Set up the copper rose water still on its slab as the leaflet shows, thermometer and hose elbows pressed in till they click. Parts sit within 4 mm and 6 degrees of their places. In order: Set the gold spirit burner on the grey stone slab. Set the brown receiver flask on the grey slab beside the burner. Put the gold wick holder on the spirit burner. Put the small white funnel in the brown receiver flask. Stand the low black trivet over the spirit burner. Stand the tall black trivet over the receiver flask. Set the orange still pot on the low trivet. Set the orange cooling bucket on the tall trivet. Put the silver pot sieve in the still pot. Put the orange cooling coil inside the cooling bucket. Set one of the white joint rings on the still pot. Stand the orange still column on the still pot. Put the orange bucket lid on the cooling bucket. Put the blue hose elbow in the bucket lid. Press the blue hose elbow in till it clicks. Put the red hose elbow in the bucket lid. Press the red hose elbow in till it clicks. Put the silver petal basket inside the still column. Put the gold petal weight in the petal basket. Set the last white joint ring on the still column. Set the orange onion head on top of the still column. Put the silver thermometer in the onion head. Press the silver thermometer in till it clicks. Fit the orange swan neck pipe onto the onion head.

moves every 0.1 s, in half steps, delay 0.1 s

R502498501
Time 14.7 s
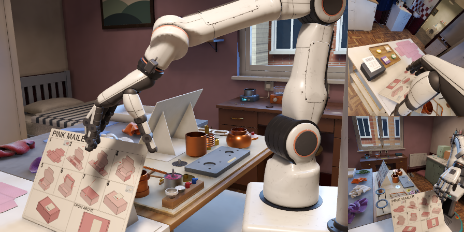C512 R464567471501600500403501524136t521485675i530648677m506649678r482650673l460647646e594485499

hold
Ri501500500m501500500r500485502l500497502
R499500502i503500500m502500500r501441491l502469509
Rm503500500r502417458l509424494
Ri502501500r503434425l510416453
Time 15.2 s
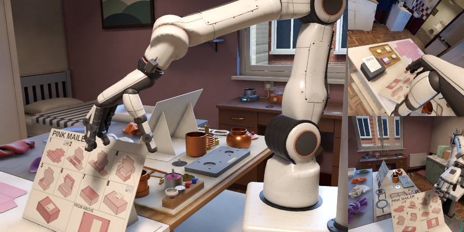C512 R464567471501600500403501524136t521485675i532648677m507649678r483603669l462623654e594485499

Rr501474440l505452435
Rr501495474l502489452
Rr501500497l500500484
Ri501499500r501500494l501500494
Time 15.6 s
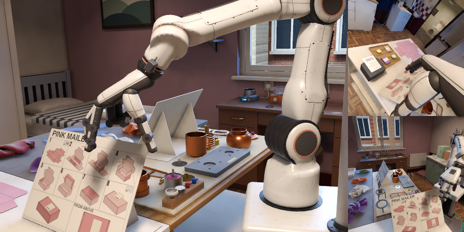C512 R464567471501600500403501524136t521484675i533648677m509649678r485557600l469555589e594485499

R498498505503504499500t500506502i501494501m500494500
R489494510508510497500t500511501i500490500m500488500
R480490515513518495500t500511501i500494499m500488500
R471486520517524492500t500511500i500496498m500488500
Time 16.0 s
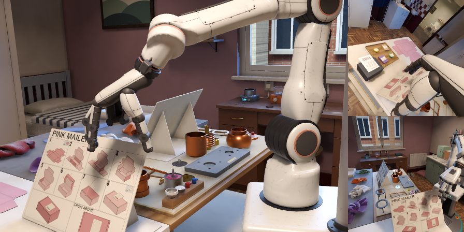C512 R462566472502600504404501529123t522493677i533636680m509640678r486557594l470555585e592484498

R468486523519526491500t500511500i500493499m500488500
R468488523521526492500t500511500i500489500m500488500
R470488524521526492500t500511500i500489500m500488500
R469486525522526490500t500511500i500489500m500488500
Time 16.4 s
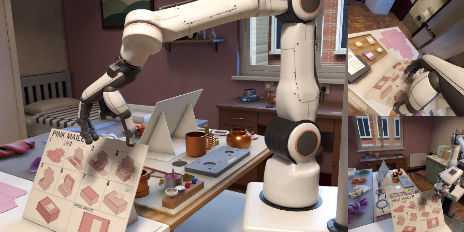C512 R456563477510598517412501548097t522507677i533626678m509624678r486557594l470555585e578483494

R466486526522526490500t500510500i500489500m500490500
R467488525522526490500t500508500i500496500m500495500
R467488525522528490500t500502500i500495500m500498500
R466488526522528490500t500503500m500499500
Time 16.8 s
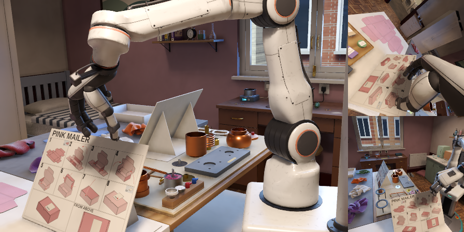C512 R449560483522593528424498565074t522519677i533615678m509613678r486557594l470555585e561485487

R468488527522526490500t500503500m500496500r500500499l500501499
R470488528522526490500t501515498i500493499m500492498r500500496l501501497
R467488529522528490500t500503500i500498500m500499500r500499500l501500500
R468490527520526489500t499496500i500502500m500504500r500500502l500500501
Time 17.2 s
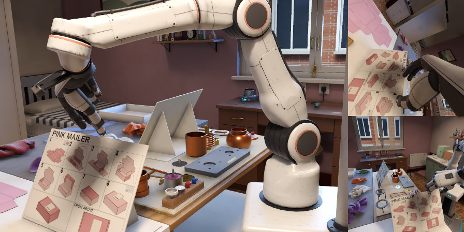C512 R442557489535586537439491578059t522528676i533608678m509607677r486557592l470556583e543491480

R470488528520526489500r500500502
R470488528522526490500
R476492524519522493500t500499500
R483494519514516493500
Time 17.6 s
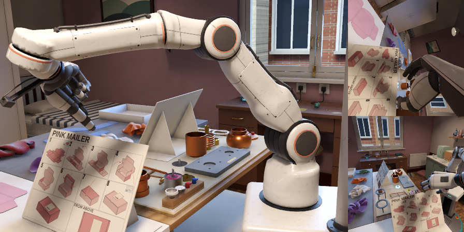C512 R435554495547578541454482587070t521521676i533612678m509612677r486557594l470556585e525503475

R492494512507510494500
hold
hold
hold
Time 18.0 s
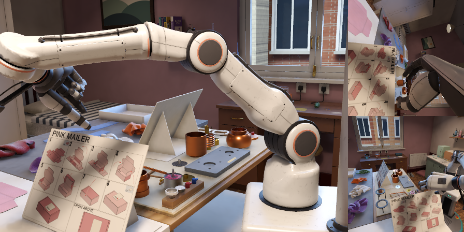C512 R434554496552575541459480589070t521521676i533612678m509612677r486557594l470556585e517511474

hold
hold
hold
R505498504
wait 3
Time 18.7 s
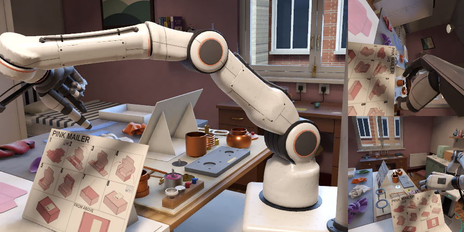C512 R434554497552575541459480589070t521521676i533612678m509612677r486557594l470556585e517510474

B500499499
B498491490
B495478474
B492464458
B489454446
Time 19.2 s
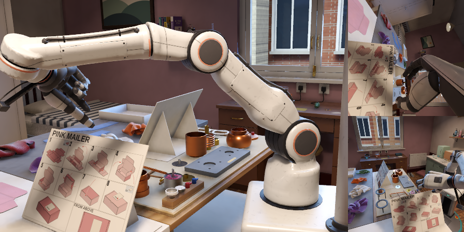C512 R436554506553575540462479590070t521521676i533612678m509612677r486557594l470556585e518510481

B486447438
B485444435
B486445435
B488451441
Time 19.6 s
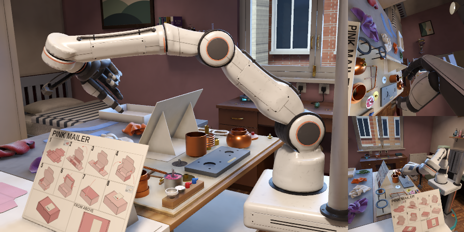C512 R453554555560575529479480596070t521521676i533612678m509612677r486557594l470556585e530510515

B490460451
B493472466
B496486482
hold
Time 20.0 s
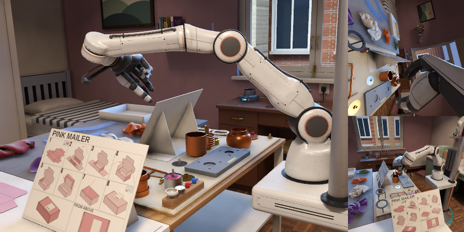C512 R474554592563575519494480598070t521521676i533612678m509613677r486557594l470556585e543510540

hold
hold
hold
hold
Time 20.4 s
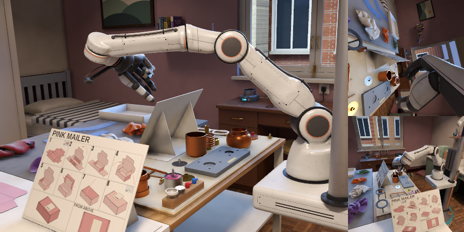C512 R475554592563575519495480598070t521521676i533612678m509613677r486557594l470556585e543511541

hold
hold
E503500
E521501
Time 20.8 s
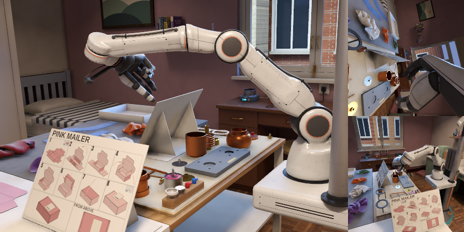C512 R475554593563575519495480598070t521521676i533612678m509613677r486557594l470556585e544510541

E551501
E583502
E604502
E607503
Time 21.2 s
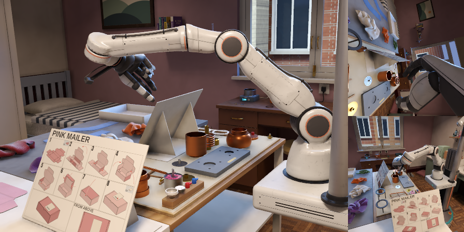C512 R475554593563575519495480598070t521521676i533612678m509613677r486557594l470556585e544510541

E590502
E558502
hold
hold
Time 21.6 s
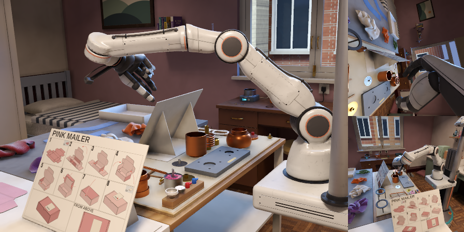C512 R475554593563575519495480598070t521521676i533612678m509613677r486557594l470556585e544510541

hold
hold
hold
hold
R511502522498506503500
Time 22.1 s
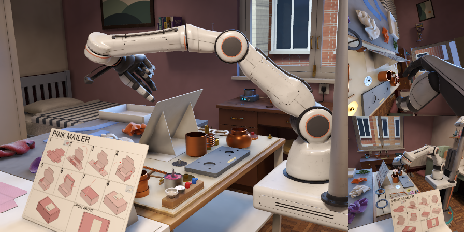C512 R475554593563575519495480598070t521521676i533612678m509613677r486557594l470556585e544510541

R521506547494514508500
R530508572490522513500
R537510583489528514500
R541512586489530514500
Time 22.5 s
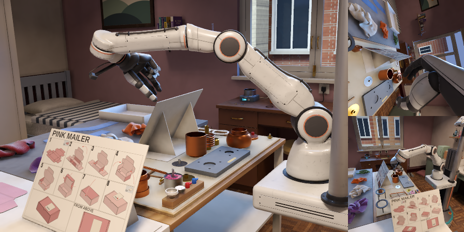C512 R479556604560580507508485599070t521521676i533612678m509613677r486557594l470556585e544511547

R543514588488528516500
R544512589489528517500
R547514589490528515500
R548516587490528515500
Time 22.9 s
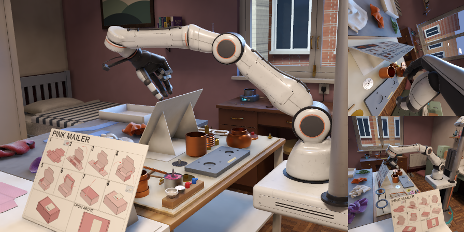C512 R487560622550586486532497595070t521521676i533612678m509613677r486557594l470556585e545513559

R550518588489528517500
R551518587491526518500
R553522585492526517500
R554524583492528517500
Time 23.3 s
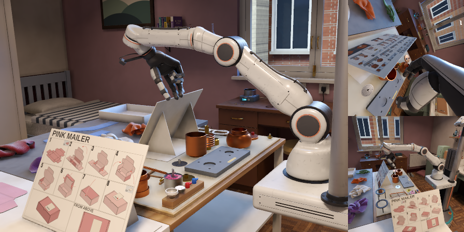C512 R497564640534589470550510586070t521521676i533612678m509613677r486557594l470556585e549516573

R555524582491528518500
R558522579492526519500
R557520573495524516500
R545514556497520513500
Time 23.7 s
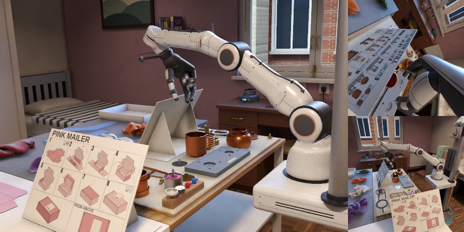C512 R508570658514589458565524572070t521521676i533612678m509613677r486557594l470556585e554521586

R531510538498514509500
R516504515499506504500
R505500504
hold
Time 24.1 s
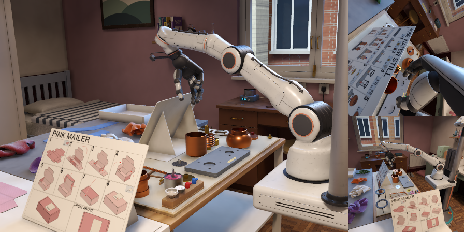C512 R513573665505589455569530566070t521521676i533612678m509613677r486557594l470556585e558525593

hold
hold
R502498497
R507500501502496501500
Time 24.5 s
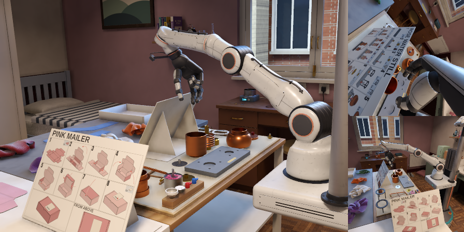C512 R513572665505589455569529566070t521521676i533612678m509613677r486557594l470556585e558525593

R512502507503490502500
R520508513506482505500
R525518520509476507500
R530524524513472510500
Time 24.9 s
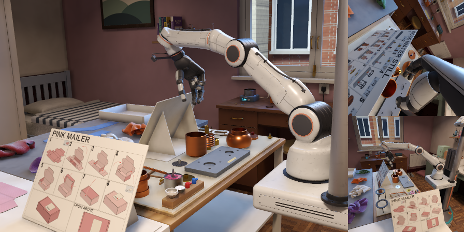C512 R516574667508590458561529573070t521521676i533612678m509613677r486557594l470556585e561518590

R530526524513470510500
R530526524513470510500
R531526525513470510500
R534526525514468511500
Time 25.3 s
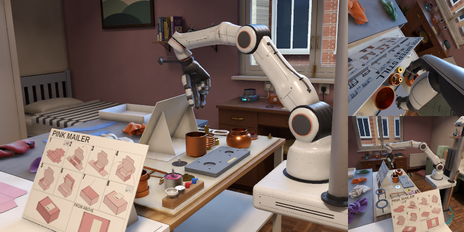C512 R522581673511593466541527587070t521521676i533612678m509613677r486557594l470556585e570507584

R534526525514468511500
R533526523513470510500
R533526523513470510500
R533526523513470510500
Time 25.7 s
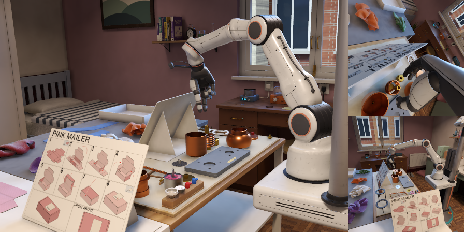C512 R529588679510597476517522596070t521521676i533612678m509613677r486557594l470556585e579499579

R534526525513470510500
R534528525513470510500
R536528526513470510500
R535528523513468510500
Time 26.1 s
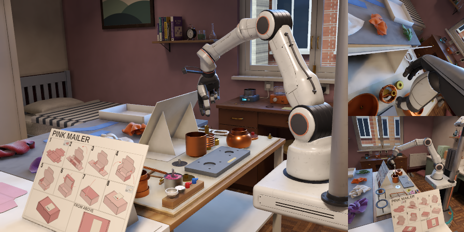C512 R535594686508599486493515599070t521521676i533612678m509613677r486557594l470556585e586495576

R535528523513468510500
R537534524513470510500
R536548526511472509500
R531564522509476507500
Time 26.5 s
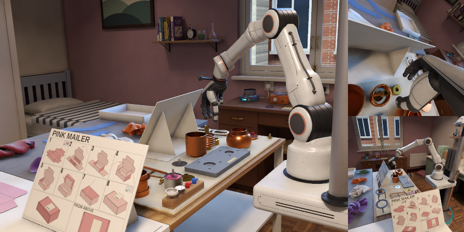C512 R542602692503600495468506595070t521521676i533612678m509613677r486557594l470556585e591494576

R523578516508482506500
R515578507506490505500
R509562502
R503538500
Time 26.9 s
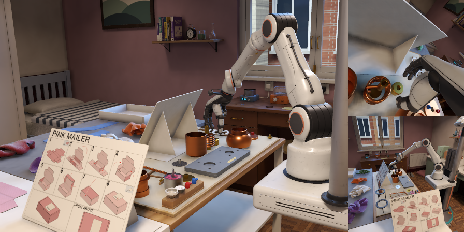C512 R546618695500600499458500591070t521521676i533612678m509613677r486557594l470556585e593498583

R501518498
hold
hold
hold
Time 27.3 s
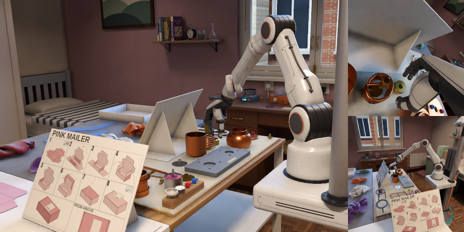C512 R546622695500600500458500591070t521521676i533612678m509613677r486557594l470556585e592499586

hold
hold
R498496496
hold
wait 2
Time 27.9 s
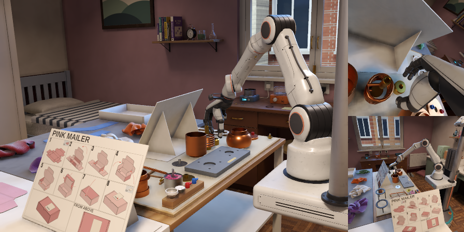C512 R546621695500600500458500591070t521521676i533612678m509613677r486557594l470556585e592499585

R500500500500508500500
R498504503498514499500t500502500i500498500m500498500
R496516505500516500500t500504500m500499500
R496528505500514500500t501511499i500495500m500496500r500500496l501500497
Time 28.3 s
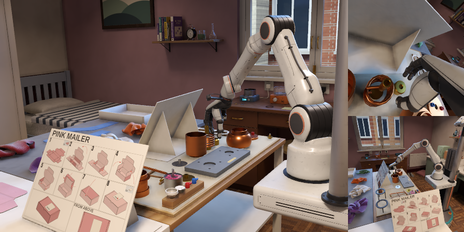C512 R545622696500600499464501593068t521522676i533611678m509612677r486557594l470556585e591500586

R499534502501508498500t500504500r499500500l501500500
R500530500i500499500m500499500r500500501
R502518497500500500500t500508499i500495499m500496499r500500499l500500499
Rt500499500i500499500m500499500r500500501l500500501
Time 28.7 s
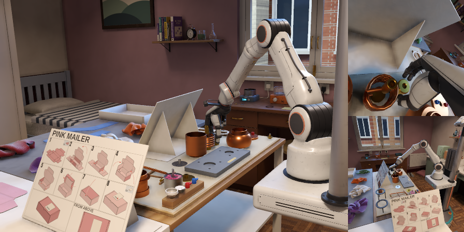C512 R545630696500600499469501595059t521528676i533608678m509609677r486557593l470556584e589502589

Rt500503500i500498500m500498500r500501500l501500500
Rt500499501m500499501r500500502l500500501
Rt500507500i500493500m500493500
Rt500503500i500489500m500489500
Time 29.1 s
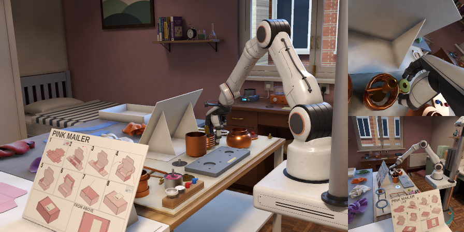C512 R545630696500600499469501595053t522531677i533604678m509606678r486557594l470556584e589503589

Rt500504500i500495500m500490500
Rt500498500i500502500m500496500
Rt500505499i500498499m500501499r500500499
Rt501515497i499492499m500497498r500500496l501501497
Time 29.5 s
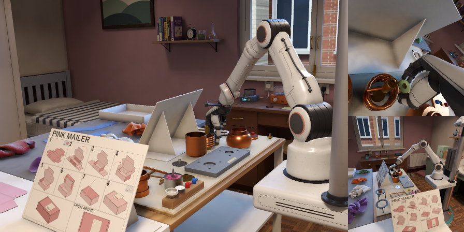C512 R545630696500600499469501595045t521532677i534600678m509597678r486557594l469556584e589503589

Rt502524495i499488498m500491497l501501496
Rt502524494i499488497m500490497r500500496
Rt502524494i498486497m500489497r500500496l501501497
Rm500488497r500500496l501501497
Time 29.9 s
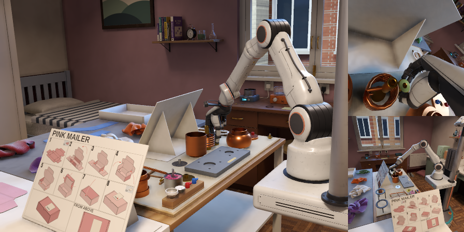C512 R545630696500600499469501595040t521536676i534598678m509597677r486557589l470557580e589503589

Rr500501496l501501497
Rr500501496l500501497
R501494498
R500474497r499501496l500501497
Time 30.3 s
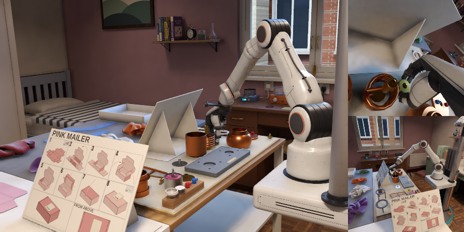C512 R545630696500600499469501595040t521536676i534597678m509597678r486558584l470558576e589503589

R500448497
R502422494r500501497l500501497
R503410487500502500500r500502498
R503408467
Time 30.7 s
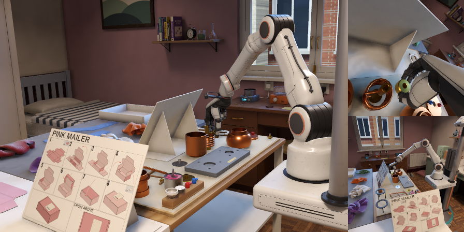C512 R545618696500600500470500595040t521536676i534597678m509597678r486559580l469560573e591499585

R505418445500504500500
R508440425498506499500
R511462409498506499500
R510480401498508499500
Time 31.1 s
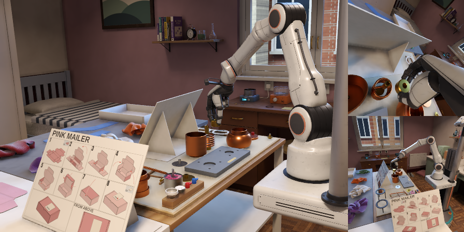C512 R547602683500600500473500596040t521536676i534597678m509597678r486560580l469560572e595490570

R507490398497508500500
R498498399497510500500
R491504399497512498500t503524494r499502499
R483510399497512498500
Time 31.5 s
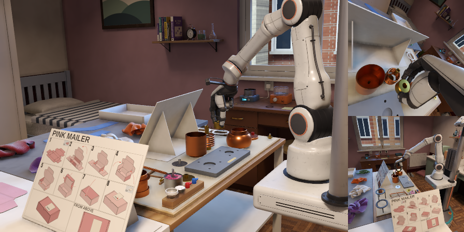C512 R548600661499600501480499598040t521536676i534597678m509597678r486560580l469560572e600485551

R477514400497514500500
R470518402497514500500
R465520406496514499500
R464522407496516499500
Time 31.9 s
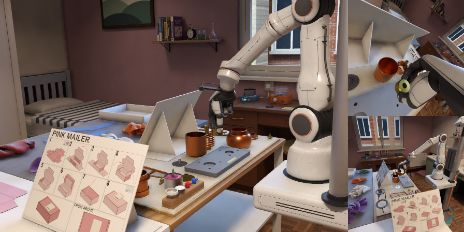C512 R542603640500600501491499600040t522535676i534597678m509597678r485561579l469560572e605483540

R464524407497516500500
R464528407497516500500
R466534411496514499500
R472552429496510499500
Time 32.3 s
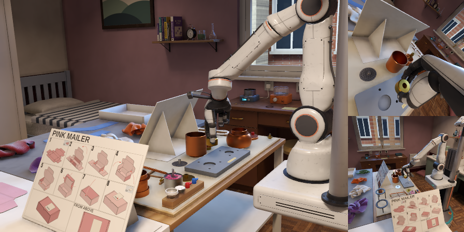C512 R535608620500600502504498600040t522535676i534597678m509596678r485561579l469560572e607483537

R480568451496508499500
R490566474
R497548490
R502526497
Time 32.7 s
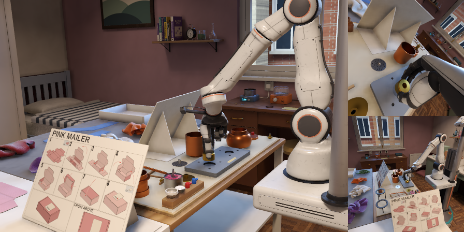C512 R531621611501600501509499600040t522535676i534597678m509596678r485561579l469560572e598484542

R501508498499500502500
hold
hold
hold
hold
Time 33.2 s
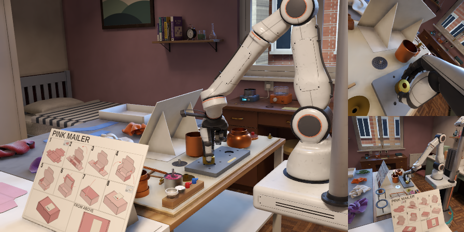C512 R531623611501600500509500600040t522535676i534597678m509596678r485561579l469560572e596484543

R502500501
hold
R502500501
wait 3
R504500501
R506502502
R504506501
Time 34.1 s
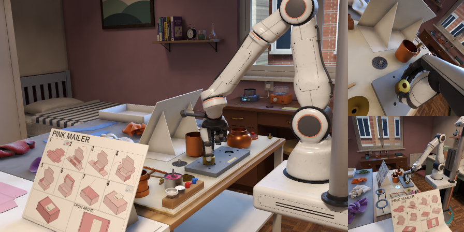C512 R531623611501600500509500600040t522535676i534597678m509596678r485561579l469560572e596484543

R503508500
R501508498
R500506500
R500506500
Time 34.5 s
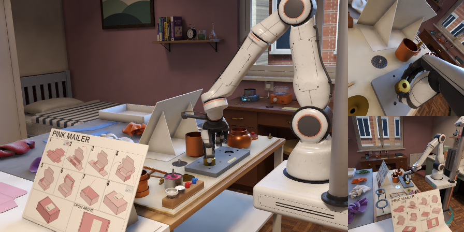C512 R532625611501600500509500600040t522535676i534597678m509596678r485561579l469560572e595484544

R502506501
hold
hold
hold
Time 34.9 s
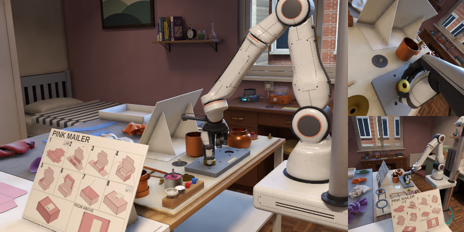C512 R532626611501600500509500600040t522535676i534597678m509597678r485561579l469560572e594484545

R501500498t501512497i499493498m500495498
Rt499500500i500499500m500499500
Rt500499500i500501500m500501500
Rt500499500i500502500m500502500
Rt500499500i500503500m500502500
Rt500498500i500503500m500503500
Rt500492500i500508500m500508500r500498505l501498504
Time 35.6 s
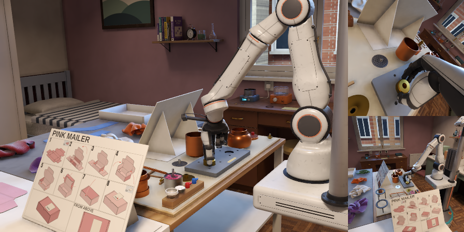C512 R532626611501600500509500600046t522532677i534600678m509599678r485561579l469560572e594484545

Rt500494500i500506500l500498504
Rm500505500r500497509l501497508
Rr500499506l500499505
Rr500500505l500501504
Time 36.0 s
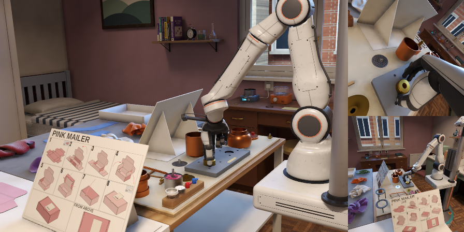C512 R532626611501600500509500600059t522526677i534607678m509607678r486558587l469556579e594484545

Rr500500503l501500502
Rr500500503l501500502
hold
Rr500499502l501499502
hold
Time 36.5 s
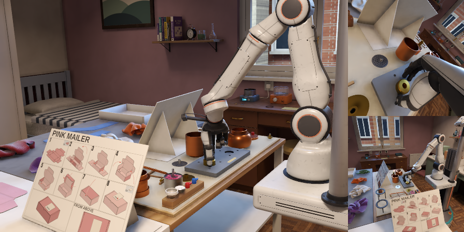C512 R532626611501600500509500600060t522526677i534607678m509607678r486558592l469556583e594484545

hold
R500472500r500500501l500500501
R500442500
R496416502500498500500
R491404505500494497500
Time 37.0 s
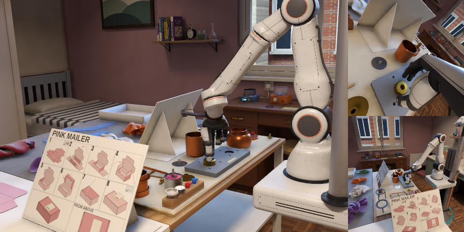C512 R532620611500600500509500600060t522526677i534607678m509607678r486557594l469556585e598484542

R480400509500490497500
R467400512498484496500
R454404517499478494500
R443414521501474493500
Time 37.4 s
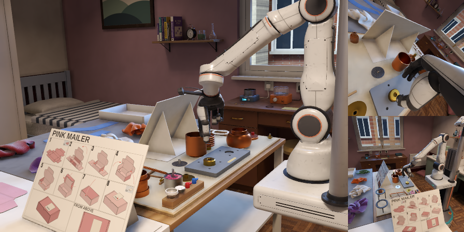C512 R527599613502600500501500600060t522526677i534607678m509607678r486557594l469556585e609483536

R432424525500470490500
R425432527500468490500
R425440527499466492500
R425442527501466493500
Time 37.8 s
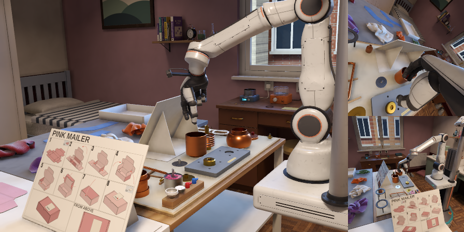C512 R512582618509600501479501598060t522526677i534607678m509607678r486557594l469556585e604483539

R426442528501466493500
R424444529501466493500
R421448532502466494500
R417454534501466496500
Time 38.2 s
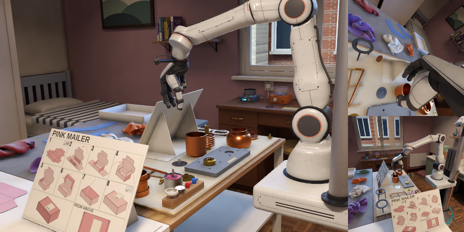C512 R496569624516599504455504589060t522526677i534607678m509607678r486557594l469556585e594484545

R411464539501468496500
R410478543502470494500
R407490546501472496500
R407500549502476497500
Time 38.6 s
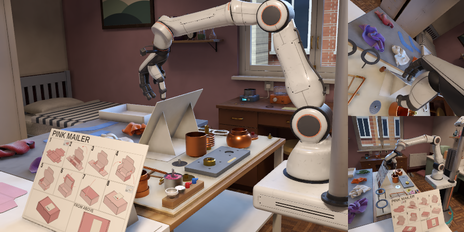C512 R476562632521597509435507575060t522526677i534607678m509607678r486557594l469556585e578490554

R413516548504480498500
R417530547503480500500
R427550544503484500500
R439570538503488500500
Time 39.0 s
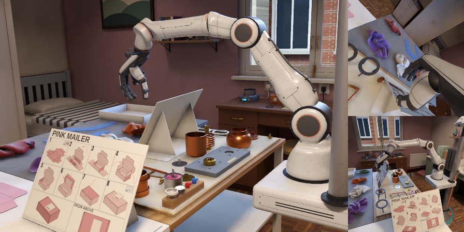C512 R456564643523596513423510563060t522526677i534607678m509607678r486557594l469556585e560503565

R459588526502490501500
R478596515
R492588507502498504500
R499580502
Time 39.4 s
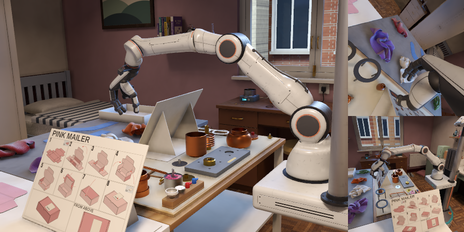C512 R446582649523596515418511557060t522526677i534607678m509607678r486557594l469556585e550514571

R503576500
R504576501
R503576500
R503572500
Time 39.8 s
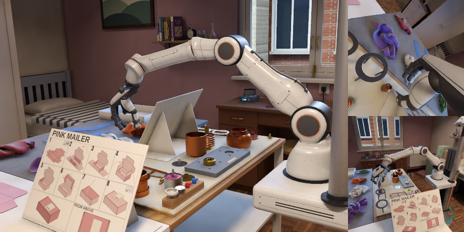C512 R445600649522596516418510557060t522526677i534607678m509607678r486557594l469556585e549515572

R503562500
R502546501
R503526500
hold
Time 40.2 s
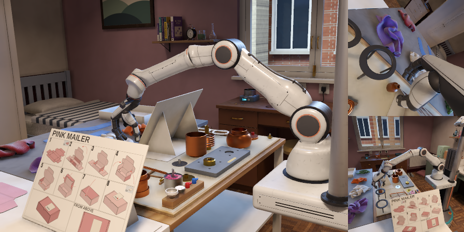C512 R445614649522596516418510557060t522526677i534607678m509607678r486557594l469556585e547518574

hold
R501498498
R501502498t500502500i500498500m500498500
R503518500t500505499i500497499r500500499l501500499
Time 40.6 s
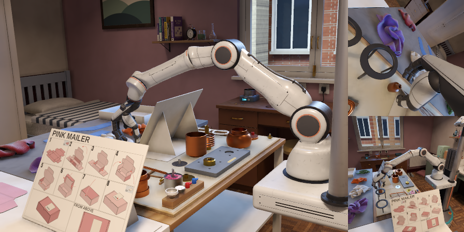C512 R445615649522596516418509557060t522526677i534607678m509607678r486557594l469556585e547518574

R503538500t500502500i500497500m500498500r500499500l501500500
R503550500i500499500r500499500
R503548500t500505500i500497500m500497499r500500499l500500499
R503538500t500501500m500498500r500501500l500499500
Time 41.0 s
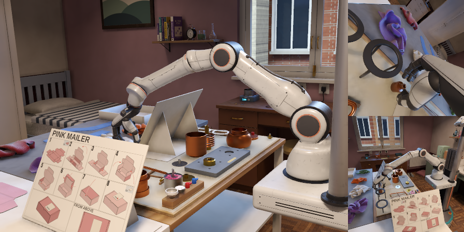C512 R446622649522596516418510557055t522528677i534604678m509605678r486557594l470556585e545521574

R503528500t500502500i500498500l501500500
R501516498t500508498i499496499m500496499r500501497l501500498
Rt500501500i500499500m500499500r500499500l501500500
Rt500506499i500497499m500497499r500500499l500500499
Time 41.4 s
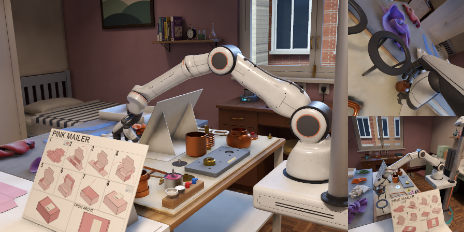C512 R446629649522596516418509557047t522533676i534600678m509602677r486558593l470556584e544523575

Rt499498501i500500501m500499501r500500502l500500502
Rt500504501i500495501m500494501l500500501
Rt500508501i500490501m500489501
Rt500503500i500498500m500498500
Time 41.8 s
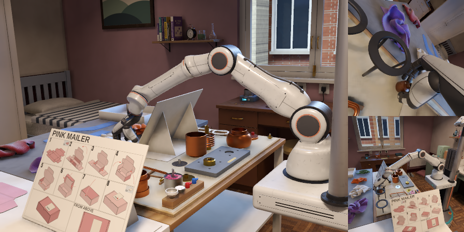C512 R445629649522596516418509557041t521536676i533598678m509599678r486557594l470555584e544523575

Rt500508498i499497499m500497498r500500497l500501498
Rt501515496i499495498m500495497r500500496l501501496
Rt501516496i499492498m500493497r500500496
Rt501516496i499491497m500491497r500500496l501501496
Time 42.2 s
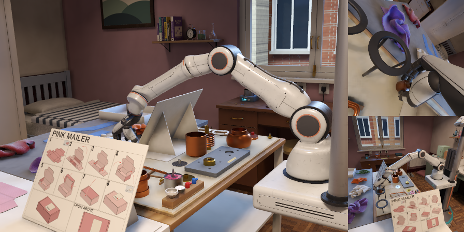C512 R445629649522596516418509557033t522541676i533594678m509595678r486557591l470556582e544523575

Rr500500496l501501497
Ri499491498r500501496l501501497
Rr500501496l500501497
hold
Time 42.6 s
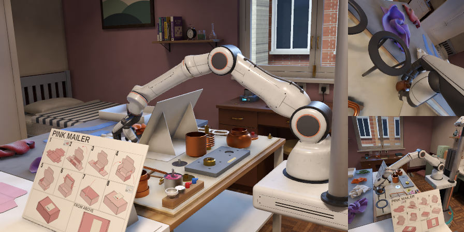C512 R445629649522596516418509557032t522541676i534594678m509594677r486557586l470557578e544523575

Rr499501496l500501497
hold
R503496500r500501497l500501497
Rr500502498
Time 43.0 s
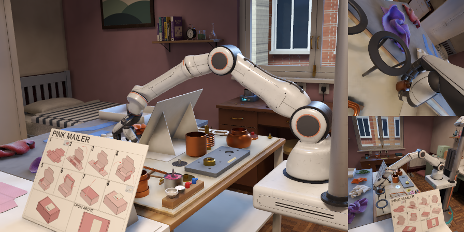C512 R445629649522596516418509557032t522541676i534593678m509594677r486559582l469559574e544523575

hold
R503498500
hold
R503484500
R503458500
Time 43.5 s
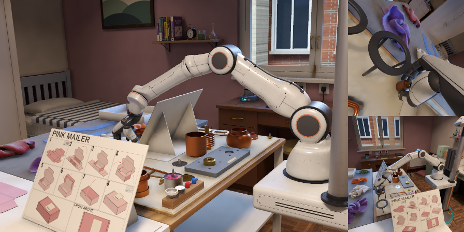C512 R446629649522596516418509557032t522541676i534593678m509594677r486560580l469559572e544523575

R503430500
R503408500
R503396500
R501392498
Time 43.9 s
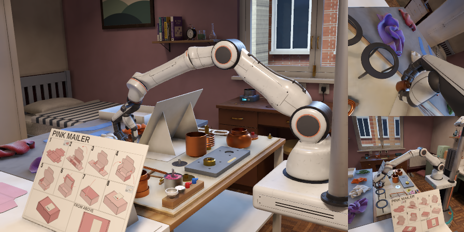C512 R446613649522596516418509557032t522541676i534593678m509594677r486560580l469559572e547518573

R501392498
R502394501
R503392500
R503392500
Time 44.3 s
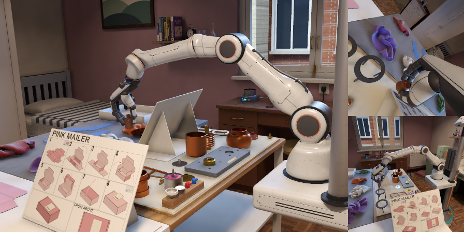C512 R445589649521596516418509557032t522541676i534593678m509594677r486560580l469559572e550513571

R507392498
R514394496501502498500
R532402492
R552414485498502499500
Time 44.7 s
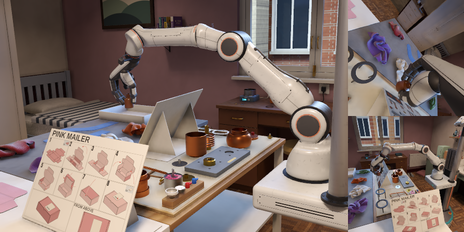C512 R447566648522596517418508557032t522541676i534593678m509594677r486560580l469559572e552512571

R576434478
R591458472498502499500
R599480471
R602496474500504500500
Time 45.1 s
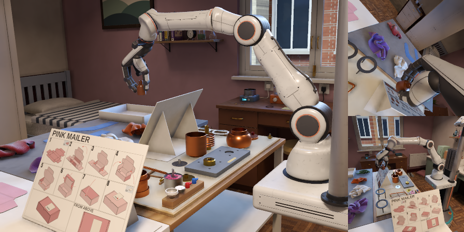C512 R464554644522596516419509558032t522541676i534593678m509594677r486560580l469559572e565499564

R603510477
R603520482500504497500
R603530490
R596540495498504499500
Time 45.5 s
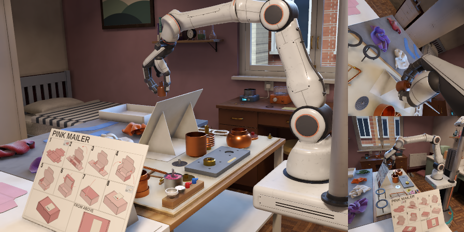C512 R486557639522596516421508560032t522541676i534593678m509594677r486560580l469559572e584488554

R592550499498504499500
R589558504498504499500
R585560509498504499500
R584562510498504499500
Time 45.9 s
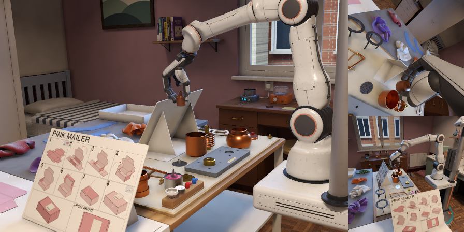C512 R506569640522597515422508562032t522541676i534593678m509594677r486560580l469559572e596484547

R584562510500504497500
R584562510500504497500
R582562509501504498500
R584564510500504500500
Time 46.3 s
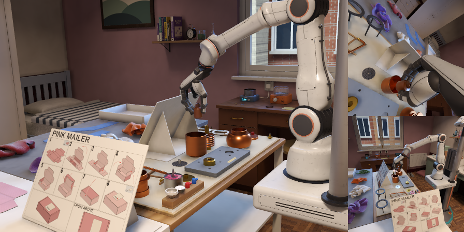C512 R525583642523596514424509564032t522541676i534593678m509594677r486560580l469559572e602483543

R581562511500504500500
R584564510
R582566509501504498500
R581568511
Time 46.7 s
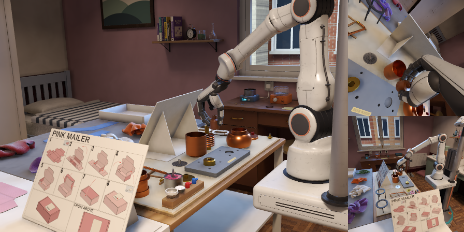C512 R543597645522597513426508566032t522541676i534593678m509594677r486560580l469559572e605483541

R569574509500504497500
R549580506
R530578504
R514564501
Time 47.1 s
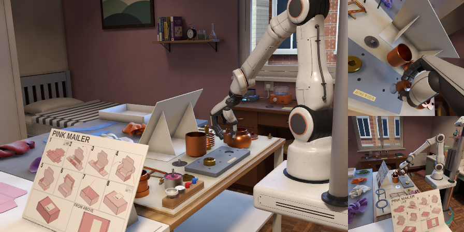C512 R556614646523597512427509568032t522541676i534593678m509594677r486560580l469559572e604483546

R504538501
R501514498
R501500498502500501500
hold
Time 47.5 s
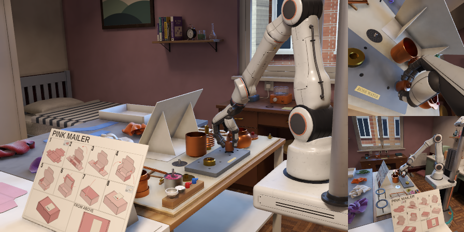C512 R557621647524596512427509568032t522541676i534593678m509594677r486560580l469559572e601484552

hold
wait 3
R498500499
hold
R498500499
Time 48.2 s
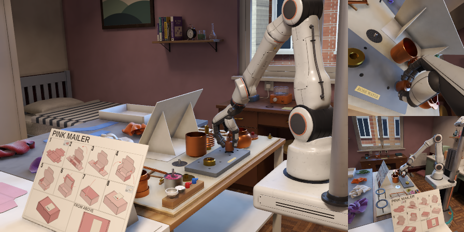C512 R557622647523596513427509568032t522541676i534593678m509594677r486560580l469559572e601484551

hold
hold
hold
R502500501
R502502501
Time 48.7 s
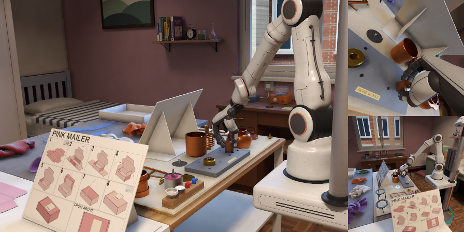C512 R556622647523596513427509568032t522541676i534593678m509594677r486560580l469559572e601484552

R500504503
R500506503
R500506500
R501506498
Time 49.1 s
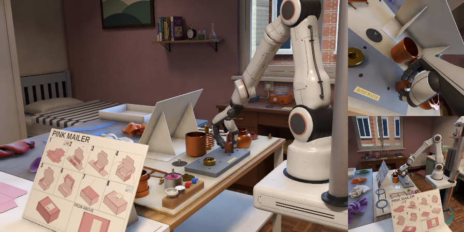C512 R556623647523596512427509568032t522541676i534593678m509594677r486560580l469559572e600485553

R501506498
R500508500
R500508500
R501506498
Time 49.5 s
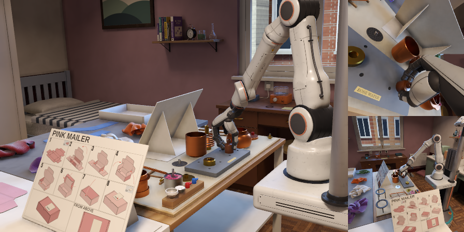C512 R556625647523596512427509568032t522541676i534593678m509594677r486560580l469559572e600485554

R501502498
hold
hold
Rt500508498i499496499m500496499
Rt500499500i500499500m500499500
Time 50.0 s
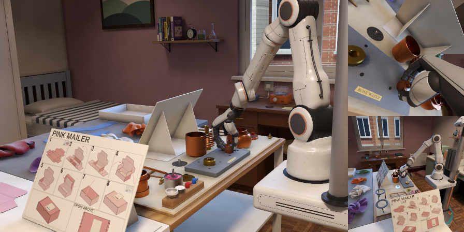C512 R556626647523596512427509568032t522541676i534593678m509594677r486560580l469559572e599485555

Ri500501500m500501500
Rt500499500i500502500m500502500
Rt500499500i500503500m500503500
Rt500498500i500503500m500503500
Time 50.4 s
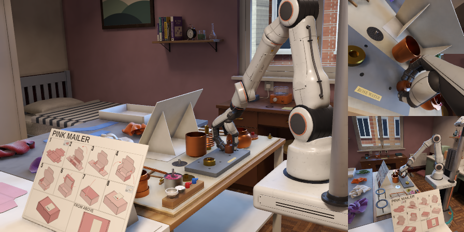C512 R556626647523596513427509568036t522538676i534595678m509596678r486560580l469559572e599485555

Rt500494500i500506500m500505500r500499502l501498504
Rt500494500r500497509l500498504
Rr500498508l501497508
Rr500499504
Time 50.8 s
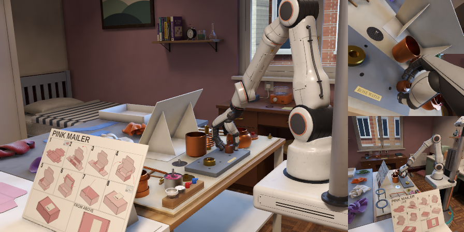C512 R556625647523596513427509568048t521532676i534601678m509601678r486558586l469557576e599485555

Rr500500503l500500504
Rr500500503l500500503
Rr500500503
Rr500500503l501500502
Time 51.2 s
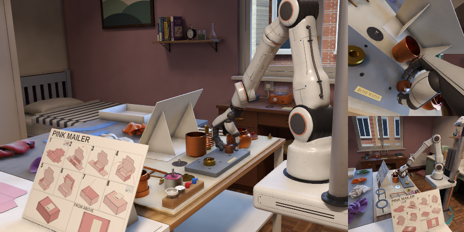C512 R556625647523596513427509568049t521532676i534602678m509602678r486557591l469556583e599485555

Rr500500503l501500502
R501492498
R501476498
R501460498
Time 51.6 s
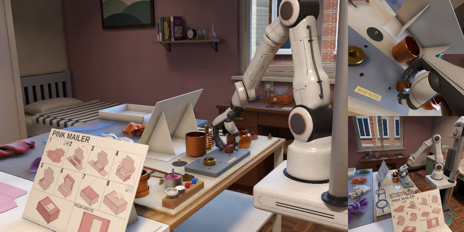C512 R556624647523596513427509568049t521532676i534602678m509602678r486557594l470556585e600485554

R500448500
R500450500
R501460498
R501476498
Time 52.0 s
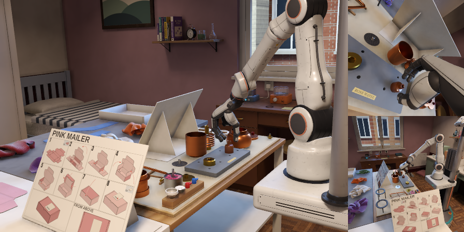C512 R556614647523596513427508568049t521532676i534602678m509602678r486557594l470556585e603484547

R502490501
hold
hold
hold
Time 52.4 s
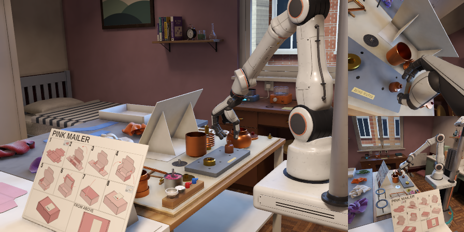C512 R557612647523596513427509568049t521532676i534602678m509602678r486557594l470556585e604483545

Rt500498501i500502501m500499499
Rt500488502i498514502m499487492
Rt500473502i495530502m498466467
Rt501466500i493533500m499466447
Rt500468497i492529496m501481449
Rt500479496i493516495m501494470
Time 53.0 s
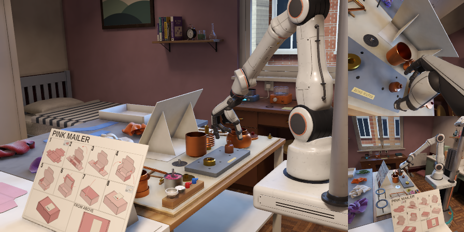C512 R557612647523596513427509568074t521505679i529633681m507567641r486557594l470556585e604483546

Rm501497488
Ri498502499m501499492
hold
Rm500501496
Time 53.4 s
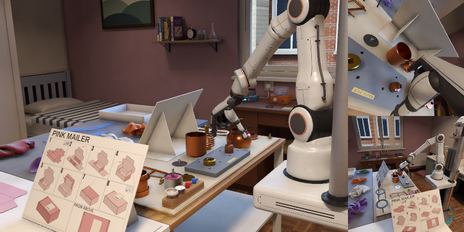C512 R557612647523596513427509568099t521484675i522648676m509561609r486557594l470556585e604483546

hold
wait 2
R503474502
R509452507t500508502i500490502
R527446527498498503500t500514502i500485502
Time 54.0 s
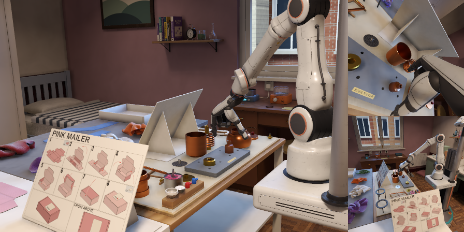C512 R557610647523596512427509568100t521484675i522648676m509562605r486557594l470556585e604483544

R548458546496498505500t500516501i500483501
R564476564495496506500t500511500i500487500
R571496572495496506500t500510500i500488500
R576504575495496506500t500512500i500487500
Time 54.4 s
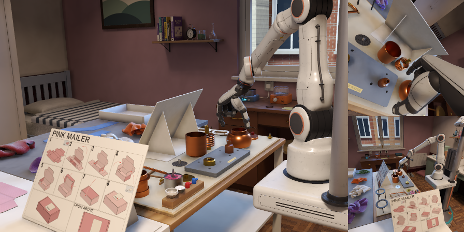C512 R565601656520597511426508566072t522501677i522628678m509562605r486557594l470556585e605483545

R572504573495496506500t500511500i500487500
R572504573498496506500t500510500i500488500
R574504571498496506500t500509500i500488500
R574504571497496508500t500510500i500488500
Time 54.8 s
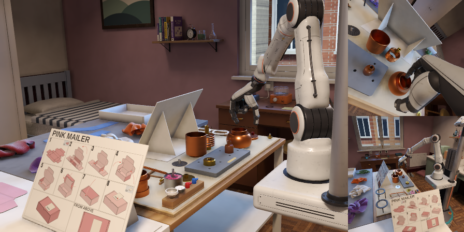C512 R581602673514599507423506564051t522515677i522611678m509562605r486557594l470556585e606486561

R571504572497498508500t500510500i500488500
R571504572496498505500t500510500i500490500
R571502572496496505500t500511500i500495500
R572502573498496506500t500512500i500497500
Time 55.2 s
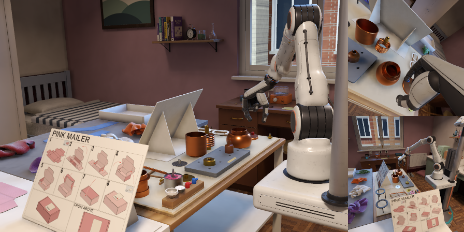C512 R596604689508600504421504561031t522527677i522596678m509562605r486557594l470556585e612493578

R572506570497496508500t500502499i500496499
R571516569497496508500t500505498i500490498m500500497r500500497l500500498
R564530564498498506500t499503500i499499500m500500501r499500500l500499500
R550552550499498504500t500506499i500498499m500499500r500500499l500500499
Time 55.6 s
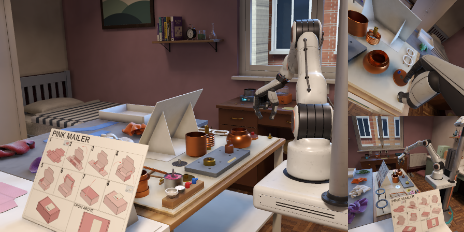C512 R612606705502600500419501558019t522536676i522590677m509562604r486557593l470556584e621506595

R532570533t501511498i501492498m500500496r500501496l500501497
R515566517t500499501i499502501m500500501r500500501l500500501
R505550504t500502500i500499500m500500501r500500501l501500500
R500524500503500500500t499495501i499507501m500500503r500500503l501500502
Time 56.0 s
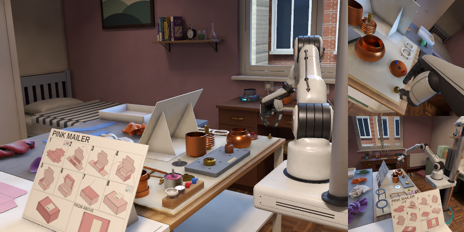C512 R620619714499600498418500557008t522545675i522586677m509561602r486558591l469556583e626519606

Rr500500501
R500498497
hold
R500500497t500502501i499500501
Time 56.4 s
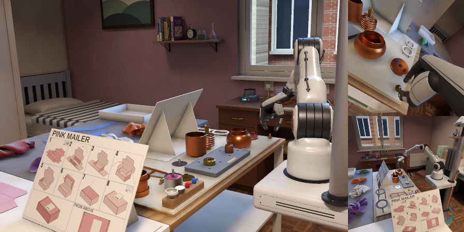C512 R620623714499600499418500557015t521540676i522592677m509562605r486557593l470556584e627520606

R498514499t500505501i500497501
R497530498t500505500i500496500
R497536498t500504499i500496499
R498528499501502498500t500501500i500498500
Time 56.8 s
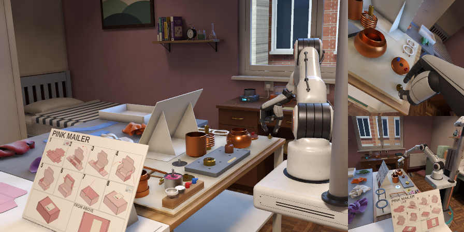C512 R620626714499600499418500557011t521544677i522590678m509561605r486557593l470556584e627521607

R500516497
Ri500499500
hold
Rt500503500i500497500
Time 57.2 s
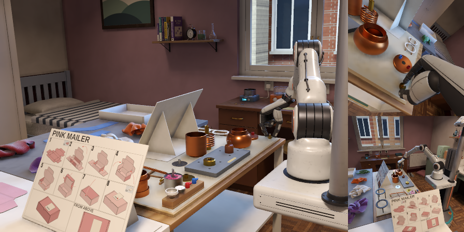C512 R620631714500600499418500558009t521545677i522588678m509561605r486557593l470556584e627522608

Rt500506500i500495500
Rt500506500i501495500
Rt500506500i501494500
Rt500506500i501494500
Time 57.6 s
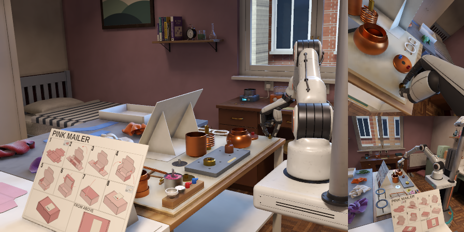C512 R620630714500600500418500558001t521550677i522584678m509561605r486557593l470556584e627522608

Rt500503500i500499500
Rt501505498i501495498
Rt501509496i502490496m500500496r500500496l500500497
Rt501513495i502486495l501500496
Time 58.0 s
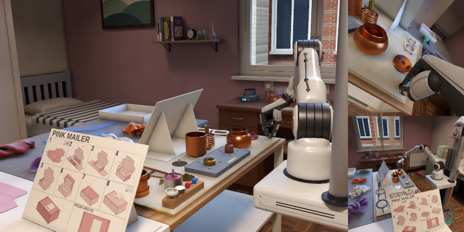C512 R620630714500600500418500558000t522553677i523582679m509561605r486557593l470556584e627522608

Rm500500495r500500496
Rm500500495r500500496l501501496
Ri502488496r500500496
Rm500500496r500501496l500501497
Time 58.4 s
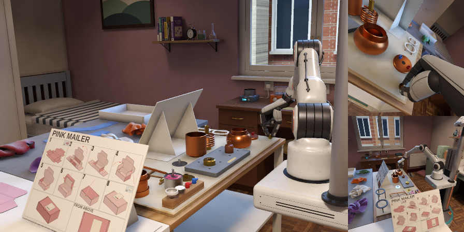C512 R620630714500600500418500558000t521553676i523581678m509562598r486557587l470557579e627522608

R498496499m500500496r500501496l500501497
R498476499
R497448495m500500496r499501496l500501497
R488424483500498500500
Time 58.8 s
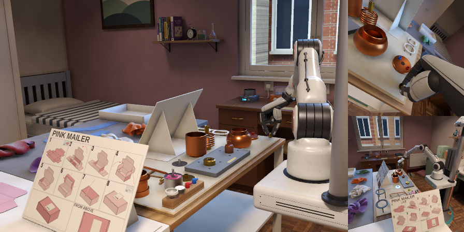C512 R619627714500600500418500558000t521553676i523581678m509562594r486558583l470558575e626522607

R473414466500496500500m500501496r499502498l500501498
R456426450500494500500
R443448434499492502500t502512496m500502498r500502499l500501499
R434472425497490500500
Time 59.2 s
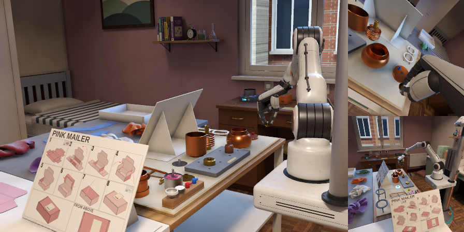C512 R612611705500600501416500555000t521553676i523581678m510563590r486560580l469559573e623510599

R431482420497490500500
R428488417497490500500
R431490417497492500500
R428490417499492502500
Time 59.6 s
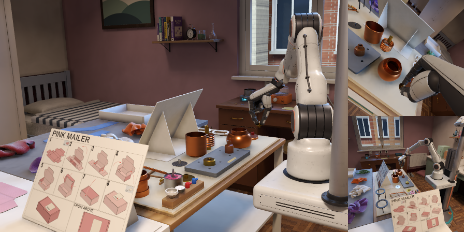C512 R598608688500600500413500549000t521553676i523581678m510564589r486561580l469560573e616498586

R429490418499490502500
R431488417497490500500
R431488420497490500500
R431488420499490502500
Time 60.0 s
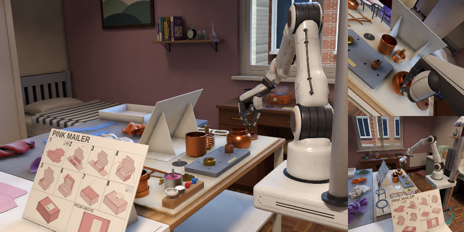C512 R583605670501600500410500543000t521553676i523581678m510564589r486561580l469560573e610491572

R429490418499490502500
R431490420497490500500
R431488420497490500500
R431488420499492502500
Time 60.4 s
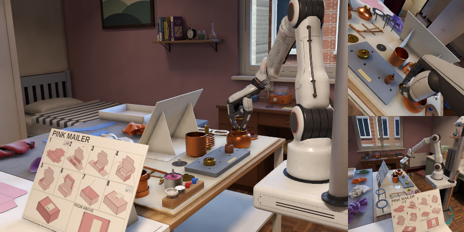C512 R568603653501600500407501537000t521553676i523581678m510564589r486561580l469560573e607486559

R431490420498492503500
R431490420499490502500
R432488421499490502500
R432488421499492502500
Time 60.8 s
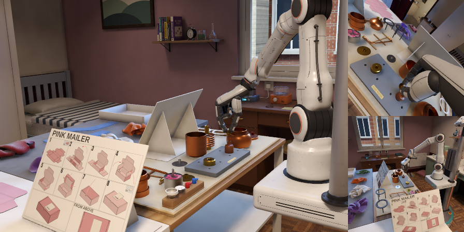C512 R553601635501600501405501530000t521553676i523581678m510564589r486561580l469560573e606483545

R432492421498492503500
R434504422498490503500
R438522427499490502500
R449550442
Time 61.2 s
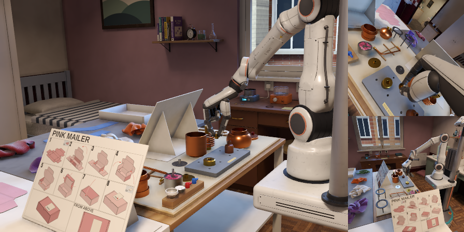C512 R538601618501600500403501524000t521553676i523581678m510564589r486561580l469560573e608483535

R466572463499496502500
R484570482
R495556493
R502528501
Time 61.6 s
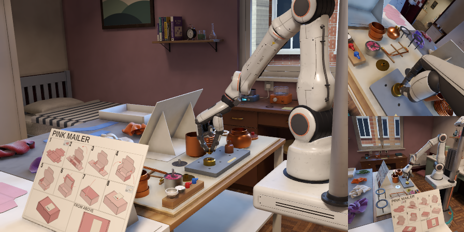C512 R532615610502600500402502521000t521553676i523581678m510564589r486561580l469560573e605483541

hold
hold
hold
hold
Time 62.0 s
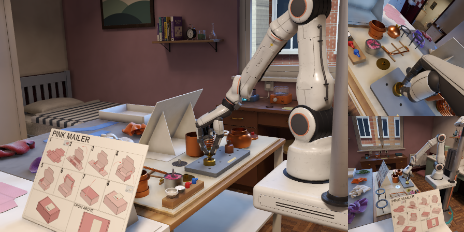C512 R532617610501600500402501521000t521553676i523581678m510564589r486561580l469560573e604483543

R500502500
R500504503
R500504503
R500504503
R499506502
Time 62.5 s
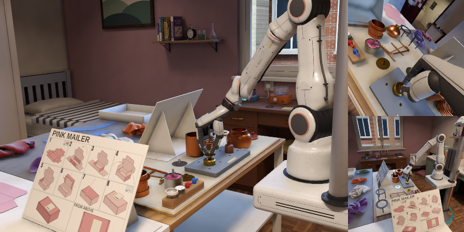C512 R532618611501600500402501521000t521553676i523581678m510564589r486561580l469560573e603483544

R500508500
R500508500
R501508498
R501506498
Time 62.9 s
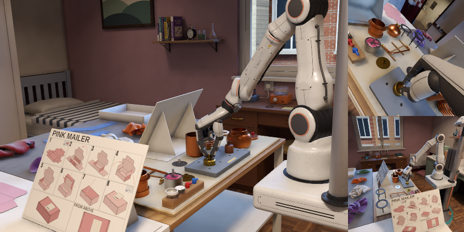C512 R531620611501600500402501521000t521553676i523581678m510564589r486561580l469560573e602484546

R501506498
R502504501
hold
hold
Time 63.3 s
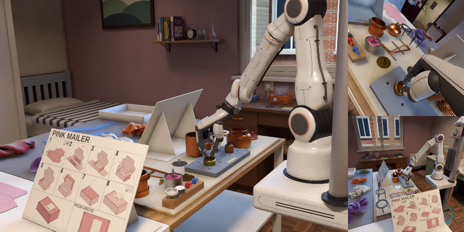C512 R531622611501600500402501521000t521553676i523581678m510564589r486561580l469560573e602484547

hold
Rt501507498i501493498
Rt500501500i500499500
R501500498t500499500i500501500
Rt500498500i500501500
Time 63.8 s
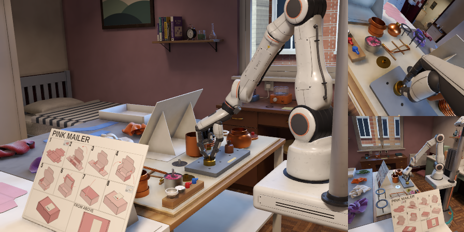C512 R531621611501600500402501521000t521552677i523582679m510564589r486561580l469560573e602484547

Rt500498500i500502500
Rt500498500i499503500
Rt500495500i499506500m500500503r500498503l500499502
Rm500498509r500499505l501497507
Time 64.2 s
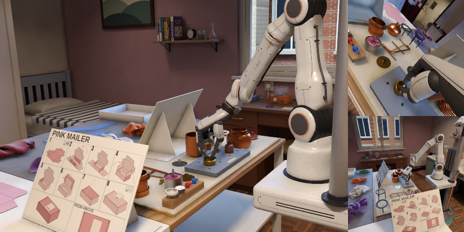C512 R531622611501600500402501521004t521549677i522584678m510564589r486561580l469560573e602484547

Rm499499506r500499505l501498504
Rm499499509r500498509l501498506
Rt501499500i500499500m499501505l501499506
Rm500500503r500499506l501499506
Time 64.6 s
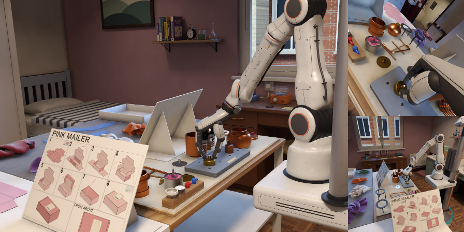C512 R531622611501600500402501521009t521546676i522589678m509562600r486557589l469556580e602484547

Rm500500503r500500503l500500503
Rm500500503l500500501
Rm500500503
R500488500m500499502
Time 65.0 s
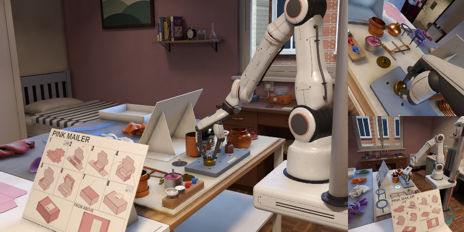C512 R531622611501600500402501521009t522545677i522588678m509563603r486557594l469556584e602484547

R500464500m500499502
R499438494
R494418482499502502500
R485418465500504500500t500495500i499505499
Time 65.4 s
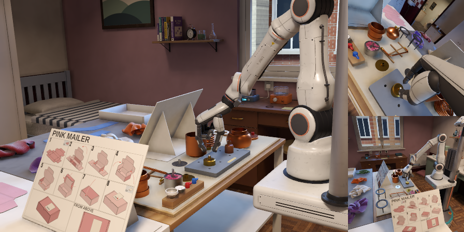C512 R531612610500600500402500522009t522545677i522588678m509562605r486557594l469556584e605483541

R473438440500508500500t500490500i499510499
R464462420498512499500t500485500i499515500
R458484408498512499500t500485500i500516500
R460498415499512502500i500510500
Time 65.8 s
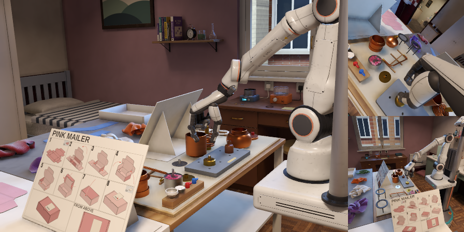C512 R525600596501600500404501528028t521532677i521601678m509562606r486557594l469556584e616484526

R464502426498510503500
R470502438498508503500
R473504440499508502500
R474502443499508502500
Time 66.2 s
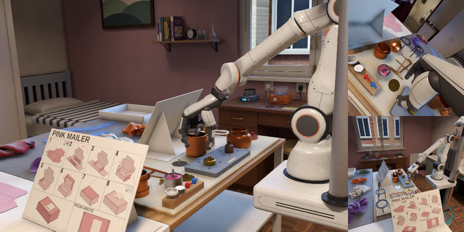C512 R517601580501600501406500535038t521525677i522608678m509562606r486557594l469556584e625485525

R474500446497508500500
R475502445497508500500
R475502445499508502500
R474504443499508502500
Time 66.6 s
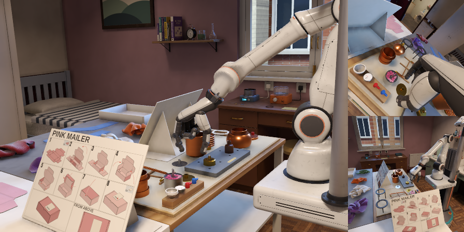C512 R512602568501600501409501541038t521525677i522608678m509562606r486557594l469556584e628486528

R474504443497508500500
R472504439497508500500
R468502431499510502500
R464504423499512502500
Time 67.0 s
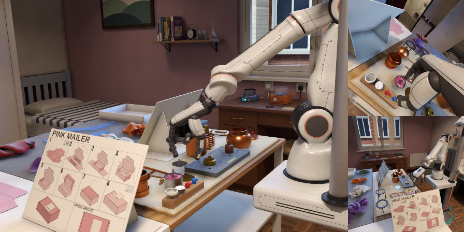C512 R506603555501600500412501547038t521525677i522608678m509562606r486557594l469556584e626485534

R460506415499512502500
R460512415497512500500
R464532423497510500500
R472550442497508500500
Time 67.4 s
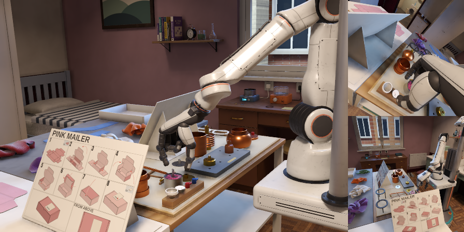C512 R497605537500600501416500555038t521525677i522608678m509562606r486557594l469556584e615483538

R485552468
R496544489
R503524502
hold
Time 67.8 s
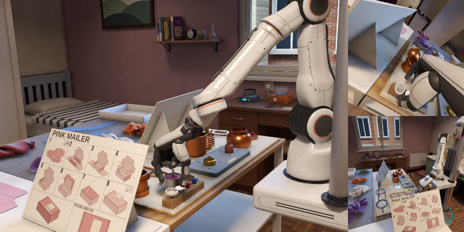C512 R494615530501600501418500557038t521525677i522608678m509562606r486557594l469556584e601483535

hold
R502498501
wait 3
R502498504
hold
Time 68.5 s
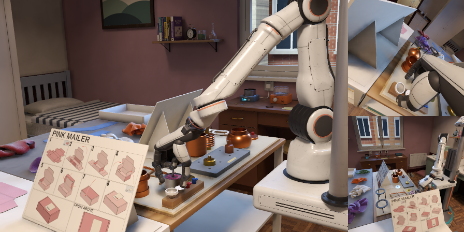C512 R494615530500600500418500557038t521525677i522608678m509562606r486557594l469556584e600483535

hold
R502502501t500502500
R500518503t500503500i500499500
R498534503t500507500i500495500m500500497r500500498l501500498
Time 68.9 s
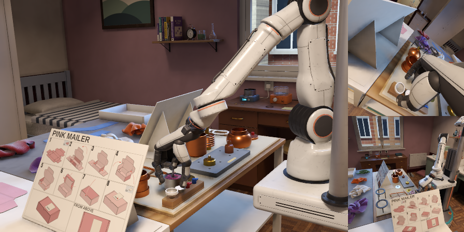C512 R494616531500600500418500557037t521526677i522608678m509562606r486557594l469556584e600483535

R498538503500502500500t500504500i500496500m499500500r499500500l501500500
R500530503t500501500i500501500m500500501r500500501
R502516501t500504500i500497500m500500501r500500501
Rt500499500i500498500
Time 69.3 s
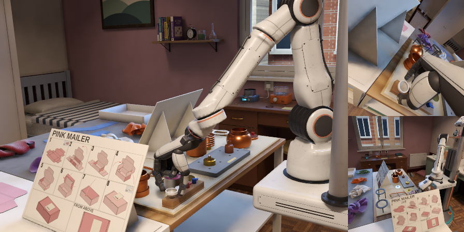C512 R494624531501600500418501558032t521531677i522606678m509562605r486557594l470556584e594484533

R503498500t500502500
Rt500507499i500494499m500500496r500501496l500500497
Rt500505500i499496500m500500501r500500501l500499500
Rt500508500i499492500m500500502r500500501l500500501
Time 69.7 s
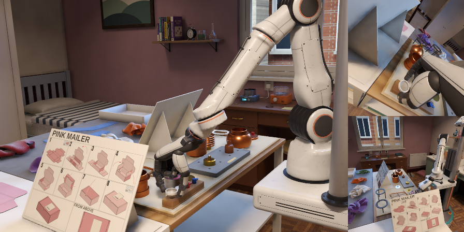C512 R494624531500600500418500558024t521536676i522600677m509562603r486558592l470556583e593484533

Rt500502501i500491501
Rt500499500i500501500
Rt501504499i501497499m500501499r500500499l501500499
Rt501510497i501493497m500499495r500500496l501500496
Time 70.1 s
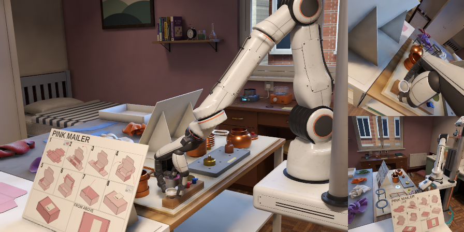C512 R494624531500600500418500558022t521536677i522598678m509562605r486557594l470556584e593484533

Rt501512497i501490497m500499495r500500496
Rm500500495r500500496l501501496
Rt501511498i501489498m500500495r500500496l501501496
Rm500500496r500500496
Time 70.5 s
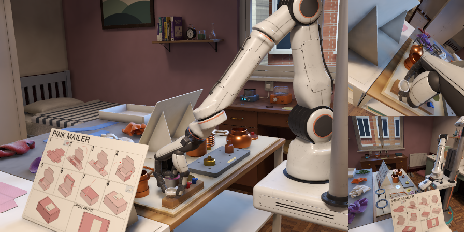C512 R494624531500600500418500558019t522539676i522597677m509561599r486557588l470556579e593484533

Rm500500496r500501496l500501497
Rm500500496r500501496l500501497
R502494501m500500496r499501496l500501497
R502472501m500501496r499501497l500501497
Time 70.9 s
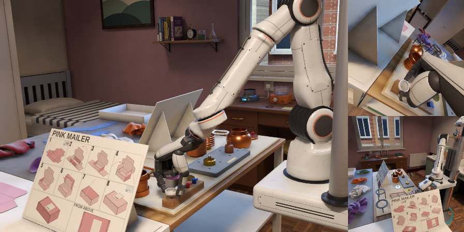C512 R494624531500600500418500558019t522539676i521597678m509561593r486558583l470558575e593484533

R503446505
R509424515m500502498r500502498l500501498
R516412528
R529420551
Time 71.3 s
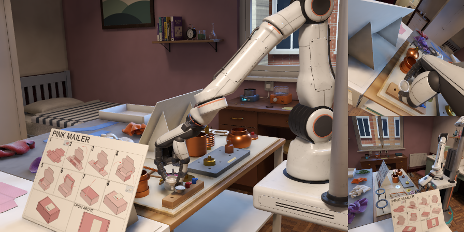C512 R495611533500600500418500558020t522539676i521597678m509563590r486559580l469559572e603483535

R540440572500500500500r499502499
R547462586
R551478594
R552486595
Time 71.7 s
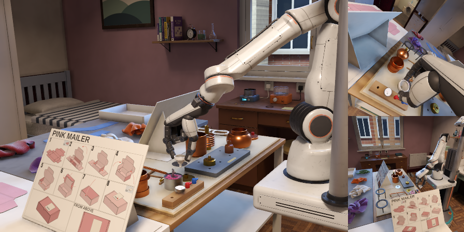C512 R503599549499600499418500557020t522539676i521597678m509564589r485561579l469559572e622484537

R552488595
R552488595
R554490593
R552488592
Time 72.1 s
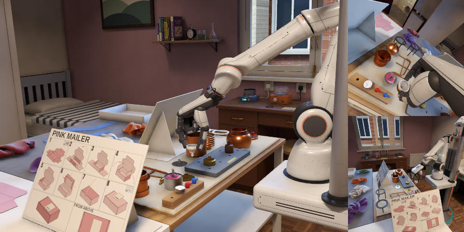C512 R514597569499600499418500557020t522539676i521597678m509564589r485561579l469559572e633487530

R550488591
R550488591
R550490591
R550490591
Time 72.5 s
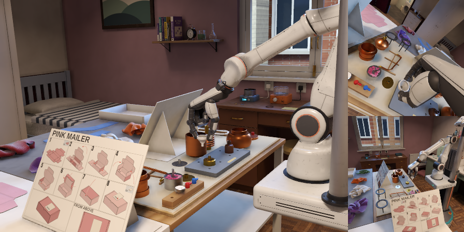C512 R525594589499600498418500557020t522539676i521597678m509564589r485561579l469559572e633488519

R552490595
R554490596
R554490593
R554490593
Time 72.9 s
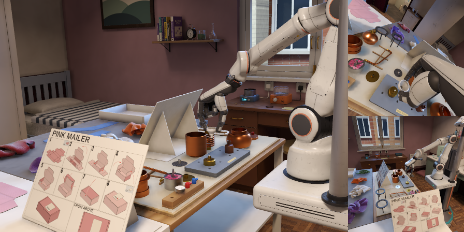C512 R536592609498600499418499557020t522539676i521597678m509564589r485561579l469559572e622486517

R552490592
R552490592
R552492592
R550502591
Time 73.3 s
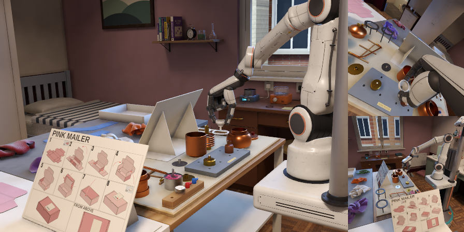C512 R547589629498600499418499557020t522539676i521597678m509564589r485561579l469559572e612484525

R548520587
R538548568
R525572545
R513572523
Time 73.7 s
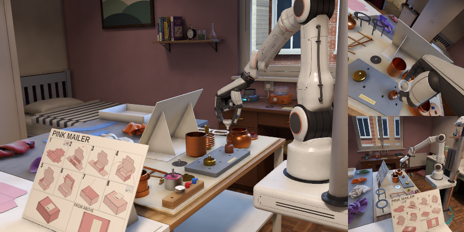C512 R556596647498600498418500557020t522539676i521597678m509564589r485561579l469559572e607483542

R505558507
R500532497
R498512496
hold
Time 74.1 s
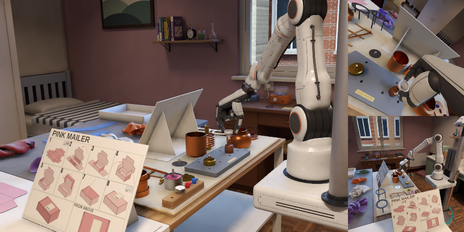C512 R557607649499600499418500557020t522539676i521597678m509564589r485561579l469559572e605484551

hold
hold
hold
R498498496
hold
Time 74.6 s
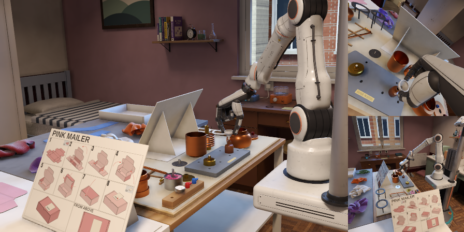C512 R557607649499600499418500557020t522539676i521597678m509564589r485561579l469559572e605484551

R500500497
R501500498
hold
hold
R501500498
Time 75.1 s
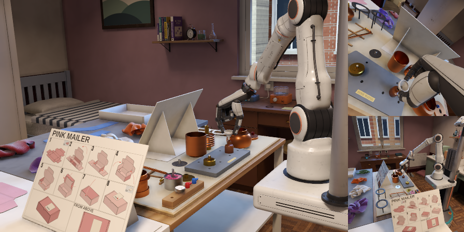C512 R557607648499600499418500557020t522539676i521597678m509564589r485561579l469559572e605484550

R503502500
R503506500
R500508500
R500510500
R500510500
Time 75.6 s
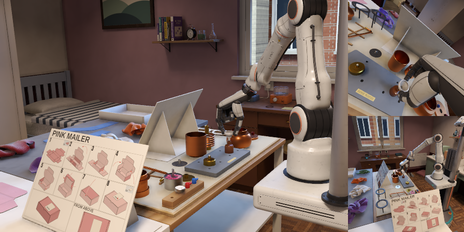C512 R557608648499600499418500557020t522539676i521597678m509564589r485561579l469559572e605484551

R501508498
R501508498
R501510498
R501510498
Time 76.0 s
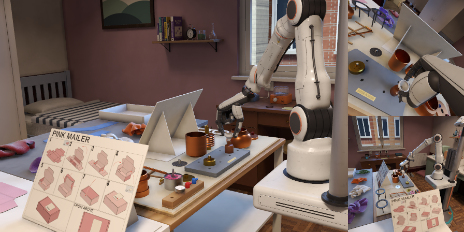C512 R557610648499600499418500557020t522539676i521597678m509564589r485561579l469559572e605484553

R500506497
hold
hold
R500500500t500509498i501490498
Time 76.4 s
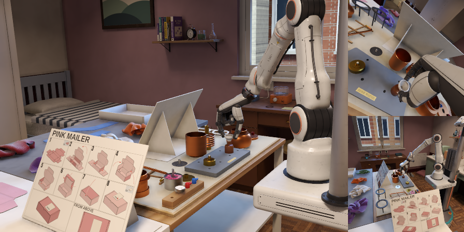C512 R557612648499600499418500557020t522539676i521597678m509564589r485561579l469559572e604485554

Rt500504499i500496499
Rt500499500i500501500
Rt500499500
Rt500498500i500502500
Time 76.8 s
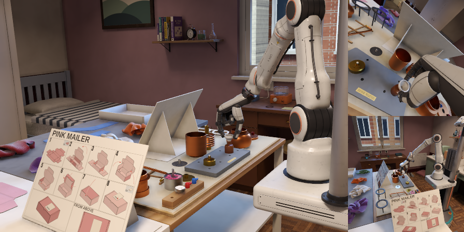C512 R557612648499600499418500557023t521537676i521599678m509564589r485561579l469559572e604485554

Rt500498500i500502500
Rt500495500i500504500m500500501r500500501l500500501
Rt500494500m500499507r500499502l500499502
Rm500499508r500497508l501497507
Rm500500509r500498505l502496507
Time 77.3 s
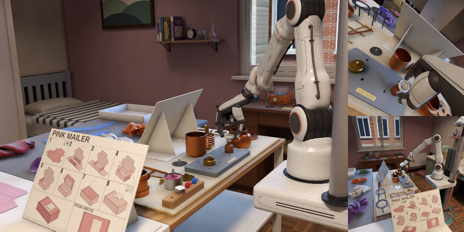C512 R557612648499600499418500557030t521532676i521603678m509563594r486560581l468559573e604485554

Rm500500508r500498509l501498507
Rm500500503r500499507l501500505
Rm500500503r500499506l500501504
Rm500500503l501500503
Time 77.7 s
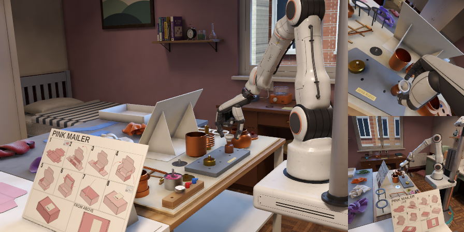C512 R557612648499600499418500557031t521530676i521603678m509562602r486557592l470556583e604485554

hold
hold
R501488498
R501474498
R500470500
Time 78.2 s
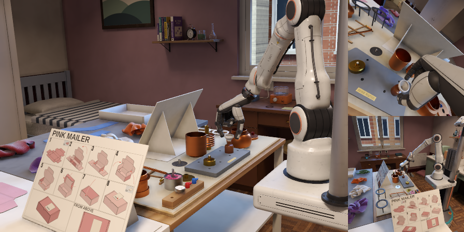C512 R557611648499600499418500557031t521530676i521603678m509562605r486557594l470555585e605485553

R500474500
R500484500
hold
hold
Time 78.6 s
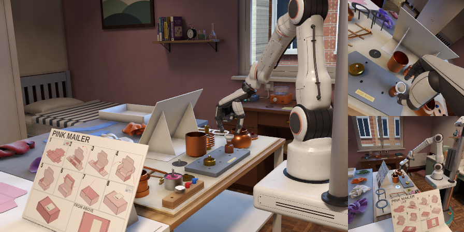C512 R557606648499600500418499557031t521530676i521603678m509562605r486557594l470555585e605484550

hold
R501498498
Rt500496501i501504502m499499504
Rt500484502i503518503m499501522
Rt500469502i506530502m497527555
Rt500464499i506534498m497562564
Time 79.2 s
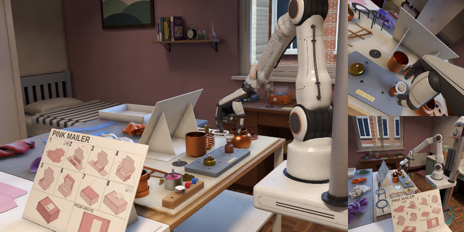C512 R557606648499600499418500557041t521524678i523611680m509561614r486557594l470555585e605484550

Rt500472496i509521497m501574543
Ri507513497m503550515
Rm503529500
hold
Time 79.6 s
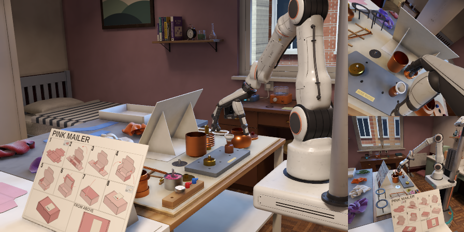C512 R557606648499600499418500557133t521486676i533645678m508636679r486557594l470555585e605484550

hold
hold
hold
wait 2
R495474496
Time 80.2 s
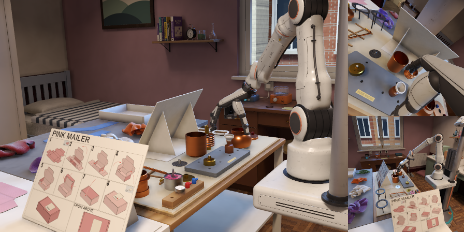C512 R557606648499600499418500557136t521485675i534649677m509649678r486557594l470555585e605484550

R488448493500498500500t500503501i500496501m500496500
R459442481500496500500
R432456467498494499500
R413474459500492500500
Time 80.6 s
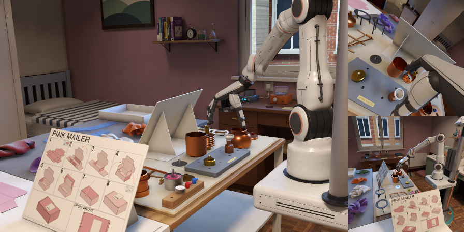C512 R551596645499600499417500556136t521487676i534645678m509646677r486557594l470555585e606483545

R405490455500490500500
R405500453500490500500
R402500453499492502500
R405498453500492503500
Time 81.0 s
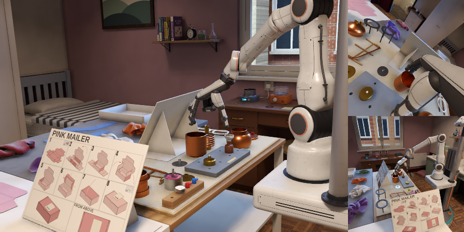C512 R531594635501600499413501550136t521488676i534645678m509645678r486557594l470555585e605483542

R405498453500492503500
R404498454500492503500
R404498454500490503500
R405498453498490503500
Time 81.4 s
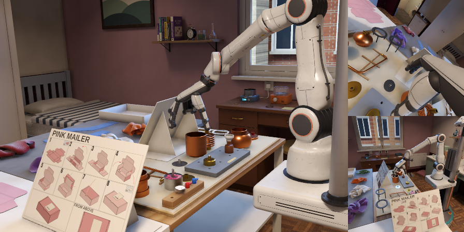C512 R509594625501600500410501545136t521488676i534645678m509645678r486557594l470555585e602483544

R406498454498492503500
R404498454500492503500
R404498454500492503500
R404498457499492504500
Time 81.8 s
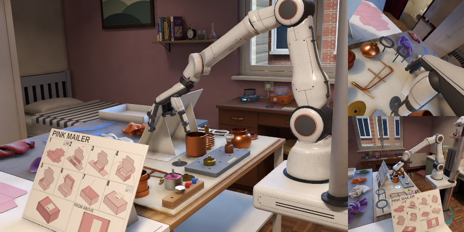C512 R488594615502600500408502538136t521488676i534645678m509645678r486557594l470555585e594485548

R403500459499492504500
R400502462500492503500
R402504466499492502500
R401504470499492502500
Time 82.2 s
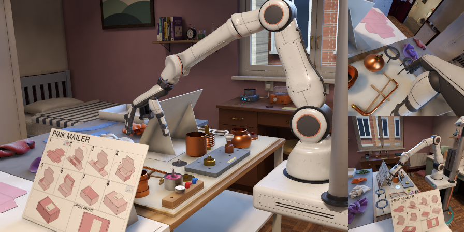C512 R466594606502600500406502533136t521488676i534645678m509645678r486557594l470555585e583488552

R399506473500492503500
R399506479499494504500
R398508483499494504500
R397510488500494503500
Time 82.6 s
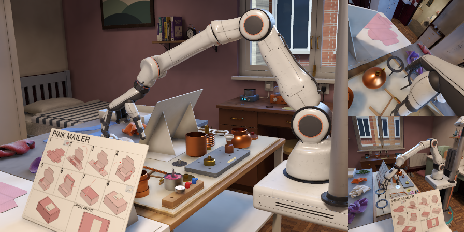C512 R444596600502600499404502528136t521488676i534645678m509645678r486557594l470555585e567495556

R397512488500494503500
R395512491499496504500
R401516493501496506500
R413534494502494504500
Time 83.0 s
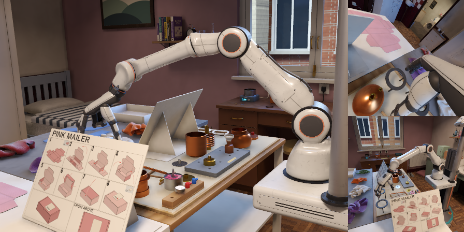C512 R421599597502600499403502524136t521488676i534645678m509645678r486557594l470555585e550508559

R430552495
R459556500
R485548503
R500526503
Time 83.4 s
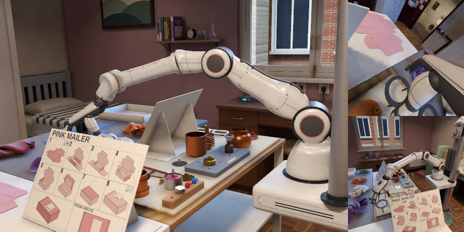C512 R407609596502600500402502521136t521488676i534645678m509645678r486557594l470555585e537524561

hold
hold
hold
R503500502
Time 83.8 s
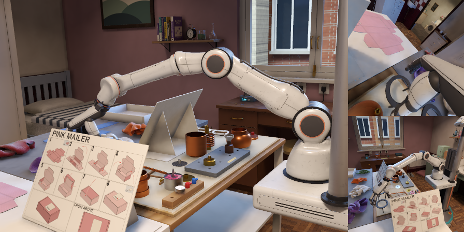C512 R407611596501600500402501521136t521488676i534645678m509645678r486557594l470555585e537524562

R505500504
R506500505
R505498504
hold
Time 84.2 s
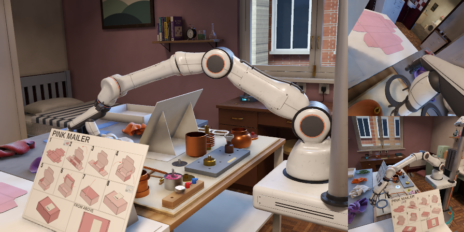C512 R408612597501600500402501521136t521488676i534645678m509645678r486557594l470555585e537524562

hold
R504500501t500502500i500499500m500499500
R504514501t500504501i500496500
R504528501499498502500t500509502i500496501m500495501r500500499l500500499
R503534500t500504500i500499500m500497500r501500500l501500500
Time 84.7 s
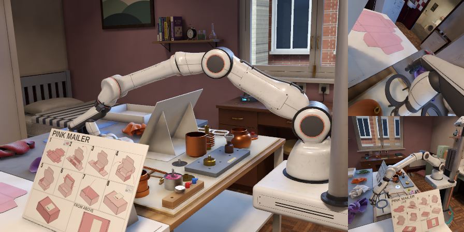C512 R408613597501600500402501521133t521490676i534643678m509645677r486557594l470555585e537525562

R503528500500500500500t500504501i500498500m500497500r500500499l500500499
R503514500t500512502i499493501m500494500r500501497l500501497
Rt501500500i500501500m500499500r499500500l500500501
Rt500506500i500498500m500496500r500500499l501500500
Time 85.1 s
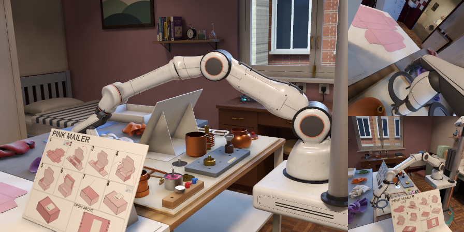C512 R408619596501600499402501521119t521498678i533638679m509639678r486557592l470556583e536526562

Rt500491498i500501499m500497500r500500502l500499502
Ri500494499m500491500l500500501
Ri500490499m500495500
Ri500496500m500495500
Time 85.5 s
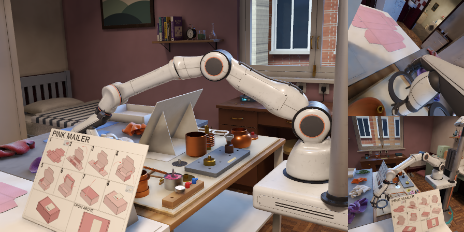C512 R408619597501600499402501521119t521494677i533636678m509634678r486557593l469555584e536526562

Rt500503500m500499500
Rt500511502i500497501m500496500r500500498l501500498
Rt500521503i500491501m500491500r500500496l501501496
Rt501526502i499487501m500488499r500500496
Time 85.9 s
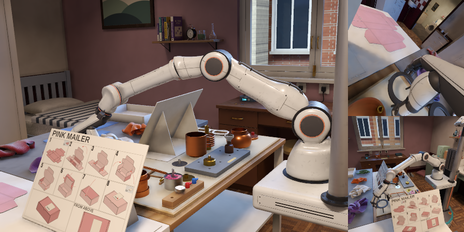C512 R408619597501600499402501521112t521497677i533631678m509630678r486557593l470556584e536526562

Rm500488499r500500496l501501496
Rr500500496l501501497
Rr500501496l501501497
Rr500501496l500501497
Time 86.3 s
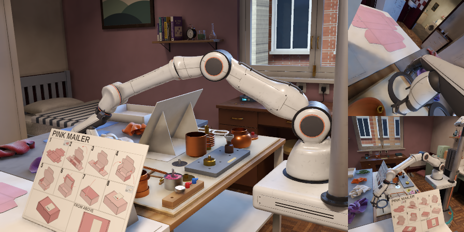C512 R408619597501600499402501521106t522501678i534629679m509628678r486557588l470557579e536526562

Rr500501496l500501497
hold
Rt500521501r499501496l500501497
R503496500
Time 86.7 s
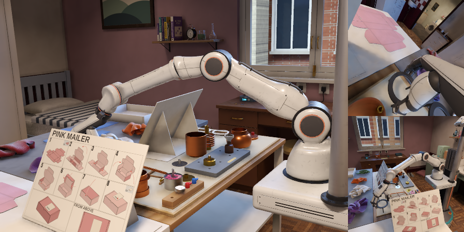C512 R408619597501600499402501521106t522501678i534629679m509628678r486558583l470558575e536526562

R504496498
Rr500502499l500500499
hold
hold
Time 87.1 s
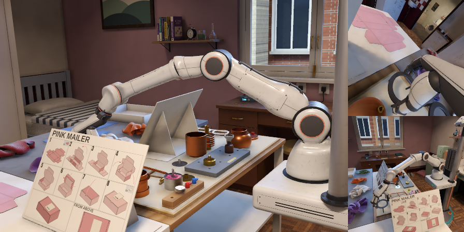C512 R408619596501600499402501521106t521501678i534629679m509628678r486560580l469559573e536526562

R503470500
R504442501
R509414502
R522404502500498500500
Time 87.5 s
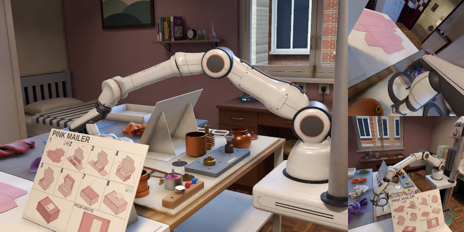C512 R409611596500600499402501521106t521501678i534629679m509628678r486560580l469559572e537524562

R538402504500494500500
R555410508500494500500
R575430511498492499500
R591446511498488499500
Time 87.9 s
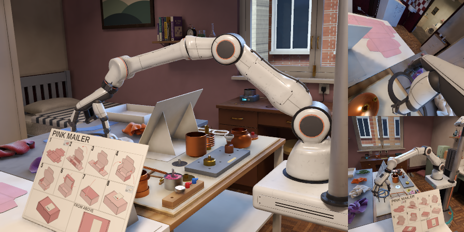C512 R417592597500600500401500517106t521501678i534629679m509628678r486560580l469559572e545513561

R598468511498488499500
R604484511500488497500
R608498512498486496500
R605504512498486496500
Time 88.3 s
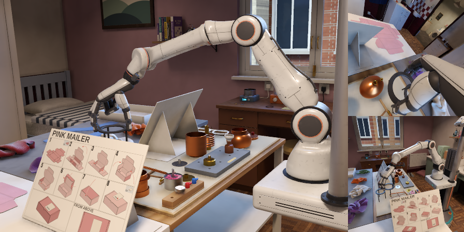C512 R439586600499600500400499508106t521501678i534629679m509628678r486560580l469559572e562499559

R607506513498488496500
R605506512498488499500
R607506513498486499500
R608506512498486496500
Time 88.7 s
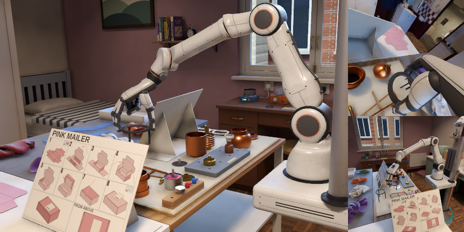C512 R461588603499600500400499498106t521501678i534629679m509628678r486560580l469559572e576491556

R605506512498488496500
R607506513498488496500
R608506512498486496500
R607506510500486497500
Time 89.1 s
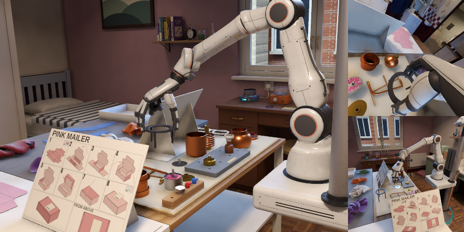C512 R484589605499600500401499488106t521501678i534629679m509628678r486560580l469559572e589487553

R604508511500488497500
R604506511499488494500
R605508512499486494500
R605512512498486496500
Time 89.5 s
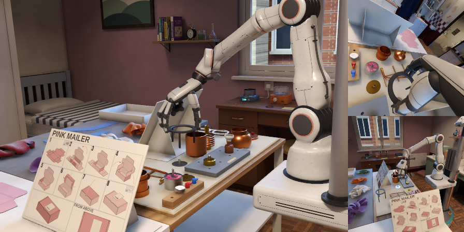C512 R507591608499600500402499479106t521501678i534629679m509628678r486560580l469559572e598484548

R601526511498488496500
R591542511498490496500
R568566508498492496500
R545580505498494496500
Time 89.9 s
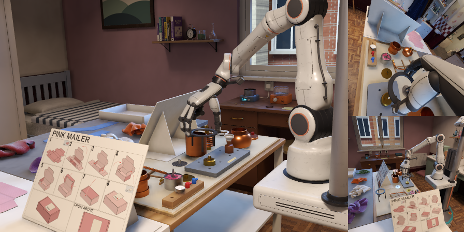C512 R527598611499600500404499470106t521501678i534629679m509628678r486560580l469559572e602484546

R522572502
R508552499
R501524498
R501506498
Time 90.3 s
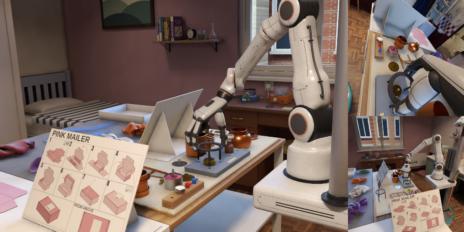C512 R531612611500600499405500469106t521501678i534629679m509628678r486560580l469559572e599485554

hold
Rt499521500
hold
hold
hold
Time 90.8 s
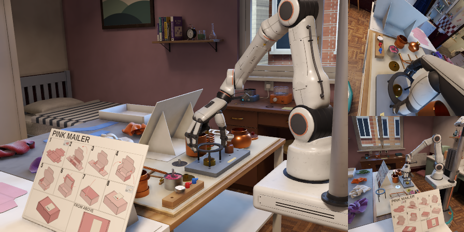C512 R531612611501600499405500469106t520501677i534629679m509628678r486560580l469559572e599485554

R498498499
hold
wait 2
R503500500t502522501m500489499
R504502498
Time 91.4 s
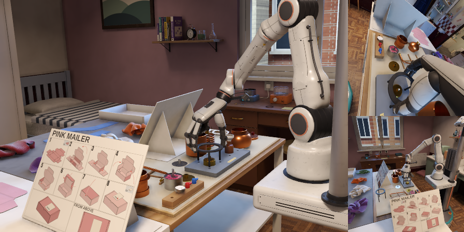C512 R531612611501600499405500469106t520501677i534629679m509628678r486560580l469559572e599485554

R502506497
R501506498
R501506498
R501506498
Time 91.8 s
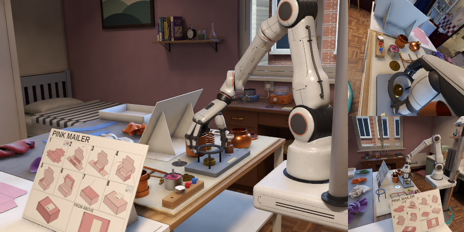C512 R531614611501600499405500469106t521501677i534629679m509628678r486560580l469559572e598485555

R501506498
R502506501
R502504501
hold
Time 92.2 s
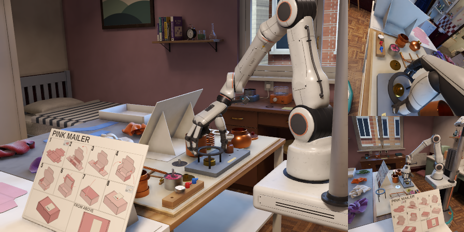C512 R531616611501600499405500469106t521501677i534629679m509628678r486560580l469559572e598486556

hold
R501500498t501517501i499492500m500492499
Rt500506501i500497500m500497500
Rt500499500i500501500m500501500
Rt500499500i500501500m500501500
Rt500499500i500502500m500502500
Rt500499500i500503500m500503500
Rt500495500i500507500m500507500r500499502l500499502
Rt500494500i500507500m500510500r500498506l500500504
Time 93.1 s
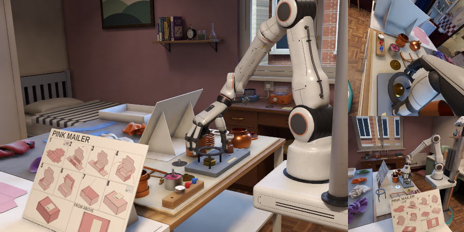C512 R531616611500600499405500469114t521497677i534632679m509632678r486560580l469559572e598486556

Ri500505500m500507500r500499505l501498504
Rt500500499i500503500r500498509l502496505
Rt500502500l501497505
Rr500499506
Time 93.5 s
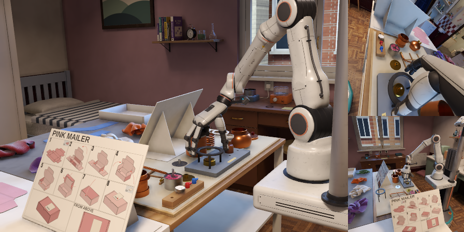C512 R531616611501600499405500469126t521493677i534640679m509640678r486557589l470555579e598486556

Rl501500502
Rr500500502l501500503
hold
R500494500
R500474500l500500501
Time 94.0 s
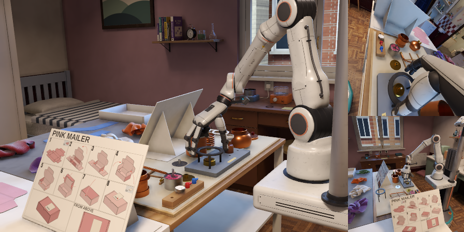C512 R531616611501600499405500469125t521493677i534640679m509640678r486557594l470555584e598486556

R496450499i500499500m500499500
R478432503t500504501m500497500r500500499l500501500
R455428505t500501500m500499500r499500500l500501501
R429446510t500505501i500499500m500497500r500500499l501500500
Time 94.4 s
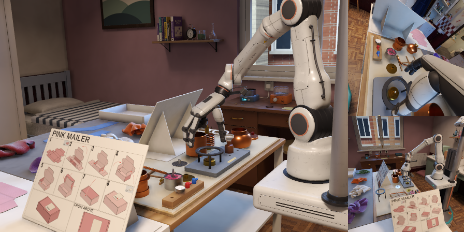C512 R527604611500600499405500469122t521495678i534639679m509638678r486557593l470555584e600485552

R410472513t500512501i499494501m500494500r500500496l501501497
R402486514t500499500i500501500m501500500r500500501l501500500
R399488515t500494498i500502499m500504500r500500502
R400490513t500492498m500505500l500499502
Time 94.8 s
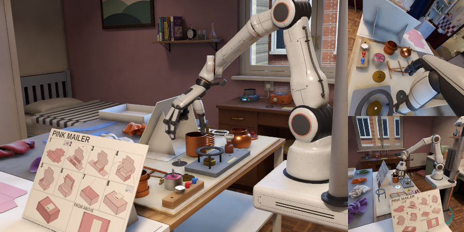C512 R508598614502600499405501468116t521499678i533637679m509636678r486557593l470556583e594486556

R399488515
R402488514
R401488516
R399490515
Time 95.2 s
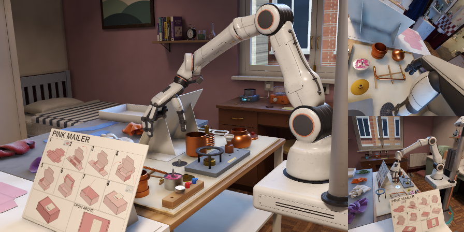C512 R486596617502600499405502468123t521494676i534639678m509639678r486557594l470555585e583491564

R399490515
R402488514
R402488514
R402490514502502504500
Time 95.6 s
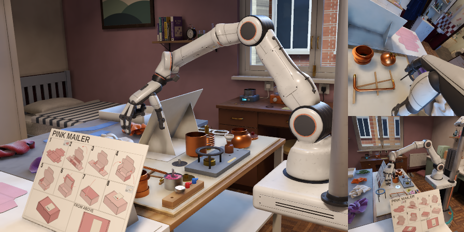C512 R463593620502600499405502468123t521494676i534639678m509639678r486557594l470555585e569499571

R402490514
R406490515
R409490515
R418508514
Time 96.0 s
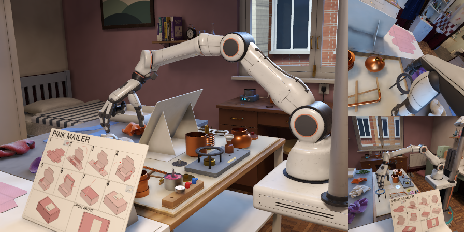C512 R442591623502600499405502469123t521494676i534639678m509639678r486557594l470555585e555512577

R426534513
R451548510
R478548505
R496530502
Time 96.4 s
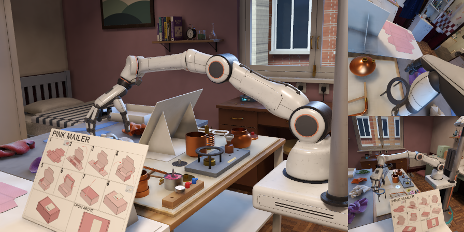C512 R428598625502600499405502469124t521494676i534639678m509639678r486557594l470555585e543531582

R502512501
hold
hold
hold
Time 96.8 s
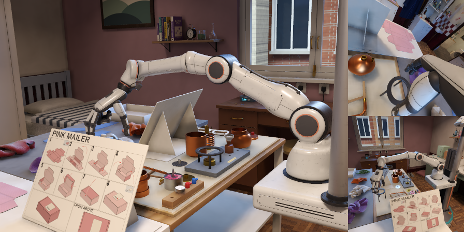C512 R428601625501600499405501469124t521494676i534639678m509639678r486557594l470555585e543532582

hold
hold
hold
R504498501
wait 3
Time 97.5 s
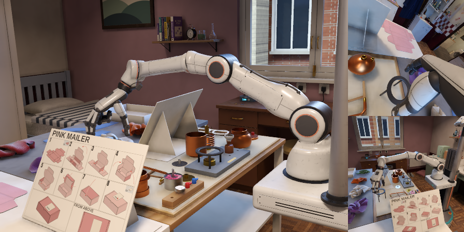C512 R428601625501600499405501469124t521494676i534639678m509639678r486557594l470555585e543531582

R503516500t500505500i500495500m500496500
R503532500m500495500
R503536500t500502500i500499500m500499500
R503528500t500508501i500496501m500496500r500500498l500501499
R503514500t500501500i500499500m500498500r499500500l500501500
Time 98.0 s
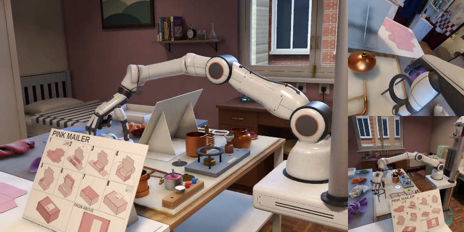C512 R428607625501600499405501469115t521499676i533634678m509635678r486557594l470555585e543532582

Rr500500501
Rr500500501l501500501
Rt500502500i500498500m500497500
Rt500509500i500492500m500492500
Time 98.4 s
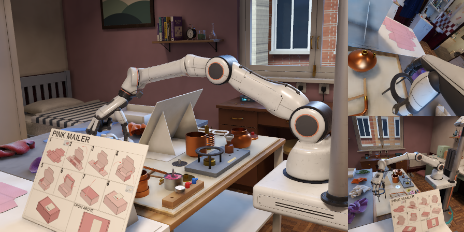C512 R428609625501600499405501469112t521500677i534633678m509633678r486557594l470556585e543532583

Rt500503500i500499500m500499500
Rt500507500i500497500m500497500r500500498l500500499
Rt500515500i500493500m500494499r500500496l500500496
Rt501525499i499487500m500487499r500500496
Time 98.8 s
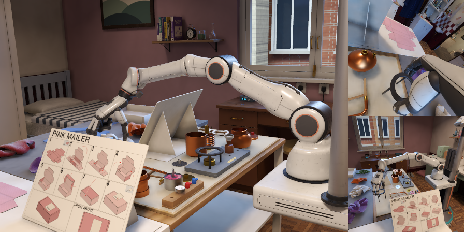C512 R428609625501600499405501469102t522506677i534629678m509629678r486557594l470556585e543532583

Rt501524499i499488500m500488499r500500496l501501496
Rt501526499i499486500m500485499r500500496l501501496
Rt501526498i499486500r500501496
Rr500501496l500501497
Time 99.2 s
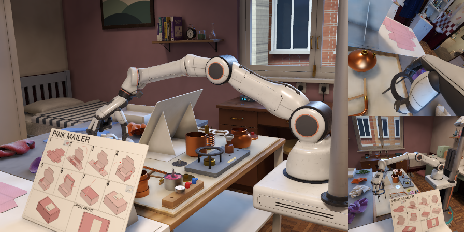C512 R428609625501600499405501469095t521510677i534625678m509626678r486557588l470557579e543532583

Rt501527498r500501496l500501497
hold
Rr500501497l500501497
R503494500
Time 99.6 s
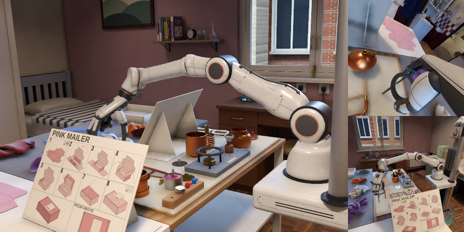C512 R428609625501600499405501469094t521509677i534625678m509626678r486558583l470558575e543532583

R506472499r499502498l500501498
R513448500502502501500
R541438500500508503500
R570442499500512500500t502527498r500502498
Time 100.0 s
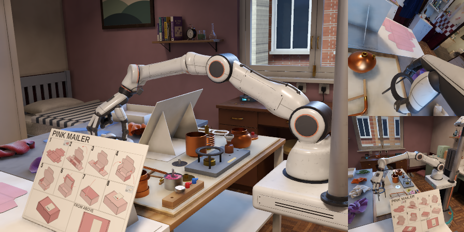C512 R429604625500600500405500470094t521510677i534625678m509626678r486559581l469559573e544529582

R588446498500514500500
R595452496498516499500
R598456499498516499500
R598456499500516497500
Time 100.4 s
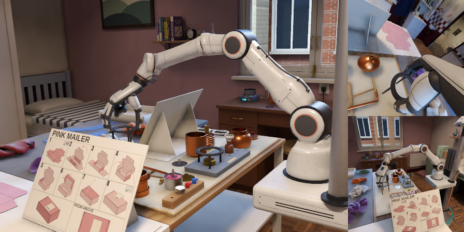C512 R446593625499600500402499480094t521510677i534625678m509626678r486561579l469559572e559508575

R598456499500516497500
R595458499500516497500
R597458500500516497500
R600456500500516497500
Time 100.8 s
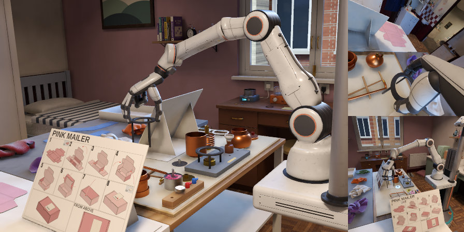C512 R467584625499600500400499493094t522510677i534625678m509626678r486561579l469559572e576494566

R598456499500516497500
R597458503498516496500
R599460507498518496500
R598464511500518497500
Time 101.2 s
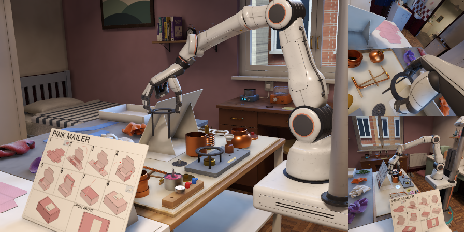C512 R488575625499600500400499506094t522510677i534625678m509626678r486561579l469559572e591486555

R600466515500520497500
R599468520498520496500
R598470524498522496500
R597474529500522497500
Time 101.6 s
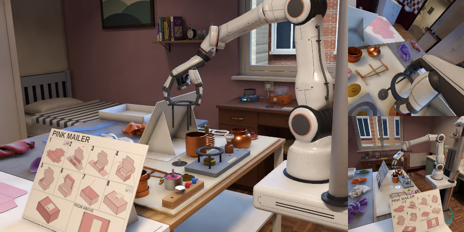C512 R510568629498600500402499521094t522510677i534625678m509626678r486561579l469559572e603483544

R599476533500524497500
R597480539500524497500
R597488541500524497500
R595500542500524497500
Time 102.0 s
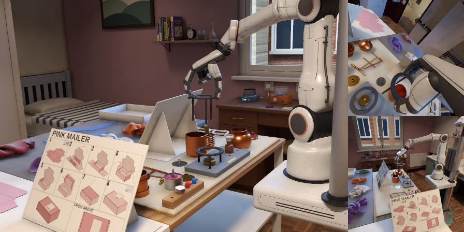C512 R531563636498600500408498538094t522510677i534625678m509626678r486561579l469559572e608483536

R591520539500524497500
R583542537501522496500
R565566531501518496500
R545584523500512497500
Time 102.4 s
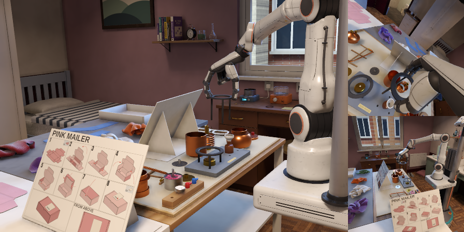C512 R550568644498600500416499554094t522510677i534625678m509626678r486561579l469559572e609483533

R526590513500506497500
R511588506
R503582502
R502574501
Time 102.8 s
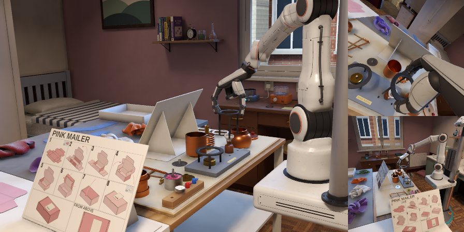C512 R557587647499600499419500559094t522510677i534625678m509626678r486561579l469559572e607483539

R500562500
R500548500
R500526500
hold
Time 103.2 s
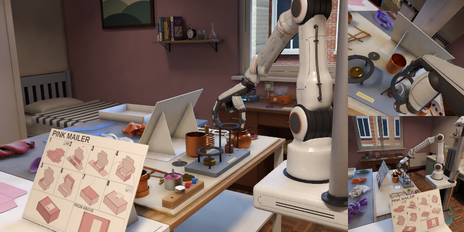C512 R557601648500600499419500559094t522510677i534625678m509626678r486561579l469559572e606483546

hold
R500496500
hold
hold
R498498499
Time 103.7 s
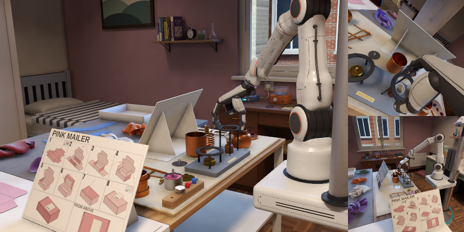C512 R557602648500600500419500559094t522510677i534625678m509626678r486561579l469559572e606484547

hold
R498498499
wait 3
R501498498
R501500498501502498500
R501504498
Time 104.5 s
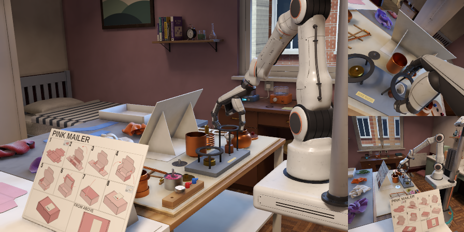C512 R557602648500600500419500559094t522510677i534625678m509626678r486561579l469559572e606484547

R500506497
R501506498
R501506498
R500506500
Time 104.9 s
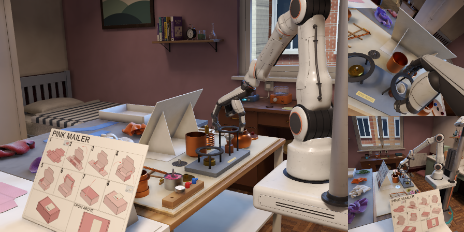C512 R557604647500600500420500560094t522510677i534625678m509626678r486561579l469559572e605484547

R500506500
hold
R501500498
hold
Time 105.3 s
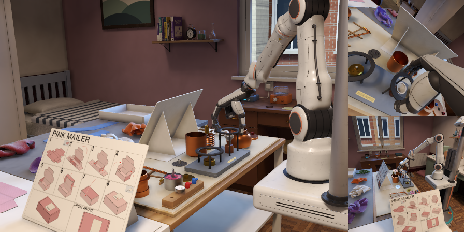C512 R557605648500600500420500560094t522510677i534625678m509626678r486561579l469559572e605484548

hold
Rt501521499i499489500m500489499
Rt500508500i500496500m500496500
Rt500499500i500501500m500501500
Rt500499500i500501500m500501500
Rt500499500i500502500m500502500
Rt500499500i500502500m500502500
Rt500495500i500505500m500505500r500499501l500499501
Rt500491500i500507500m500507500r500498506l501497504
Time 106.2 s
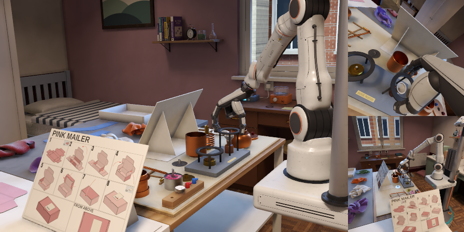C512 R557605648500600500420500560101t522506677i534628678m509629678r486561579l469559572e605484548

Rt500493500m500504500r500498505l501497508
Rr500498509l500500505
Rl500500503
Rr500499507l501500502
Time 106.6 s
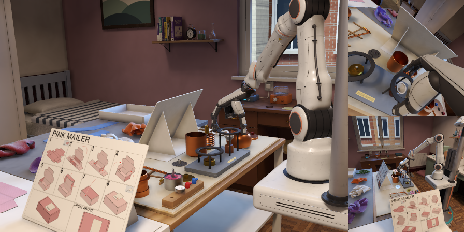C512 R557605648500600500420500560115t521498677i534634678m509634678r486558588l469557579e605484548

Rr500500503l501500502
Rr500500503l500500502
Rl500500502
Rl500500502
R501478498l501500502
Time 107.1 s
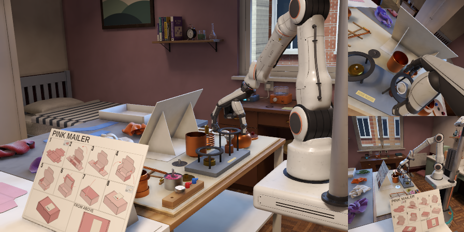C512 R557605648500600500420500560115t521498677i534634678m509634678r486557594l469557583e605484548

R503456502t500498500i499502500m500503500l501499501
R515456530500498500500t500492500i499508500m500508500l501499501
R528472561t500488499i500511500m500513500
R538494581i500508500m500510500
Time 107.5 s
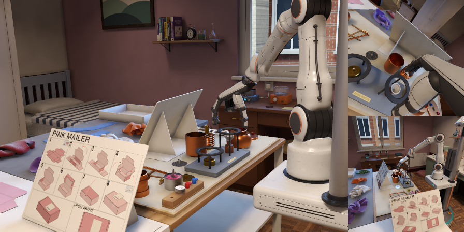C512 R559598652500600501419500559127t521492677i533641678m509640678r486557594l470556584e606483546

R540510585499498502500i500504499
R542516589t500499500
R543516590500498500500
R539522582
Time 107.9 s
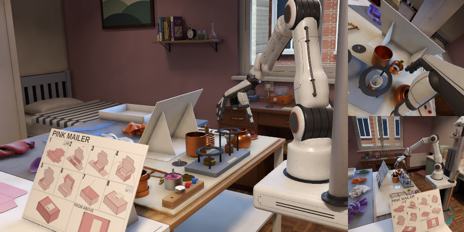C512 R568600671500600499418500558136t521485675i533643679m509648678r486557594l470556584e605487563

R534528573503498500500
R521534547
R509536520
R502522504
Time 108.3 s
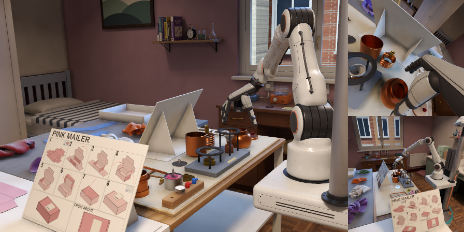C512 R574607685500600498417501556136t521485676i533642679m509648678r486557594l470556584e607494579

hold
R500496497
hold
hold
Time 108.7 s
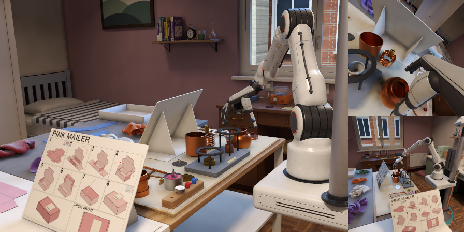C512 R574609686500600499418500557136t521485676i533642679m509648678r486557594l470556584e607495581

hold
hold
R501498496
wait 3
R500522497t500502501i500504499m500498500
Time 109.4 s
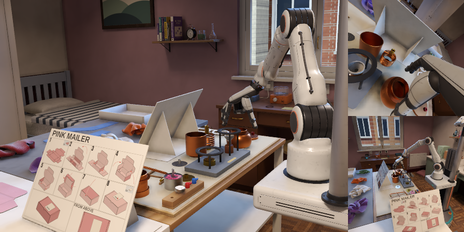C512 R574609685500600500418500557136t521485676i533642679m509648678r486557594l470556584e607494580

R500548497499500502500
R498562499t500501500m500499500
R500560500t500503501i500499500m500498500
R500550497t500505501i500499500
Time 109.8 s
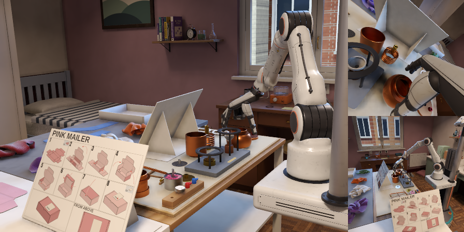C512 R574618685499600499418500557136t521488676i533646678m509646678r486557594l470556584e607497585

R501534498t500515503i500496501m500494500r500500497l500500498
R500516497t499500500i501502499m500498500r499500500l500500501
Rt500507501i500501499m500495500r500500498l500500499
Rt500494498i501508497m500501500r500500501l500500501
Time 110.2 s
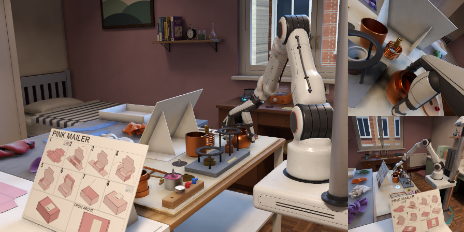C512 R574626685499600499418500557122t521496678i533638680m509642678r486557593l470556583e607500589

Rt500495499i501511497m500498500
Ri501510497m500493500
R501498498t500501500i500506498m500500499
Rt501516502i500494501m500496500r500500498l501500498
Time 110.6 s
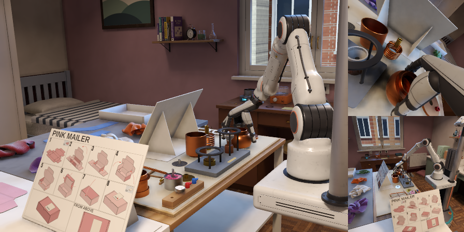C512 R574626685499600499418500557131t521490677i534645678m509638678r486557594l470556584e607500588

Rt500500499i500497500r500500501l501500500
Rt500495499i500493500m500495500r500500501l500500501
Ri500491499m501500500
Rt500504501i500497501m500498500
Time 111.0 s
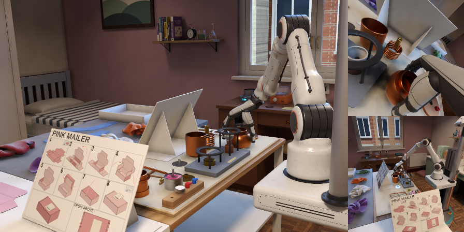C512 R574626685499600499418500557123t521493677i534640678m509635678r486557594l470556584e607500588

Rt501521503i500496502m500491500r500500497l501500497
Rt501536501i499489502m500483499r500500496
Rt501539500i499484502m500480499r500500496l501501496
Rr500500496l501501496
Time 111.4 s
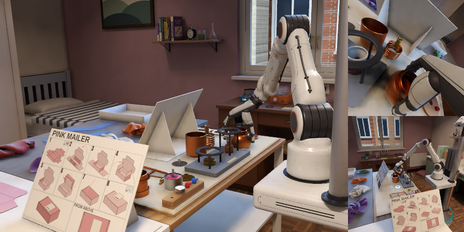C512 R574626685499600499418500557114t522499678i533634680m509634678r486557591l470556582e607500588

Rm500479498r500500496
Rr500500496l500501497
Rr500501496l500501497
hold
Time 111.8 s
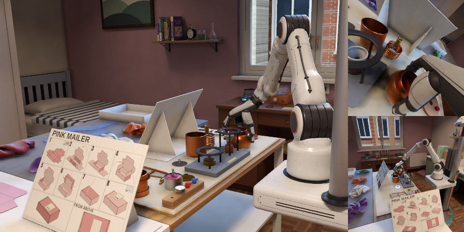C512 R574626685499600499418500557113t522500678i534634680m509633678r486557587l470557578e607500588

Rr499501496l500501497
R498494499
R498474499t500536500r500501497l500501497
R500448497
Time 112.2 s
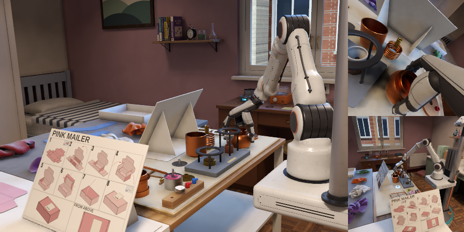C512 R574626685499600499418500557113t522500678i534634680m509634678r486558582l469558574e607500588

R498420493r500502498l500501499
R494402488
R489396478500498500500
R482400468r499502499
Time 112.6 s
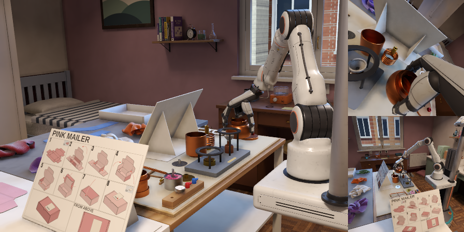C512 R573611684499600499418500557113t522500678i534634680m509634678r486560580l469560572e607495581

R473410453498496499500
R466424440498494499500
R458442428500492500500
R454458420499490502500
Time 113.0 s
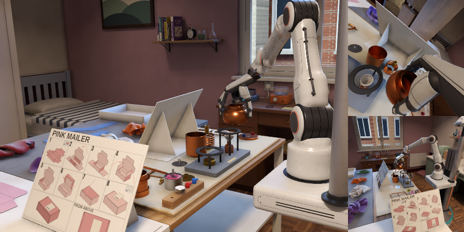C512 R568592675500600500416500554113t521500678i534634680m509634678r485561579l469560572e606488566

R449474413497490500500
R447486412497492500500
R447496409497490500500
R450502412499490502500
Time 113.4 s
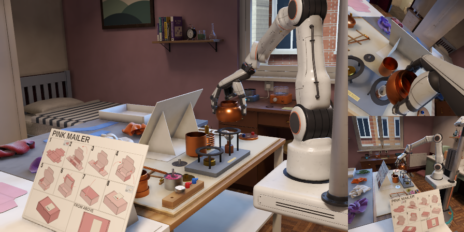C512 R557586657500600500413500549113t521500678i534634680m509634678r485561579l469560572e605484550

R447506412499490502500
R449508413497492500500
R448508411497492500500
R450506412499490502500
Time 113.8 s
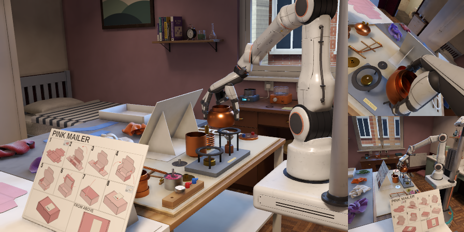C512 R546588637500600500410500543113t521500678i534634680m509634678r485561579l469560572e607483538

R450508415499490502500
R451516417499492502500
R461538433499492502500
R473558450
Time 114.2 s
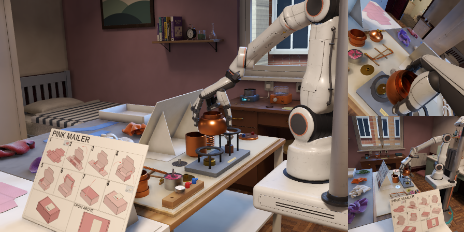C512 R535591618501600500407501537113t521500678i534634680m509634678r485561579l469560572e612483528

R486560473
R495546491499498502500
R502522501
R503504502
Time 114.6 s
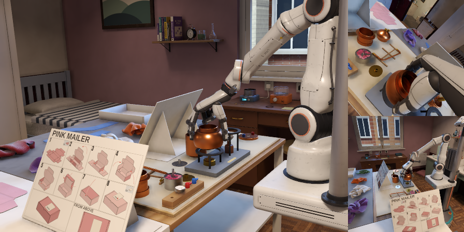C512 R531603611501600499406501534113t521500678i534634680m509634678r485561579l469560572e611483532

hold
hold
R500498500
hold
R501500498t501537500i499486501m500480499
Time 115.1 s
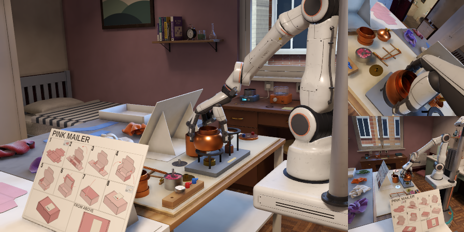C512 R531604611500600499406500534113t521500678i534634680m509634678r485561579l469560572e610483533

R503502500
R504504501
R502506501
R500506500
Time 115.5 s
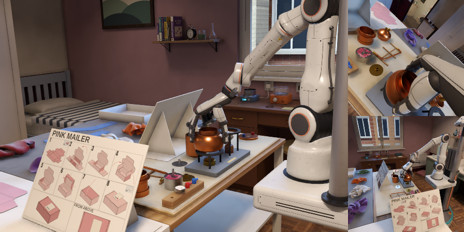C512 R531605611500600499406500534113t521500678i534634679m509634678r485561579l469560572e610483533

R501506498
R501506498
R500508500
hold
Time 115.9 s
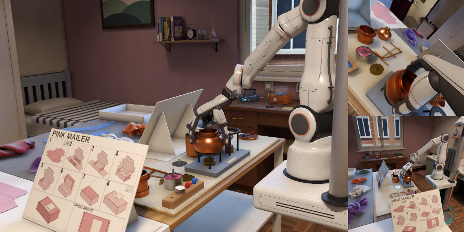C512 R531607611500600499406500534113t522500678i534634679m509633678r485561579l469560572e609483534

R500504500
hold
hold
R502500501t500518501i499493501m500490500
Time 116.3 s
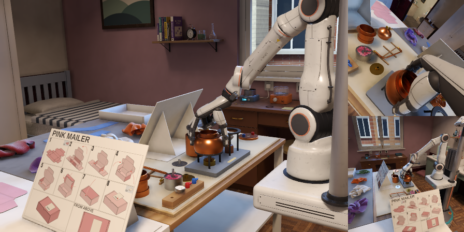C512 R531608611500600499406500534113t522500678i534634679m509634678r485561579l469560572e609483535

Rt500499500i500499500m500499500
Ri500501500m500501500
Rt500499500i500502500m500502500
R501500498t500499500i500502500m500502500
Rt500498500i500503500m500503500
Ri500502500
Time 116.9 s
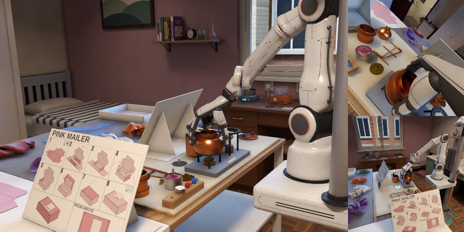C512 R531608611500600499406500534119t522496678i534637679m509636678r485561579l469560572e609483535

Rt500498500m500505500r500499502l500499502
Rt500497500i500502500m500505500r501495505l501497507
Rt500497499i500503499m500504500r500499507l501498505
Rt500497499i500503499r500499505l501498507
Rr499502506l501499506
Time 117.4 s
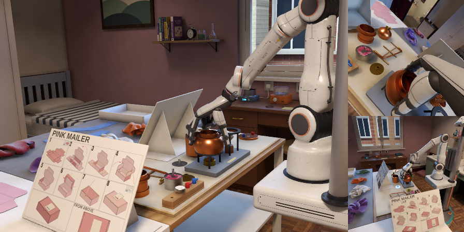C512 R531608611500600499406500534128t522492677i534640679m509642678r486558584l469557578e609483535

Rr500501505l501498504
Ri500501500r500500503l501500502
Rr500499502l501500501
Rr500499502
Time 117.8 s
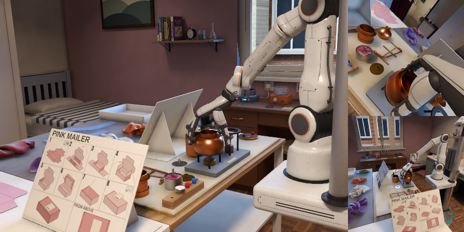C512 R531608611500600499406500534131t521490677i534643678m509643678r486559591l470556584e609483535

Rr500499502l500500501
R502500501
Rr500499501
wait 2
R502472501
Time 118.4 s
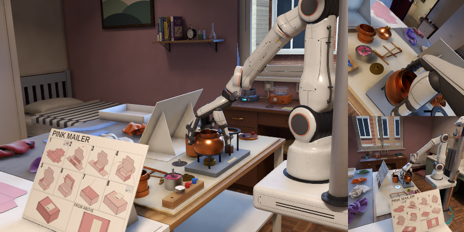C512 R531608612500600499406500534132t521490677i534643678m509643678r486557594l469556585e609483535

R502442501
R502416501500502500500
R499408504500504500500t500503500i500498500m500497500
R495428519500516500500t500505500i500496500m500495500
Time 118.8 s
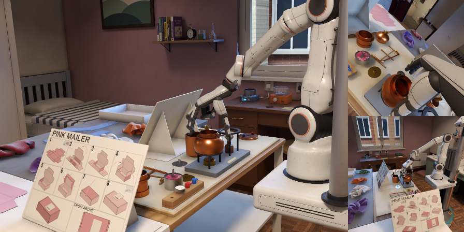C512 R531595612500600500406500535131t521490677i534643678m509643678r486557594l470556585e613483529

R491460537498528499500t500505500i500496500m500495500
R490484548497534500500t500505500i500497500m500495500
R489496550500536500500i500497500
R487500548500536500500t499500500i500500499m500499500
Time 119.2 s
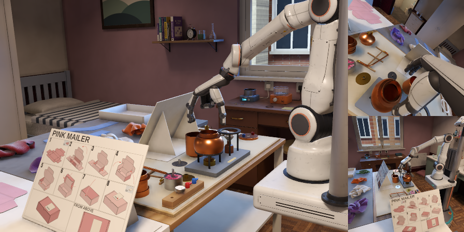C512 R530587620500600498416501554118t522498677i534637678m509636678r486557594l470556585e614484527

R487498546503536500500t500507501i500498500m500497500r500500499l501500499
R488500547503536500500t500501500i500499500m500499500r500500501l501500500
R488498547503534500500t500504500i500497500m500498500r500500499
R490500548503536500500t500497499i500499500m500501500r500500501
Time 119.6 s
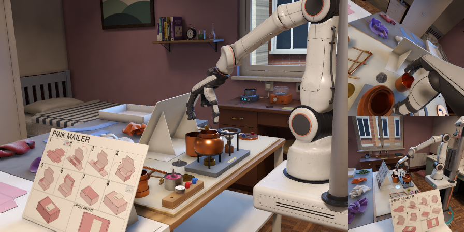C512 R527587630500600498433501575113t521501677i534635678m509634678r486557594l470556584e611483533

R488500547503536500500
R488500547503534500500t500497500
R488500547503534500500
R488500547503536500500
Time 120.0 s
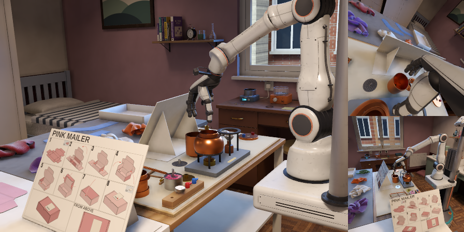C512 R525587641500600498456501590115t521498677i534635678m509635678r486557594l470556585e605483539

R488502547501536498500
R490508548501536498500
R490520545503534500500
R490550538503530500500
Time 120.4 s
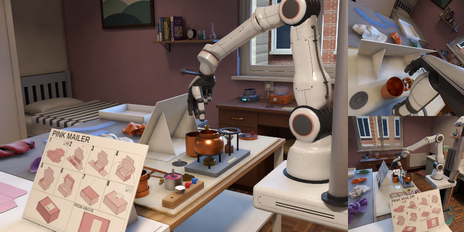C512 R522589652500600499482501598115t521498677i534635678m509635678r486557594l470556585e598484548

R493576528501522498500
R497574513500510500500
R500556503502504501500
R502528497
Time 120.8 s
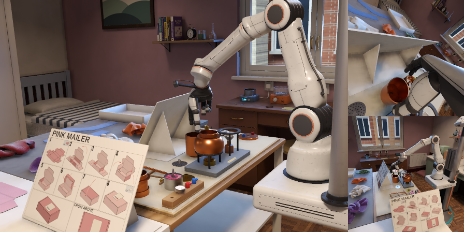C512 R520603657500600498495502600115t521498677i534635678m509635678r486557594l470556585e589487557

hold
R501498498
hold
R501502498t500502500i500498500m500497500
R501518498t500504500i500496500m500495500
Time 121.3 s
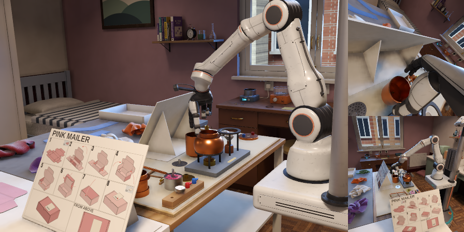C512 R520605657500600499496501600115t521498677i534635678m509635678r486557594l470556585e588488558

R501534498501498498500t500504500i500496500m500495500
R501538498t500501500i499500500m500499500
R500530500t500508501i500496501m500496500r500500498l500500498
R503516500t500501500i500498500m500499500r500500499l500499500
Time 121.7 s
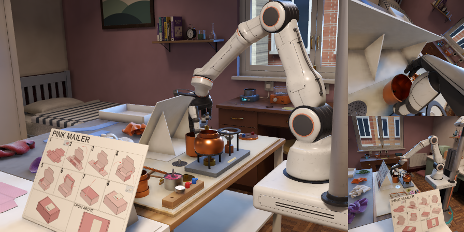C512 R520611657501600500495500600107t522502677i534631678m509630678r486557594l470556585e586489561

Rt500506500i500497500m500496500r500500499l500500499
Rt500516500i499493500m500492499r500501497l500501497
Rt500500499i500498500m500499500r500500501l500500501
Rt500495499i500495499m500496500
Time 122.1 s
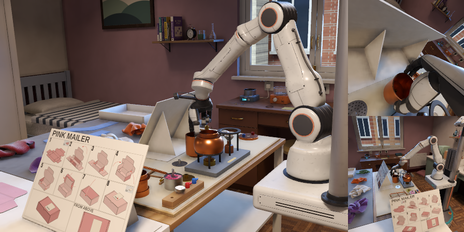C512 R521613657500600500495500600094t522511677i533626679m509625678r486557592l470556583e585490562

Rt500503500i500499500r500500502l501500502
Rt501520499i500493500m500490499r500501497l501501497
Rt501531498i499488500m500486498r500500496
Rt501531497i499487500m500484498r500500496l501500496
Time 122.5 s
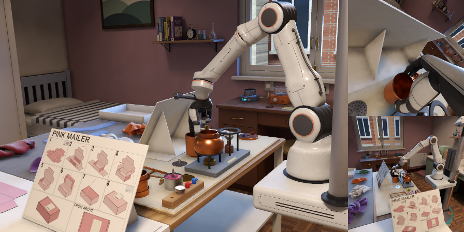C512 R520613657500600500495500600090t522512677i533623678m509622678r486557593l470556584e585490562

Rt501532496i499484499m500481497r500500496l501501496
Rr500500496
Rr500501496l500501497
Rr499501496l500501497
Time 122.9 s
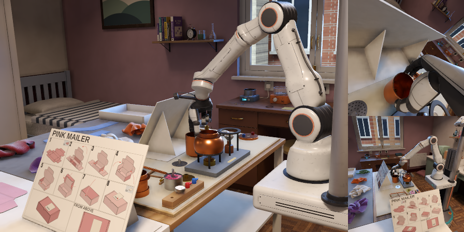C512 R521613657500600500495500600087t522513677i534621678m509622678r486557587l470557578e585490562

R501498498
Rr500501496l500501497
hold
Rr500501497l500501497
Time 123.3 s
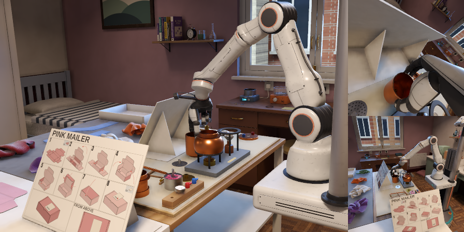C512 R520613657500600500495500600087t522513677i534621678m509621678r486558583l469558575e585490562

Rr499502498
hold
hold
R502474497
R502450497
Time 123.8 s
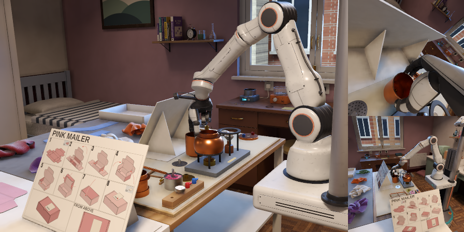C512 R520613657500600500495500600087t522513677i534621678m509621678r486560579l469559572e585490562

R503424500
R503408500
R510402497
R519404495500498500500
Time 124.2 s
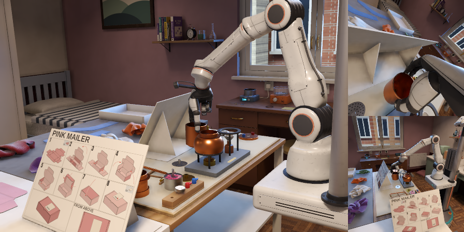C512 R521599657500600500495500600087t522513677i534621678m509621678r486560579l469559572e590487556

R537412491500496500500
R557424486498494499500
R576442481497492500500
R585460480499492502500
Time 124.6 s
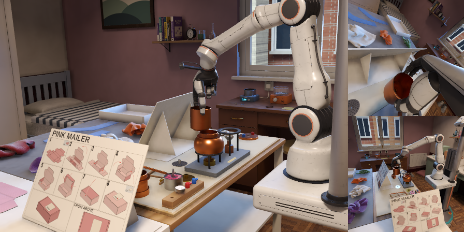C512 R528581655500600500492500600087t522513677i534621678m509621678r486560579l469559572e599484547

R590474480500492500500
R590482480500492497500
R583498479498492499500
R572516483498494499500
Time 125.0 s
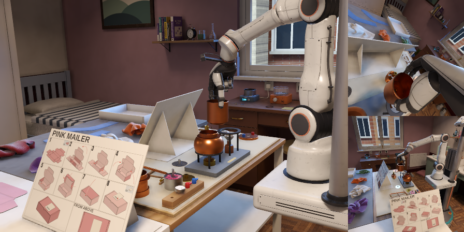C512 R547574651500600500486500599087t522513677i534621678m509621678r486560579l469559572e610483533

R544530489498496499500
R514532496
R501520498501500498500
R500504500
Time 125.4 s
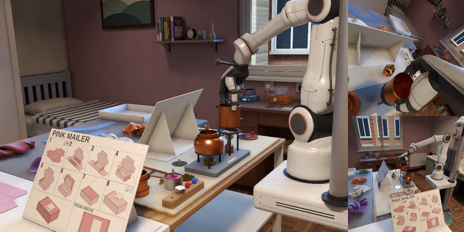C512 R557580648499600499482501598087t522513677i534621678m509621678r486560579l469559572e612483528

hold
hold
hold
hold
R500498500
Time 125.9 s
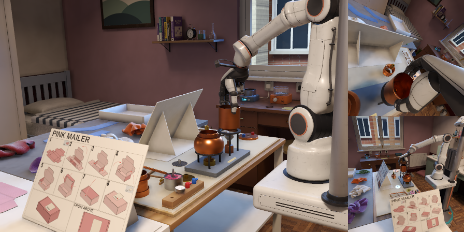C512 R557581648500600500482500598087t522513677i534621678m509621678r486560579l469559572e612483528

hold
R500498500
R500498500
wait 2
R500500500
R500504500
R501506498
R501508498
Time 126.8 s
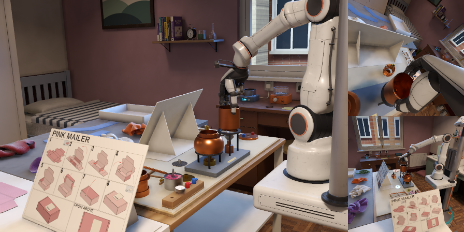C512 R557582648500600500482500598087t522513677i534621678m509621678r486560579l469559572e611483529

R500508500
R500508500
R500506500
R501506498
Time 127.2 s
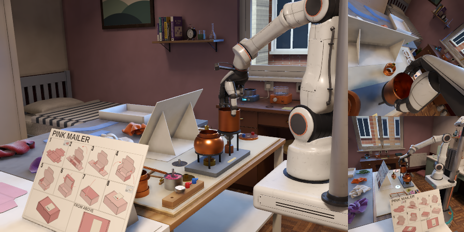C512 R557584648500600500482500598087t522513677i534621678m509621678r486560579l469559572e611483530

R501504498
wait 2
R500500500t501525498i499489500m500487498r500501500
Rt500508500i500496500m500495500
Rt500499500i500501500m500501500r500499500
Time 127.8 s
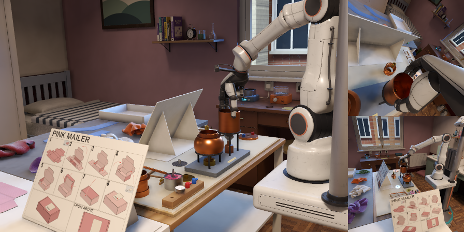C512 R557585648500600500482500598089t522512677i534622678m509622678r486561580l469559572e611483530

Rt500499500i500501500m500501500r500499500
Rt500499500i500502500m500502500
Rt500499500i500502500m500502500
Rt500494500i500506500m500505500r500500502l500499502
Rt500493500i500506500m500506500r500497504
Rm500504500r500498508l500499506
Rt500498500i500501500r500499506l502496506
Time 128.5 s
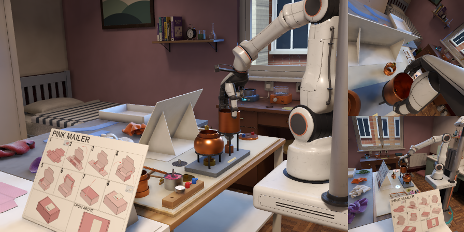C512 R557585648500600500482500598104t522504677i534629678m509629678r486557583l469558574e611483530

Rr500500504l501498507
Rr500500503l501499506
Rr500500503
Rr500500503
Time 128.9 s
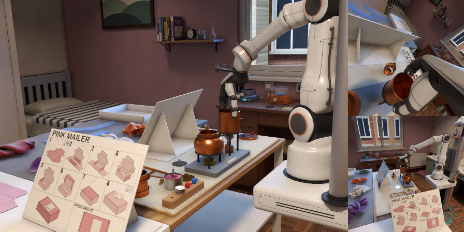C512 R557585648500600500482500598105t522503677i534630678m509629678r486557590l470556583e611483530

Rr500500503l500500501
R501496498r500500503
R501482498
R500468500
R500464500
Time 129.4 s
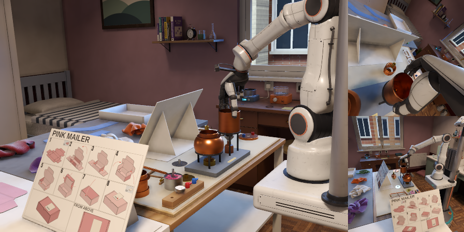C512 R557584648500600500482500598105t522503677i534630678m509629678r486557594l469556584e611483530

R500470500
R500484500
hold
hold
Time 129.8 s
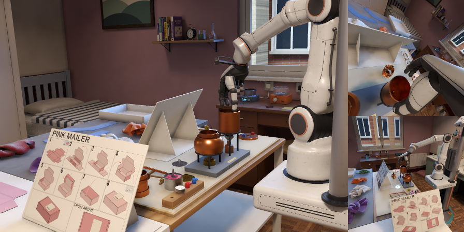C512 R557578648500600500482500598105t522503677i534630678m509629678r486557594l469556584e612483528

hold
Rt500498500i498503500m499492499
Rt500493500i495509500m498468488
Rt500486500i491513500m499440457
Rt500485499i491511499m501447437
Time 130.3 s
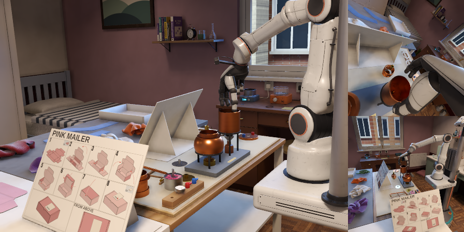C512 R557578648500600500482500598103t521500677i531634678m508615674r486557594l469556584e612483528

Rt500490498i493508498
hold
Rm500498491
Rm500500494
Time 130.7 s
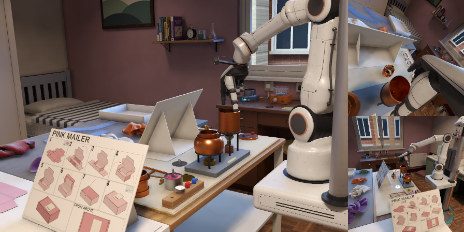C512 R557578648500600500482500598099t521484675i522647677m509562612r486557594l469556584e612483528

hold
hold
hold
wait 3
R497474498
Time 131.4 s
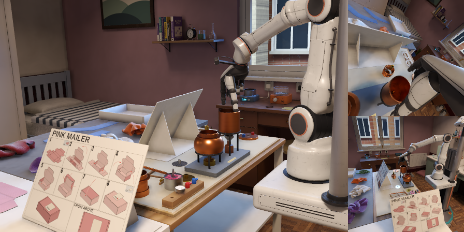C512 R557578648500600500482500598100t521484675i521648676m509562606r486557594l469556584e612483528

R488452496t500507502i500491502
R458454485t500513502i500486502
R429476474t500515501i500484501
R408500468t500511500i500489500
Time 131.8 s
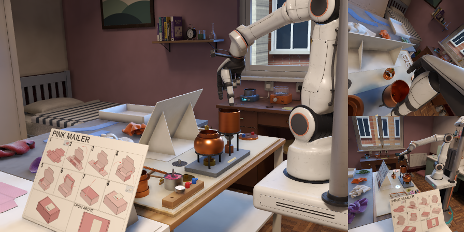C512 R551570646500600500482500598083t521494677i521636678m509562606r486557594l469556584e613484527

R406520467t500509500i500489500
R405526465t500511500i500489500
R405528465t500510500i500489500
R406534467t500509500i500489500
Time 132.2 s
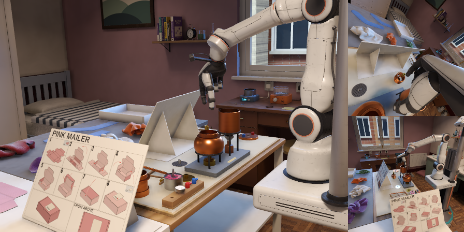C512 R530574639501600500482500598061t521509677i521620678m509562606r486557594l469556584e611483533

R412542469t500509500i500488500
R418556471t500509500i500488500
R427568473t500509500i500488500
R441580478t500510500i500487500
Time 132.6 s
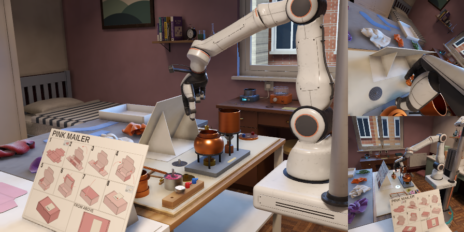C512 R511585632501600500483500598042t521520677i522605678m509562606r486557594l469556584e601483542

R455588482t500510500i500494500
R472596488498500503500t500511500i500494500
R485596493t500512500
R494592498t500506498i500490498m500500498r500500499l501500499
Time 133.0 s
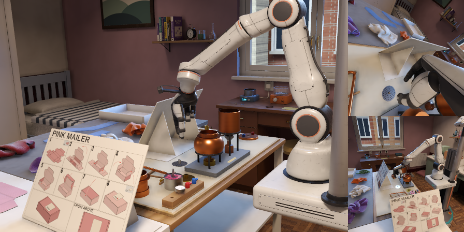C512 R502605628501600499483501598024t522533677i522595679m509562606r486557594l469556584e589486549

R501580498t500502499i500499499m500500499r499500500l501500500
R503564500t500502499i500498499
R504548501t501513498i502490498m500500498r500500497l500500498
R504526501t502524494i503478493m500500495r500500496l501500496
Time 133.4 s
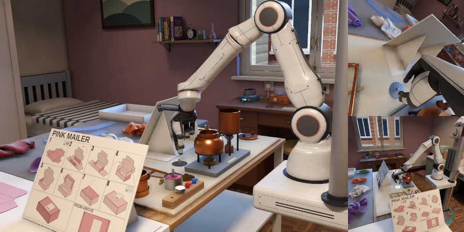C512 R501621628500600499482501598016t522539676i522590677m509562605r485557594l470556584e580489554

Rt499497501i498505501m500500501r500500501l500500501
R503498500500500500500t498489503
Ri498515504
R503498500t500496501
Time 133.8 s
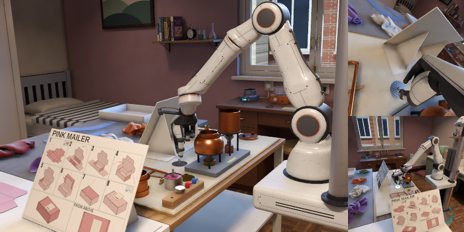C512 R501623628500600499482501598013t521542676i522590677m509562605r486557594l470556584e578490556

hold
hold
hold
R504496501
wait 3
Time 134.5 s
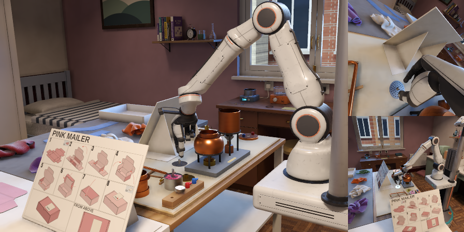C512 R502623628500600499482501598016t521540677i522592678m509562605r486557594l469556585e578490555

R500518500t500506500i500496500
R497536500503500500500
R497538500t500502500i499500500
R500528500t500504499i500496499m500500499r500500499l501500499
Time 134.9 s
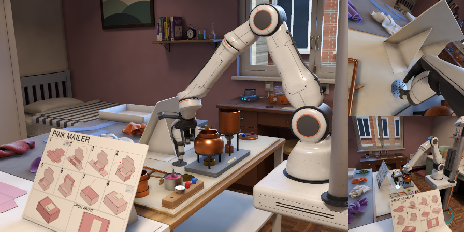C512 R501628628501600500482500598009t521545677i522589678m509562605r486557594l469556585e576491557

R503516500t500501500i500498500m500500501r501500500l501500500
Rt500503499i500497499m499500500r500500499
Rt501507498i501494498m500500496r500501496l500501497
Rt500501500i500500501m499500500r499500500l500500501
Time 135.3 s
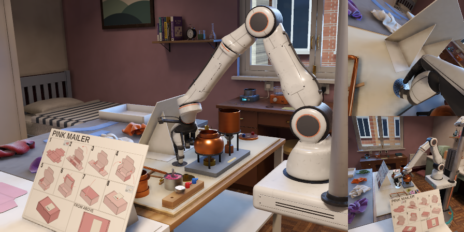C512 R501631628501600500482500598005t521547676i522586677m509562605r486557593l470556584e573493558

R501498498t500502500i500499500m500500499r500500499l500500499
Rt499499501i499501501m500500503r500500502l500499502
Rt500502501i500497501
Rt500502501i500498501
Rt500504500i501495500r500500501
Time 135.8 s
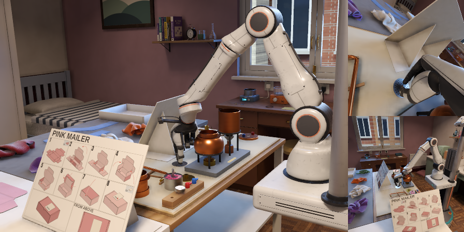C512 R501631628501600500482500598001t522550676i522584678m509562606r486557593l469555585e573493558

Rt500505500i501494500
Rt500501499i500498499
Rt501505498i501494497m500500498r500500498l501501498
Rt501510497i502490496m500499495r500500496l501501496
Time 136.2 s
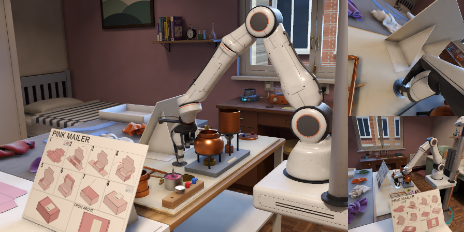C512 R501631628501600500482500598000t522551677i523582679m509562606r486557594l469555585e573493558

Rt501513496i502488496r500500496
Rm500500495r500500496l501501496
Rm500500495r500500496l501501496
Rr500501496
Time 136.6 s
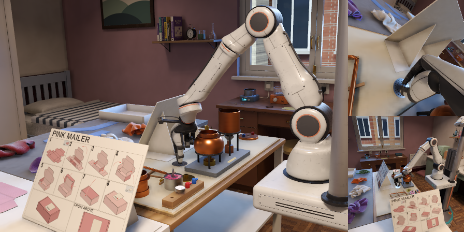C512 R501631628501600500482500598000t522553676i523581678m509562599r486557588l470557580e573493558

Rm500500496r500501496l500501497
R503494500m500500496r500501496l500501497
R503472500
R503448500m500500496r499501497l500501497
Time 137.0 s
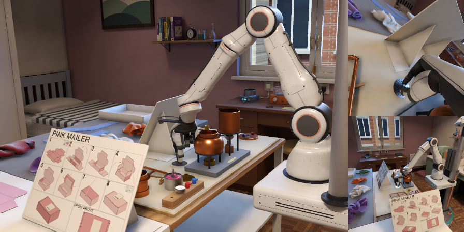C512 R501630628501600500482500598000t522553676i523581678m509562594r486558583l470558575e574493558

R502420501
R502406501m500501497r499502498l500501498
R503396500
R507396498m500502498r500502498
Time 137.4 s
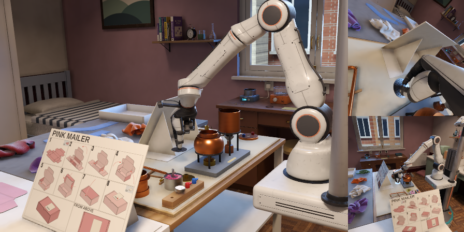C512 R501613629500600501482499598000t522553676i523581678m509563591r486559580l469559573e582488553

R516398492
R531406484
R551420471
R569440461500500497500
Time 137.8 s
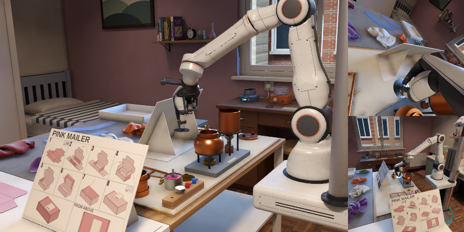C512 R506591626500600501482499598000t522553676i523581678m509564589r486561579l469559572e594484545

R582458455
R587476452500500497500
R586496453500500497500
R575512457500500497500
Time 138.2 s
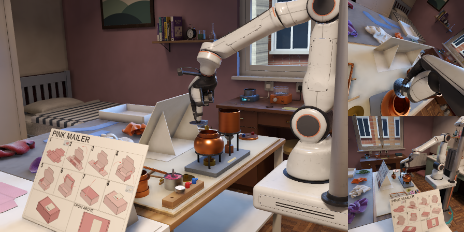C512 R523584616501600502482499598000t521553676i523581678m509564589r486561579l469559572e613483533

R545528475
R517536491
R504526501
R502510501
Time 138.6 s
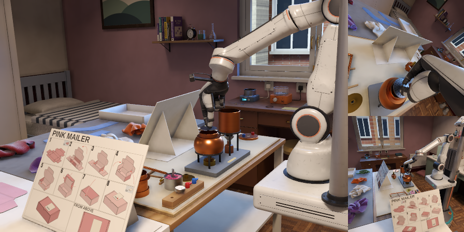C512 R531590611501600502482499598000t521553676i523581678m509564589r486561579l469559572e622485527

hold
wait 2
Rt502511497
R500500500
hold
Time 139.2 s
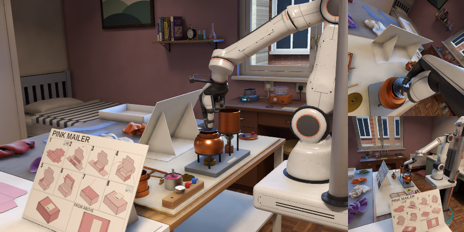C512 R531590612502600501482499598000t522553676i523581678m509564589r486561579l469559572e621484528

R500500500
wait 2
R500502500
R500506500
R503508500
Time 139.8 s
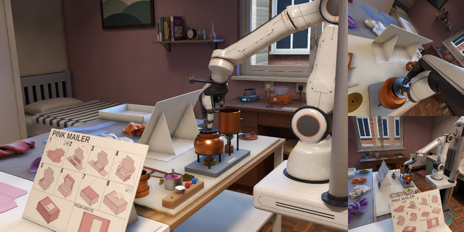C512 R531590611502600501482499598000t522553676i523581678m509564589r486561579l469559572e621484528

R503508500
R502508501
R500510500
R500510500
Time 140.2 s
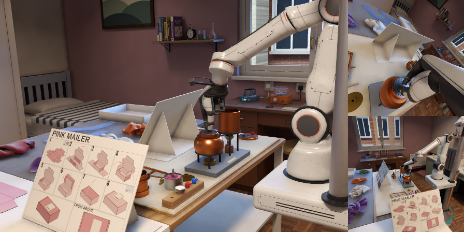C512 R531592611502600501482499598000t522553676i523581678m509564589r486561579l469559572e620484529

R500510500
R502510501
R503510500
R503506500
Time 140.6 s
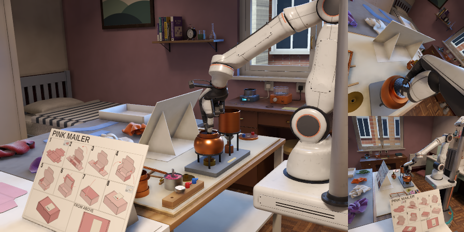C512 R531595612502600501482499598000t522553676i523581678m509564589r486561579l469559572e619484529

R500502500
hold
hold
hold
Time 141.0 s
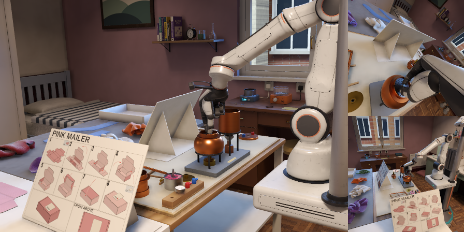C512 R531596611502600501482499598000t522553676i523581678m509564589r486561579l469559572e619484530

Rt501506498i501494498
Rt499500500i500499500
Rt500499500i500501500
Rt500499500i500502500
Rt501498500i500502500
Rt500497500i499503500
Rt500497500
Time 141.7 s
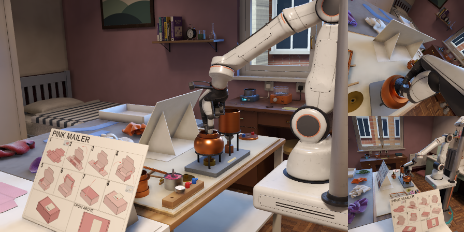C512 R531596611502600501482499598003t522550677i523584678m509564589r486561579l469559572e619484530

Rt500497500m500501504r500497504l500499502
Ri500501500m500498509r500497509l501497508
Rt500499500i500501500m500495509r500497509l501498505
Rm499498508r500499503l501497505
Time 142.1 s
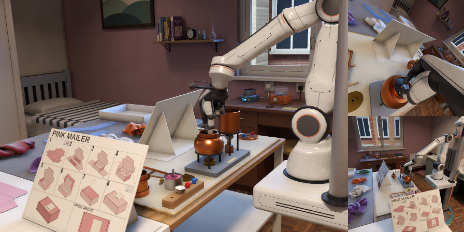C512 R531596611502600501482499598006t522547676i522586678m509563596r486557586l469557578e619484530

Rm499502505r500500503l501498504
Rm500502505r500500503
Rl501500503
Rr500500503
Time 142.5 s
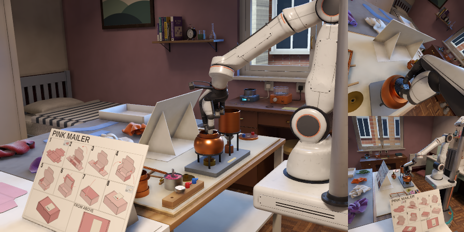C512 R531596611502600501482499598007t521547676i522587678m509562603r486557591l470555582e619484530

R502486501m500499502l500501502
R502462501r500500502
R503440510500506500500t500494500i499505500
R503432528500516500500t500489500i499510500
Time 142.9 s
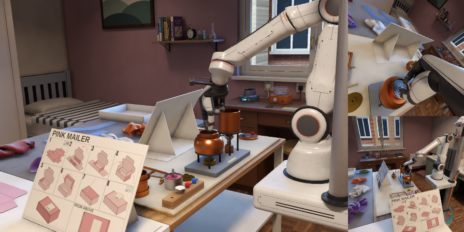C512 R531590612502600501483499598006t521546676i522587678m509561606r486557593l470555584e620484528

R502448545500524500500
R502478558500532500500
R503502564500536500500
R505510565500534500500
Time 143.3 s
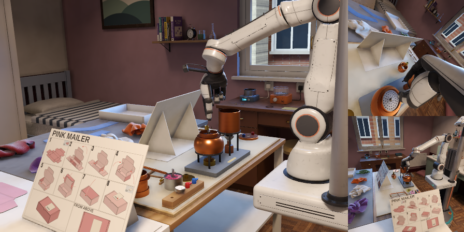C512 R532582622501600501503499600021t521536676i522596678m509562606r486557594l470556585e616484530

R506510563500534500500
R506508563501536498500
R505508565501536498500
R505510565503536500500
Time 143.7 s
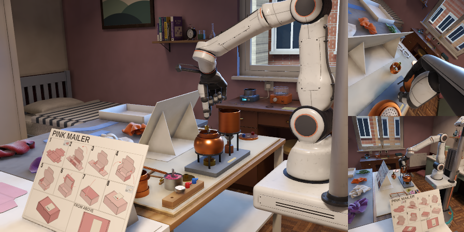C512 R533584636501600500529500596022t521536676i522596678m509562606r486557594l470556585e604483540

R506510563503534500500
R504508562502534501500
R504508562500536500500
R504508562501534498500
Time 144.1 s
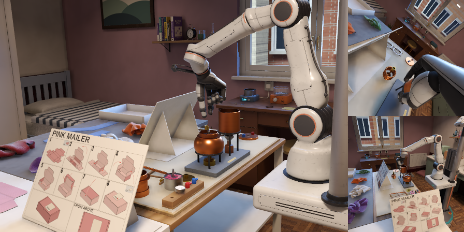C512 R533586650501600499554500584022t521536676i522596678m509562606r486557594l470556585e592486551

R506508563503534500500
R506508563502534501500
R506508563502534501500
R504508562500536500500
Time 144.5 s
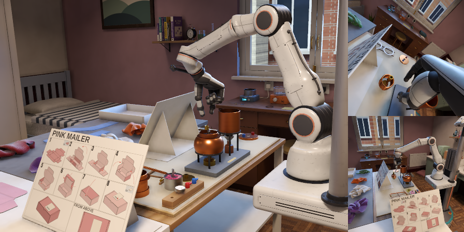C512 R534588664500600499574500567022t521536676i522596678m509562606r486557594l470556585e582492564

R505520558500532500500
R505542552502528501500
R506554538503520500500
R504552518503510500500
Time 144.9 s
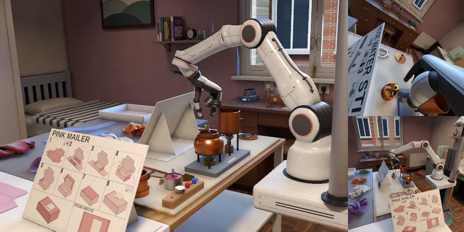C512 R535595677500600499588500548022t521536676i522596678m509562606r486557594l470556585e573502579

R502534504
R501512498
hold
R500498497500500500500
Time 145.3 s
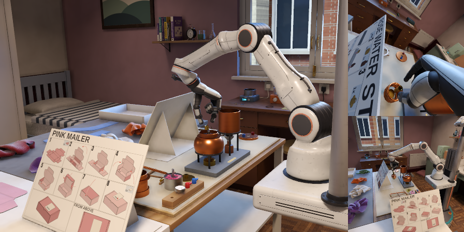C512 R535601678500600500589500545022t521536676i522596678m509562606r486557594l470556585e570505582

hold
hold
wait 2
R502496497
hold
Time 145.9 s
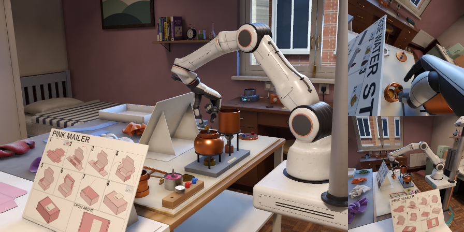C512 R535601678500600500589500545022t521536676i522596678m509562606r486557594l470556585e570505582

R502498497
hold
hold
R501516498500504500500t500503500i500497500
R500534500499508502500t500505500i500495500
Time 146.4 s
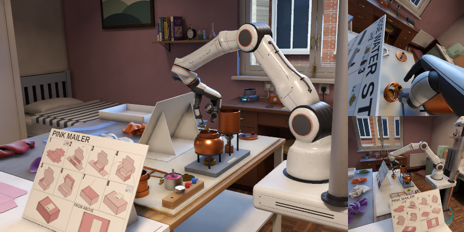C512 R535601678500600500589500545022t521536676i522596678m509562606r486557594l470556585e571505582

R500538500t500505500
R501528498t500504499i500495499m500500499r500500499l500500499
R502516497t500501500i500499500m499500500r500501500l501500500
hold
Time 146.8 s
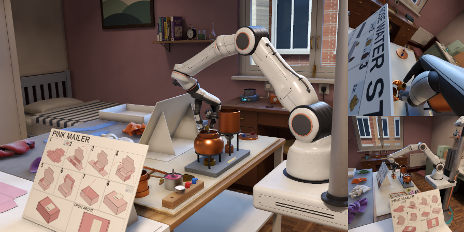C512 R535608678500600499591500542014t522541676i522591678m509561605r486557593l470556584e569508585

Rr500500501l500500501
Rt500501500i500497500
Rt500507500i501491500
Rt500511500i501488500
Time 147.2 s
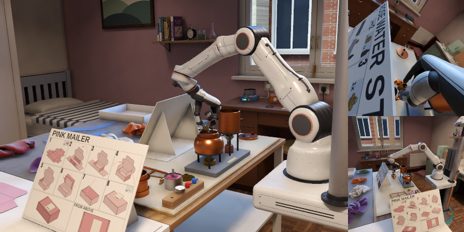C512 R535609678500600499591501542012t522542676i522590678m508561606r486557594l470556585e569508585

Rt500510500i500494499
Rt500500499i500496498r500500499l501500499
Rt501506497i502489496m501500496r500501497l501500497
Rt501513495i502484494r500500496l501500496
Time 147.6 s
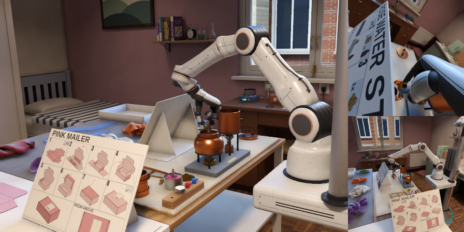C512 R535609678500600499591501542004t521547677i523583678m508562606r486557593l470556584e569508585

Rt501516495i502485495m500500495r500500496l501501496
Rt501517495i502484495m500500495r500500496l501501496
Rr500500496l501501496
Rt502516495m500500496r499501496l500501497
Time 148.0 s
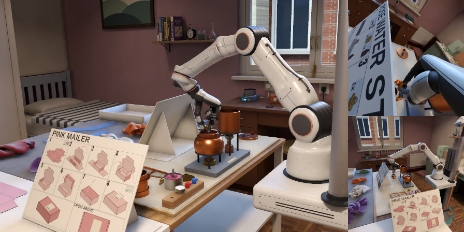C512 R535609678500600499591500542003t521548676i523582678m509562599r486557588l471557579e569508585

Rm500500496r499501496l500500497
Rm500500496r500501496l500501497
R501492498m500500496r500501496l500501497
R501470498i503484494m500500496l500501497
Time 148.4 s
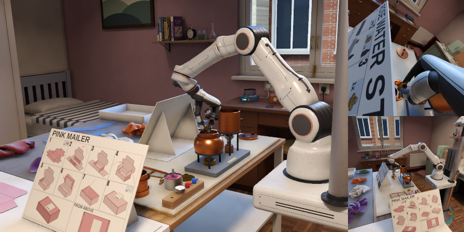C512 R535609678500600499591500542003t521548676i522582678m509562594r486558583l470558575e569508585

R501444498m500501496r499502498l500501498
R501418498
R502402497500498500500
R502392497500494500500m500501499r500502499
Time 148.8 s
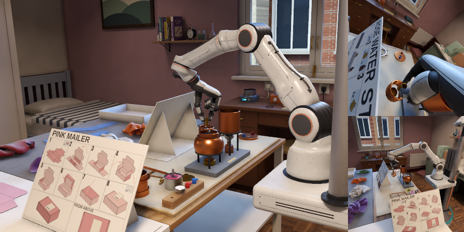C512 R535596678500600499591501542004t521548676i523582678m509563590r486560580l469559572e571505582

R504394495498488499500
R506396492498480499500
R509400489500474500500
R510420487501470498500
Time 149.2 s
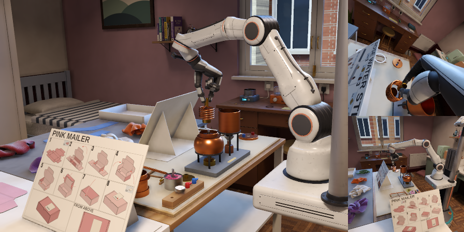C512 R535573677500600499585501553004t521548676i523582678m509564589r486561580l469559572e575500577

R510442487501468498500
R507460488500466500500
R508470486500464500500
R510478487502466501500
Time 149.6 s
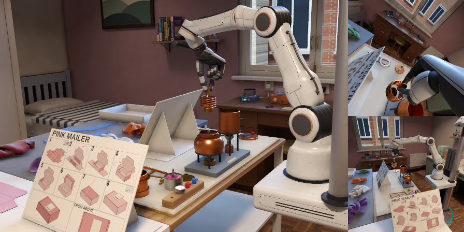C512 R537561674501600499569500573004t521548676i523582678m509564589r486561580l469559572e582493568

R510482487502466501500
R510484487502464501500
R508484486502466501500
R511482486500466500500
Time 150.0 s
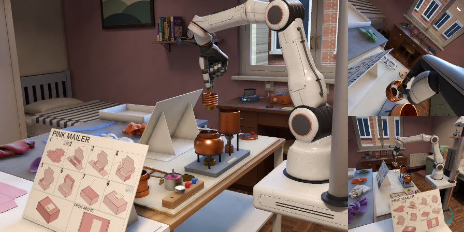C512 R539558672501600499546500589004t521548676i523582678m509564589r486561580l469559572e590488560

R511484486500466500500
R510486487502466501500
R510486487502464501500
R510486487499464502500
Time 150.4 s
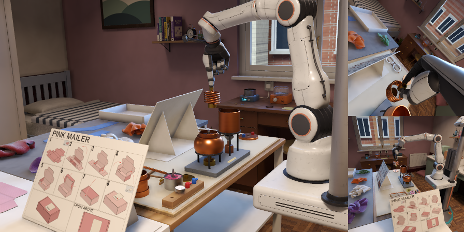C512 R541556669501600500521500598004t521548676i523582678m509564589r486561580l469559572e597485552

R510486487499466502500
R510488487502466501500
R511490486502466501500
R511490486499466502500
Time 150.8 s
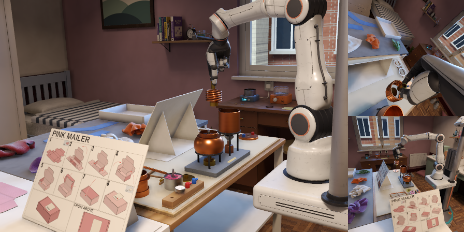C512 R543553667501600500494500600004t521548676i523582678m509564589r486561580l469559572e602484546

R510490487499466502500
R509490489500466500500
R510490487500466500500
R510488487499466502500
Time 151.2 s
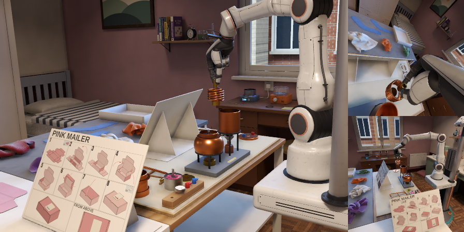C512 R544552664502600500468501595004t521548676i523582678m509564589r486561580l469559572e605483542

R510490487499464502500
R510490487499464502500
R510490487499466502500
R510490487500466500500
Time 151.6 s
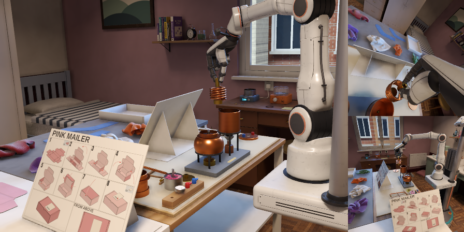C512 R546550662501600500444501583004t521548676i523582678m509564589r486561580l469559572e606483541

R510492487500466500500
R510492487499466502500
R509490489497464500500
R509490489498464499500
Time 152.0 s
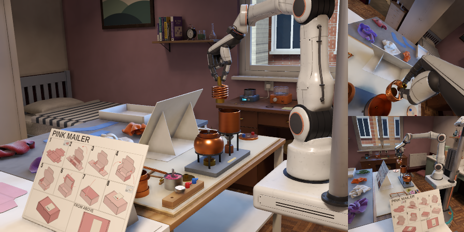C512 R548548659501600501424500565004t521548676i523582678m509564589r486561580l469559572e606483542

R509490489498464499500
R510492487497466500500
R510492487497466500500
R510492487497466500500
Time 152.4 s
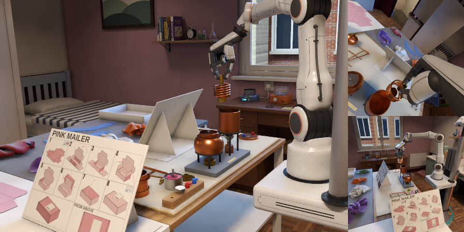C512 R550547657501600501409500542004t521548676i523582678m509564589r486561580l469559572e606483546

R508492486498464499500
R510492487498464499500
R510490487497466500500
R510492487497466500500
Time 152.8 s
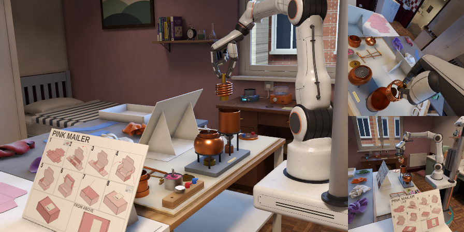C512 R552545655500600501401500516004t521548676i523582678m509564589r486561580l469559572e605484551

R509492489497464498500
R508492486497464498500
R508492486497466498500
R510492487498466499500
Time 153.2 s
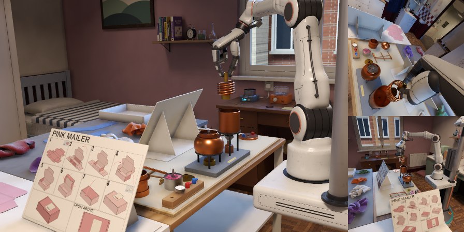C512 R553543652500600501401500489004t521548676i523582678m509564589r486561580l469559572e604486558

R509492489497464498500
R508492486497464498500t503517495i502485495
R508500486497466498500
R507524488497470498500
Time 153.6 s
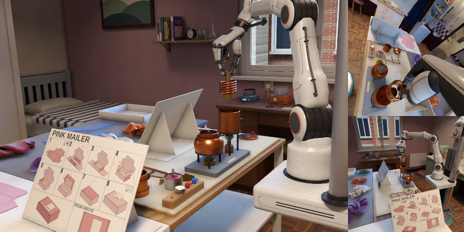C512 R555541650499600502407500463004t522548676i523582678m509564589r486561580l469559572e603487564

R507550491497474498500
R505558494497484498500
R502546497
R501524496
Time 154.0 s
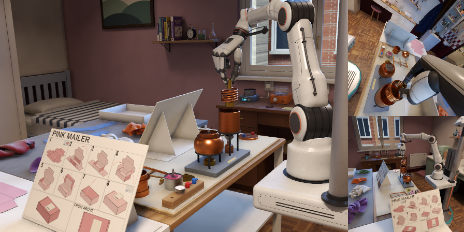C512 R556552649500600501414500449004t522548676i523582678m509564589r486561580l469559572e602489568

hold
hold
hold
R502510501499500504500
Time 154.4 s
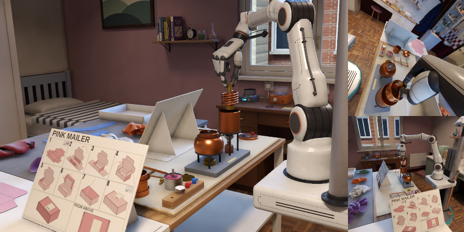C512 R556554648500600500414500449004t522548676i523582678m509564589r486561580l469559572e602489568

R503524502499500507500
R503540500501500506500
R500548497
R500554497t501516495
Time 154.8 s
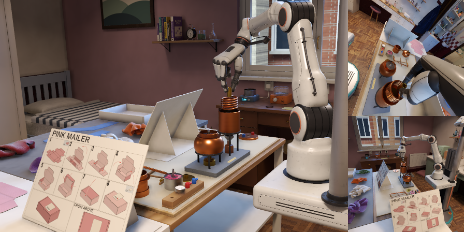C512 R557561649496600500414497449004t522548676i523582678m509564589r486561580l469559572e602489569

R501554498
R501544498
R501532498
R501518496
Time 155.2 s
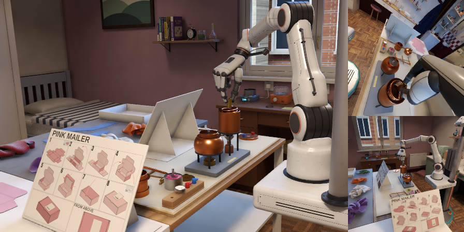C512 R556572649497600500414497449004t522548676i523582678m509564589r486561580l469559572e602490570

hold
hold
hold
Rt501515496i503483494
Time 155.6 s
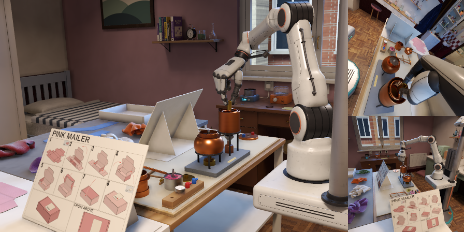C512 R557574649497600500414497449004t522548676i523582678m509564589r486561580l469559572e602490570

hold
R501500498500502500500
R501502498
R501504498
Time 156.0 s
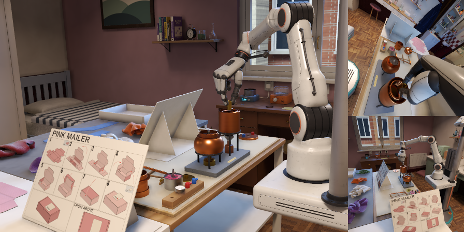C512 R557574649497600500414497450004t522548676i523582678m509564589r486561580l469559572e602490570

R500506500
R500506500
R501506498
R501506496
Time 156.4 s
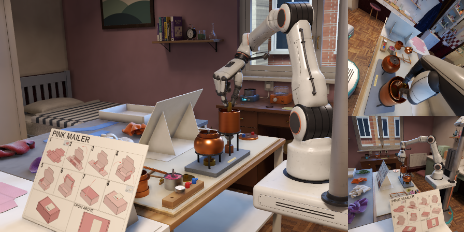C512 R557576649497600500414497450004t522548676i523582678m509564589r486561580l469559572e602490571

hold
hold
hold
R501498498t500508498i501491497
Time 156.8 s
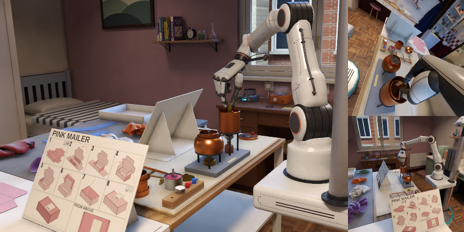C512 R557577649497600500414497450004t522548676i523582678m509564589r486561580l469559572e602490571

Rt500499500i500499500
Ri500501500
Rt500499500i500502500
Rt500499500i500502500
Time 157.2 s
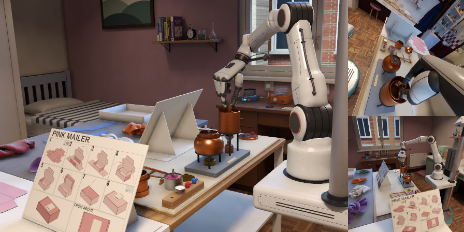C512 R557577649496600500414497450007t522546677i523584679m509564589r486561580l469559572e602490571

Rt500498500i499502500
Rt500494500i499508499m500497504r500497504l501498504
Rt500496500i499508499m500499505r500496505l500498505
Ri499505500m500499510r500497509l501497505
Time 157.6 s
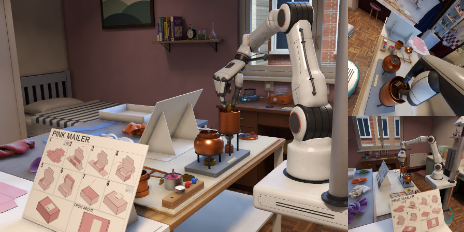C512 R557577649497600500414497450013t522542677i522589678m509562592r486559582l469558575e602490571

Rr500499507l501499506
Rm499500504r500500506l501499505
Rm499500503r500500503l501500505
Rm500500503r500500503
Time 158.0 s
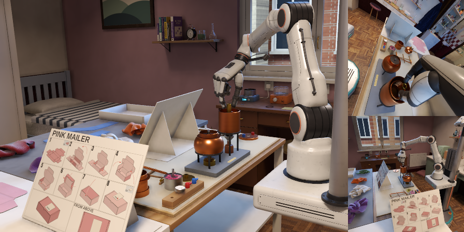C512 R557577649497600500414497450015t521541677i522593678m509562600r486557591l470555582e602490571

Rm500500503l500500502
Rm500500503
R500490500m500500503
R501476498
R501460498
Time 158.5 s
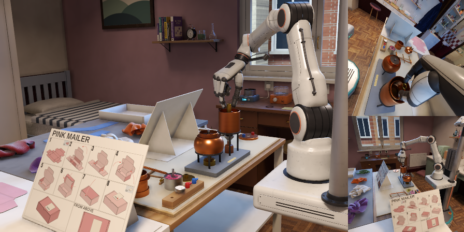C512 R557576649496600500414497450015t521541677i522593678m509561604r486557593l469555584e602490571

R500448497
R500450497
R501462498
R501478498
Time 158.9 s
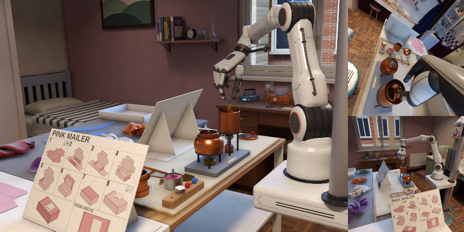C512 R557566649496600500414497450015t521541677i522593678m509562605r486557593l469555584e602489569

R501490498
hold
hold
hold
hold
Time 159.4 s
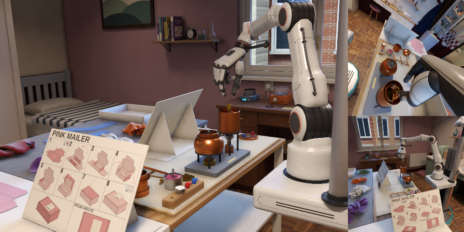C512 R557564649496600500414497450015t521541677i522593678m509562605r486557593l469555584e602489568

B500498500
B500491500
B500481500
R502500501 B500470500
B500461500
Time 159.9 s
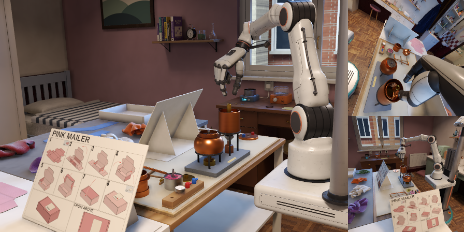C512 R559563651497600500414497450015t522541677i522593678m509562605r486557593l469555584e605489572

B500453501
B500447501
B500442501
B500437501
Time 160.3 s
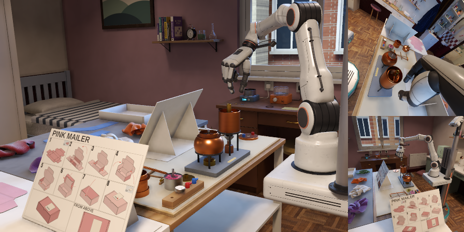C512 R570564668497600500414497450015t522541677i522593678m509562605r486557593l469555584e616489588

B500434501
B500432500
B500432500
B500435501
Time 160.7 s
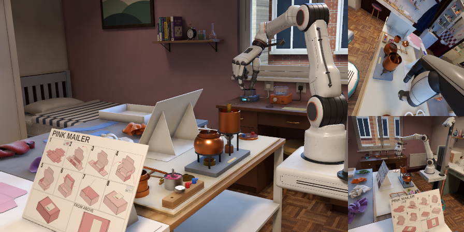C512 R586564691497600500414497449015t522541677i522593678m509562605r486557593l469555584e633489611

B500439501
B500443501
B500449501
B500457500
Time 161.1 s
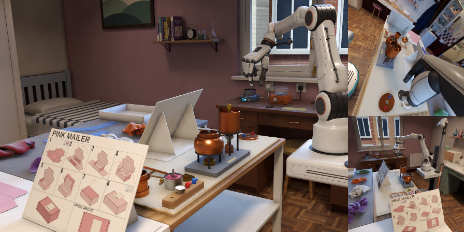C512 R602564714496600500414497449015t522541677i522593678m509562605r486557593l469555584e648489634

B500466500
B500476500
B500485500
hold
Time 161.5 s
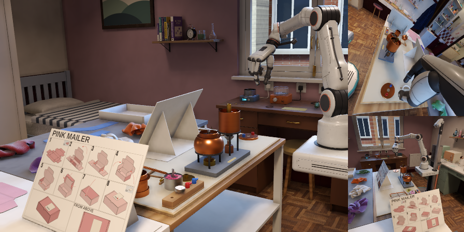C512 R611564727496600500414497449015t521541677i522593678m509562605r486557593l469555584e657489647

hold
R497500497t500499500 B500500500
R486510504t500494500i500506500
R470524509500502500500t500488500i500511500
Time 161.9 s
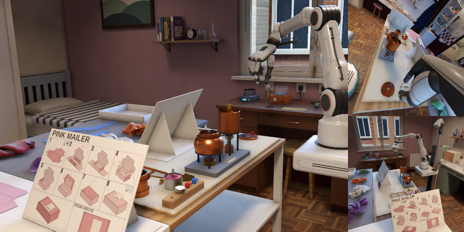C512 R611564727496600500414497449015t521541677i522593678m509562605r486557593l469555584e658489648

R450542514t500485500i500516500
R437554518500504500500t500483500i500517500
R431562522500504500500t500483500i500517500
R432562520502504501500t500483500i500516500
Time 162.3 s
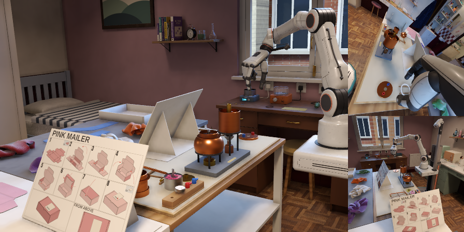C512 R601573731497600499413497451041t521524677i522610678m509562605r486557593l469555584e654492654

R431564519502504501500t500483500i500516500
R430564520502504501500t500486500i500513500
R430564520502504501500
R430564520503504503500
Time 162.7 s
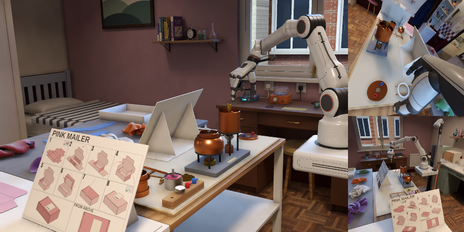C512 R586587735499600498412498453073t521502677i522631678m509562605r486557593l469555584e648498663

R432564520503504503500
R431564522503504503500
R432564520503504503500
R435568520503504503500
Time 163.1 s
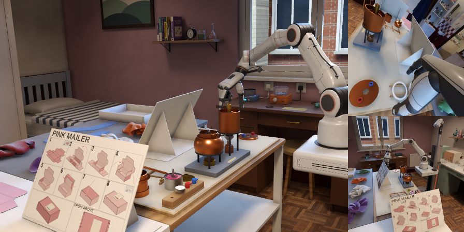C512 R571602740499600497411498455078t521498677i522634678m509562605r486557593l469555584e639507671

R447574514
R466576511503502503500
R482562506
R494544501
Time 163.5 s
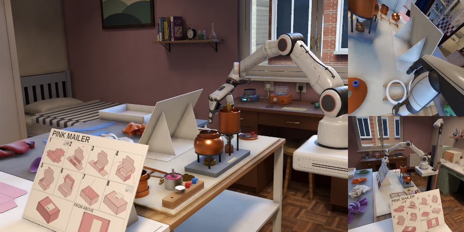C512 R559618743500600497410499457078t521498677i522634678m509562605r486557593l469555584e632517678

R501522498
hold
hold
hold
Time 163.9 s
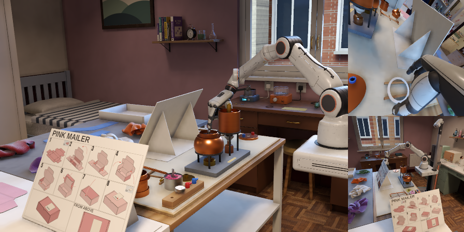C512 R559625744499600498410498457078t521498677i522634678m509562605r486557593l469555584e631519680

R501514498t500502500i500499500
R503530497501500498500t500504500i500497500
R503532497t500504500
R503520497t500504500i500497500
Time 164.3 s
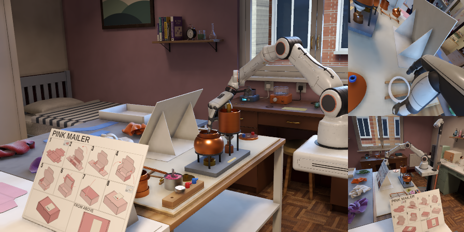C512 R559628744499600499410499457075t521501677i522632678m509562605r486557593l469555584e631520680

Rt500501500i499500500
Rt500507500i500494500m500500498r500500498l501500498
Rt500499500i500501500m499500500r500500501l501500500
Rt500506500i500495500m500500499r500500499l500500499
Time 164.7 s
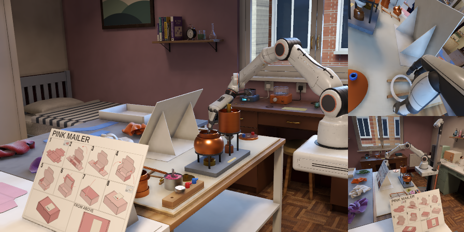C512 R559631744499600499410499457069t521505677i521629679m509562605r486557593l470555584e630521681

Rt500498500i500501500m500500501r500500501l500500501
R501500498m500500501
R500502500
R501504498
R501502498
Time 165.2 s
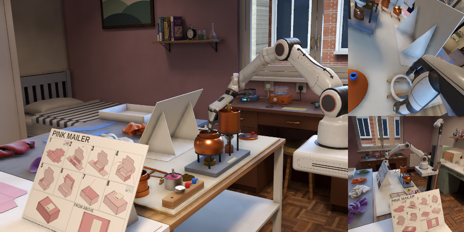C512 R559631744499600499410499457069t521505677i521628679m509562605r486557593l470555584e630521681

R501502498499500502500
R501502498
R501504498
R500504497
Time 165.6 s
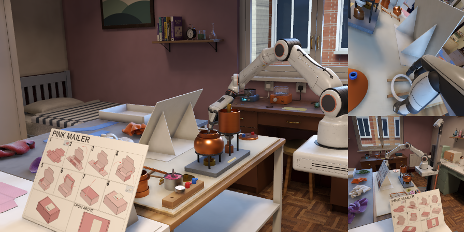C512 R559632744499600498410498457069t521505677i521628679m509562605r486557593l470555584e630522682

hold
R501498498
hold
hold
hold
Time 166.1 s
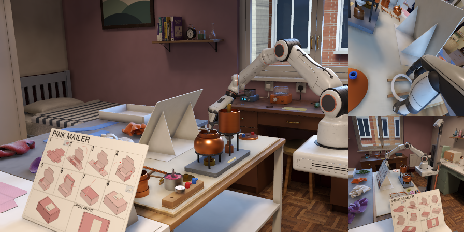C512 R559632744499600498410498457069t521504677i521628679m509562605r486557593l470555584e630522682

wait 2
Rt500502500
R501498498502500501500t500508500i500494500
Rt500511500i500490500
Rt500510500i500491500
R500494497t500501500i500501500
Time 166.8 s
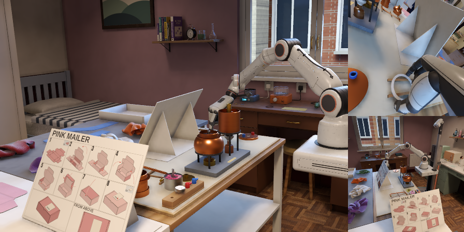C512 R559632744498600499410498457060t521511677i521622679m509562605r486557593l470555584e630522681

R500490497t500504500i500498500m500500498r500500498l500500498
Rt500508500i500493500m500500495r500500496l501501496
Rt500508500r500500496
Rt501510500i501490500m500500495r500500496l501501496
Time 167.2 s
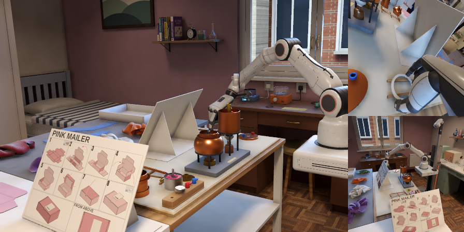C512 R559631744498600499410498457058t521512677i521622678m509562602r486557590l470556581e631521681

R501496498m500500496r500500496l501501497
Rt500510500m500500496r500501496l501501497
Rm500500496r500501496l500501497
R501486498m500500496r499501496l500501497
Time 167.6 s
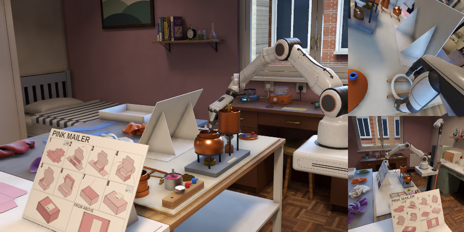C512 R559631744498600499410498457058t521513677i522622678m509562596r486558586l470557577e631521681

R501462496m500500496r499501496l500501497
R501436486500502500500m500501496l500501497
R501418467500504500500r500502498
R501416447500506500500m500502498r500502498
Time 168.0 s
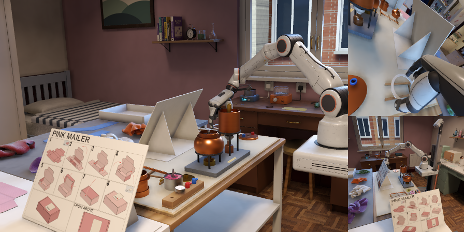C512 R559622742498600499409498458058t521513677i522622678m509563591r486559581l469559573e632517678

R501422432498506499500
R502430424498506499500
R503432420498508499500
R504432418498508499500
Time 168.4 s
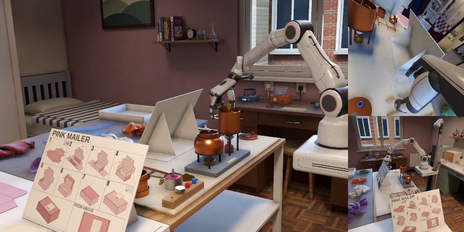C512 R559605727498600500407498463059t521513677i522622678m509564589r486560580l469559573e637502664

R501432419498508499500
R501434422498508499500
R501432419498506499500
R503432420498506499500
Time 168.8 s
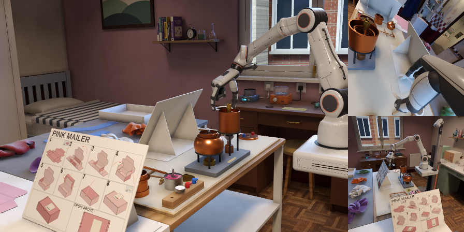C512 R560590710499600500405499469059t521513677i522622678m509564589r486560580l469559573e644491647

R503434420497508500500
R503434420497508500500
R501434419498508499500
R498438416498508499500
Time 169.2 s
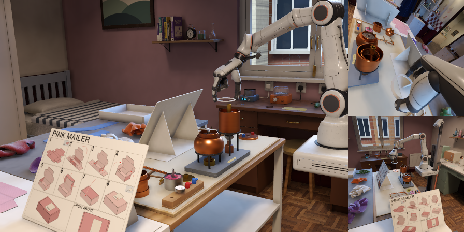C512 R560576692498600500403499475059t521513677i522622678m509564589r486560580l469559573e653485630

R493444413497508500500t501509500r499501499
R487456410497508500500
R481468405498510499500
R475480403498510499500
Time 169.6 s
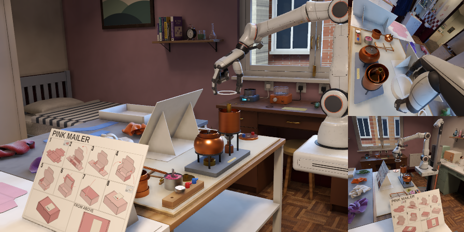C512 R558565672499600500402499482059t521513677i522622678m509564589r485561580l469559572e664483616

R472492403499510502500
R467506407499512502500
R463516409499512502500
R459524411499512502500
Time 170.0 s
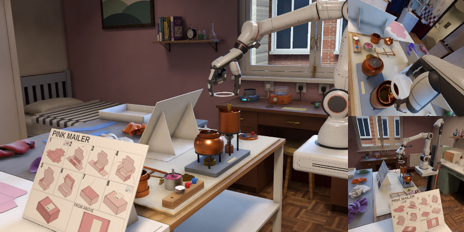C512 R551565651500600500400500491059t521513677i522622678m509564589r485561580l469559572e673484610

R458530412499510502500
R456534414497510503500
R456536414497512503500
R457538416499510502500
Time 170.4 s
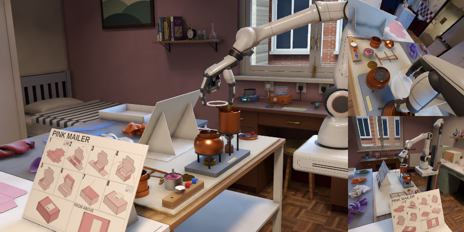C512 R542572632500600500400500500059t521513677i522622678m509564589r485561580l469559572e674484613

R458540418499510502500
R464552427499510502500
R473568445497508503500
R482570468
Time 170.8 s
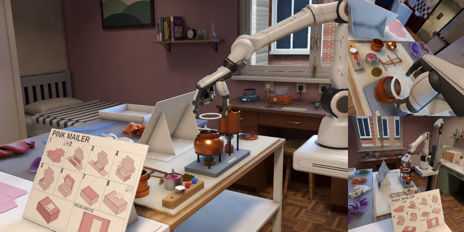C512 R534582615501600501400501508059t521513677i522622678m509564589r485561580l469559572e666483616

R493560487
R500540500
R503518503
hold
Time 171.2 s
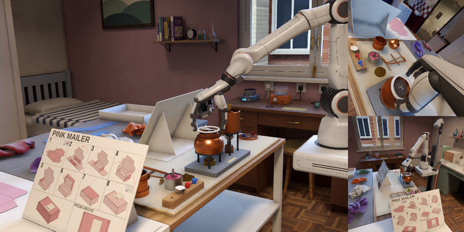C512 R532593612500600500400500508059t521513677i522622678m509564589r485561580l469559572e659483616

R503498503500500500500
hold
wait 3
R502500504
R501500506
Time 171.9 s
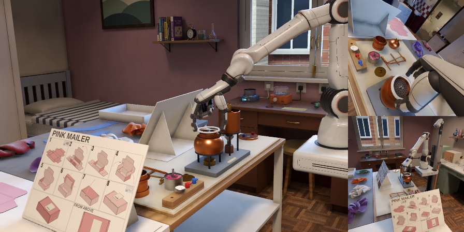C512 R532593612500600500400500508059t521513677i522622678m509564589r485561580l469559572e659483616

R502500504
hold
hold
hold
R503502500
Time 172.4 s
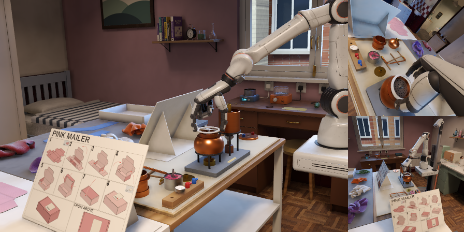C512 R532594612500600500400500508059t521513677i522622678m509564589r485561580l469559572e658483616

R504504498
R504506498
R503508500
R502508501
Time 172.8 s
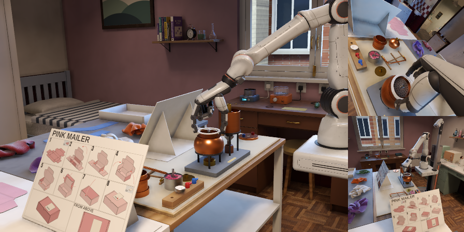C512 R532595612500600500400500509059t521513677i522622678m509564589r485561580l469559572e658483616

R502508501
R502508501
R502508501
R502508501
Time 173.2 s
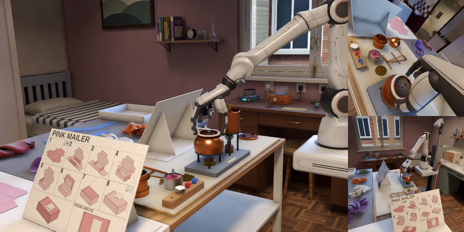C512 R532597612500600500400500508059t521513677i522622678m509564589r485561580l469559572e657483616

R502508501
hold
hold
hold
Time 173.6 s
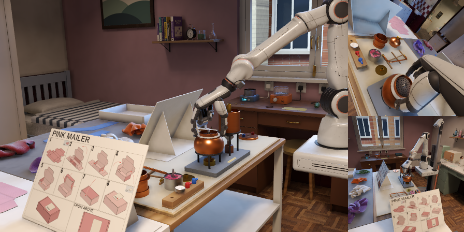C512 R532599612500600500400500509059t521513677i522622678m509564589r485561580l469559572e656483616

Rt500505500i500495500
Rt500501500i500499500l500500501
Rt500499500i500501500l500500501
Rt500498500i500502500l501500500
Rt500498500i500502500l501500500
Rt500497500i500503500
Rt500494500i500505500m500498506r500498505l501498503
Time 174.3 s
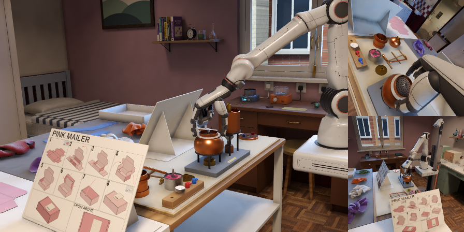C512 R532599612500600500400500508062t521511677i521624678m509564589r485561579l469559573e656483616

Rt500494500m500499508l500499505
Rm500500508r501496506l501496506
Rm500500508r500499507l501498507
Rm500499507r500499506l501499506
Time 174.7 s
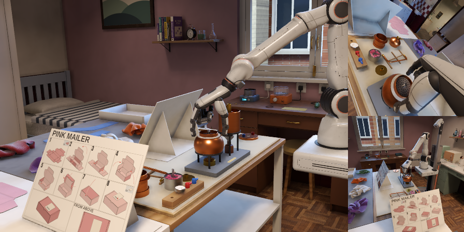C512 R532599612500600500400500508070t521504677i521629678m509563597r486558585l469557578e656483616

Rm500499505r500501505
Rr500500503l501500502
Rm500500501r500500502
Rm500500501
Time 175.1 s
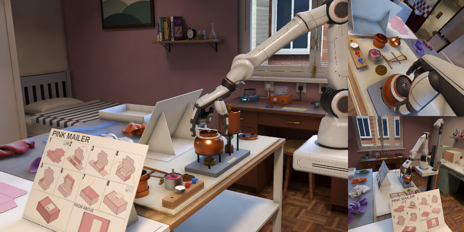C512 R532599612500600500400500508070t521504677i521629678m509562605r486557593l470555584e656483616

R502494501r500500501
R502484501
R502478501
R504478501
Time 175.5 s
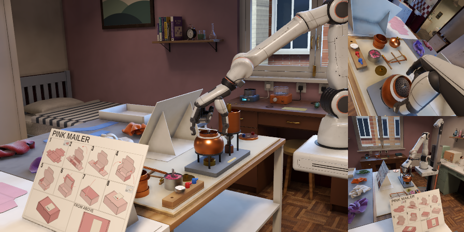C512 R532597612500600500400500508070t521504677i521629678m509562605r486557593l470555584e657483616

R502484501
R502492501
hold
hold
R502498501
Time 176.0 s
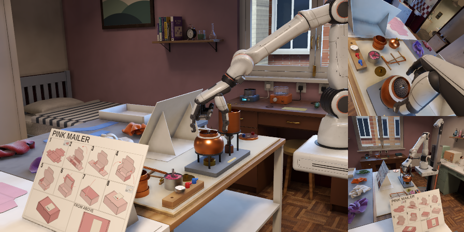C512 R532594612500600500400500508070t521504677i521629678m509562605r486557594l470555584e658483616

Rt500498500i501503500m500500506
Rt500492500i505510500m499503529
Rt500486499i508511500m498531558
Rt500484499i509511500m500576561
Ri507507499m502572536
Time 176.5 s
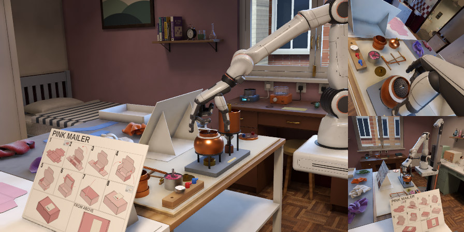C512 R532594612500600500400500508097t521492676i528640678m507580657r486557594l470555584e658483616

Ri504506498m502547509
Rm501520500
hold
hold
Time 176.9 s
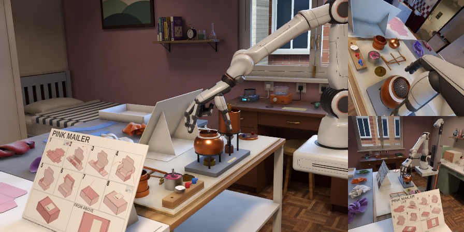C512 R532594612500600500400500508136t521485675i533642679m509647678r486557594l470555584e658483616

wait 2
R502494501
R498472499
R491452492t500508502i501502499m500498500
R466454472t500510502i501497499m500492500
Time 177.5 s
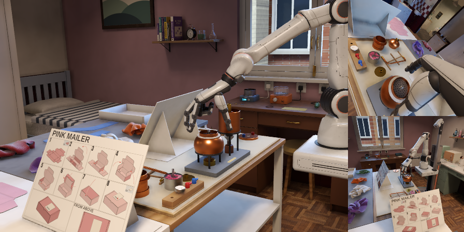C512 R532592612500600500400500509136t521485675i533642679m509649678r486557594l470555584e659483616

R439474451t500508501i500494499m500489500
R424498439t500504500m500490500
R421512436t500503500i500499499m500496500
R419518435t500499500i500502500m500501500
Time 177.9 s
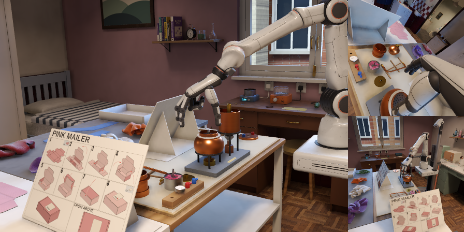C512 R520586602500600500400500508120t521495677i533635679m509637678r486557594l470555584e650484615

R421520436499500502500t500504501i500499500m500499500r500500499l500500499
R421518436t500501500i500499500r500500501l500500501
R421518436i500501500m500499500r500500501l501500500
R419518435t500503500i500499500m500498500r500500498l501501498
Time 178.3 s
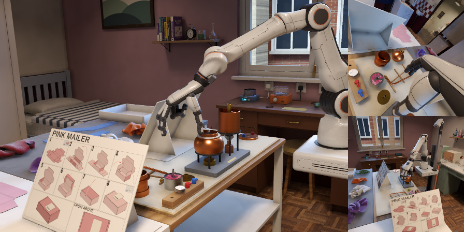C512 R502590588502600500400502509116t521498677i533635678m509636678r486557593l470555584e630490609

R421520436t500508501i500496501m500496500r500500496l501500496
R419518435t500509501i500495501m500495500r500500496l501500496
R419518435t500497499i500502499m500500499r500500502l500500502
R421518436i500503499m500503500l500500503
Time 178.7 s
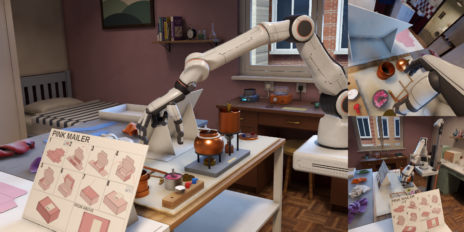C512 R484595573502600500400502509107t522504678i533632679m509632678r486557590l470555581e612501602

R424522439m500503500
R433540446499500502500l500500501
R445556456
R468558476
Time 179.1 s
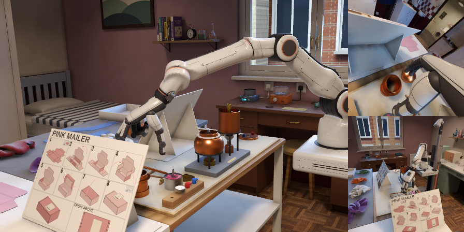C512 R468601559502600500400502509116t521498677i533635678m509635678r486557593l470555584e597518594

R488544493
R500522500
hold
hold
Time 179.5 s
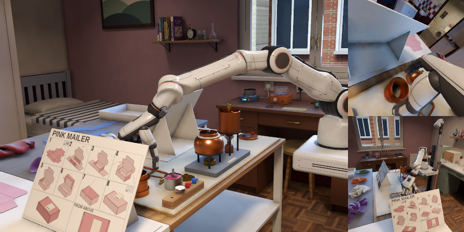C512 R463612556502600500400502508116t521498677i533635678m509635678r486557593l470555584e592526592

hold
R502498501
R502500501t500503500i500498500m500497500
R503520500500500503500t500505500i500495500m500495500
R503542500t500505500
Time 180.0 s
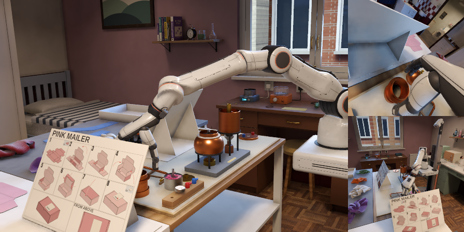C512 R463612556501600500400501509114t521499677i533634678m509634678r486557593l470555584e592526592

R503556500i500499500m500499500
R503556500t500511501i500495501m500495500r500500498l501500498
R504546501t499500500i500499500m500499500r500500501l501500500
R503532500t500498500r500500501l500500501
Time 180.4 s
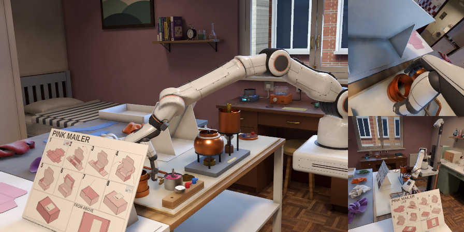C512 R463623556500600500400500509102t522506677i533630678m509629678r486557593l470555584e590529591

R502516501
hold
hold
Rt500501500i500498500m500497500
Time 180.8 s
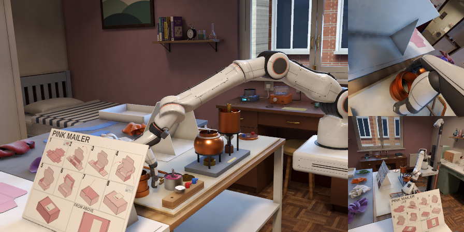C512 R463628556500600500400500509104t521504677i533629678m509629678r486557594l469555585e589530591

Rt500507500i500492500m500492500
Rt500510500i500489500m500488500
Rt500510500i500489500m500488500
Rt500509500i500488500m500488500
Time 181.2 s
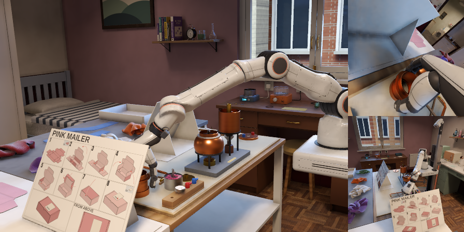C512 R463628556500600500400500509086t521512677i533620678m509619678r486557594l469555585e589530591

Rt500509500i500488500m500490500
Rt500497500i500495500m500495500
Rt500501500
Rt501513499i500495499m500494498r500500497l501500497
Rt501525497i499491498m500491497r500500496l501501496
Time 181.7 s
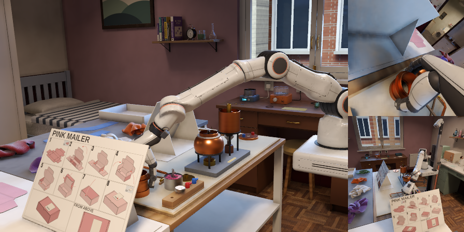C512 R463628556500600500400500509074t521515677i534610678m509610678r486557594l469555585e589530591

Rt501526497i499489499m500489497r500500496
Rt501525496i499486498m500485496r500500496l501501496
Rt501524497r500500496
Rm500485497r500500496l501501497
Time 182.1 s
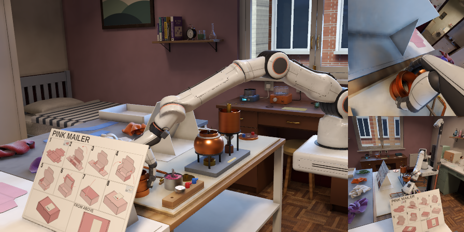C512 R463628556500600500400500509068t521520676i534610678m509609678r486557589l470557580e589530591

Rr500501496l500501497
hold
Rr499501496l500501497
R503496500
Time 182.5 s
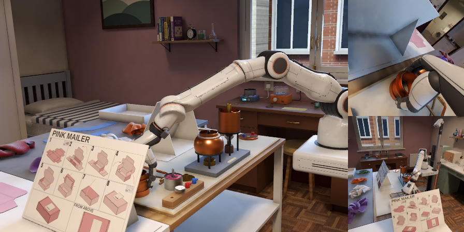C512 R463628556500600500400500509068t521520676i534609678m509609678r486558584l470558576e589530591

R504496498r499501497l500501497
hold
Ri498486498r500502499
hold
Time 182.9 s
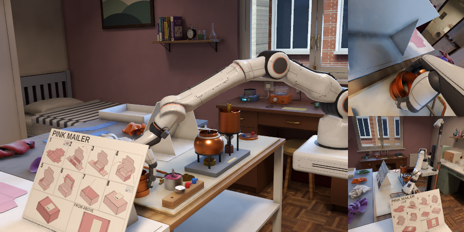C512 R463628556500600500400500509068t521520676i534609678m509609678r486559580l469559573e589530591

Rt502524496r500502499
R503482503
R505458504
R515432510
R532416524
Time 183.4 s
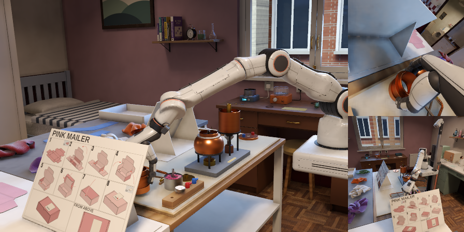C512 R463623556500600500400500509068t522520676i534609678m509608678r486561580l469559572e590528591

R550420540
R565434553t502525497m500489497
R575448560
R576452561
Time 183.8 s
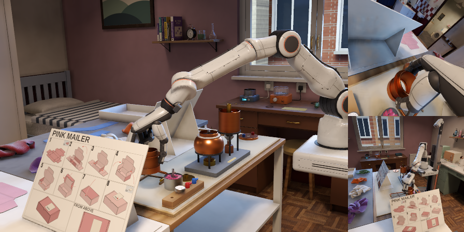C512 R475607565499600500400499509067t522519676i534609678m509606678r486561580l469559572e601512596

R579452561
R578454560
R576454561
R578452563
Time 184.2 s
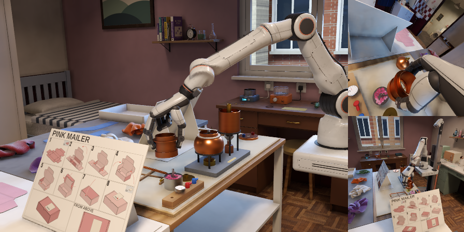C512 R491598578499600500400499508067t522519676i534609678m509606678r486561580l469559572e617497604

R578452563
R576452561
R576454561
R578452563
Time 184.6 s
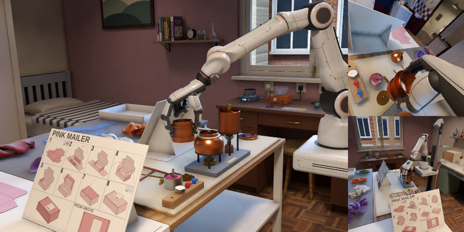C512 R507588592499600499400499509067t522519676i534609678m509606678r486561580l469559572e635488611

R579452561
R578454560501500498500
R573472559
R567504554
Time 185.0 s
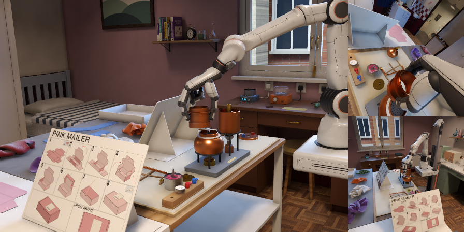C512 R523578605498600500400498509067t522519676i534609678m509606678r486561580l469559572e655483615

R548532539
R522544520
R505536507
R502516501
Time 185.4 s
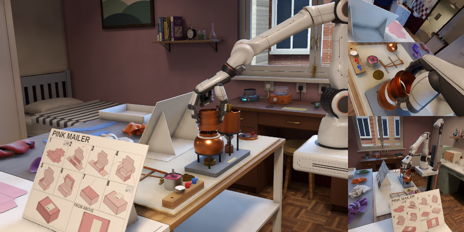C512 R532585612499600499400499509067t522519676i534609678m509606678r486561580l469559572e663483616

hold
hold
R503498503
R502500504497500500500
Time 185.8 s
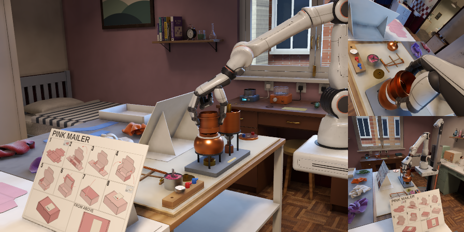C512 R532586612499600500400499509067t522519676i534609678m509606678r486561580l469559572e662483616

R503502505493500502500
R505502507495500503500
R503502505496500502500
R502506504
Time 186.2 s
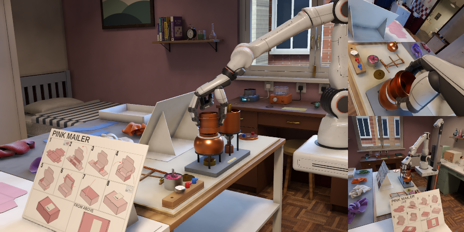C512 R532587612498600497400498509067t522519676i534609678m509606678r486561580l469559572e662483616

R500508503
R503510503
R502514501500500500500
R502496501
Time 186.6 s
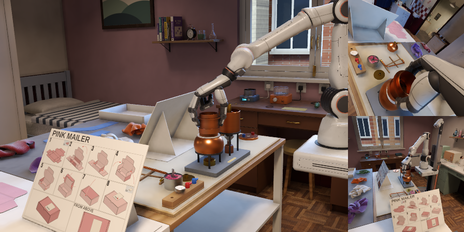C512 R532588612497600496400498509067t523519676i534609678m509605677r486561580l469559572e662483616

R502496501
hold
hold
R502498501
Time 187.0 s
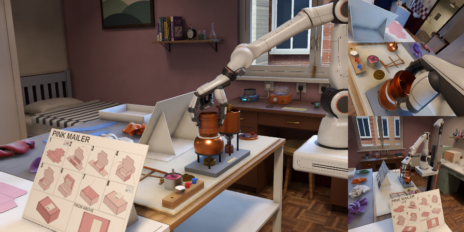C512 R532587612498600496400498509067t522519676i534609678m509605677r486561580l469559572e662483616

hold
R502494501
hold
R502494501
hold
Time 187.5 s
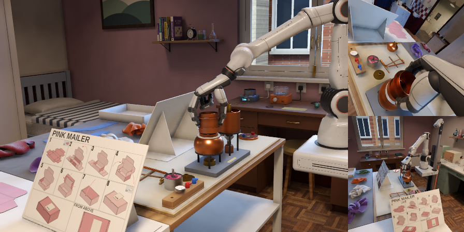C512 R532587612498600496400498509067t522519676i534609678m509606678r486561580l469559572e662483616

hold
hold
R502498501497500500500
R502500501494500501500
R502504501494500501500
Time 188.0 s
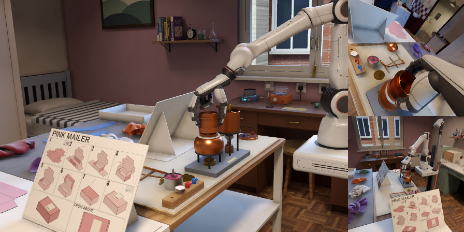C512 R531587612498600495400498509067t522519676i534609678m509606678r486561580l469559572e662483616

R503506503
R504508501
R503510500
R502514501
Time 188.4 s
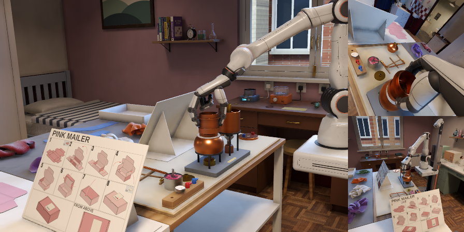C512 R531588612497600493400498509067t522519676i534609678m509605677r486561580l469559572e662483616

R503516503
R502496501500500500500
hold
hold
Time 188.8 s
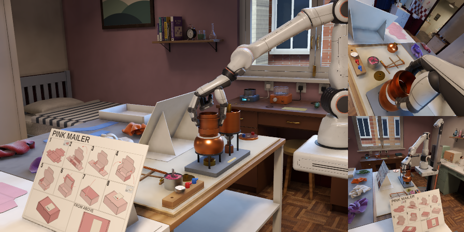C512 R531587612496600494400497509067t522519676i534609678m509606678r486561580l469559572e662483616

hold
hold
hold
R502496501
R502492501
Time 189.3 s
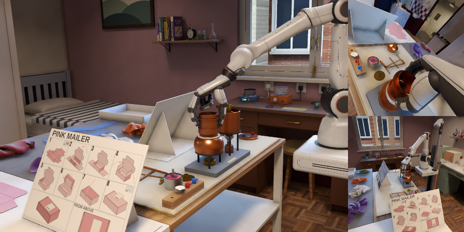C512 R531588612497600494400497509067t522519676i534609678m509606678r486561580l469559572e662483616

hold
hold
hold
R502496504
R502498507502500504500
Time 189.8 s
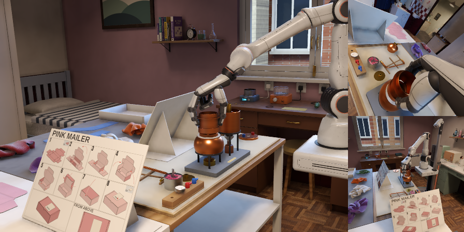C512 R531587612497600494400497509067t522519676i534609678m509606678r486561580l469559572e662483616

R502500507
R502504504502500501500
R502506501
R503506500
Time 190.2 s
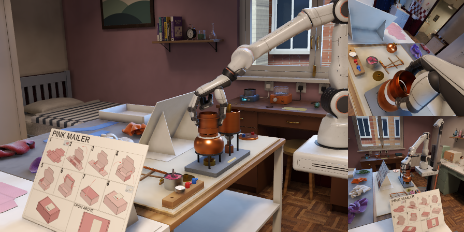C512 R531588613495600495400496509067t522519676i534609678m509606678r486561580l469559572e662483616

R502506501
R502506501
R502506501
R502506501
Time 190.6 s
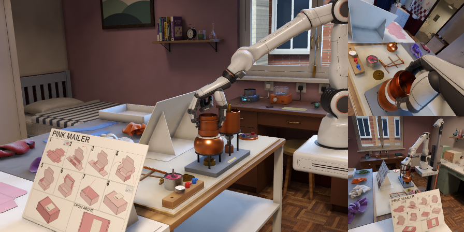C512 R531590613495600495400496509067t522519676i534609678m509606678r486561580l469559572e661483616

R502504501
hold
hold
R503500500
R504500498t501519498i499490499m500492498
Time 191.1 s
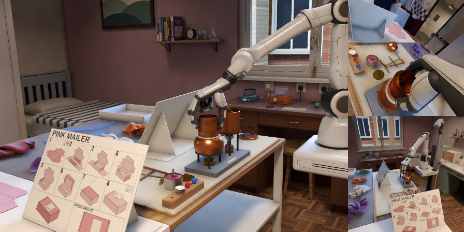C512 R531591613495600495400496509067t522519676i534609678m509606678r486561580l469559572e661483616

Rt500506500i500496500m500497500
Rt500499500i500501500m500501500
Rt500499500m500501500
Rt500499500i499501500m500502500
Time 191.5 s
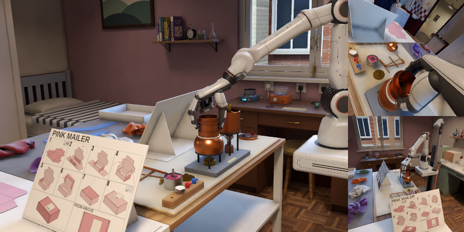C512 R531591613495600495400496508070t522517676i534611678m509607678r486561580l469559572e661483616

Rt500498500i500502500m500502500
Rt500495500i500506500m500507500r500499502l500499502
Rt500490500i500512500m500514500r500496504
Rt500487500i500515500m500518500r500498508l501497507
Ri500512500m500514500r500499506l501498505
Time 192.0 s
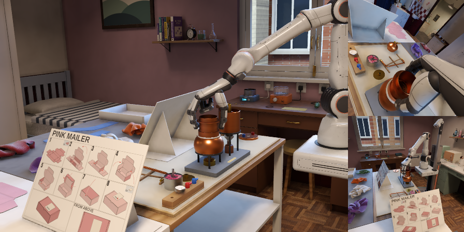C512 R531591613495600495400496509084t521511676i534618678m509616678r486559582l469558574e661483616

Rt500496500r500500504l502497505
Rr500500503l501498504
Rr500500503
Rr500500503l500500502
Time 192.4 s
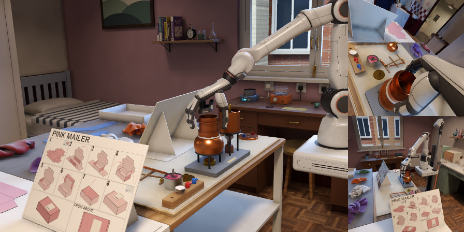C512 R531591613495600495400496509106t521503676i534630678m509629678r486557589l470554581e661483616

Rr500500503l500501502
Rr500500503
Rl500501502
R502494501
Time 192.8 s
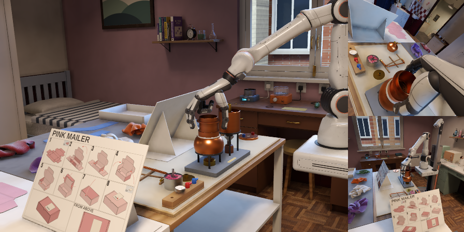C512 R531591613495600495400496509106t521503676i534630678m509629678r486557593l470555584e661483616

R502474501
R503446500
R504418501
R506404505500502500500t500504500i499497500m500497500
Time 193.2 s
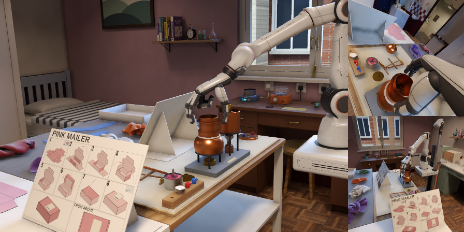C512 R531583613495600495400495509106t521503676i534630678m509629678r486557594l469555585e664483616

R517412517500512500500t500507500i499495500m500495500
R532432531501524498500i500495500m500495500
R543464539501530498500t500504500i500495500m500495500
R545490544501534498500t500507501i500497500m500497500r500500499l501500499
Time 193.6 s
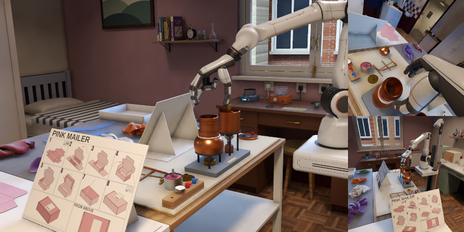C512 R536566617494600496402495521094t521509676i534625678m509624678r486557594l470555585e673483616

R546504545500536497500t500501500r499500500l501500500
R548506546501536498500
R549506547503536497500t500498500
R548506546503536497500
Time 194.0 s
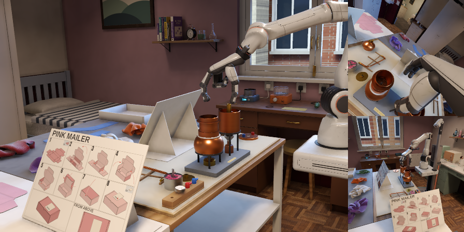C512 R546567627493600497411496546090t521511676i533623678m509622678r485557594l470555585e683485615

R546506545503536497500
R547508543503536497500
R548506546503536497500
R546506545503534497500r501500500
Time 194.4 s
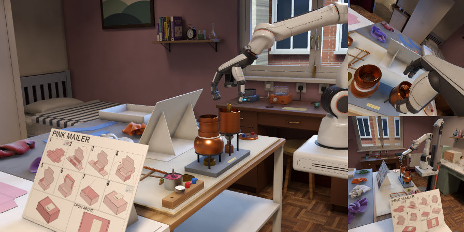C512 R556568637494600499427496568090t521511677i533623678m509622678r485557594l470555585e689487615

R546506545503534497500
R548508546501536496500
R545510546500536497500
R542510547501536498500
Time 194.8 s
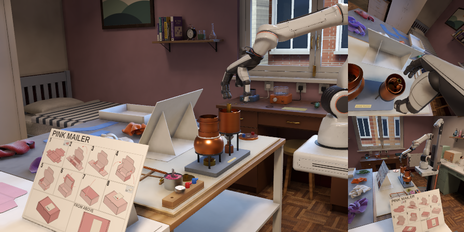C512 R566569647495600500448497585090t521511677i533623678m509622678r486557594l470555585e693488614

R539514547503536497500
R537518550501536496500
R534522553501536496500
R531522553503536497500
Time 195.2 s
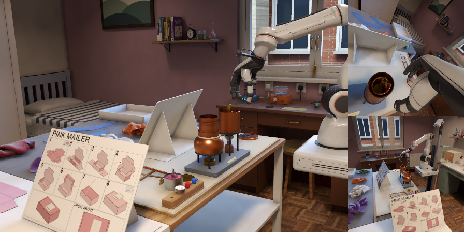C512 R574572657496600501472497596090t521511677i533623678m509622678r486557594l470555585e692488612

R530526555503536497500
R526530557500536497500
R522534559500536497500
R519538559501536498500
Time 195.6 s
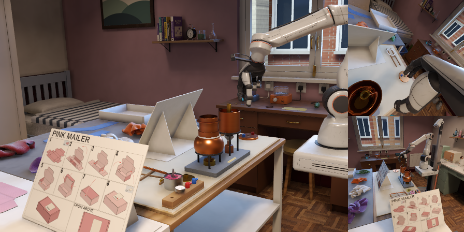C512 R580578670497600502499498600090t521511677i533623678m509622678r486557594l470555585e685486611

R518540561501534498500
R517540562501534498500
R515540561501536498500
R515540561501536498500
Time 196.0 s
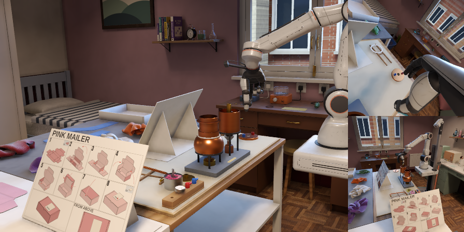C512 R584586683498600502525499597090t521511677i533623678m509622678r486557594l470555585e672483613

R517540562501536498500
R517540562501536498500
R517540562501534498500
R517540562501534498500
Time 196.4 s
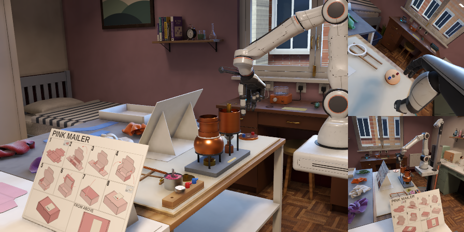C512 R587595696500600501551499586090t521511677i533623678m509622678r486557594l470555585e658483619

R518540561501536498500
R516540559501536498500
R516538559501534498500
R516542559501534498500
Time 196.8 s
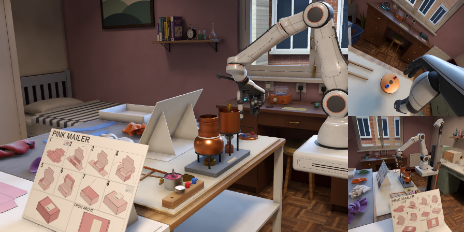C512 R590604710501600501572499569090t521511677i533623678m509622678r486557594l470555585e644486630

R514556553501530498500
R510570542500524500500
R507566523500514500500
R505548507
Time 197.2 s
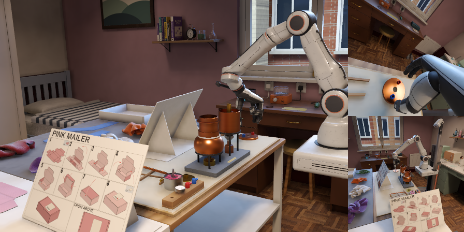C512 R593617720502600500585498552090t521511677i533623678m509622678r486557594l470555585e632493643

R501524498
hold
R501498498
hold
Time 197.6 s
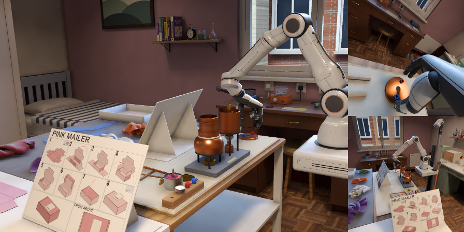C512 R593622720502600500585498552090t521511677i533623678m509622678r486557594l470555585e629496646

hold
hold
hold
R501500498
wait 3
R501516498t500504500i500495500m500495500
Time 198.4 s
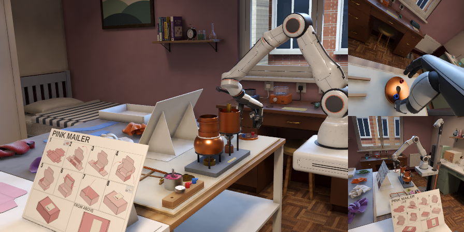C512 R593622720502600500585498552090t521511677i533623678m509622678r486557594l470555585e629496646

R500532500
R500536500t500504500i500495500m500496500
R500528500502500501500i500499500
R501514498t500507500i500497500m500496500r499500497l500500498
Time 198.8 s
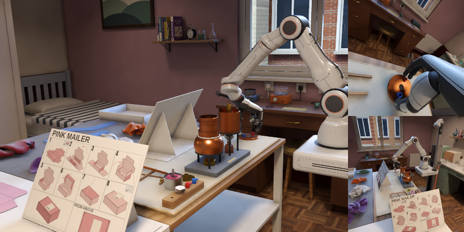C512 R593629720502600500585498552081t522515677i533617678m509617678r486557594l470555585e626498648

Rt500501500i500499500m500499500r499500500l500500499
R501498498m500501500r500500501l500500501
Rt500501500i500497500m500497500l500500501
Rt500508500i500492500m500491500
Rt500512500i500489500m500489500
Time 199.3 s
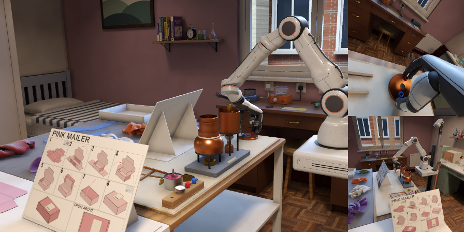C512 R592630720502600501585498552077t521517677i533615678m509616678r486557594l470555585e626498648

Rt500502500i500500499m500501500r500500499
Rt500508499i499500500m500500499r500500496l501501497
Rt501514498i499496499m500496498l501501496
Rt501512498r500500496l501501496
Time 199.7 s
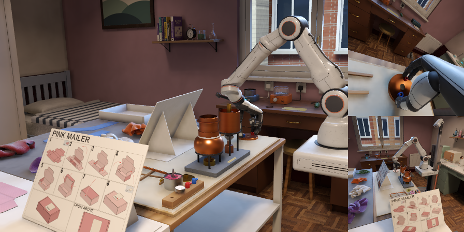C512 R592630720502600501585498552071t522521677i534613678m508613678r486557592l470556584e626498648

R503498500t500514498i499489499m500490498r500500496l501501496
Rt500514498i499491499r500500496
Rm501492499r500501496l500501497
Rr500501496l500501497
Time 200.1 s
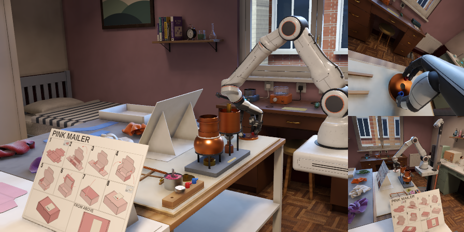C512 R593630720502600501585498552066t521523676i535611678m508610678r486557587l470557578e626498648

R501494498
R501472498r499501496l500501497
R499444494500498500500
R494422482500488500500
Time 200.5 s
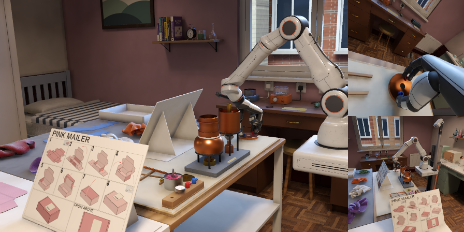C512 R593628720502600501585498552066t521523676i535611678m508610678r486558582l470558575e627497647

R488416470500476500500r500502498l500501499
R483430461500470500500
R482450455500466500500
R479458452500464500500
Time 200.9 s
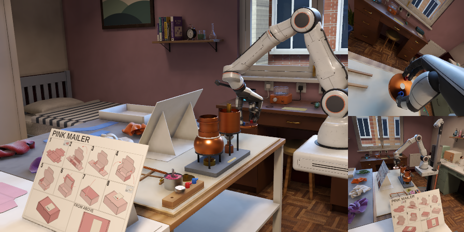C512 R590611715501600501576498565066t521523676i535611678m508610678r486560580l469560573e636490637

R481458454500464500500
R481456454499464502500
R481458454499466502500
R481458454499466502500
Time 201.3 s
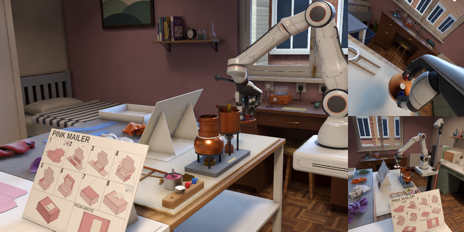C512 R585602704501600502555498583066t521523676i535611678m508610678r486560580l469560573e647485626

R481458454497464500500
R481456454497464500500
R481458454499464502500
R479456455499464502500
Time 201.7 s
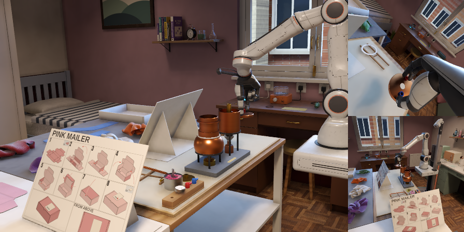C512 R581593694500600502531498595066t521523676i535611678m508610678r486560580l469560573e658483619

R479456455500464500500
R479458455499466502500
R481458454499466502500
R479456455499464502500
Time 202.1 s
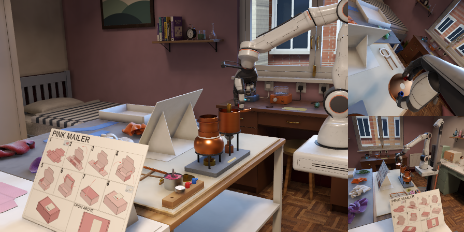C512 R576584684500600502503498600066t521523676i535611678m508610678r486560580l469560573e670483613

R479456455499464502500
R479458455499464502500
R479458455497464500500
R480456458497464500500
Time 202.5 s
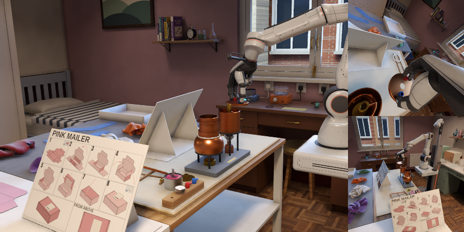C512 R571574674499600502476498597066t521523676i535611678m508610678r486560580l469560573e680485611

R479456455497464503500
R478456454497464503500
R479456455497464500500
R479456455497464500500
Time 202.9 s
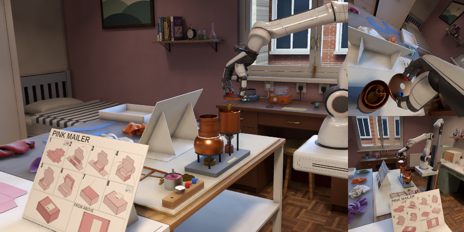C512 R566565664498600501450498587066t521523676i535611678m508610678r486560580l469560573e687486609

R478460457499466502500
R478466457497464503500
R480480458497464503500
R483520463499470502500
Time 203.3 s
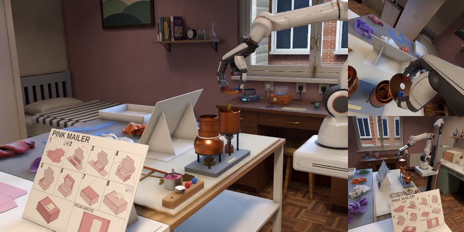C512 R562557653498600501428498570066t521523676i535611678m508610678r486560580l469560573e691487609

R486560473497478500500
R491568485
R498554496
R502528501499500502500
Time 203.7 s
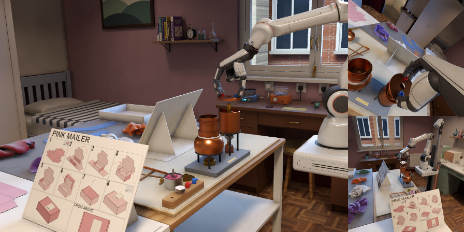C512 R559566647498600500417499556066t521523676i535611678m508610678r486560580l469560573e690487610

hold
hold
hold
hold
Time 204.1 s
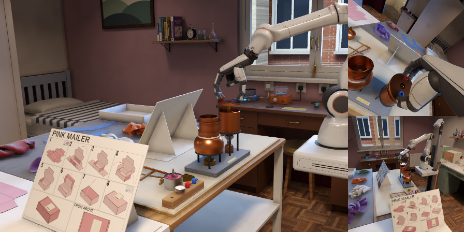C512 R559570647498600499417498556066t521523676i535611678m508610678r486560580l469560573e690487610

hold
R500500503
hold
hold
R500500500
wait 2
R502500501
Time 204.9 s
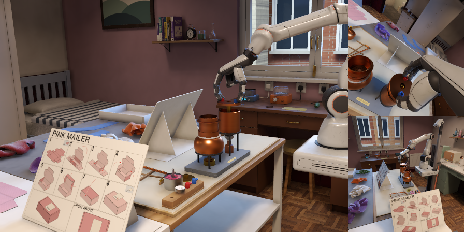C512 R558570647498600499417498556066t521523676i535611678m508610678r486560580l469560573e689487610

R503504503
R503508503
R503508500
R502508501
R502510501
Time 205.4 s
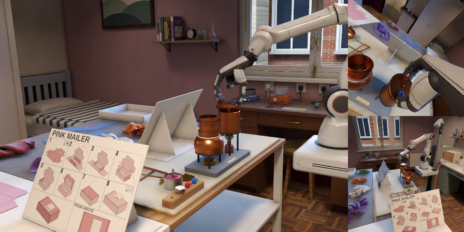C512 R559572647498600499417499556066t521523676i535611678m508610678r486560580l469560573e689487610

R500510500
R500510500
R502510501
R502510501
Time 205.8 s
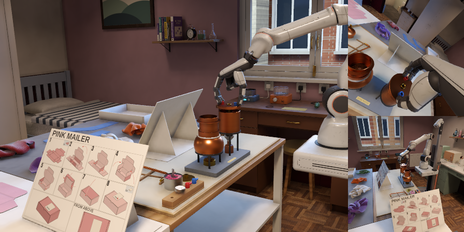C512 R559574647498600499417498556066t521523676i535611678m508610678r486560580l469560573e689487610

R502510501
R502510501
R502510501
R500508500
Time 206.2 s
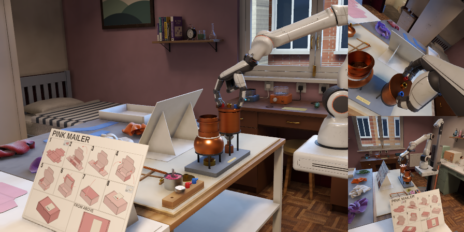C512 R559576647498600499417499556066t521523676i535611678m508610678r486560580l469560573e688487610

R500508500
R500510500
R503508500
hold
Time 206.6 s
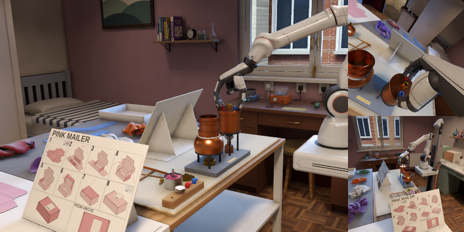C512 R558579647498600499417498556066t521523676i535611678m508610678r486560580l469560573e687486610

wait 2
Rr499501500
Rt501509499i498496500m501496499r500499502l501499502
Rt501500500i498502500m501502500r500498505l502497507
Rt500493500i499506500m501506500r500497511l501496509
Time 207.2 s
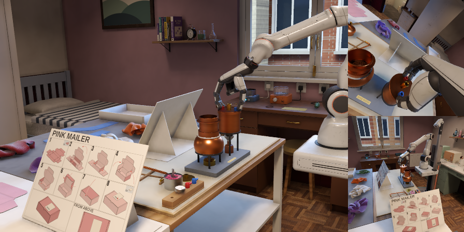C512 R559579647498600499417498556067t521523676i535611678m508611678r486560581l469559574e687486610

Rt500492500m501506500r500499507l500499504
Ri499504500m501506500r500500503l500499502
Rt500498500i499502500r500500503l500500502
Ri499501500m500501500
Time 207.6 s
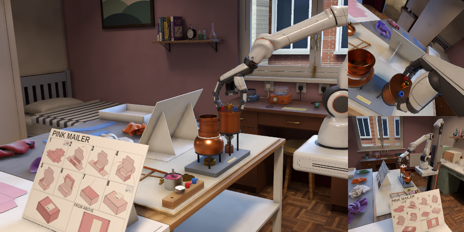C512 R559579647498600499417498556081t521515676i534617678m509618678r486558590l469556581e687486610

Ri500499500m500499500r500500503l500500503
Rr500500502
Rl501499501
hold
Rl501500500
R500496500
R500476500
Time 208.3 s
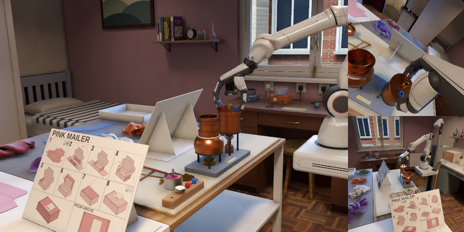C512 R559579647498600499417498556081t521516676i534617678m509618678r486557594l470555584e687486610

R498452496t500503500i500497500m500497500
R489438476500498500500t500509500i500492500m500492500
R478438451t500512500i500488500m500488500
R466466427500496500500t500511500i500488500m500488500
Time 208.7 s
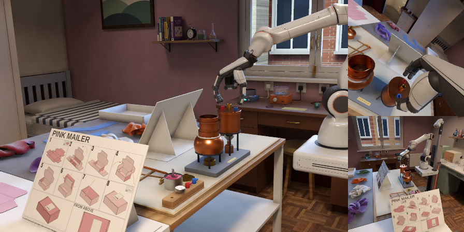C512 R558570645497600499417498556073t521519676i534613678m509614678r486557594l470556584e689487611

R459498413t500510500i500488500m500488500
R456512408498496499500t500509500i500488500m500488500
R456514405498494499500t500509500i500488500m500488500
R457514407498494499500t500509500i500495500m500495500
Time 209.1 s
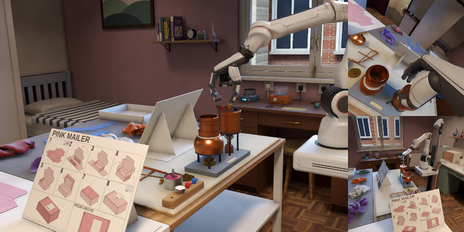C512 R549567627498600500416498554043t521533676i534597678m509597678r486557594l470556584e683485616

R457514407497494500500t500501500
R457514407t500502499i500497499m500497499r500500499l500500499
R457514409499496502500t500501500i500498500m500497500r500499500l500500501
R457514409499494502500t500504500l500500501
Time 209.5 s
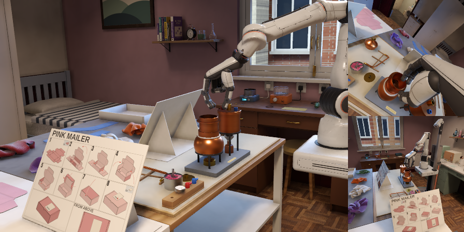C512 R540570606499600500414499551031t521539676i534591678m509591678r486557593l470556584e670483618

R459516408497494500500r500500501
R461522412497496500500i500498500m500499500l500500499
R459530413499496502500t500507499i499495499m500496499r500501497l500500497
R463542419499496502500t500501500i500499500m500499500r500500499l501500500
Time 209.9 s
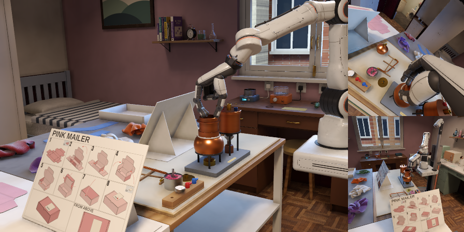C512 R530574586499600501412498548025t522543676i534589678m509589678r486557594l470556585e655483613

R465552426497496500500i500502500m500502500r500500501
R469568434497496500500
R474578446499496502500
R480588458
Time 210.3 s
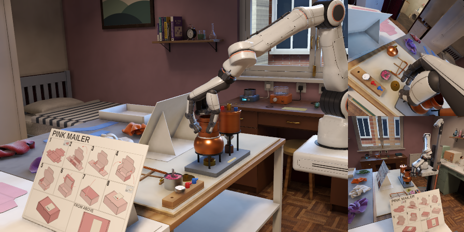C512 R522586569499600501411499546024t521544676i533589678m509589678r486557594l470556585e641487604

R487592472
R494596482
R496592492499498502500
R498572499
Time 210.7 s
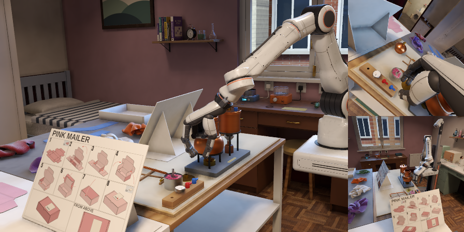C512 R519606561499600502411499545024t521544676i533589678m509590678r486557594l470556585e630492596

R503550503
R502526504
hold
hold
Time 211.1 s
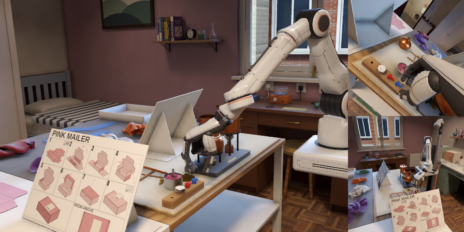C512 R519618561499600501410498544024t521544676i533589678m509590678r486557594l470556585e625495593

hold
hold
R488504496
R478512490498500499500t500502500i500498500m500498500
R479522491t500501500i500499500m500499500
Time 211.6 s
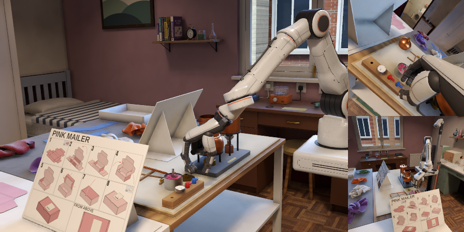C512 R518618560499600501410498544024t521544676i533589678m509590678r486557594l470556585e624496593

R490528497t500505499i500498499m500498499r500500497l500500498
R498526499t500499500i500501500m500501500r499500500l499500500
R500522500t500502500i500499500m500499500r500500499l500500499
R502512501t500505499i500498500m500497500r500501497l500501497
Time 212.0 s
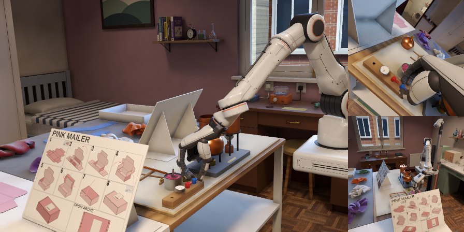C512 R514624559500600501410500544020t522547676i533587677m509588677r486557593l470556584e619499591

Rt501507498i500497499m500496499r500500496l501501496
Rt500499501i500500501m500499501r500500502l500500502
Rt500497501m500501500
Rt500501500i500499500m500499500r500501500l501500500
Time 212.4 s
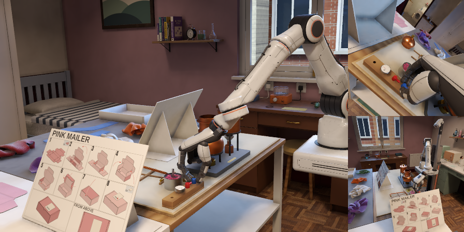C512 R514626559499600500410499544014t522551675i533586677m509585677r486557591l470556582e619500590

Rt500502501i500496500m500496501r500500501l501500501
Rt499502501i500495500m500496501
Rt499502501i500496500m500495500
Rt500505500i500494500m500494500
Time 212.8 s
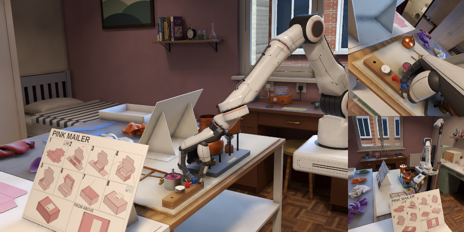C512 R514626559499600501410499544011t522550677i534583678m509582678r486557593l470556584e619500590

Rt500503500i500495500m500494500
Ri500499499m500498499
Rt500507498i499499499m500498498r500500499l500500499
Rt501511496i499497498m500496497r500500496l500500496
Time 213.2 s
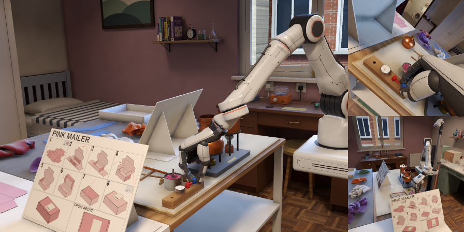C512 R514626559499600501410499544007t521551678i534579678m509579679r486557594l470556585e619500590

Rl501500496
Rr500500496l501501496
Ri499496499m499495498r500500496l501501496
Rr500500496
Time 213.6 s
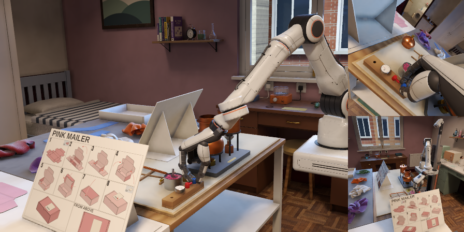C512 R514626559499600501410499544006t522553676i534580678m509580678r486557590l470556580e619500590

Rr500501496l500501497
R502494501r500501496l500501497
R502472501t500506499i499497499m500496499r499501496l500501497
R505446504r499501497l500501497
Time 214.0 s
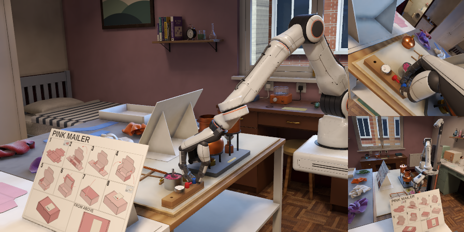C512 R514626559499600501410499544006t522553676i534580678m509579678r486558584l470558576e619500590

R516422513m500496498r499502498
R529412521t500507498
R545414534i500496499r500502499
R558424546t500508497
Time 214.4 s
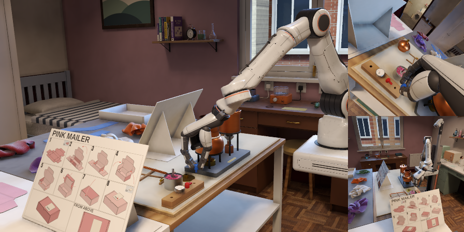C512 R517611561499600500410499544006t522552677i533580678m509579678r486559581l469559573e627493595

R565432553t500509497m500495498r500501499
R569436555
R565438560l500501499
R562440563i499496498r500501499
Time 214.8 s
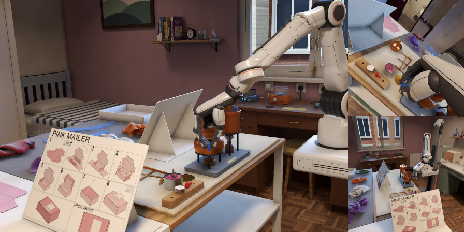C512 R530596572498600500410498544006t522553677i534580678m509579678r486560580l469559573e645485606

R560442569
R556444574
R550446579
R546450583
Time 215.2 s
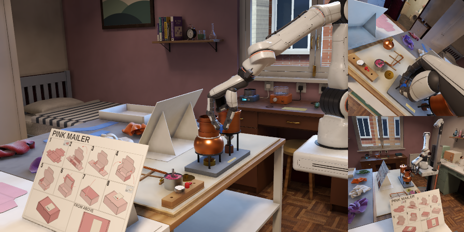C512 R543583586498600500410499544006t522553677i534580678m509579678r486561580l469560572e665483617

R542454588501500498500
R539454593
R537456594
R534456594
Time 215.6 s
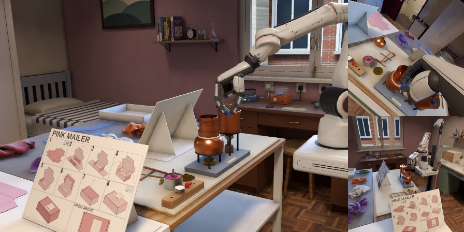C512 R552573605498600499410499544006t522553677i534580678m509579678r486561580l469560572e683485621

R534458594
R533458593
R533460596
R533468593
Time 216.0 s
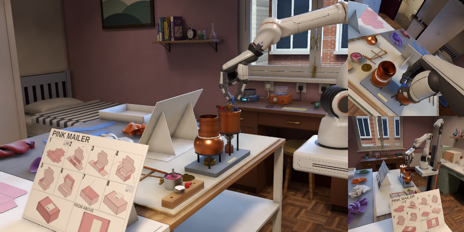C512 R559564625499600499410499544006t522553677i534580678m509579678r486561580l469560572e696489616

R529504579
R521540563
R511556534
R506548512
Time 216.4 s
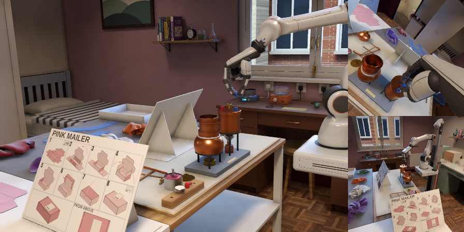C512 R565564641499600499410499543006t522553677i534580678m509579678r486561580l469560572e698490607

R502526501
R500508500
hold
hold
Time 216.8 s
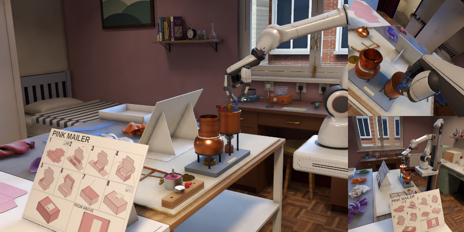C512 R566570643499600500410499544006t522553677i534580678m509579678r486561580l469560572e697490607

R500500500
R499502502
R496504502
R496504502
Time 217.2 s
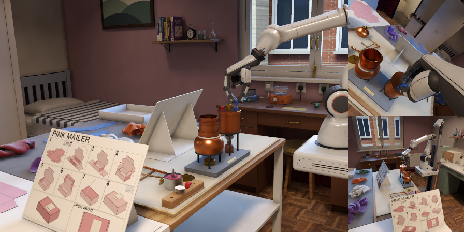C512 R565571643499600500410499544006t522553677i534580678m509579678r486561580l469560572e697490607

R497504500
R499506502
R502506501
R502506501
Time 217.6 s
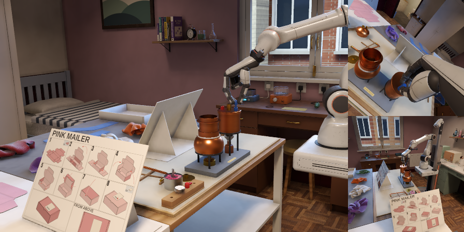C512 R565572643499600500410499544006t522553677i534580678m509579678r486561580l469560572e696489607

R502506501
R500508500
R500506500
hold
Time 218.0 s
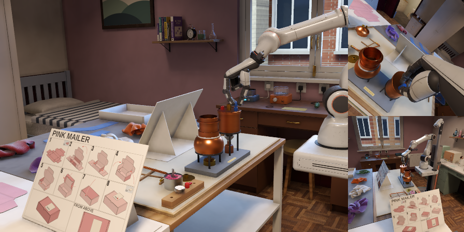C512 R565574643499600500410499544006t522553677i534580678m509579678r486561580l469560572e696489607

R502500501
hold
hold
Rt500505499i499498500m500498499
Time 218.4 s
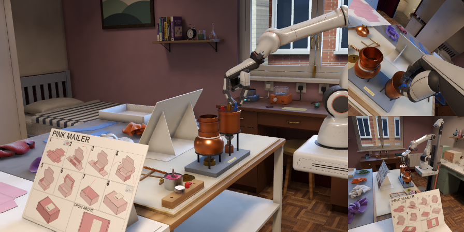C512 R565574643499600500410499544006t522553677i534580678m509579678r486561580l469560572e696489607

Rt499500500i500499500m500499500
Rt500499500i500501500m500501500
Rt500499500i500502500m500502500
Rt500498500i500503500m500503500
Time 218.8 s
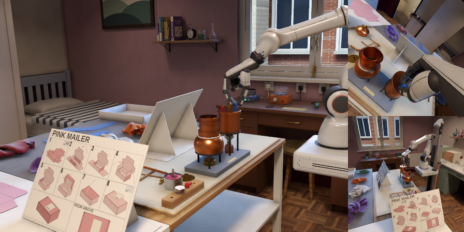C512 R565574643499600500410499544009t521551677i534581678m509581679r486561580l469560572e696489607

hold
hold
Rm500502500r500499502l500499502
Rt500497500i500502500m500504500
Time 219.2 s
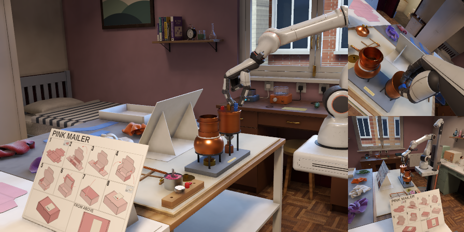C512 R565574643499600500410499544013t521549677i534583678m509583679r486561580l469560572e696489607

R503500500i500503500r500500505l501496504
R504500498m500504500r500499506l501498504
Rm500503499l502497505
R502500501l501499507
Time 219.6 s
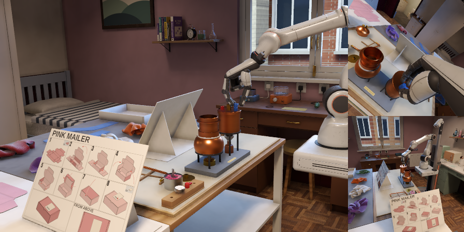C512 R565574643499600500410499544019t521546677i534586678m509587678r486560586l469556577e696490607

Rr500497505
Rr500497505l500501504
Rm500500501r500498504l500500502
Rr500500503
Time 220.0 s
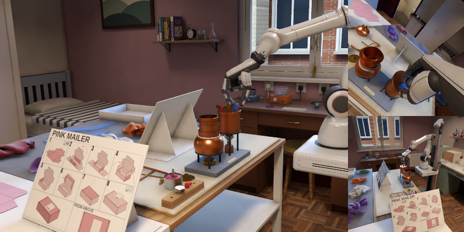C512 R565574643499600500410499544019t521546677i534586678m509588677r486556592l470556584e696490607

R502496501
R502488501m500500501
R502478501t500495500i500506500m500505500
R502472504t500489500i500511500m500510500
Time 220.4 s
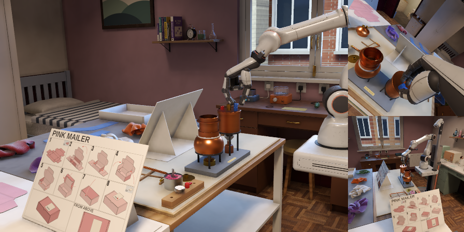C512 R565572643499600500410499544020t521546677i534586678m509588678r486557594l470555585e697490607

R502474507
R505482509
R506488512
R506494512
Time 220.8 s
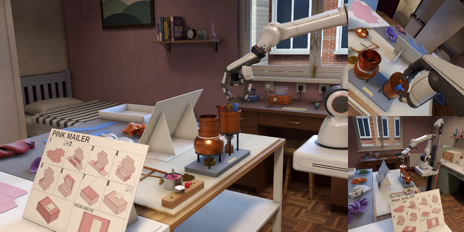C512 R566568644499600500410499544040t521536677i534597678m509597678r486557594l470555585e698490606

R505500509
hold
hold
hold
R481500508
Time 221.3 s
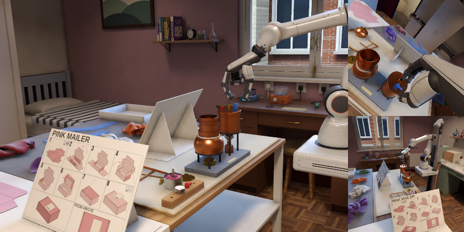C512 R567567646499600500410499544040t521536677i534597678m509598678r486557594l470555585e698490605

R462500513
R453502514
R457502512
R475506508
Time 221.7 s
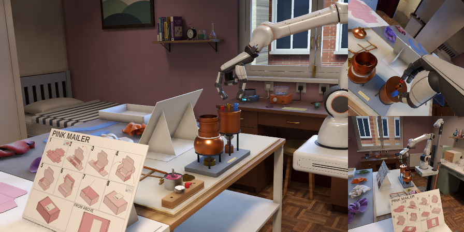C512 R559568648500600500410500544040t521536677i534597678m509598678r486557594l470555585e690487608

R493510502
R503512500
R503512500
R502514501
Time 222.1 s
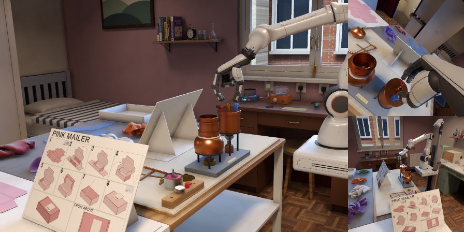C512 R557570648499600500410499544040t521536677i534597678m509598678r486557594l470555585e686486609

R502516501
R502522501
R502528501t501501500
R502528501
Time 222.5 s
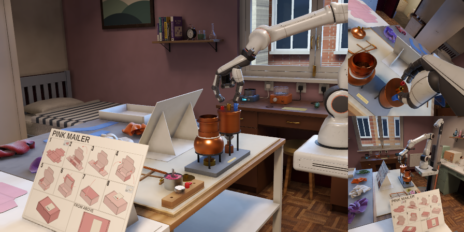C512 R557571648499600499410500544041t520535677i534597678m509598678r486557594l470555585e686486609

hold
hold
R501486498t502501500
R498450490503498503500t502502500i499497500m500496499
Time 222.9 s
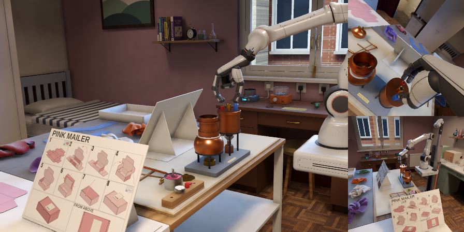C512 R557571648501600498410501544040t520536676i534597678m509598678r486557594l470555585e685486609

R484432466502494504500t500504500i499495500m500494500
R472448439500490503500i500495500
R461486420502488501500t500504500i500495500m500495500
R456516411500488500500t500504500
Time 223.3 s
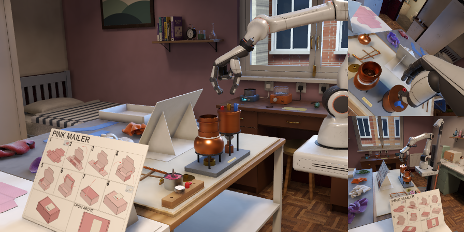C512 R552560639499600500408499539031t521540676i534592678m509592678r486557594l470555585e687486611

R454528407500486500500t500499500i500499500m500499500
R454530407499486502500t500503499i500498499m500498499r499501498l501501499
R456530405499486502500t500501500i500499500m500499500r499501500l501500500
R454530407497486500500t500502500i500499500m500499500
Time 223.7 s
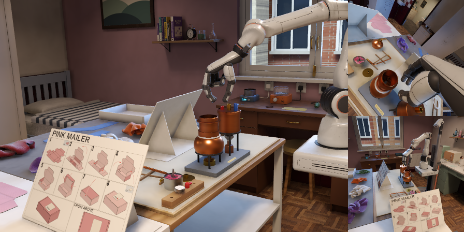C512 R542566618499600501405499530025t522543676i533589677m509589677r486557593l470556584e679484616

R454530407496486502500t500504499i500498499m500498499r500500497l500500498
R456528408497486503500t500501500i500501500m500501500r501500500l500500501
R457528407499486502500r500500501l500500501
R456528408499486502500
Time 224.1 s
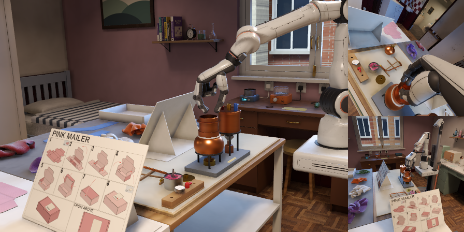C512 R532572597499600502402499519022t522545676i533588677m509588677r486557593l470555584e666483617

R454530407497486500500
R455532410496486502500
R456536414497486503500
R458542415499486502500
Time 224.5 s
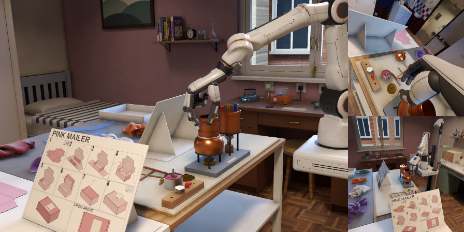C512 R522579577499600501400499509024t522544676i533589678m509589678r486557594l470555585e652484612

R461556417499488502500
R467568430497490503500
R473582445497492503500
R477592458497494503500
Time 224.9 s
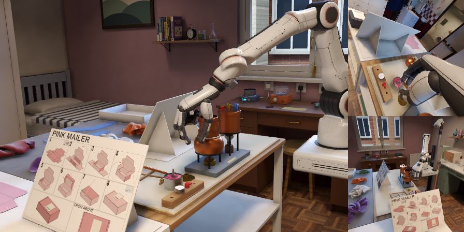C512 R514593560499600502400499500024t522544676i533589678m509589678r486557594l470555585e637488604

R484598472497496503500
R491594485499498502500
R498578496497498500500
R500556500
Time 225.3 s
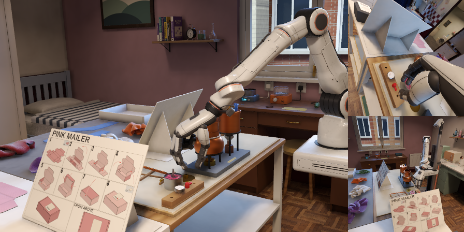C512 R511613554499600502400499497024t522544676i533589678m509589678r486557594l470555585e625494598

R502528504
R502508504
hold
hold
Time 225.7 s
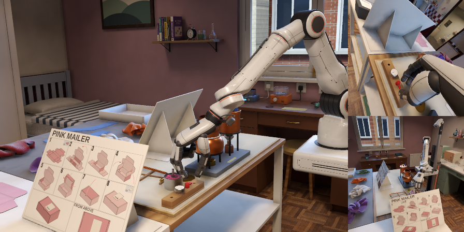C512 R511619554499600501400499497024t522544676i533589678m509589678r486557594l470555585e622496597

hold
hold
hold
R500496503
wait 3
R498502493500510500500
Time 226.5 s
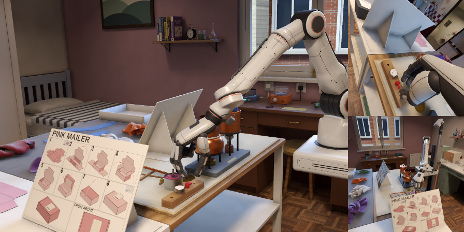C512 R511619554498600501400498497024t522544676i533589678m509589678r486557594l470555585e622496597

R493508484500518500500t500501500i500498500m500498500
R489516478500520500500t500504500i500496500m500495500
R491520480499520502500i500496500
R496526489499512502500t500500501i501500500m500501500
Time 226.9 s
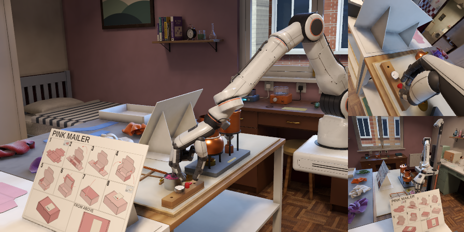C512 R509621551499600501400499510018t522546676i533586678m509586678r486557594l470555585e619498593

R500530497500504500500t500502500i500499500m500499500r500500499l501500499
R502520501t500501500m500499500r501500500l501500500
Rt500503499r500500499
Rt500506498i499497499m500497499r500500497l500500497
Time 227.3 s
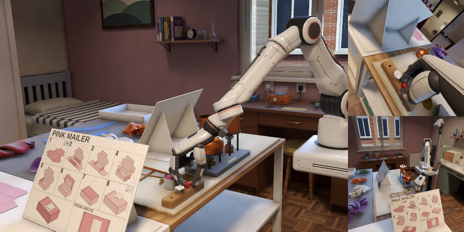C512 R508626550499600500401499514016t522548676i534585678m509585678r486557593l470555585e616501591

Rr500500496l501500496
Rt500506499i500497499m500497499r500500496
Rr500500496l501501496
Rr500500496
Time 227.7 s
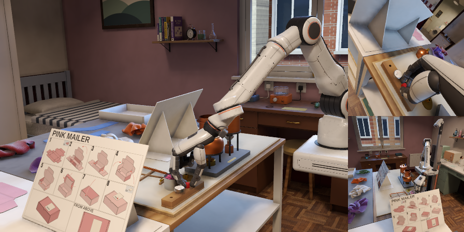C512 R508626550499600500401499514009t522553675i533583677m509582677r486557589l471556581e616501591

Rt500504499i499497500m500498499r500501496l500501497
Rm500497499r499501496l500501497
Rr499501496l500501497
Rt501505499i500497499r499501496l500501497
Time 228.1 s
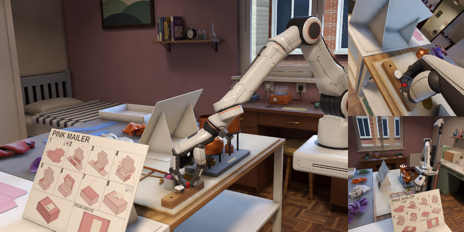C512 R508626550499600500401499514008t522553675i533582678m509582677r486558584l470557576e616501591

Rl500501497
Rm499497499r500502498l500501498
hold
Ri499497499m500496499r500502499l500501499
hold
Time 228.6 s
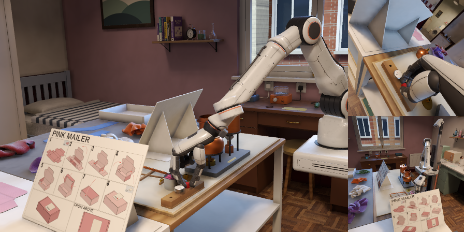C512 R508626550499600500401499514007t522554676i534582678m509582677r486559580l469559573e616501591

hold
hold
hold
hold
R502474501
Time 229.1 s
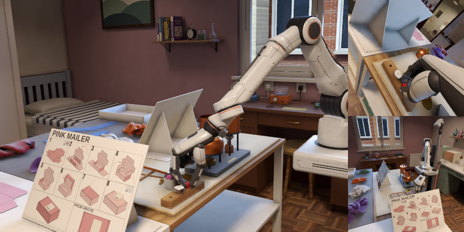C512 R508626550499600500401499514007t522554676i533582678m509581677r486560580l468560572e616501591

R502446501
R502418504
R507406511
R509398518
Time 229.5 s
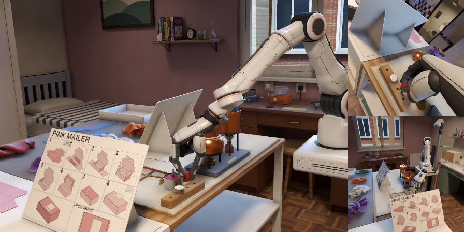C512 R509614551498600500401498514007t522554676i533582678m509581677r486560580l468560572e621498593

R513400526
R518404538
R522410549
R526418560500498500500
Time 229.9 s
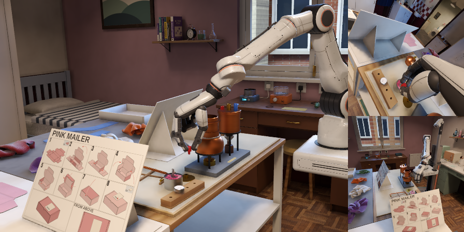C512 R512593557498600500401498514007t522553676i533582678m509581677r486560580l468560572e631491600

R532428569
R534438579t499506498i500496499m500498499r499501499
R536448583501498498500
R539458588
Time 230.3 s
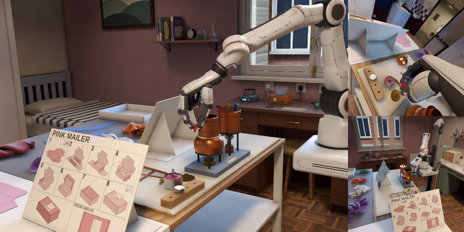C512 R518578572498600500401498512007t522554676i534582678m509581677r485561579l468560572e645485608

R541466589
R540472591501498498500
R540476594
R542476595
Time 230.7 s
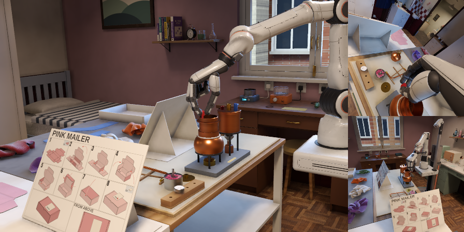C512 R526570592498600500401498510006t521554675i534581678m509582677r485561579l468560572e659483615

R541476592501500498500
R541476592501498498500
R543476594t501506499m499496499
R542476595
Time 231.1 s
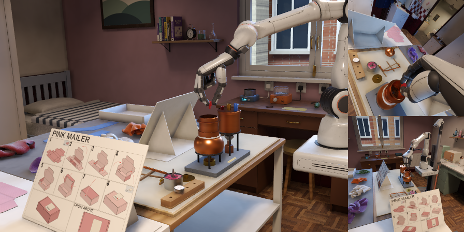C512 R535565612498600499400498509006t521554675i534581678m509582677r485561579l468560572e671483616

R542476595501498498500
R542476595
R541478592t501507498i499495499
R543480594503500497500
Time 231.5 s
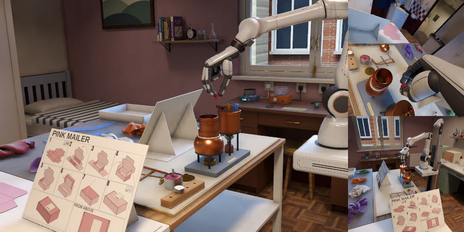C512 R544560632497600499400497508006t521554676i534581678m508581678r485561579l468560572e679484613

R540490591503498497500
R532522575
R523554554
R513562528
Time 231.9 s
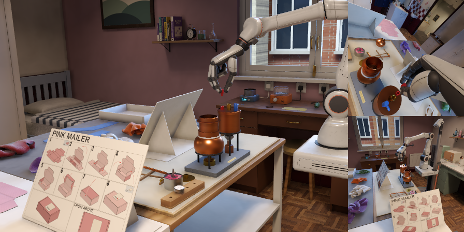C512 R551562650498600499400498507006t521554676i534581678m508581678r485561579l468560572e679485609

R504550508
R500526500
hold
hold
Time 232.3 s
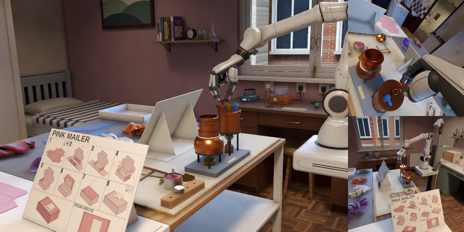C512 R552571652499600499400499507006t521554676i534581678m508581678r485561579l468560572e676484609

hold
R502502501
R500504500
R498508499
R500508500
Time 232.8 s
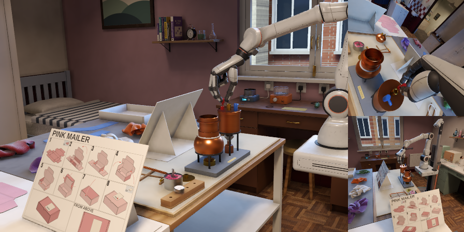C512 R552571652499600500400499507006t521554676i534581678m508581678r485561579l468560572e676484609

R502508501
R503506500
R503506500
R502506501
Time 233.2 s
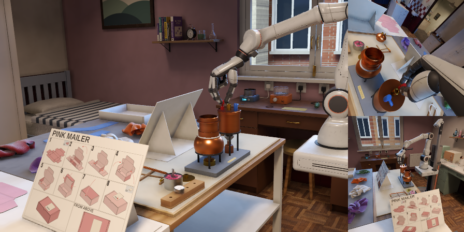C512 R552573652499600500400499507006t521554676i534581678m508581678r485561579l468560572e676484610

R502506501
hold
hold
hold
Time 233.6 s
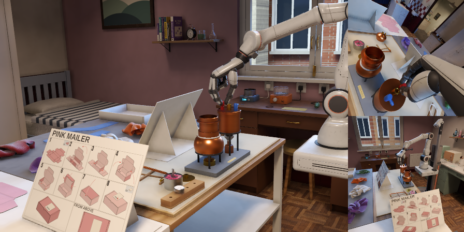C512 R552574652499600500400499507006t521554676i534581678m508581678r485561579l468560572e676484610

Rt500503499i500498499m500498499
Rt499500500i500499500m500499500
Rt500499500i500501500m500501500
Rt500499500i500502500m500502500
Rt500499500
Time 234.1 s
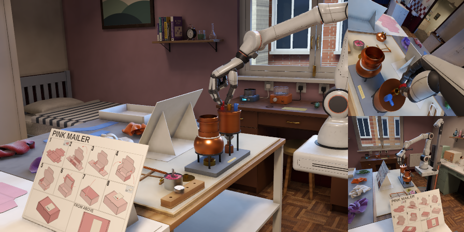C512 R552574652499600500400499507008t521553676i534581678m508582678r485561579l468560572e676484610

hold
R500500500t501496500i500503500m500504500
R497500500t501495500m500503500
Rt501495500
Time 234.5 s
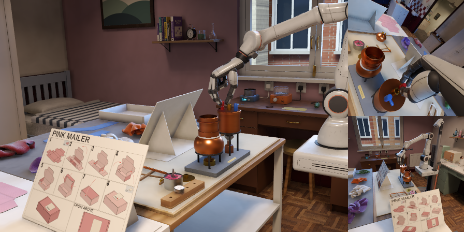C512 R552574652499600500400499507011t521552676i534584678m508584678r485561579l468560572e676484610

hold
Rr501500500l499500500
hold
R500498500
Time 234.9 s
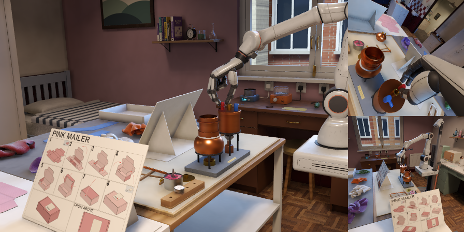C512 R551574652499600500400499507017t521548676i534586678m508586678r486561579l468560572e675484610

hold
Rr499500500l501500500
hold
Rt501500501
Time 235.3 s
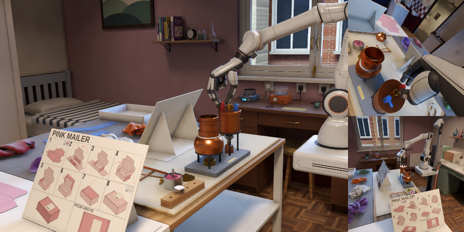C512 R551574652499600500400499507017t521547676i534586678m508586678r486561579l467560572e675484610

R503500500
hold
hold
Rt501500500
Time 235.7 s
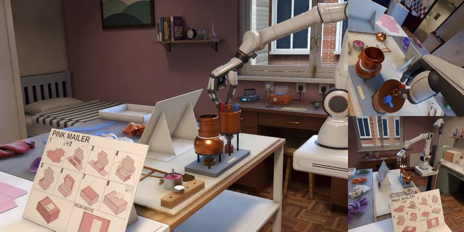C512 R551574652499600500400499507017t521548677i534586678m508586678r485561579l468560572e675484610

hold
hold
R501492498
R503484500t501497500i500503500m500502500r500499502l501499502
R502474501t500490500i500508500m500508500r500496505l501499503
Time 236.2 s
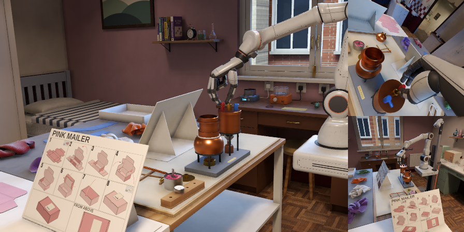C512 R551573652499600500400499507017t522548676i534586678m508586678r485561579l468560572e675484610

R501472506t500487500i500511500m500510500r500497508l502497507
R501476511t499491500r500499505l501499504
R503484513r500500503l501498507
R503492513r500500503l501499506
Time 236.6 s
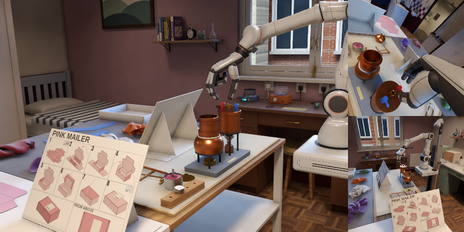C512 R552568653498600500400498507039t521536676i534597678m509596678r486558587l469557578e676484610

R501498511l501498504
Rr500500503l501500502
Rr500500503
R502498501r500500503
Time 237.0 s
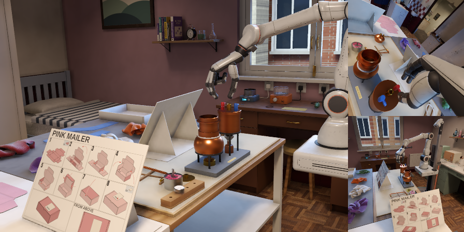C512 R552568655499600500400499507040t521535676i534597678m509597678r486557591l470556584e675484610

Rr500500503l500500501
R499498502
R483500499
R467502496
R460502496
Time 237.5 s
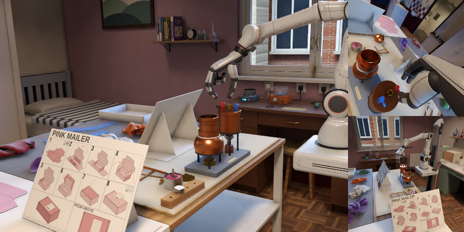C512 R550567655499600500400499507040t521535676i534597678m509597678r486557594l469556585e674484610

R461502497
R476504498
R496508499
R503508500
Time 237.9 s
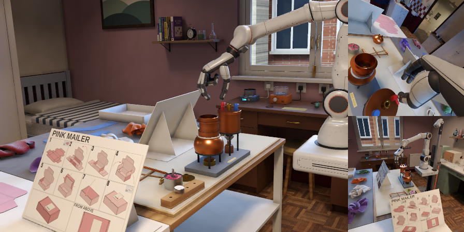C512 R542569654500600500400500507040t521536676i534598678m509597678r486557594l469556585e668483614

R503510500
R502516501
R502518501
R502522501
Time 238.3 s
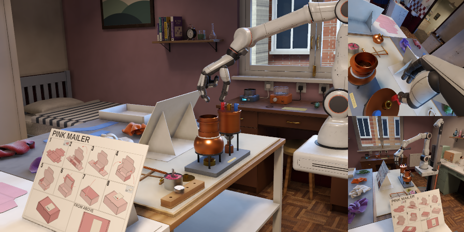C512 R542571654499600500400499507040t521535676i534598678m509597678r486557594l469556585e667483614

R502526501
R503528500
Rt500499501
hold
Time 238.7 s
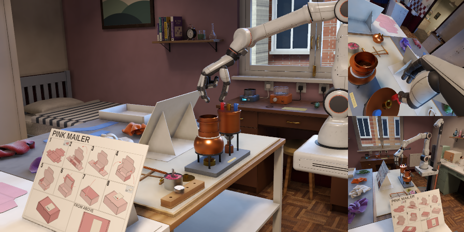C512 R542571654499600500400499507039t522537676i534598678m509597678r486557594l469556585e667483615

Rt499497502
Rt499496502
hold
Rt499496502
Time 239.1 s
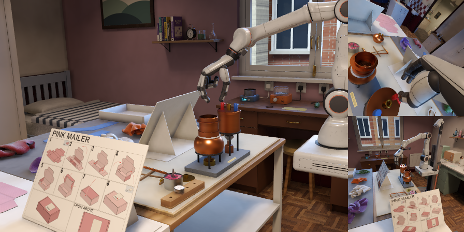C512 R542571654500600500400500507039t522537676i534598678m509597678r486557594l469556585e667483615

Rt499496501
R503522500
R503504500t499495501
R504482501
R504472501t499495501
R503474500t500501500
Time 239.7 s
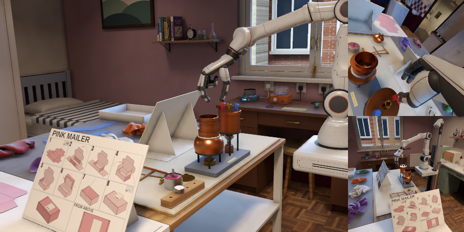C512 R542570654500600499400500507042t521534678i534598678m509597678r486557594l469556585e667483614

R500486500t501503499
hold
R502500501
hold
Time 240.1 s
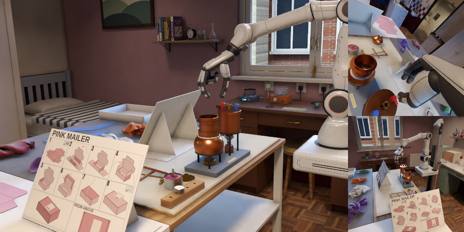C512 R542566654499600500400499507040t521536677i534598678m509597678r486557594l469556585e669483614

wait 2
Rt500498500i499502501
Rt500488502i498515503m499488492
Rt499470503i495530503m499473469
Rt500458499i494541498m500468444
Rt501464496i493532495m500482444
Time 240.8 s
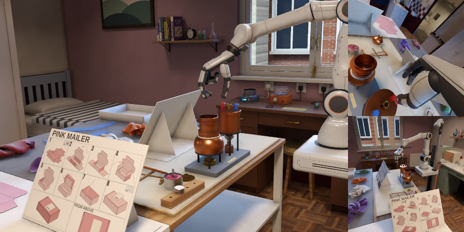C512 R542567654499600500400499507056t521521679i532615682m508580664r486557594l469556585e669483614

Rt501479496i494518496m501495470
Ri494507498m501499487
Ri497502499m501500494
hold
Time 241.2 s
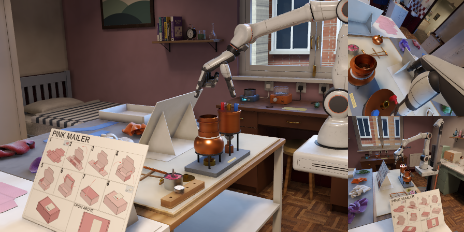C512 R542567654499600500400499507099t522485675i523649676m508562610r486557594l469556585e669483614

hold
R500476497
R496454489t500507501i500499500
R482454462500502500500t500512501i500493500
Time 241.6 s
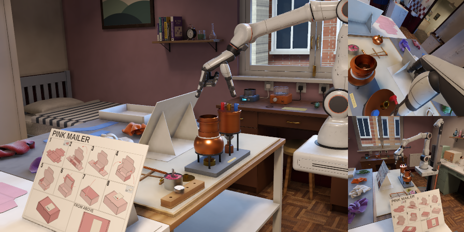C512 R542565654499600500400499507097t522484675i522643678m509562606r486557594l469556585e669483614

R467474435t500515501i500491500
R457496419500504500500t500513500i500492499
R454514417500504500500t499512500i499491499
R452522413500504500500t499512500i499489500
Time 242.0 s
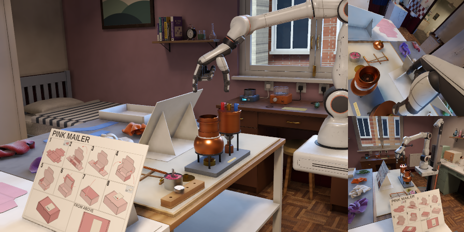C512 R536559642499600500400499509075t522501677i522632678m509562606r486557594l469556585e669483615

R454522414499504502500t500512500i500488500
R455524415t500511500i500488500
R455524412499504502500t500510500i500489500
R455522415499504502500t500509500i500488500
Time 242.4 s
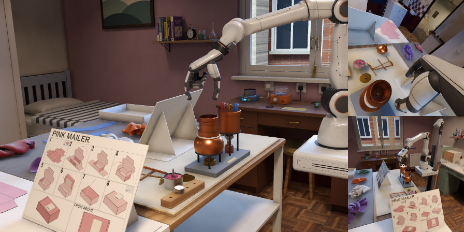C512 R525564623500600500401500512052t521516677i521617678m509562606r486557594l469556585e661483616

R455522415499504502500t500509500i500488500
R454524414t500509500i500488500
R455522415499504502500t500509500i500487500
R455522415t500510500i500489500
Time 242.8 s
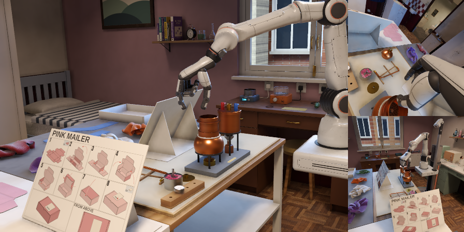C512 R515570603500600501401500515033t521528677i521602678m509562605r486557594l469556585e649484614

R457526416497504500500t500511500i500494500
R457534419497504500500t500502499i500496499m500500499r500500499l501500499
R459540423499504502500t501505498i501492498m500500496r500500496l501500497
R464554430t500502500i500499500m499500500r500499500l501500500
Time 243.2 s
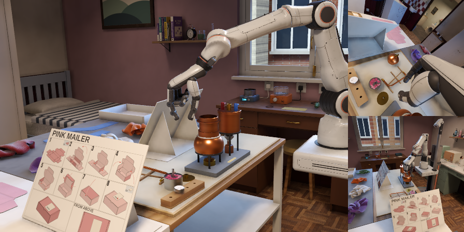C512 R505576585501600501402501519016t521539677i522592678m509562605r486557594l470556585e636488609

R468566438497502503500t500502500i500499500m500500501r500500501l500500501
R473580450t500504499i500496499m500500498r500501498l500500498
R481586467499502502500t500500501i499502500m500500501r500500501l500500501
R489590478t500500501i500501500r500500501l500500501
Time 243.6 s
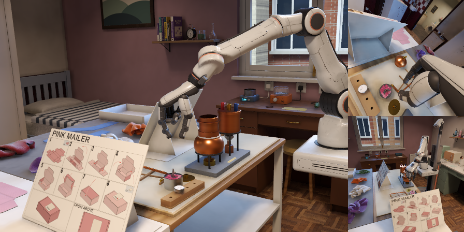C512 R497590570501600500402501520011t522542676i522587677m509562603r486557592l470556584e623494602

R494588488t500503500i500498500m500500499r500500499l500500499
R500572497t500499500i499502501m500500501r500500501l501500500
R502550501t500499500l501500501
R502522504
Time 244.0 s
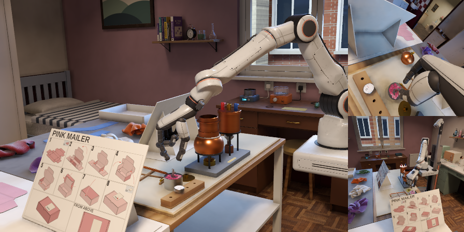C512 R495609566501600500402501521010t522544676i522588678m509562603r486557592l470556583e616499598

R503506503i500501500
Rm499500500
hold
hold
hold
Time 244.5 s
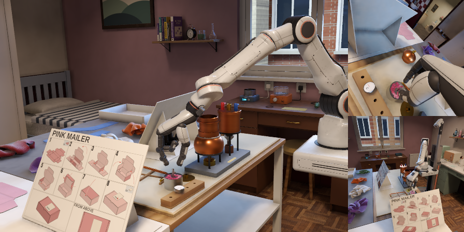C512 R495612567501600500402501521013t521542676i522591678m508562605r486557594l470556585e615500598

Ri501500500
R503496503m499500500
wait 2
Ri500501500
R502498501m499500500
R502502501500504500500
R502508501500512500500i501501500m499500500
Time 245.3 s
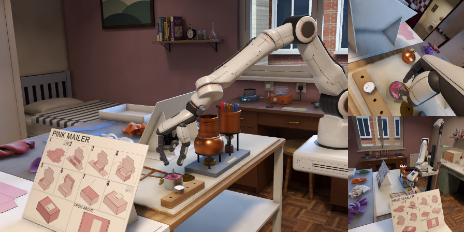C512 R495612567501600500402501521013t521542676i523590678m507562606r486557594l470556585e615500598

R503514500500516500500t500501500i500498500
R503520500500518500500t500505499i501495499m499500497r500500497l500500498
R502526501499512502500t500504500i500497500m499500500r500500499l500499500
R502530501500506500500i501497500r500500501l500500501
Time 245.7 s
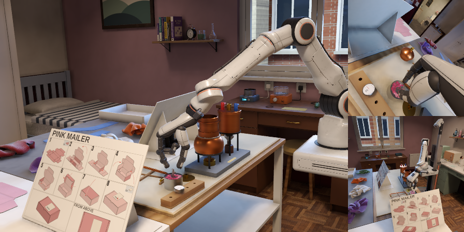C512 R495615567501600500405501532010t521544676i524588678m506562605r486557593l470556584e613502596

R503522503t500498500i500501500r500500501l500500501
R502508501t500503499i501496499m499500498r500501499l500501499
Rt500499500i500501500m499500500r499500500l501500500
Rt500503500i501498500m499500499r500500499l501500499
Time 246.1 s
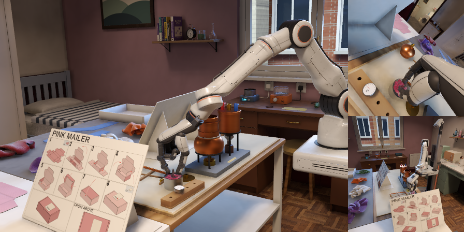C512 R495620567501600500406501534007t521546676i526586678m506562605r486557593l469556584e611504595

Rt500499501i500501501m499500501r500500501l501500500
Rt500503501i501498501
Rt500503500i501497500l500500501
Rt500505500i501495500
Rt500505500i501495500
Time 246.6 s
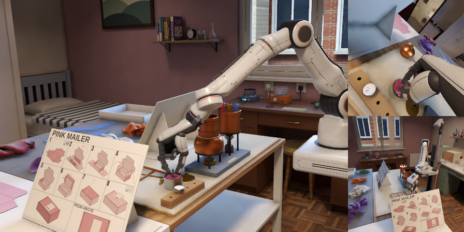C512 R495620567501600500406501534003t522549677i527584679m505562605r486557594l470556584e611504595

Ri500496500
Rt500504500i500495500
Rt499500500i499499500m501500500
Rt500504499i499496498m501500499r500500499l500500499
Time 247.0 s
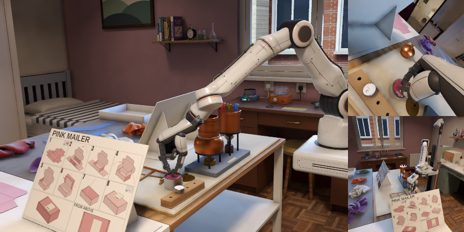C512 R495620567501600500406501534000t522553677i528579679m504562605r486557594l470556585e611504595

Rt501508497i499493496m502499495r500500496l501500496
Ri499493497
R503498500t501508498i499493498m502500495r500500496l501501496
Rm501500496r500500496l501501496
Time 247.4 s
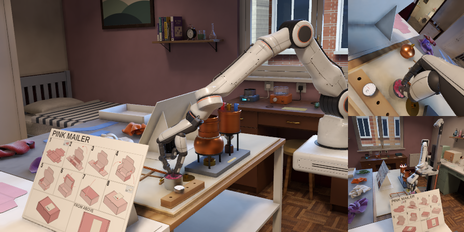C512 R495620567501600500406501534000t521554676i526578678m506561601r486557591l470556582e611504595

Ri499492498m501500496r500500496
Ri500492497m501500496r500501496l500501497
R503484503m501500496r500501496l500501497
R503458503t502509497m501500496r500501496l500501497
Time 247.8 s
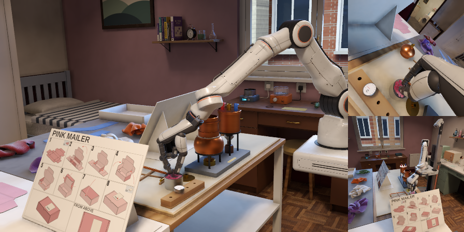C512 R495620567501600500406501534000t520554677i524578678m508561596r486557586l470557577e611504595

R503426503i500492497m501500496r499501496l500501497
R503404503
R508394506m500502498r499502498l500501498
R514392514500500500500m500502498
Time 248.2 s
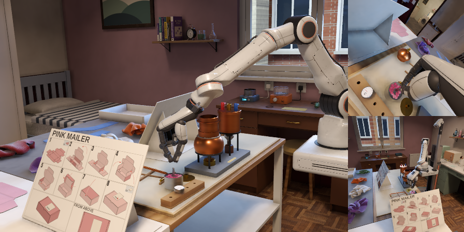C512 R495606567500600500406500534000t521558675i524575677m509562591r486558581l469559573e616499597

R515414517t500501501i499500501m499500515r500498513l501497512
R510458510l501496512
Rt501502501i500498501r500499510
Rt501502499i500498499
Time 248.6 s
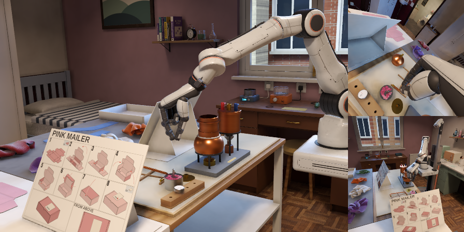C512 R498589570500600499406500534000t520557677i523576678m509562603r486557591l470556583e623494600

R502498501t501506498i501494498m500500497r500501497l501501497
Rt501505499i501496499r500500497l501500497
R501508498t501502500i500499500
R501522496t501494500i499507500m500500501r500500501l500500501
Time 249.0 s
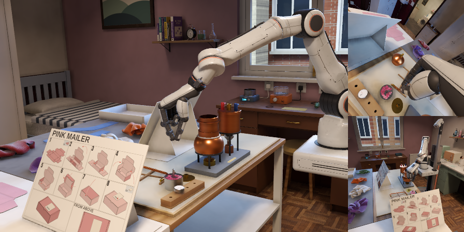C512 R498590570501600500406501534000t521557677i523575678m508562603r486557591l470556582e623495600

R498544493t501486500i498516501m500500503r500500503l500500502
R496560492t500486500i498515500l500500503
R498570490m500500502r500500502
R498566490
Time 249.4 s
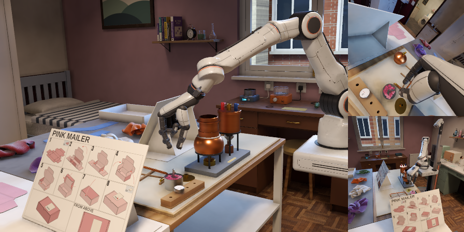C512 R497599568501600500406501534008t521546677i522588679m509562605r486557593l470555584e619497598

R498554493
R498538496
R500520497
R503506500
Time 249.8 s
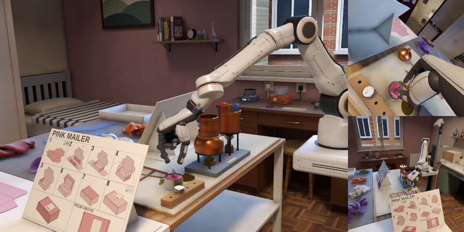C512 R496611566501600500406501534013t521542677i522590678m509562606r486557594l470555585e614501596

hold
Ri500501500
Rt500502500i500499500
R502510501i501499500
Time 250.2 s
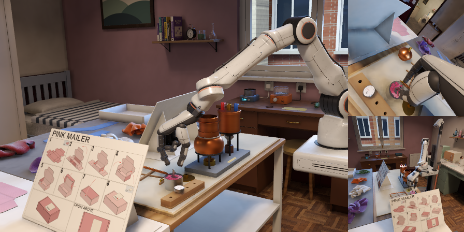C512 R496612566500600500406501534013t521542677i522590678m509562606r486557594l470555585e614501596

R501528498t501506499i501495499m499499498r500500498l500500498
R501536498501500498500t500503500i500497500m499499500r500500501l501500500
R502534501t500502499i500498499m499500500r500501500l501500500
R503520503t500499500i500502500r500500501
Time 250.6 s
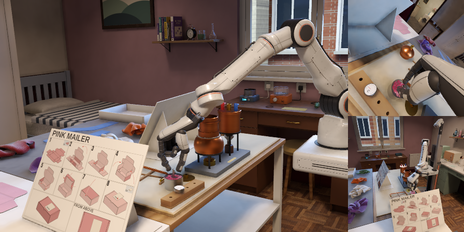C512 R496618566501600500406501534006t521547676i523586678m508561605r486557594l470555584e612503595

Rt500501500i501500500
Rt500504499i501496499m500500498r500500498l500500498
Rt500499501i500502501m500500499r500500499l500500499
Rt500503501i500499501m500500501r500500501l500500501
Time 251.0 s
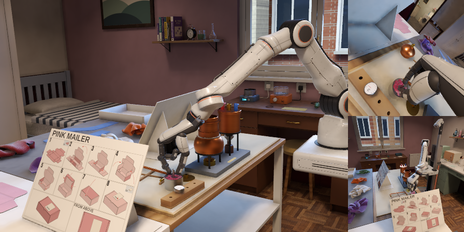C512 R496620566501600500406501534003t522549676i524584677m508562604r486557593l470555583e611503595

Ri500499501
Rt500506500i500496500r500500501
Rt500506500i500495500
Rt500506500i500495500
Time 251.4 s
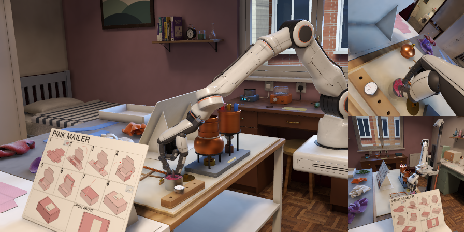C512 R496620566501600500406501534000t522552677i524583678m508562606r486557594l470555585e611503595

Rt500505500i500495500
Rt500502499i500498499
Rt500506498i500495498m500500497r500500498l500500498
Rt501509496i501491496m501499495r500500496l501500496
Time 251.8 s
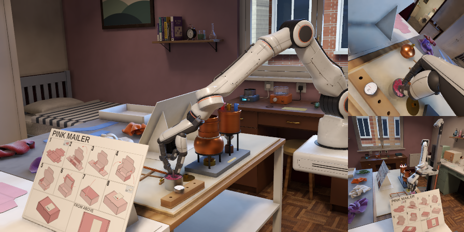C512 R496620566501600500406501534000t521555677i524581679m508562606r486557594l470555585e611503595

Rm501500495r500500496l501501496
Rt501509497m501500495r500500496l501501496
Rm501500496r500500496l501501496
Rm500500496r500501496
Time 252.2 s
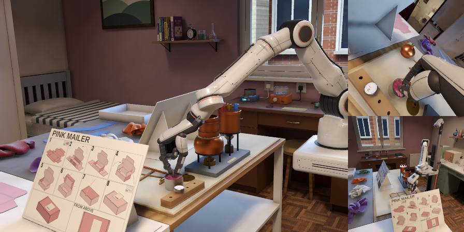C512 R496620566501600500406501534000t521556676i524580678m509562599r486557588l470556580e611503594

Rm500500496r500501496l500501497
Rm500500496r500501496l500501497
R502480501m500500496r499501496l500501497
R502458501m500500496r499501497l500501497
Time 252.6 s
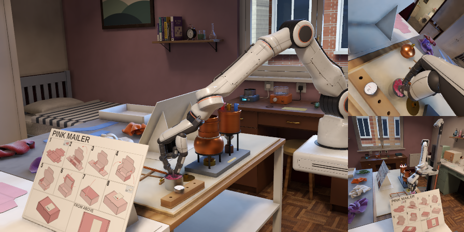C512 R496620566501600500406501534000t521556676i524580678m509562594r486558583l470558575e611503595

R502430501
R503412503m500501497r500502498l500501498
R508400506
R513398513
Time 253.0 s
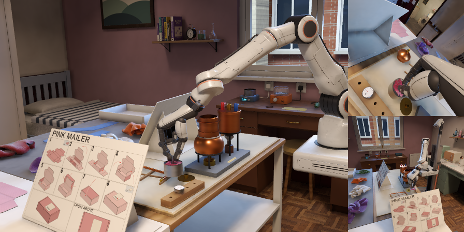C512 R496604567501600500406501534000t521556676i524580678m509563590r486559580l469559572e616500596

R518400519m500501499r499502499
R524404527500500500500
R531412538
R538418546500500500500
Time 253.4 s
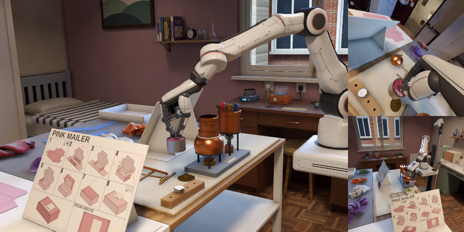C512 R500583571500600500406500534000t521556676i524580678m509564589r485561579l469559572e625493601

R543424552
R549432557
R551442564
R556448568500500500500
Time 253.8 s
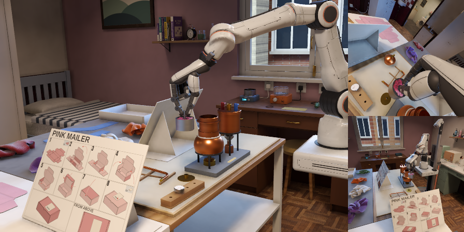C512 R509568583499600500406500534000t521556676i524580678m509564589r485561579l469559572e638487608

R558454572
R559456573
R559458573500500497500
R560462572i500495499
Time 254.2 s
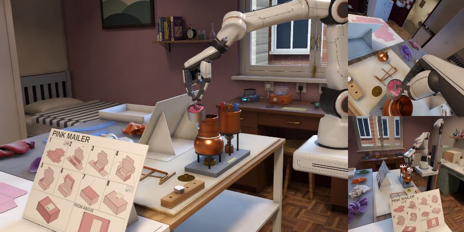C512 R521558598499600499406499534000t522559675i524577677m509564589r485561579l469559572e654483614

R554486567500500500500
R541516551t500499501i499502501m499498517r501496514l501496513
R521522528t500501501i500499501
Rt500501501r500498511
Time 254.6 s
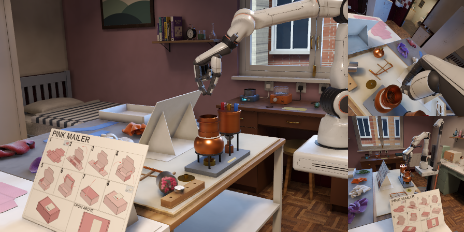C512 R531557610498600498406499533000t521558676i523578678m509562599r486558588l470556580e667483616

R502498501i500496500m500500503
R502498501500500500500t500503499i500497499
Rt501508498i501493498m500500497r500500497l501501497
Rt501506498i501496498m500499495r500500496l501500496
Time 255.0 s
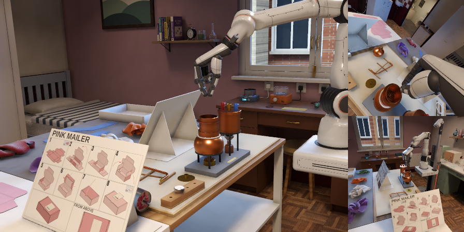C512 R531557611498600498406499533000t521558677i523576678m508562605r486557594l470555585e668483616

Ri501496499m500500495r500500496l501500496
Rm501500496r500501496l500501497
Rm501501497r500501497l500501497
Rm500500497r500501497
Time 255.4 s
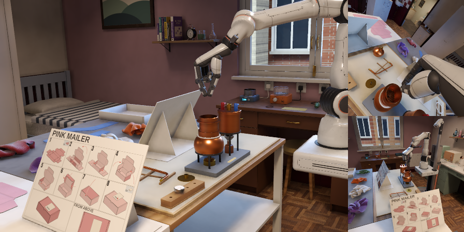C512 R531557611499600498406499533000t521559677i524576679m509562599r486558588l470557580e668483616

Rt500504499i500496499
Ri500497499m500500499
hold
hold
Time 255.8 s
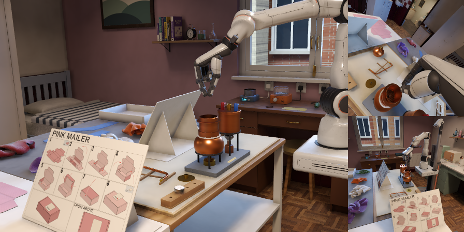C512 R531557611499600498406499533000t521559677i523576679m509562597r486558586l470557578e668483616

Ri501497499
Rt501504498
Rt501503498i501498499
Rt500495501i500508502m500499506
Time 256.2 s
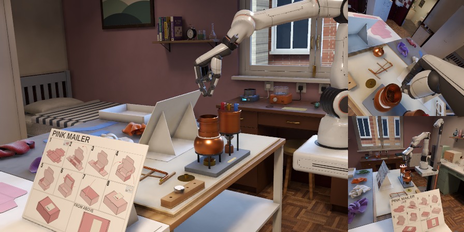C512 R531557611499600498406499533000t521559676i524577678m509562597r486558586l470557578e668483616

Rt499474505i499529505m498502533r500500501
Rt500452504i504555502m498529565r500500503l500500502
Rt501440498i507551498m500577568
Rt502461496i505536494m501572541r500500503l500500502
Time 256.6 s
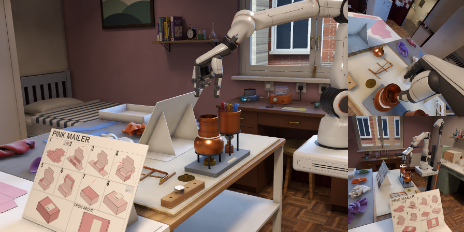C512 R531557611499600498406499533056t521522681i526620683m507578654r486558588l469557579e668483616

Rt500474495i503516497m502544511r500500503l500500502
Rt499487497i505512497m501520500r500500503l500500502
Rm501513500r500500503l500500502
Ri503504499r500499502l501500502
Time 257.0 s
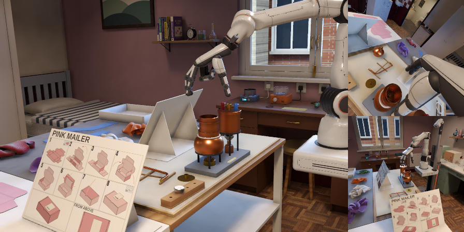C512 R531557611499600498406499533136t521485675i532647678m509644678r486558592l469557582e668483616

R498502496499498502500t500504501i500494501m500494500l501499502
R484506482495496503500t500510501i500487501m500488499
R466512465491494505500t500515501i500487500m500489499
R448520450487490507500t500513500i500489500m500489500
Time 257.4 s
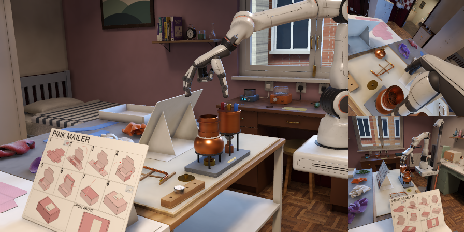C512 R528558608497600496405499532125t521492677i534638678m509639678r486557593l470556584e667483616

R438524440484486507500t500512500i500488500m500487500
R435524435482486509500t500513500i500488500m500487500
R435522435481486511500t500513500i500489500m500488500
R433526436481486511500t500512500i500488500m500488500
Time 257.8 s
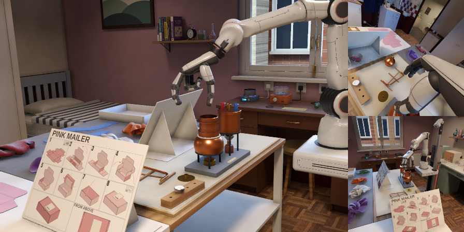C512 R514564593494599484403497522092t521510677i534622678m509623678r486557593l470556584e655483615

R434528439481488511500t500510500i500489500m500488500
R435530437480488509500t500508500i500495500m500495500
R433532436480488509500t500502500i500497500m500496500
R434536439482488509500t500502500i500498500
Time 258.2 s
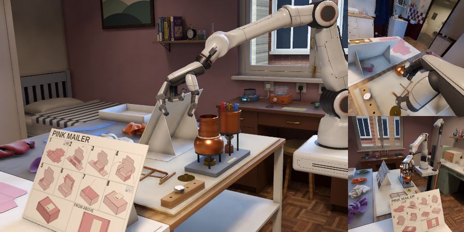C512 R500570578491595470401495512068t521522677i534611678m509611678r486557593l470556584e640486613

R434540439481488508500
R435542440481488508500t500499500
R434544442482490506500t500501500i500499500
R434546442483490505500
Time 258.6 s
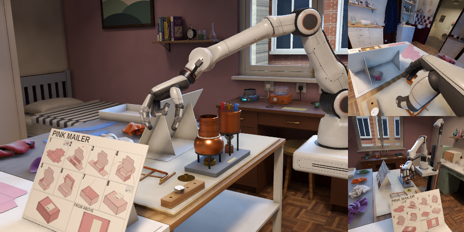C512 R485580564492591458400493503066t521522677i533609678m509609678r486557593l470556584e623493610

R435550443482490503500
R437552444482492503500
R437552444483492502500i500501500
R437552444483492502500
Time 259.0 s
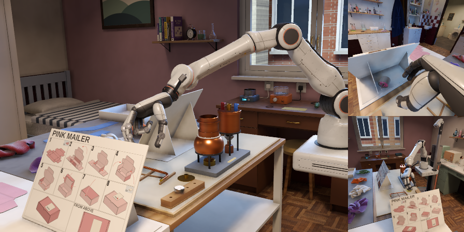C512 R470591551496585448400493496064t521523677i533609678m509609678r486557593l470556584e605506607

R437554444483492502500
R437556444485492503500
R442556441485492503500
R458558441486494504500
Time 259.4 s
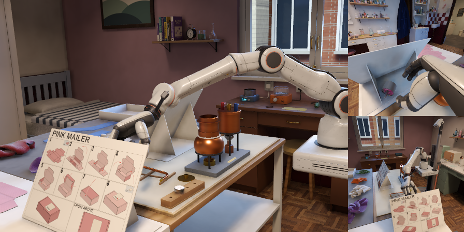C512 R457604538501579439401493489065t521523677i534609678m509609678r486557593l470556584e589526603

R471558443489498504500
R485548455493500502500
R495532468
R500512484
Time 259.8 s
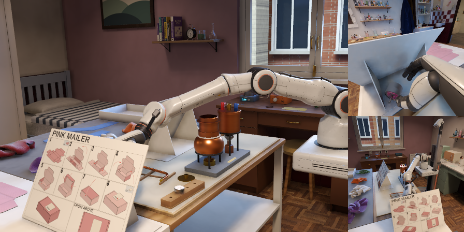C512 R451615527503576435401492487065t521524677i534609678m509609678r486557593l470556584e580546599

hold
hold
hold
R503510487t500501500i500499500
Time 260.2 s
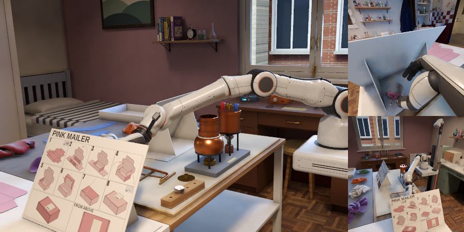C512 R451616525501576435401491487065t521524677i534609678m509609678r486557593l470556584e580547598

R503524474t500505500i500497500m500498500r500500499l500500499
R505534468t500502500i500498500r499500500l500500501
R503528471t500502500m500499500l500500501
R503524477t500505500i500497500m500497500r500500499l501500499
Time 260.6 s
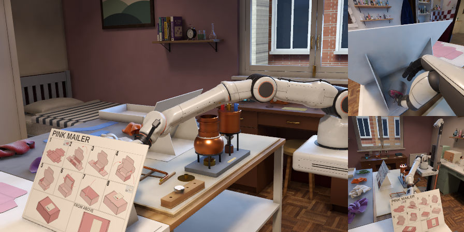C512 R451622520502576435401491487060t521526677i533607678m509607678r486557593l470556585e579552596

R504520483t500501500i500499500m500499500r500500501l501500500
R502508491t500504500i500497500m500498500r500500499l500500499
R503500497t500498500i501500500m500500501r500500501l500500501
Ri500501500
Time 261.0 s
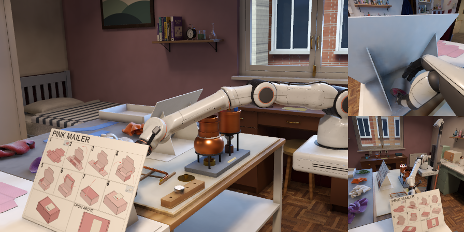C512 R451626517502576435401491487054t521530677i534605678m509605678r486557593l470556584e579557594

Rt500502500i500497500m500498500
Rt500509500i500491500m500492500
Rt500512500i500488500m500487500
Rt500511500i500489500m500488500
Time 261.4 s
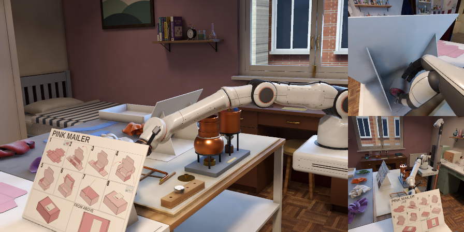C512 R451626517501576435401491487044t521534677i534599678m509600678r486557594l470556585e579557594

Rt500502499i499498499m500499499r500500499l500500499
Rt501507498i499498499m500500498r500501496l500500496
Rt501510497i499497499m500499498r500500496l501501496
Rr500500496l501501496
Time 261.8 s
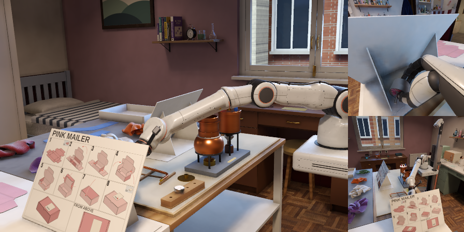C512 R451626517501576435401491487038t522537676i534596678m509596678r486557591l469556582e579557594

Ri500494499m500495499r500500496l501501496
Rr500500496
Rr500501496l501501497
Rt501509499m499496499r500501496l500501497
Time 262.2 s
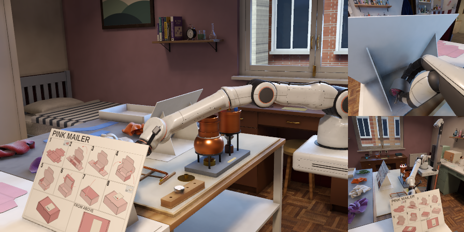C512 R451626517501576435401491487037t521537676i534596678m509596678r486557586l470557578e579557594

hold
Rt501510498r500501496l500501497
hold
hold
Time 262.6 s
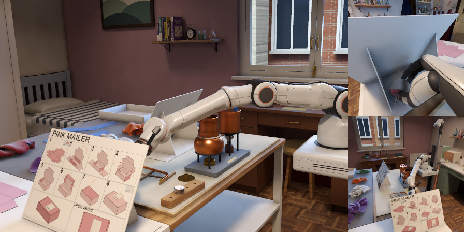C512 R451626517501576435401491487037t521538677i534596678m509596678r486558581l469559574e579557594

Rr499502499l500501499
hold
R506496499
Rr500502499
hold
R503488505
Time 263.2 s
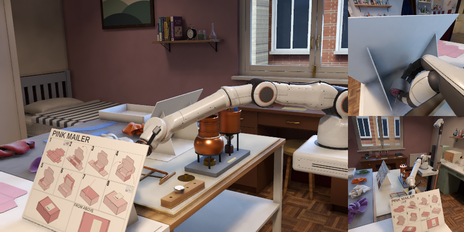C512 R451626517501576435401491487037t521538676i534596678m509596678r486560580l469560572e579556594

R505472517
R508458532
R512454548
R518454561506502499500
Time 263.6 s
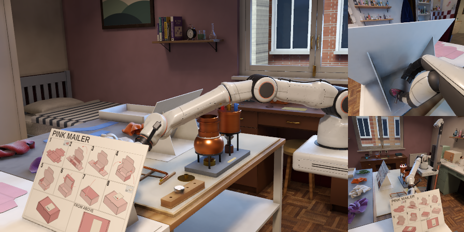C512 R452621520501576435401491488037t521538676i534596678m509596678r486561579l469560572e580551595

R522454569514504498500
R524466563522506498500
R521482550529508495500
R520494536532510495500
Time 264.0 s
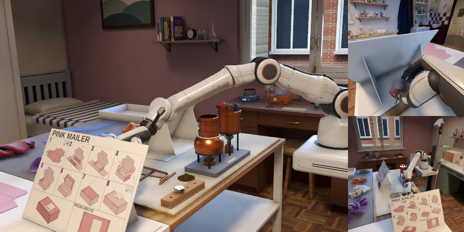C512 R455613534499581441401492491037t521538676i534596678m509596678r486561579l469560572e585534600

R518496532534512496500
R516496534534512496500
R514496534537512496500
R515496533537512496500
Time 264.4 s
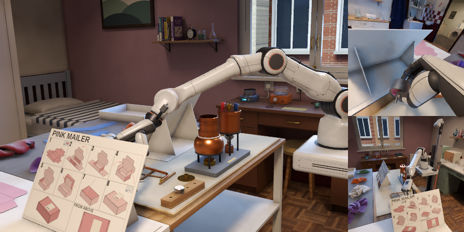C512 R458613543497592462400497498037t521538676i534596678m509596678r486561579l469560572e589527598

R515496533535512498500
R515498533535512498500
R513502531534512496500
R510512526528510497500
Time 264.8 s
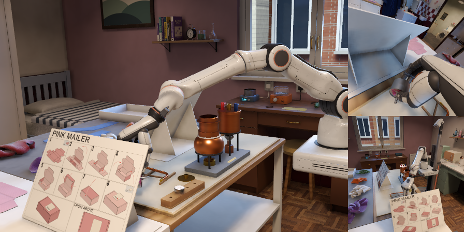C512 R461614552497599486400498507037t521538676i534596678m509596678r486561579l469560572e592524594

R507528516518506499500
R504530508
R502514501
hold
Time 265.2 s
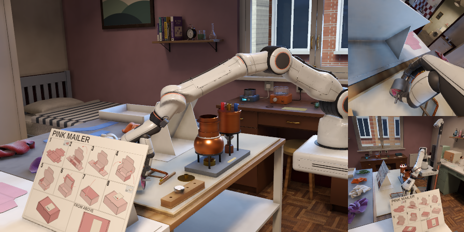C512 R462619557498600500401498512037t521538676i534596678m509596678r486561579l469560572e591526591

hold
Ri499494498m500497499
R504500501
R504502501
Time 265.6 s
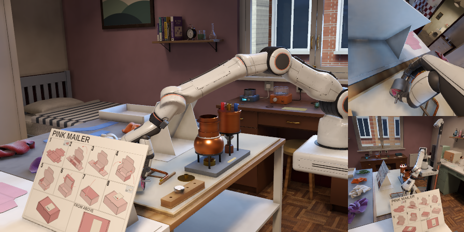C512 R462619557498600500401498512037t521538676i534595678m509596678r486561579l469560572e591527591

R503502500
R503502500
R503502500
R502502501
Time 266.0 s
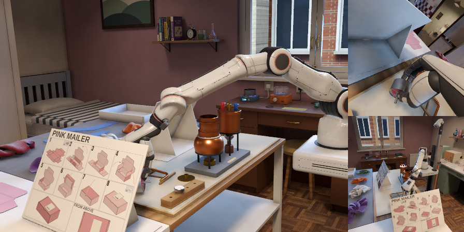C512 R462620557498600500401498512037t521537676i534595678m509596678r486561579l469560572e591527591

R502500501
hold
hold
R504498501
R504500501
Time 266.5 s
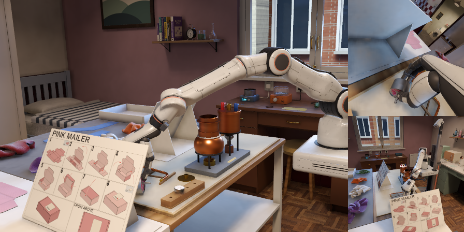C512 R462621557498600500401498512037t521537676i534595678m509596678r486561579l469560572e591527591

R503502500
R503496500
hold
hold
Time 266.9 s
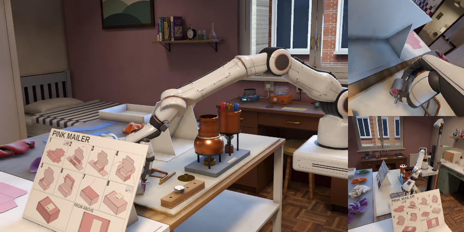C512 R462621557498600500401498512037t521537676i534595678m509596678r486561579l469560572e591527591

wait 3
Rt500507498i499496499m500498499
Rt500502500i500499500m500499500
Rt500499500i500501500m500501500
Rt500499500i500501500
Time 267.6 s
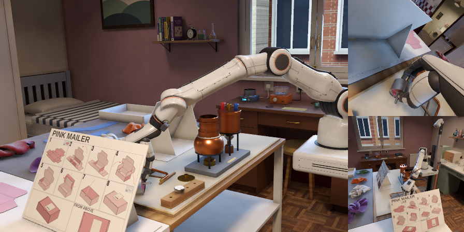C512 R462621557498600500401498512038t521536677i534596678m509596678r486561579l469560572e591527591

R502498501t500499500i500502500m500502500
Rt500498500i500503500m500503500
Rt500494500i500506500m500506500r500499502l500499502
Rt501494500i500506500m500506500r500500505l500500504
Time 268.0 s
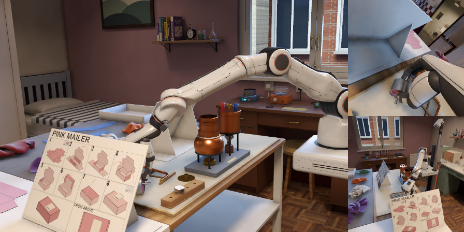C512 R462622557498600500401498512044t521534677i534599678m509599678r486561580l469560572e591527591

Rr500499506l500498505
Rt500498500i500502500r500499504l501497508
Rr500496506
Rr500497507l501498504
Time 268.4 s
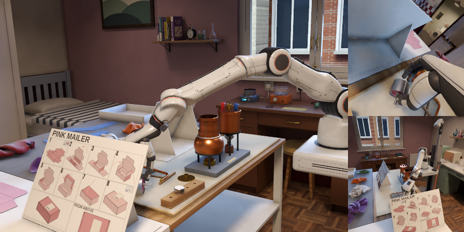C512 R462622557498600500401498512054t521529677i534604678m509604678r486560586l469556580e591527591

Rr500498505l501500502
Rr500500503l501500502
hold
R503492500r500500501
R503470500
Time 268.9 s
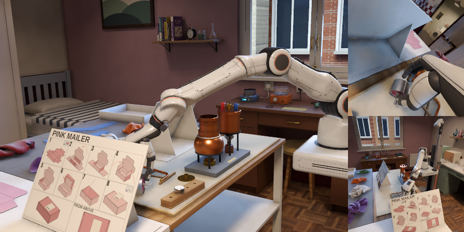C512 R462622557498600500401498512055t521528677i534604678m509604678r486557593l470556584e591527591

R504448501500502500500t500497500i500503500m500503500
R507446501496510505500t500492500i500508500m500509500
R507462501492520509500t500487500i500513500m500513500
R507482501490528512500t500487500i500513500m500513500
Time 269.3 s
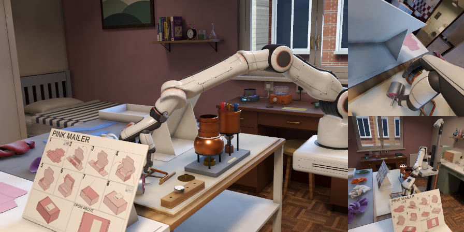C512 R462613557497600499401497515062t521525677i534608678m509608678r486557593l470556584e593524592

R509494502489530514500
R509500502489530514500
R509498502489530514500
R510500500489532514500
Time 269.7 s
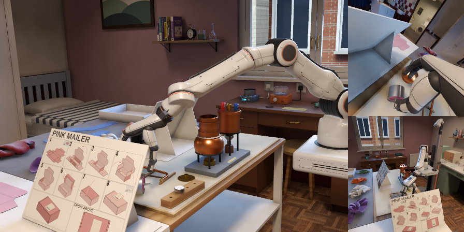C512 R463611557485599492408489537087t521513677i534621678m509621678r486557593l470556584e597519590

R510500500489532514500
R508500499489532514500
R508500499489530514500
R509502502489532514500
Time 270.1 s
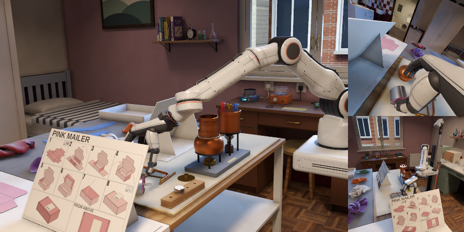C512 R464611557472595488421484559088t521512677i534621678m509621678r486557593l470556584e599518588

R510502500489532514500
R508500499489530514500
R508500499489530514500
R508502499489532514500
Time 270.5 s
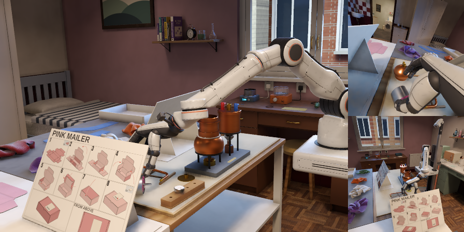C512 R464611557459591488439483577088t521512677i534621678m509621678r486557593l470556584e600519585

R508502499490532512500
R507502498489532514500
R508500496489530514500
R508502499489530514500
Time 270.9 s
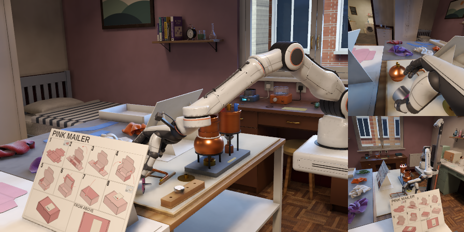C512 R465612556447584492462485591088t521512677i534621678m509621678r486557593l470556584e599523580

R508500499487530513500
R507502498487530513500
R507500498489532514500
R507502498489530514500
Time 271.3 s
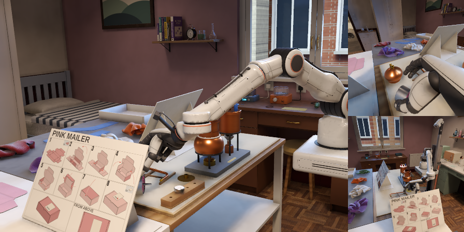C512 R466612556437578497485491599088t521512677i534621678m509621678r486557593l470556584e597528576

R505504497490528512500
R504512498492520509500
R504520501495512506500
R503514503497506503500
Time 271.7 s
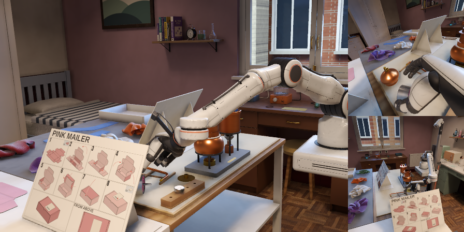C512 R466613556431572505506498600088t521512677i534621678m509621678r486557593l470556584e595536572

hold
hold
hold
hold
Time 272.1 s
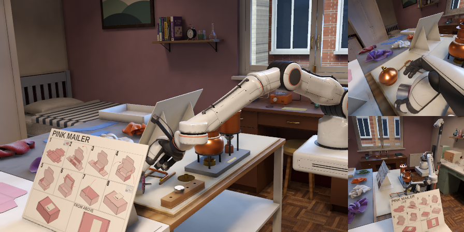C512 R467615556430571507509500600088t521512677i534621678m509621678r486557593l470556584e594538572

hold
R502498501
R499498502
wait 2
R504498501
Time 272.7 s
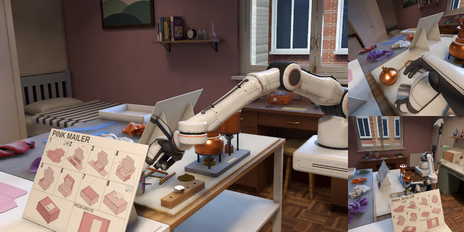C512 R466615556430571506509500600088t521512677i534621678m509621678r486557593l470556584e594539572

hold
R503508500500502500500
R503526500500506500500
R504542501500506500500t500503500i500499500
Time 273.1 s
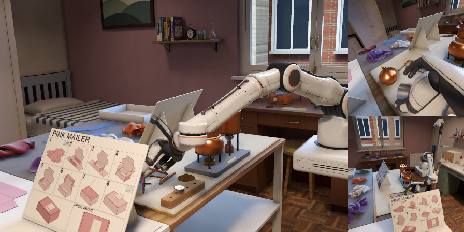C512 R466617556430571507510500599088t521512677i534621678m509621678r486557593l470556584e594539572

R503544500t500507500i500497500m500498500r500500499l500500499
R503538500t500503500r500500501l500500501
R503532500t500502500r499500500l500500501
R502520501t500506500i499496500m500496500r500501498l500500498
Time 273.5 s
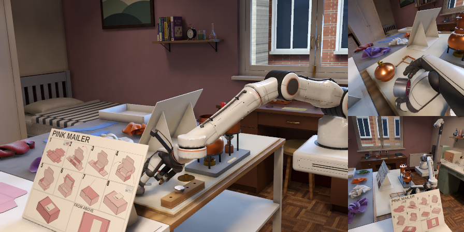C512 R466626556431571509512499599081t521517677i534618678m509620678r486557594l470556585e592546570

Rt500499500i500499500m500498500r500501500l501500500
Rr500500501
hold
Rt500506500i500494500m500494500
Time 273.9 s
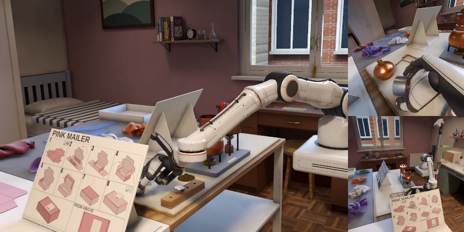C512 R466628556430571509512499599079t521517677i534617678m509617678r486557594l470556585e592548570

Rt500512500i500488500m500488500
Rt500511500i500488500m500488500
Rt501500500i499500500m500500499
Rt501505499i499500500m500501499r500500498l500500498
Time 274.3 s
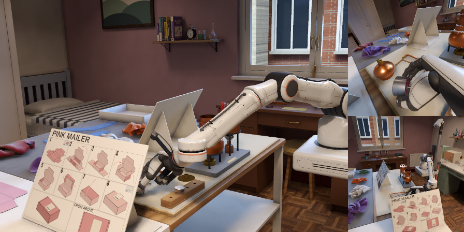C512 R466628556430571509512499599063t521523677i534608678m509608678r486557594l470556585e592548570

Rt501510499i499498500m500498499r500500496l500500496
Rt500511498i500495499m500495499r500500496l501500496
Rt500512499i500492499m500493499r500500496l501501496
Rm500492499r500500496l501501496
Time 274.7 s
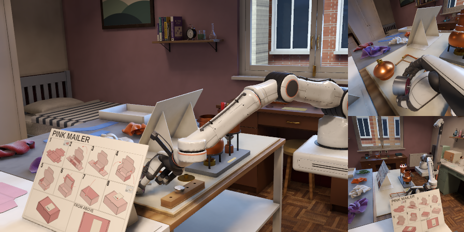C512 R466628556431571509512499599063t521525676i533609678m509609678r486557590l470556581e592548570

Rm500493499r500501496
Rr500501496l500501497
Rt501513498r500501496l500501497
hold
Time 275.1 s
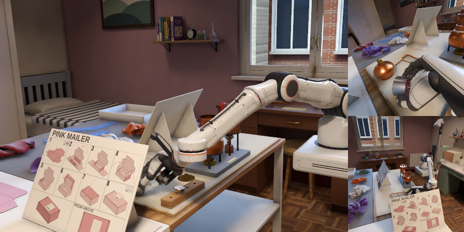C512 R466628556431571509512499599062t521525677i534608678m509608678r486558584l470557576e592548570

R503484500r499501497l500501497
R503458500
R504450501505494497500r499502498l500501498
R506466502514484488500
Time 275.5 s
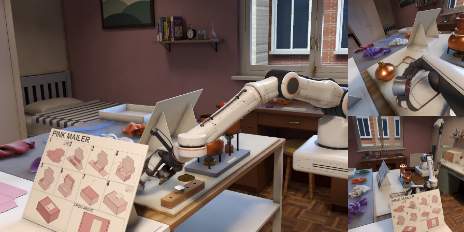C512 R466623556431571509511499599062t521525677i534608678m509608678r486558581l469559573e592546570

R504484501520478485500
R504490501521478483500r500502499
R506494502521478483500
R504494501521476483500
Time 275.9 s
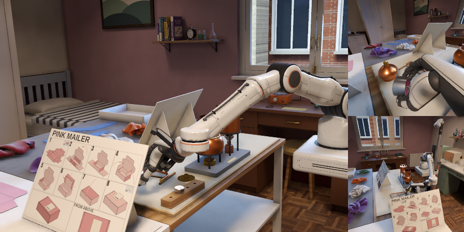C512 R468620556438578509494484599062t521525677i534608678m509608678r486561580l469559572e594540571

R506496499521476483500
R506496499521476483500
R506494499520478485500
R506496499521478483500
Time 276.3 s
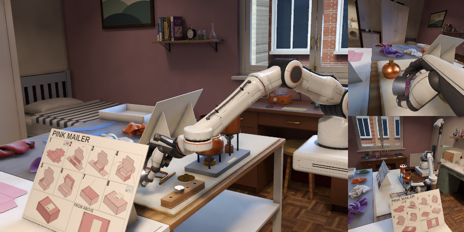C512 R469620556447584511473471592062t521525677i534608678m509608678r486561580l469559572e595536572

R506494499523476485500
R504494498520476485500
R506496499521478483500
R504496501521476483500
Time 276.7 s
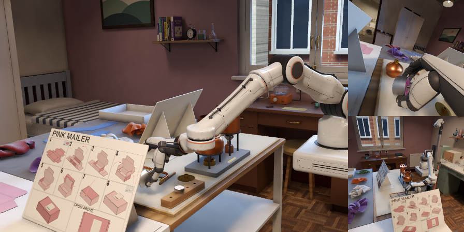C512 R470620556456588517453461579062t521525677i534608678m509608678r486561580l469559572e596533573

R506496499520476485500
R506496499520476485500
R505498497521476483500
R504494498521478483500
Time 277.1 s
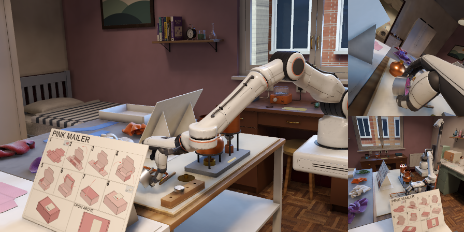C512 R471620556463590524435457562062t521525677i534608678m509608678r486561580l469559572e597530574

R506496499521478483500
R506498499521476483500
R507498498520476485500
R507496498520476485500
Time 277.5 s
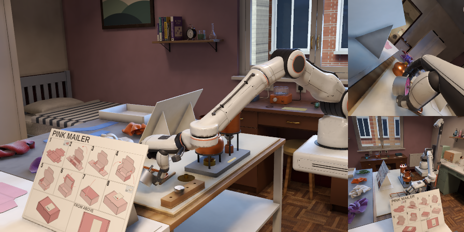C512 R472620556470589533420457542062t521525677i534608678m509608678r486561580l469559572e598528575

R507496498521476483500
R506498499519478482500
R507498498519478482500
R507496498521476483500
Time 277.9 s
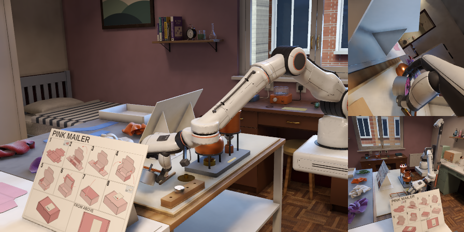C512 R473620556475587543409464520062t521525677i534608678m509608678r486561580l469559572e599526576

R507496498521476483500
R507498498518476484500
R507498498518476484500
R507498498521476483500
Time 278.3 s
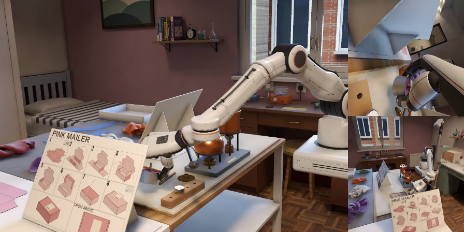C512 R474619556477582552403475497062t521525677i534608678m509608678r486561580l469559572e600524577

R507500498521476483500
R507498498521476483500
R508502499520478485500
R507512498518478484500
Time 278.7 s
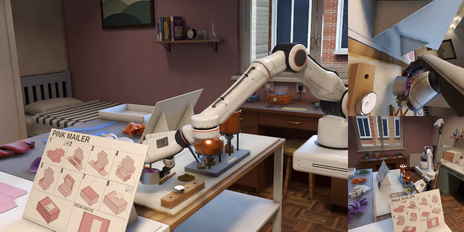C512 R475619556477576561403490476062t521525677i534608678m509608678r486561580l469559572e600523577

R507526498514482486500
R504538501
R504534501501498498500
R502516501
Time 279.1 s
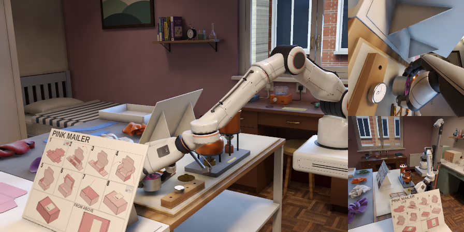C512 R476626556476572565406500466062t521525677i534608678m509608678r486561580l469559572e599525577

hold
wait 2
R503498500
R503500500
R503504500
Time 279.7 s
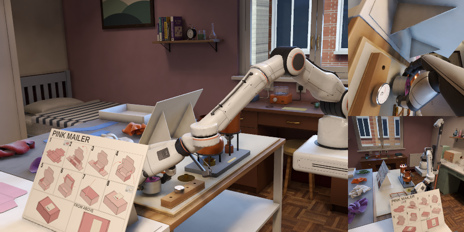C512 R476627555476572565406500466062t521525677i534608678m509608678r486561580l469559572e598526576

R502504501
R502504501
R502502501
R502504501
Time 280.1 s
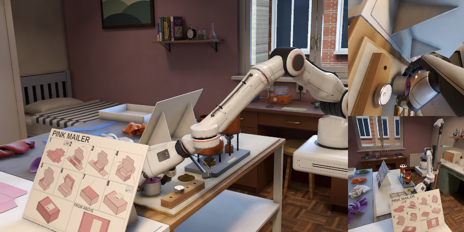C512 R476629555476572565406500466062t521525677i534608678m509608678r486561580l469559572e598527576

R502504501
R504504501
R502498501
R502496501
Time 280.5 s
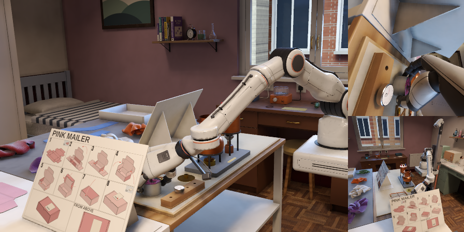C512 R476629555476572565406499466062t521525677i534608678m509608678r486561580l469559572e598527576

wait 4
Rt501508499i500496500m500497500
Rt500501500i500499500m500499500
Rt500499500i500501500m500501500
Rt500499500i500501500m500501500
Rt500499500i500502500m500502500
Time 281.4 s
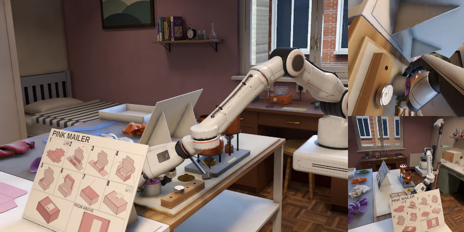C512 R476629555476572565406500466065t521523677i534609678m509609678r486561580l469559572e598527576

Rt500498500i500503500m500503500
Rt500492500i500507500m500507500r500498503l501498503
Rt500493500r500496505l500498505
Rr500497509l501496506
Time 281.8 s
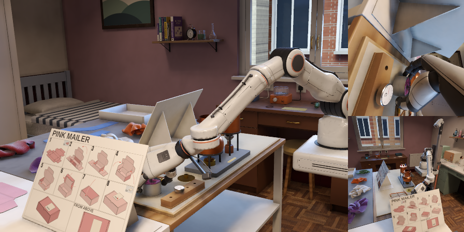C512 R476629555476572565406500466076t521518677i534615678m509615678r486560582l469558574e598527576

Rt500499500r500499506l501498507
Rr500500503
Rr500500503l500501504
Rr500500503l501500503
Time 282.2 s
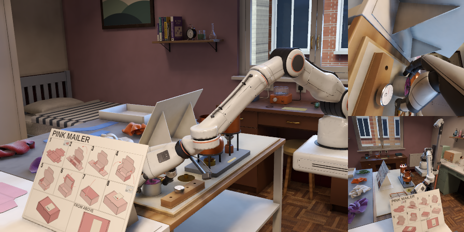C512 R476629555476572565406500466080t521515677i534617678m509617678r486557589l469555582e598527576

Rr500500503
Rr500500503
R504492498t500496500i500505500m500505500
R506474492
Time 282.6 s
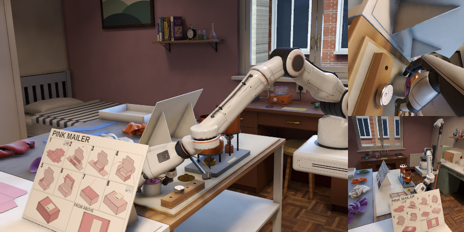C512 R476629555476572565406500466081t521515677i534617678m509617678r486557593l470555584e598527576

R507452488
R507436488t500493500i500506500m500507500
R506434489500500500500m500506500
R505444494
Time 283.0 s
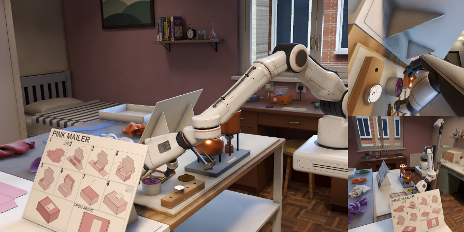C512 R477619553476572565406500466095t521508677i534625678m509625678r486557594l470555584e601523576

R504464495
R503482500
hold
hold
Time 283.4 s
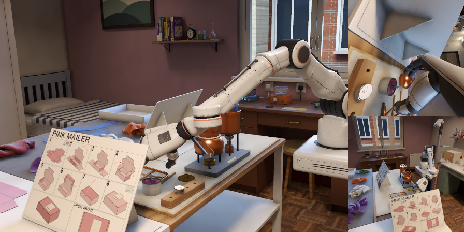C512 R478612552476572565406500465100t521506677i534626678m509627678r486557594l470555584e603520577

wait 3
Rt500498500i498503500m500496499
Rt500493501i495510501m498471489
Rt500485500i491516500m498448466
Rt500483499i491516498m500447446
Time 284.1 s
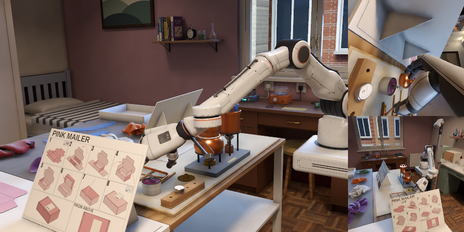C512 R478612552476572565406500466099t521500677i530635679m508605670r486557594l470555584e603520577

Rt500487498i493510497m501470444
Rm501489466
Rm501498487
Rm501499496
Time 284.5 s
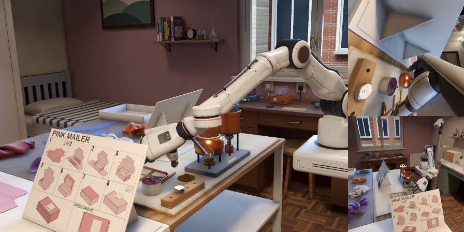C512 R478612552476572565406500466099t521485675i522648676m508562608r486557594l470555584e603520577

hold
Rm500500499
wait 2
R500492503494502498500t500507502i500498501
R499488507485504496500t501513502i500493502
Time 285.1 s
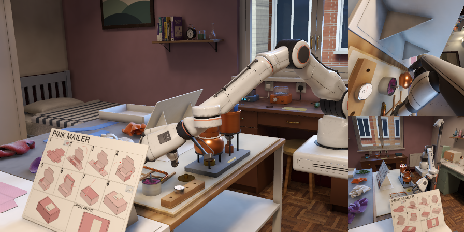C512 R478612552476572565406500466100t521484675i521649676m509562605r486557594l470555584e603520577

R497488513475504493500t501516501i500489501
R499494514469506491500t500512500i500488501
R496494515466508491500t500510500i500488500
R496496515465508492500t500511500i500488500
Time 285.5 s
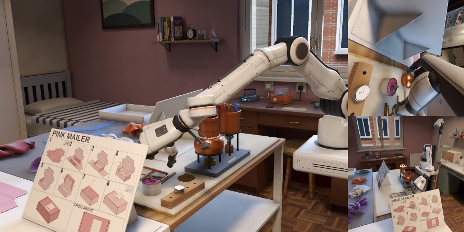C512 R477611553482583553405500469076t522501677i522636678m509562605r486557594l470555584e603517582

R496494515465508492500t500513500i500488500
R497494516466506491500t500511500i500488500
R497496516466506491500t500509500i500488500
R496496517466508491500t500509500i500488500
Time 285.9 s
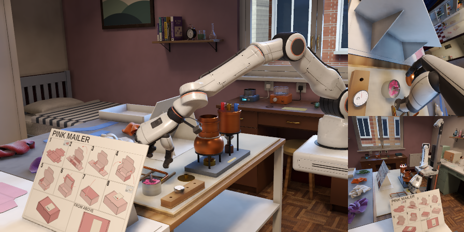C512 R476612555491594532403499475054t522516677i522620678m509562605r486557594l470555584e602514588

R497496516466508491500t500509500i500488500
R497498516468506492500t500509500i500488500
R498502512475504493500t500509500i500488500
R499506507483504496500t500510500i500488500
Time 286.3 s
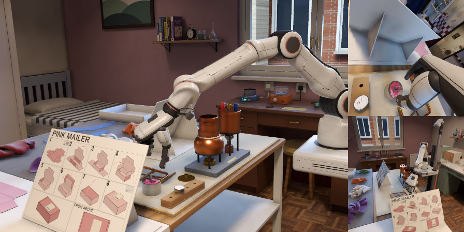C512 R476612557499600508402500480034t522527677i522604678m509562605r486557594l470555584e601512595

R502504504t500511500i500494500
Rt500504500i500495500
R502496501500500500500t500504500
Rt500502499i500496499
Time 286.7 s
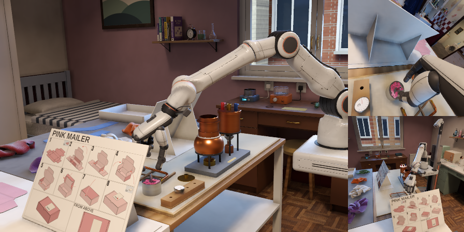C512 R475613557501600500402501482018t522539677i522594678m509562605r486557594l470555584e600513597

Rt500507498i500492498m500500497r500500498l500501498
R504498501500502500500t500501500i500498500m500501500r499500500l500501500
R506502499500508500500t500503500i500497500m500500499r500500499l500500499
R504508498500514500500t499499501i499502501m500500502r500500501l500500501
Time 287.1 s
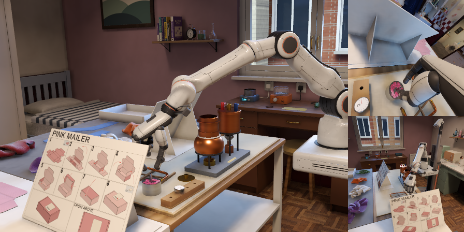C512 R475613557501600500402501483010t522543676i522587677m509562604r486557593l470556583e600513597

R504518498500516500500i500499500
R504524498500516500500t500503499i500496499m500500498r500500498l501500499
R504526501t500505500i500497500m499500500r500500501l501500501
R504524501t500503500i500498500r499500500l501500500
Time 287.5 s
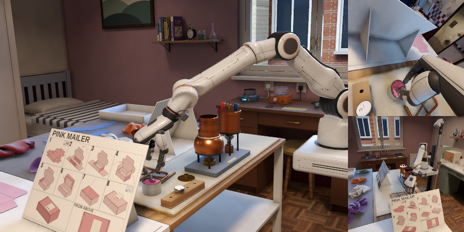C512 R476617557501600500400501494010t521543676i522587678m509562605r486557593l470556584e599514595

R502516501t500500501i500500501m500500502r500500501l500500501
Rt500501500i500499500
Rt500504499i500496499m500500497r500500497l500500498
Rt500503500i500497500m500501500r500500501l501500500
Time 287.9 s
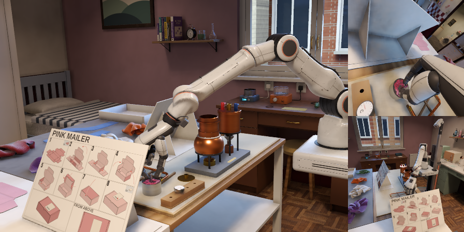C512 R476621557501600500400501495006t521546677i522585678m509562605r486557593l470556584e598515595

Rt500504500i501496500m500500501r500500501
Rt500503500
Rt500504500i501496500
Rt500504500i500496500
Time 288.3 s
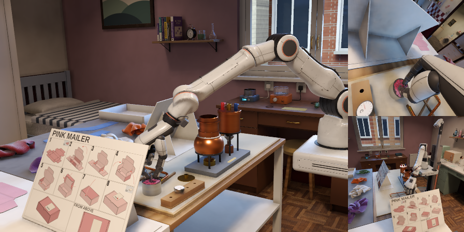C512 R476621557501600500400501495000t522551676i523581678m509562605r486557594l470555584e599515595

Rt499504500i499501500
Rt500501499i500498499
Rt500503498i501495498m500500497r500500498l500500498
Rm500499495r500500496l500500496
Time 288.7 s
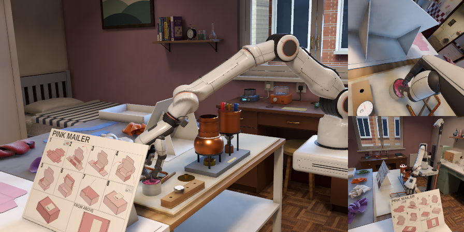C512 R476621557501600500400501495000t521553676i523580678m509562605r486557593l470555584e599515595

Rt500503499r500500496
Rm500500495r500500496l501501496
Rr500501496
Rm500501496l500501498
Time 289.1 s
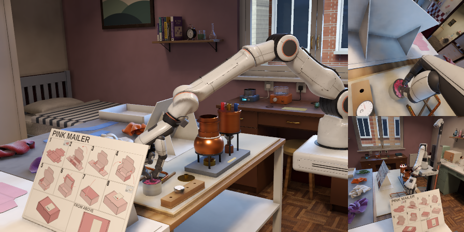C512 R476621557501600500400501495000t521553676i523578678m509562599r486557588l470556579e599515595

hold
R503492500r499501498l500501499
R504486501
R504478501
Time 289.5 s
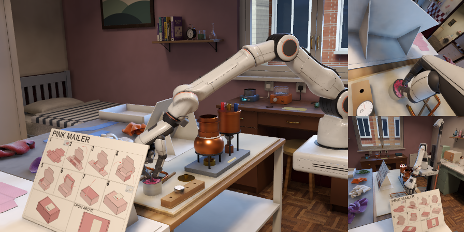C512 R476620557501600500400501495000t521553676i523578678m509562596r486558585l469558577e599515595

R503476500
R502482501
hold
R502496501
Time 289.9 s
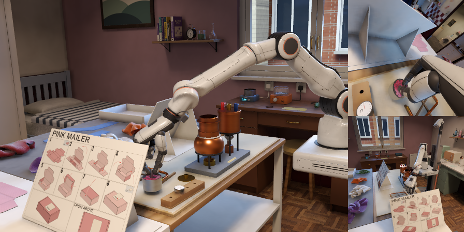C512 R476617557501600500400501495000t521553676i523578678m509562596r485558585l469558577e600514595

hold
R503492500
R504472501
R506446502
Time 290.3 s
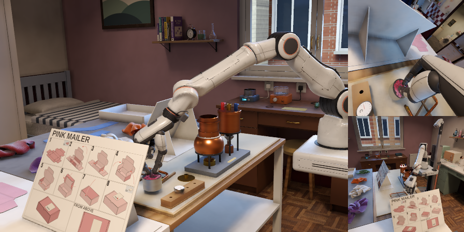C512 R476616557501600500400501495000t521553676i523578678m509562596r485558585l469558577e600514595

R509422508
R516412513500502500500
R524408522
R535414530500502500500
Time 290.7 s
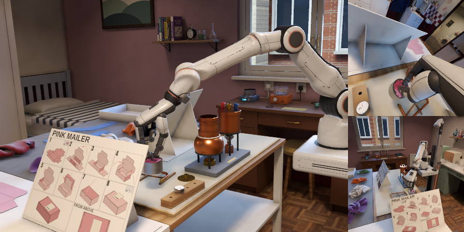C512 R478599559501600500400501496000t521553676i523578678m509562596r485558585l469558577e605508597

R543422539
R550428546500504500500t501504499m500500499
R558440552
R562448557498504499500
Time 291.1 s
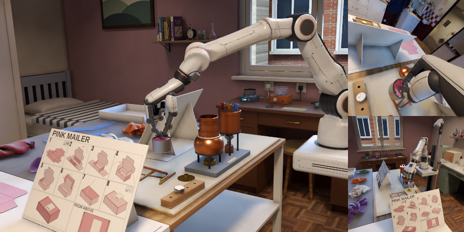C512 R487583568499600499400499498000t522553676i523578678m509563596r485558585l469558577e616498602

R562452560500504497500
R563454559500504497500
R565456560501504498500
R566454561501504498500
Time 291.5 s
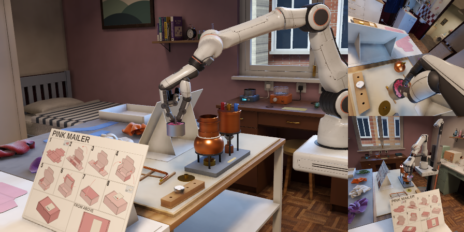C512 R500573581499600498400499501000t522553676i523578678m509563596r485558585l469558577e631489609

R565456560500504497500
R563456559500504497500
R562456560500504497500
R564454561501504498500
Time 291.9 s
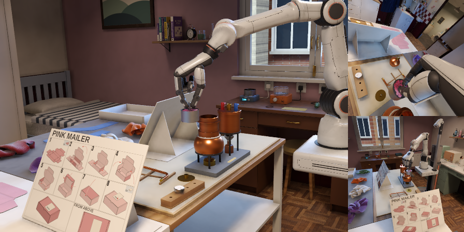C512 R514563593499600498400499504000t522553676i523578678m509563596r485558585l469558577e648484614

R564456561501504498500
R563462559500504497500
R560490556500504497500
R549522547500504497500
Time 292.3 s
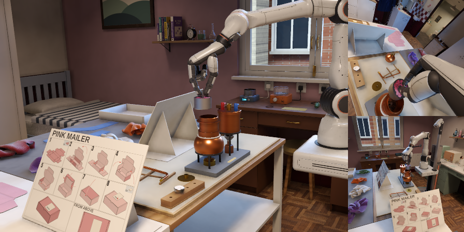C512 R527555606498600497400498507000t522553676i523578678m509563596r485558585l469558577e663483616

R530542529
R511540512
R503526503
R502508501
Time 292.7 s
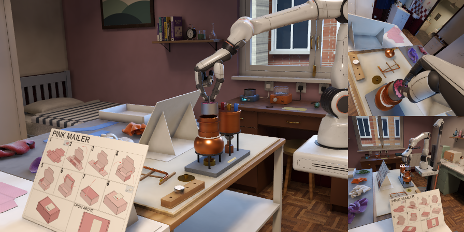C512 R532563611499600497400499508000t522553676i523578678m509563596r485558585l469558577e669483616

R502500501
hold
hold
hold
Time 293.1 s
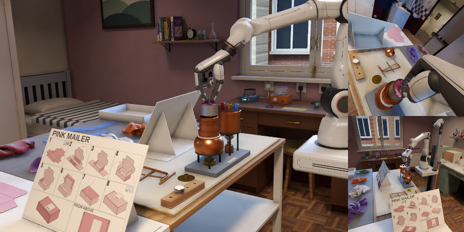C512 R532563611499600497400500508000t522553676i523578678m509563596r485558585l469558577e669483616

R500498503
R497500503
R497504503
R500508503
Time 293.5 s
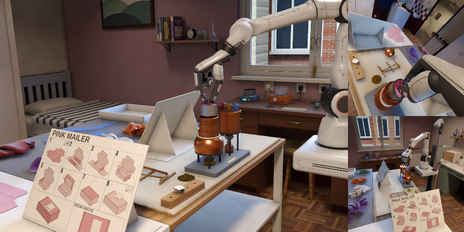C512 R532564612500600497400500508000t522553676i523578678m509563596r485558585l469558577e668483616

R502508501
R502508501
R502508501
R503510503
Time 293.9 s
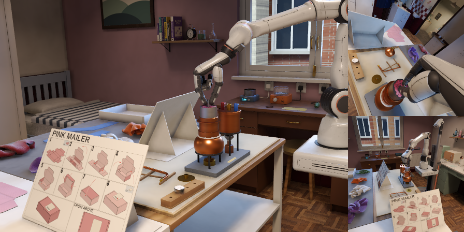C512 R531566612500600497400500508000t522553676i523578678m509563596r485558585l469558577e667483616

R502508501
R502508501
R503508500
R504510501
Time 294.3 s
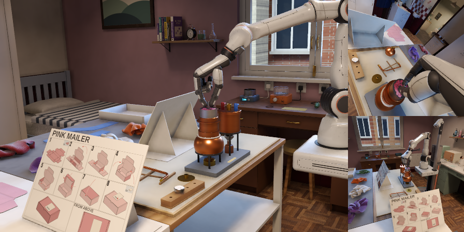C512 R531568612499600497400500508000t522553676i523578678m509563596r485558585l469558577e667483616

R502510501
R502508501
R502508501
R502508501
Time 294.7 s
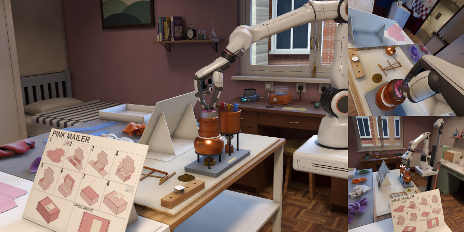C512 R532571612500600497400500508000t522553676i523578678m509563596r485558585l469558577e666483616

R502510501
R502508501
R502508501
R503508503
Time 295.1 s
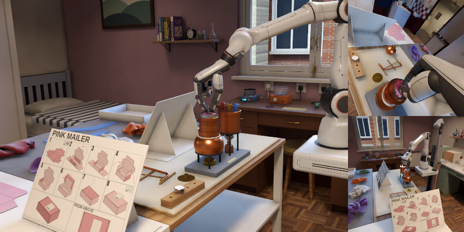C512 R531573612499600497400500508000t522553676i523578678m509563596r485558585l469558577e666483616

R504510501
R503508500
R502508501
R502508501
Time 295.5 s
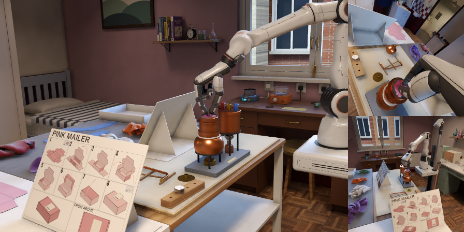C512 R532575612499600497400500508000t522553676i523578678m509563596r485558585l469558577e665483616

R502508501
R502508501
R502508501
R502510501
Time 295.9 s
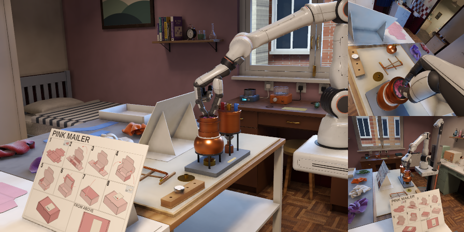C512 R531578612500600497400500509000t522553676i523578678m509563596r485558585l469558577e664483616

hold
R503502503
hold
hold
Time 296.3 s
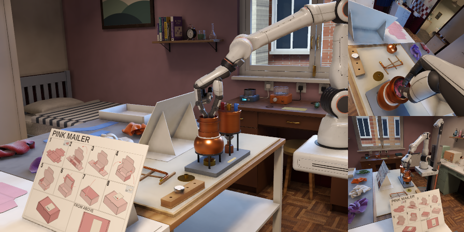C512 R532579612500600497400500508000t522553676i523578678m509563596r485558585l469558577e664483616

hold
Rt500502500i500498500
Rt500501500i500499500
Rt500499500i500501500
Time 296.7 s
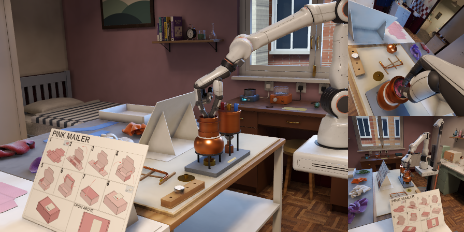C512 R532579612499600497400500508000t522552676i523579678m509562595r485558585l469558577e664483616

Rt500498500i500502500
Rt500498500i500503500
Rt500497500
Ri499505500m500500503r500500503l500499502
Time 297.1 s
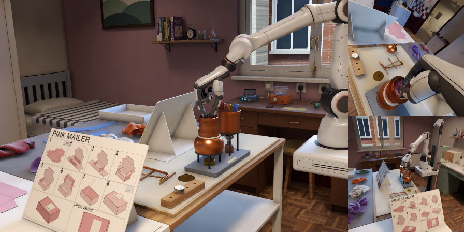C512 R532579612499600497400500508000t521550676i523581678m509562595r485558585l469558577e664483616

Rt500498500r500501504l501498504
Ri499504500m500500503r500501505l501498505
Rt500499500m500500503r500500503
Rm500500503r500500503l500500503
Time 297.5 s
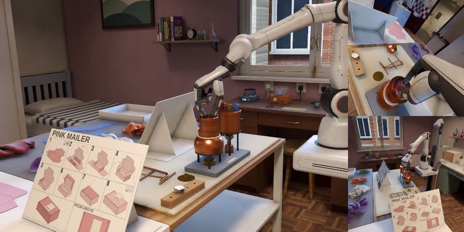C512 R532579612499600497400500508005t521548676i522585678m509563599r486559590l470556582e664483616

Rm500500503r500499502
Rm500500503r500499502l501500502
Rm499500503
Rr500499501
R503484500m500500502
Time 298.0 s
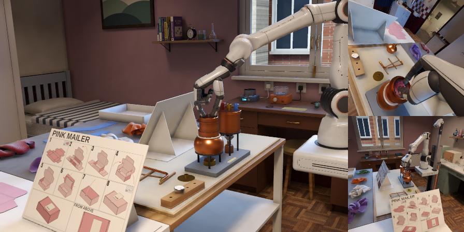C512 R532579612499600497400500508005t521547676i522586678m509562604r486558593l470555585e664483616

R503458500
R490442490502504501500t500493500i499506500
R473444470502510501500t500490500i499510500
R454472452502514501500
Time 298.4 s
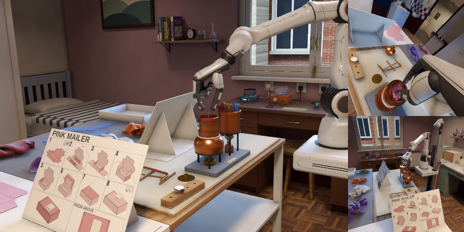C512 R530570610499600498401499511011t521543676i522589678m509562606r486557594l470555585e666483616

R442514441503518500500
R439550436503518500500
R439566436502518501500
R447574445500516503500
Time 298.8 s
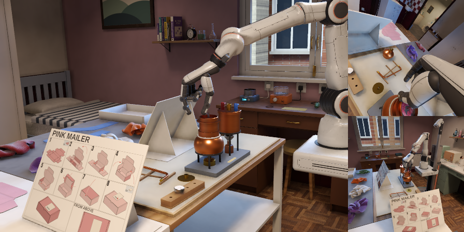C512 R517575597499600500403499524020t521538676i521596678m509562606r486557594l470555585e652484614

R457584455500514503500
R468594467500510503500
R481598479500506503500
R492598488
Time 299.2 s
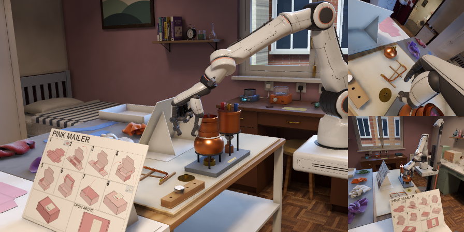C512 R508594588499600501406499533020t521538676i521596678m509562606r486557594l470555585e635488608

R500588497
R502580501
R503576503
R504568501
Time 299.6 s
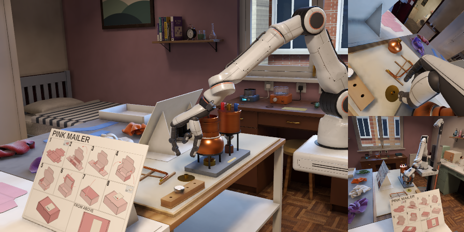C512 R507613587499600501406498534020t521538676i521596678m509562606r486557594l470555585e626492605

R504558501
R503538503
R503516503
hold
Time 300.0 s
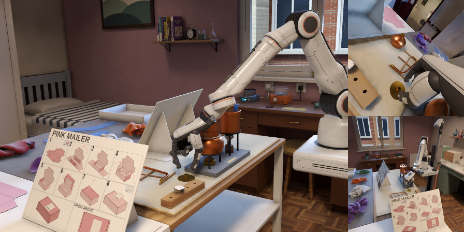C512 R507624587498600501406498533020t521538676i521596678m509562606r486557594l470555585e620496603

hold
hold
R502514501t500505500i500495500
R502532501
R502536501500502500500t500500501i500499500
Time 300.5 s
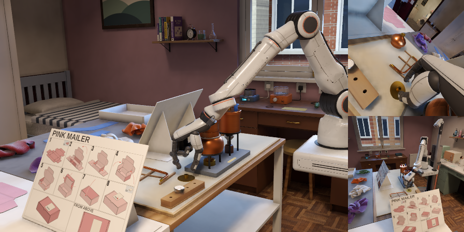C512 R507625587498600501406498533019t521539676i522595678m509562606r486557594l470555585e619496603

R502528501t500503499i500496499m500499499r500500499l500500499
R503514500t500501500i500498500m500499500r500500501l500500499
R503502500t500503499i500497499m500500499r500501500
Rt500505499i500495499m500500497r500501497l501501498
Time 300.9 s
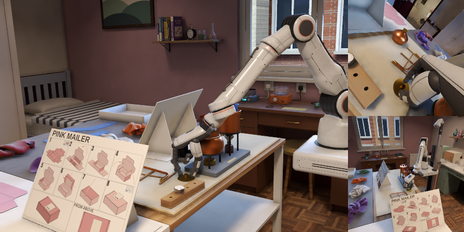C512 R507632587498600501406498534012t521543676i522590678m509562605r486557593l470555584e615499602

Rt501506499m500499495r500500496l501501496
Rt501506499i501494499m500500495r500500496
Rt500499501i500501501m499500504r500499503l500499503
Rt499499502i499504502
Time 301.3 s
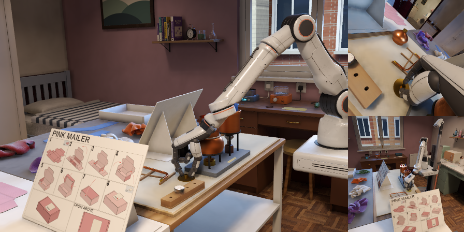C512 R507632587498600501406498534003t522548675i522584677m509561600r486557590l470556581e615499602

Rt500498501i500501501m500501504r500500503
Rt500505499i500494499m500501498r500501498l500501498
Rt500503500i500497500m500501500r500501500l501500500
Rt500504500i500496500m500500501r500500501
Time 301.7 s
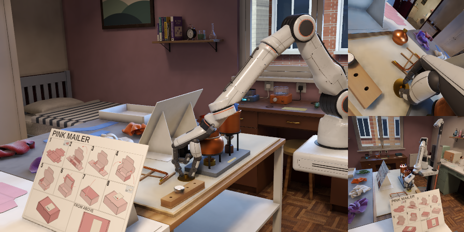C512 R507632587498600501406498534004t522548676i522585678m509562604r486557593l470556584e615498602

Rt500501500i500499500
Rt500504498i501495498m500500498r500500498l500500498
Rt500507497i501492497m500499495r500500496l501500496
Rt500508497m500500495r500500496
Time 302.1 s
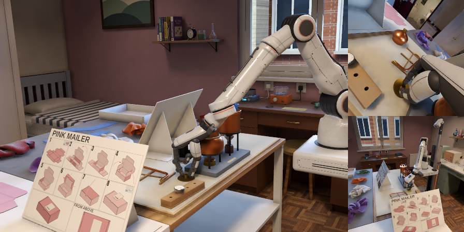C512 R507632587498600501406498534002t522549676i522583678m509562605r486557593l470555584e615498602

Ri501492498m500500495r500500496l501501496
Rt501508498m500500496r500500496l501501496
Rm500500496r500500496
Rm500500496r500501496l500501497
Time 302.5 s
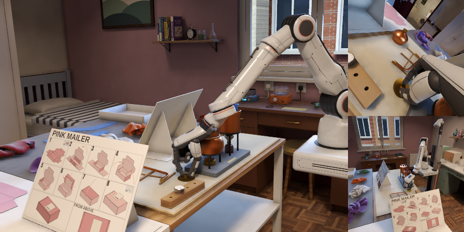C512 R507632587498600501406498534001t522550676i522582678m509562598r486557587l471556578e615499602

Rm500500496r499501496l500501497
R502494501m500500496r499501496l500501497
R502476501m500500496l500501497
R502450501m500501496r500502498l500501498
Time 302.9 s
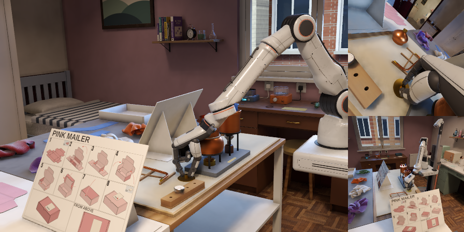C512 R507631587498600501406498534001t522550676i522582678m509563593r486558582l470558574e616498602

R502424501
R504408501
R503400500t500509498r499502499l500501500
R503400500
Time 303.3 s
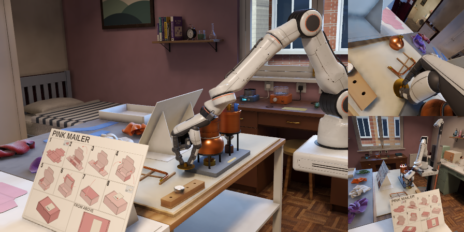C512 R507617587498600501406497534002t522550676i522582678m509564590r486559581l469559573e623494604

R503400503
R506400505
R514402511
R522404520
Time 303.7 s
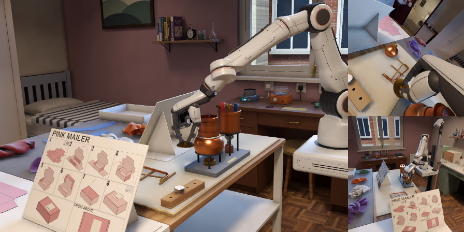C512 R508595588498600501406497534002t522550676i522582678m509564590r485561580l469560573e633489607

R532410531
R541416538
R549428547
R556434555501500498500
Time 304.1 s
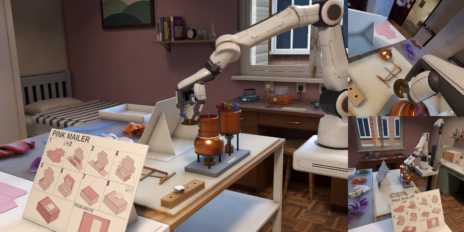C512 R514576593497600501406497534002t522550676i522582678m509564590r485561580l469560573e645485611

R557442556
R559452558
R556484555501500498500
R548518546
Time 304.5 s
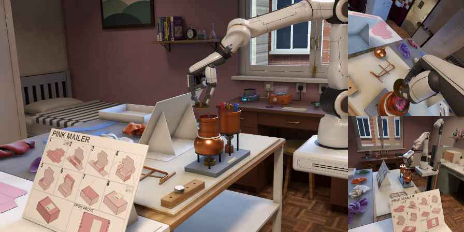C512 R526563605497600501406497534002t522550676i522582678m509564590r485561580l469560573e661483616

R527538527
R511538512
R503524503
R502508501
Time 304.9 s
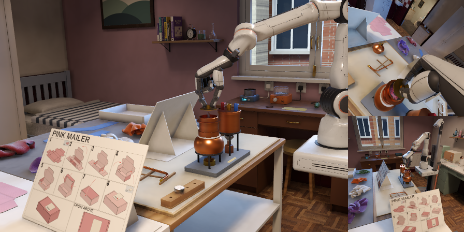C512 R532569612498600501406497534002t522550676i522582678m509564590r485561580l469560573e667483616

hold
hold
hold
R502500501
R500504500
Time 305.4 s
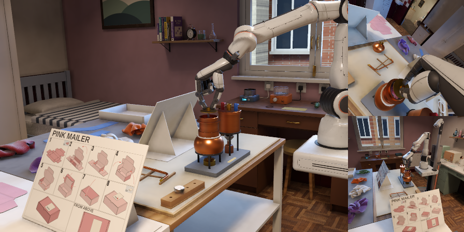C512 R532571612498600502406498534002t522550676i522582678m509564590r485561580l469560573e666483616

R500508500
R502510501
R503508503
R503508503
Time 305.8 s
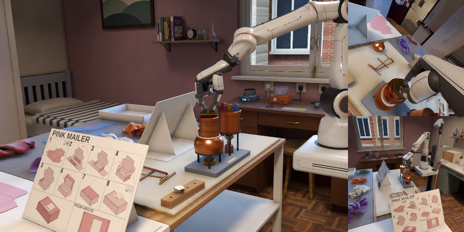C512 R532573611498600502406498534002t522550676i522582678m509564590r485561580l469560573e666483616

R502508501
R502508501
R502506501
R502508501
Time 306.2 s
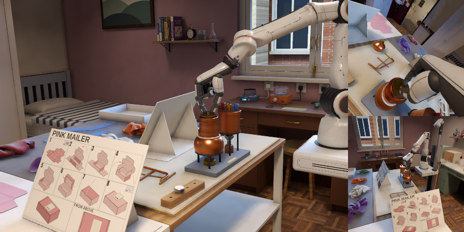C512 R532575612498600502406498534002t522550676i522582678m509564590r485561580l469560573e665483616

R502508501
R502508501
R502508501
R502508501
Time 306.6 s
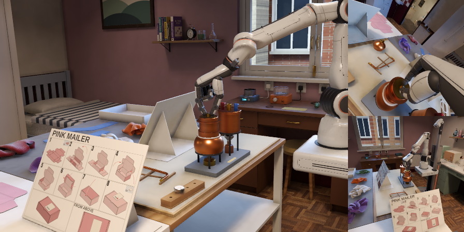C512 R532577612498600502406498534002t522550676i522582678m509564590r485561580l469560573e664483616

R503508503
R503508503
R502504501
hold
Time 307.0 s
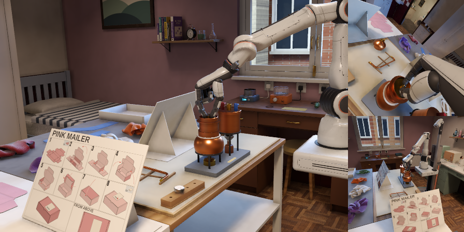C512 R532579612498600502406498534002t522550676i522582678m509564590r485561580l469560573e664483616

hold
Rt500506498i501494498
Rt500502499i500498499
Rt500499500i500501500
Rt500499500i500501500
Rt500498500i500502500
Rt500498500i499502500
Rt500497500i499503500
Ri499503500m500500503r500498503l500499502
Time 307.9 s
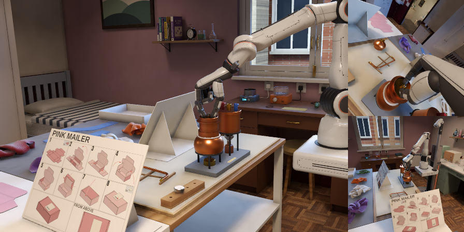C512 R532579612498600502406498534006t521547676i522585678m509564589r485561580l469560573e664483616

Rt500498500m500500506r500499505l501497507
Rm500496508r500499504l501498504
Rm499499509r500498509l501498506
Rl501499506
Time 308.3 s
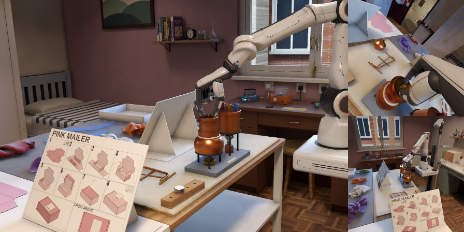C512 R532579612498600502406498534009t521545676i522589678m510562595r486559585l469557578e664483616

Rm500502505r500499507l501499506
Rm500500503l501500503
Rm500500503
R502494501m500500503
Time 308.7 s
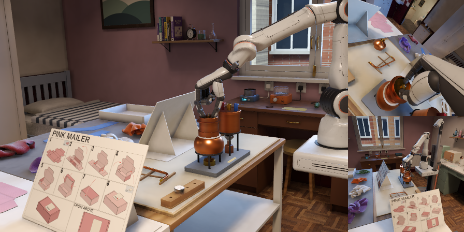C512 R532579612498600502406498534009t521545676i522589678m509562603r486557593l470556584e664483616

R503474503i501500500m499500502
R502450507502498501500t500496500i500503500
R500432528500496500500t500491500i500509500
R499430556500494500500t500486500i499514500
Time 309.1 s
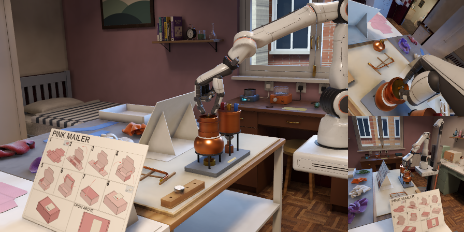C512 R532574612498600502406497533010t521544676i522589678m508562605r486557594l470556584e666483616

R496450582500492500500t500484500i500517500
R494472597500490500500t500483500i500517500
R491484603500488500500t500483500i500517500
R493486605500488500500t500482500i499517500
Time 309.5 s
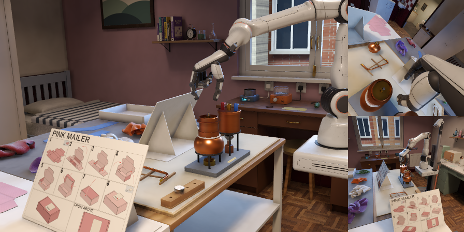C512 R530563628498600501404497527039t521525676i522609678m508562605r486557594l470556584e667483616

R494488606500488500500t500482500i499517500m501500500
R494488606502488501500t500485500i499514500
R494488606502488501500i500508500
R493486605503490500500
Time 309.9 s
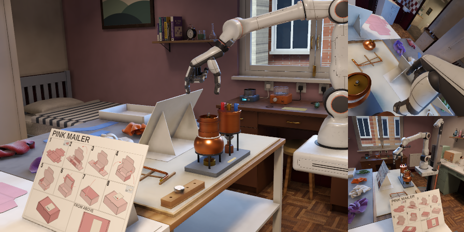C512 R528560651498600500402498518073t521502676i521631678m509562606r486557594l470556584e661483617

R494486603503490500500
R494488603502488501500
R493488605500488500500
R493488605500488500500
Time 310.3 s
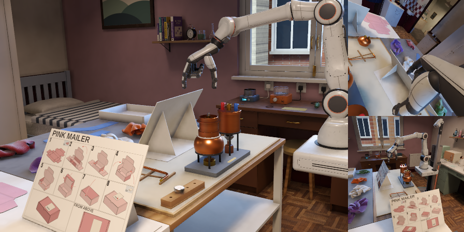C512 R526558673498600500400498509079t521498676i521634678m509562606r486557594l470556584e650484624

R494488603502488501500
R495488602503490500500
R494486600500490500500
R494490603500488500500
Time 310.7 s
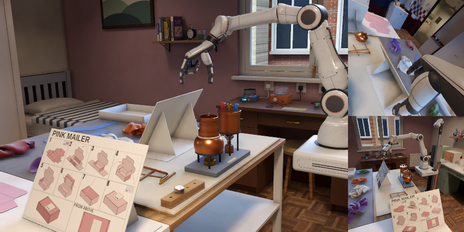C512 R524555696498600500400498500078t521498676i521634678m509562606r486557594l470556584e639489636

R497500603502488501500
R498510601502488501500
R503524595500490500500
R507540593500490500500
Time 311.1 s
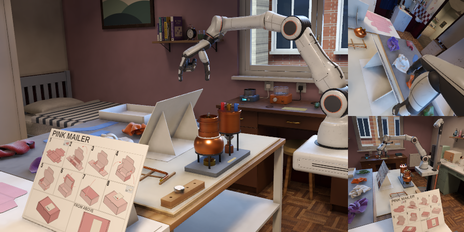C512 R522555719498600500401498490078t521498676i521634678m509562606r486557594l470556584e628500654

R511556586500490500500
R515568574500490500500
R518580561502490501500
R518586551502492501500
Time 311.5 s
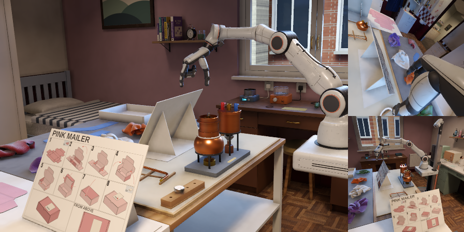C512 R524567738498600499402498482078t521498676i521634678m509562606r486557594l470556584e621515670

R522588543501494498500
R523592539501494498500
R523592539502492501500
R522592536502492501500
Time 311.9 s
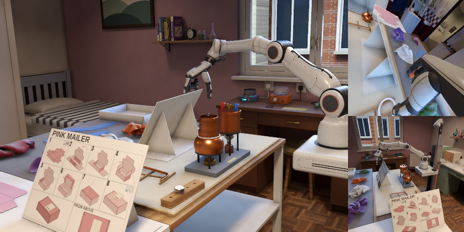C512 R528587748499600499403498476078t521498676i521634678m509562606r486557594l470556584e620525678

R522592536500494500500
R521592535500494500500
R516592525
R512588517500498500500
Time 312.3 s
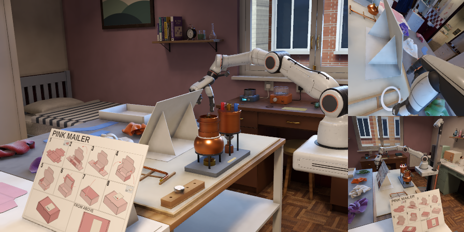C512 R533608757498600498405498470078t521498676i521634678m509562606r486557594l470556584e620538686

R507570508
R503550503503498500500
R501522498
hold
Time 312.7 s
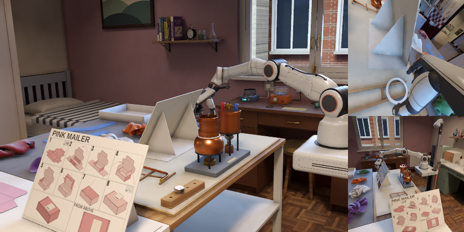C512 R534624759499600498405498469078t521498676i521634678m509562606r486557594l470556584e620546689

hold
R500498497
hold
R503504497500494500500
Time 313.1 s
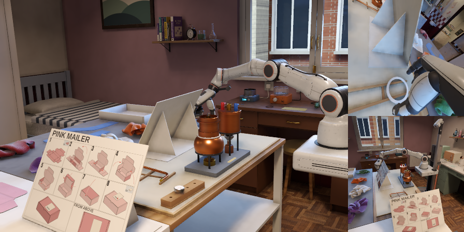C512 R534625759498600499405498469078t521498676i521634678m509562606r486557594l470556584e619545689

R505510497500486500500t500504500i500498500
R507520495500484500500t500506500i500496500
R505526494500486500500i500496500
R502526494500492500500i500499500
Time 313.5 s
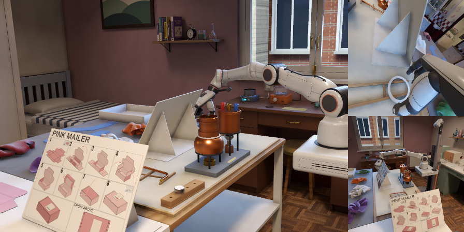C512 R535627759498600499408498461074t521502676i521632678m509562606r486557594l470556584e619551690

R503526497500496500500t500506501i500496501m500500498r500500498l500500499
R503516497t500501500i500499500m499500500r501500500l500499500
Rt500502500i500499500r501500500
Rt500505500i500496500m500500498r500500498l501500498
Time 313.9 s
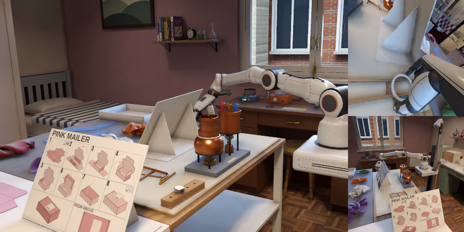C512 R535633759499600499410498457067t521507677i521628679m509562604r486557593l470556584e618557691

Rt501507500i500494500m501500495r499500496l501501496
Rt501510500i500492500r499500496l501501496
Rt501511500i500493500m500500495r500500496l501501496
Rt500511500i500492500m500500496r500501496l501501497
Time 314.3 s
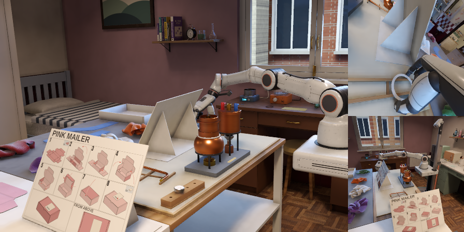C512 R535633759499600499410499457060t521510677i522622679m509562601r486557590l470556581e618557691

Rt500511500i500492500m500500496r500501496l501501497
Ri501492500m500500496r500501496l500501497
R500498497t501511500i501492500m500500496r500501496l500501497
R500494497m500500496r500501496l500501497
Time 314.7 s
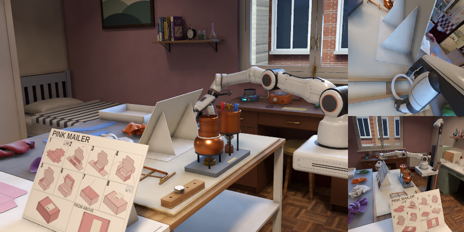C512 R535633759499600499410499457058t521512677i521621679m509562595r486558585l470557576e618557691

R500490497i500491500m500501496l500501497
R501490498r499502498
Rm500502498l500501499
hold
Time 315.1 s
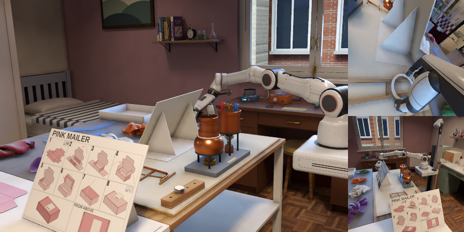C512 R535632758499600499410498457058t521513677i521621678m509563590r486559581l469559573e618556691

Rr500502499
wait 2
R501498496
hold
R501498496
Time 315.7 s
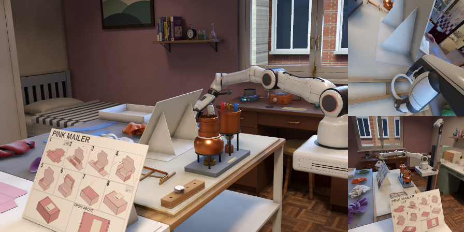C512 R535632758498600499410498457059t521513677i521621678m509564589r486561580l469560572e618556691

hold
hold
R503472500501502498500
R504442501
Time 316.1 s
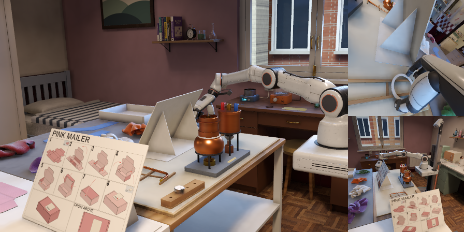C512 R535631758499600499410498457059t521513677i521621678m509564589r486561580l469560572e618555691

R506412505507506495500
R510400510512510492500
R511390509513512493500
R512390504513514493500
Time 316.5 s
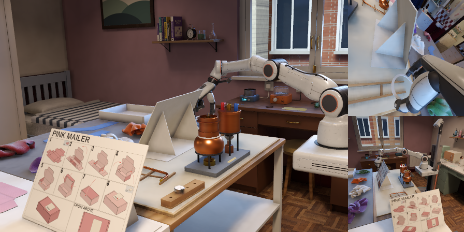C512 R537612761503600505407504463059t521513677i521621678m509564589r486561580l469560572e619545688

R511390499513514493500
R510392490512514492500
R507392482513514493500
R503394471512514494500
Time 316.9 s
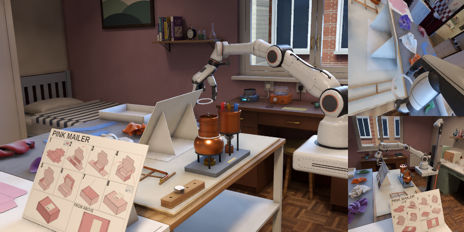C512 R539589761509599514404512474059t521513677i521621678m509564589r486561580l469560572e621528681

R497396459511514496500
R493404451508514496500
R489410437507514498500
R486418428506512499500
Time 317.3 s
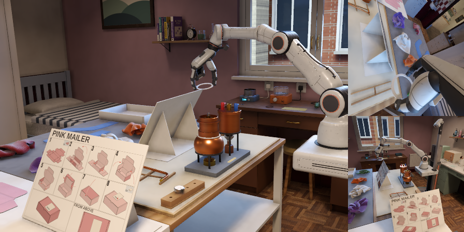C512 R538567752514597520402517486059t521513677i521621678m509564589r486561580l469560572e624513670

R482426417503510500500
R478438413502510501500
R477450407499510502500
R478458403499508502500
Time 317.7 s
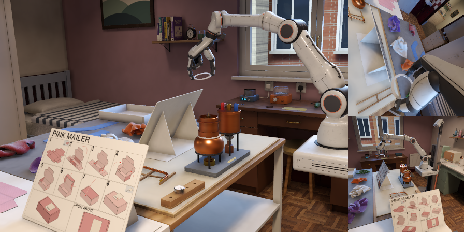C512 R534552734515597521401516495059t521513677i521621678m509564589r486561580l469560572e627501656

R478466400497506503500
R477472397495506503500
R480480397495506503500t499510500i501491500
R483488397495506503500
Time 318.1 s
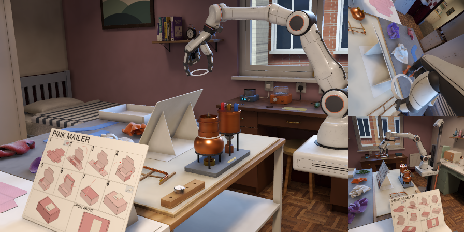C512 R529545712514597518401514500059t521513677i521621678m509564589r486561580l469560572e632493643

R486494393493504502500
R487498395493504502500
R489502396493504502500
R493506394493504502500
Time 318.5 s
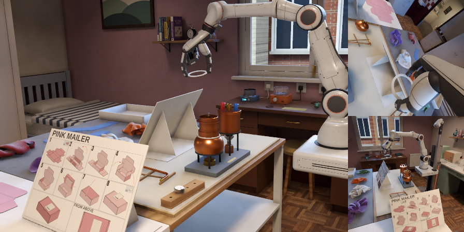C512 R525545688513598514401513503059t520513677i522622678m509564589r486561580l469560572e638488632

R497512395492504504500t501510500
R500516398492502504500
R502522399493502502500
R505526398493504502500
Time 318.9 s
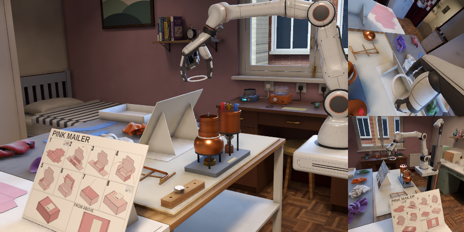C512 R524548665512599509401511505059t520513677i522622678m509564589r486561580l469560572e645485624

R507530398492504504500
R511532401493502505500
R514538403495502503500
R515544404493502505500
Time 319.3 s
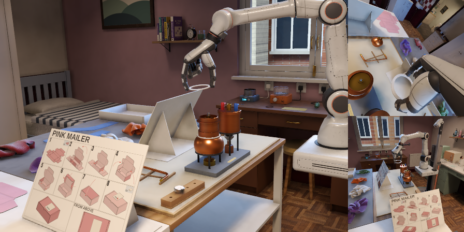C512 R525556642509599505401509508059t520513677i522622678m509564589r486561580l469560572e653484619

R518548407495502506500t502510500
R521548409495502509500
R522550412495500509500
R523552421495498509500
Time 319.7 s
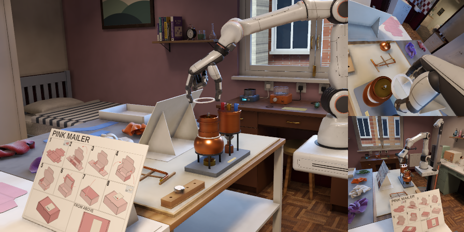C512 R529567622505600503401504509059t522513677i522622678m509564589r486561580l469560572e661483616

R517550447495498506500
R511542473
R505524491
R503506500497500500500
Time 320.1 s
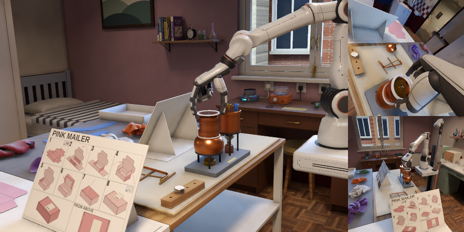C512 R532577611501600501400501508059t522513677i522622678m509564589r486561580l469560572e664483616

hold
hold
hold
hold
R500498503
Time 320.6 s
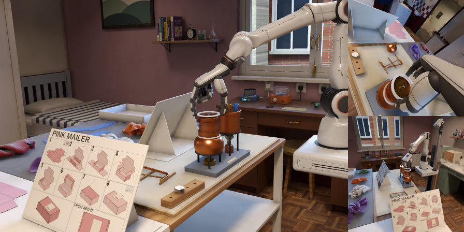C512 R532577611501600500400501508059t522513677i522622678m509564589r486561580l469560572e664483616

R501498506
hold
hold
hold
R503502500
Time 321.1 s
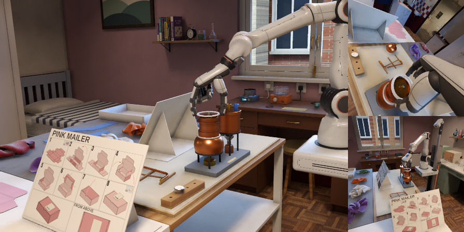C512 R532577612501600500400501508059t522513677i522622678m509564589r486561580l469560572e664483616

R506506499
R506508499
R503508500
R502508501
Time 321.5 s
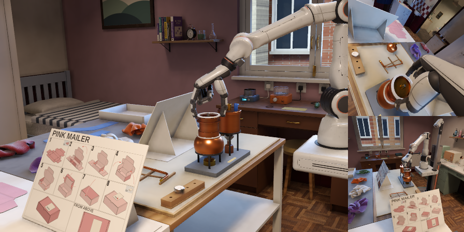C512 R532579612501600500400501508059t522513677i522622678m509564589r486561580l469560572e664483616

R502508501
R502508501
R502508501
R503508503
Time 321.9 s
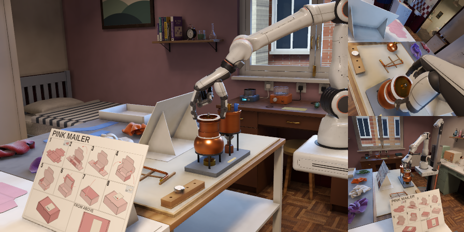C512 R532581611501600500400501508059t522513677i522622678m509564589r486561580l469560572e663483616

R503508503
R502506501
hold
hold
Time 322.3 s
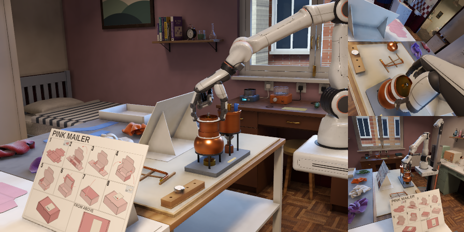C512 R532583612501600500400501508059t522513677i522622678m509564589r486561580l469560572e663483616

hold
Rt500505500i500496500
Rt500499500i500499500
Ri500501500
Rt500498500i500501500
Rt500498500i500502500
Rt500497500i500503500
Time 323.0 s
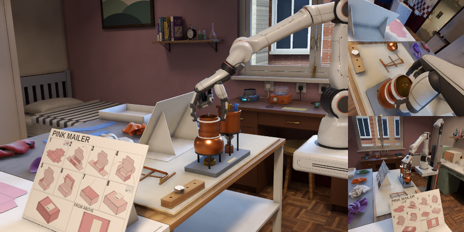C512 R532583612501600500400501508062t522511677i522624678m509564589r486561580l469560572e663483616

Rt500494500i500505500m500498506r500497504l501497503
Rm500497510r500498504l500498504
Rt500496500m500498511r500497509l501498508
Rm500500508r500499506l500499505
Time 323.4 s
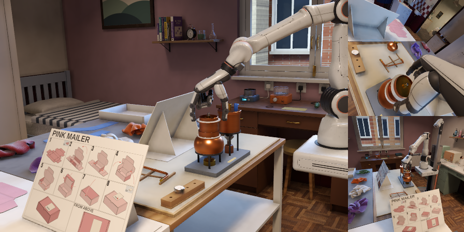C512 R532583612501600500400501508068t521505677i521628678m509561597r486559584l469557576e663483616

Rm500501506
Rr500500503l500500502
Rm500500502r500499504l501500502
Rr500500503l501500502
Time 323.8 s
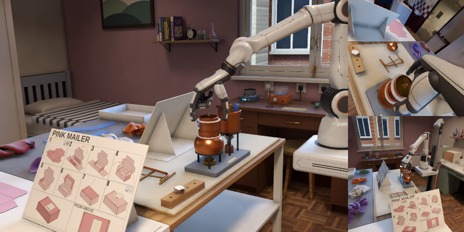C512 R532583612501600500400501508070t521504677i521629678m509562605r486558590l469556581e663483616

Rr500500503l501500502
R502486501l500500502
R502462501l500499502
R505436509500498500500
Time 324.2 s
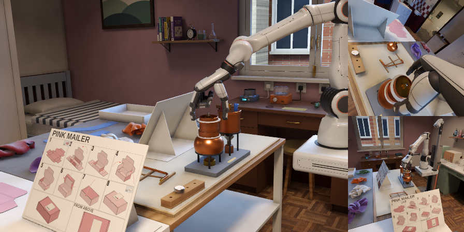C512 R532581612501600500400501508070t521504677i521629678m509562605r486557594l469556584e663483616

R508416522500494500500
R512420546500488500500
R517442575500482500500
R520462593500476500500
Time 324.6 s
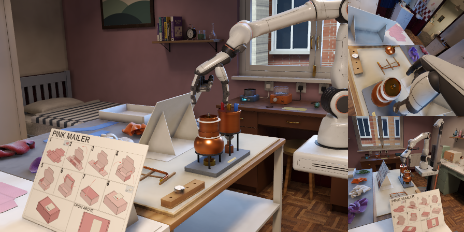C512 R534565618500600500400500502070t521504677i521629678m509562605r486557594l469555585e668483616

R521472602500474500500
R521478602500474500500
R521478602501474498500
R521482599501474498500
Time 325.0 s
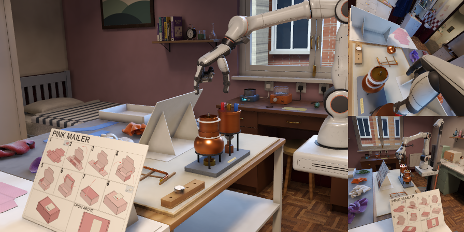C512 R538558640499600499402499482070t521504677i521629678m509562605r486557594l469555585e667483615

R520488596501474498500
R517504578501480498500
R511526544500490497500
R505530517
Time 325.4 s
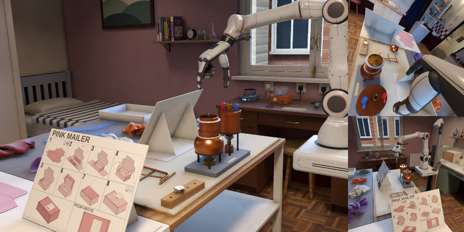C512 R541557658499600499406499466070t521504677i521629678m509562605r486557594l469555585e659483619

R503516503
R503502500503500500500
hold
hold
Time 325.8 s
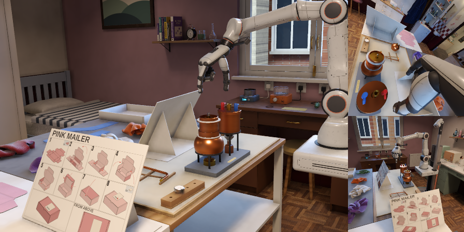C512 R541561659500600499406500465070t521504677i521629678m509562605r486557594l469555585e657483621

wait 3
R503500497
hold
R503498500
hold
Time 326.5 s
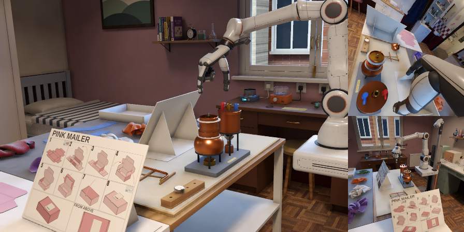C512 R541561659500600500406500465070t521504677i521629678m509562605r486557594l469555585e657483620

hold
B500504500
B499511500
B499519500
B498527500
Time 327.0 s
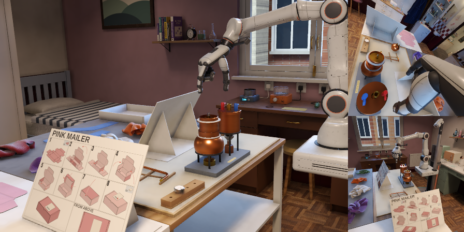C512 R540561658500600499406500465070t521504677i521629678m509562605r486557594l469555585e656483619

B498534500
B497541500
B497547500
B497552499
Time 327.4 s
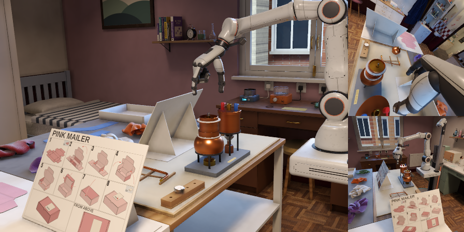C512 R533561645500600499406500465070t521504677i521629678m509562605r486557594l469555585e649483606

B496557499
B496562500
B496565500
B496567500
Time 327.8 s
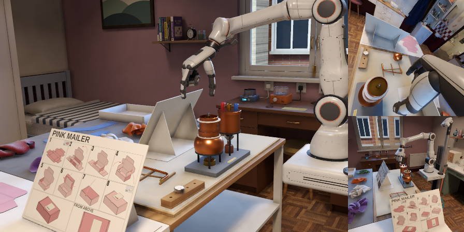C512 R520561624500600499406500466070t521504677i521629678m509562605r486557594l469555585e636483585

B495569500
B495571500
B495571500
B495570499
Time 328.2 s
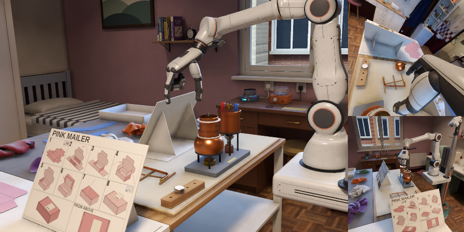C512 R504561598500600500406500466070t521504677i521629678m509562605r486557594l469555585e620483559

B496567499
B496564500
B496561500
B496558500
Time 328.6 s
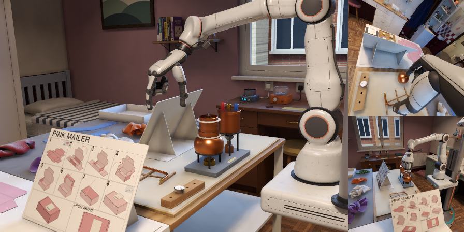C512 R489561573500600500406500466070t521504677i521629678m509562605r486557594l469555585e604483533

B496552500
B497546500
B498539500
B498532500
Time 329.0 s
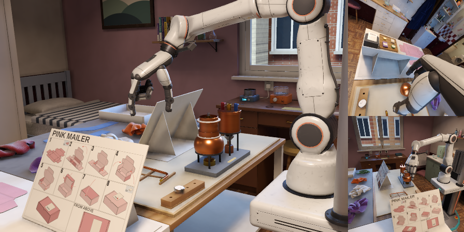C512 R476561552500600500406500466070t521504677i521629678m509562605r486557594l469555585e592483513

B498526500
B499518500
B499510500
hold
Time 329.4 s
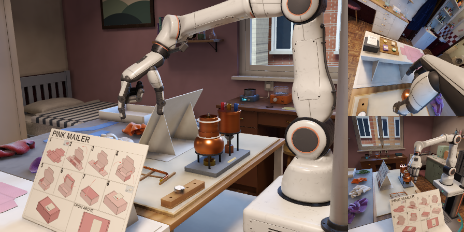C512 R470561542500600500406500466070t521504677i521629678m509562605r486557594l469555585e586483503

hold
hold
hold
hold
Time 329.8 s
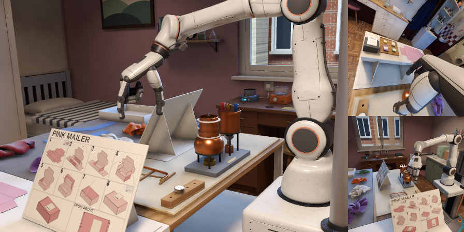C512 R470561542500600500406500466070t521504677i521629678m509562605r486557594l469555585e586483503

Rt500499500i501503500m500500503
Rt500493500i504509500m499503524
Rt500487500i508514500m498530557
Rt500484499i509511500m499562562
Rt500489498i507509499m501573541
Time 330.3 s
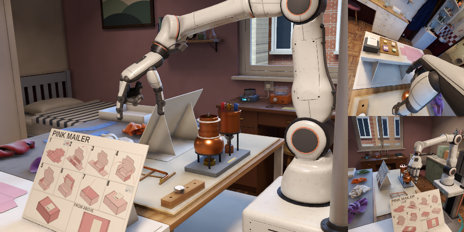C512 R470561542500600500406500466086t521496677i526639679m507568638r486557594l469555585e586483503

Ri504505499m502550514
Rm501528501
Rt500499500
hold
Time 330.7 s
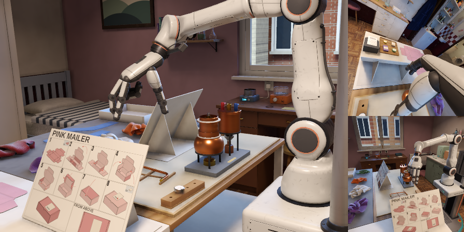C512 R470561542500600500406500466136t521485675i533648677m509644679r486557594l469555585e586483503

hold
R490506513500494500500t500503501i500496501m500498500
R476518527500488500500t500507502i500493501m500495500
R462536541500482500500
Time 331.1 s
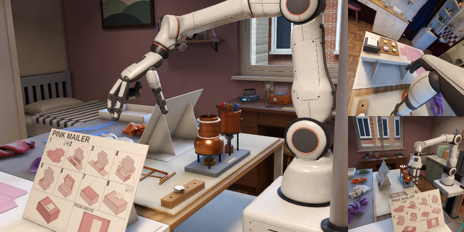C512 R469561543500600500407500464136t521485675i534647678m509649678r486557594l469555585e584483504

R453548549500476500500t500505501i500497500m500495500
R448554556500474500500t499500500i500501500m500499500
R445556556500472500500t500503500i500498500m500498500r500500498l501500499
R446556554499472502500t500500499i500499500m500498500r499500500l501500500
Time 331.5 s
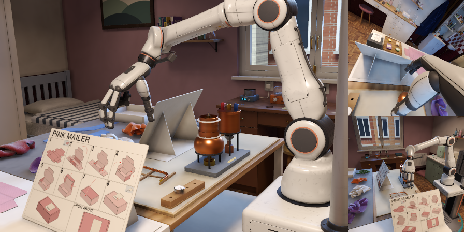C512 R459571553501600500414501449130t521491677i533641678m509643678r486557594l469555585e568488516

R448556556500474503500t500501500
R448554556502476501500t500504501i500497500m500496500r500500498l500501498
R448554553502474501500t500501500i501500500m500499500r501500500l500501500
R452554551500476503500i500501500r500500501l500500501
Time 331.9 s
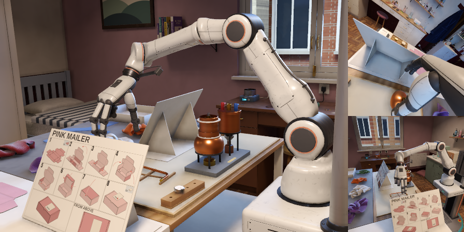C512 R447583565501600499427500432125t521493677i533639678m508640678r486557593l470556584e549502531

R454552548500478503500t500498499
R463558540502482501500
R472570529502486501500
R483562518502492501500
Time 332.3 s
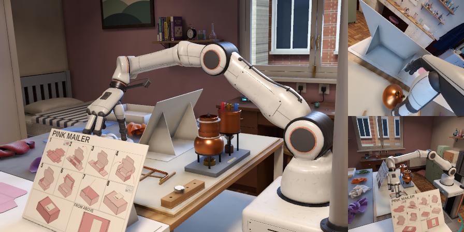C512 R436596575501600499440500420126t521493677i533640678m508640678r486557594l469556585e534522543

R494548508
R502526501
R503508500
hold
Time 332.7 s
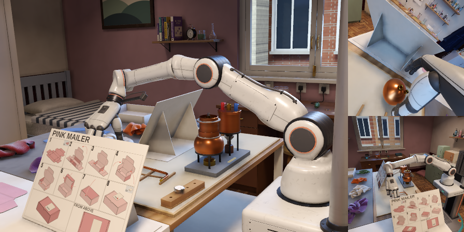C512 R434608578501600500443500418126t521493677i533640678m508640678r486557594l469556585e530530546

hold
R501498498500492500500
R501500496500484500500
R502504494500476500500
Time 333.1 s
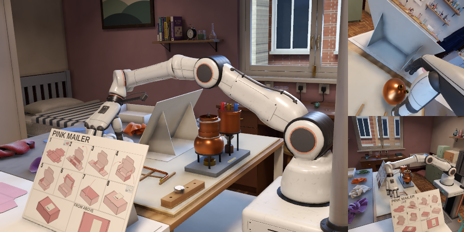C512 R434607578500600500445500416126t521493677i533640678m508640678r486557594l469556585e530531547

R502510494500472500500t500502500i500498500m500498500
R501532496498480499500t500506501m500497500r500500499l501500499
R502554497498490499500t500501500i500499500m500498500l501500500
R504564498
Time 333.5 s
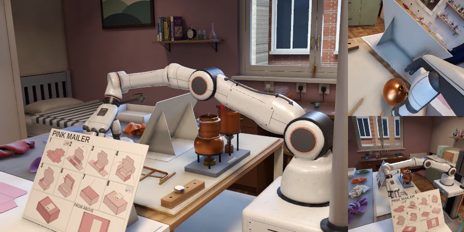C512 R433611577500600500460500408121t521496677i533638678m508638678r486557594l470556585e525541548

R503558500t500501500i500499500m501497500
R501548498t500503500i500499500m500498500
R503534500t500513502i500495501m500494500r500500497l500500498
R503514500t500501500i500498500m500499500r500500501l500499500
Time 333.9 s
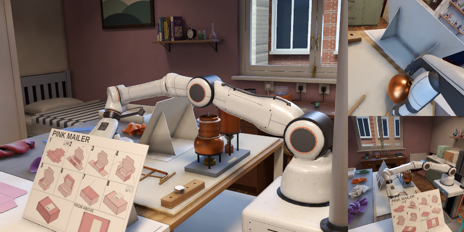C512 R434624577501600499462499408118t521497677i533637678m509636678r486557593l470556585e524546549

Rt500508500i500496500m500495500r500500499l500500499
Rt500516500i500492501m500491500r500501496l501501497
Rt501519501i500491501m500489500r500500496l501501496
R501498498t501524499i499489500m500488499r500500496l501501496
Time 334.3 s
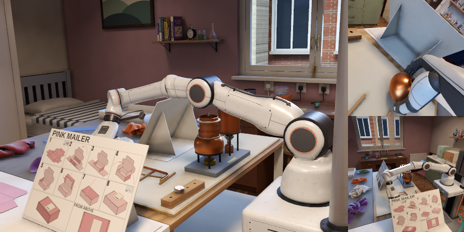C512 R434626577500600499462500408102t521507678i533631679m509630678r486557591l470556582e524546549

Rt501525499i499490500m500485499r500501496l501501497
Rt501527498i499487500m500482498r500501496l501501497
Rt500527498i499486500r500501496l500501497
Rr500501496l500501497
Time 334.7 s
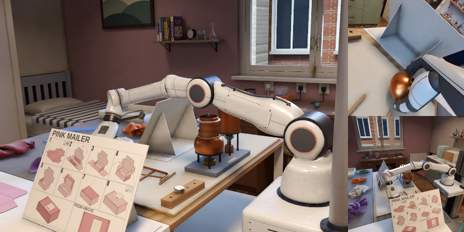C512 R433626576500600499462500408099t522509678i533629679m509630678r486558586l470557578e524546549

Rt500528498r500501496l500501497
hold
Rr499502498l500501498
R503484500
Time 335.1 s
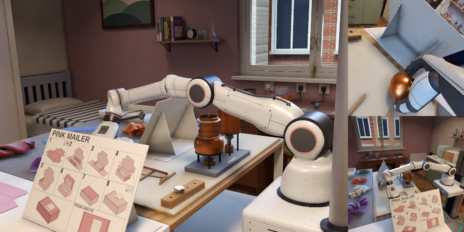C512 R433626577500600499462500408098t522509678i533628679m509629678r486559581l470559574e524546549

R504460501500502500500
R512434502500508500500r500501499
R522418505500518500500
R531426509499526502500
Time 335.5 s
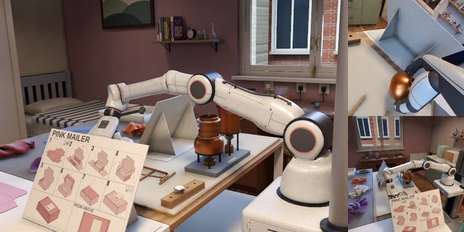C512 R434619577500600500459500409098t522509678i533628679m509629678r486560580l469559573e526541549

R537448512499532502500
R540468514500534500500
R541470512500536500500
R541470512500536500500
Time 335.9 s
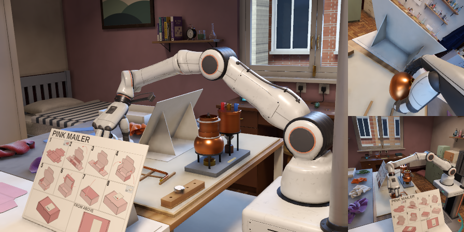C512 R441607580500600499439500421098t522509677i533627679m509629678r486561580l469559573e536522545

R540470511500534500500
R540470511500534500500
R541470512500534500500
R540468511500534500500
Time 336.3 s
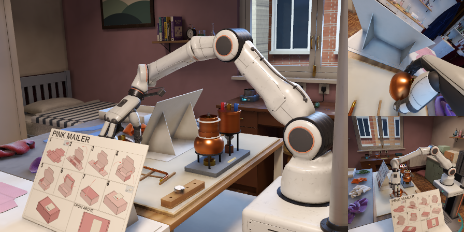C512 R450602582500600499420500440098t522509677i533627679m509629678r486561580l469559573e547508540

R538470513500534500500
R541470512503534500500
R541470512503534500500
R540468511500534500500
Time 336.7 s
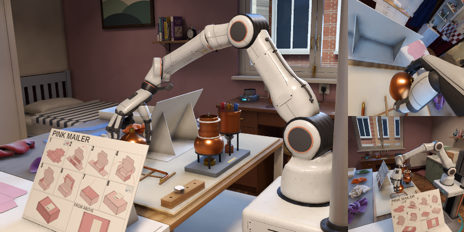C512 R458596586500600499407500464098t521509677i533627679m509629678r486561580l469559573e557498534

R538470513500534500500
R538472513501534498500
R540470511501534498500
R540470511500534500500
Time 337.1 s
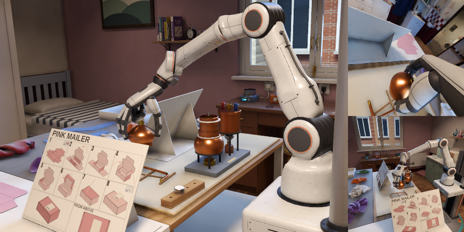C512 R467590589500600499400500490098t522509677i533627679m509629678r486561580l469559573e566492527

R538470513500534500500
R537470512501534498500
R538470513501534498500
R540470511501534498500
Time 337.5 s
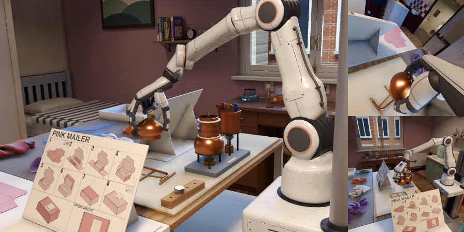C512 R475584592499600499401500517098t521508677i533627679m509629678r486561580l469559573e574487519

R540470511501534498500
R540470511501534498500
R538470513501534498500
R538470513501534498500
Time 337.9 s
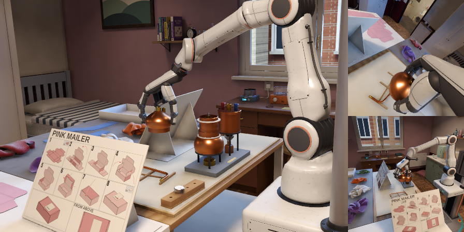C512 R483579594499600499410500543098t522509677i533627679m509629678r486561580l469559573e581485511

R540470511501534498500
R540470511502534497500
R538470513502534497500
R537472512500534497500
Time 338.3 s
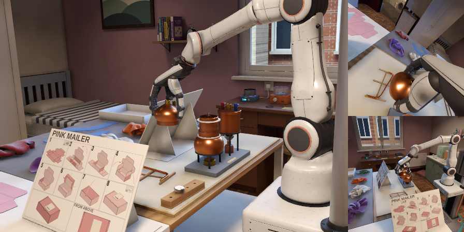C512 R492573597499600499425500566098t522508677i533627679m509629678r486561580l469559573e587483504

R538472513500534497500
R538472513500534497500
R538474513500534497500
R540474514502534497500
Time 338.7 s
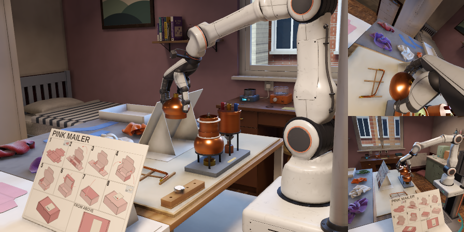C512 R500567600499600499445500583098t522508677i533627679m509629678r486561580l469559573e591483500

R538476513502534497500
R538478513501534496500
R538480513500534497500
R538482513500534497500
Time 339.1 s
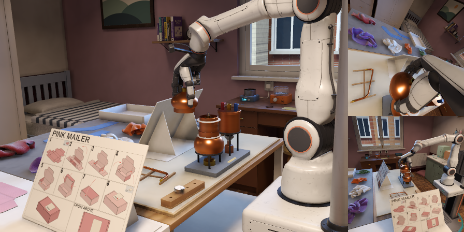C512 R508562603499600499469500595098t521508677i533627679m509629678r486561580l469559573e593483498

R538484513500534497500
R538486513500536497500
R538488513500536497500
R538488513501534496500
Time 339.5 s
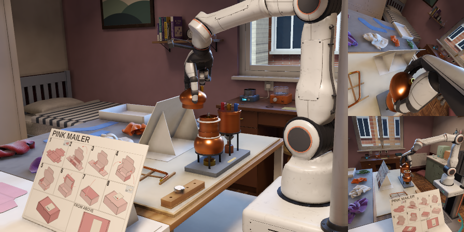C512 R516559606498600499496501600098t521509677i533627679m509629678r486561580l469559573e593483497

R538488513501534496500
R538490513500534497500
R537490514500536497500
R537508514498534496500
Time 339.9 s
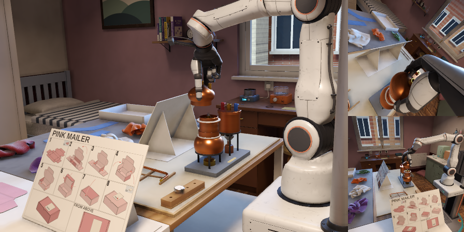C512 R525557609499600500522500597098t522508677i533627679m509629678r486561580l469559573e592483499

R532536511497528498500
R522554507498520499500
R510554503
R503536500500502497500
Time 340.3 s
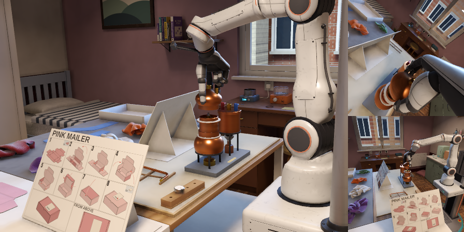C512 R531564612499600499543501590098t521509677i533627679m509629678r486561580l469559573e589483502

R501514498
hold
hold
hold
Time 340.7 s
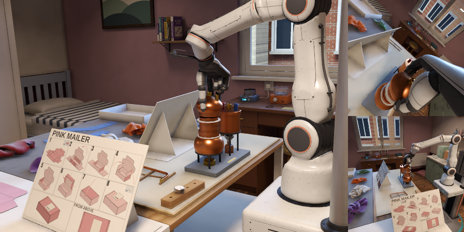C512 R532569612500600499544501590098t521509677i533627679m509629678r486561580l469559573e588483504

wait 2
R498500499500500497500
R497502498498500496500
R497504498498500496500
R498504499
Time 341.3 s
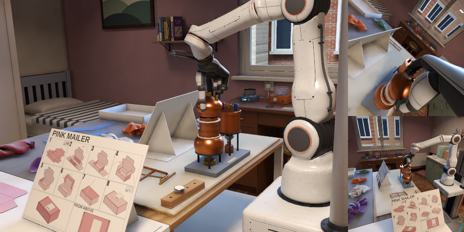C512 R531570612502600498544501590098t521509677i533627679m509629678r486561580l469559573e587483504

R498506499498500499500
R501506498
R501506498
R501506498
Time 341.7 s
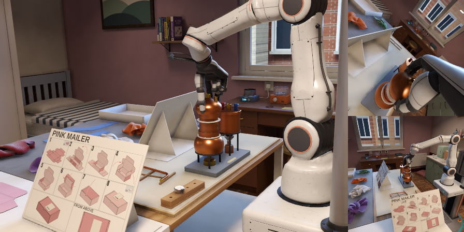C512 R531571612503600497544501590098t522509677i533627679m509629678r486561580l469559573e586483505

R501506498
R503506500
R503504500
R501502498
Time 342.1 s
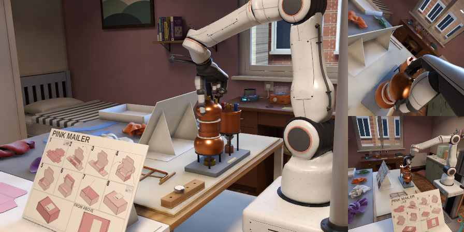C512 R531573611503600497544501590098t522509677i533627679m509629678r486561580l469559573e586483506

R501500498
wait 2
R500500500t501515500i500494501m500492500
Rt499500500i500499500m500499500
Rt500499500i500501500m500501500
Rt500499500i500502500m500501500
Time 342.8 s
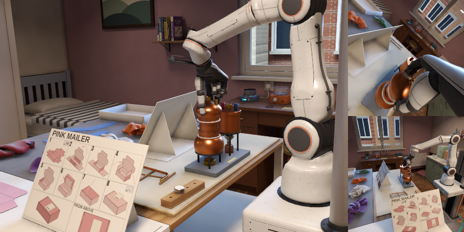C512 R531574612503600497544501590101t521507677i534628679m509630678r486561580l469559573e586484506

Rt500499500i500502500m500502500
Rt500498500i500503500m500503500
Rt500494500i500504500m500505500r500499502l501498503
Rt500494499m500503500r500497509l501497505
Rt500495499i500502499r500499507l501497508
Rr500499504
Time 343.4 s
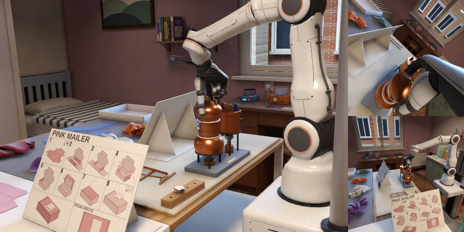C512 R531574611503600497544501590112t521501677i534633679m509635678r486559584l469557576e586484506

Rr500500503l500500504
Ri500501500r500500503l500500503
Rr500500503
Rr500500503l501500502
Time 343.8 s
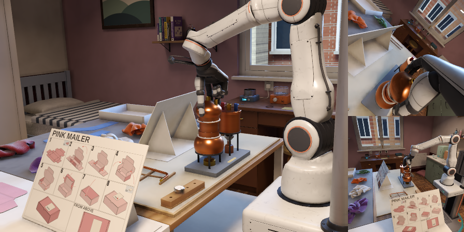C512 R531574612503600497544501590115t521498676i534635678m509635678r486558590l469556582e586484506

hold
R501484498r500499502
R501458498
R503430500
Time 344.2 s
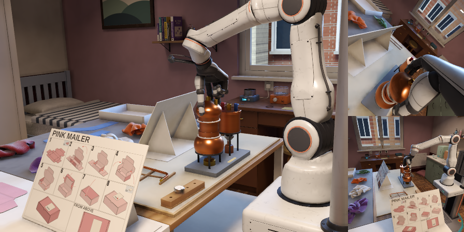C512 R531572611503600497544501590115t521498676i534635678m509635678r486558593l470556584e586484506

R503408500
R499402489t500507500i500494500m500494500
R490404471500498500500t500512500i500489500m500489500
R478438447500494500500t500513500i500488500m500488500
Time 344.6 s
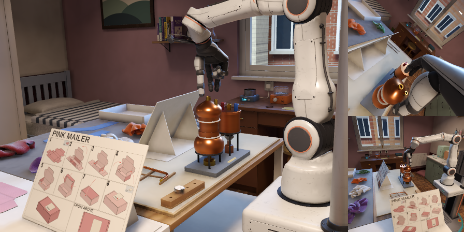C512 R530552610503600498544501590107t521502676i534631678m509631678r486557593l470556584e588483503

R466488424500492500500t500512500i500488500m500488500
R462528413500492500500t500511500i500488500m500488500
R462548410500492500500t500510500i500488500m500488500
R462554413500492500500t500510500i500488500m500488500
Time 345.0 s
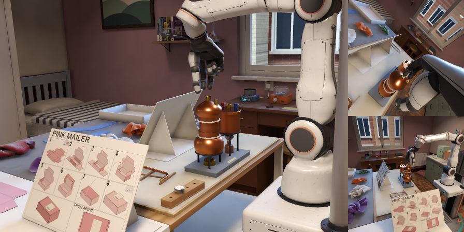C512 R523551594503600499539499592075t521518676i534614678m509615678r486557593l470556584e593483497

R461556415499492502500t500509500i500495500m500495500
R462556413499490502500t500502500i500495500m500495500
R463556414499490502500t500502500
R463556414499492502500i500498500m500499500
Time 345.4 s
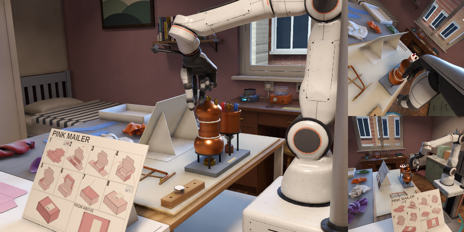C512 R515563575503600501533498595057t521526677i534605678m509605678r486557593l470556584e598483495

R463556414499492502500t501512498i499494499m500495499r500500498l500500498
R465562416498492503500t500501500i500499500m501500500r499500500l500500501
R466568421496492502500t500508499i500496499m500495499r500500499l500500499
R469576429497492500500t499496501i500503501m500502501r500500501l500500501
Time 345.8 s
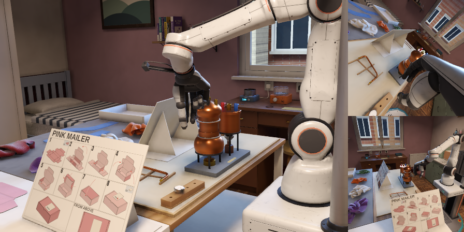C512 R507575557502600503527497596049t522532676i533601678m509602677r486557593l470556584e599483497

R472584436499494502500r500500501
R478590447498494503500
R484598456t500498500
R489600468497496500500
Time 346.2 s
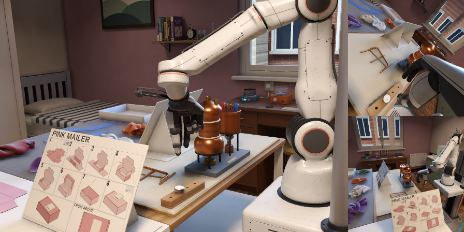C512 R501594544501600503523497597053t521530677i533603678m509604678r486557594l469556584e590483499

R492602478
R496590489
R501570496
R504542498
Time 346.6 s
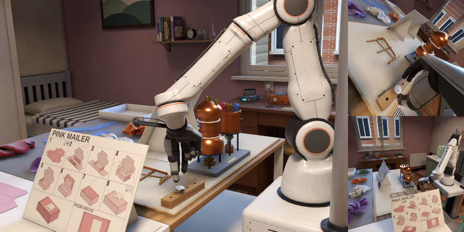C512 R499614540502600503522497598053t521529676i533603678m509604678r486557594l469556585e577484499

R503516500
hold
hold
hold
hold
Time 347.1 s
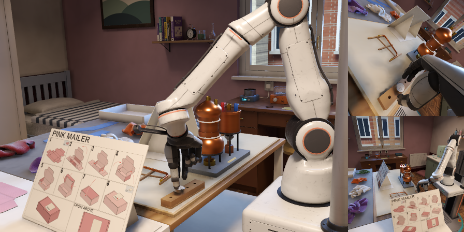C512 R499618540502600502522497598053t521529676i533603679m509604678r486557594l469556585e573485500

R502500501
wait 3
R503518502i500498499m500499499
R502534504500500503500t501505499i500496499m500497499r500500499l501500499
R503538502t500502500m500498500r500500501l501500500
R502528501t500502500i501500500r500500501
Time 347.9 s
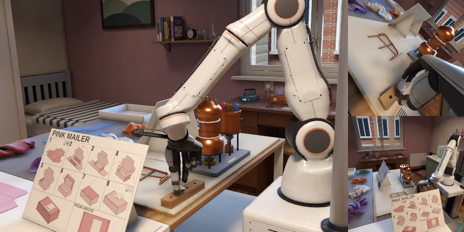C512 R500622540501600502522498598050t521530676i533601678m509602677r486557593l470556584e570486500

R502516501t500506500i500498500m500497500r500500498l500500498
Rt500499500i500501500m500499500r500500499l500499500
Rt501505499i500497500m500497499r500500499l500500499
Rt501508499i500496500m500496499r500500496l501501496
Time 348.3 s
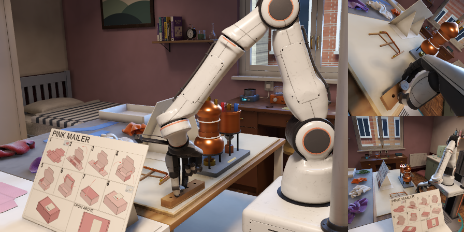C512 R499626540500600502522498598045t521533676i533600678m509600678r486557592l470555583e568486500

Rt501513498i499494499m500494498l501501496
Rt501511498i499494499m500494499r500500496l501501496
Rt500509498i500495499m500495499r500501496l501501497
Ri500495500m500495500r500501496l501501497
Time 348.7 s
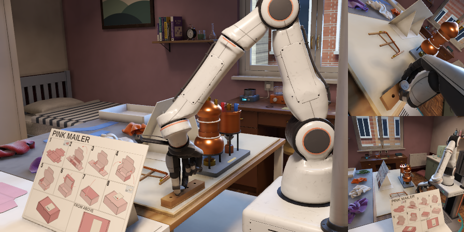C512 R500626540500600502522498598030t522543675i533595677m509594676r486557588l470556579e567487500

Ri500495499r500501496l500501497
Rt501508499i499494499m500495499r500501496l500501497
Rt501509499m500494499r499501496l500501497
Rt501510498r499501497l500501497
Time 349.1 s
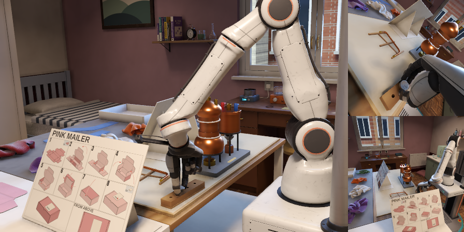C512 R500626540500600503522497598029t522543675i533593677m509593677r486558583l470558575e567487500

Rt501511498i500494499r499502498
Rt501512497i500493499m500494498
R500492500m500493498r500502499
R502472501
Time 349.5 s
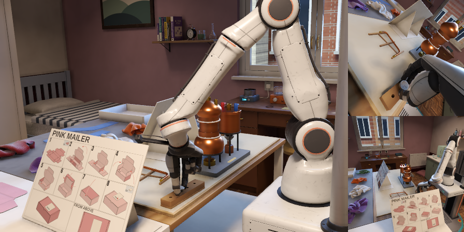C512 R500626540500600502522497598028t522543676i534592678m509592677r486560580l469559572e567487500

R503446502
R508422512
R517410527
R528416542500504500500
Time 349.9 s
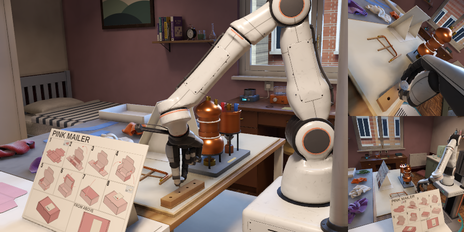C512 R500615541500600503522497598028t522543676i534592678m509592678r486561580l469559572e577484500

R535422556
R538430564500504500500
R540432568500506500500
R540432568501506498500
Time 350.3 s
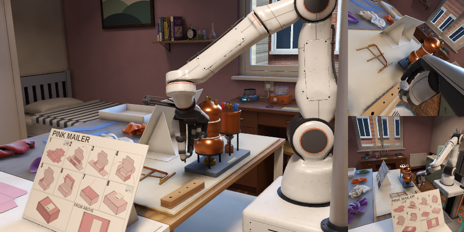C512 R507598552499600501524499597028t522543676i534592678m509592678r486561580l469559572e592483498

R540432568501506498500
R540432568501506498500
R540432568503506500500
R540434568503506500500
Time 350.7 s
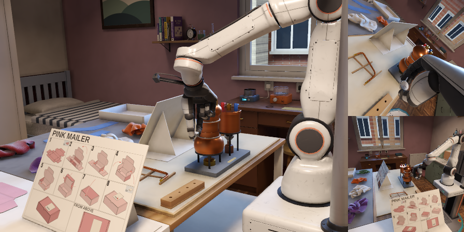C512 R515583567499600500528500596028t522543676i534592678m509592678r486561580l469559572e600483495

R540432568501506498500
R540432568501504498500
R540432568503504500500
R542432569502506501500
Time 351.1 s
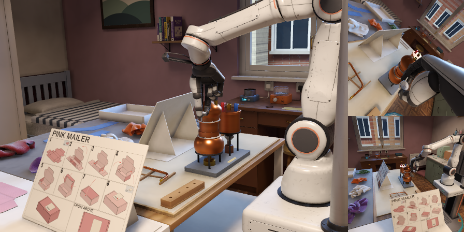C512 R523568581499600500531500595028t522543676i534592678m509592678r486561580l469559572e603484491

R540432568500506500500
R539432567501506498500
R538440564501506498500
R537464560
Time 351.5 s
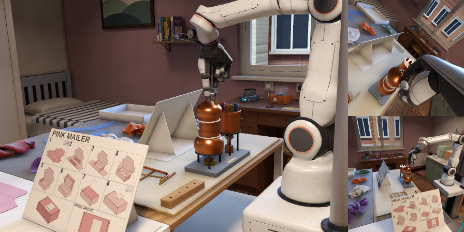C512 R532553596498600499535501594028t522543676i534592678m509592678r486561580l469559572e600484491

R530490552503504500500
R516520528
R505532507
R501524498
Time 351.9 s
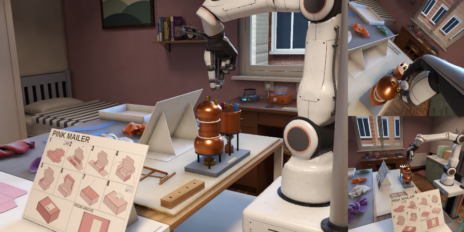C512 R538550607498600499537502593028t522543676i534592678m509592678r486561580l469559572e596483494

hold
hold
Rt502512497i498493498m499493497
hold
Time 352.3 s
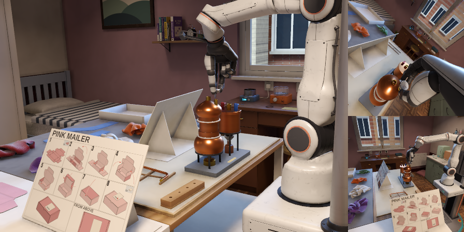C512 R538553607498600500537501593028t522543676i534592678m509592678r486561580l469559572e596483494

hold
R500498497
hold
hold
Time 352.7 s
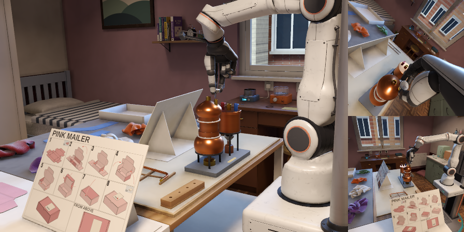C512 R538553607498600500537501593028t523543676i533592678m508591677r486561580l469559572e596483493

R500500500
hold
R500500500500498500500
R503500500500490500500
R503500500500482500500
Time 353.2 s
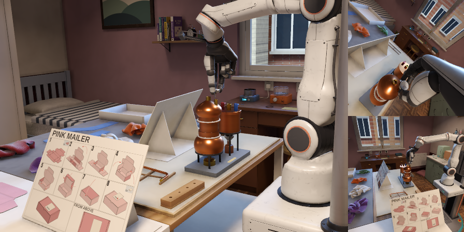C512 R537554607498600500536501593028t523543676i533592678m508591677r486561580l469559572e596483493

R503500500500474500500
R503502500500472500500
R504502498502478501500
R503500500502486501500
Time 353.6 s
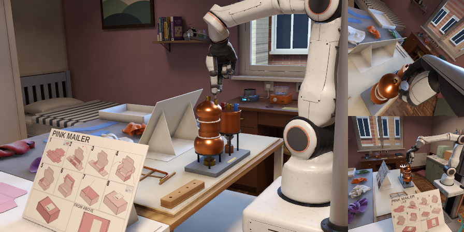C512 R538554607499600499518501598028t523543676i533592678m508591677r486561580l469559572e598484490

Rt500512497
hold
hold
hold
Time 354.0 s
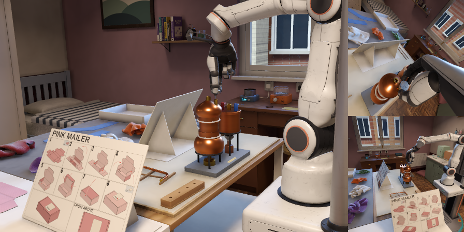C512 R538554607498600500513501599028t523543676i533592678m508591677r486561580l469559572e599484489

R501502498500498500500
R501504498
R501506498
R500506500
R500508500
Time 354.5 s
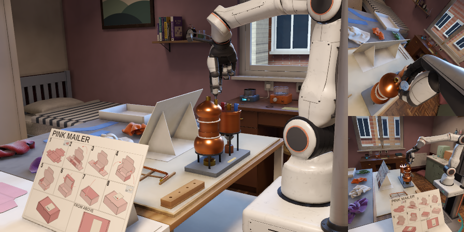C512 R538555606498600500513501599028t523543676i533592678m508591677r486561580l469559572e599484488

R500510500
R501510498
R501514498
R500516500
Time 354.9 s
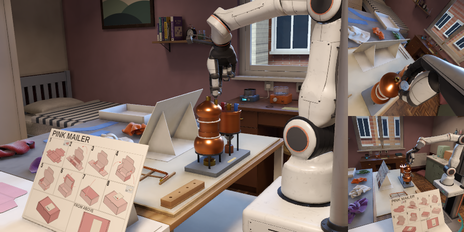C512 R538557606498600500512500599028t523543676i533592678m508591677r486561580l469559572e599484489

R500514500
hold
R500500500500500500500
hold
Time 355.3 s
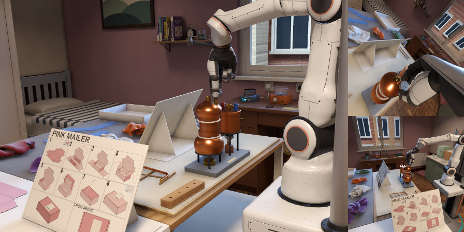C512 R538558606498600500513500599028t523543676i533592678m508591677r486561580l469559572e599484489

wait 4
R500500500
Rt500509498i500495499m500496499
Rt500503500i500498500m500499500
Rt500499500i500501500m500501500
Rt500499500m500501500
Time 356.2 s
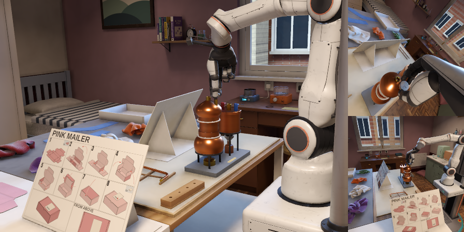C512 R538558607498600500513500599029t523541676i533592678m508592677r486561580l469559572e599484489

Rt500499500i500502500m500502500
Rt500498500i500503500m500503500
Rt500495500i500505500m500505500r500499502l500499502
Rt500495500r500496504
Rt499496500i500503500m500503501r500497509l501497507
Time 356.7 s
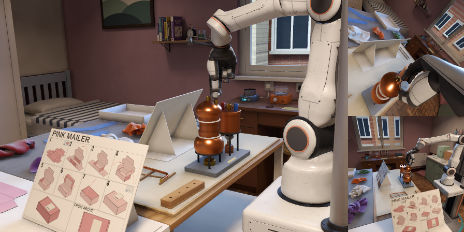C512 R538558607498600500513500599037t522538676i533596678m508596677r486560580l469559573e599484489

Rr500500506l501498505
Rr500500504
Rm501501500r500500503l500500502
Rl500500502
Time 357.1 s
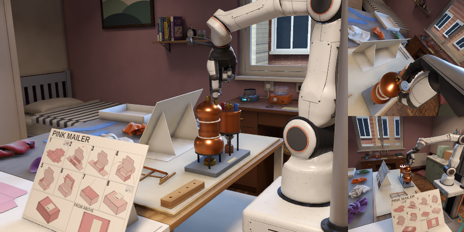C512 R538558607498600500513500599043t522534676i533599678m508599678r486558588l469556579e599484489

Rr500500503l501500502
Rr500500503l501500502
R502496501t500497500i500503500m500503500r500500503l500500502
R502488501t500495500i500505500m500504500l500500503
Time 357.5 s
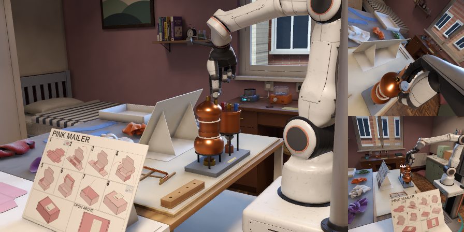C512 R538558607498600500513500599044t522534676i533599678m509600678r486557592l470556582e599484489

R501480498i500504500
R501472498
R501468498
R500472500l501499500
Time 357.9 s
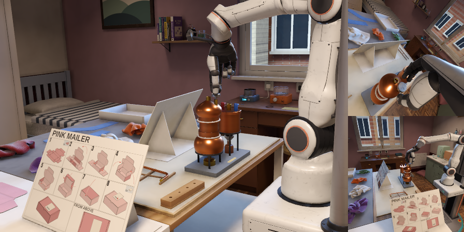C512 R538553607498600500513500599053t521530676i533604678m509603678r486557594l469556584e599484488

R500482500
R500492500
hold
hold
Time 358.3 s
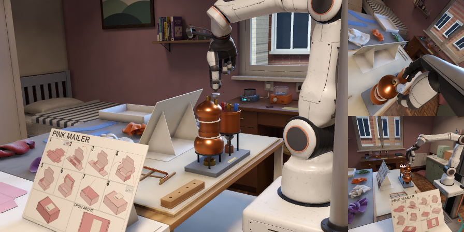C512 R538550607498600500513500599053t521529676i533604678m509603678r486557594l470555584e599484488

hold
R507500521
R513502541
R515504548
R512502543
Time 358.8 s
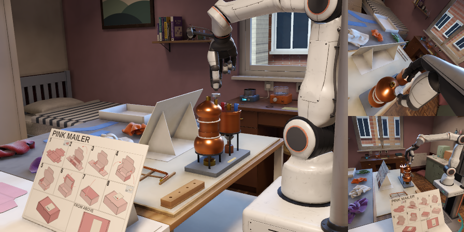C512 R539550611499600500512500599053t521529676i533604678m509603678r486557594l470555584e597483491

R510506526
R504510508
R501512498
R500512497
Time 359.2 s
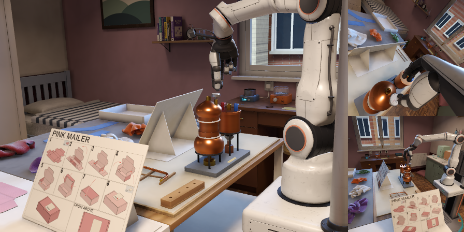C512 R541552617498600499512501599053t521529676i533604678m509603678r486557594l470555584e595483494

R500514500
R500516500
R501520498
R501524498
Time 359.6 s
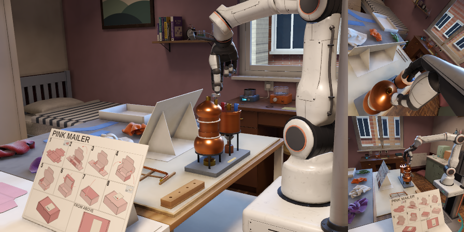C512 R541554617498600500512500599053t521529676i533604678m509603678r486557594l470555584e595483494

R501524498
Rt500500501
hold
hold
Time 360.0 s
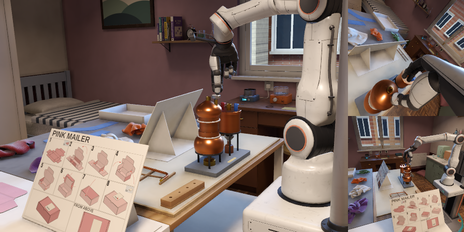C512 R541555617498600499512501599053t521530676i533604678m509603678r486557594l470555584e594483495

R501496498
R501478498t501499501
R500468500
R501472498
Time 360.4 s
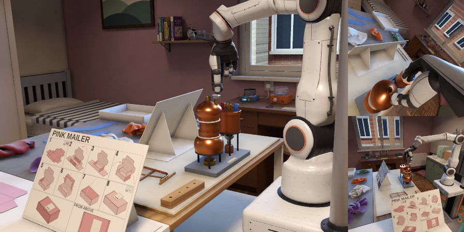C512 R541553617498600499513501599053t521529677i533604678m509603678r486557594l470555584e595483494

R501486498t500500499
hold
hold
hold
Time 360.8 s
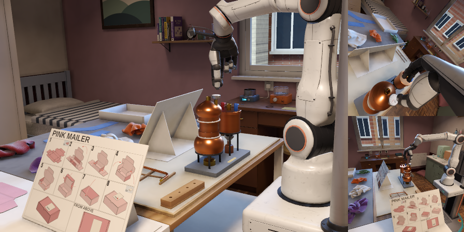C512 R541550617498600500512500599053t522529676i533604678m509603678r486557594l470555584e595483494

R494474498500502500500
R485454496500504500500t500502500i500497500m500497500
R456474488500512500500t500508500i500492500m500492500
R425514481498520499500t500511500i500489500m500490500
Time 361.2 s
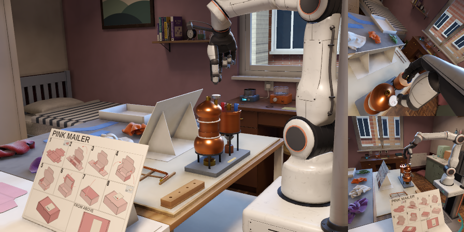C512 R538544616498600500515500599050t521530676i533602678m509602678r486557594l470555584e595483494

R409544476498524499500t500503500i500499500m500499500
R409558476498522499500i500499500m500499500
R415560478497522500500t500503500i500497500m500497500
R415562478497522500500t500504500
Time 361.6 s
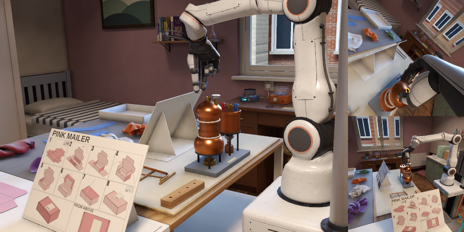C512 R519553611499600500532500595039t521536676i533596678m509596678r486557594l470555584e588483503

R416564477497522500500t500504500
R418562478499522502500t500504499i500497499m500497499r500500499
R421568478499520502500t500501500i501500500m499500500r499500500
R428574481497518500500i500501500m500501500
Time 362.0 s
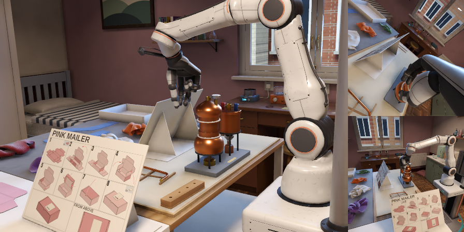C512 R500568606500600499549501587028t522542676i534591678m509591677r486557593l470555584e573486513

R435580482497518500500
R440586483499516502500
R450590486499514502500
R459596488499512502500
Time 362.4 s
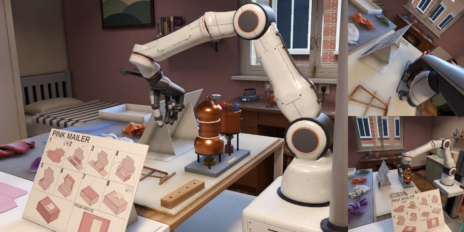C512 R486586602500600499560501580030t522541676i533592678m509592678r485557594l470555584e557493520

R468598489500508503500
R478600493500506503500
R485600496
R491596498499502502500
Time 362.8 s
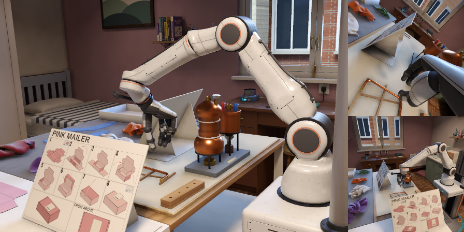C512 R479608600500600499565501576030t522541676i533592678m509593678r485557594l470555584e546501525

R498576499
R503552500
R503524500
hold
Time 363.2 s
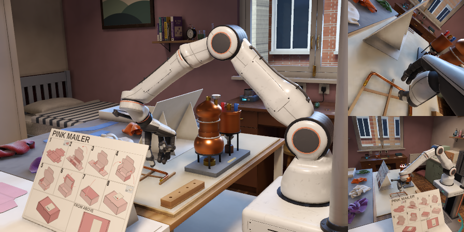C512 R478624600500600498566501575030t522541676i533592678m509593678r485557594l470555584e539507529

hold
hold
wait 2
R503516500t500504500i500496500m500495500
R503530500
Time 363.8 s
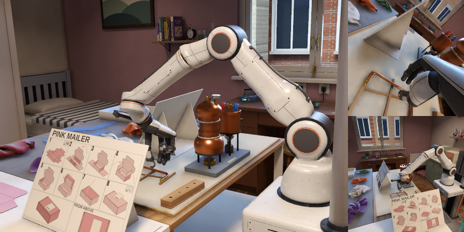C512 R478624600500600498566502575030t522541676i533592678m509593678r485557594l470555584e539507529

R503534500t500504500i500496500m500495500
R503524500t500503500i500496500m500496500
R504514498t499503500i500496500
R503504500t499500500i501500500m500499500
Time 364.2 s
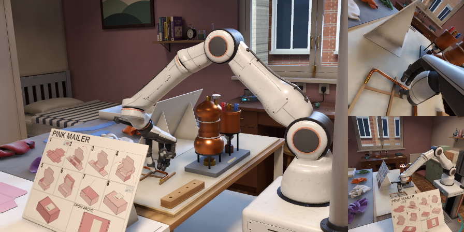C512 R479631600500600498566502575020t522546676i534587678m509586678r485557594l470555584e537510530

Rt500504499i500498499m500498499r500500499l500501499
Rt500501500i500499500m500499500r501500500l500501500
Rt500503500m500499500
Rt501507498i499497499m499496499r500501497l501500497
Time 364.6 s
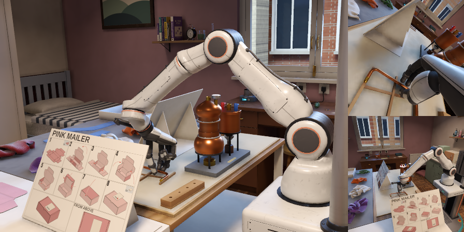C512 R479631600500600498566502575014t521549676i534585677m509584677r486557593l470556584e537510530

R500500500t500500501i500499500m500500501r499500500l500499501
R500502500t500498501m500501501r500500501
R501504498500500503500l500500502
R503504500t500499500m500501500
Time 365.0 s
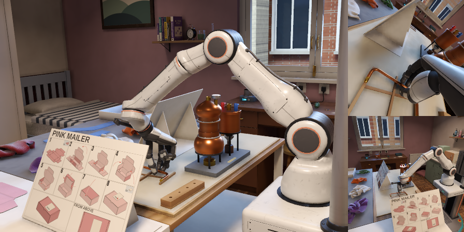C512 R479632600500600498566502575012t522550677i534584678m509583678r486557593l469555584e537510530

R503502500
R500502500
R500502500
R503498500
Ri500501500
hold
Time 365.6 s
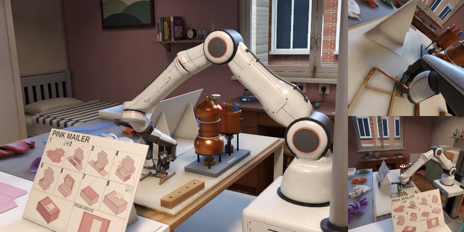C512 R479633600499600498566502575014t522549677i534583678m509584678r486557594l470555585e537510530

hold
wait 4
R500496500
Rt500503500i500498500m500497500
Rt500505500i500496500m500495500
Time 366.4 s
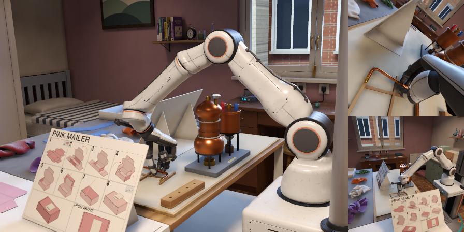C512 R478632600498600498566502575014t522549677i534584678m509584678r486557594l470555585e537510530

Ri500496500m500495500
Rt500502500i500496500m500499500
Ri499500500m500498499
Rt500509497i499497499m500495498r500500498l501500498
Rt501518494i498493497m499491496r500500496l501501496
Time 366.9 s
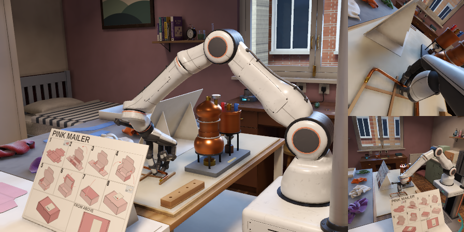C512 R478632600499600498566502575008t522552677i534581678m509581678r486557594l470555585e537510530

Rt502523491i498490496m499488494r500500496
Rt502521492r500500496l501501496
Rr500500496l501501497
Rt502521493m499489495r500500496l501501497
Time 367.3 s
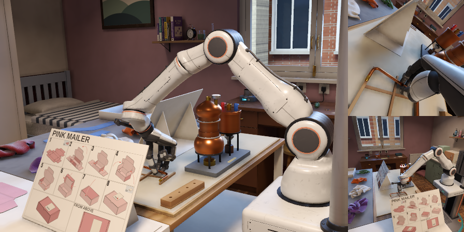C512 R478632600499600498566502575004t522554676i533580678m509579678r486557589l470557580e537510530

Rr499501496l500501497
hold
Rr500501496l500501497
hold
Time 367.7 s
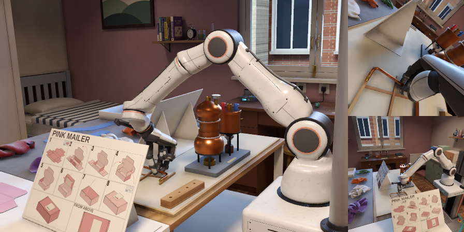C512 R478632600499600498566502575004t522554676i533580678m509579678r486558584l470558576e537510530

R503496500r500501497l500501497
hold
Rr499502498
hold
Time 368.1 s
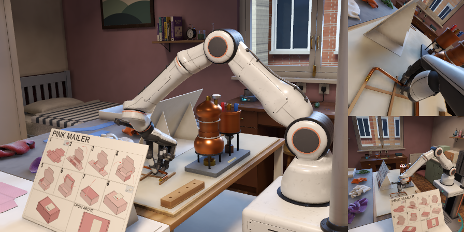C512 R479632600498600498566502575004t522554676i533580678m509579678r486559580l469559573e537510530

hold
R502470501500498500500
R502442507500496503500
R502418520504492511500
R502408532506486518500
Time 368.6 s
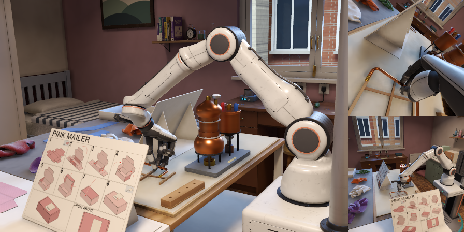C512 R478626601498600498564503576004t522554676i533580678m509579678r486560580l469559572e540507529

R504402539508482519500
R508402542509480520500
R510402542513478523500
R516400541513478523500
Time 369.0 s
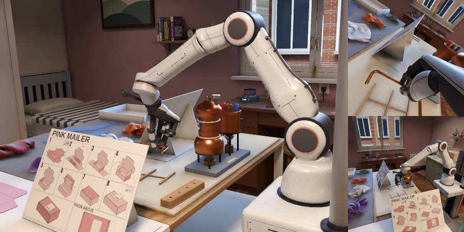C512 R478606609484599503553507584003t522555676i533580678m509579678r486560580l469559572e553497525

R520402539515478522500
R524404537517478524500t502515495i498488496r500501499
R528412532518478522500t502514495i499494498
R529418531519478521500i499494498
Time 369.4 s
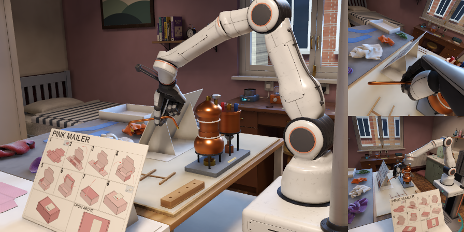C512 R480584618466594508536505593000t521562674i532576676m508574675r486560579l469559572e569488518

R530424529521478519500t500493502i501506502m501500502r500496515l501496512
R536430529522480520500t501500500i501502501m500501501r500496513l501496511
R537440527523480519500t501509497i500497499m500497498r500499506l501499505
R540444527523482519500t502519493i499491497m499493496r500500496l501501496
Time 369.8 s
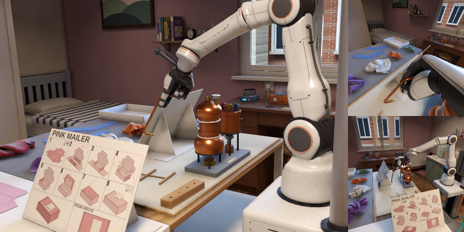C512 R486567626450585515520495598000t522559675i533579677m509574677r486557591l470555582e582484510

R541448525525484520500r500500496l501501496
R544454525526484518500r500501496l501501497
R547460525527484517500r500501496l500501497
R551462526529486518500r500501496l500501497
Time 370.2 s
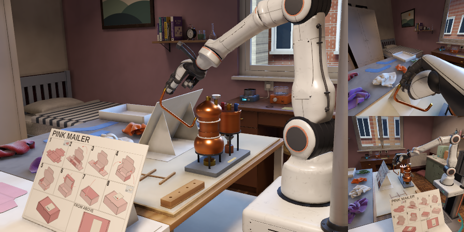C512 R494556632436574522508478597000t522564674i533575676m508574676r486557587l470557578e588483504

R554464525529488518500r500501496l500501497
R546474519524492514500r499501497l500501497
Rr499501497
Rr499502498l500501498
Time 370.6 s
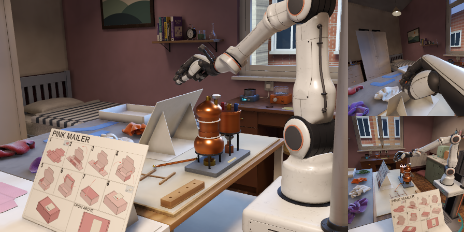C512 R504548638426560529503459591000t522564674i533576677m508574676r486559582l469558574e590483503

Rl500501499
R500500500t501510496i498496498m500495498r500502498l500501498
Rt500502499i499500500m500499500r500501497l500501497
Rt500496501i500503501m500502501l499501498
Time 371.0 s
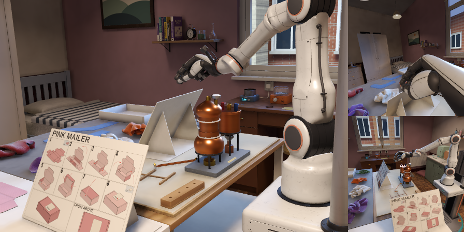C512 R504548638425559530503458591000t522564674i533576677m508574676r485560579l469560572e590483504

R491498498496502499500t500493501i501504501m500504501r501500500l500500501
R478498495487506497500t500486502i501510501m500511502r501496504l500499504
R462504493479510494500t499481501i501513500m500516501r500497515l502495511
R453510488473514492500t500484501i500512500m500514500r500498513l501496509
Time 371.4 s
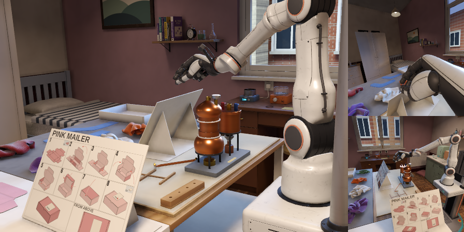C512 R502548638426561528504463593004t522556675i534582678m509580678r487559579l468560572e590483503

R451516484472516490500
R454516481473518489500i500502500m500502500r499500503l501500502
R460520476473520486500r499500502l501500502
R464526474473520486500l501500502
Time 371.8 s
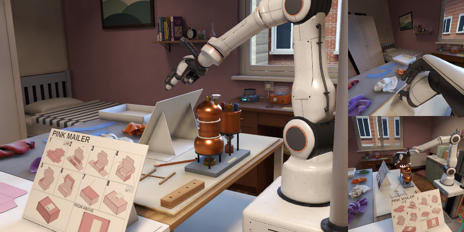C512 R492552634434572523514482597032t521540676i534593678m509594678r486557592l469556581e588483505

R468530472474520487500r500500501l501500502
R471534472476522486500l501500502
R475536470477522484500
R479538468478522483500
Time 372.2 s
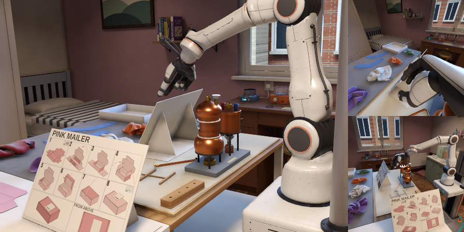C512 R485559628446582518529499596032t521539676i534593678m509593678r486557594l470556584e582484509

R485540468481524482500
R489544468481524482500
R492548468481526482500
R495550468482526483500
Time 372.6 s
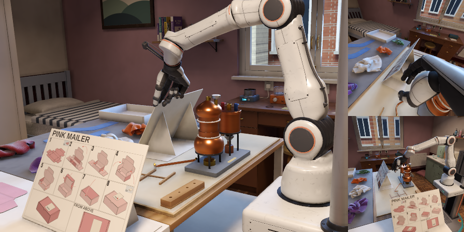C512 R482568621460591514547507588032t521539676i534593678m509593678r486557594l470556584e573487515

R498552468482526483500
R502552468484526482500
R505556468485528480500
R507558469487528482500
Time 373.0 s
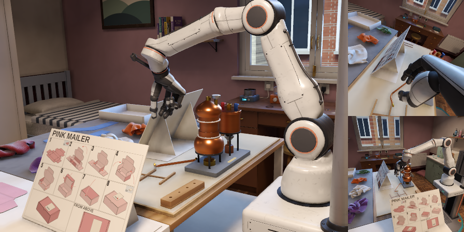C512 R482580613475596509565510575032t521539676i534593678m509593678r486557594l470556584e562491520

R508560468487528484500
R512560469488530483500
R513560467488528483500
R513558467488526483500
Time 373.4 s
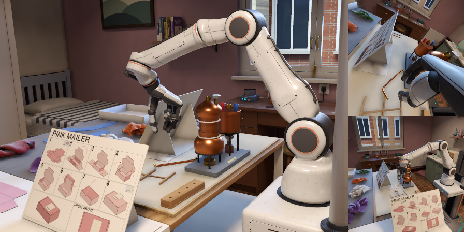C512 R484593606489599505582506558032t522539676i534593678m509593678r486557594l470556584e551498525

R513552474491522485500
R508546483495514491500
R506530492
R504510498498502499500
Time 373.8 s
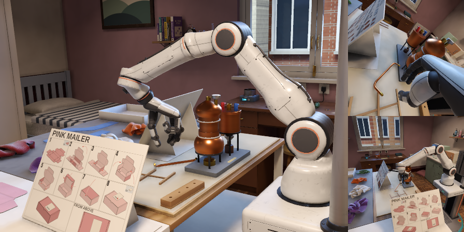C512 R487604600500600500590500543032t521539676i534593678m509593678r486557594l470556584e542505530

R503498500
hold
hold
Rt500497501i500505502m500498499
Rt499484503i497520504m499484487
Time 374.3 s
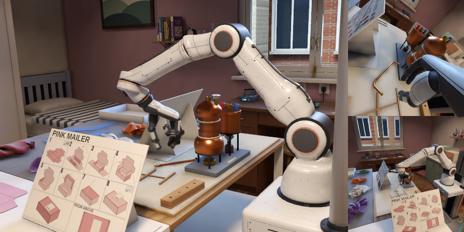C512 R487606599501600499591500542033t521539676i534593678m509593678r486557594l470556584e542506530

Rt499465503i494536503m499470462
Rt500456499i490543497m500475448
Rt501463495i492532494m501491450
Ri494516495m501498470
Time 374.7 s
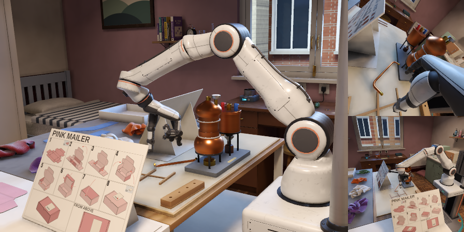C512 R487606600501600499591500543082t521497679i526638680m508562628r486557594l470556584e542506530

Ri497506498m501499487
Rm501499495
hold
Rt500506502i500498501
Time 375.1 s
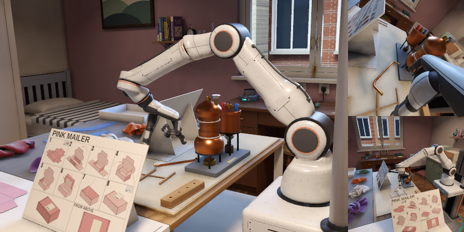C512 R487606600501600499591500543100t521484675i521649676m509562606r486557594l470556584e542506530

R503496502500494500500t500512502i500493502
R504494508500486500500t500516501i500489502
R506498515498478499500i500488501
R507508521498470496500t500508499i500488500
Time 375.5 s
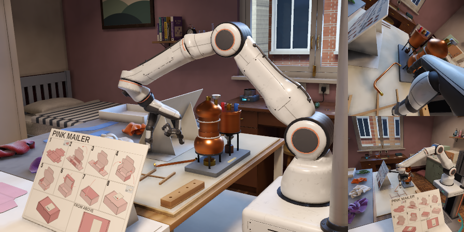C512 R487605601501600499587500549080t522499677i521638678m509562606r486557594l470556584e543505529

R507514523500466497500t500510500i500490500
R507512523500466497500t500514500i500489500
R508512522500466497500t500513500i500489500
R508514522500464497500t500510500i500489500
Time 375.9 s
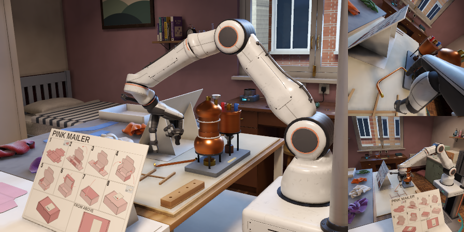C512 R488608606505600498572498570058t521513677i522623678m509562606r486557594l470556584e545503529

R507512523500464497500t500508495i500489495
R507512523500464497500t500509487i500489487
R507512523500464497500t501508484i502488480
R508512522500464497500t500503491i502490484
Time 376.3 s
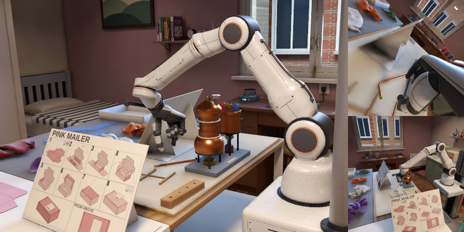C512 R490612611508600498549498587036t522527667i522606668m509562606r486557594l470556584e548501529

R508512522500464497500t502505490i502490492
R507514523500466497500t502510494i501490499
R507512523501466498500t501512495i500495500
R508512522500464500500i500495500
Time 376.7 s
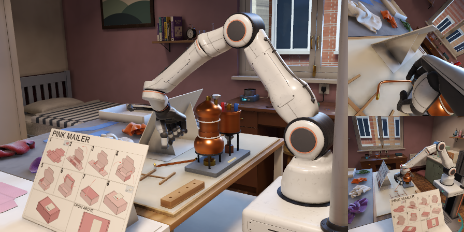C512 R491615617511599499524498597020t524536656i524593657m509562606r486557594l470556584e552499529

R508512522498464499500t500505499
R507512523500466497500t500501500
R507512523500466497500t500501500i500498500
R508512522500464497500t500502500i500499500
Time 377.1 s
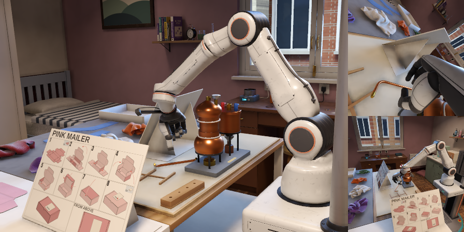C512 R492618622514599502497499600012t524542655i525590657m509562605r486557594l470556584e555498531

R510516523501466498500t501501499i501497499r500500499
R508518522500468500500t501500500i500499500r500500499
R506528515498476499500t500501499i500498499
R504540508500486500500t500501500i500501500r500500501
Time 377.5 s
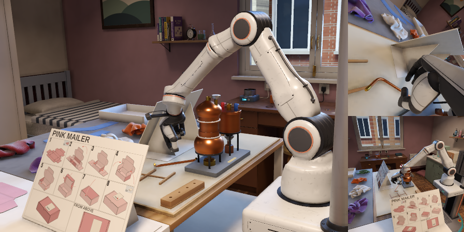C512 R494623627515599504471500596010t525543654i525588656m509562605r486557593l470556584e558498533

R500532503
R503512500t500501501
hold
hold
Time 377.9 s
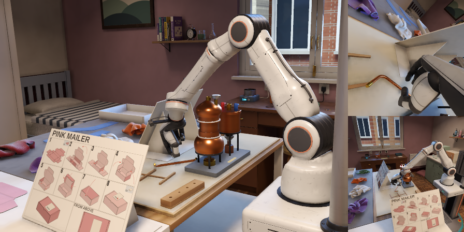C512 R494628628515599505468500595009t524545654i525588656m509562605r486557594l470556585e557500536

R498518499t500501500i500499500
R498538499500498500500t500502499r500500499
R498544499t500506498i500495498m500500497r500501497l500500498
R501534498t500502499i500498499m499500500r500500499l500499500
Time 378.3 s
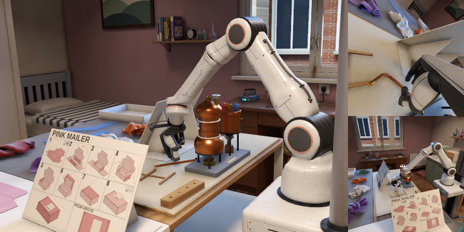C512 R494634628515599505467501594007t525546654i525588656m509562605r486557594l470556584e555501538

R501518498t501504498i501495498m500500497r500500497l500500498
Rt500497501i500502501m500500502r500500502l500500501
Ri499502502r500500502
hold
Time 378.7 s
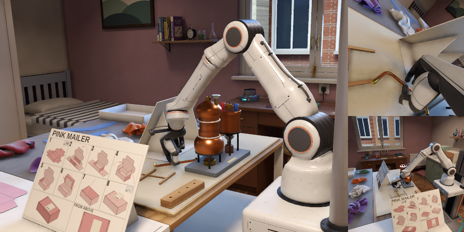C512 R493637628515599505467500594004t525548653i526586655m509561604r486557593l470556584e553503540

hold
R503500500
R503502500
hold
R501502498
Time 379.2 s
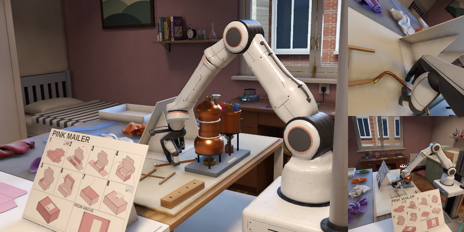C512 R494638628515599505467500594007t524546654i525587657m509561605r486557594l470556584e553504540

R501504498
R501498498
hold
hold
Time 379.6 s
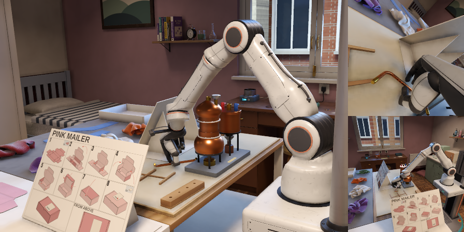C512 R494638628515599505467500594007t524546654i525587657m509561605r486557594l470556584e553504540

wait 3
Rt500502501i500499500
Rt500506501i501495500
hold
Rt500504500i501495500
Rt500503500i500495500
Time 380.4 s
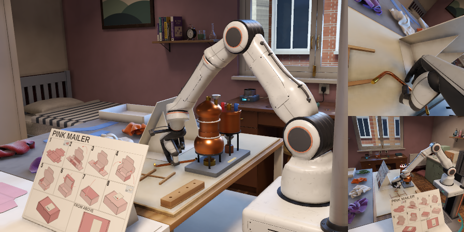C512 R494638628515599505467500594000t525552655i526583657m509561605r486557594l470556584e553504540

Ri500495500
Rt500503500i500495500
Rt500500499i500499499
Rt500502498i500498498m500500499r500500499l501500499
Rt501503498i501497498m500500496r500500496l501500496
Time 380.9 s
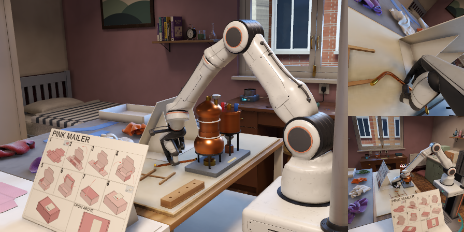C512 R494638628515599505467500594000t524553655i526579657m509561605r486557594l470556584e553504540

R501500498m500499495
Rt501504498i501496498m500500495r500500496l501501496
R501502498m500500495r500500496l501501496
Rm500500495r500500496
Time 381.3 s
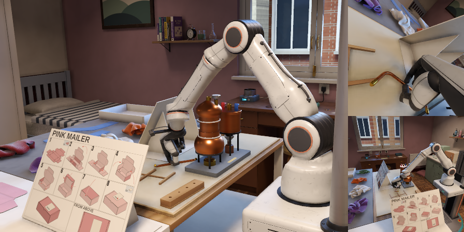C512 R494638628515599505467500594000t525553655i526579656m509561599r486557589l470556580e553504540

R503500500t500504498m500500496r500501496l500501497
Rm500500496r500501496l500501497
Rm500500496r500501496l500501497
hold
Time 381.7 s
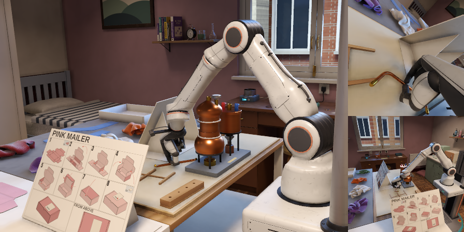C512 R494638628515599505467500594000t525553654i526579656m509561594r486558584l470558575e553504540

Rm500501497r499501497l500501498
hold
Rm500502498r499502498l500501499
hold
hold
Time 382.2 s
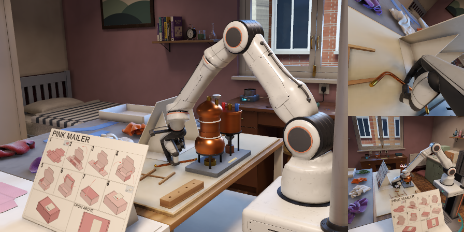C512 R494638628515599505467500594000t525553654i526579656m509563589r486559580l469559573e553504540

Rr500502499
hold
hold
hold
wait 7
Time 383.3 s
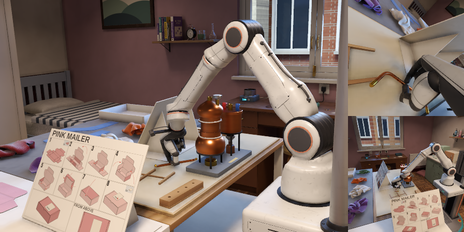C512 R494638628515599505467500594000t525553654i526579656m509564589r486561579l469559573e553504540

hold
hold
hold
hold
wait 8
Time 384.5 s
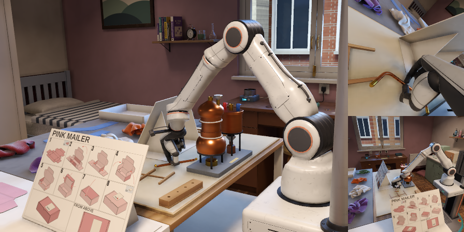C512 R494638628515599505467500594000t525553654i526579656m509564589r486561579l469559573e553504540

hold
hold
hold
hold
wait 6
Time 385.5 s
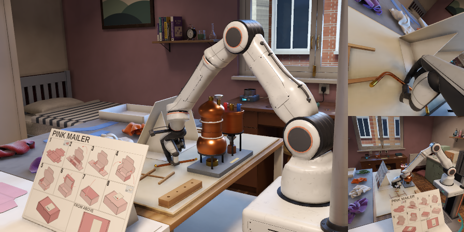C512 R494638628515599505467500594000t525553654i526579656m509564589r486561579l469559573e553504540

hold
hold
hold
hold
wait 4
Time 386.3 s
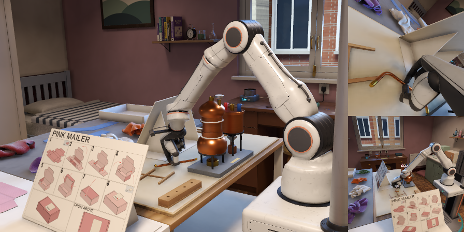C512 R494638628515599505467500594000t525553654i526579656m509564589r486561579l469559573e553504540

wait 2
R501498498
R501494498
R500492500
R500488500t501504498i500497499
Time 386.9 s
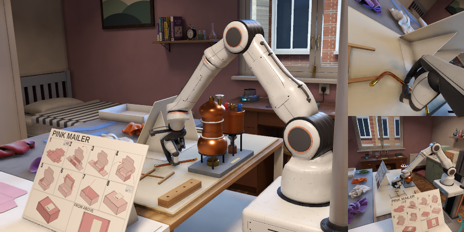C512 R494638628515599505467500594000t525553655i526579656m509564589r486561579l469559573e553503540

R501484498t501503499i500499500m500500502r500500502l501499501
R501482498m500499504r500499503l501499503
R501480498m500499505r500498504l501498504
R500480500i500498499m500499504r500499503
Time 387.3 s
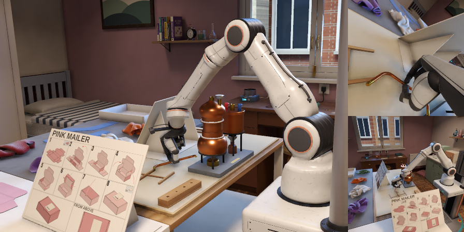C512 R494635628515599505467500594000t525554655i526579657m509563591r486560581l469559574e554502539

R500486500
Rt500503498i500497499m499500500
Rt500504498m500501498r499500499l500501499
Ri501496498m500501497r499501497l500501498
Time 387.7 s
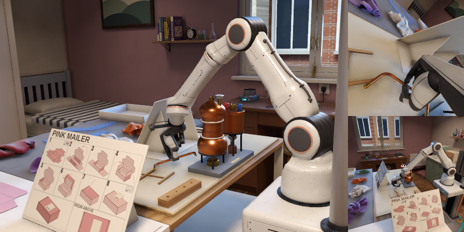C512 R494633628515599505467500594000t525554655i526579657m509562595r486559584l470557577e555501538

R501496496500502500500m500501497l500501497
R492488484500504500500t500505497m500501497r500501497l500501497
R481482472502506501500r500501498
R474482462502508501500
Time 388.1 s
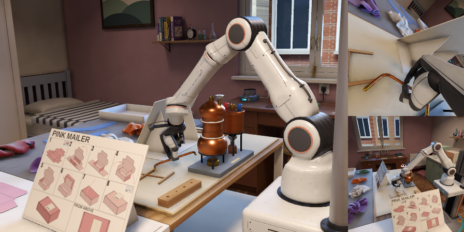C512 R493632626515599505468500595000t525554655i526579657m509564591r485560581l469559574e555501537

R472490458503510500500
R469496455504512501500
R471498453505514504500
R476496453505518504500
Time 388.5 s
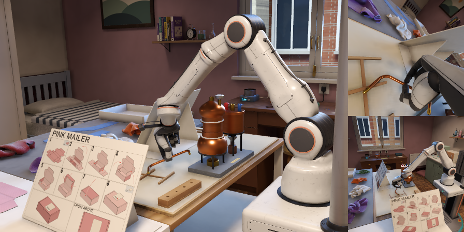C512 R486630618514599506476497597000t525554654i526579657m509564590r486561580l468559573e552500532

R480498451505522504500
R482500449507526503500
R484502449509530505500
R486502448509530505500
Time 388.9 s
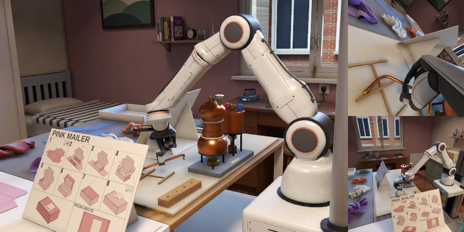C512 R481629607512599509492492599000t525554654i526579657m509564590r486561580l468559573e548500527

R487504449509530505500
R487504449507530503500
R486504450507532503500
R486502450508532506500
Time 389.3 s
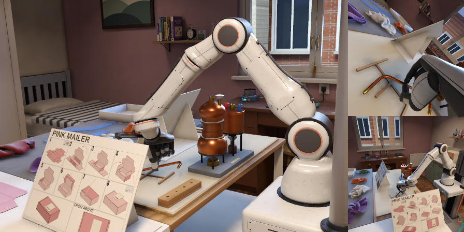C512 R478630596510598514516484597000t525554654i526579657m509564590r486561580l468559573e542503522

R487502452506530505500
R489502456506526502500
R490502461506522502500
R495502478503514502500
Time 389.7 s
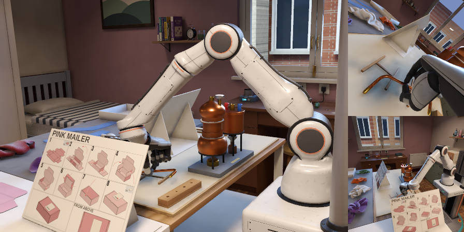C512 R475631586510598519538479590000t525554654i526579657m509564590r486561580l468559573e535507518

hold
R502498501
hold
hold
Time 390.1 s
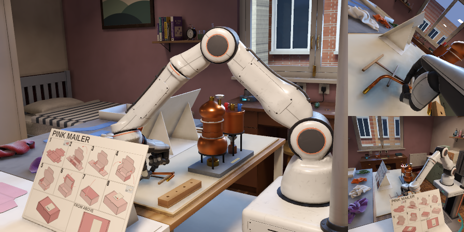C512 R474631583511597520544478587000t525554654i526579657m509564590r486561580l468559573e533508517

R503500502495500503500
R503504502491500505500
R503506502488500506500
R503506502485500506500
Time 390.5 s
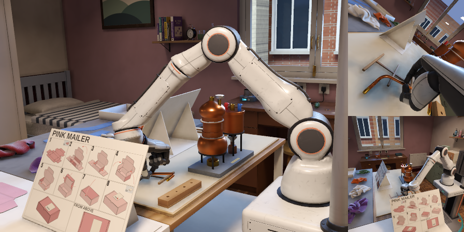C512 R474632583509598516545482588000t525554654i526579657m509564590r486561580l468559573e534508517

R505506504484500508500
R503506502485500509500
R503506502489500507500
R503504500495498503500
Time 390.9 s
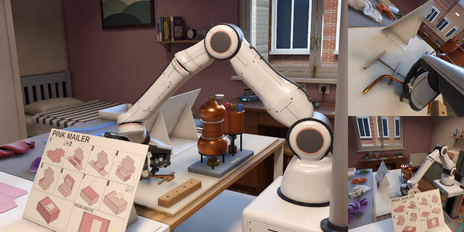C512 R474634583504600505545494589000t525554654i526579657m509564590r486561580l468559573e536506520

R503504500
R503502500499500502500
R503502500t500503499l501500500
R502502501t500502500i500497499m500499502r500499502l501499502
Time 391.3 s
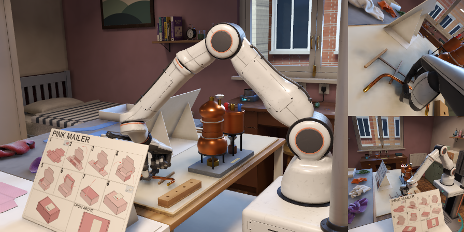C512 R474635583502600502545497589000t525554654i526579657m509564590r486561580l468559573e537506520

Rm500499504r500499503l501499503
Ri500498499m500499505r500499504l501499503
R503498500t501503499l501499502
hold
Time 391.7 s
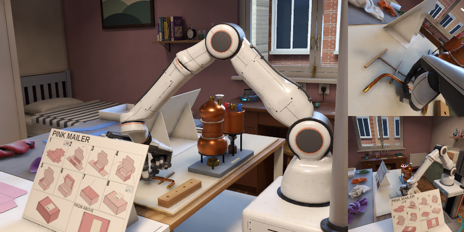C512 R474636583502600502545497589000t525554655i526578657m509563594r486560583l469558576e537506521

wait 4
Rt500501499i500499499
Rt499500500i500499500
Rt500499500i500501500
Rt500498500i500502500
Rt500497500i499503500
Rt500497500i499503500
Rt500493500i499508500m500500503r500500503l500499502
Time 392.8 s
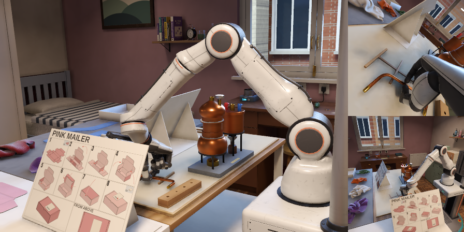C512 R474636583502600502545497589000t524551655i526581657m509563595r486559585l469557577e537506520

Rm500499507r500497505
Rm500499507r500497505l500500502
Rr500498504l501500502
Rm499500503r500500503l501500502
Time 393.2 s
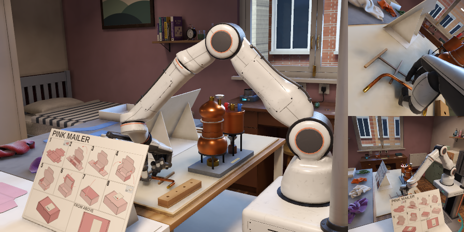C512 R474636583502600502545497589009t524545655i525589657m509561602r486556590l469556579e537506520

Rl501500502
R503494500t500499500i500501500m500501502r500501502l500500502
R503486500l500500502
R501476498t500498500i500502500l500500502
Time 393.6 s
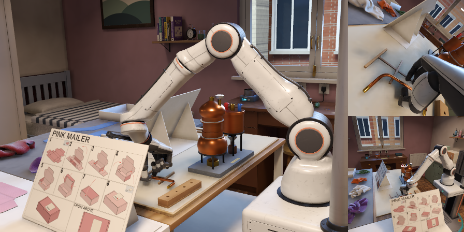C512 R474635583502600502545497589010t524544655i525590657m509562605r486557593l469556582e537506520

R501464498t500498500r500500501l501500502
R502456501t500497500i499502500
R502456501l501499501
R503470500
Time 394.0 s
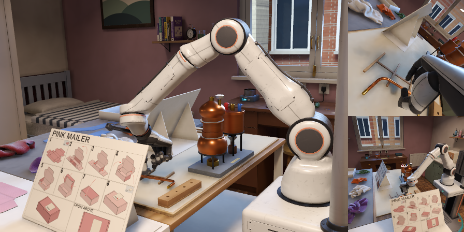C512 R474627583502600502545497589014t524541655i524592657m509562605r486557594l470556584e540503519

hold
R503498500
hold
hold
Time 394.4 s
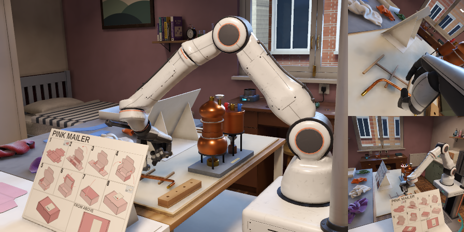C512 R474625583502600502545497589015t524541655i524592657m509562605r486557594l470555584e542502519

Rt500499501i500502502m500500501
Rt500490511i498513513m499500515
Rt499471521i500532521m497519549
Rt500459519i504545515m496560565
Rt498458507i510536505m498578550
Rt498474499i509519499m503559519
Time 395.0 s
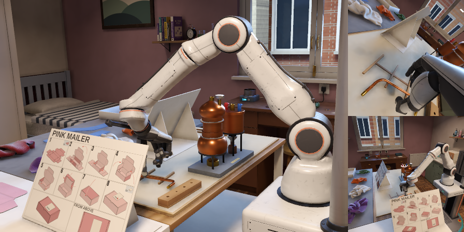C512 R474625583502600502545497589075t524511676i524629679m506585659r486557594l470555584e542502519

Rt498488498i506507499m504531502
Rt499496499
hold
hold
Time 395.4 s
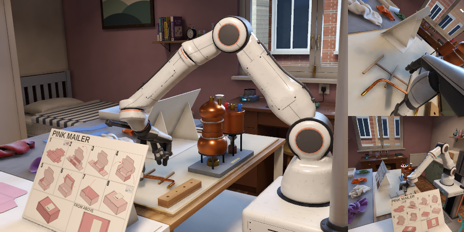C512 R474625583502600502545497589136t521484675i534647678m509648678r486557594l470555584e542502519

R496492502497494498500t500507501i500495500m500494499
R492488504493486497500t500512501i500489500m500489499
R488484506490478497500t500512501m500488500
R487484507487472497500t500512500i500495498m500487500
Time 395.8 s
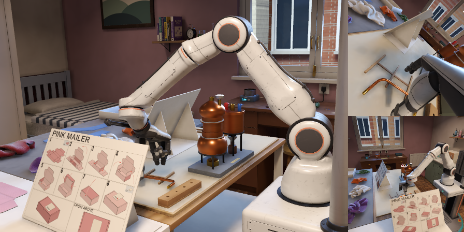C512 R473624583503600500540499591128t521492676i534639680m509643677r486557594l470555584e542501519

R485482506487468497500t500512500i500493499m500487500
R485480506487468497500t500512500i500488500m500488500
R487480507488468496500t500512500i500487500m500488500
R488480508490468497500t500511500i500487500m500488500
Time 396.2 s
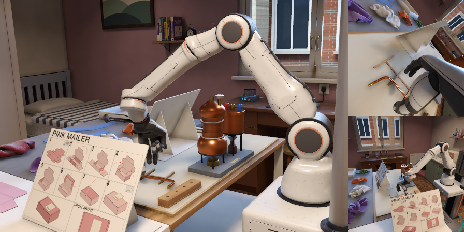C512 R470620584508599491519508598098t521508677i534627678m509626677r486557594l470555584e545500520

R488480508490468497500t500510500i500488500m500488500
R491480508490470500500t500510500i500488500m500488500
R491480508490468500500t500509500i500488500m500489500
R492480507491468498500t500509500i500488500m500489500
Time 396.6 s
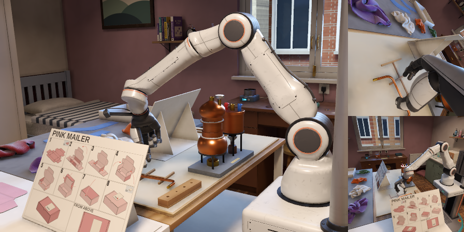C512 R467616585514598485495516599068t521521677i534611678m509610678r486557594l470555584e547499521

R494484508491468498500t500509500i500488500m500489500
R495486506491468498500t500510500i500488500m500489500
R497486507491468498500t500510500i500495500m500496500
R498486506492468501500t500510500i500495500m500496500
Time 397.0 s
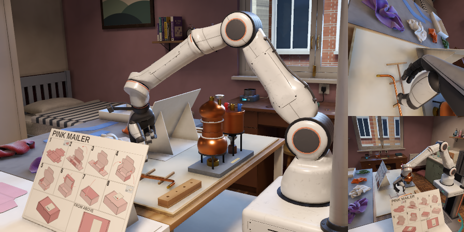C512 R465613587520596482471523593041t521533677i534595678m509595678r486557594l470555584e549498523

R499488504492468501500t500501500i500498500m500498500r500500499
R499488504492468501500t500504498i500495499m500495499r500500496l500501497
R499492504492468501500t500501500i500499500m500501500r500500499l500500501
R499494504492468501500t500505500i500499500m500499500l501500500
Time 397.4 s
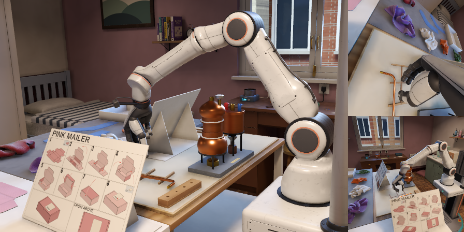C512 R465610588525595482449529581029t521540676i534590678m509591677r486557593l470556583e550498525

R502496504492468501500t500506499i500498499m500499499r500501497l500501497
R502496501492468501500t500499500i500501500m500501500r500500501l500500501
R502496501492466504500t500498501m500500501
R502498501492468504500l500500502
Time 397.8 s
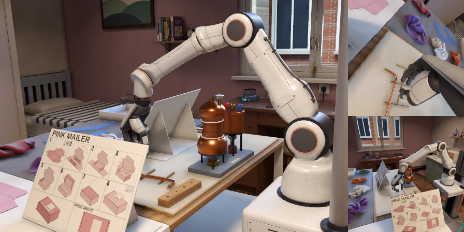C512 R464610589530594483430534563022t522545676i534588677m509590677r486557591l470556582e551499528

R504500501492468504500
R504502501492468504500
R503502500492468504500
R503504500492466507500
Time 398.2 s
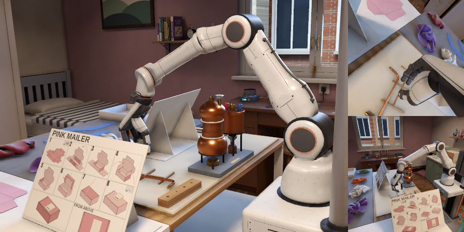C512 R464610589532594485416535542026t521543677i534590678m509590678r486557594l470556584e551500531

R504504498492468507500
R506504499492468507500
R504504498494468508500
R505506497494468508500
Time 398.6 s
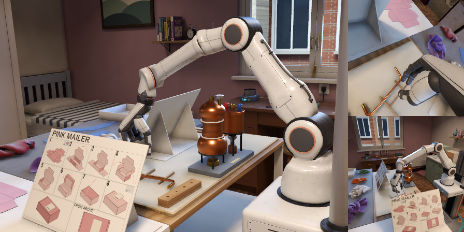C512 R465611589531594488407533517026t521543677i534590678m509590678r486557594l470556584e551502534

R505506497494468508500
R507508498494468508500
R507508498494468508500
R508508496495468509500
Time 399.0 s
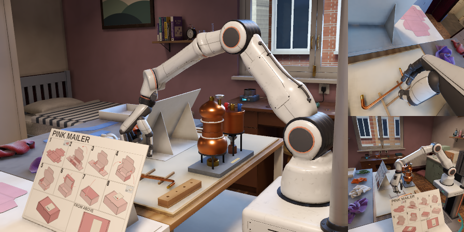C512 R465613589528596492404527492026t521543677i534590678m509590678r486557594l470556584e550504537

R508508496495470509500
R509508495495468509500
R511510496494468511500
R511508496494468511500
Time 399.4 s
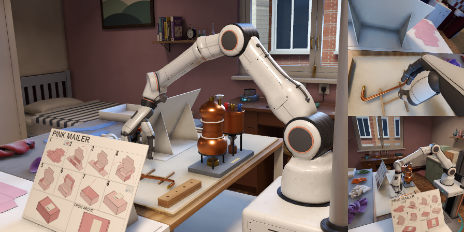C512 R466615588523597495408520467026t521543677i534590678m509590678r486557594l470556584e550506540

R512508494495468509500
R513510493495468509500
R513508493494470511500
R513508493494470511500
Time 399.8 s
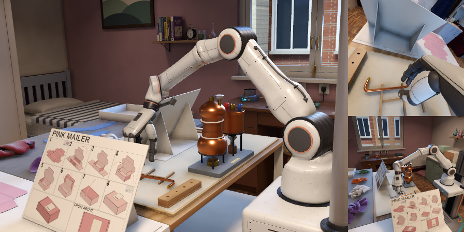C512 R468617587516599497418511444026t521543677i534590678m509590678r486557594l470556584e549509544

R513510493494470511500
R515510491496470512500
R516508492494468513500
R516506492493468512500
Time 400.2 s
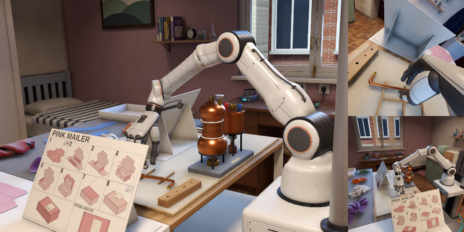C512 R470619585507600496432502426026t521543677i534590678m509590678r486557594l470556584e548512547

R515506491493472512500
R515508491493474512500
R511510493495480509500
R507512495496488505500
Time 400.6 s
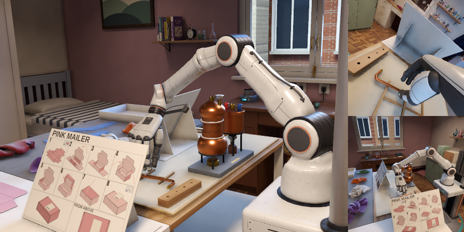C512 R473621583497600492451492413026t521543677i534590678m509590678r486557594l470556584e548515550

R505508497498494503500
R503502500
hold
hold
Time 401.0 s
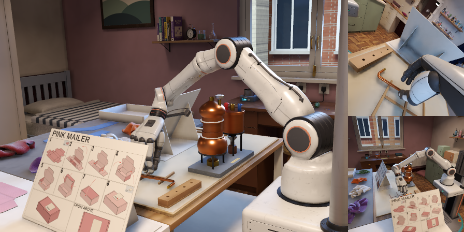C512 R474623583495599490457489411026t521543677i534590678m509590678r486557594l470556584e547516551

R502516497501500498500t500503500i500498500m500497500
R502532497t500504499i500499500m500499499
R502536497501500498500t500508498i500497499m500497499r500501497l501500498
R501526498t500502500i500496500m500497500r500500501l501499501
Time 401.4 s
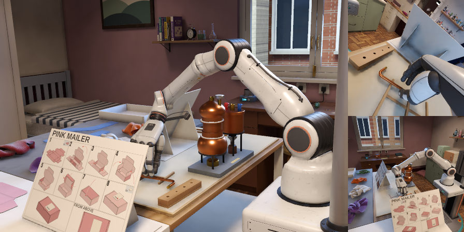C512 R474628583496599491456490411021t522546676i534589678m509588677r486557593l470556584e546518552

R501514498500500500500t500501500i500499500m500499500r500500501l500499500
Rt500504499i499499500m500498499r500501497l500500498
Rt500499500i500501500m500501500r499500500l500500501
Rt500501500i500499500m500499500r499500500l501500500
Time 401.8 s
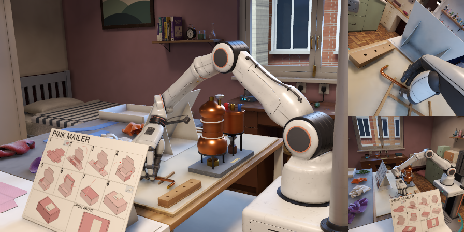C512 R474631583496599490456490411014t522551676i533586678m509586677r486558591l470555583e546519553

Rt500504499i500497499m500498499r500501497l501501497
Rr500500496l501501496
R501502498t500497501i500500501m500500501r500499502l500500502
Rt500497501i500502501m500502501r500499504
R501504498t500502500i500499500m500499500r500501500l501500500
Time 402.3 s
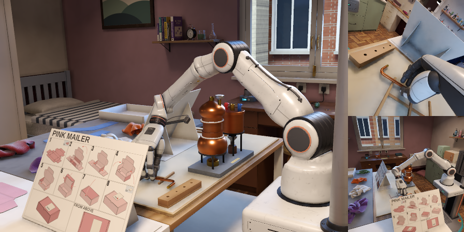C512 R474631583496599491456490411011t522552675i533584677m509584677r486557590l470556581e546519553

Rt500498501i501500500m500500501r500500501l500500501
R502502501m500500501l500500501
R503502500t500496501r500500502
R503504500
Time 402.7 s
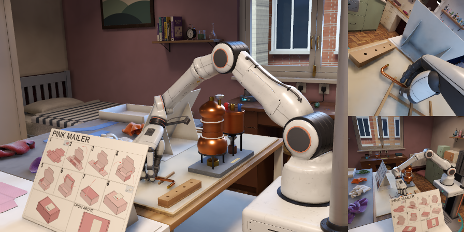C512 R474632583496599491456490411014t521549677i534585678m509585678r486557593l469556584e545520553

R501498498t500498500i499500500
hold
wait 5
R503498500t500503500i500498500m500497500
Rt500505500i500496500m500495500
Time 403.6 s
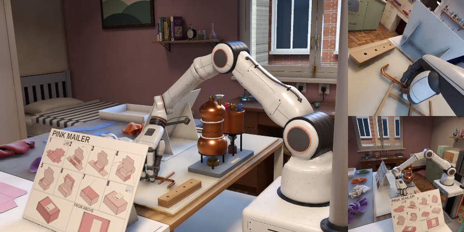C512 R474632583496599491456490411016t521548677i533585678m509585678r486557594l469556584e545520553

Rt500505500i500496500m500495500
Rt500504500i500496500m500495500
Rt500499500i500495500m500500499
Rt500504499i500499500m500497499
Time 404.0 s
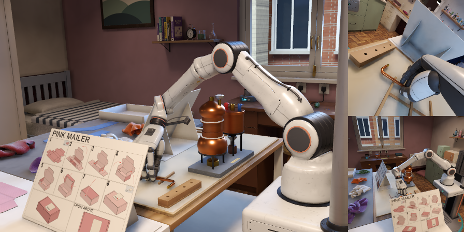C512 R474632583496599491456490411007t521552677i533581678m509580679r486557594l469556584e545520553

Rt501513496i499496498m500494497r500500497l501500497
Rt502521493i498492497m499490496r500500496l501501496
R501498498t502522492i498490496m499490495r500500496
Rt502522492m499489495r500500496l501501496
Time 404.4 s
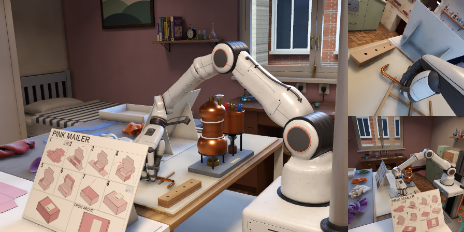C512 R474632583496599491456490411005t521554676i533580678m509580678r486557590l470556581e545520553

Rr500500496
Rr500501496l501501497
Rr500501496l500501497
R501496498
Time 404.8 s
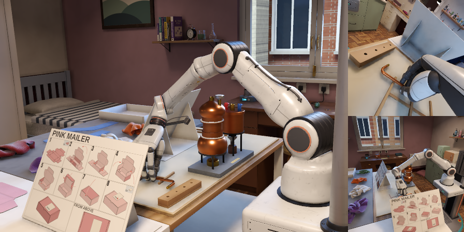C512 R474632583496599491456490411004t521554676i533580678m509579678r486558585l470558577e545520553

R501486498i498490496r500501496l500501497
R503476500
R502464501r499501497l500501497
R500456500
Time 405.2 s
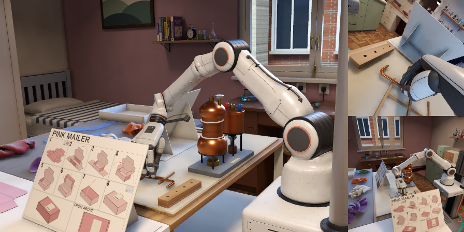C512 R474628583496599491457490411000t522563673i532576676m508574676r486558581l469559574e546519552

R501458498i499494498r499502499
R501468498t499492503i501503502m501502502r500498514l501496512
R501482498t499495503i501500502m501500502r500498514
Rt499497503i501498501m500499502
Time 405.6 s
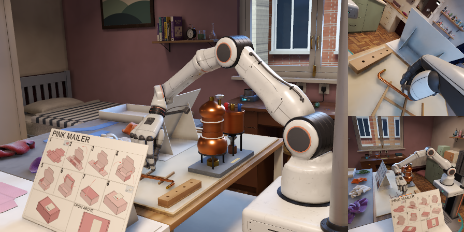C512 R474620583496599491456490411000t522560675i533577678m509575677r486557588l470556579e548515550

Rt500500501m500501501
Rt501501499i500500499m500500499
R501502498504502498500t500497499i500504500m500504499
R501506498507504498500t500491500i500509500m500509500
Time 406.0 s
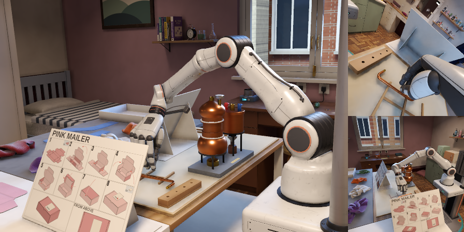C512 R474621583496600491456490411000t522558676i534575677m509575677r486557594l470555584e548515550

R502508497508504496500t500488501i500510501m500511501
R502510497508506496500m500508501
R501512498507504498500i500504500
R501518498506502499500t500501500i500499500m500499500
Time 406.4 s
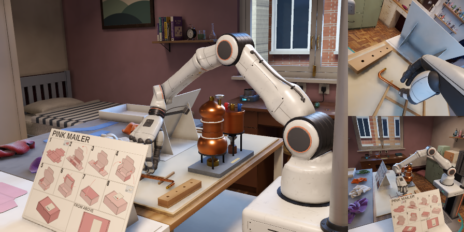C512 R474623583499600497453497412018t521547677i534586678m509587678r486557594l470555584e548513548

R501524498503502500500i500499500
R501526498
R501524498
R501520498
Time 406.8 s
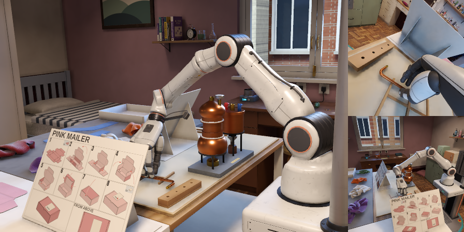C512 R474629583500600498452498412016t521548677i534585678m509585678r486557594l470555584e547514549

R503510500
hold
R501498498
hold
hold
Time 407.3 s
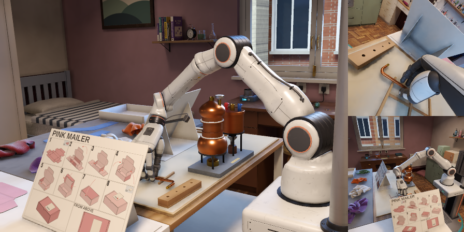C512 R474631583499600498452498412016t521548677i534585678m509585678r486557594l470555584e547515549

hold
R503500500
R503502500
R500502500
R500502500
R501502498
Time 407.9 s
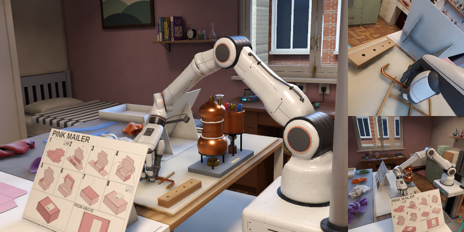C512 R474631583499600498452498412016t521548677i534585678m509585678r486557594l470555584e546515549

R501504498
R501504498501500498500
hold
R501498498
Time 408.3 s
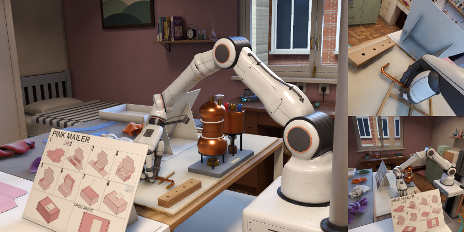C512 R474632583500600499452499412016t521548677i534585678m509585678r486557594l470555584e546516550

R503498500499500502500
hold
hold
Rt500499500
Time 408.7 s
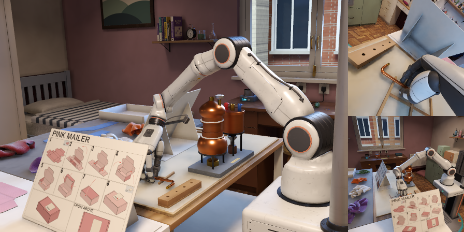C512 R474632583500600498452498412016t521548677i534585678m509585678r486557594l470555584e546516550

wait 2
R501496498
Rt500504500i500494500m500495500
Rt500505500
Rt500505500i500494500m500495500
Rt500504500i500496500m500494500
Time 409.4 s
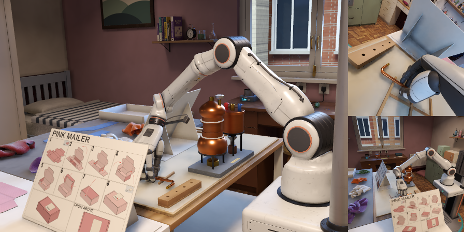C512 R474632583500600498452498412009t521551677i534581678m509581678r486557594l470555584e546516550

Rt500503499i499497499m500498499r500500499
Rt501507498i499496498m500498498r500500496l500501497
Rt501508497l501501496
Rt501509497i499495498m499496498r500500496
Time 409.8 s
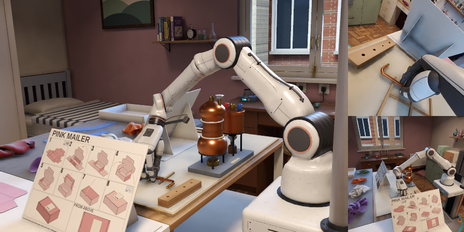C512 R474632583500600498452498412007t521552677i534579678m509580678r486557592l470556583e546516550

Rr500500496l501501496
Rm500495498r500501496
Rt501508498r500501496l501501497
R501494498r500501496l500501497
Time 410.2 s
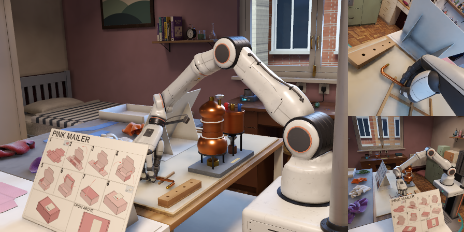C512 R474632583500600498452498412006t521552676i534579678m509580678r486557587l470557578e546516550

R501486498
R501476498r500501496l500501497
R503470500
R502466501r500501497l500501498
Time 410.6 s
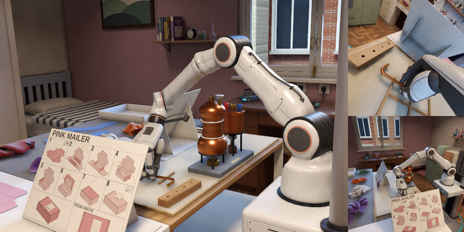C512 R474629582500600498452498412006t521552677i534579678m509580678r486558582l469558575e547515549

R500466500r499502498
R501474498
hold
hold
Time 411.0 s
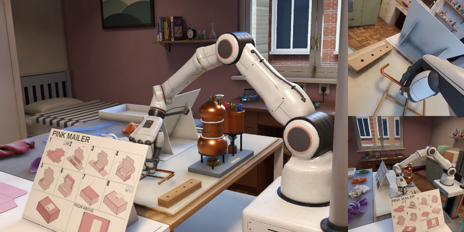C512 R474623583499600499452498412006t521552677i534579678m509580678r486560580l469559573e548512547

hold
hold
R502482494501504493500
R502464488502508488500
R502452481502514481500
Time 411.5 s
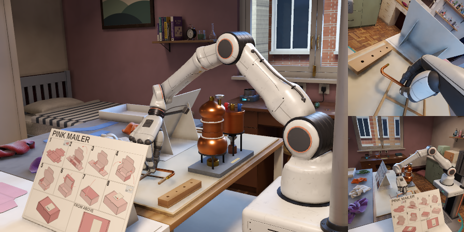C512 R474622582502600498451499413006t521552677i534579678m509580678r486560580l469559573e548512547

R505452478502518476500
R504450475503520474500
R506450474504522475500
R506450474504524475500
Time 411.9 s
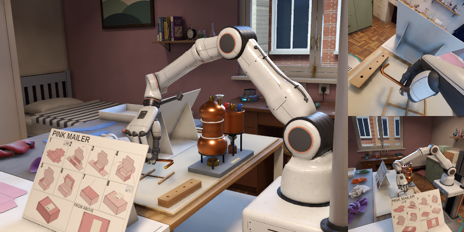C512 R476611578518598499441510420006t521552677i534579678m509580678r486560580l469559573e549507541

R506450474504524475500
R506450474504524475500
R506452474504522475500
R507454472506522477500
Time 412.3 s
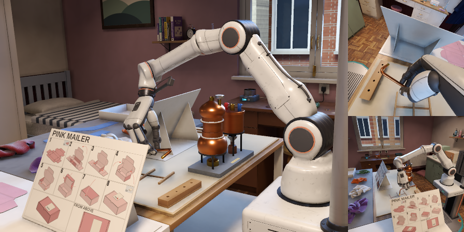C512 R477600572536593498431526433006t521552677i534579678m509580678r486560580l469559573e550503536

R507456472506524477500
R508456471505524478500
R508458471506524477500
R509458469506524477500
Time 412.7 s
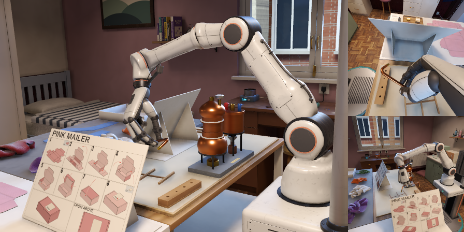C512 R480591566552585494426541447006t521552677i534579678m509580678r486560580l469559573e550501531

R509458469506524477500
R511460470506524477500
R512462469506524477500
R512462469506524477500
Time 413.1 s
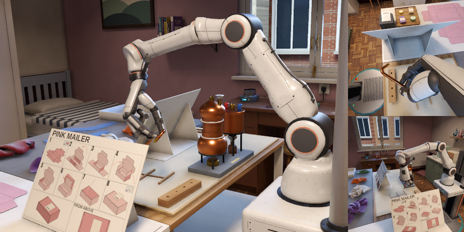C512 R482581559564575487426557464006t521552677i534579678m509580678r486560580l469559573e550499527

R512462469507524478500
R513460467507524478500
R515462466507524478500
R515464466507524478500
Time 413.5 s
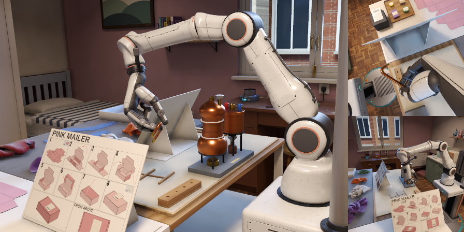C512 R485572551573565478432571482006t521552677i534579678m509580678r486560580l469559573e550498524

R513464467507524478500
R512464469506524479500
R511468470507524482500
R509476476507518485500
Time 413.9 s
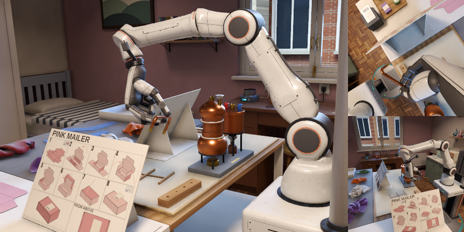C512 R488564544577554467442581499006t521552677i534579678m509580678r486560580l469559573e551497521

R507484482504512488500
R505490491
R504496498
hold
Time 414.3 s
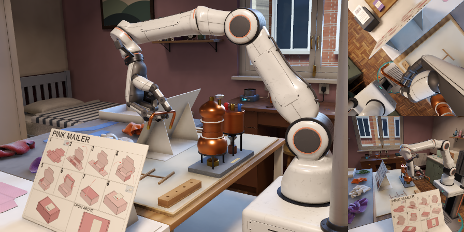C512 R489560539578550461449586508006t521552677i534579678m509580678r486560580l469559573e551496520

hold
hold
Ri500496499r500501499
R503490500e500492500
R503474500e500476500
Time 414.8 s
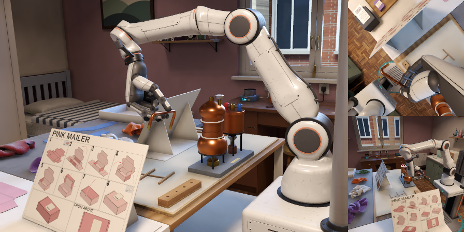C512 R489560539578549461449586507006t521552677i534579678m509580678r486561579l469559573e551496520

R503458500e500462500
R503450500e500458500
R502446501e500458500
R502450501e500458500
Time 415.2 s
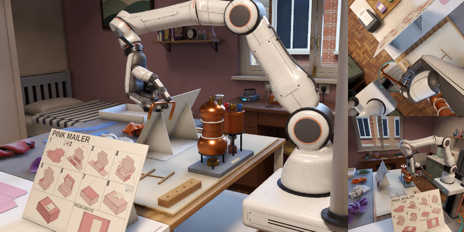C512 R489551539578549461449586507006t522552677i534579678m509580678r486561579l469559572e551489520

R503456500e500458500
R503458500e500460500
R503458500e500460500
R504466501e500460500
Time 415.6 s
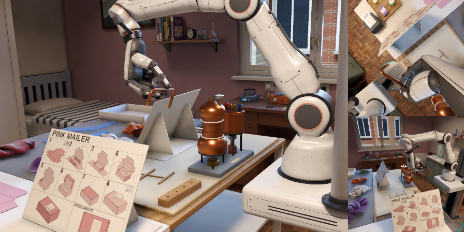C512 R489541539578549461449586507006t522552677i534579678m509580678r486561579l469559572e551480520

R503478500e500464500
R503490500
hold
Rt502509498
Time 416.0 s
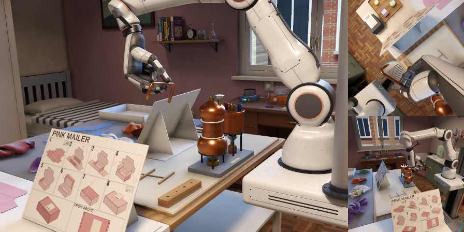C512 R489537539578549461449586507006t522552677i534579678m509580678r486561579l469559572e551473520

hold
hold
B500499500
B501494500
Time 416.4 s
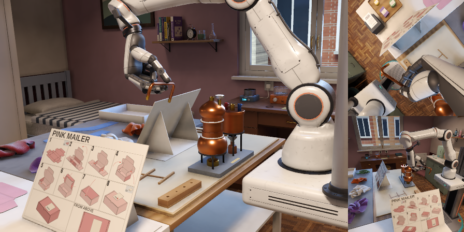C512 R489537539578549461449586507006t522553677i535580678m509580678r486561579l469559572e551473520

B502486500
B502477500
B503468500
B504460500
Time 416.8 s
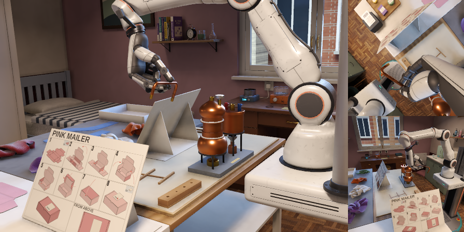C512 R493537546578549461449586507006t522553677i535580679m509580678r486561579l469559572e553473525

B505454501
B505449501
B506443500
B506438500
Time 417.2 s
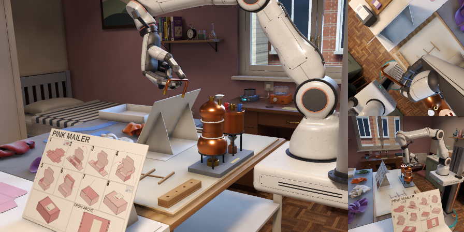C512 R503537564578549461449586507006t522553677i535580679m509580678r486561579l469559572e563473542

B507436501
B507433501
B507432500
B507431500
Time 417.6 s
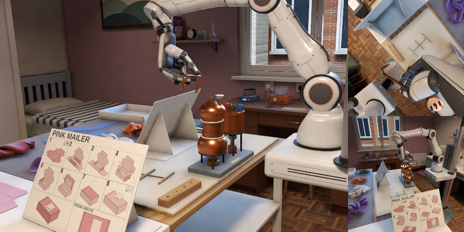C512 R517537589578549461449586507006t522553677i535580679m509580678r486561579l469559572e577473567

B507431500
B507433501
B507437501
B506440500
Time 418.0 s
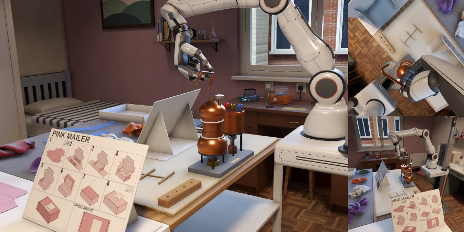C512 R532537615578549461449586507006t522553677i535580679m509580678r486561579l469559572e592473593

B506445500
B505450500
B504457500
B504464500
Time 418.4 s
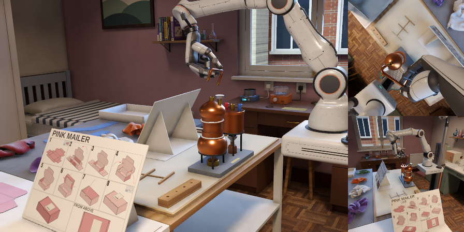C512 R543537636578549461449586507006t522553677i535580679m509580678r486561579l469559572e604473615

B503472501
B502480501
B501489500
Rt501509497i498495498m499496499
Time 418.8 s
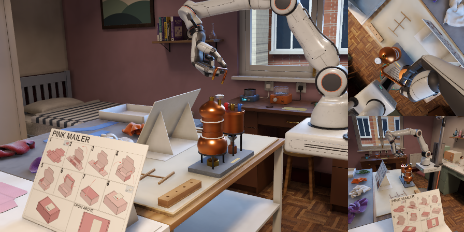C512 R549537646578549461449586507006t522553677i535580679m509580678r486561579l469559572e610473626

hold
hold
hold
hold
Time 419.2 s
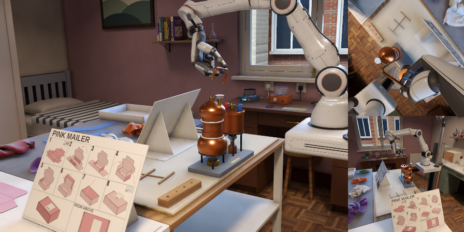C512 R549537646578549461449586507006t522553677i534580678m509580679r486561579l469559572e610473627

R503506490494504495500
R501514480489508488500
R499520473487508484500t501507498i500495499r500500501
R500520469485510483500l501500501
R501520467483512483500r500500501l501499501
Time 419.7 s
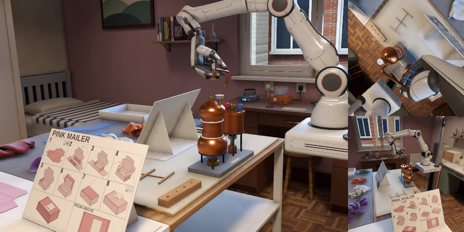C512 R548539642579541455456590503006t522553677i534580678m509580679r486561579l469559572e607476628

R501520470484512485500m500497499r500500501
R500526472485510483500i499496499
R500532472485510483500l500500501
R502540481487506487500m500496498r499500501
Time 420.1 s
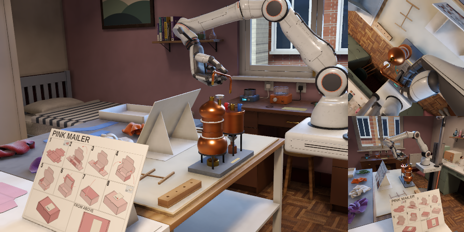C512 R548544634580524444468595495006t522553677i535579679m509580679r486560581l469558574e602480631

R503542493492504491500
R503526497
R503508500
hold
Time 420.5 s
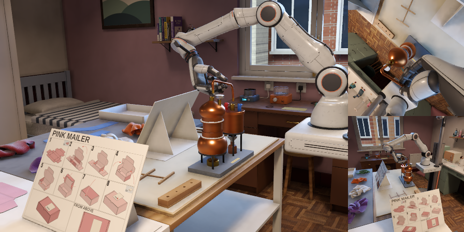C512 R548551631579514440475596490006t522553677i535580679m509580679r485560582l469559574e598484633

hold
R503500503502502504500
R503502503503504505500
R504500501505504507500
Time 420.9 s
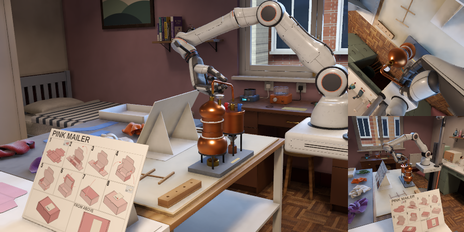C512 R548552632579515440474596491006t522553677i535580679m509580679r485560582l469559574e599483633

R503500500505504507500
R503500500
hold
hold
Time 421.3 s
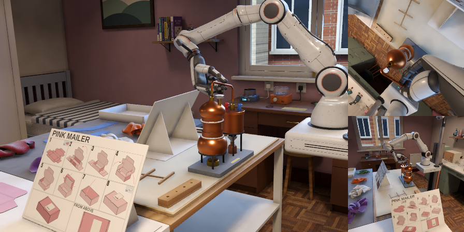C512 R548552631576520438471595494006t522553677i535580679m509580679r485560582l469559574e601481632

hold
R503500500
R503502500
R503504500
R503506500
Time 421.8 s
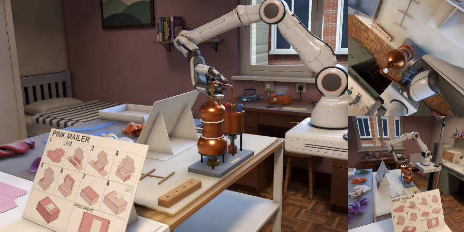C512 R548553632576520439470595494006t522553677i535580679m509580679r485560582l469559574e601481632

R503506500
R503506500
R503504500
hold
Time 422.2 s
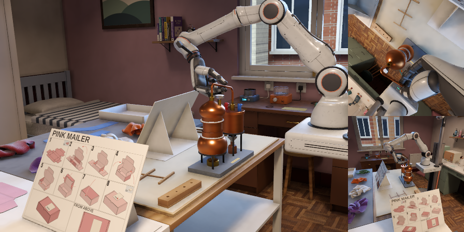C512 R548555631576520438470595494006t522553677i535580679m509580679r485560582l469559574e600481632

hold
R503500500
R503502500
R503506500
R503508500
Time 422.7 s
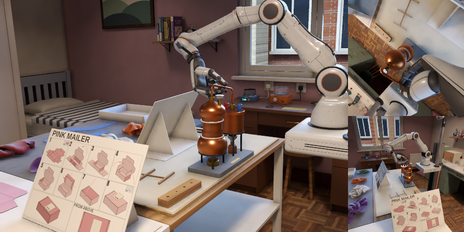C512 R548556631576520438470595494006t522553677i535580679m509580679r485560582l469559574e600482632

R504508501
R504506501
R503506500
R503506500
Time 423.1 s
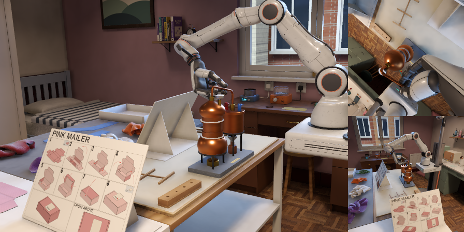C512 R548557632576520438470595494006t522553677i535579679m509580679r485560582l469559574e600482633

R503504500
hold
R503498500
hold
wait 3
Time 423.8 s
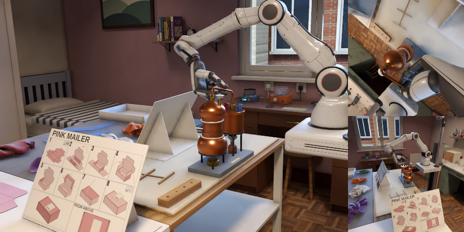C512 R548558631576520438470595494006t522552677i534579679m509580678r485560582l469559574e600482633

hold
Rt501503499i499498499m500498499
Rt500499500i500499500m500499500
Ri500501500m500501500
Rt500499500i500502500m500502500
Rt500498500i500503500m500503500
Rt500497500i500503500m500503500
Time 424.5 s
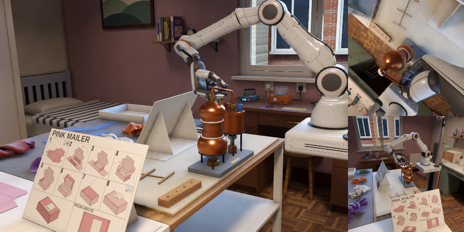C512 R548558631576520438470595494009t522550677i534580679m509581679r485560582l469559574e600482633

Rt500492500i500509500m500508500r500498504l500499502
Rt500490499i499511499m500511499r500498506l500500504
Rt500493499r500500505l501498506
Rt500497500m500504500r500501505l501499504
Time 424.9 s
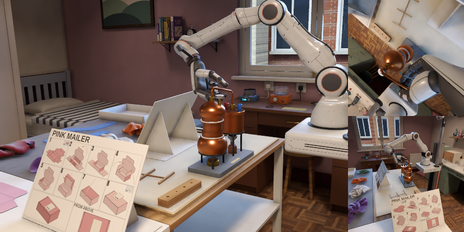C512 R548558631576520438470595494026t522543677i534589679m509590678r485558586l468558577e600482633

Rr500500503
Rr500500503l500500502
Rl501500502
Rr500499502l501500502
Rl501499502
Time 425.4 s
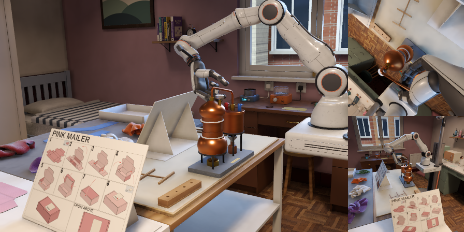C512 R548558631576520438470595494033t521539677i533593678m510594678r485559592l469557582e600482633

Rr500499501
Rr500499501
R495496506t500499500i500501500m499501500
R483492517
R473486524500500503500t500495500i500505500m500505500
R470476527502500504500t500494500i500505500m500505500
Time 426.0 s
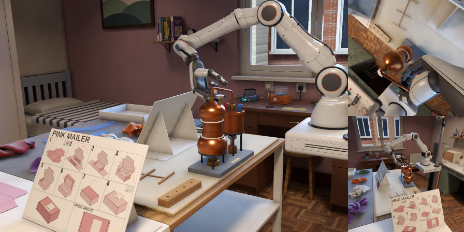C512 R546558633576520438470595494034t521539677i533594678m509594678r486557593l470556584e598484634

R473460524505500509500t500496500i500504500
R478444521510500516500
R485434516515500520500
R486430514516502521500
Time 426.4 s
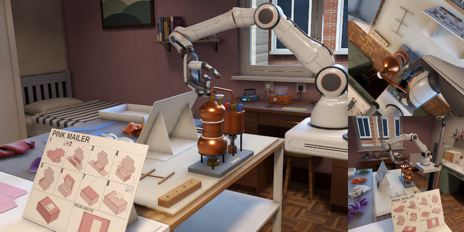C512 R539550639575529440463593499044t521534677i533599678m509599678r486557593l470556584e597485635

R484440513513500518500
R488452511509500515500
R495472506504500508500
R500486503502500504500
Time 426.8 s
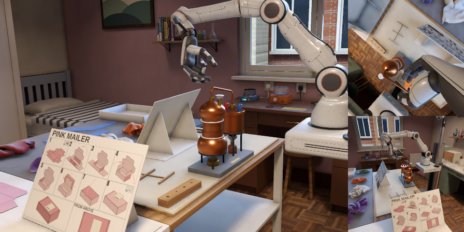C512 R535538642569545443451587508044t521534677i533599678m509599678r486557593l470556584e602480632

hold
hold
hold
hold
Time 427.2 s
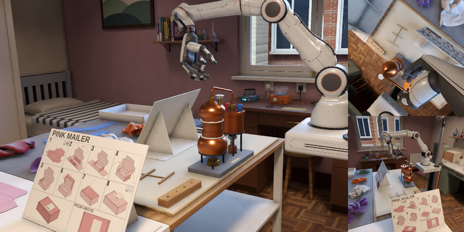C512 R534537642568546444449586509044t521534677i533599678m509599678r486557593l470556584e602480632

R504500501
hold
hold
hold
hold
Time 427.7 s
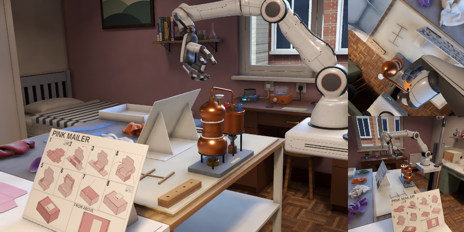C512 R534537642568546443449586509044t521534677i533599678m509599678r486557593l470556584e602480632

hold
hold
hold
hold
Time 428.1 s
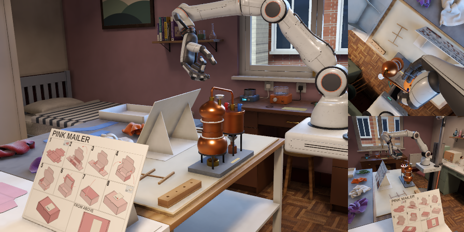C512 R534537642568546443449586509044t521534677i533599678m509599678r486557593l470556584e602480632

hold
hold
hold
hold
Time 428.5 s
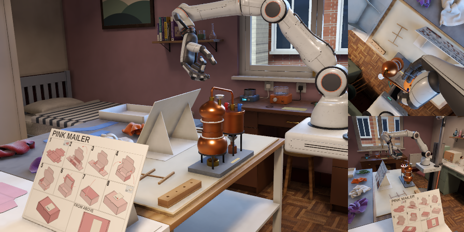C512 R534537642568546443449586509044t521534677i533599678m509599678r486557593l470556584e602480632

done
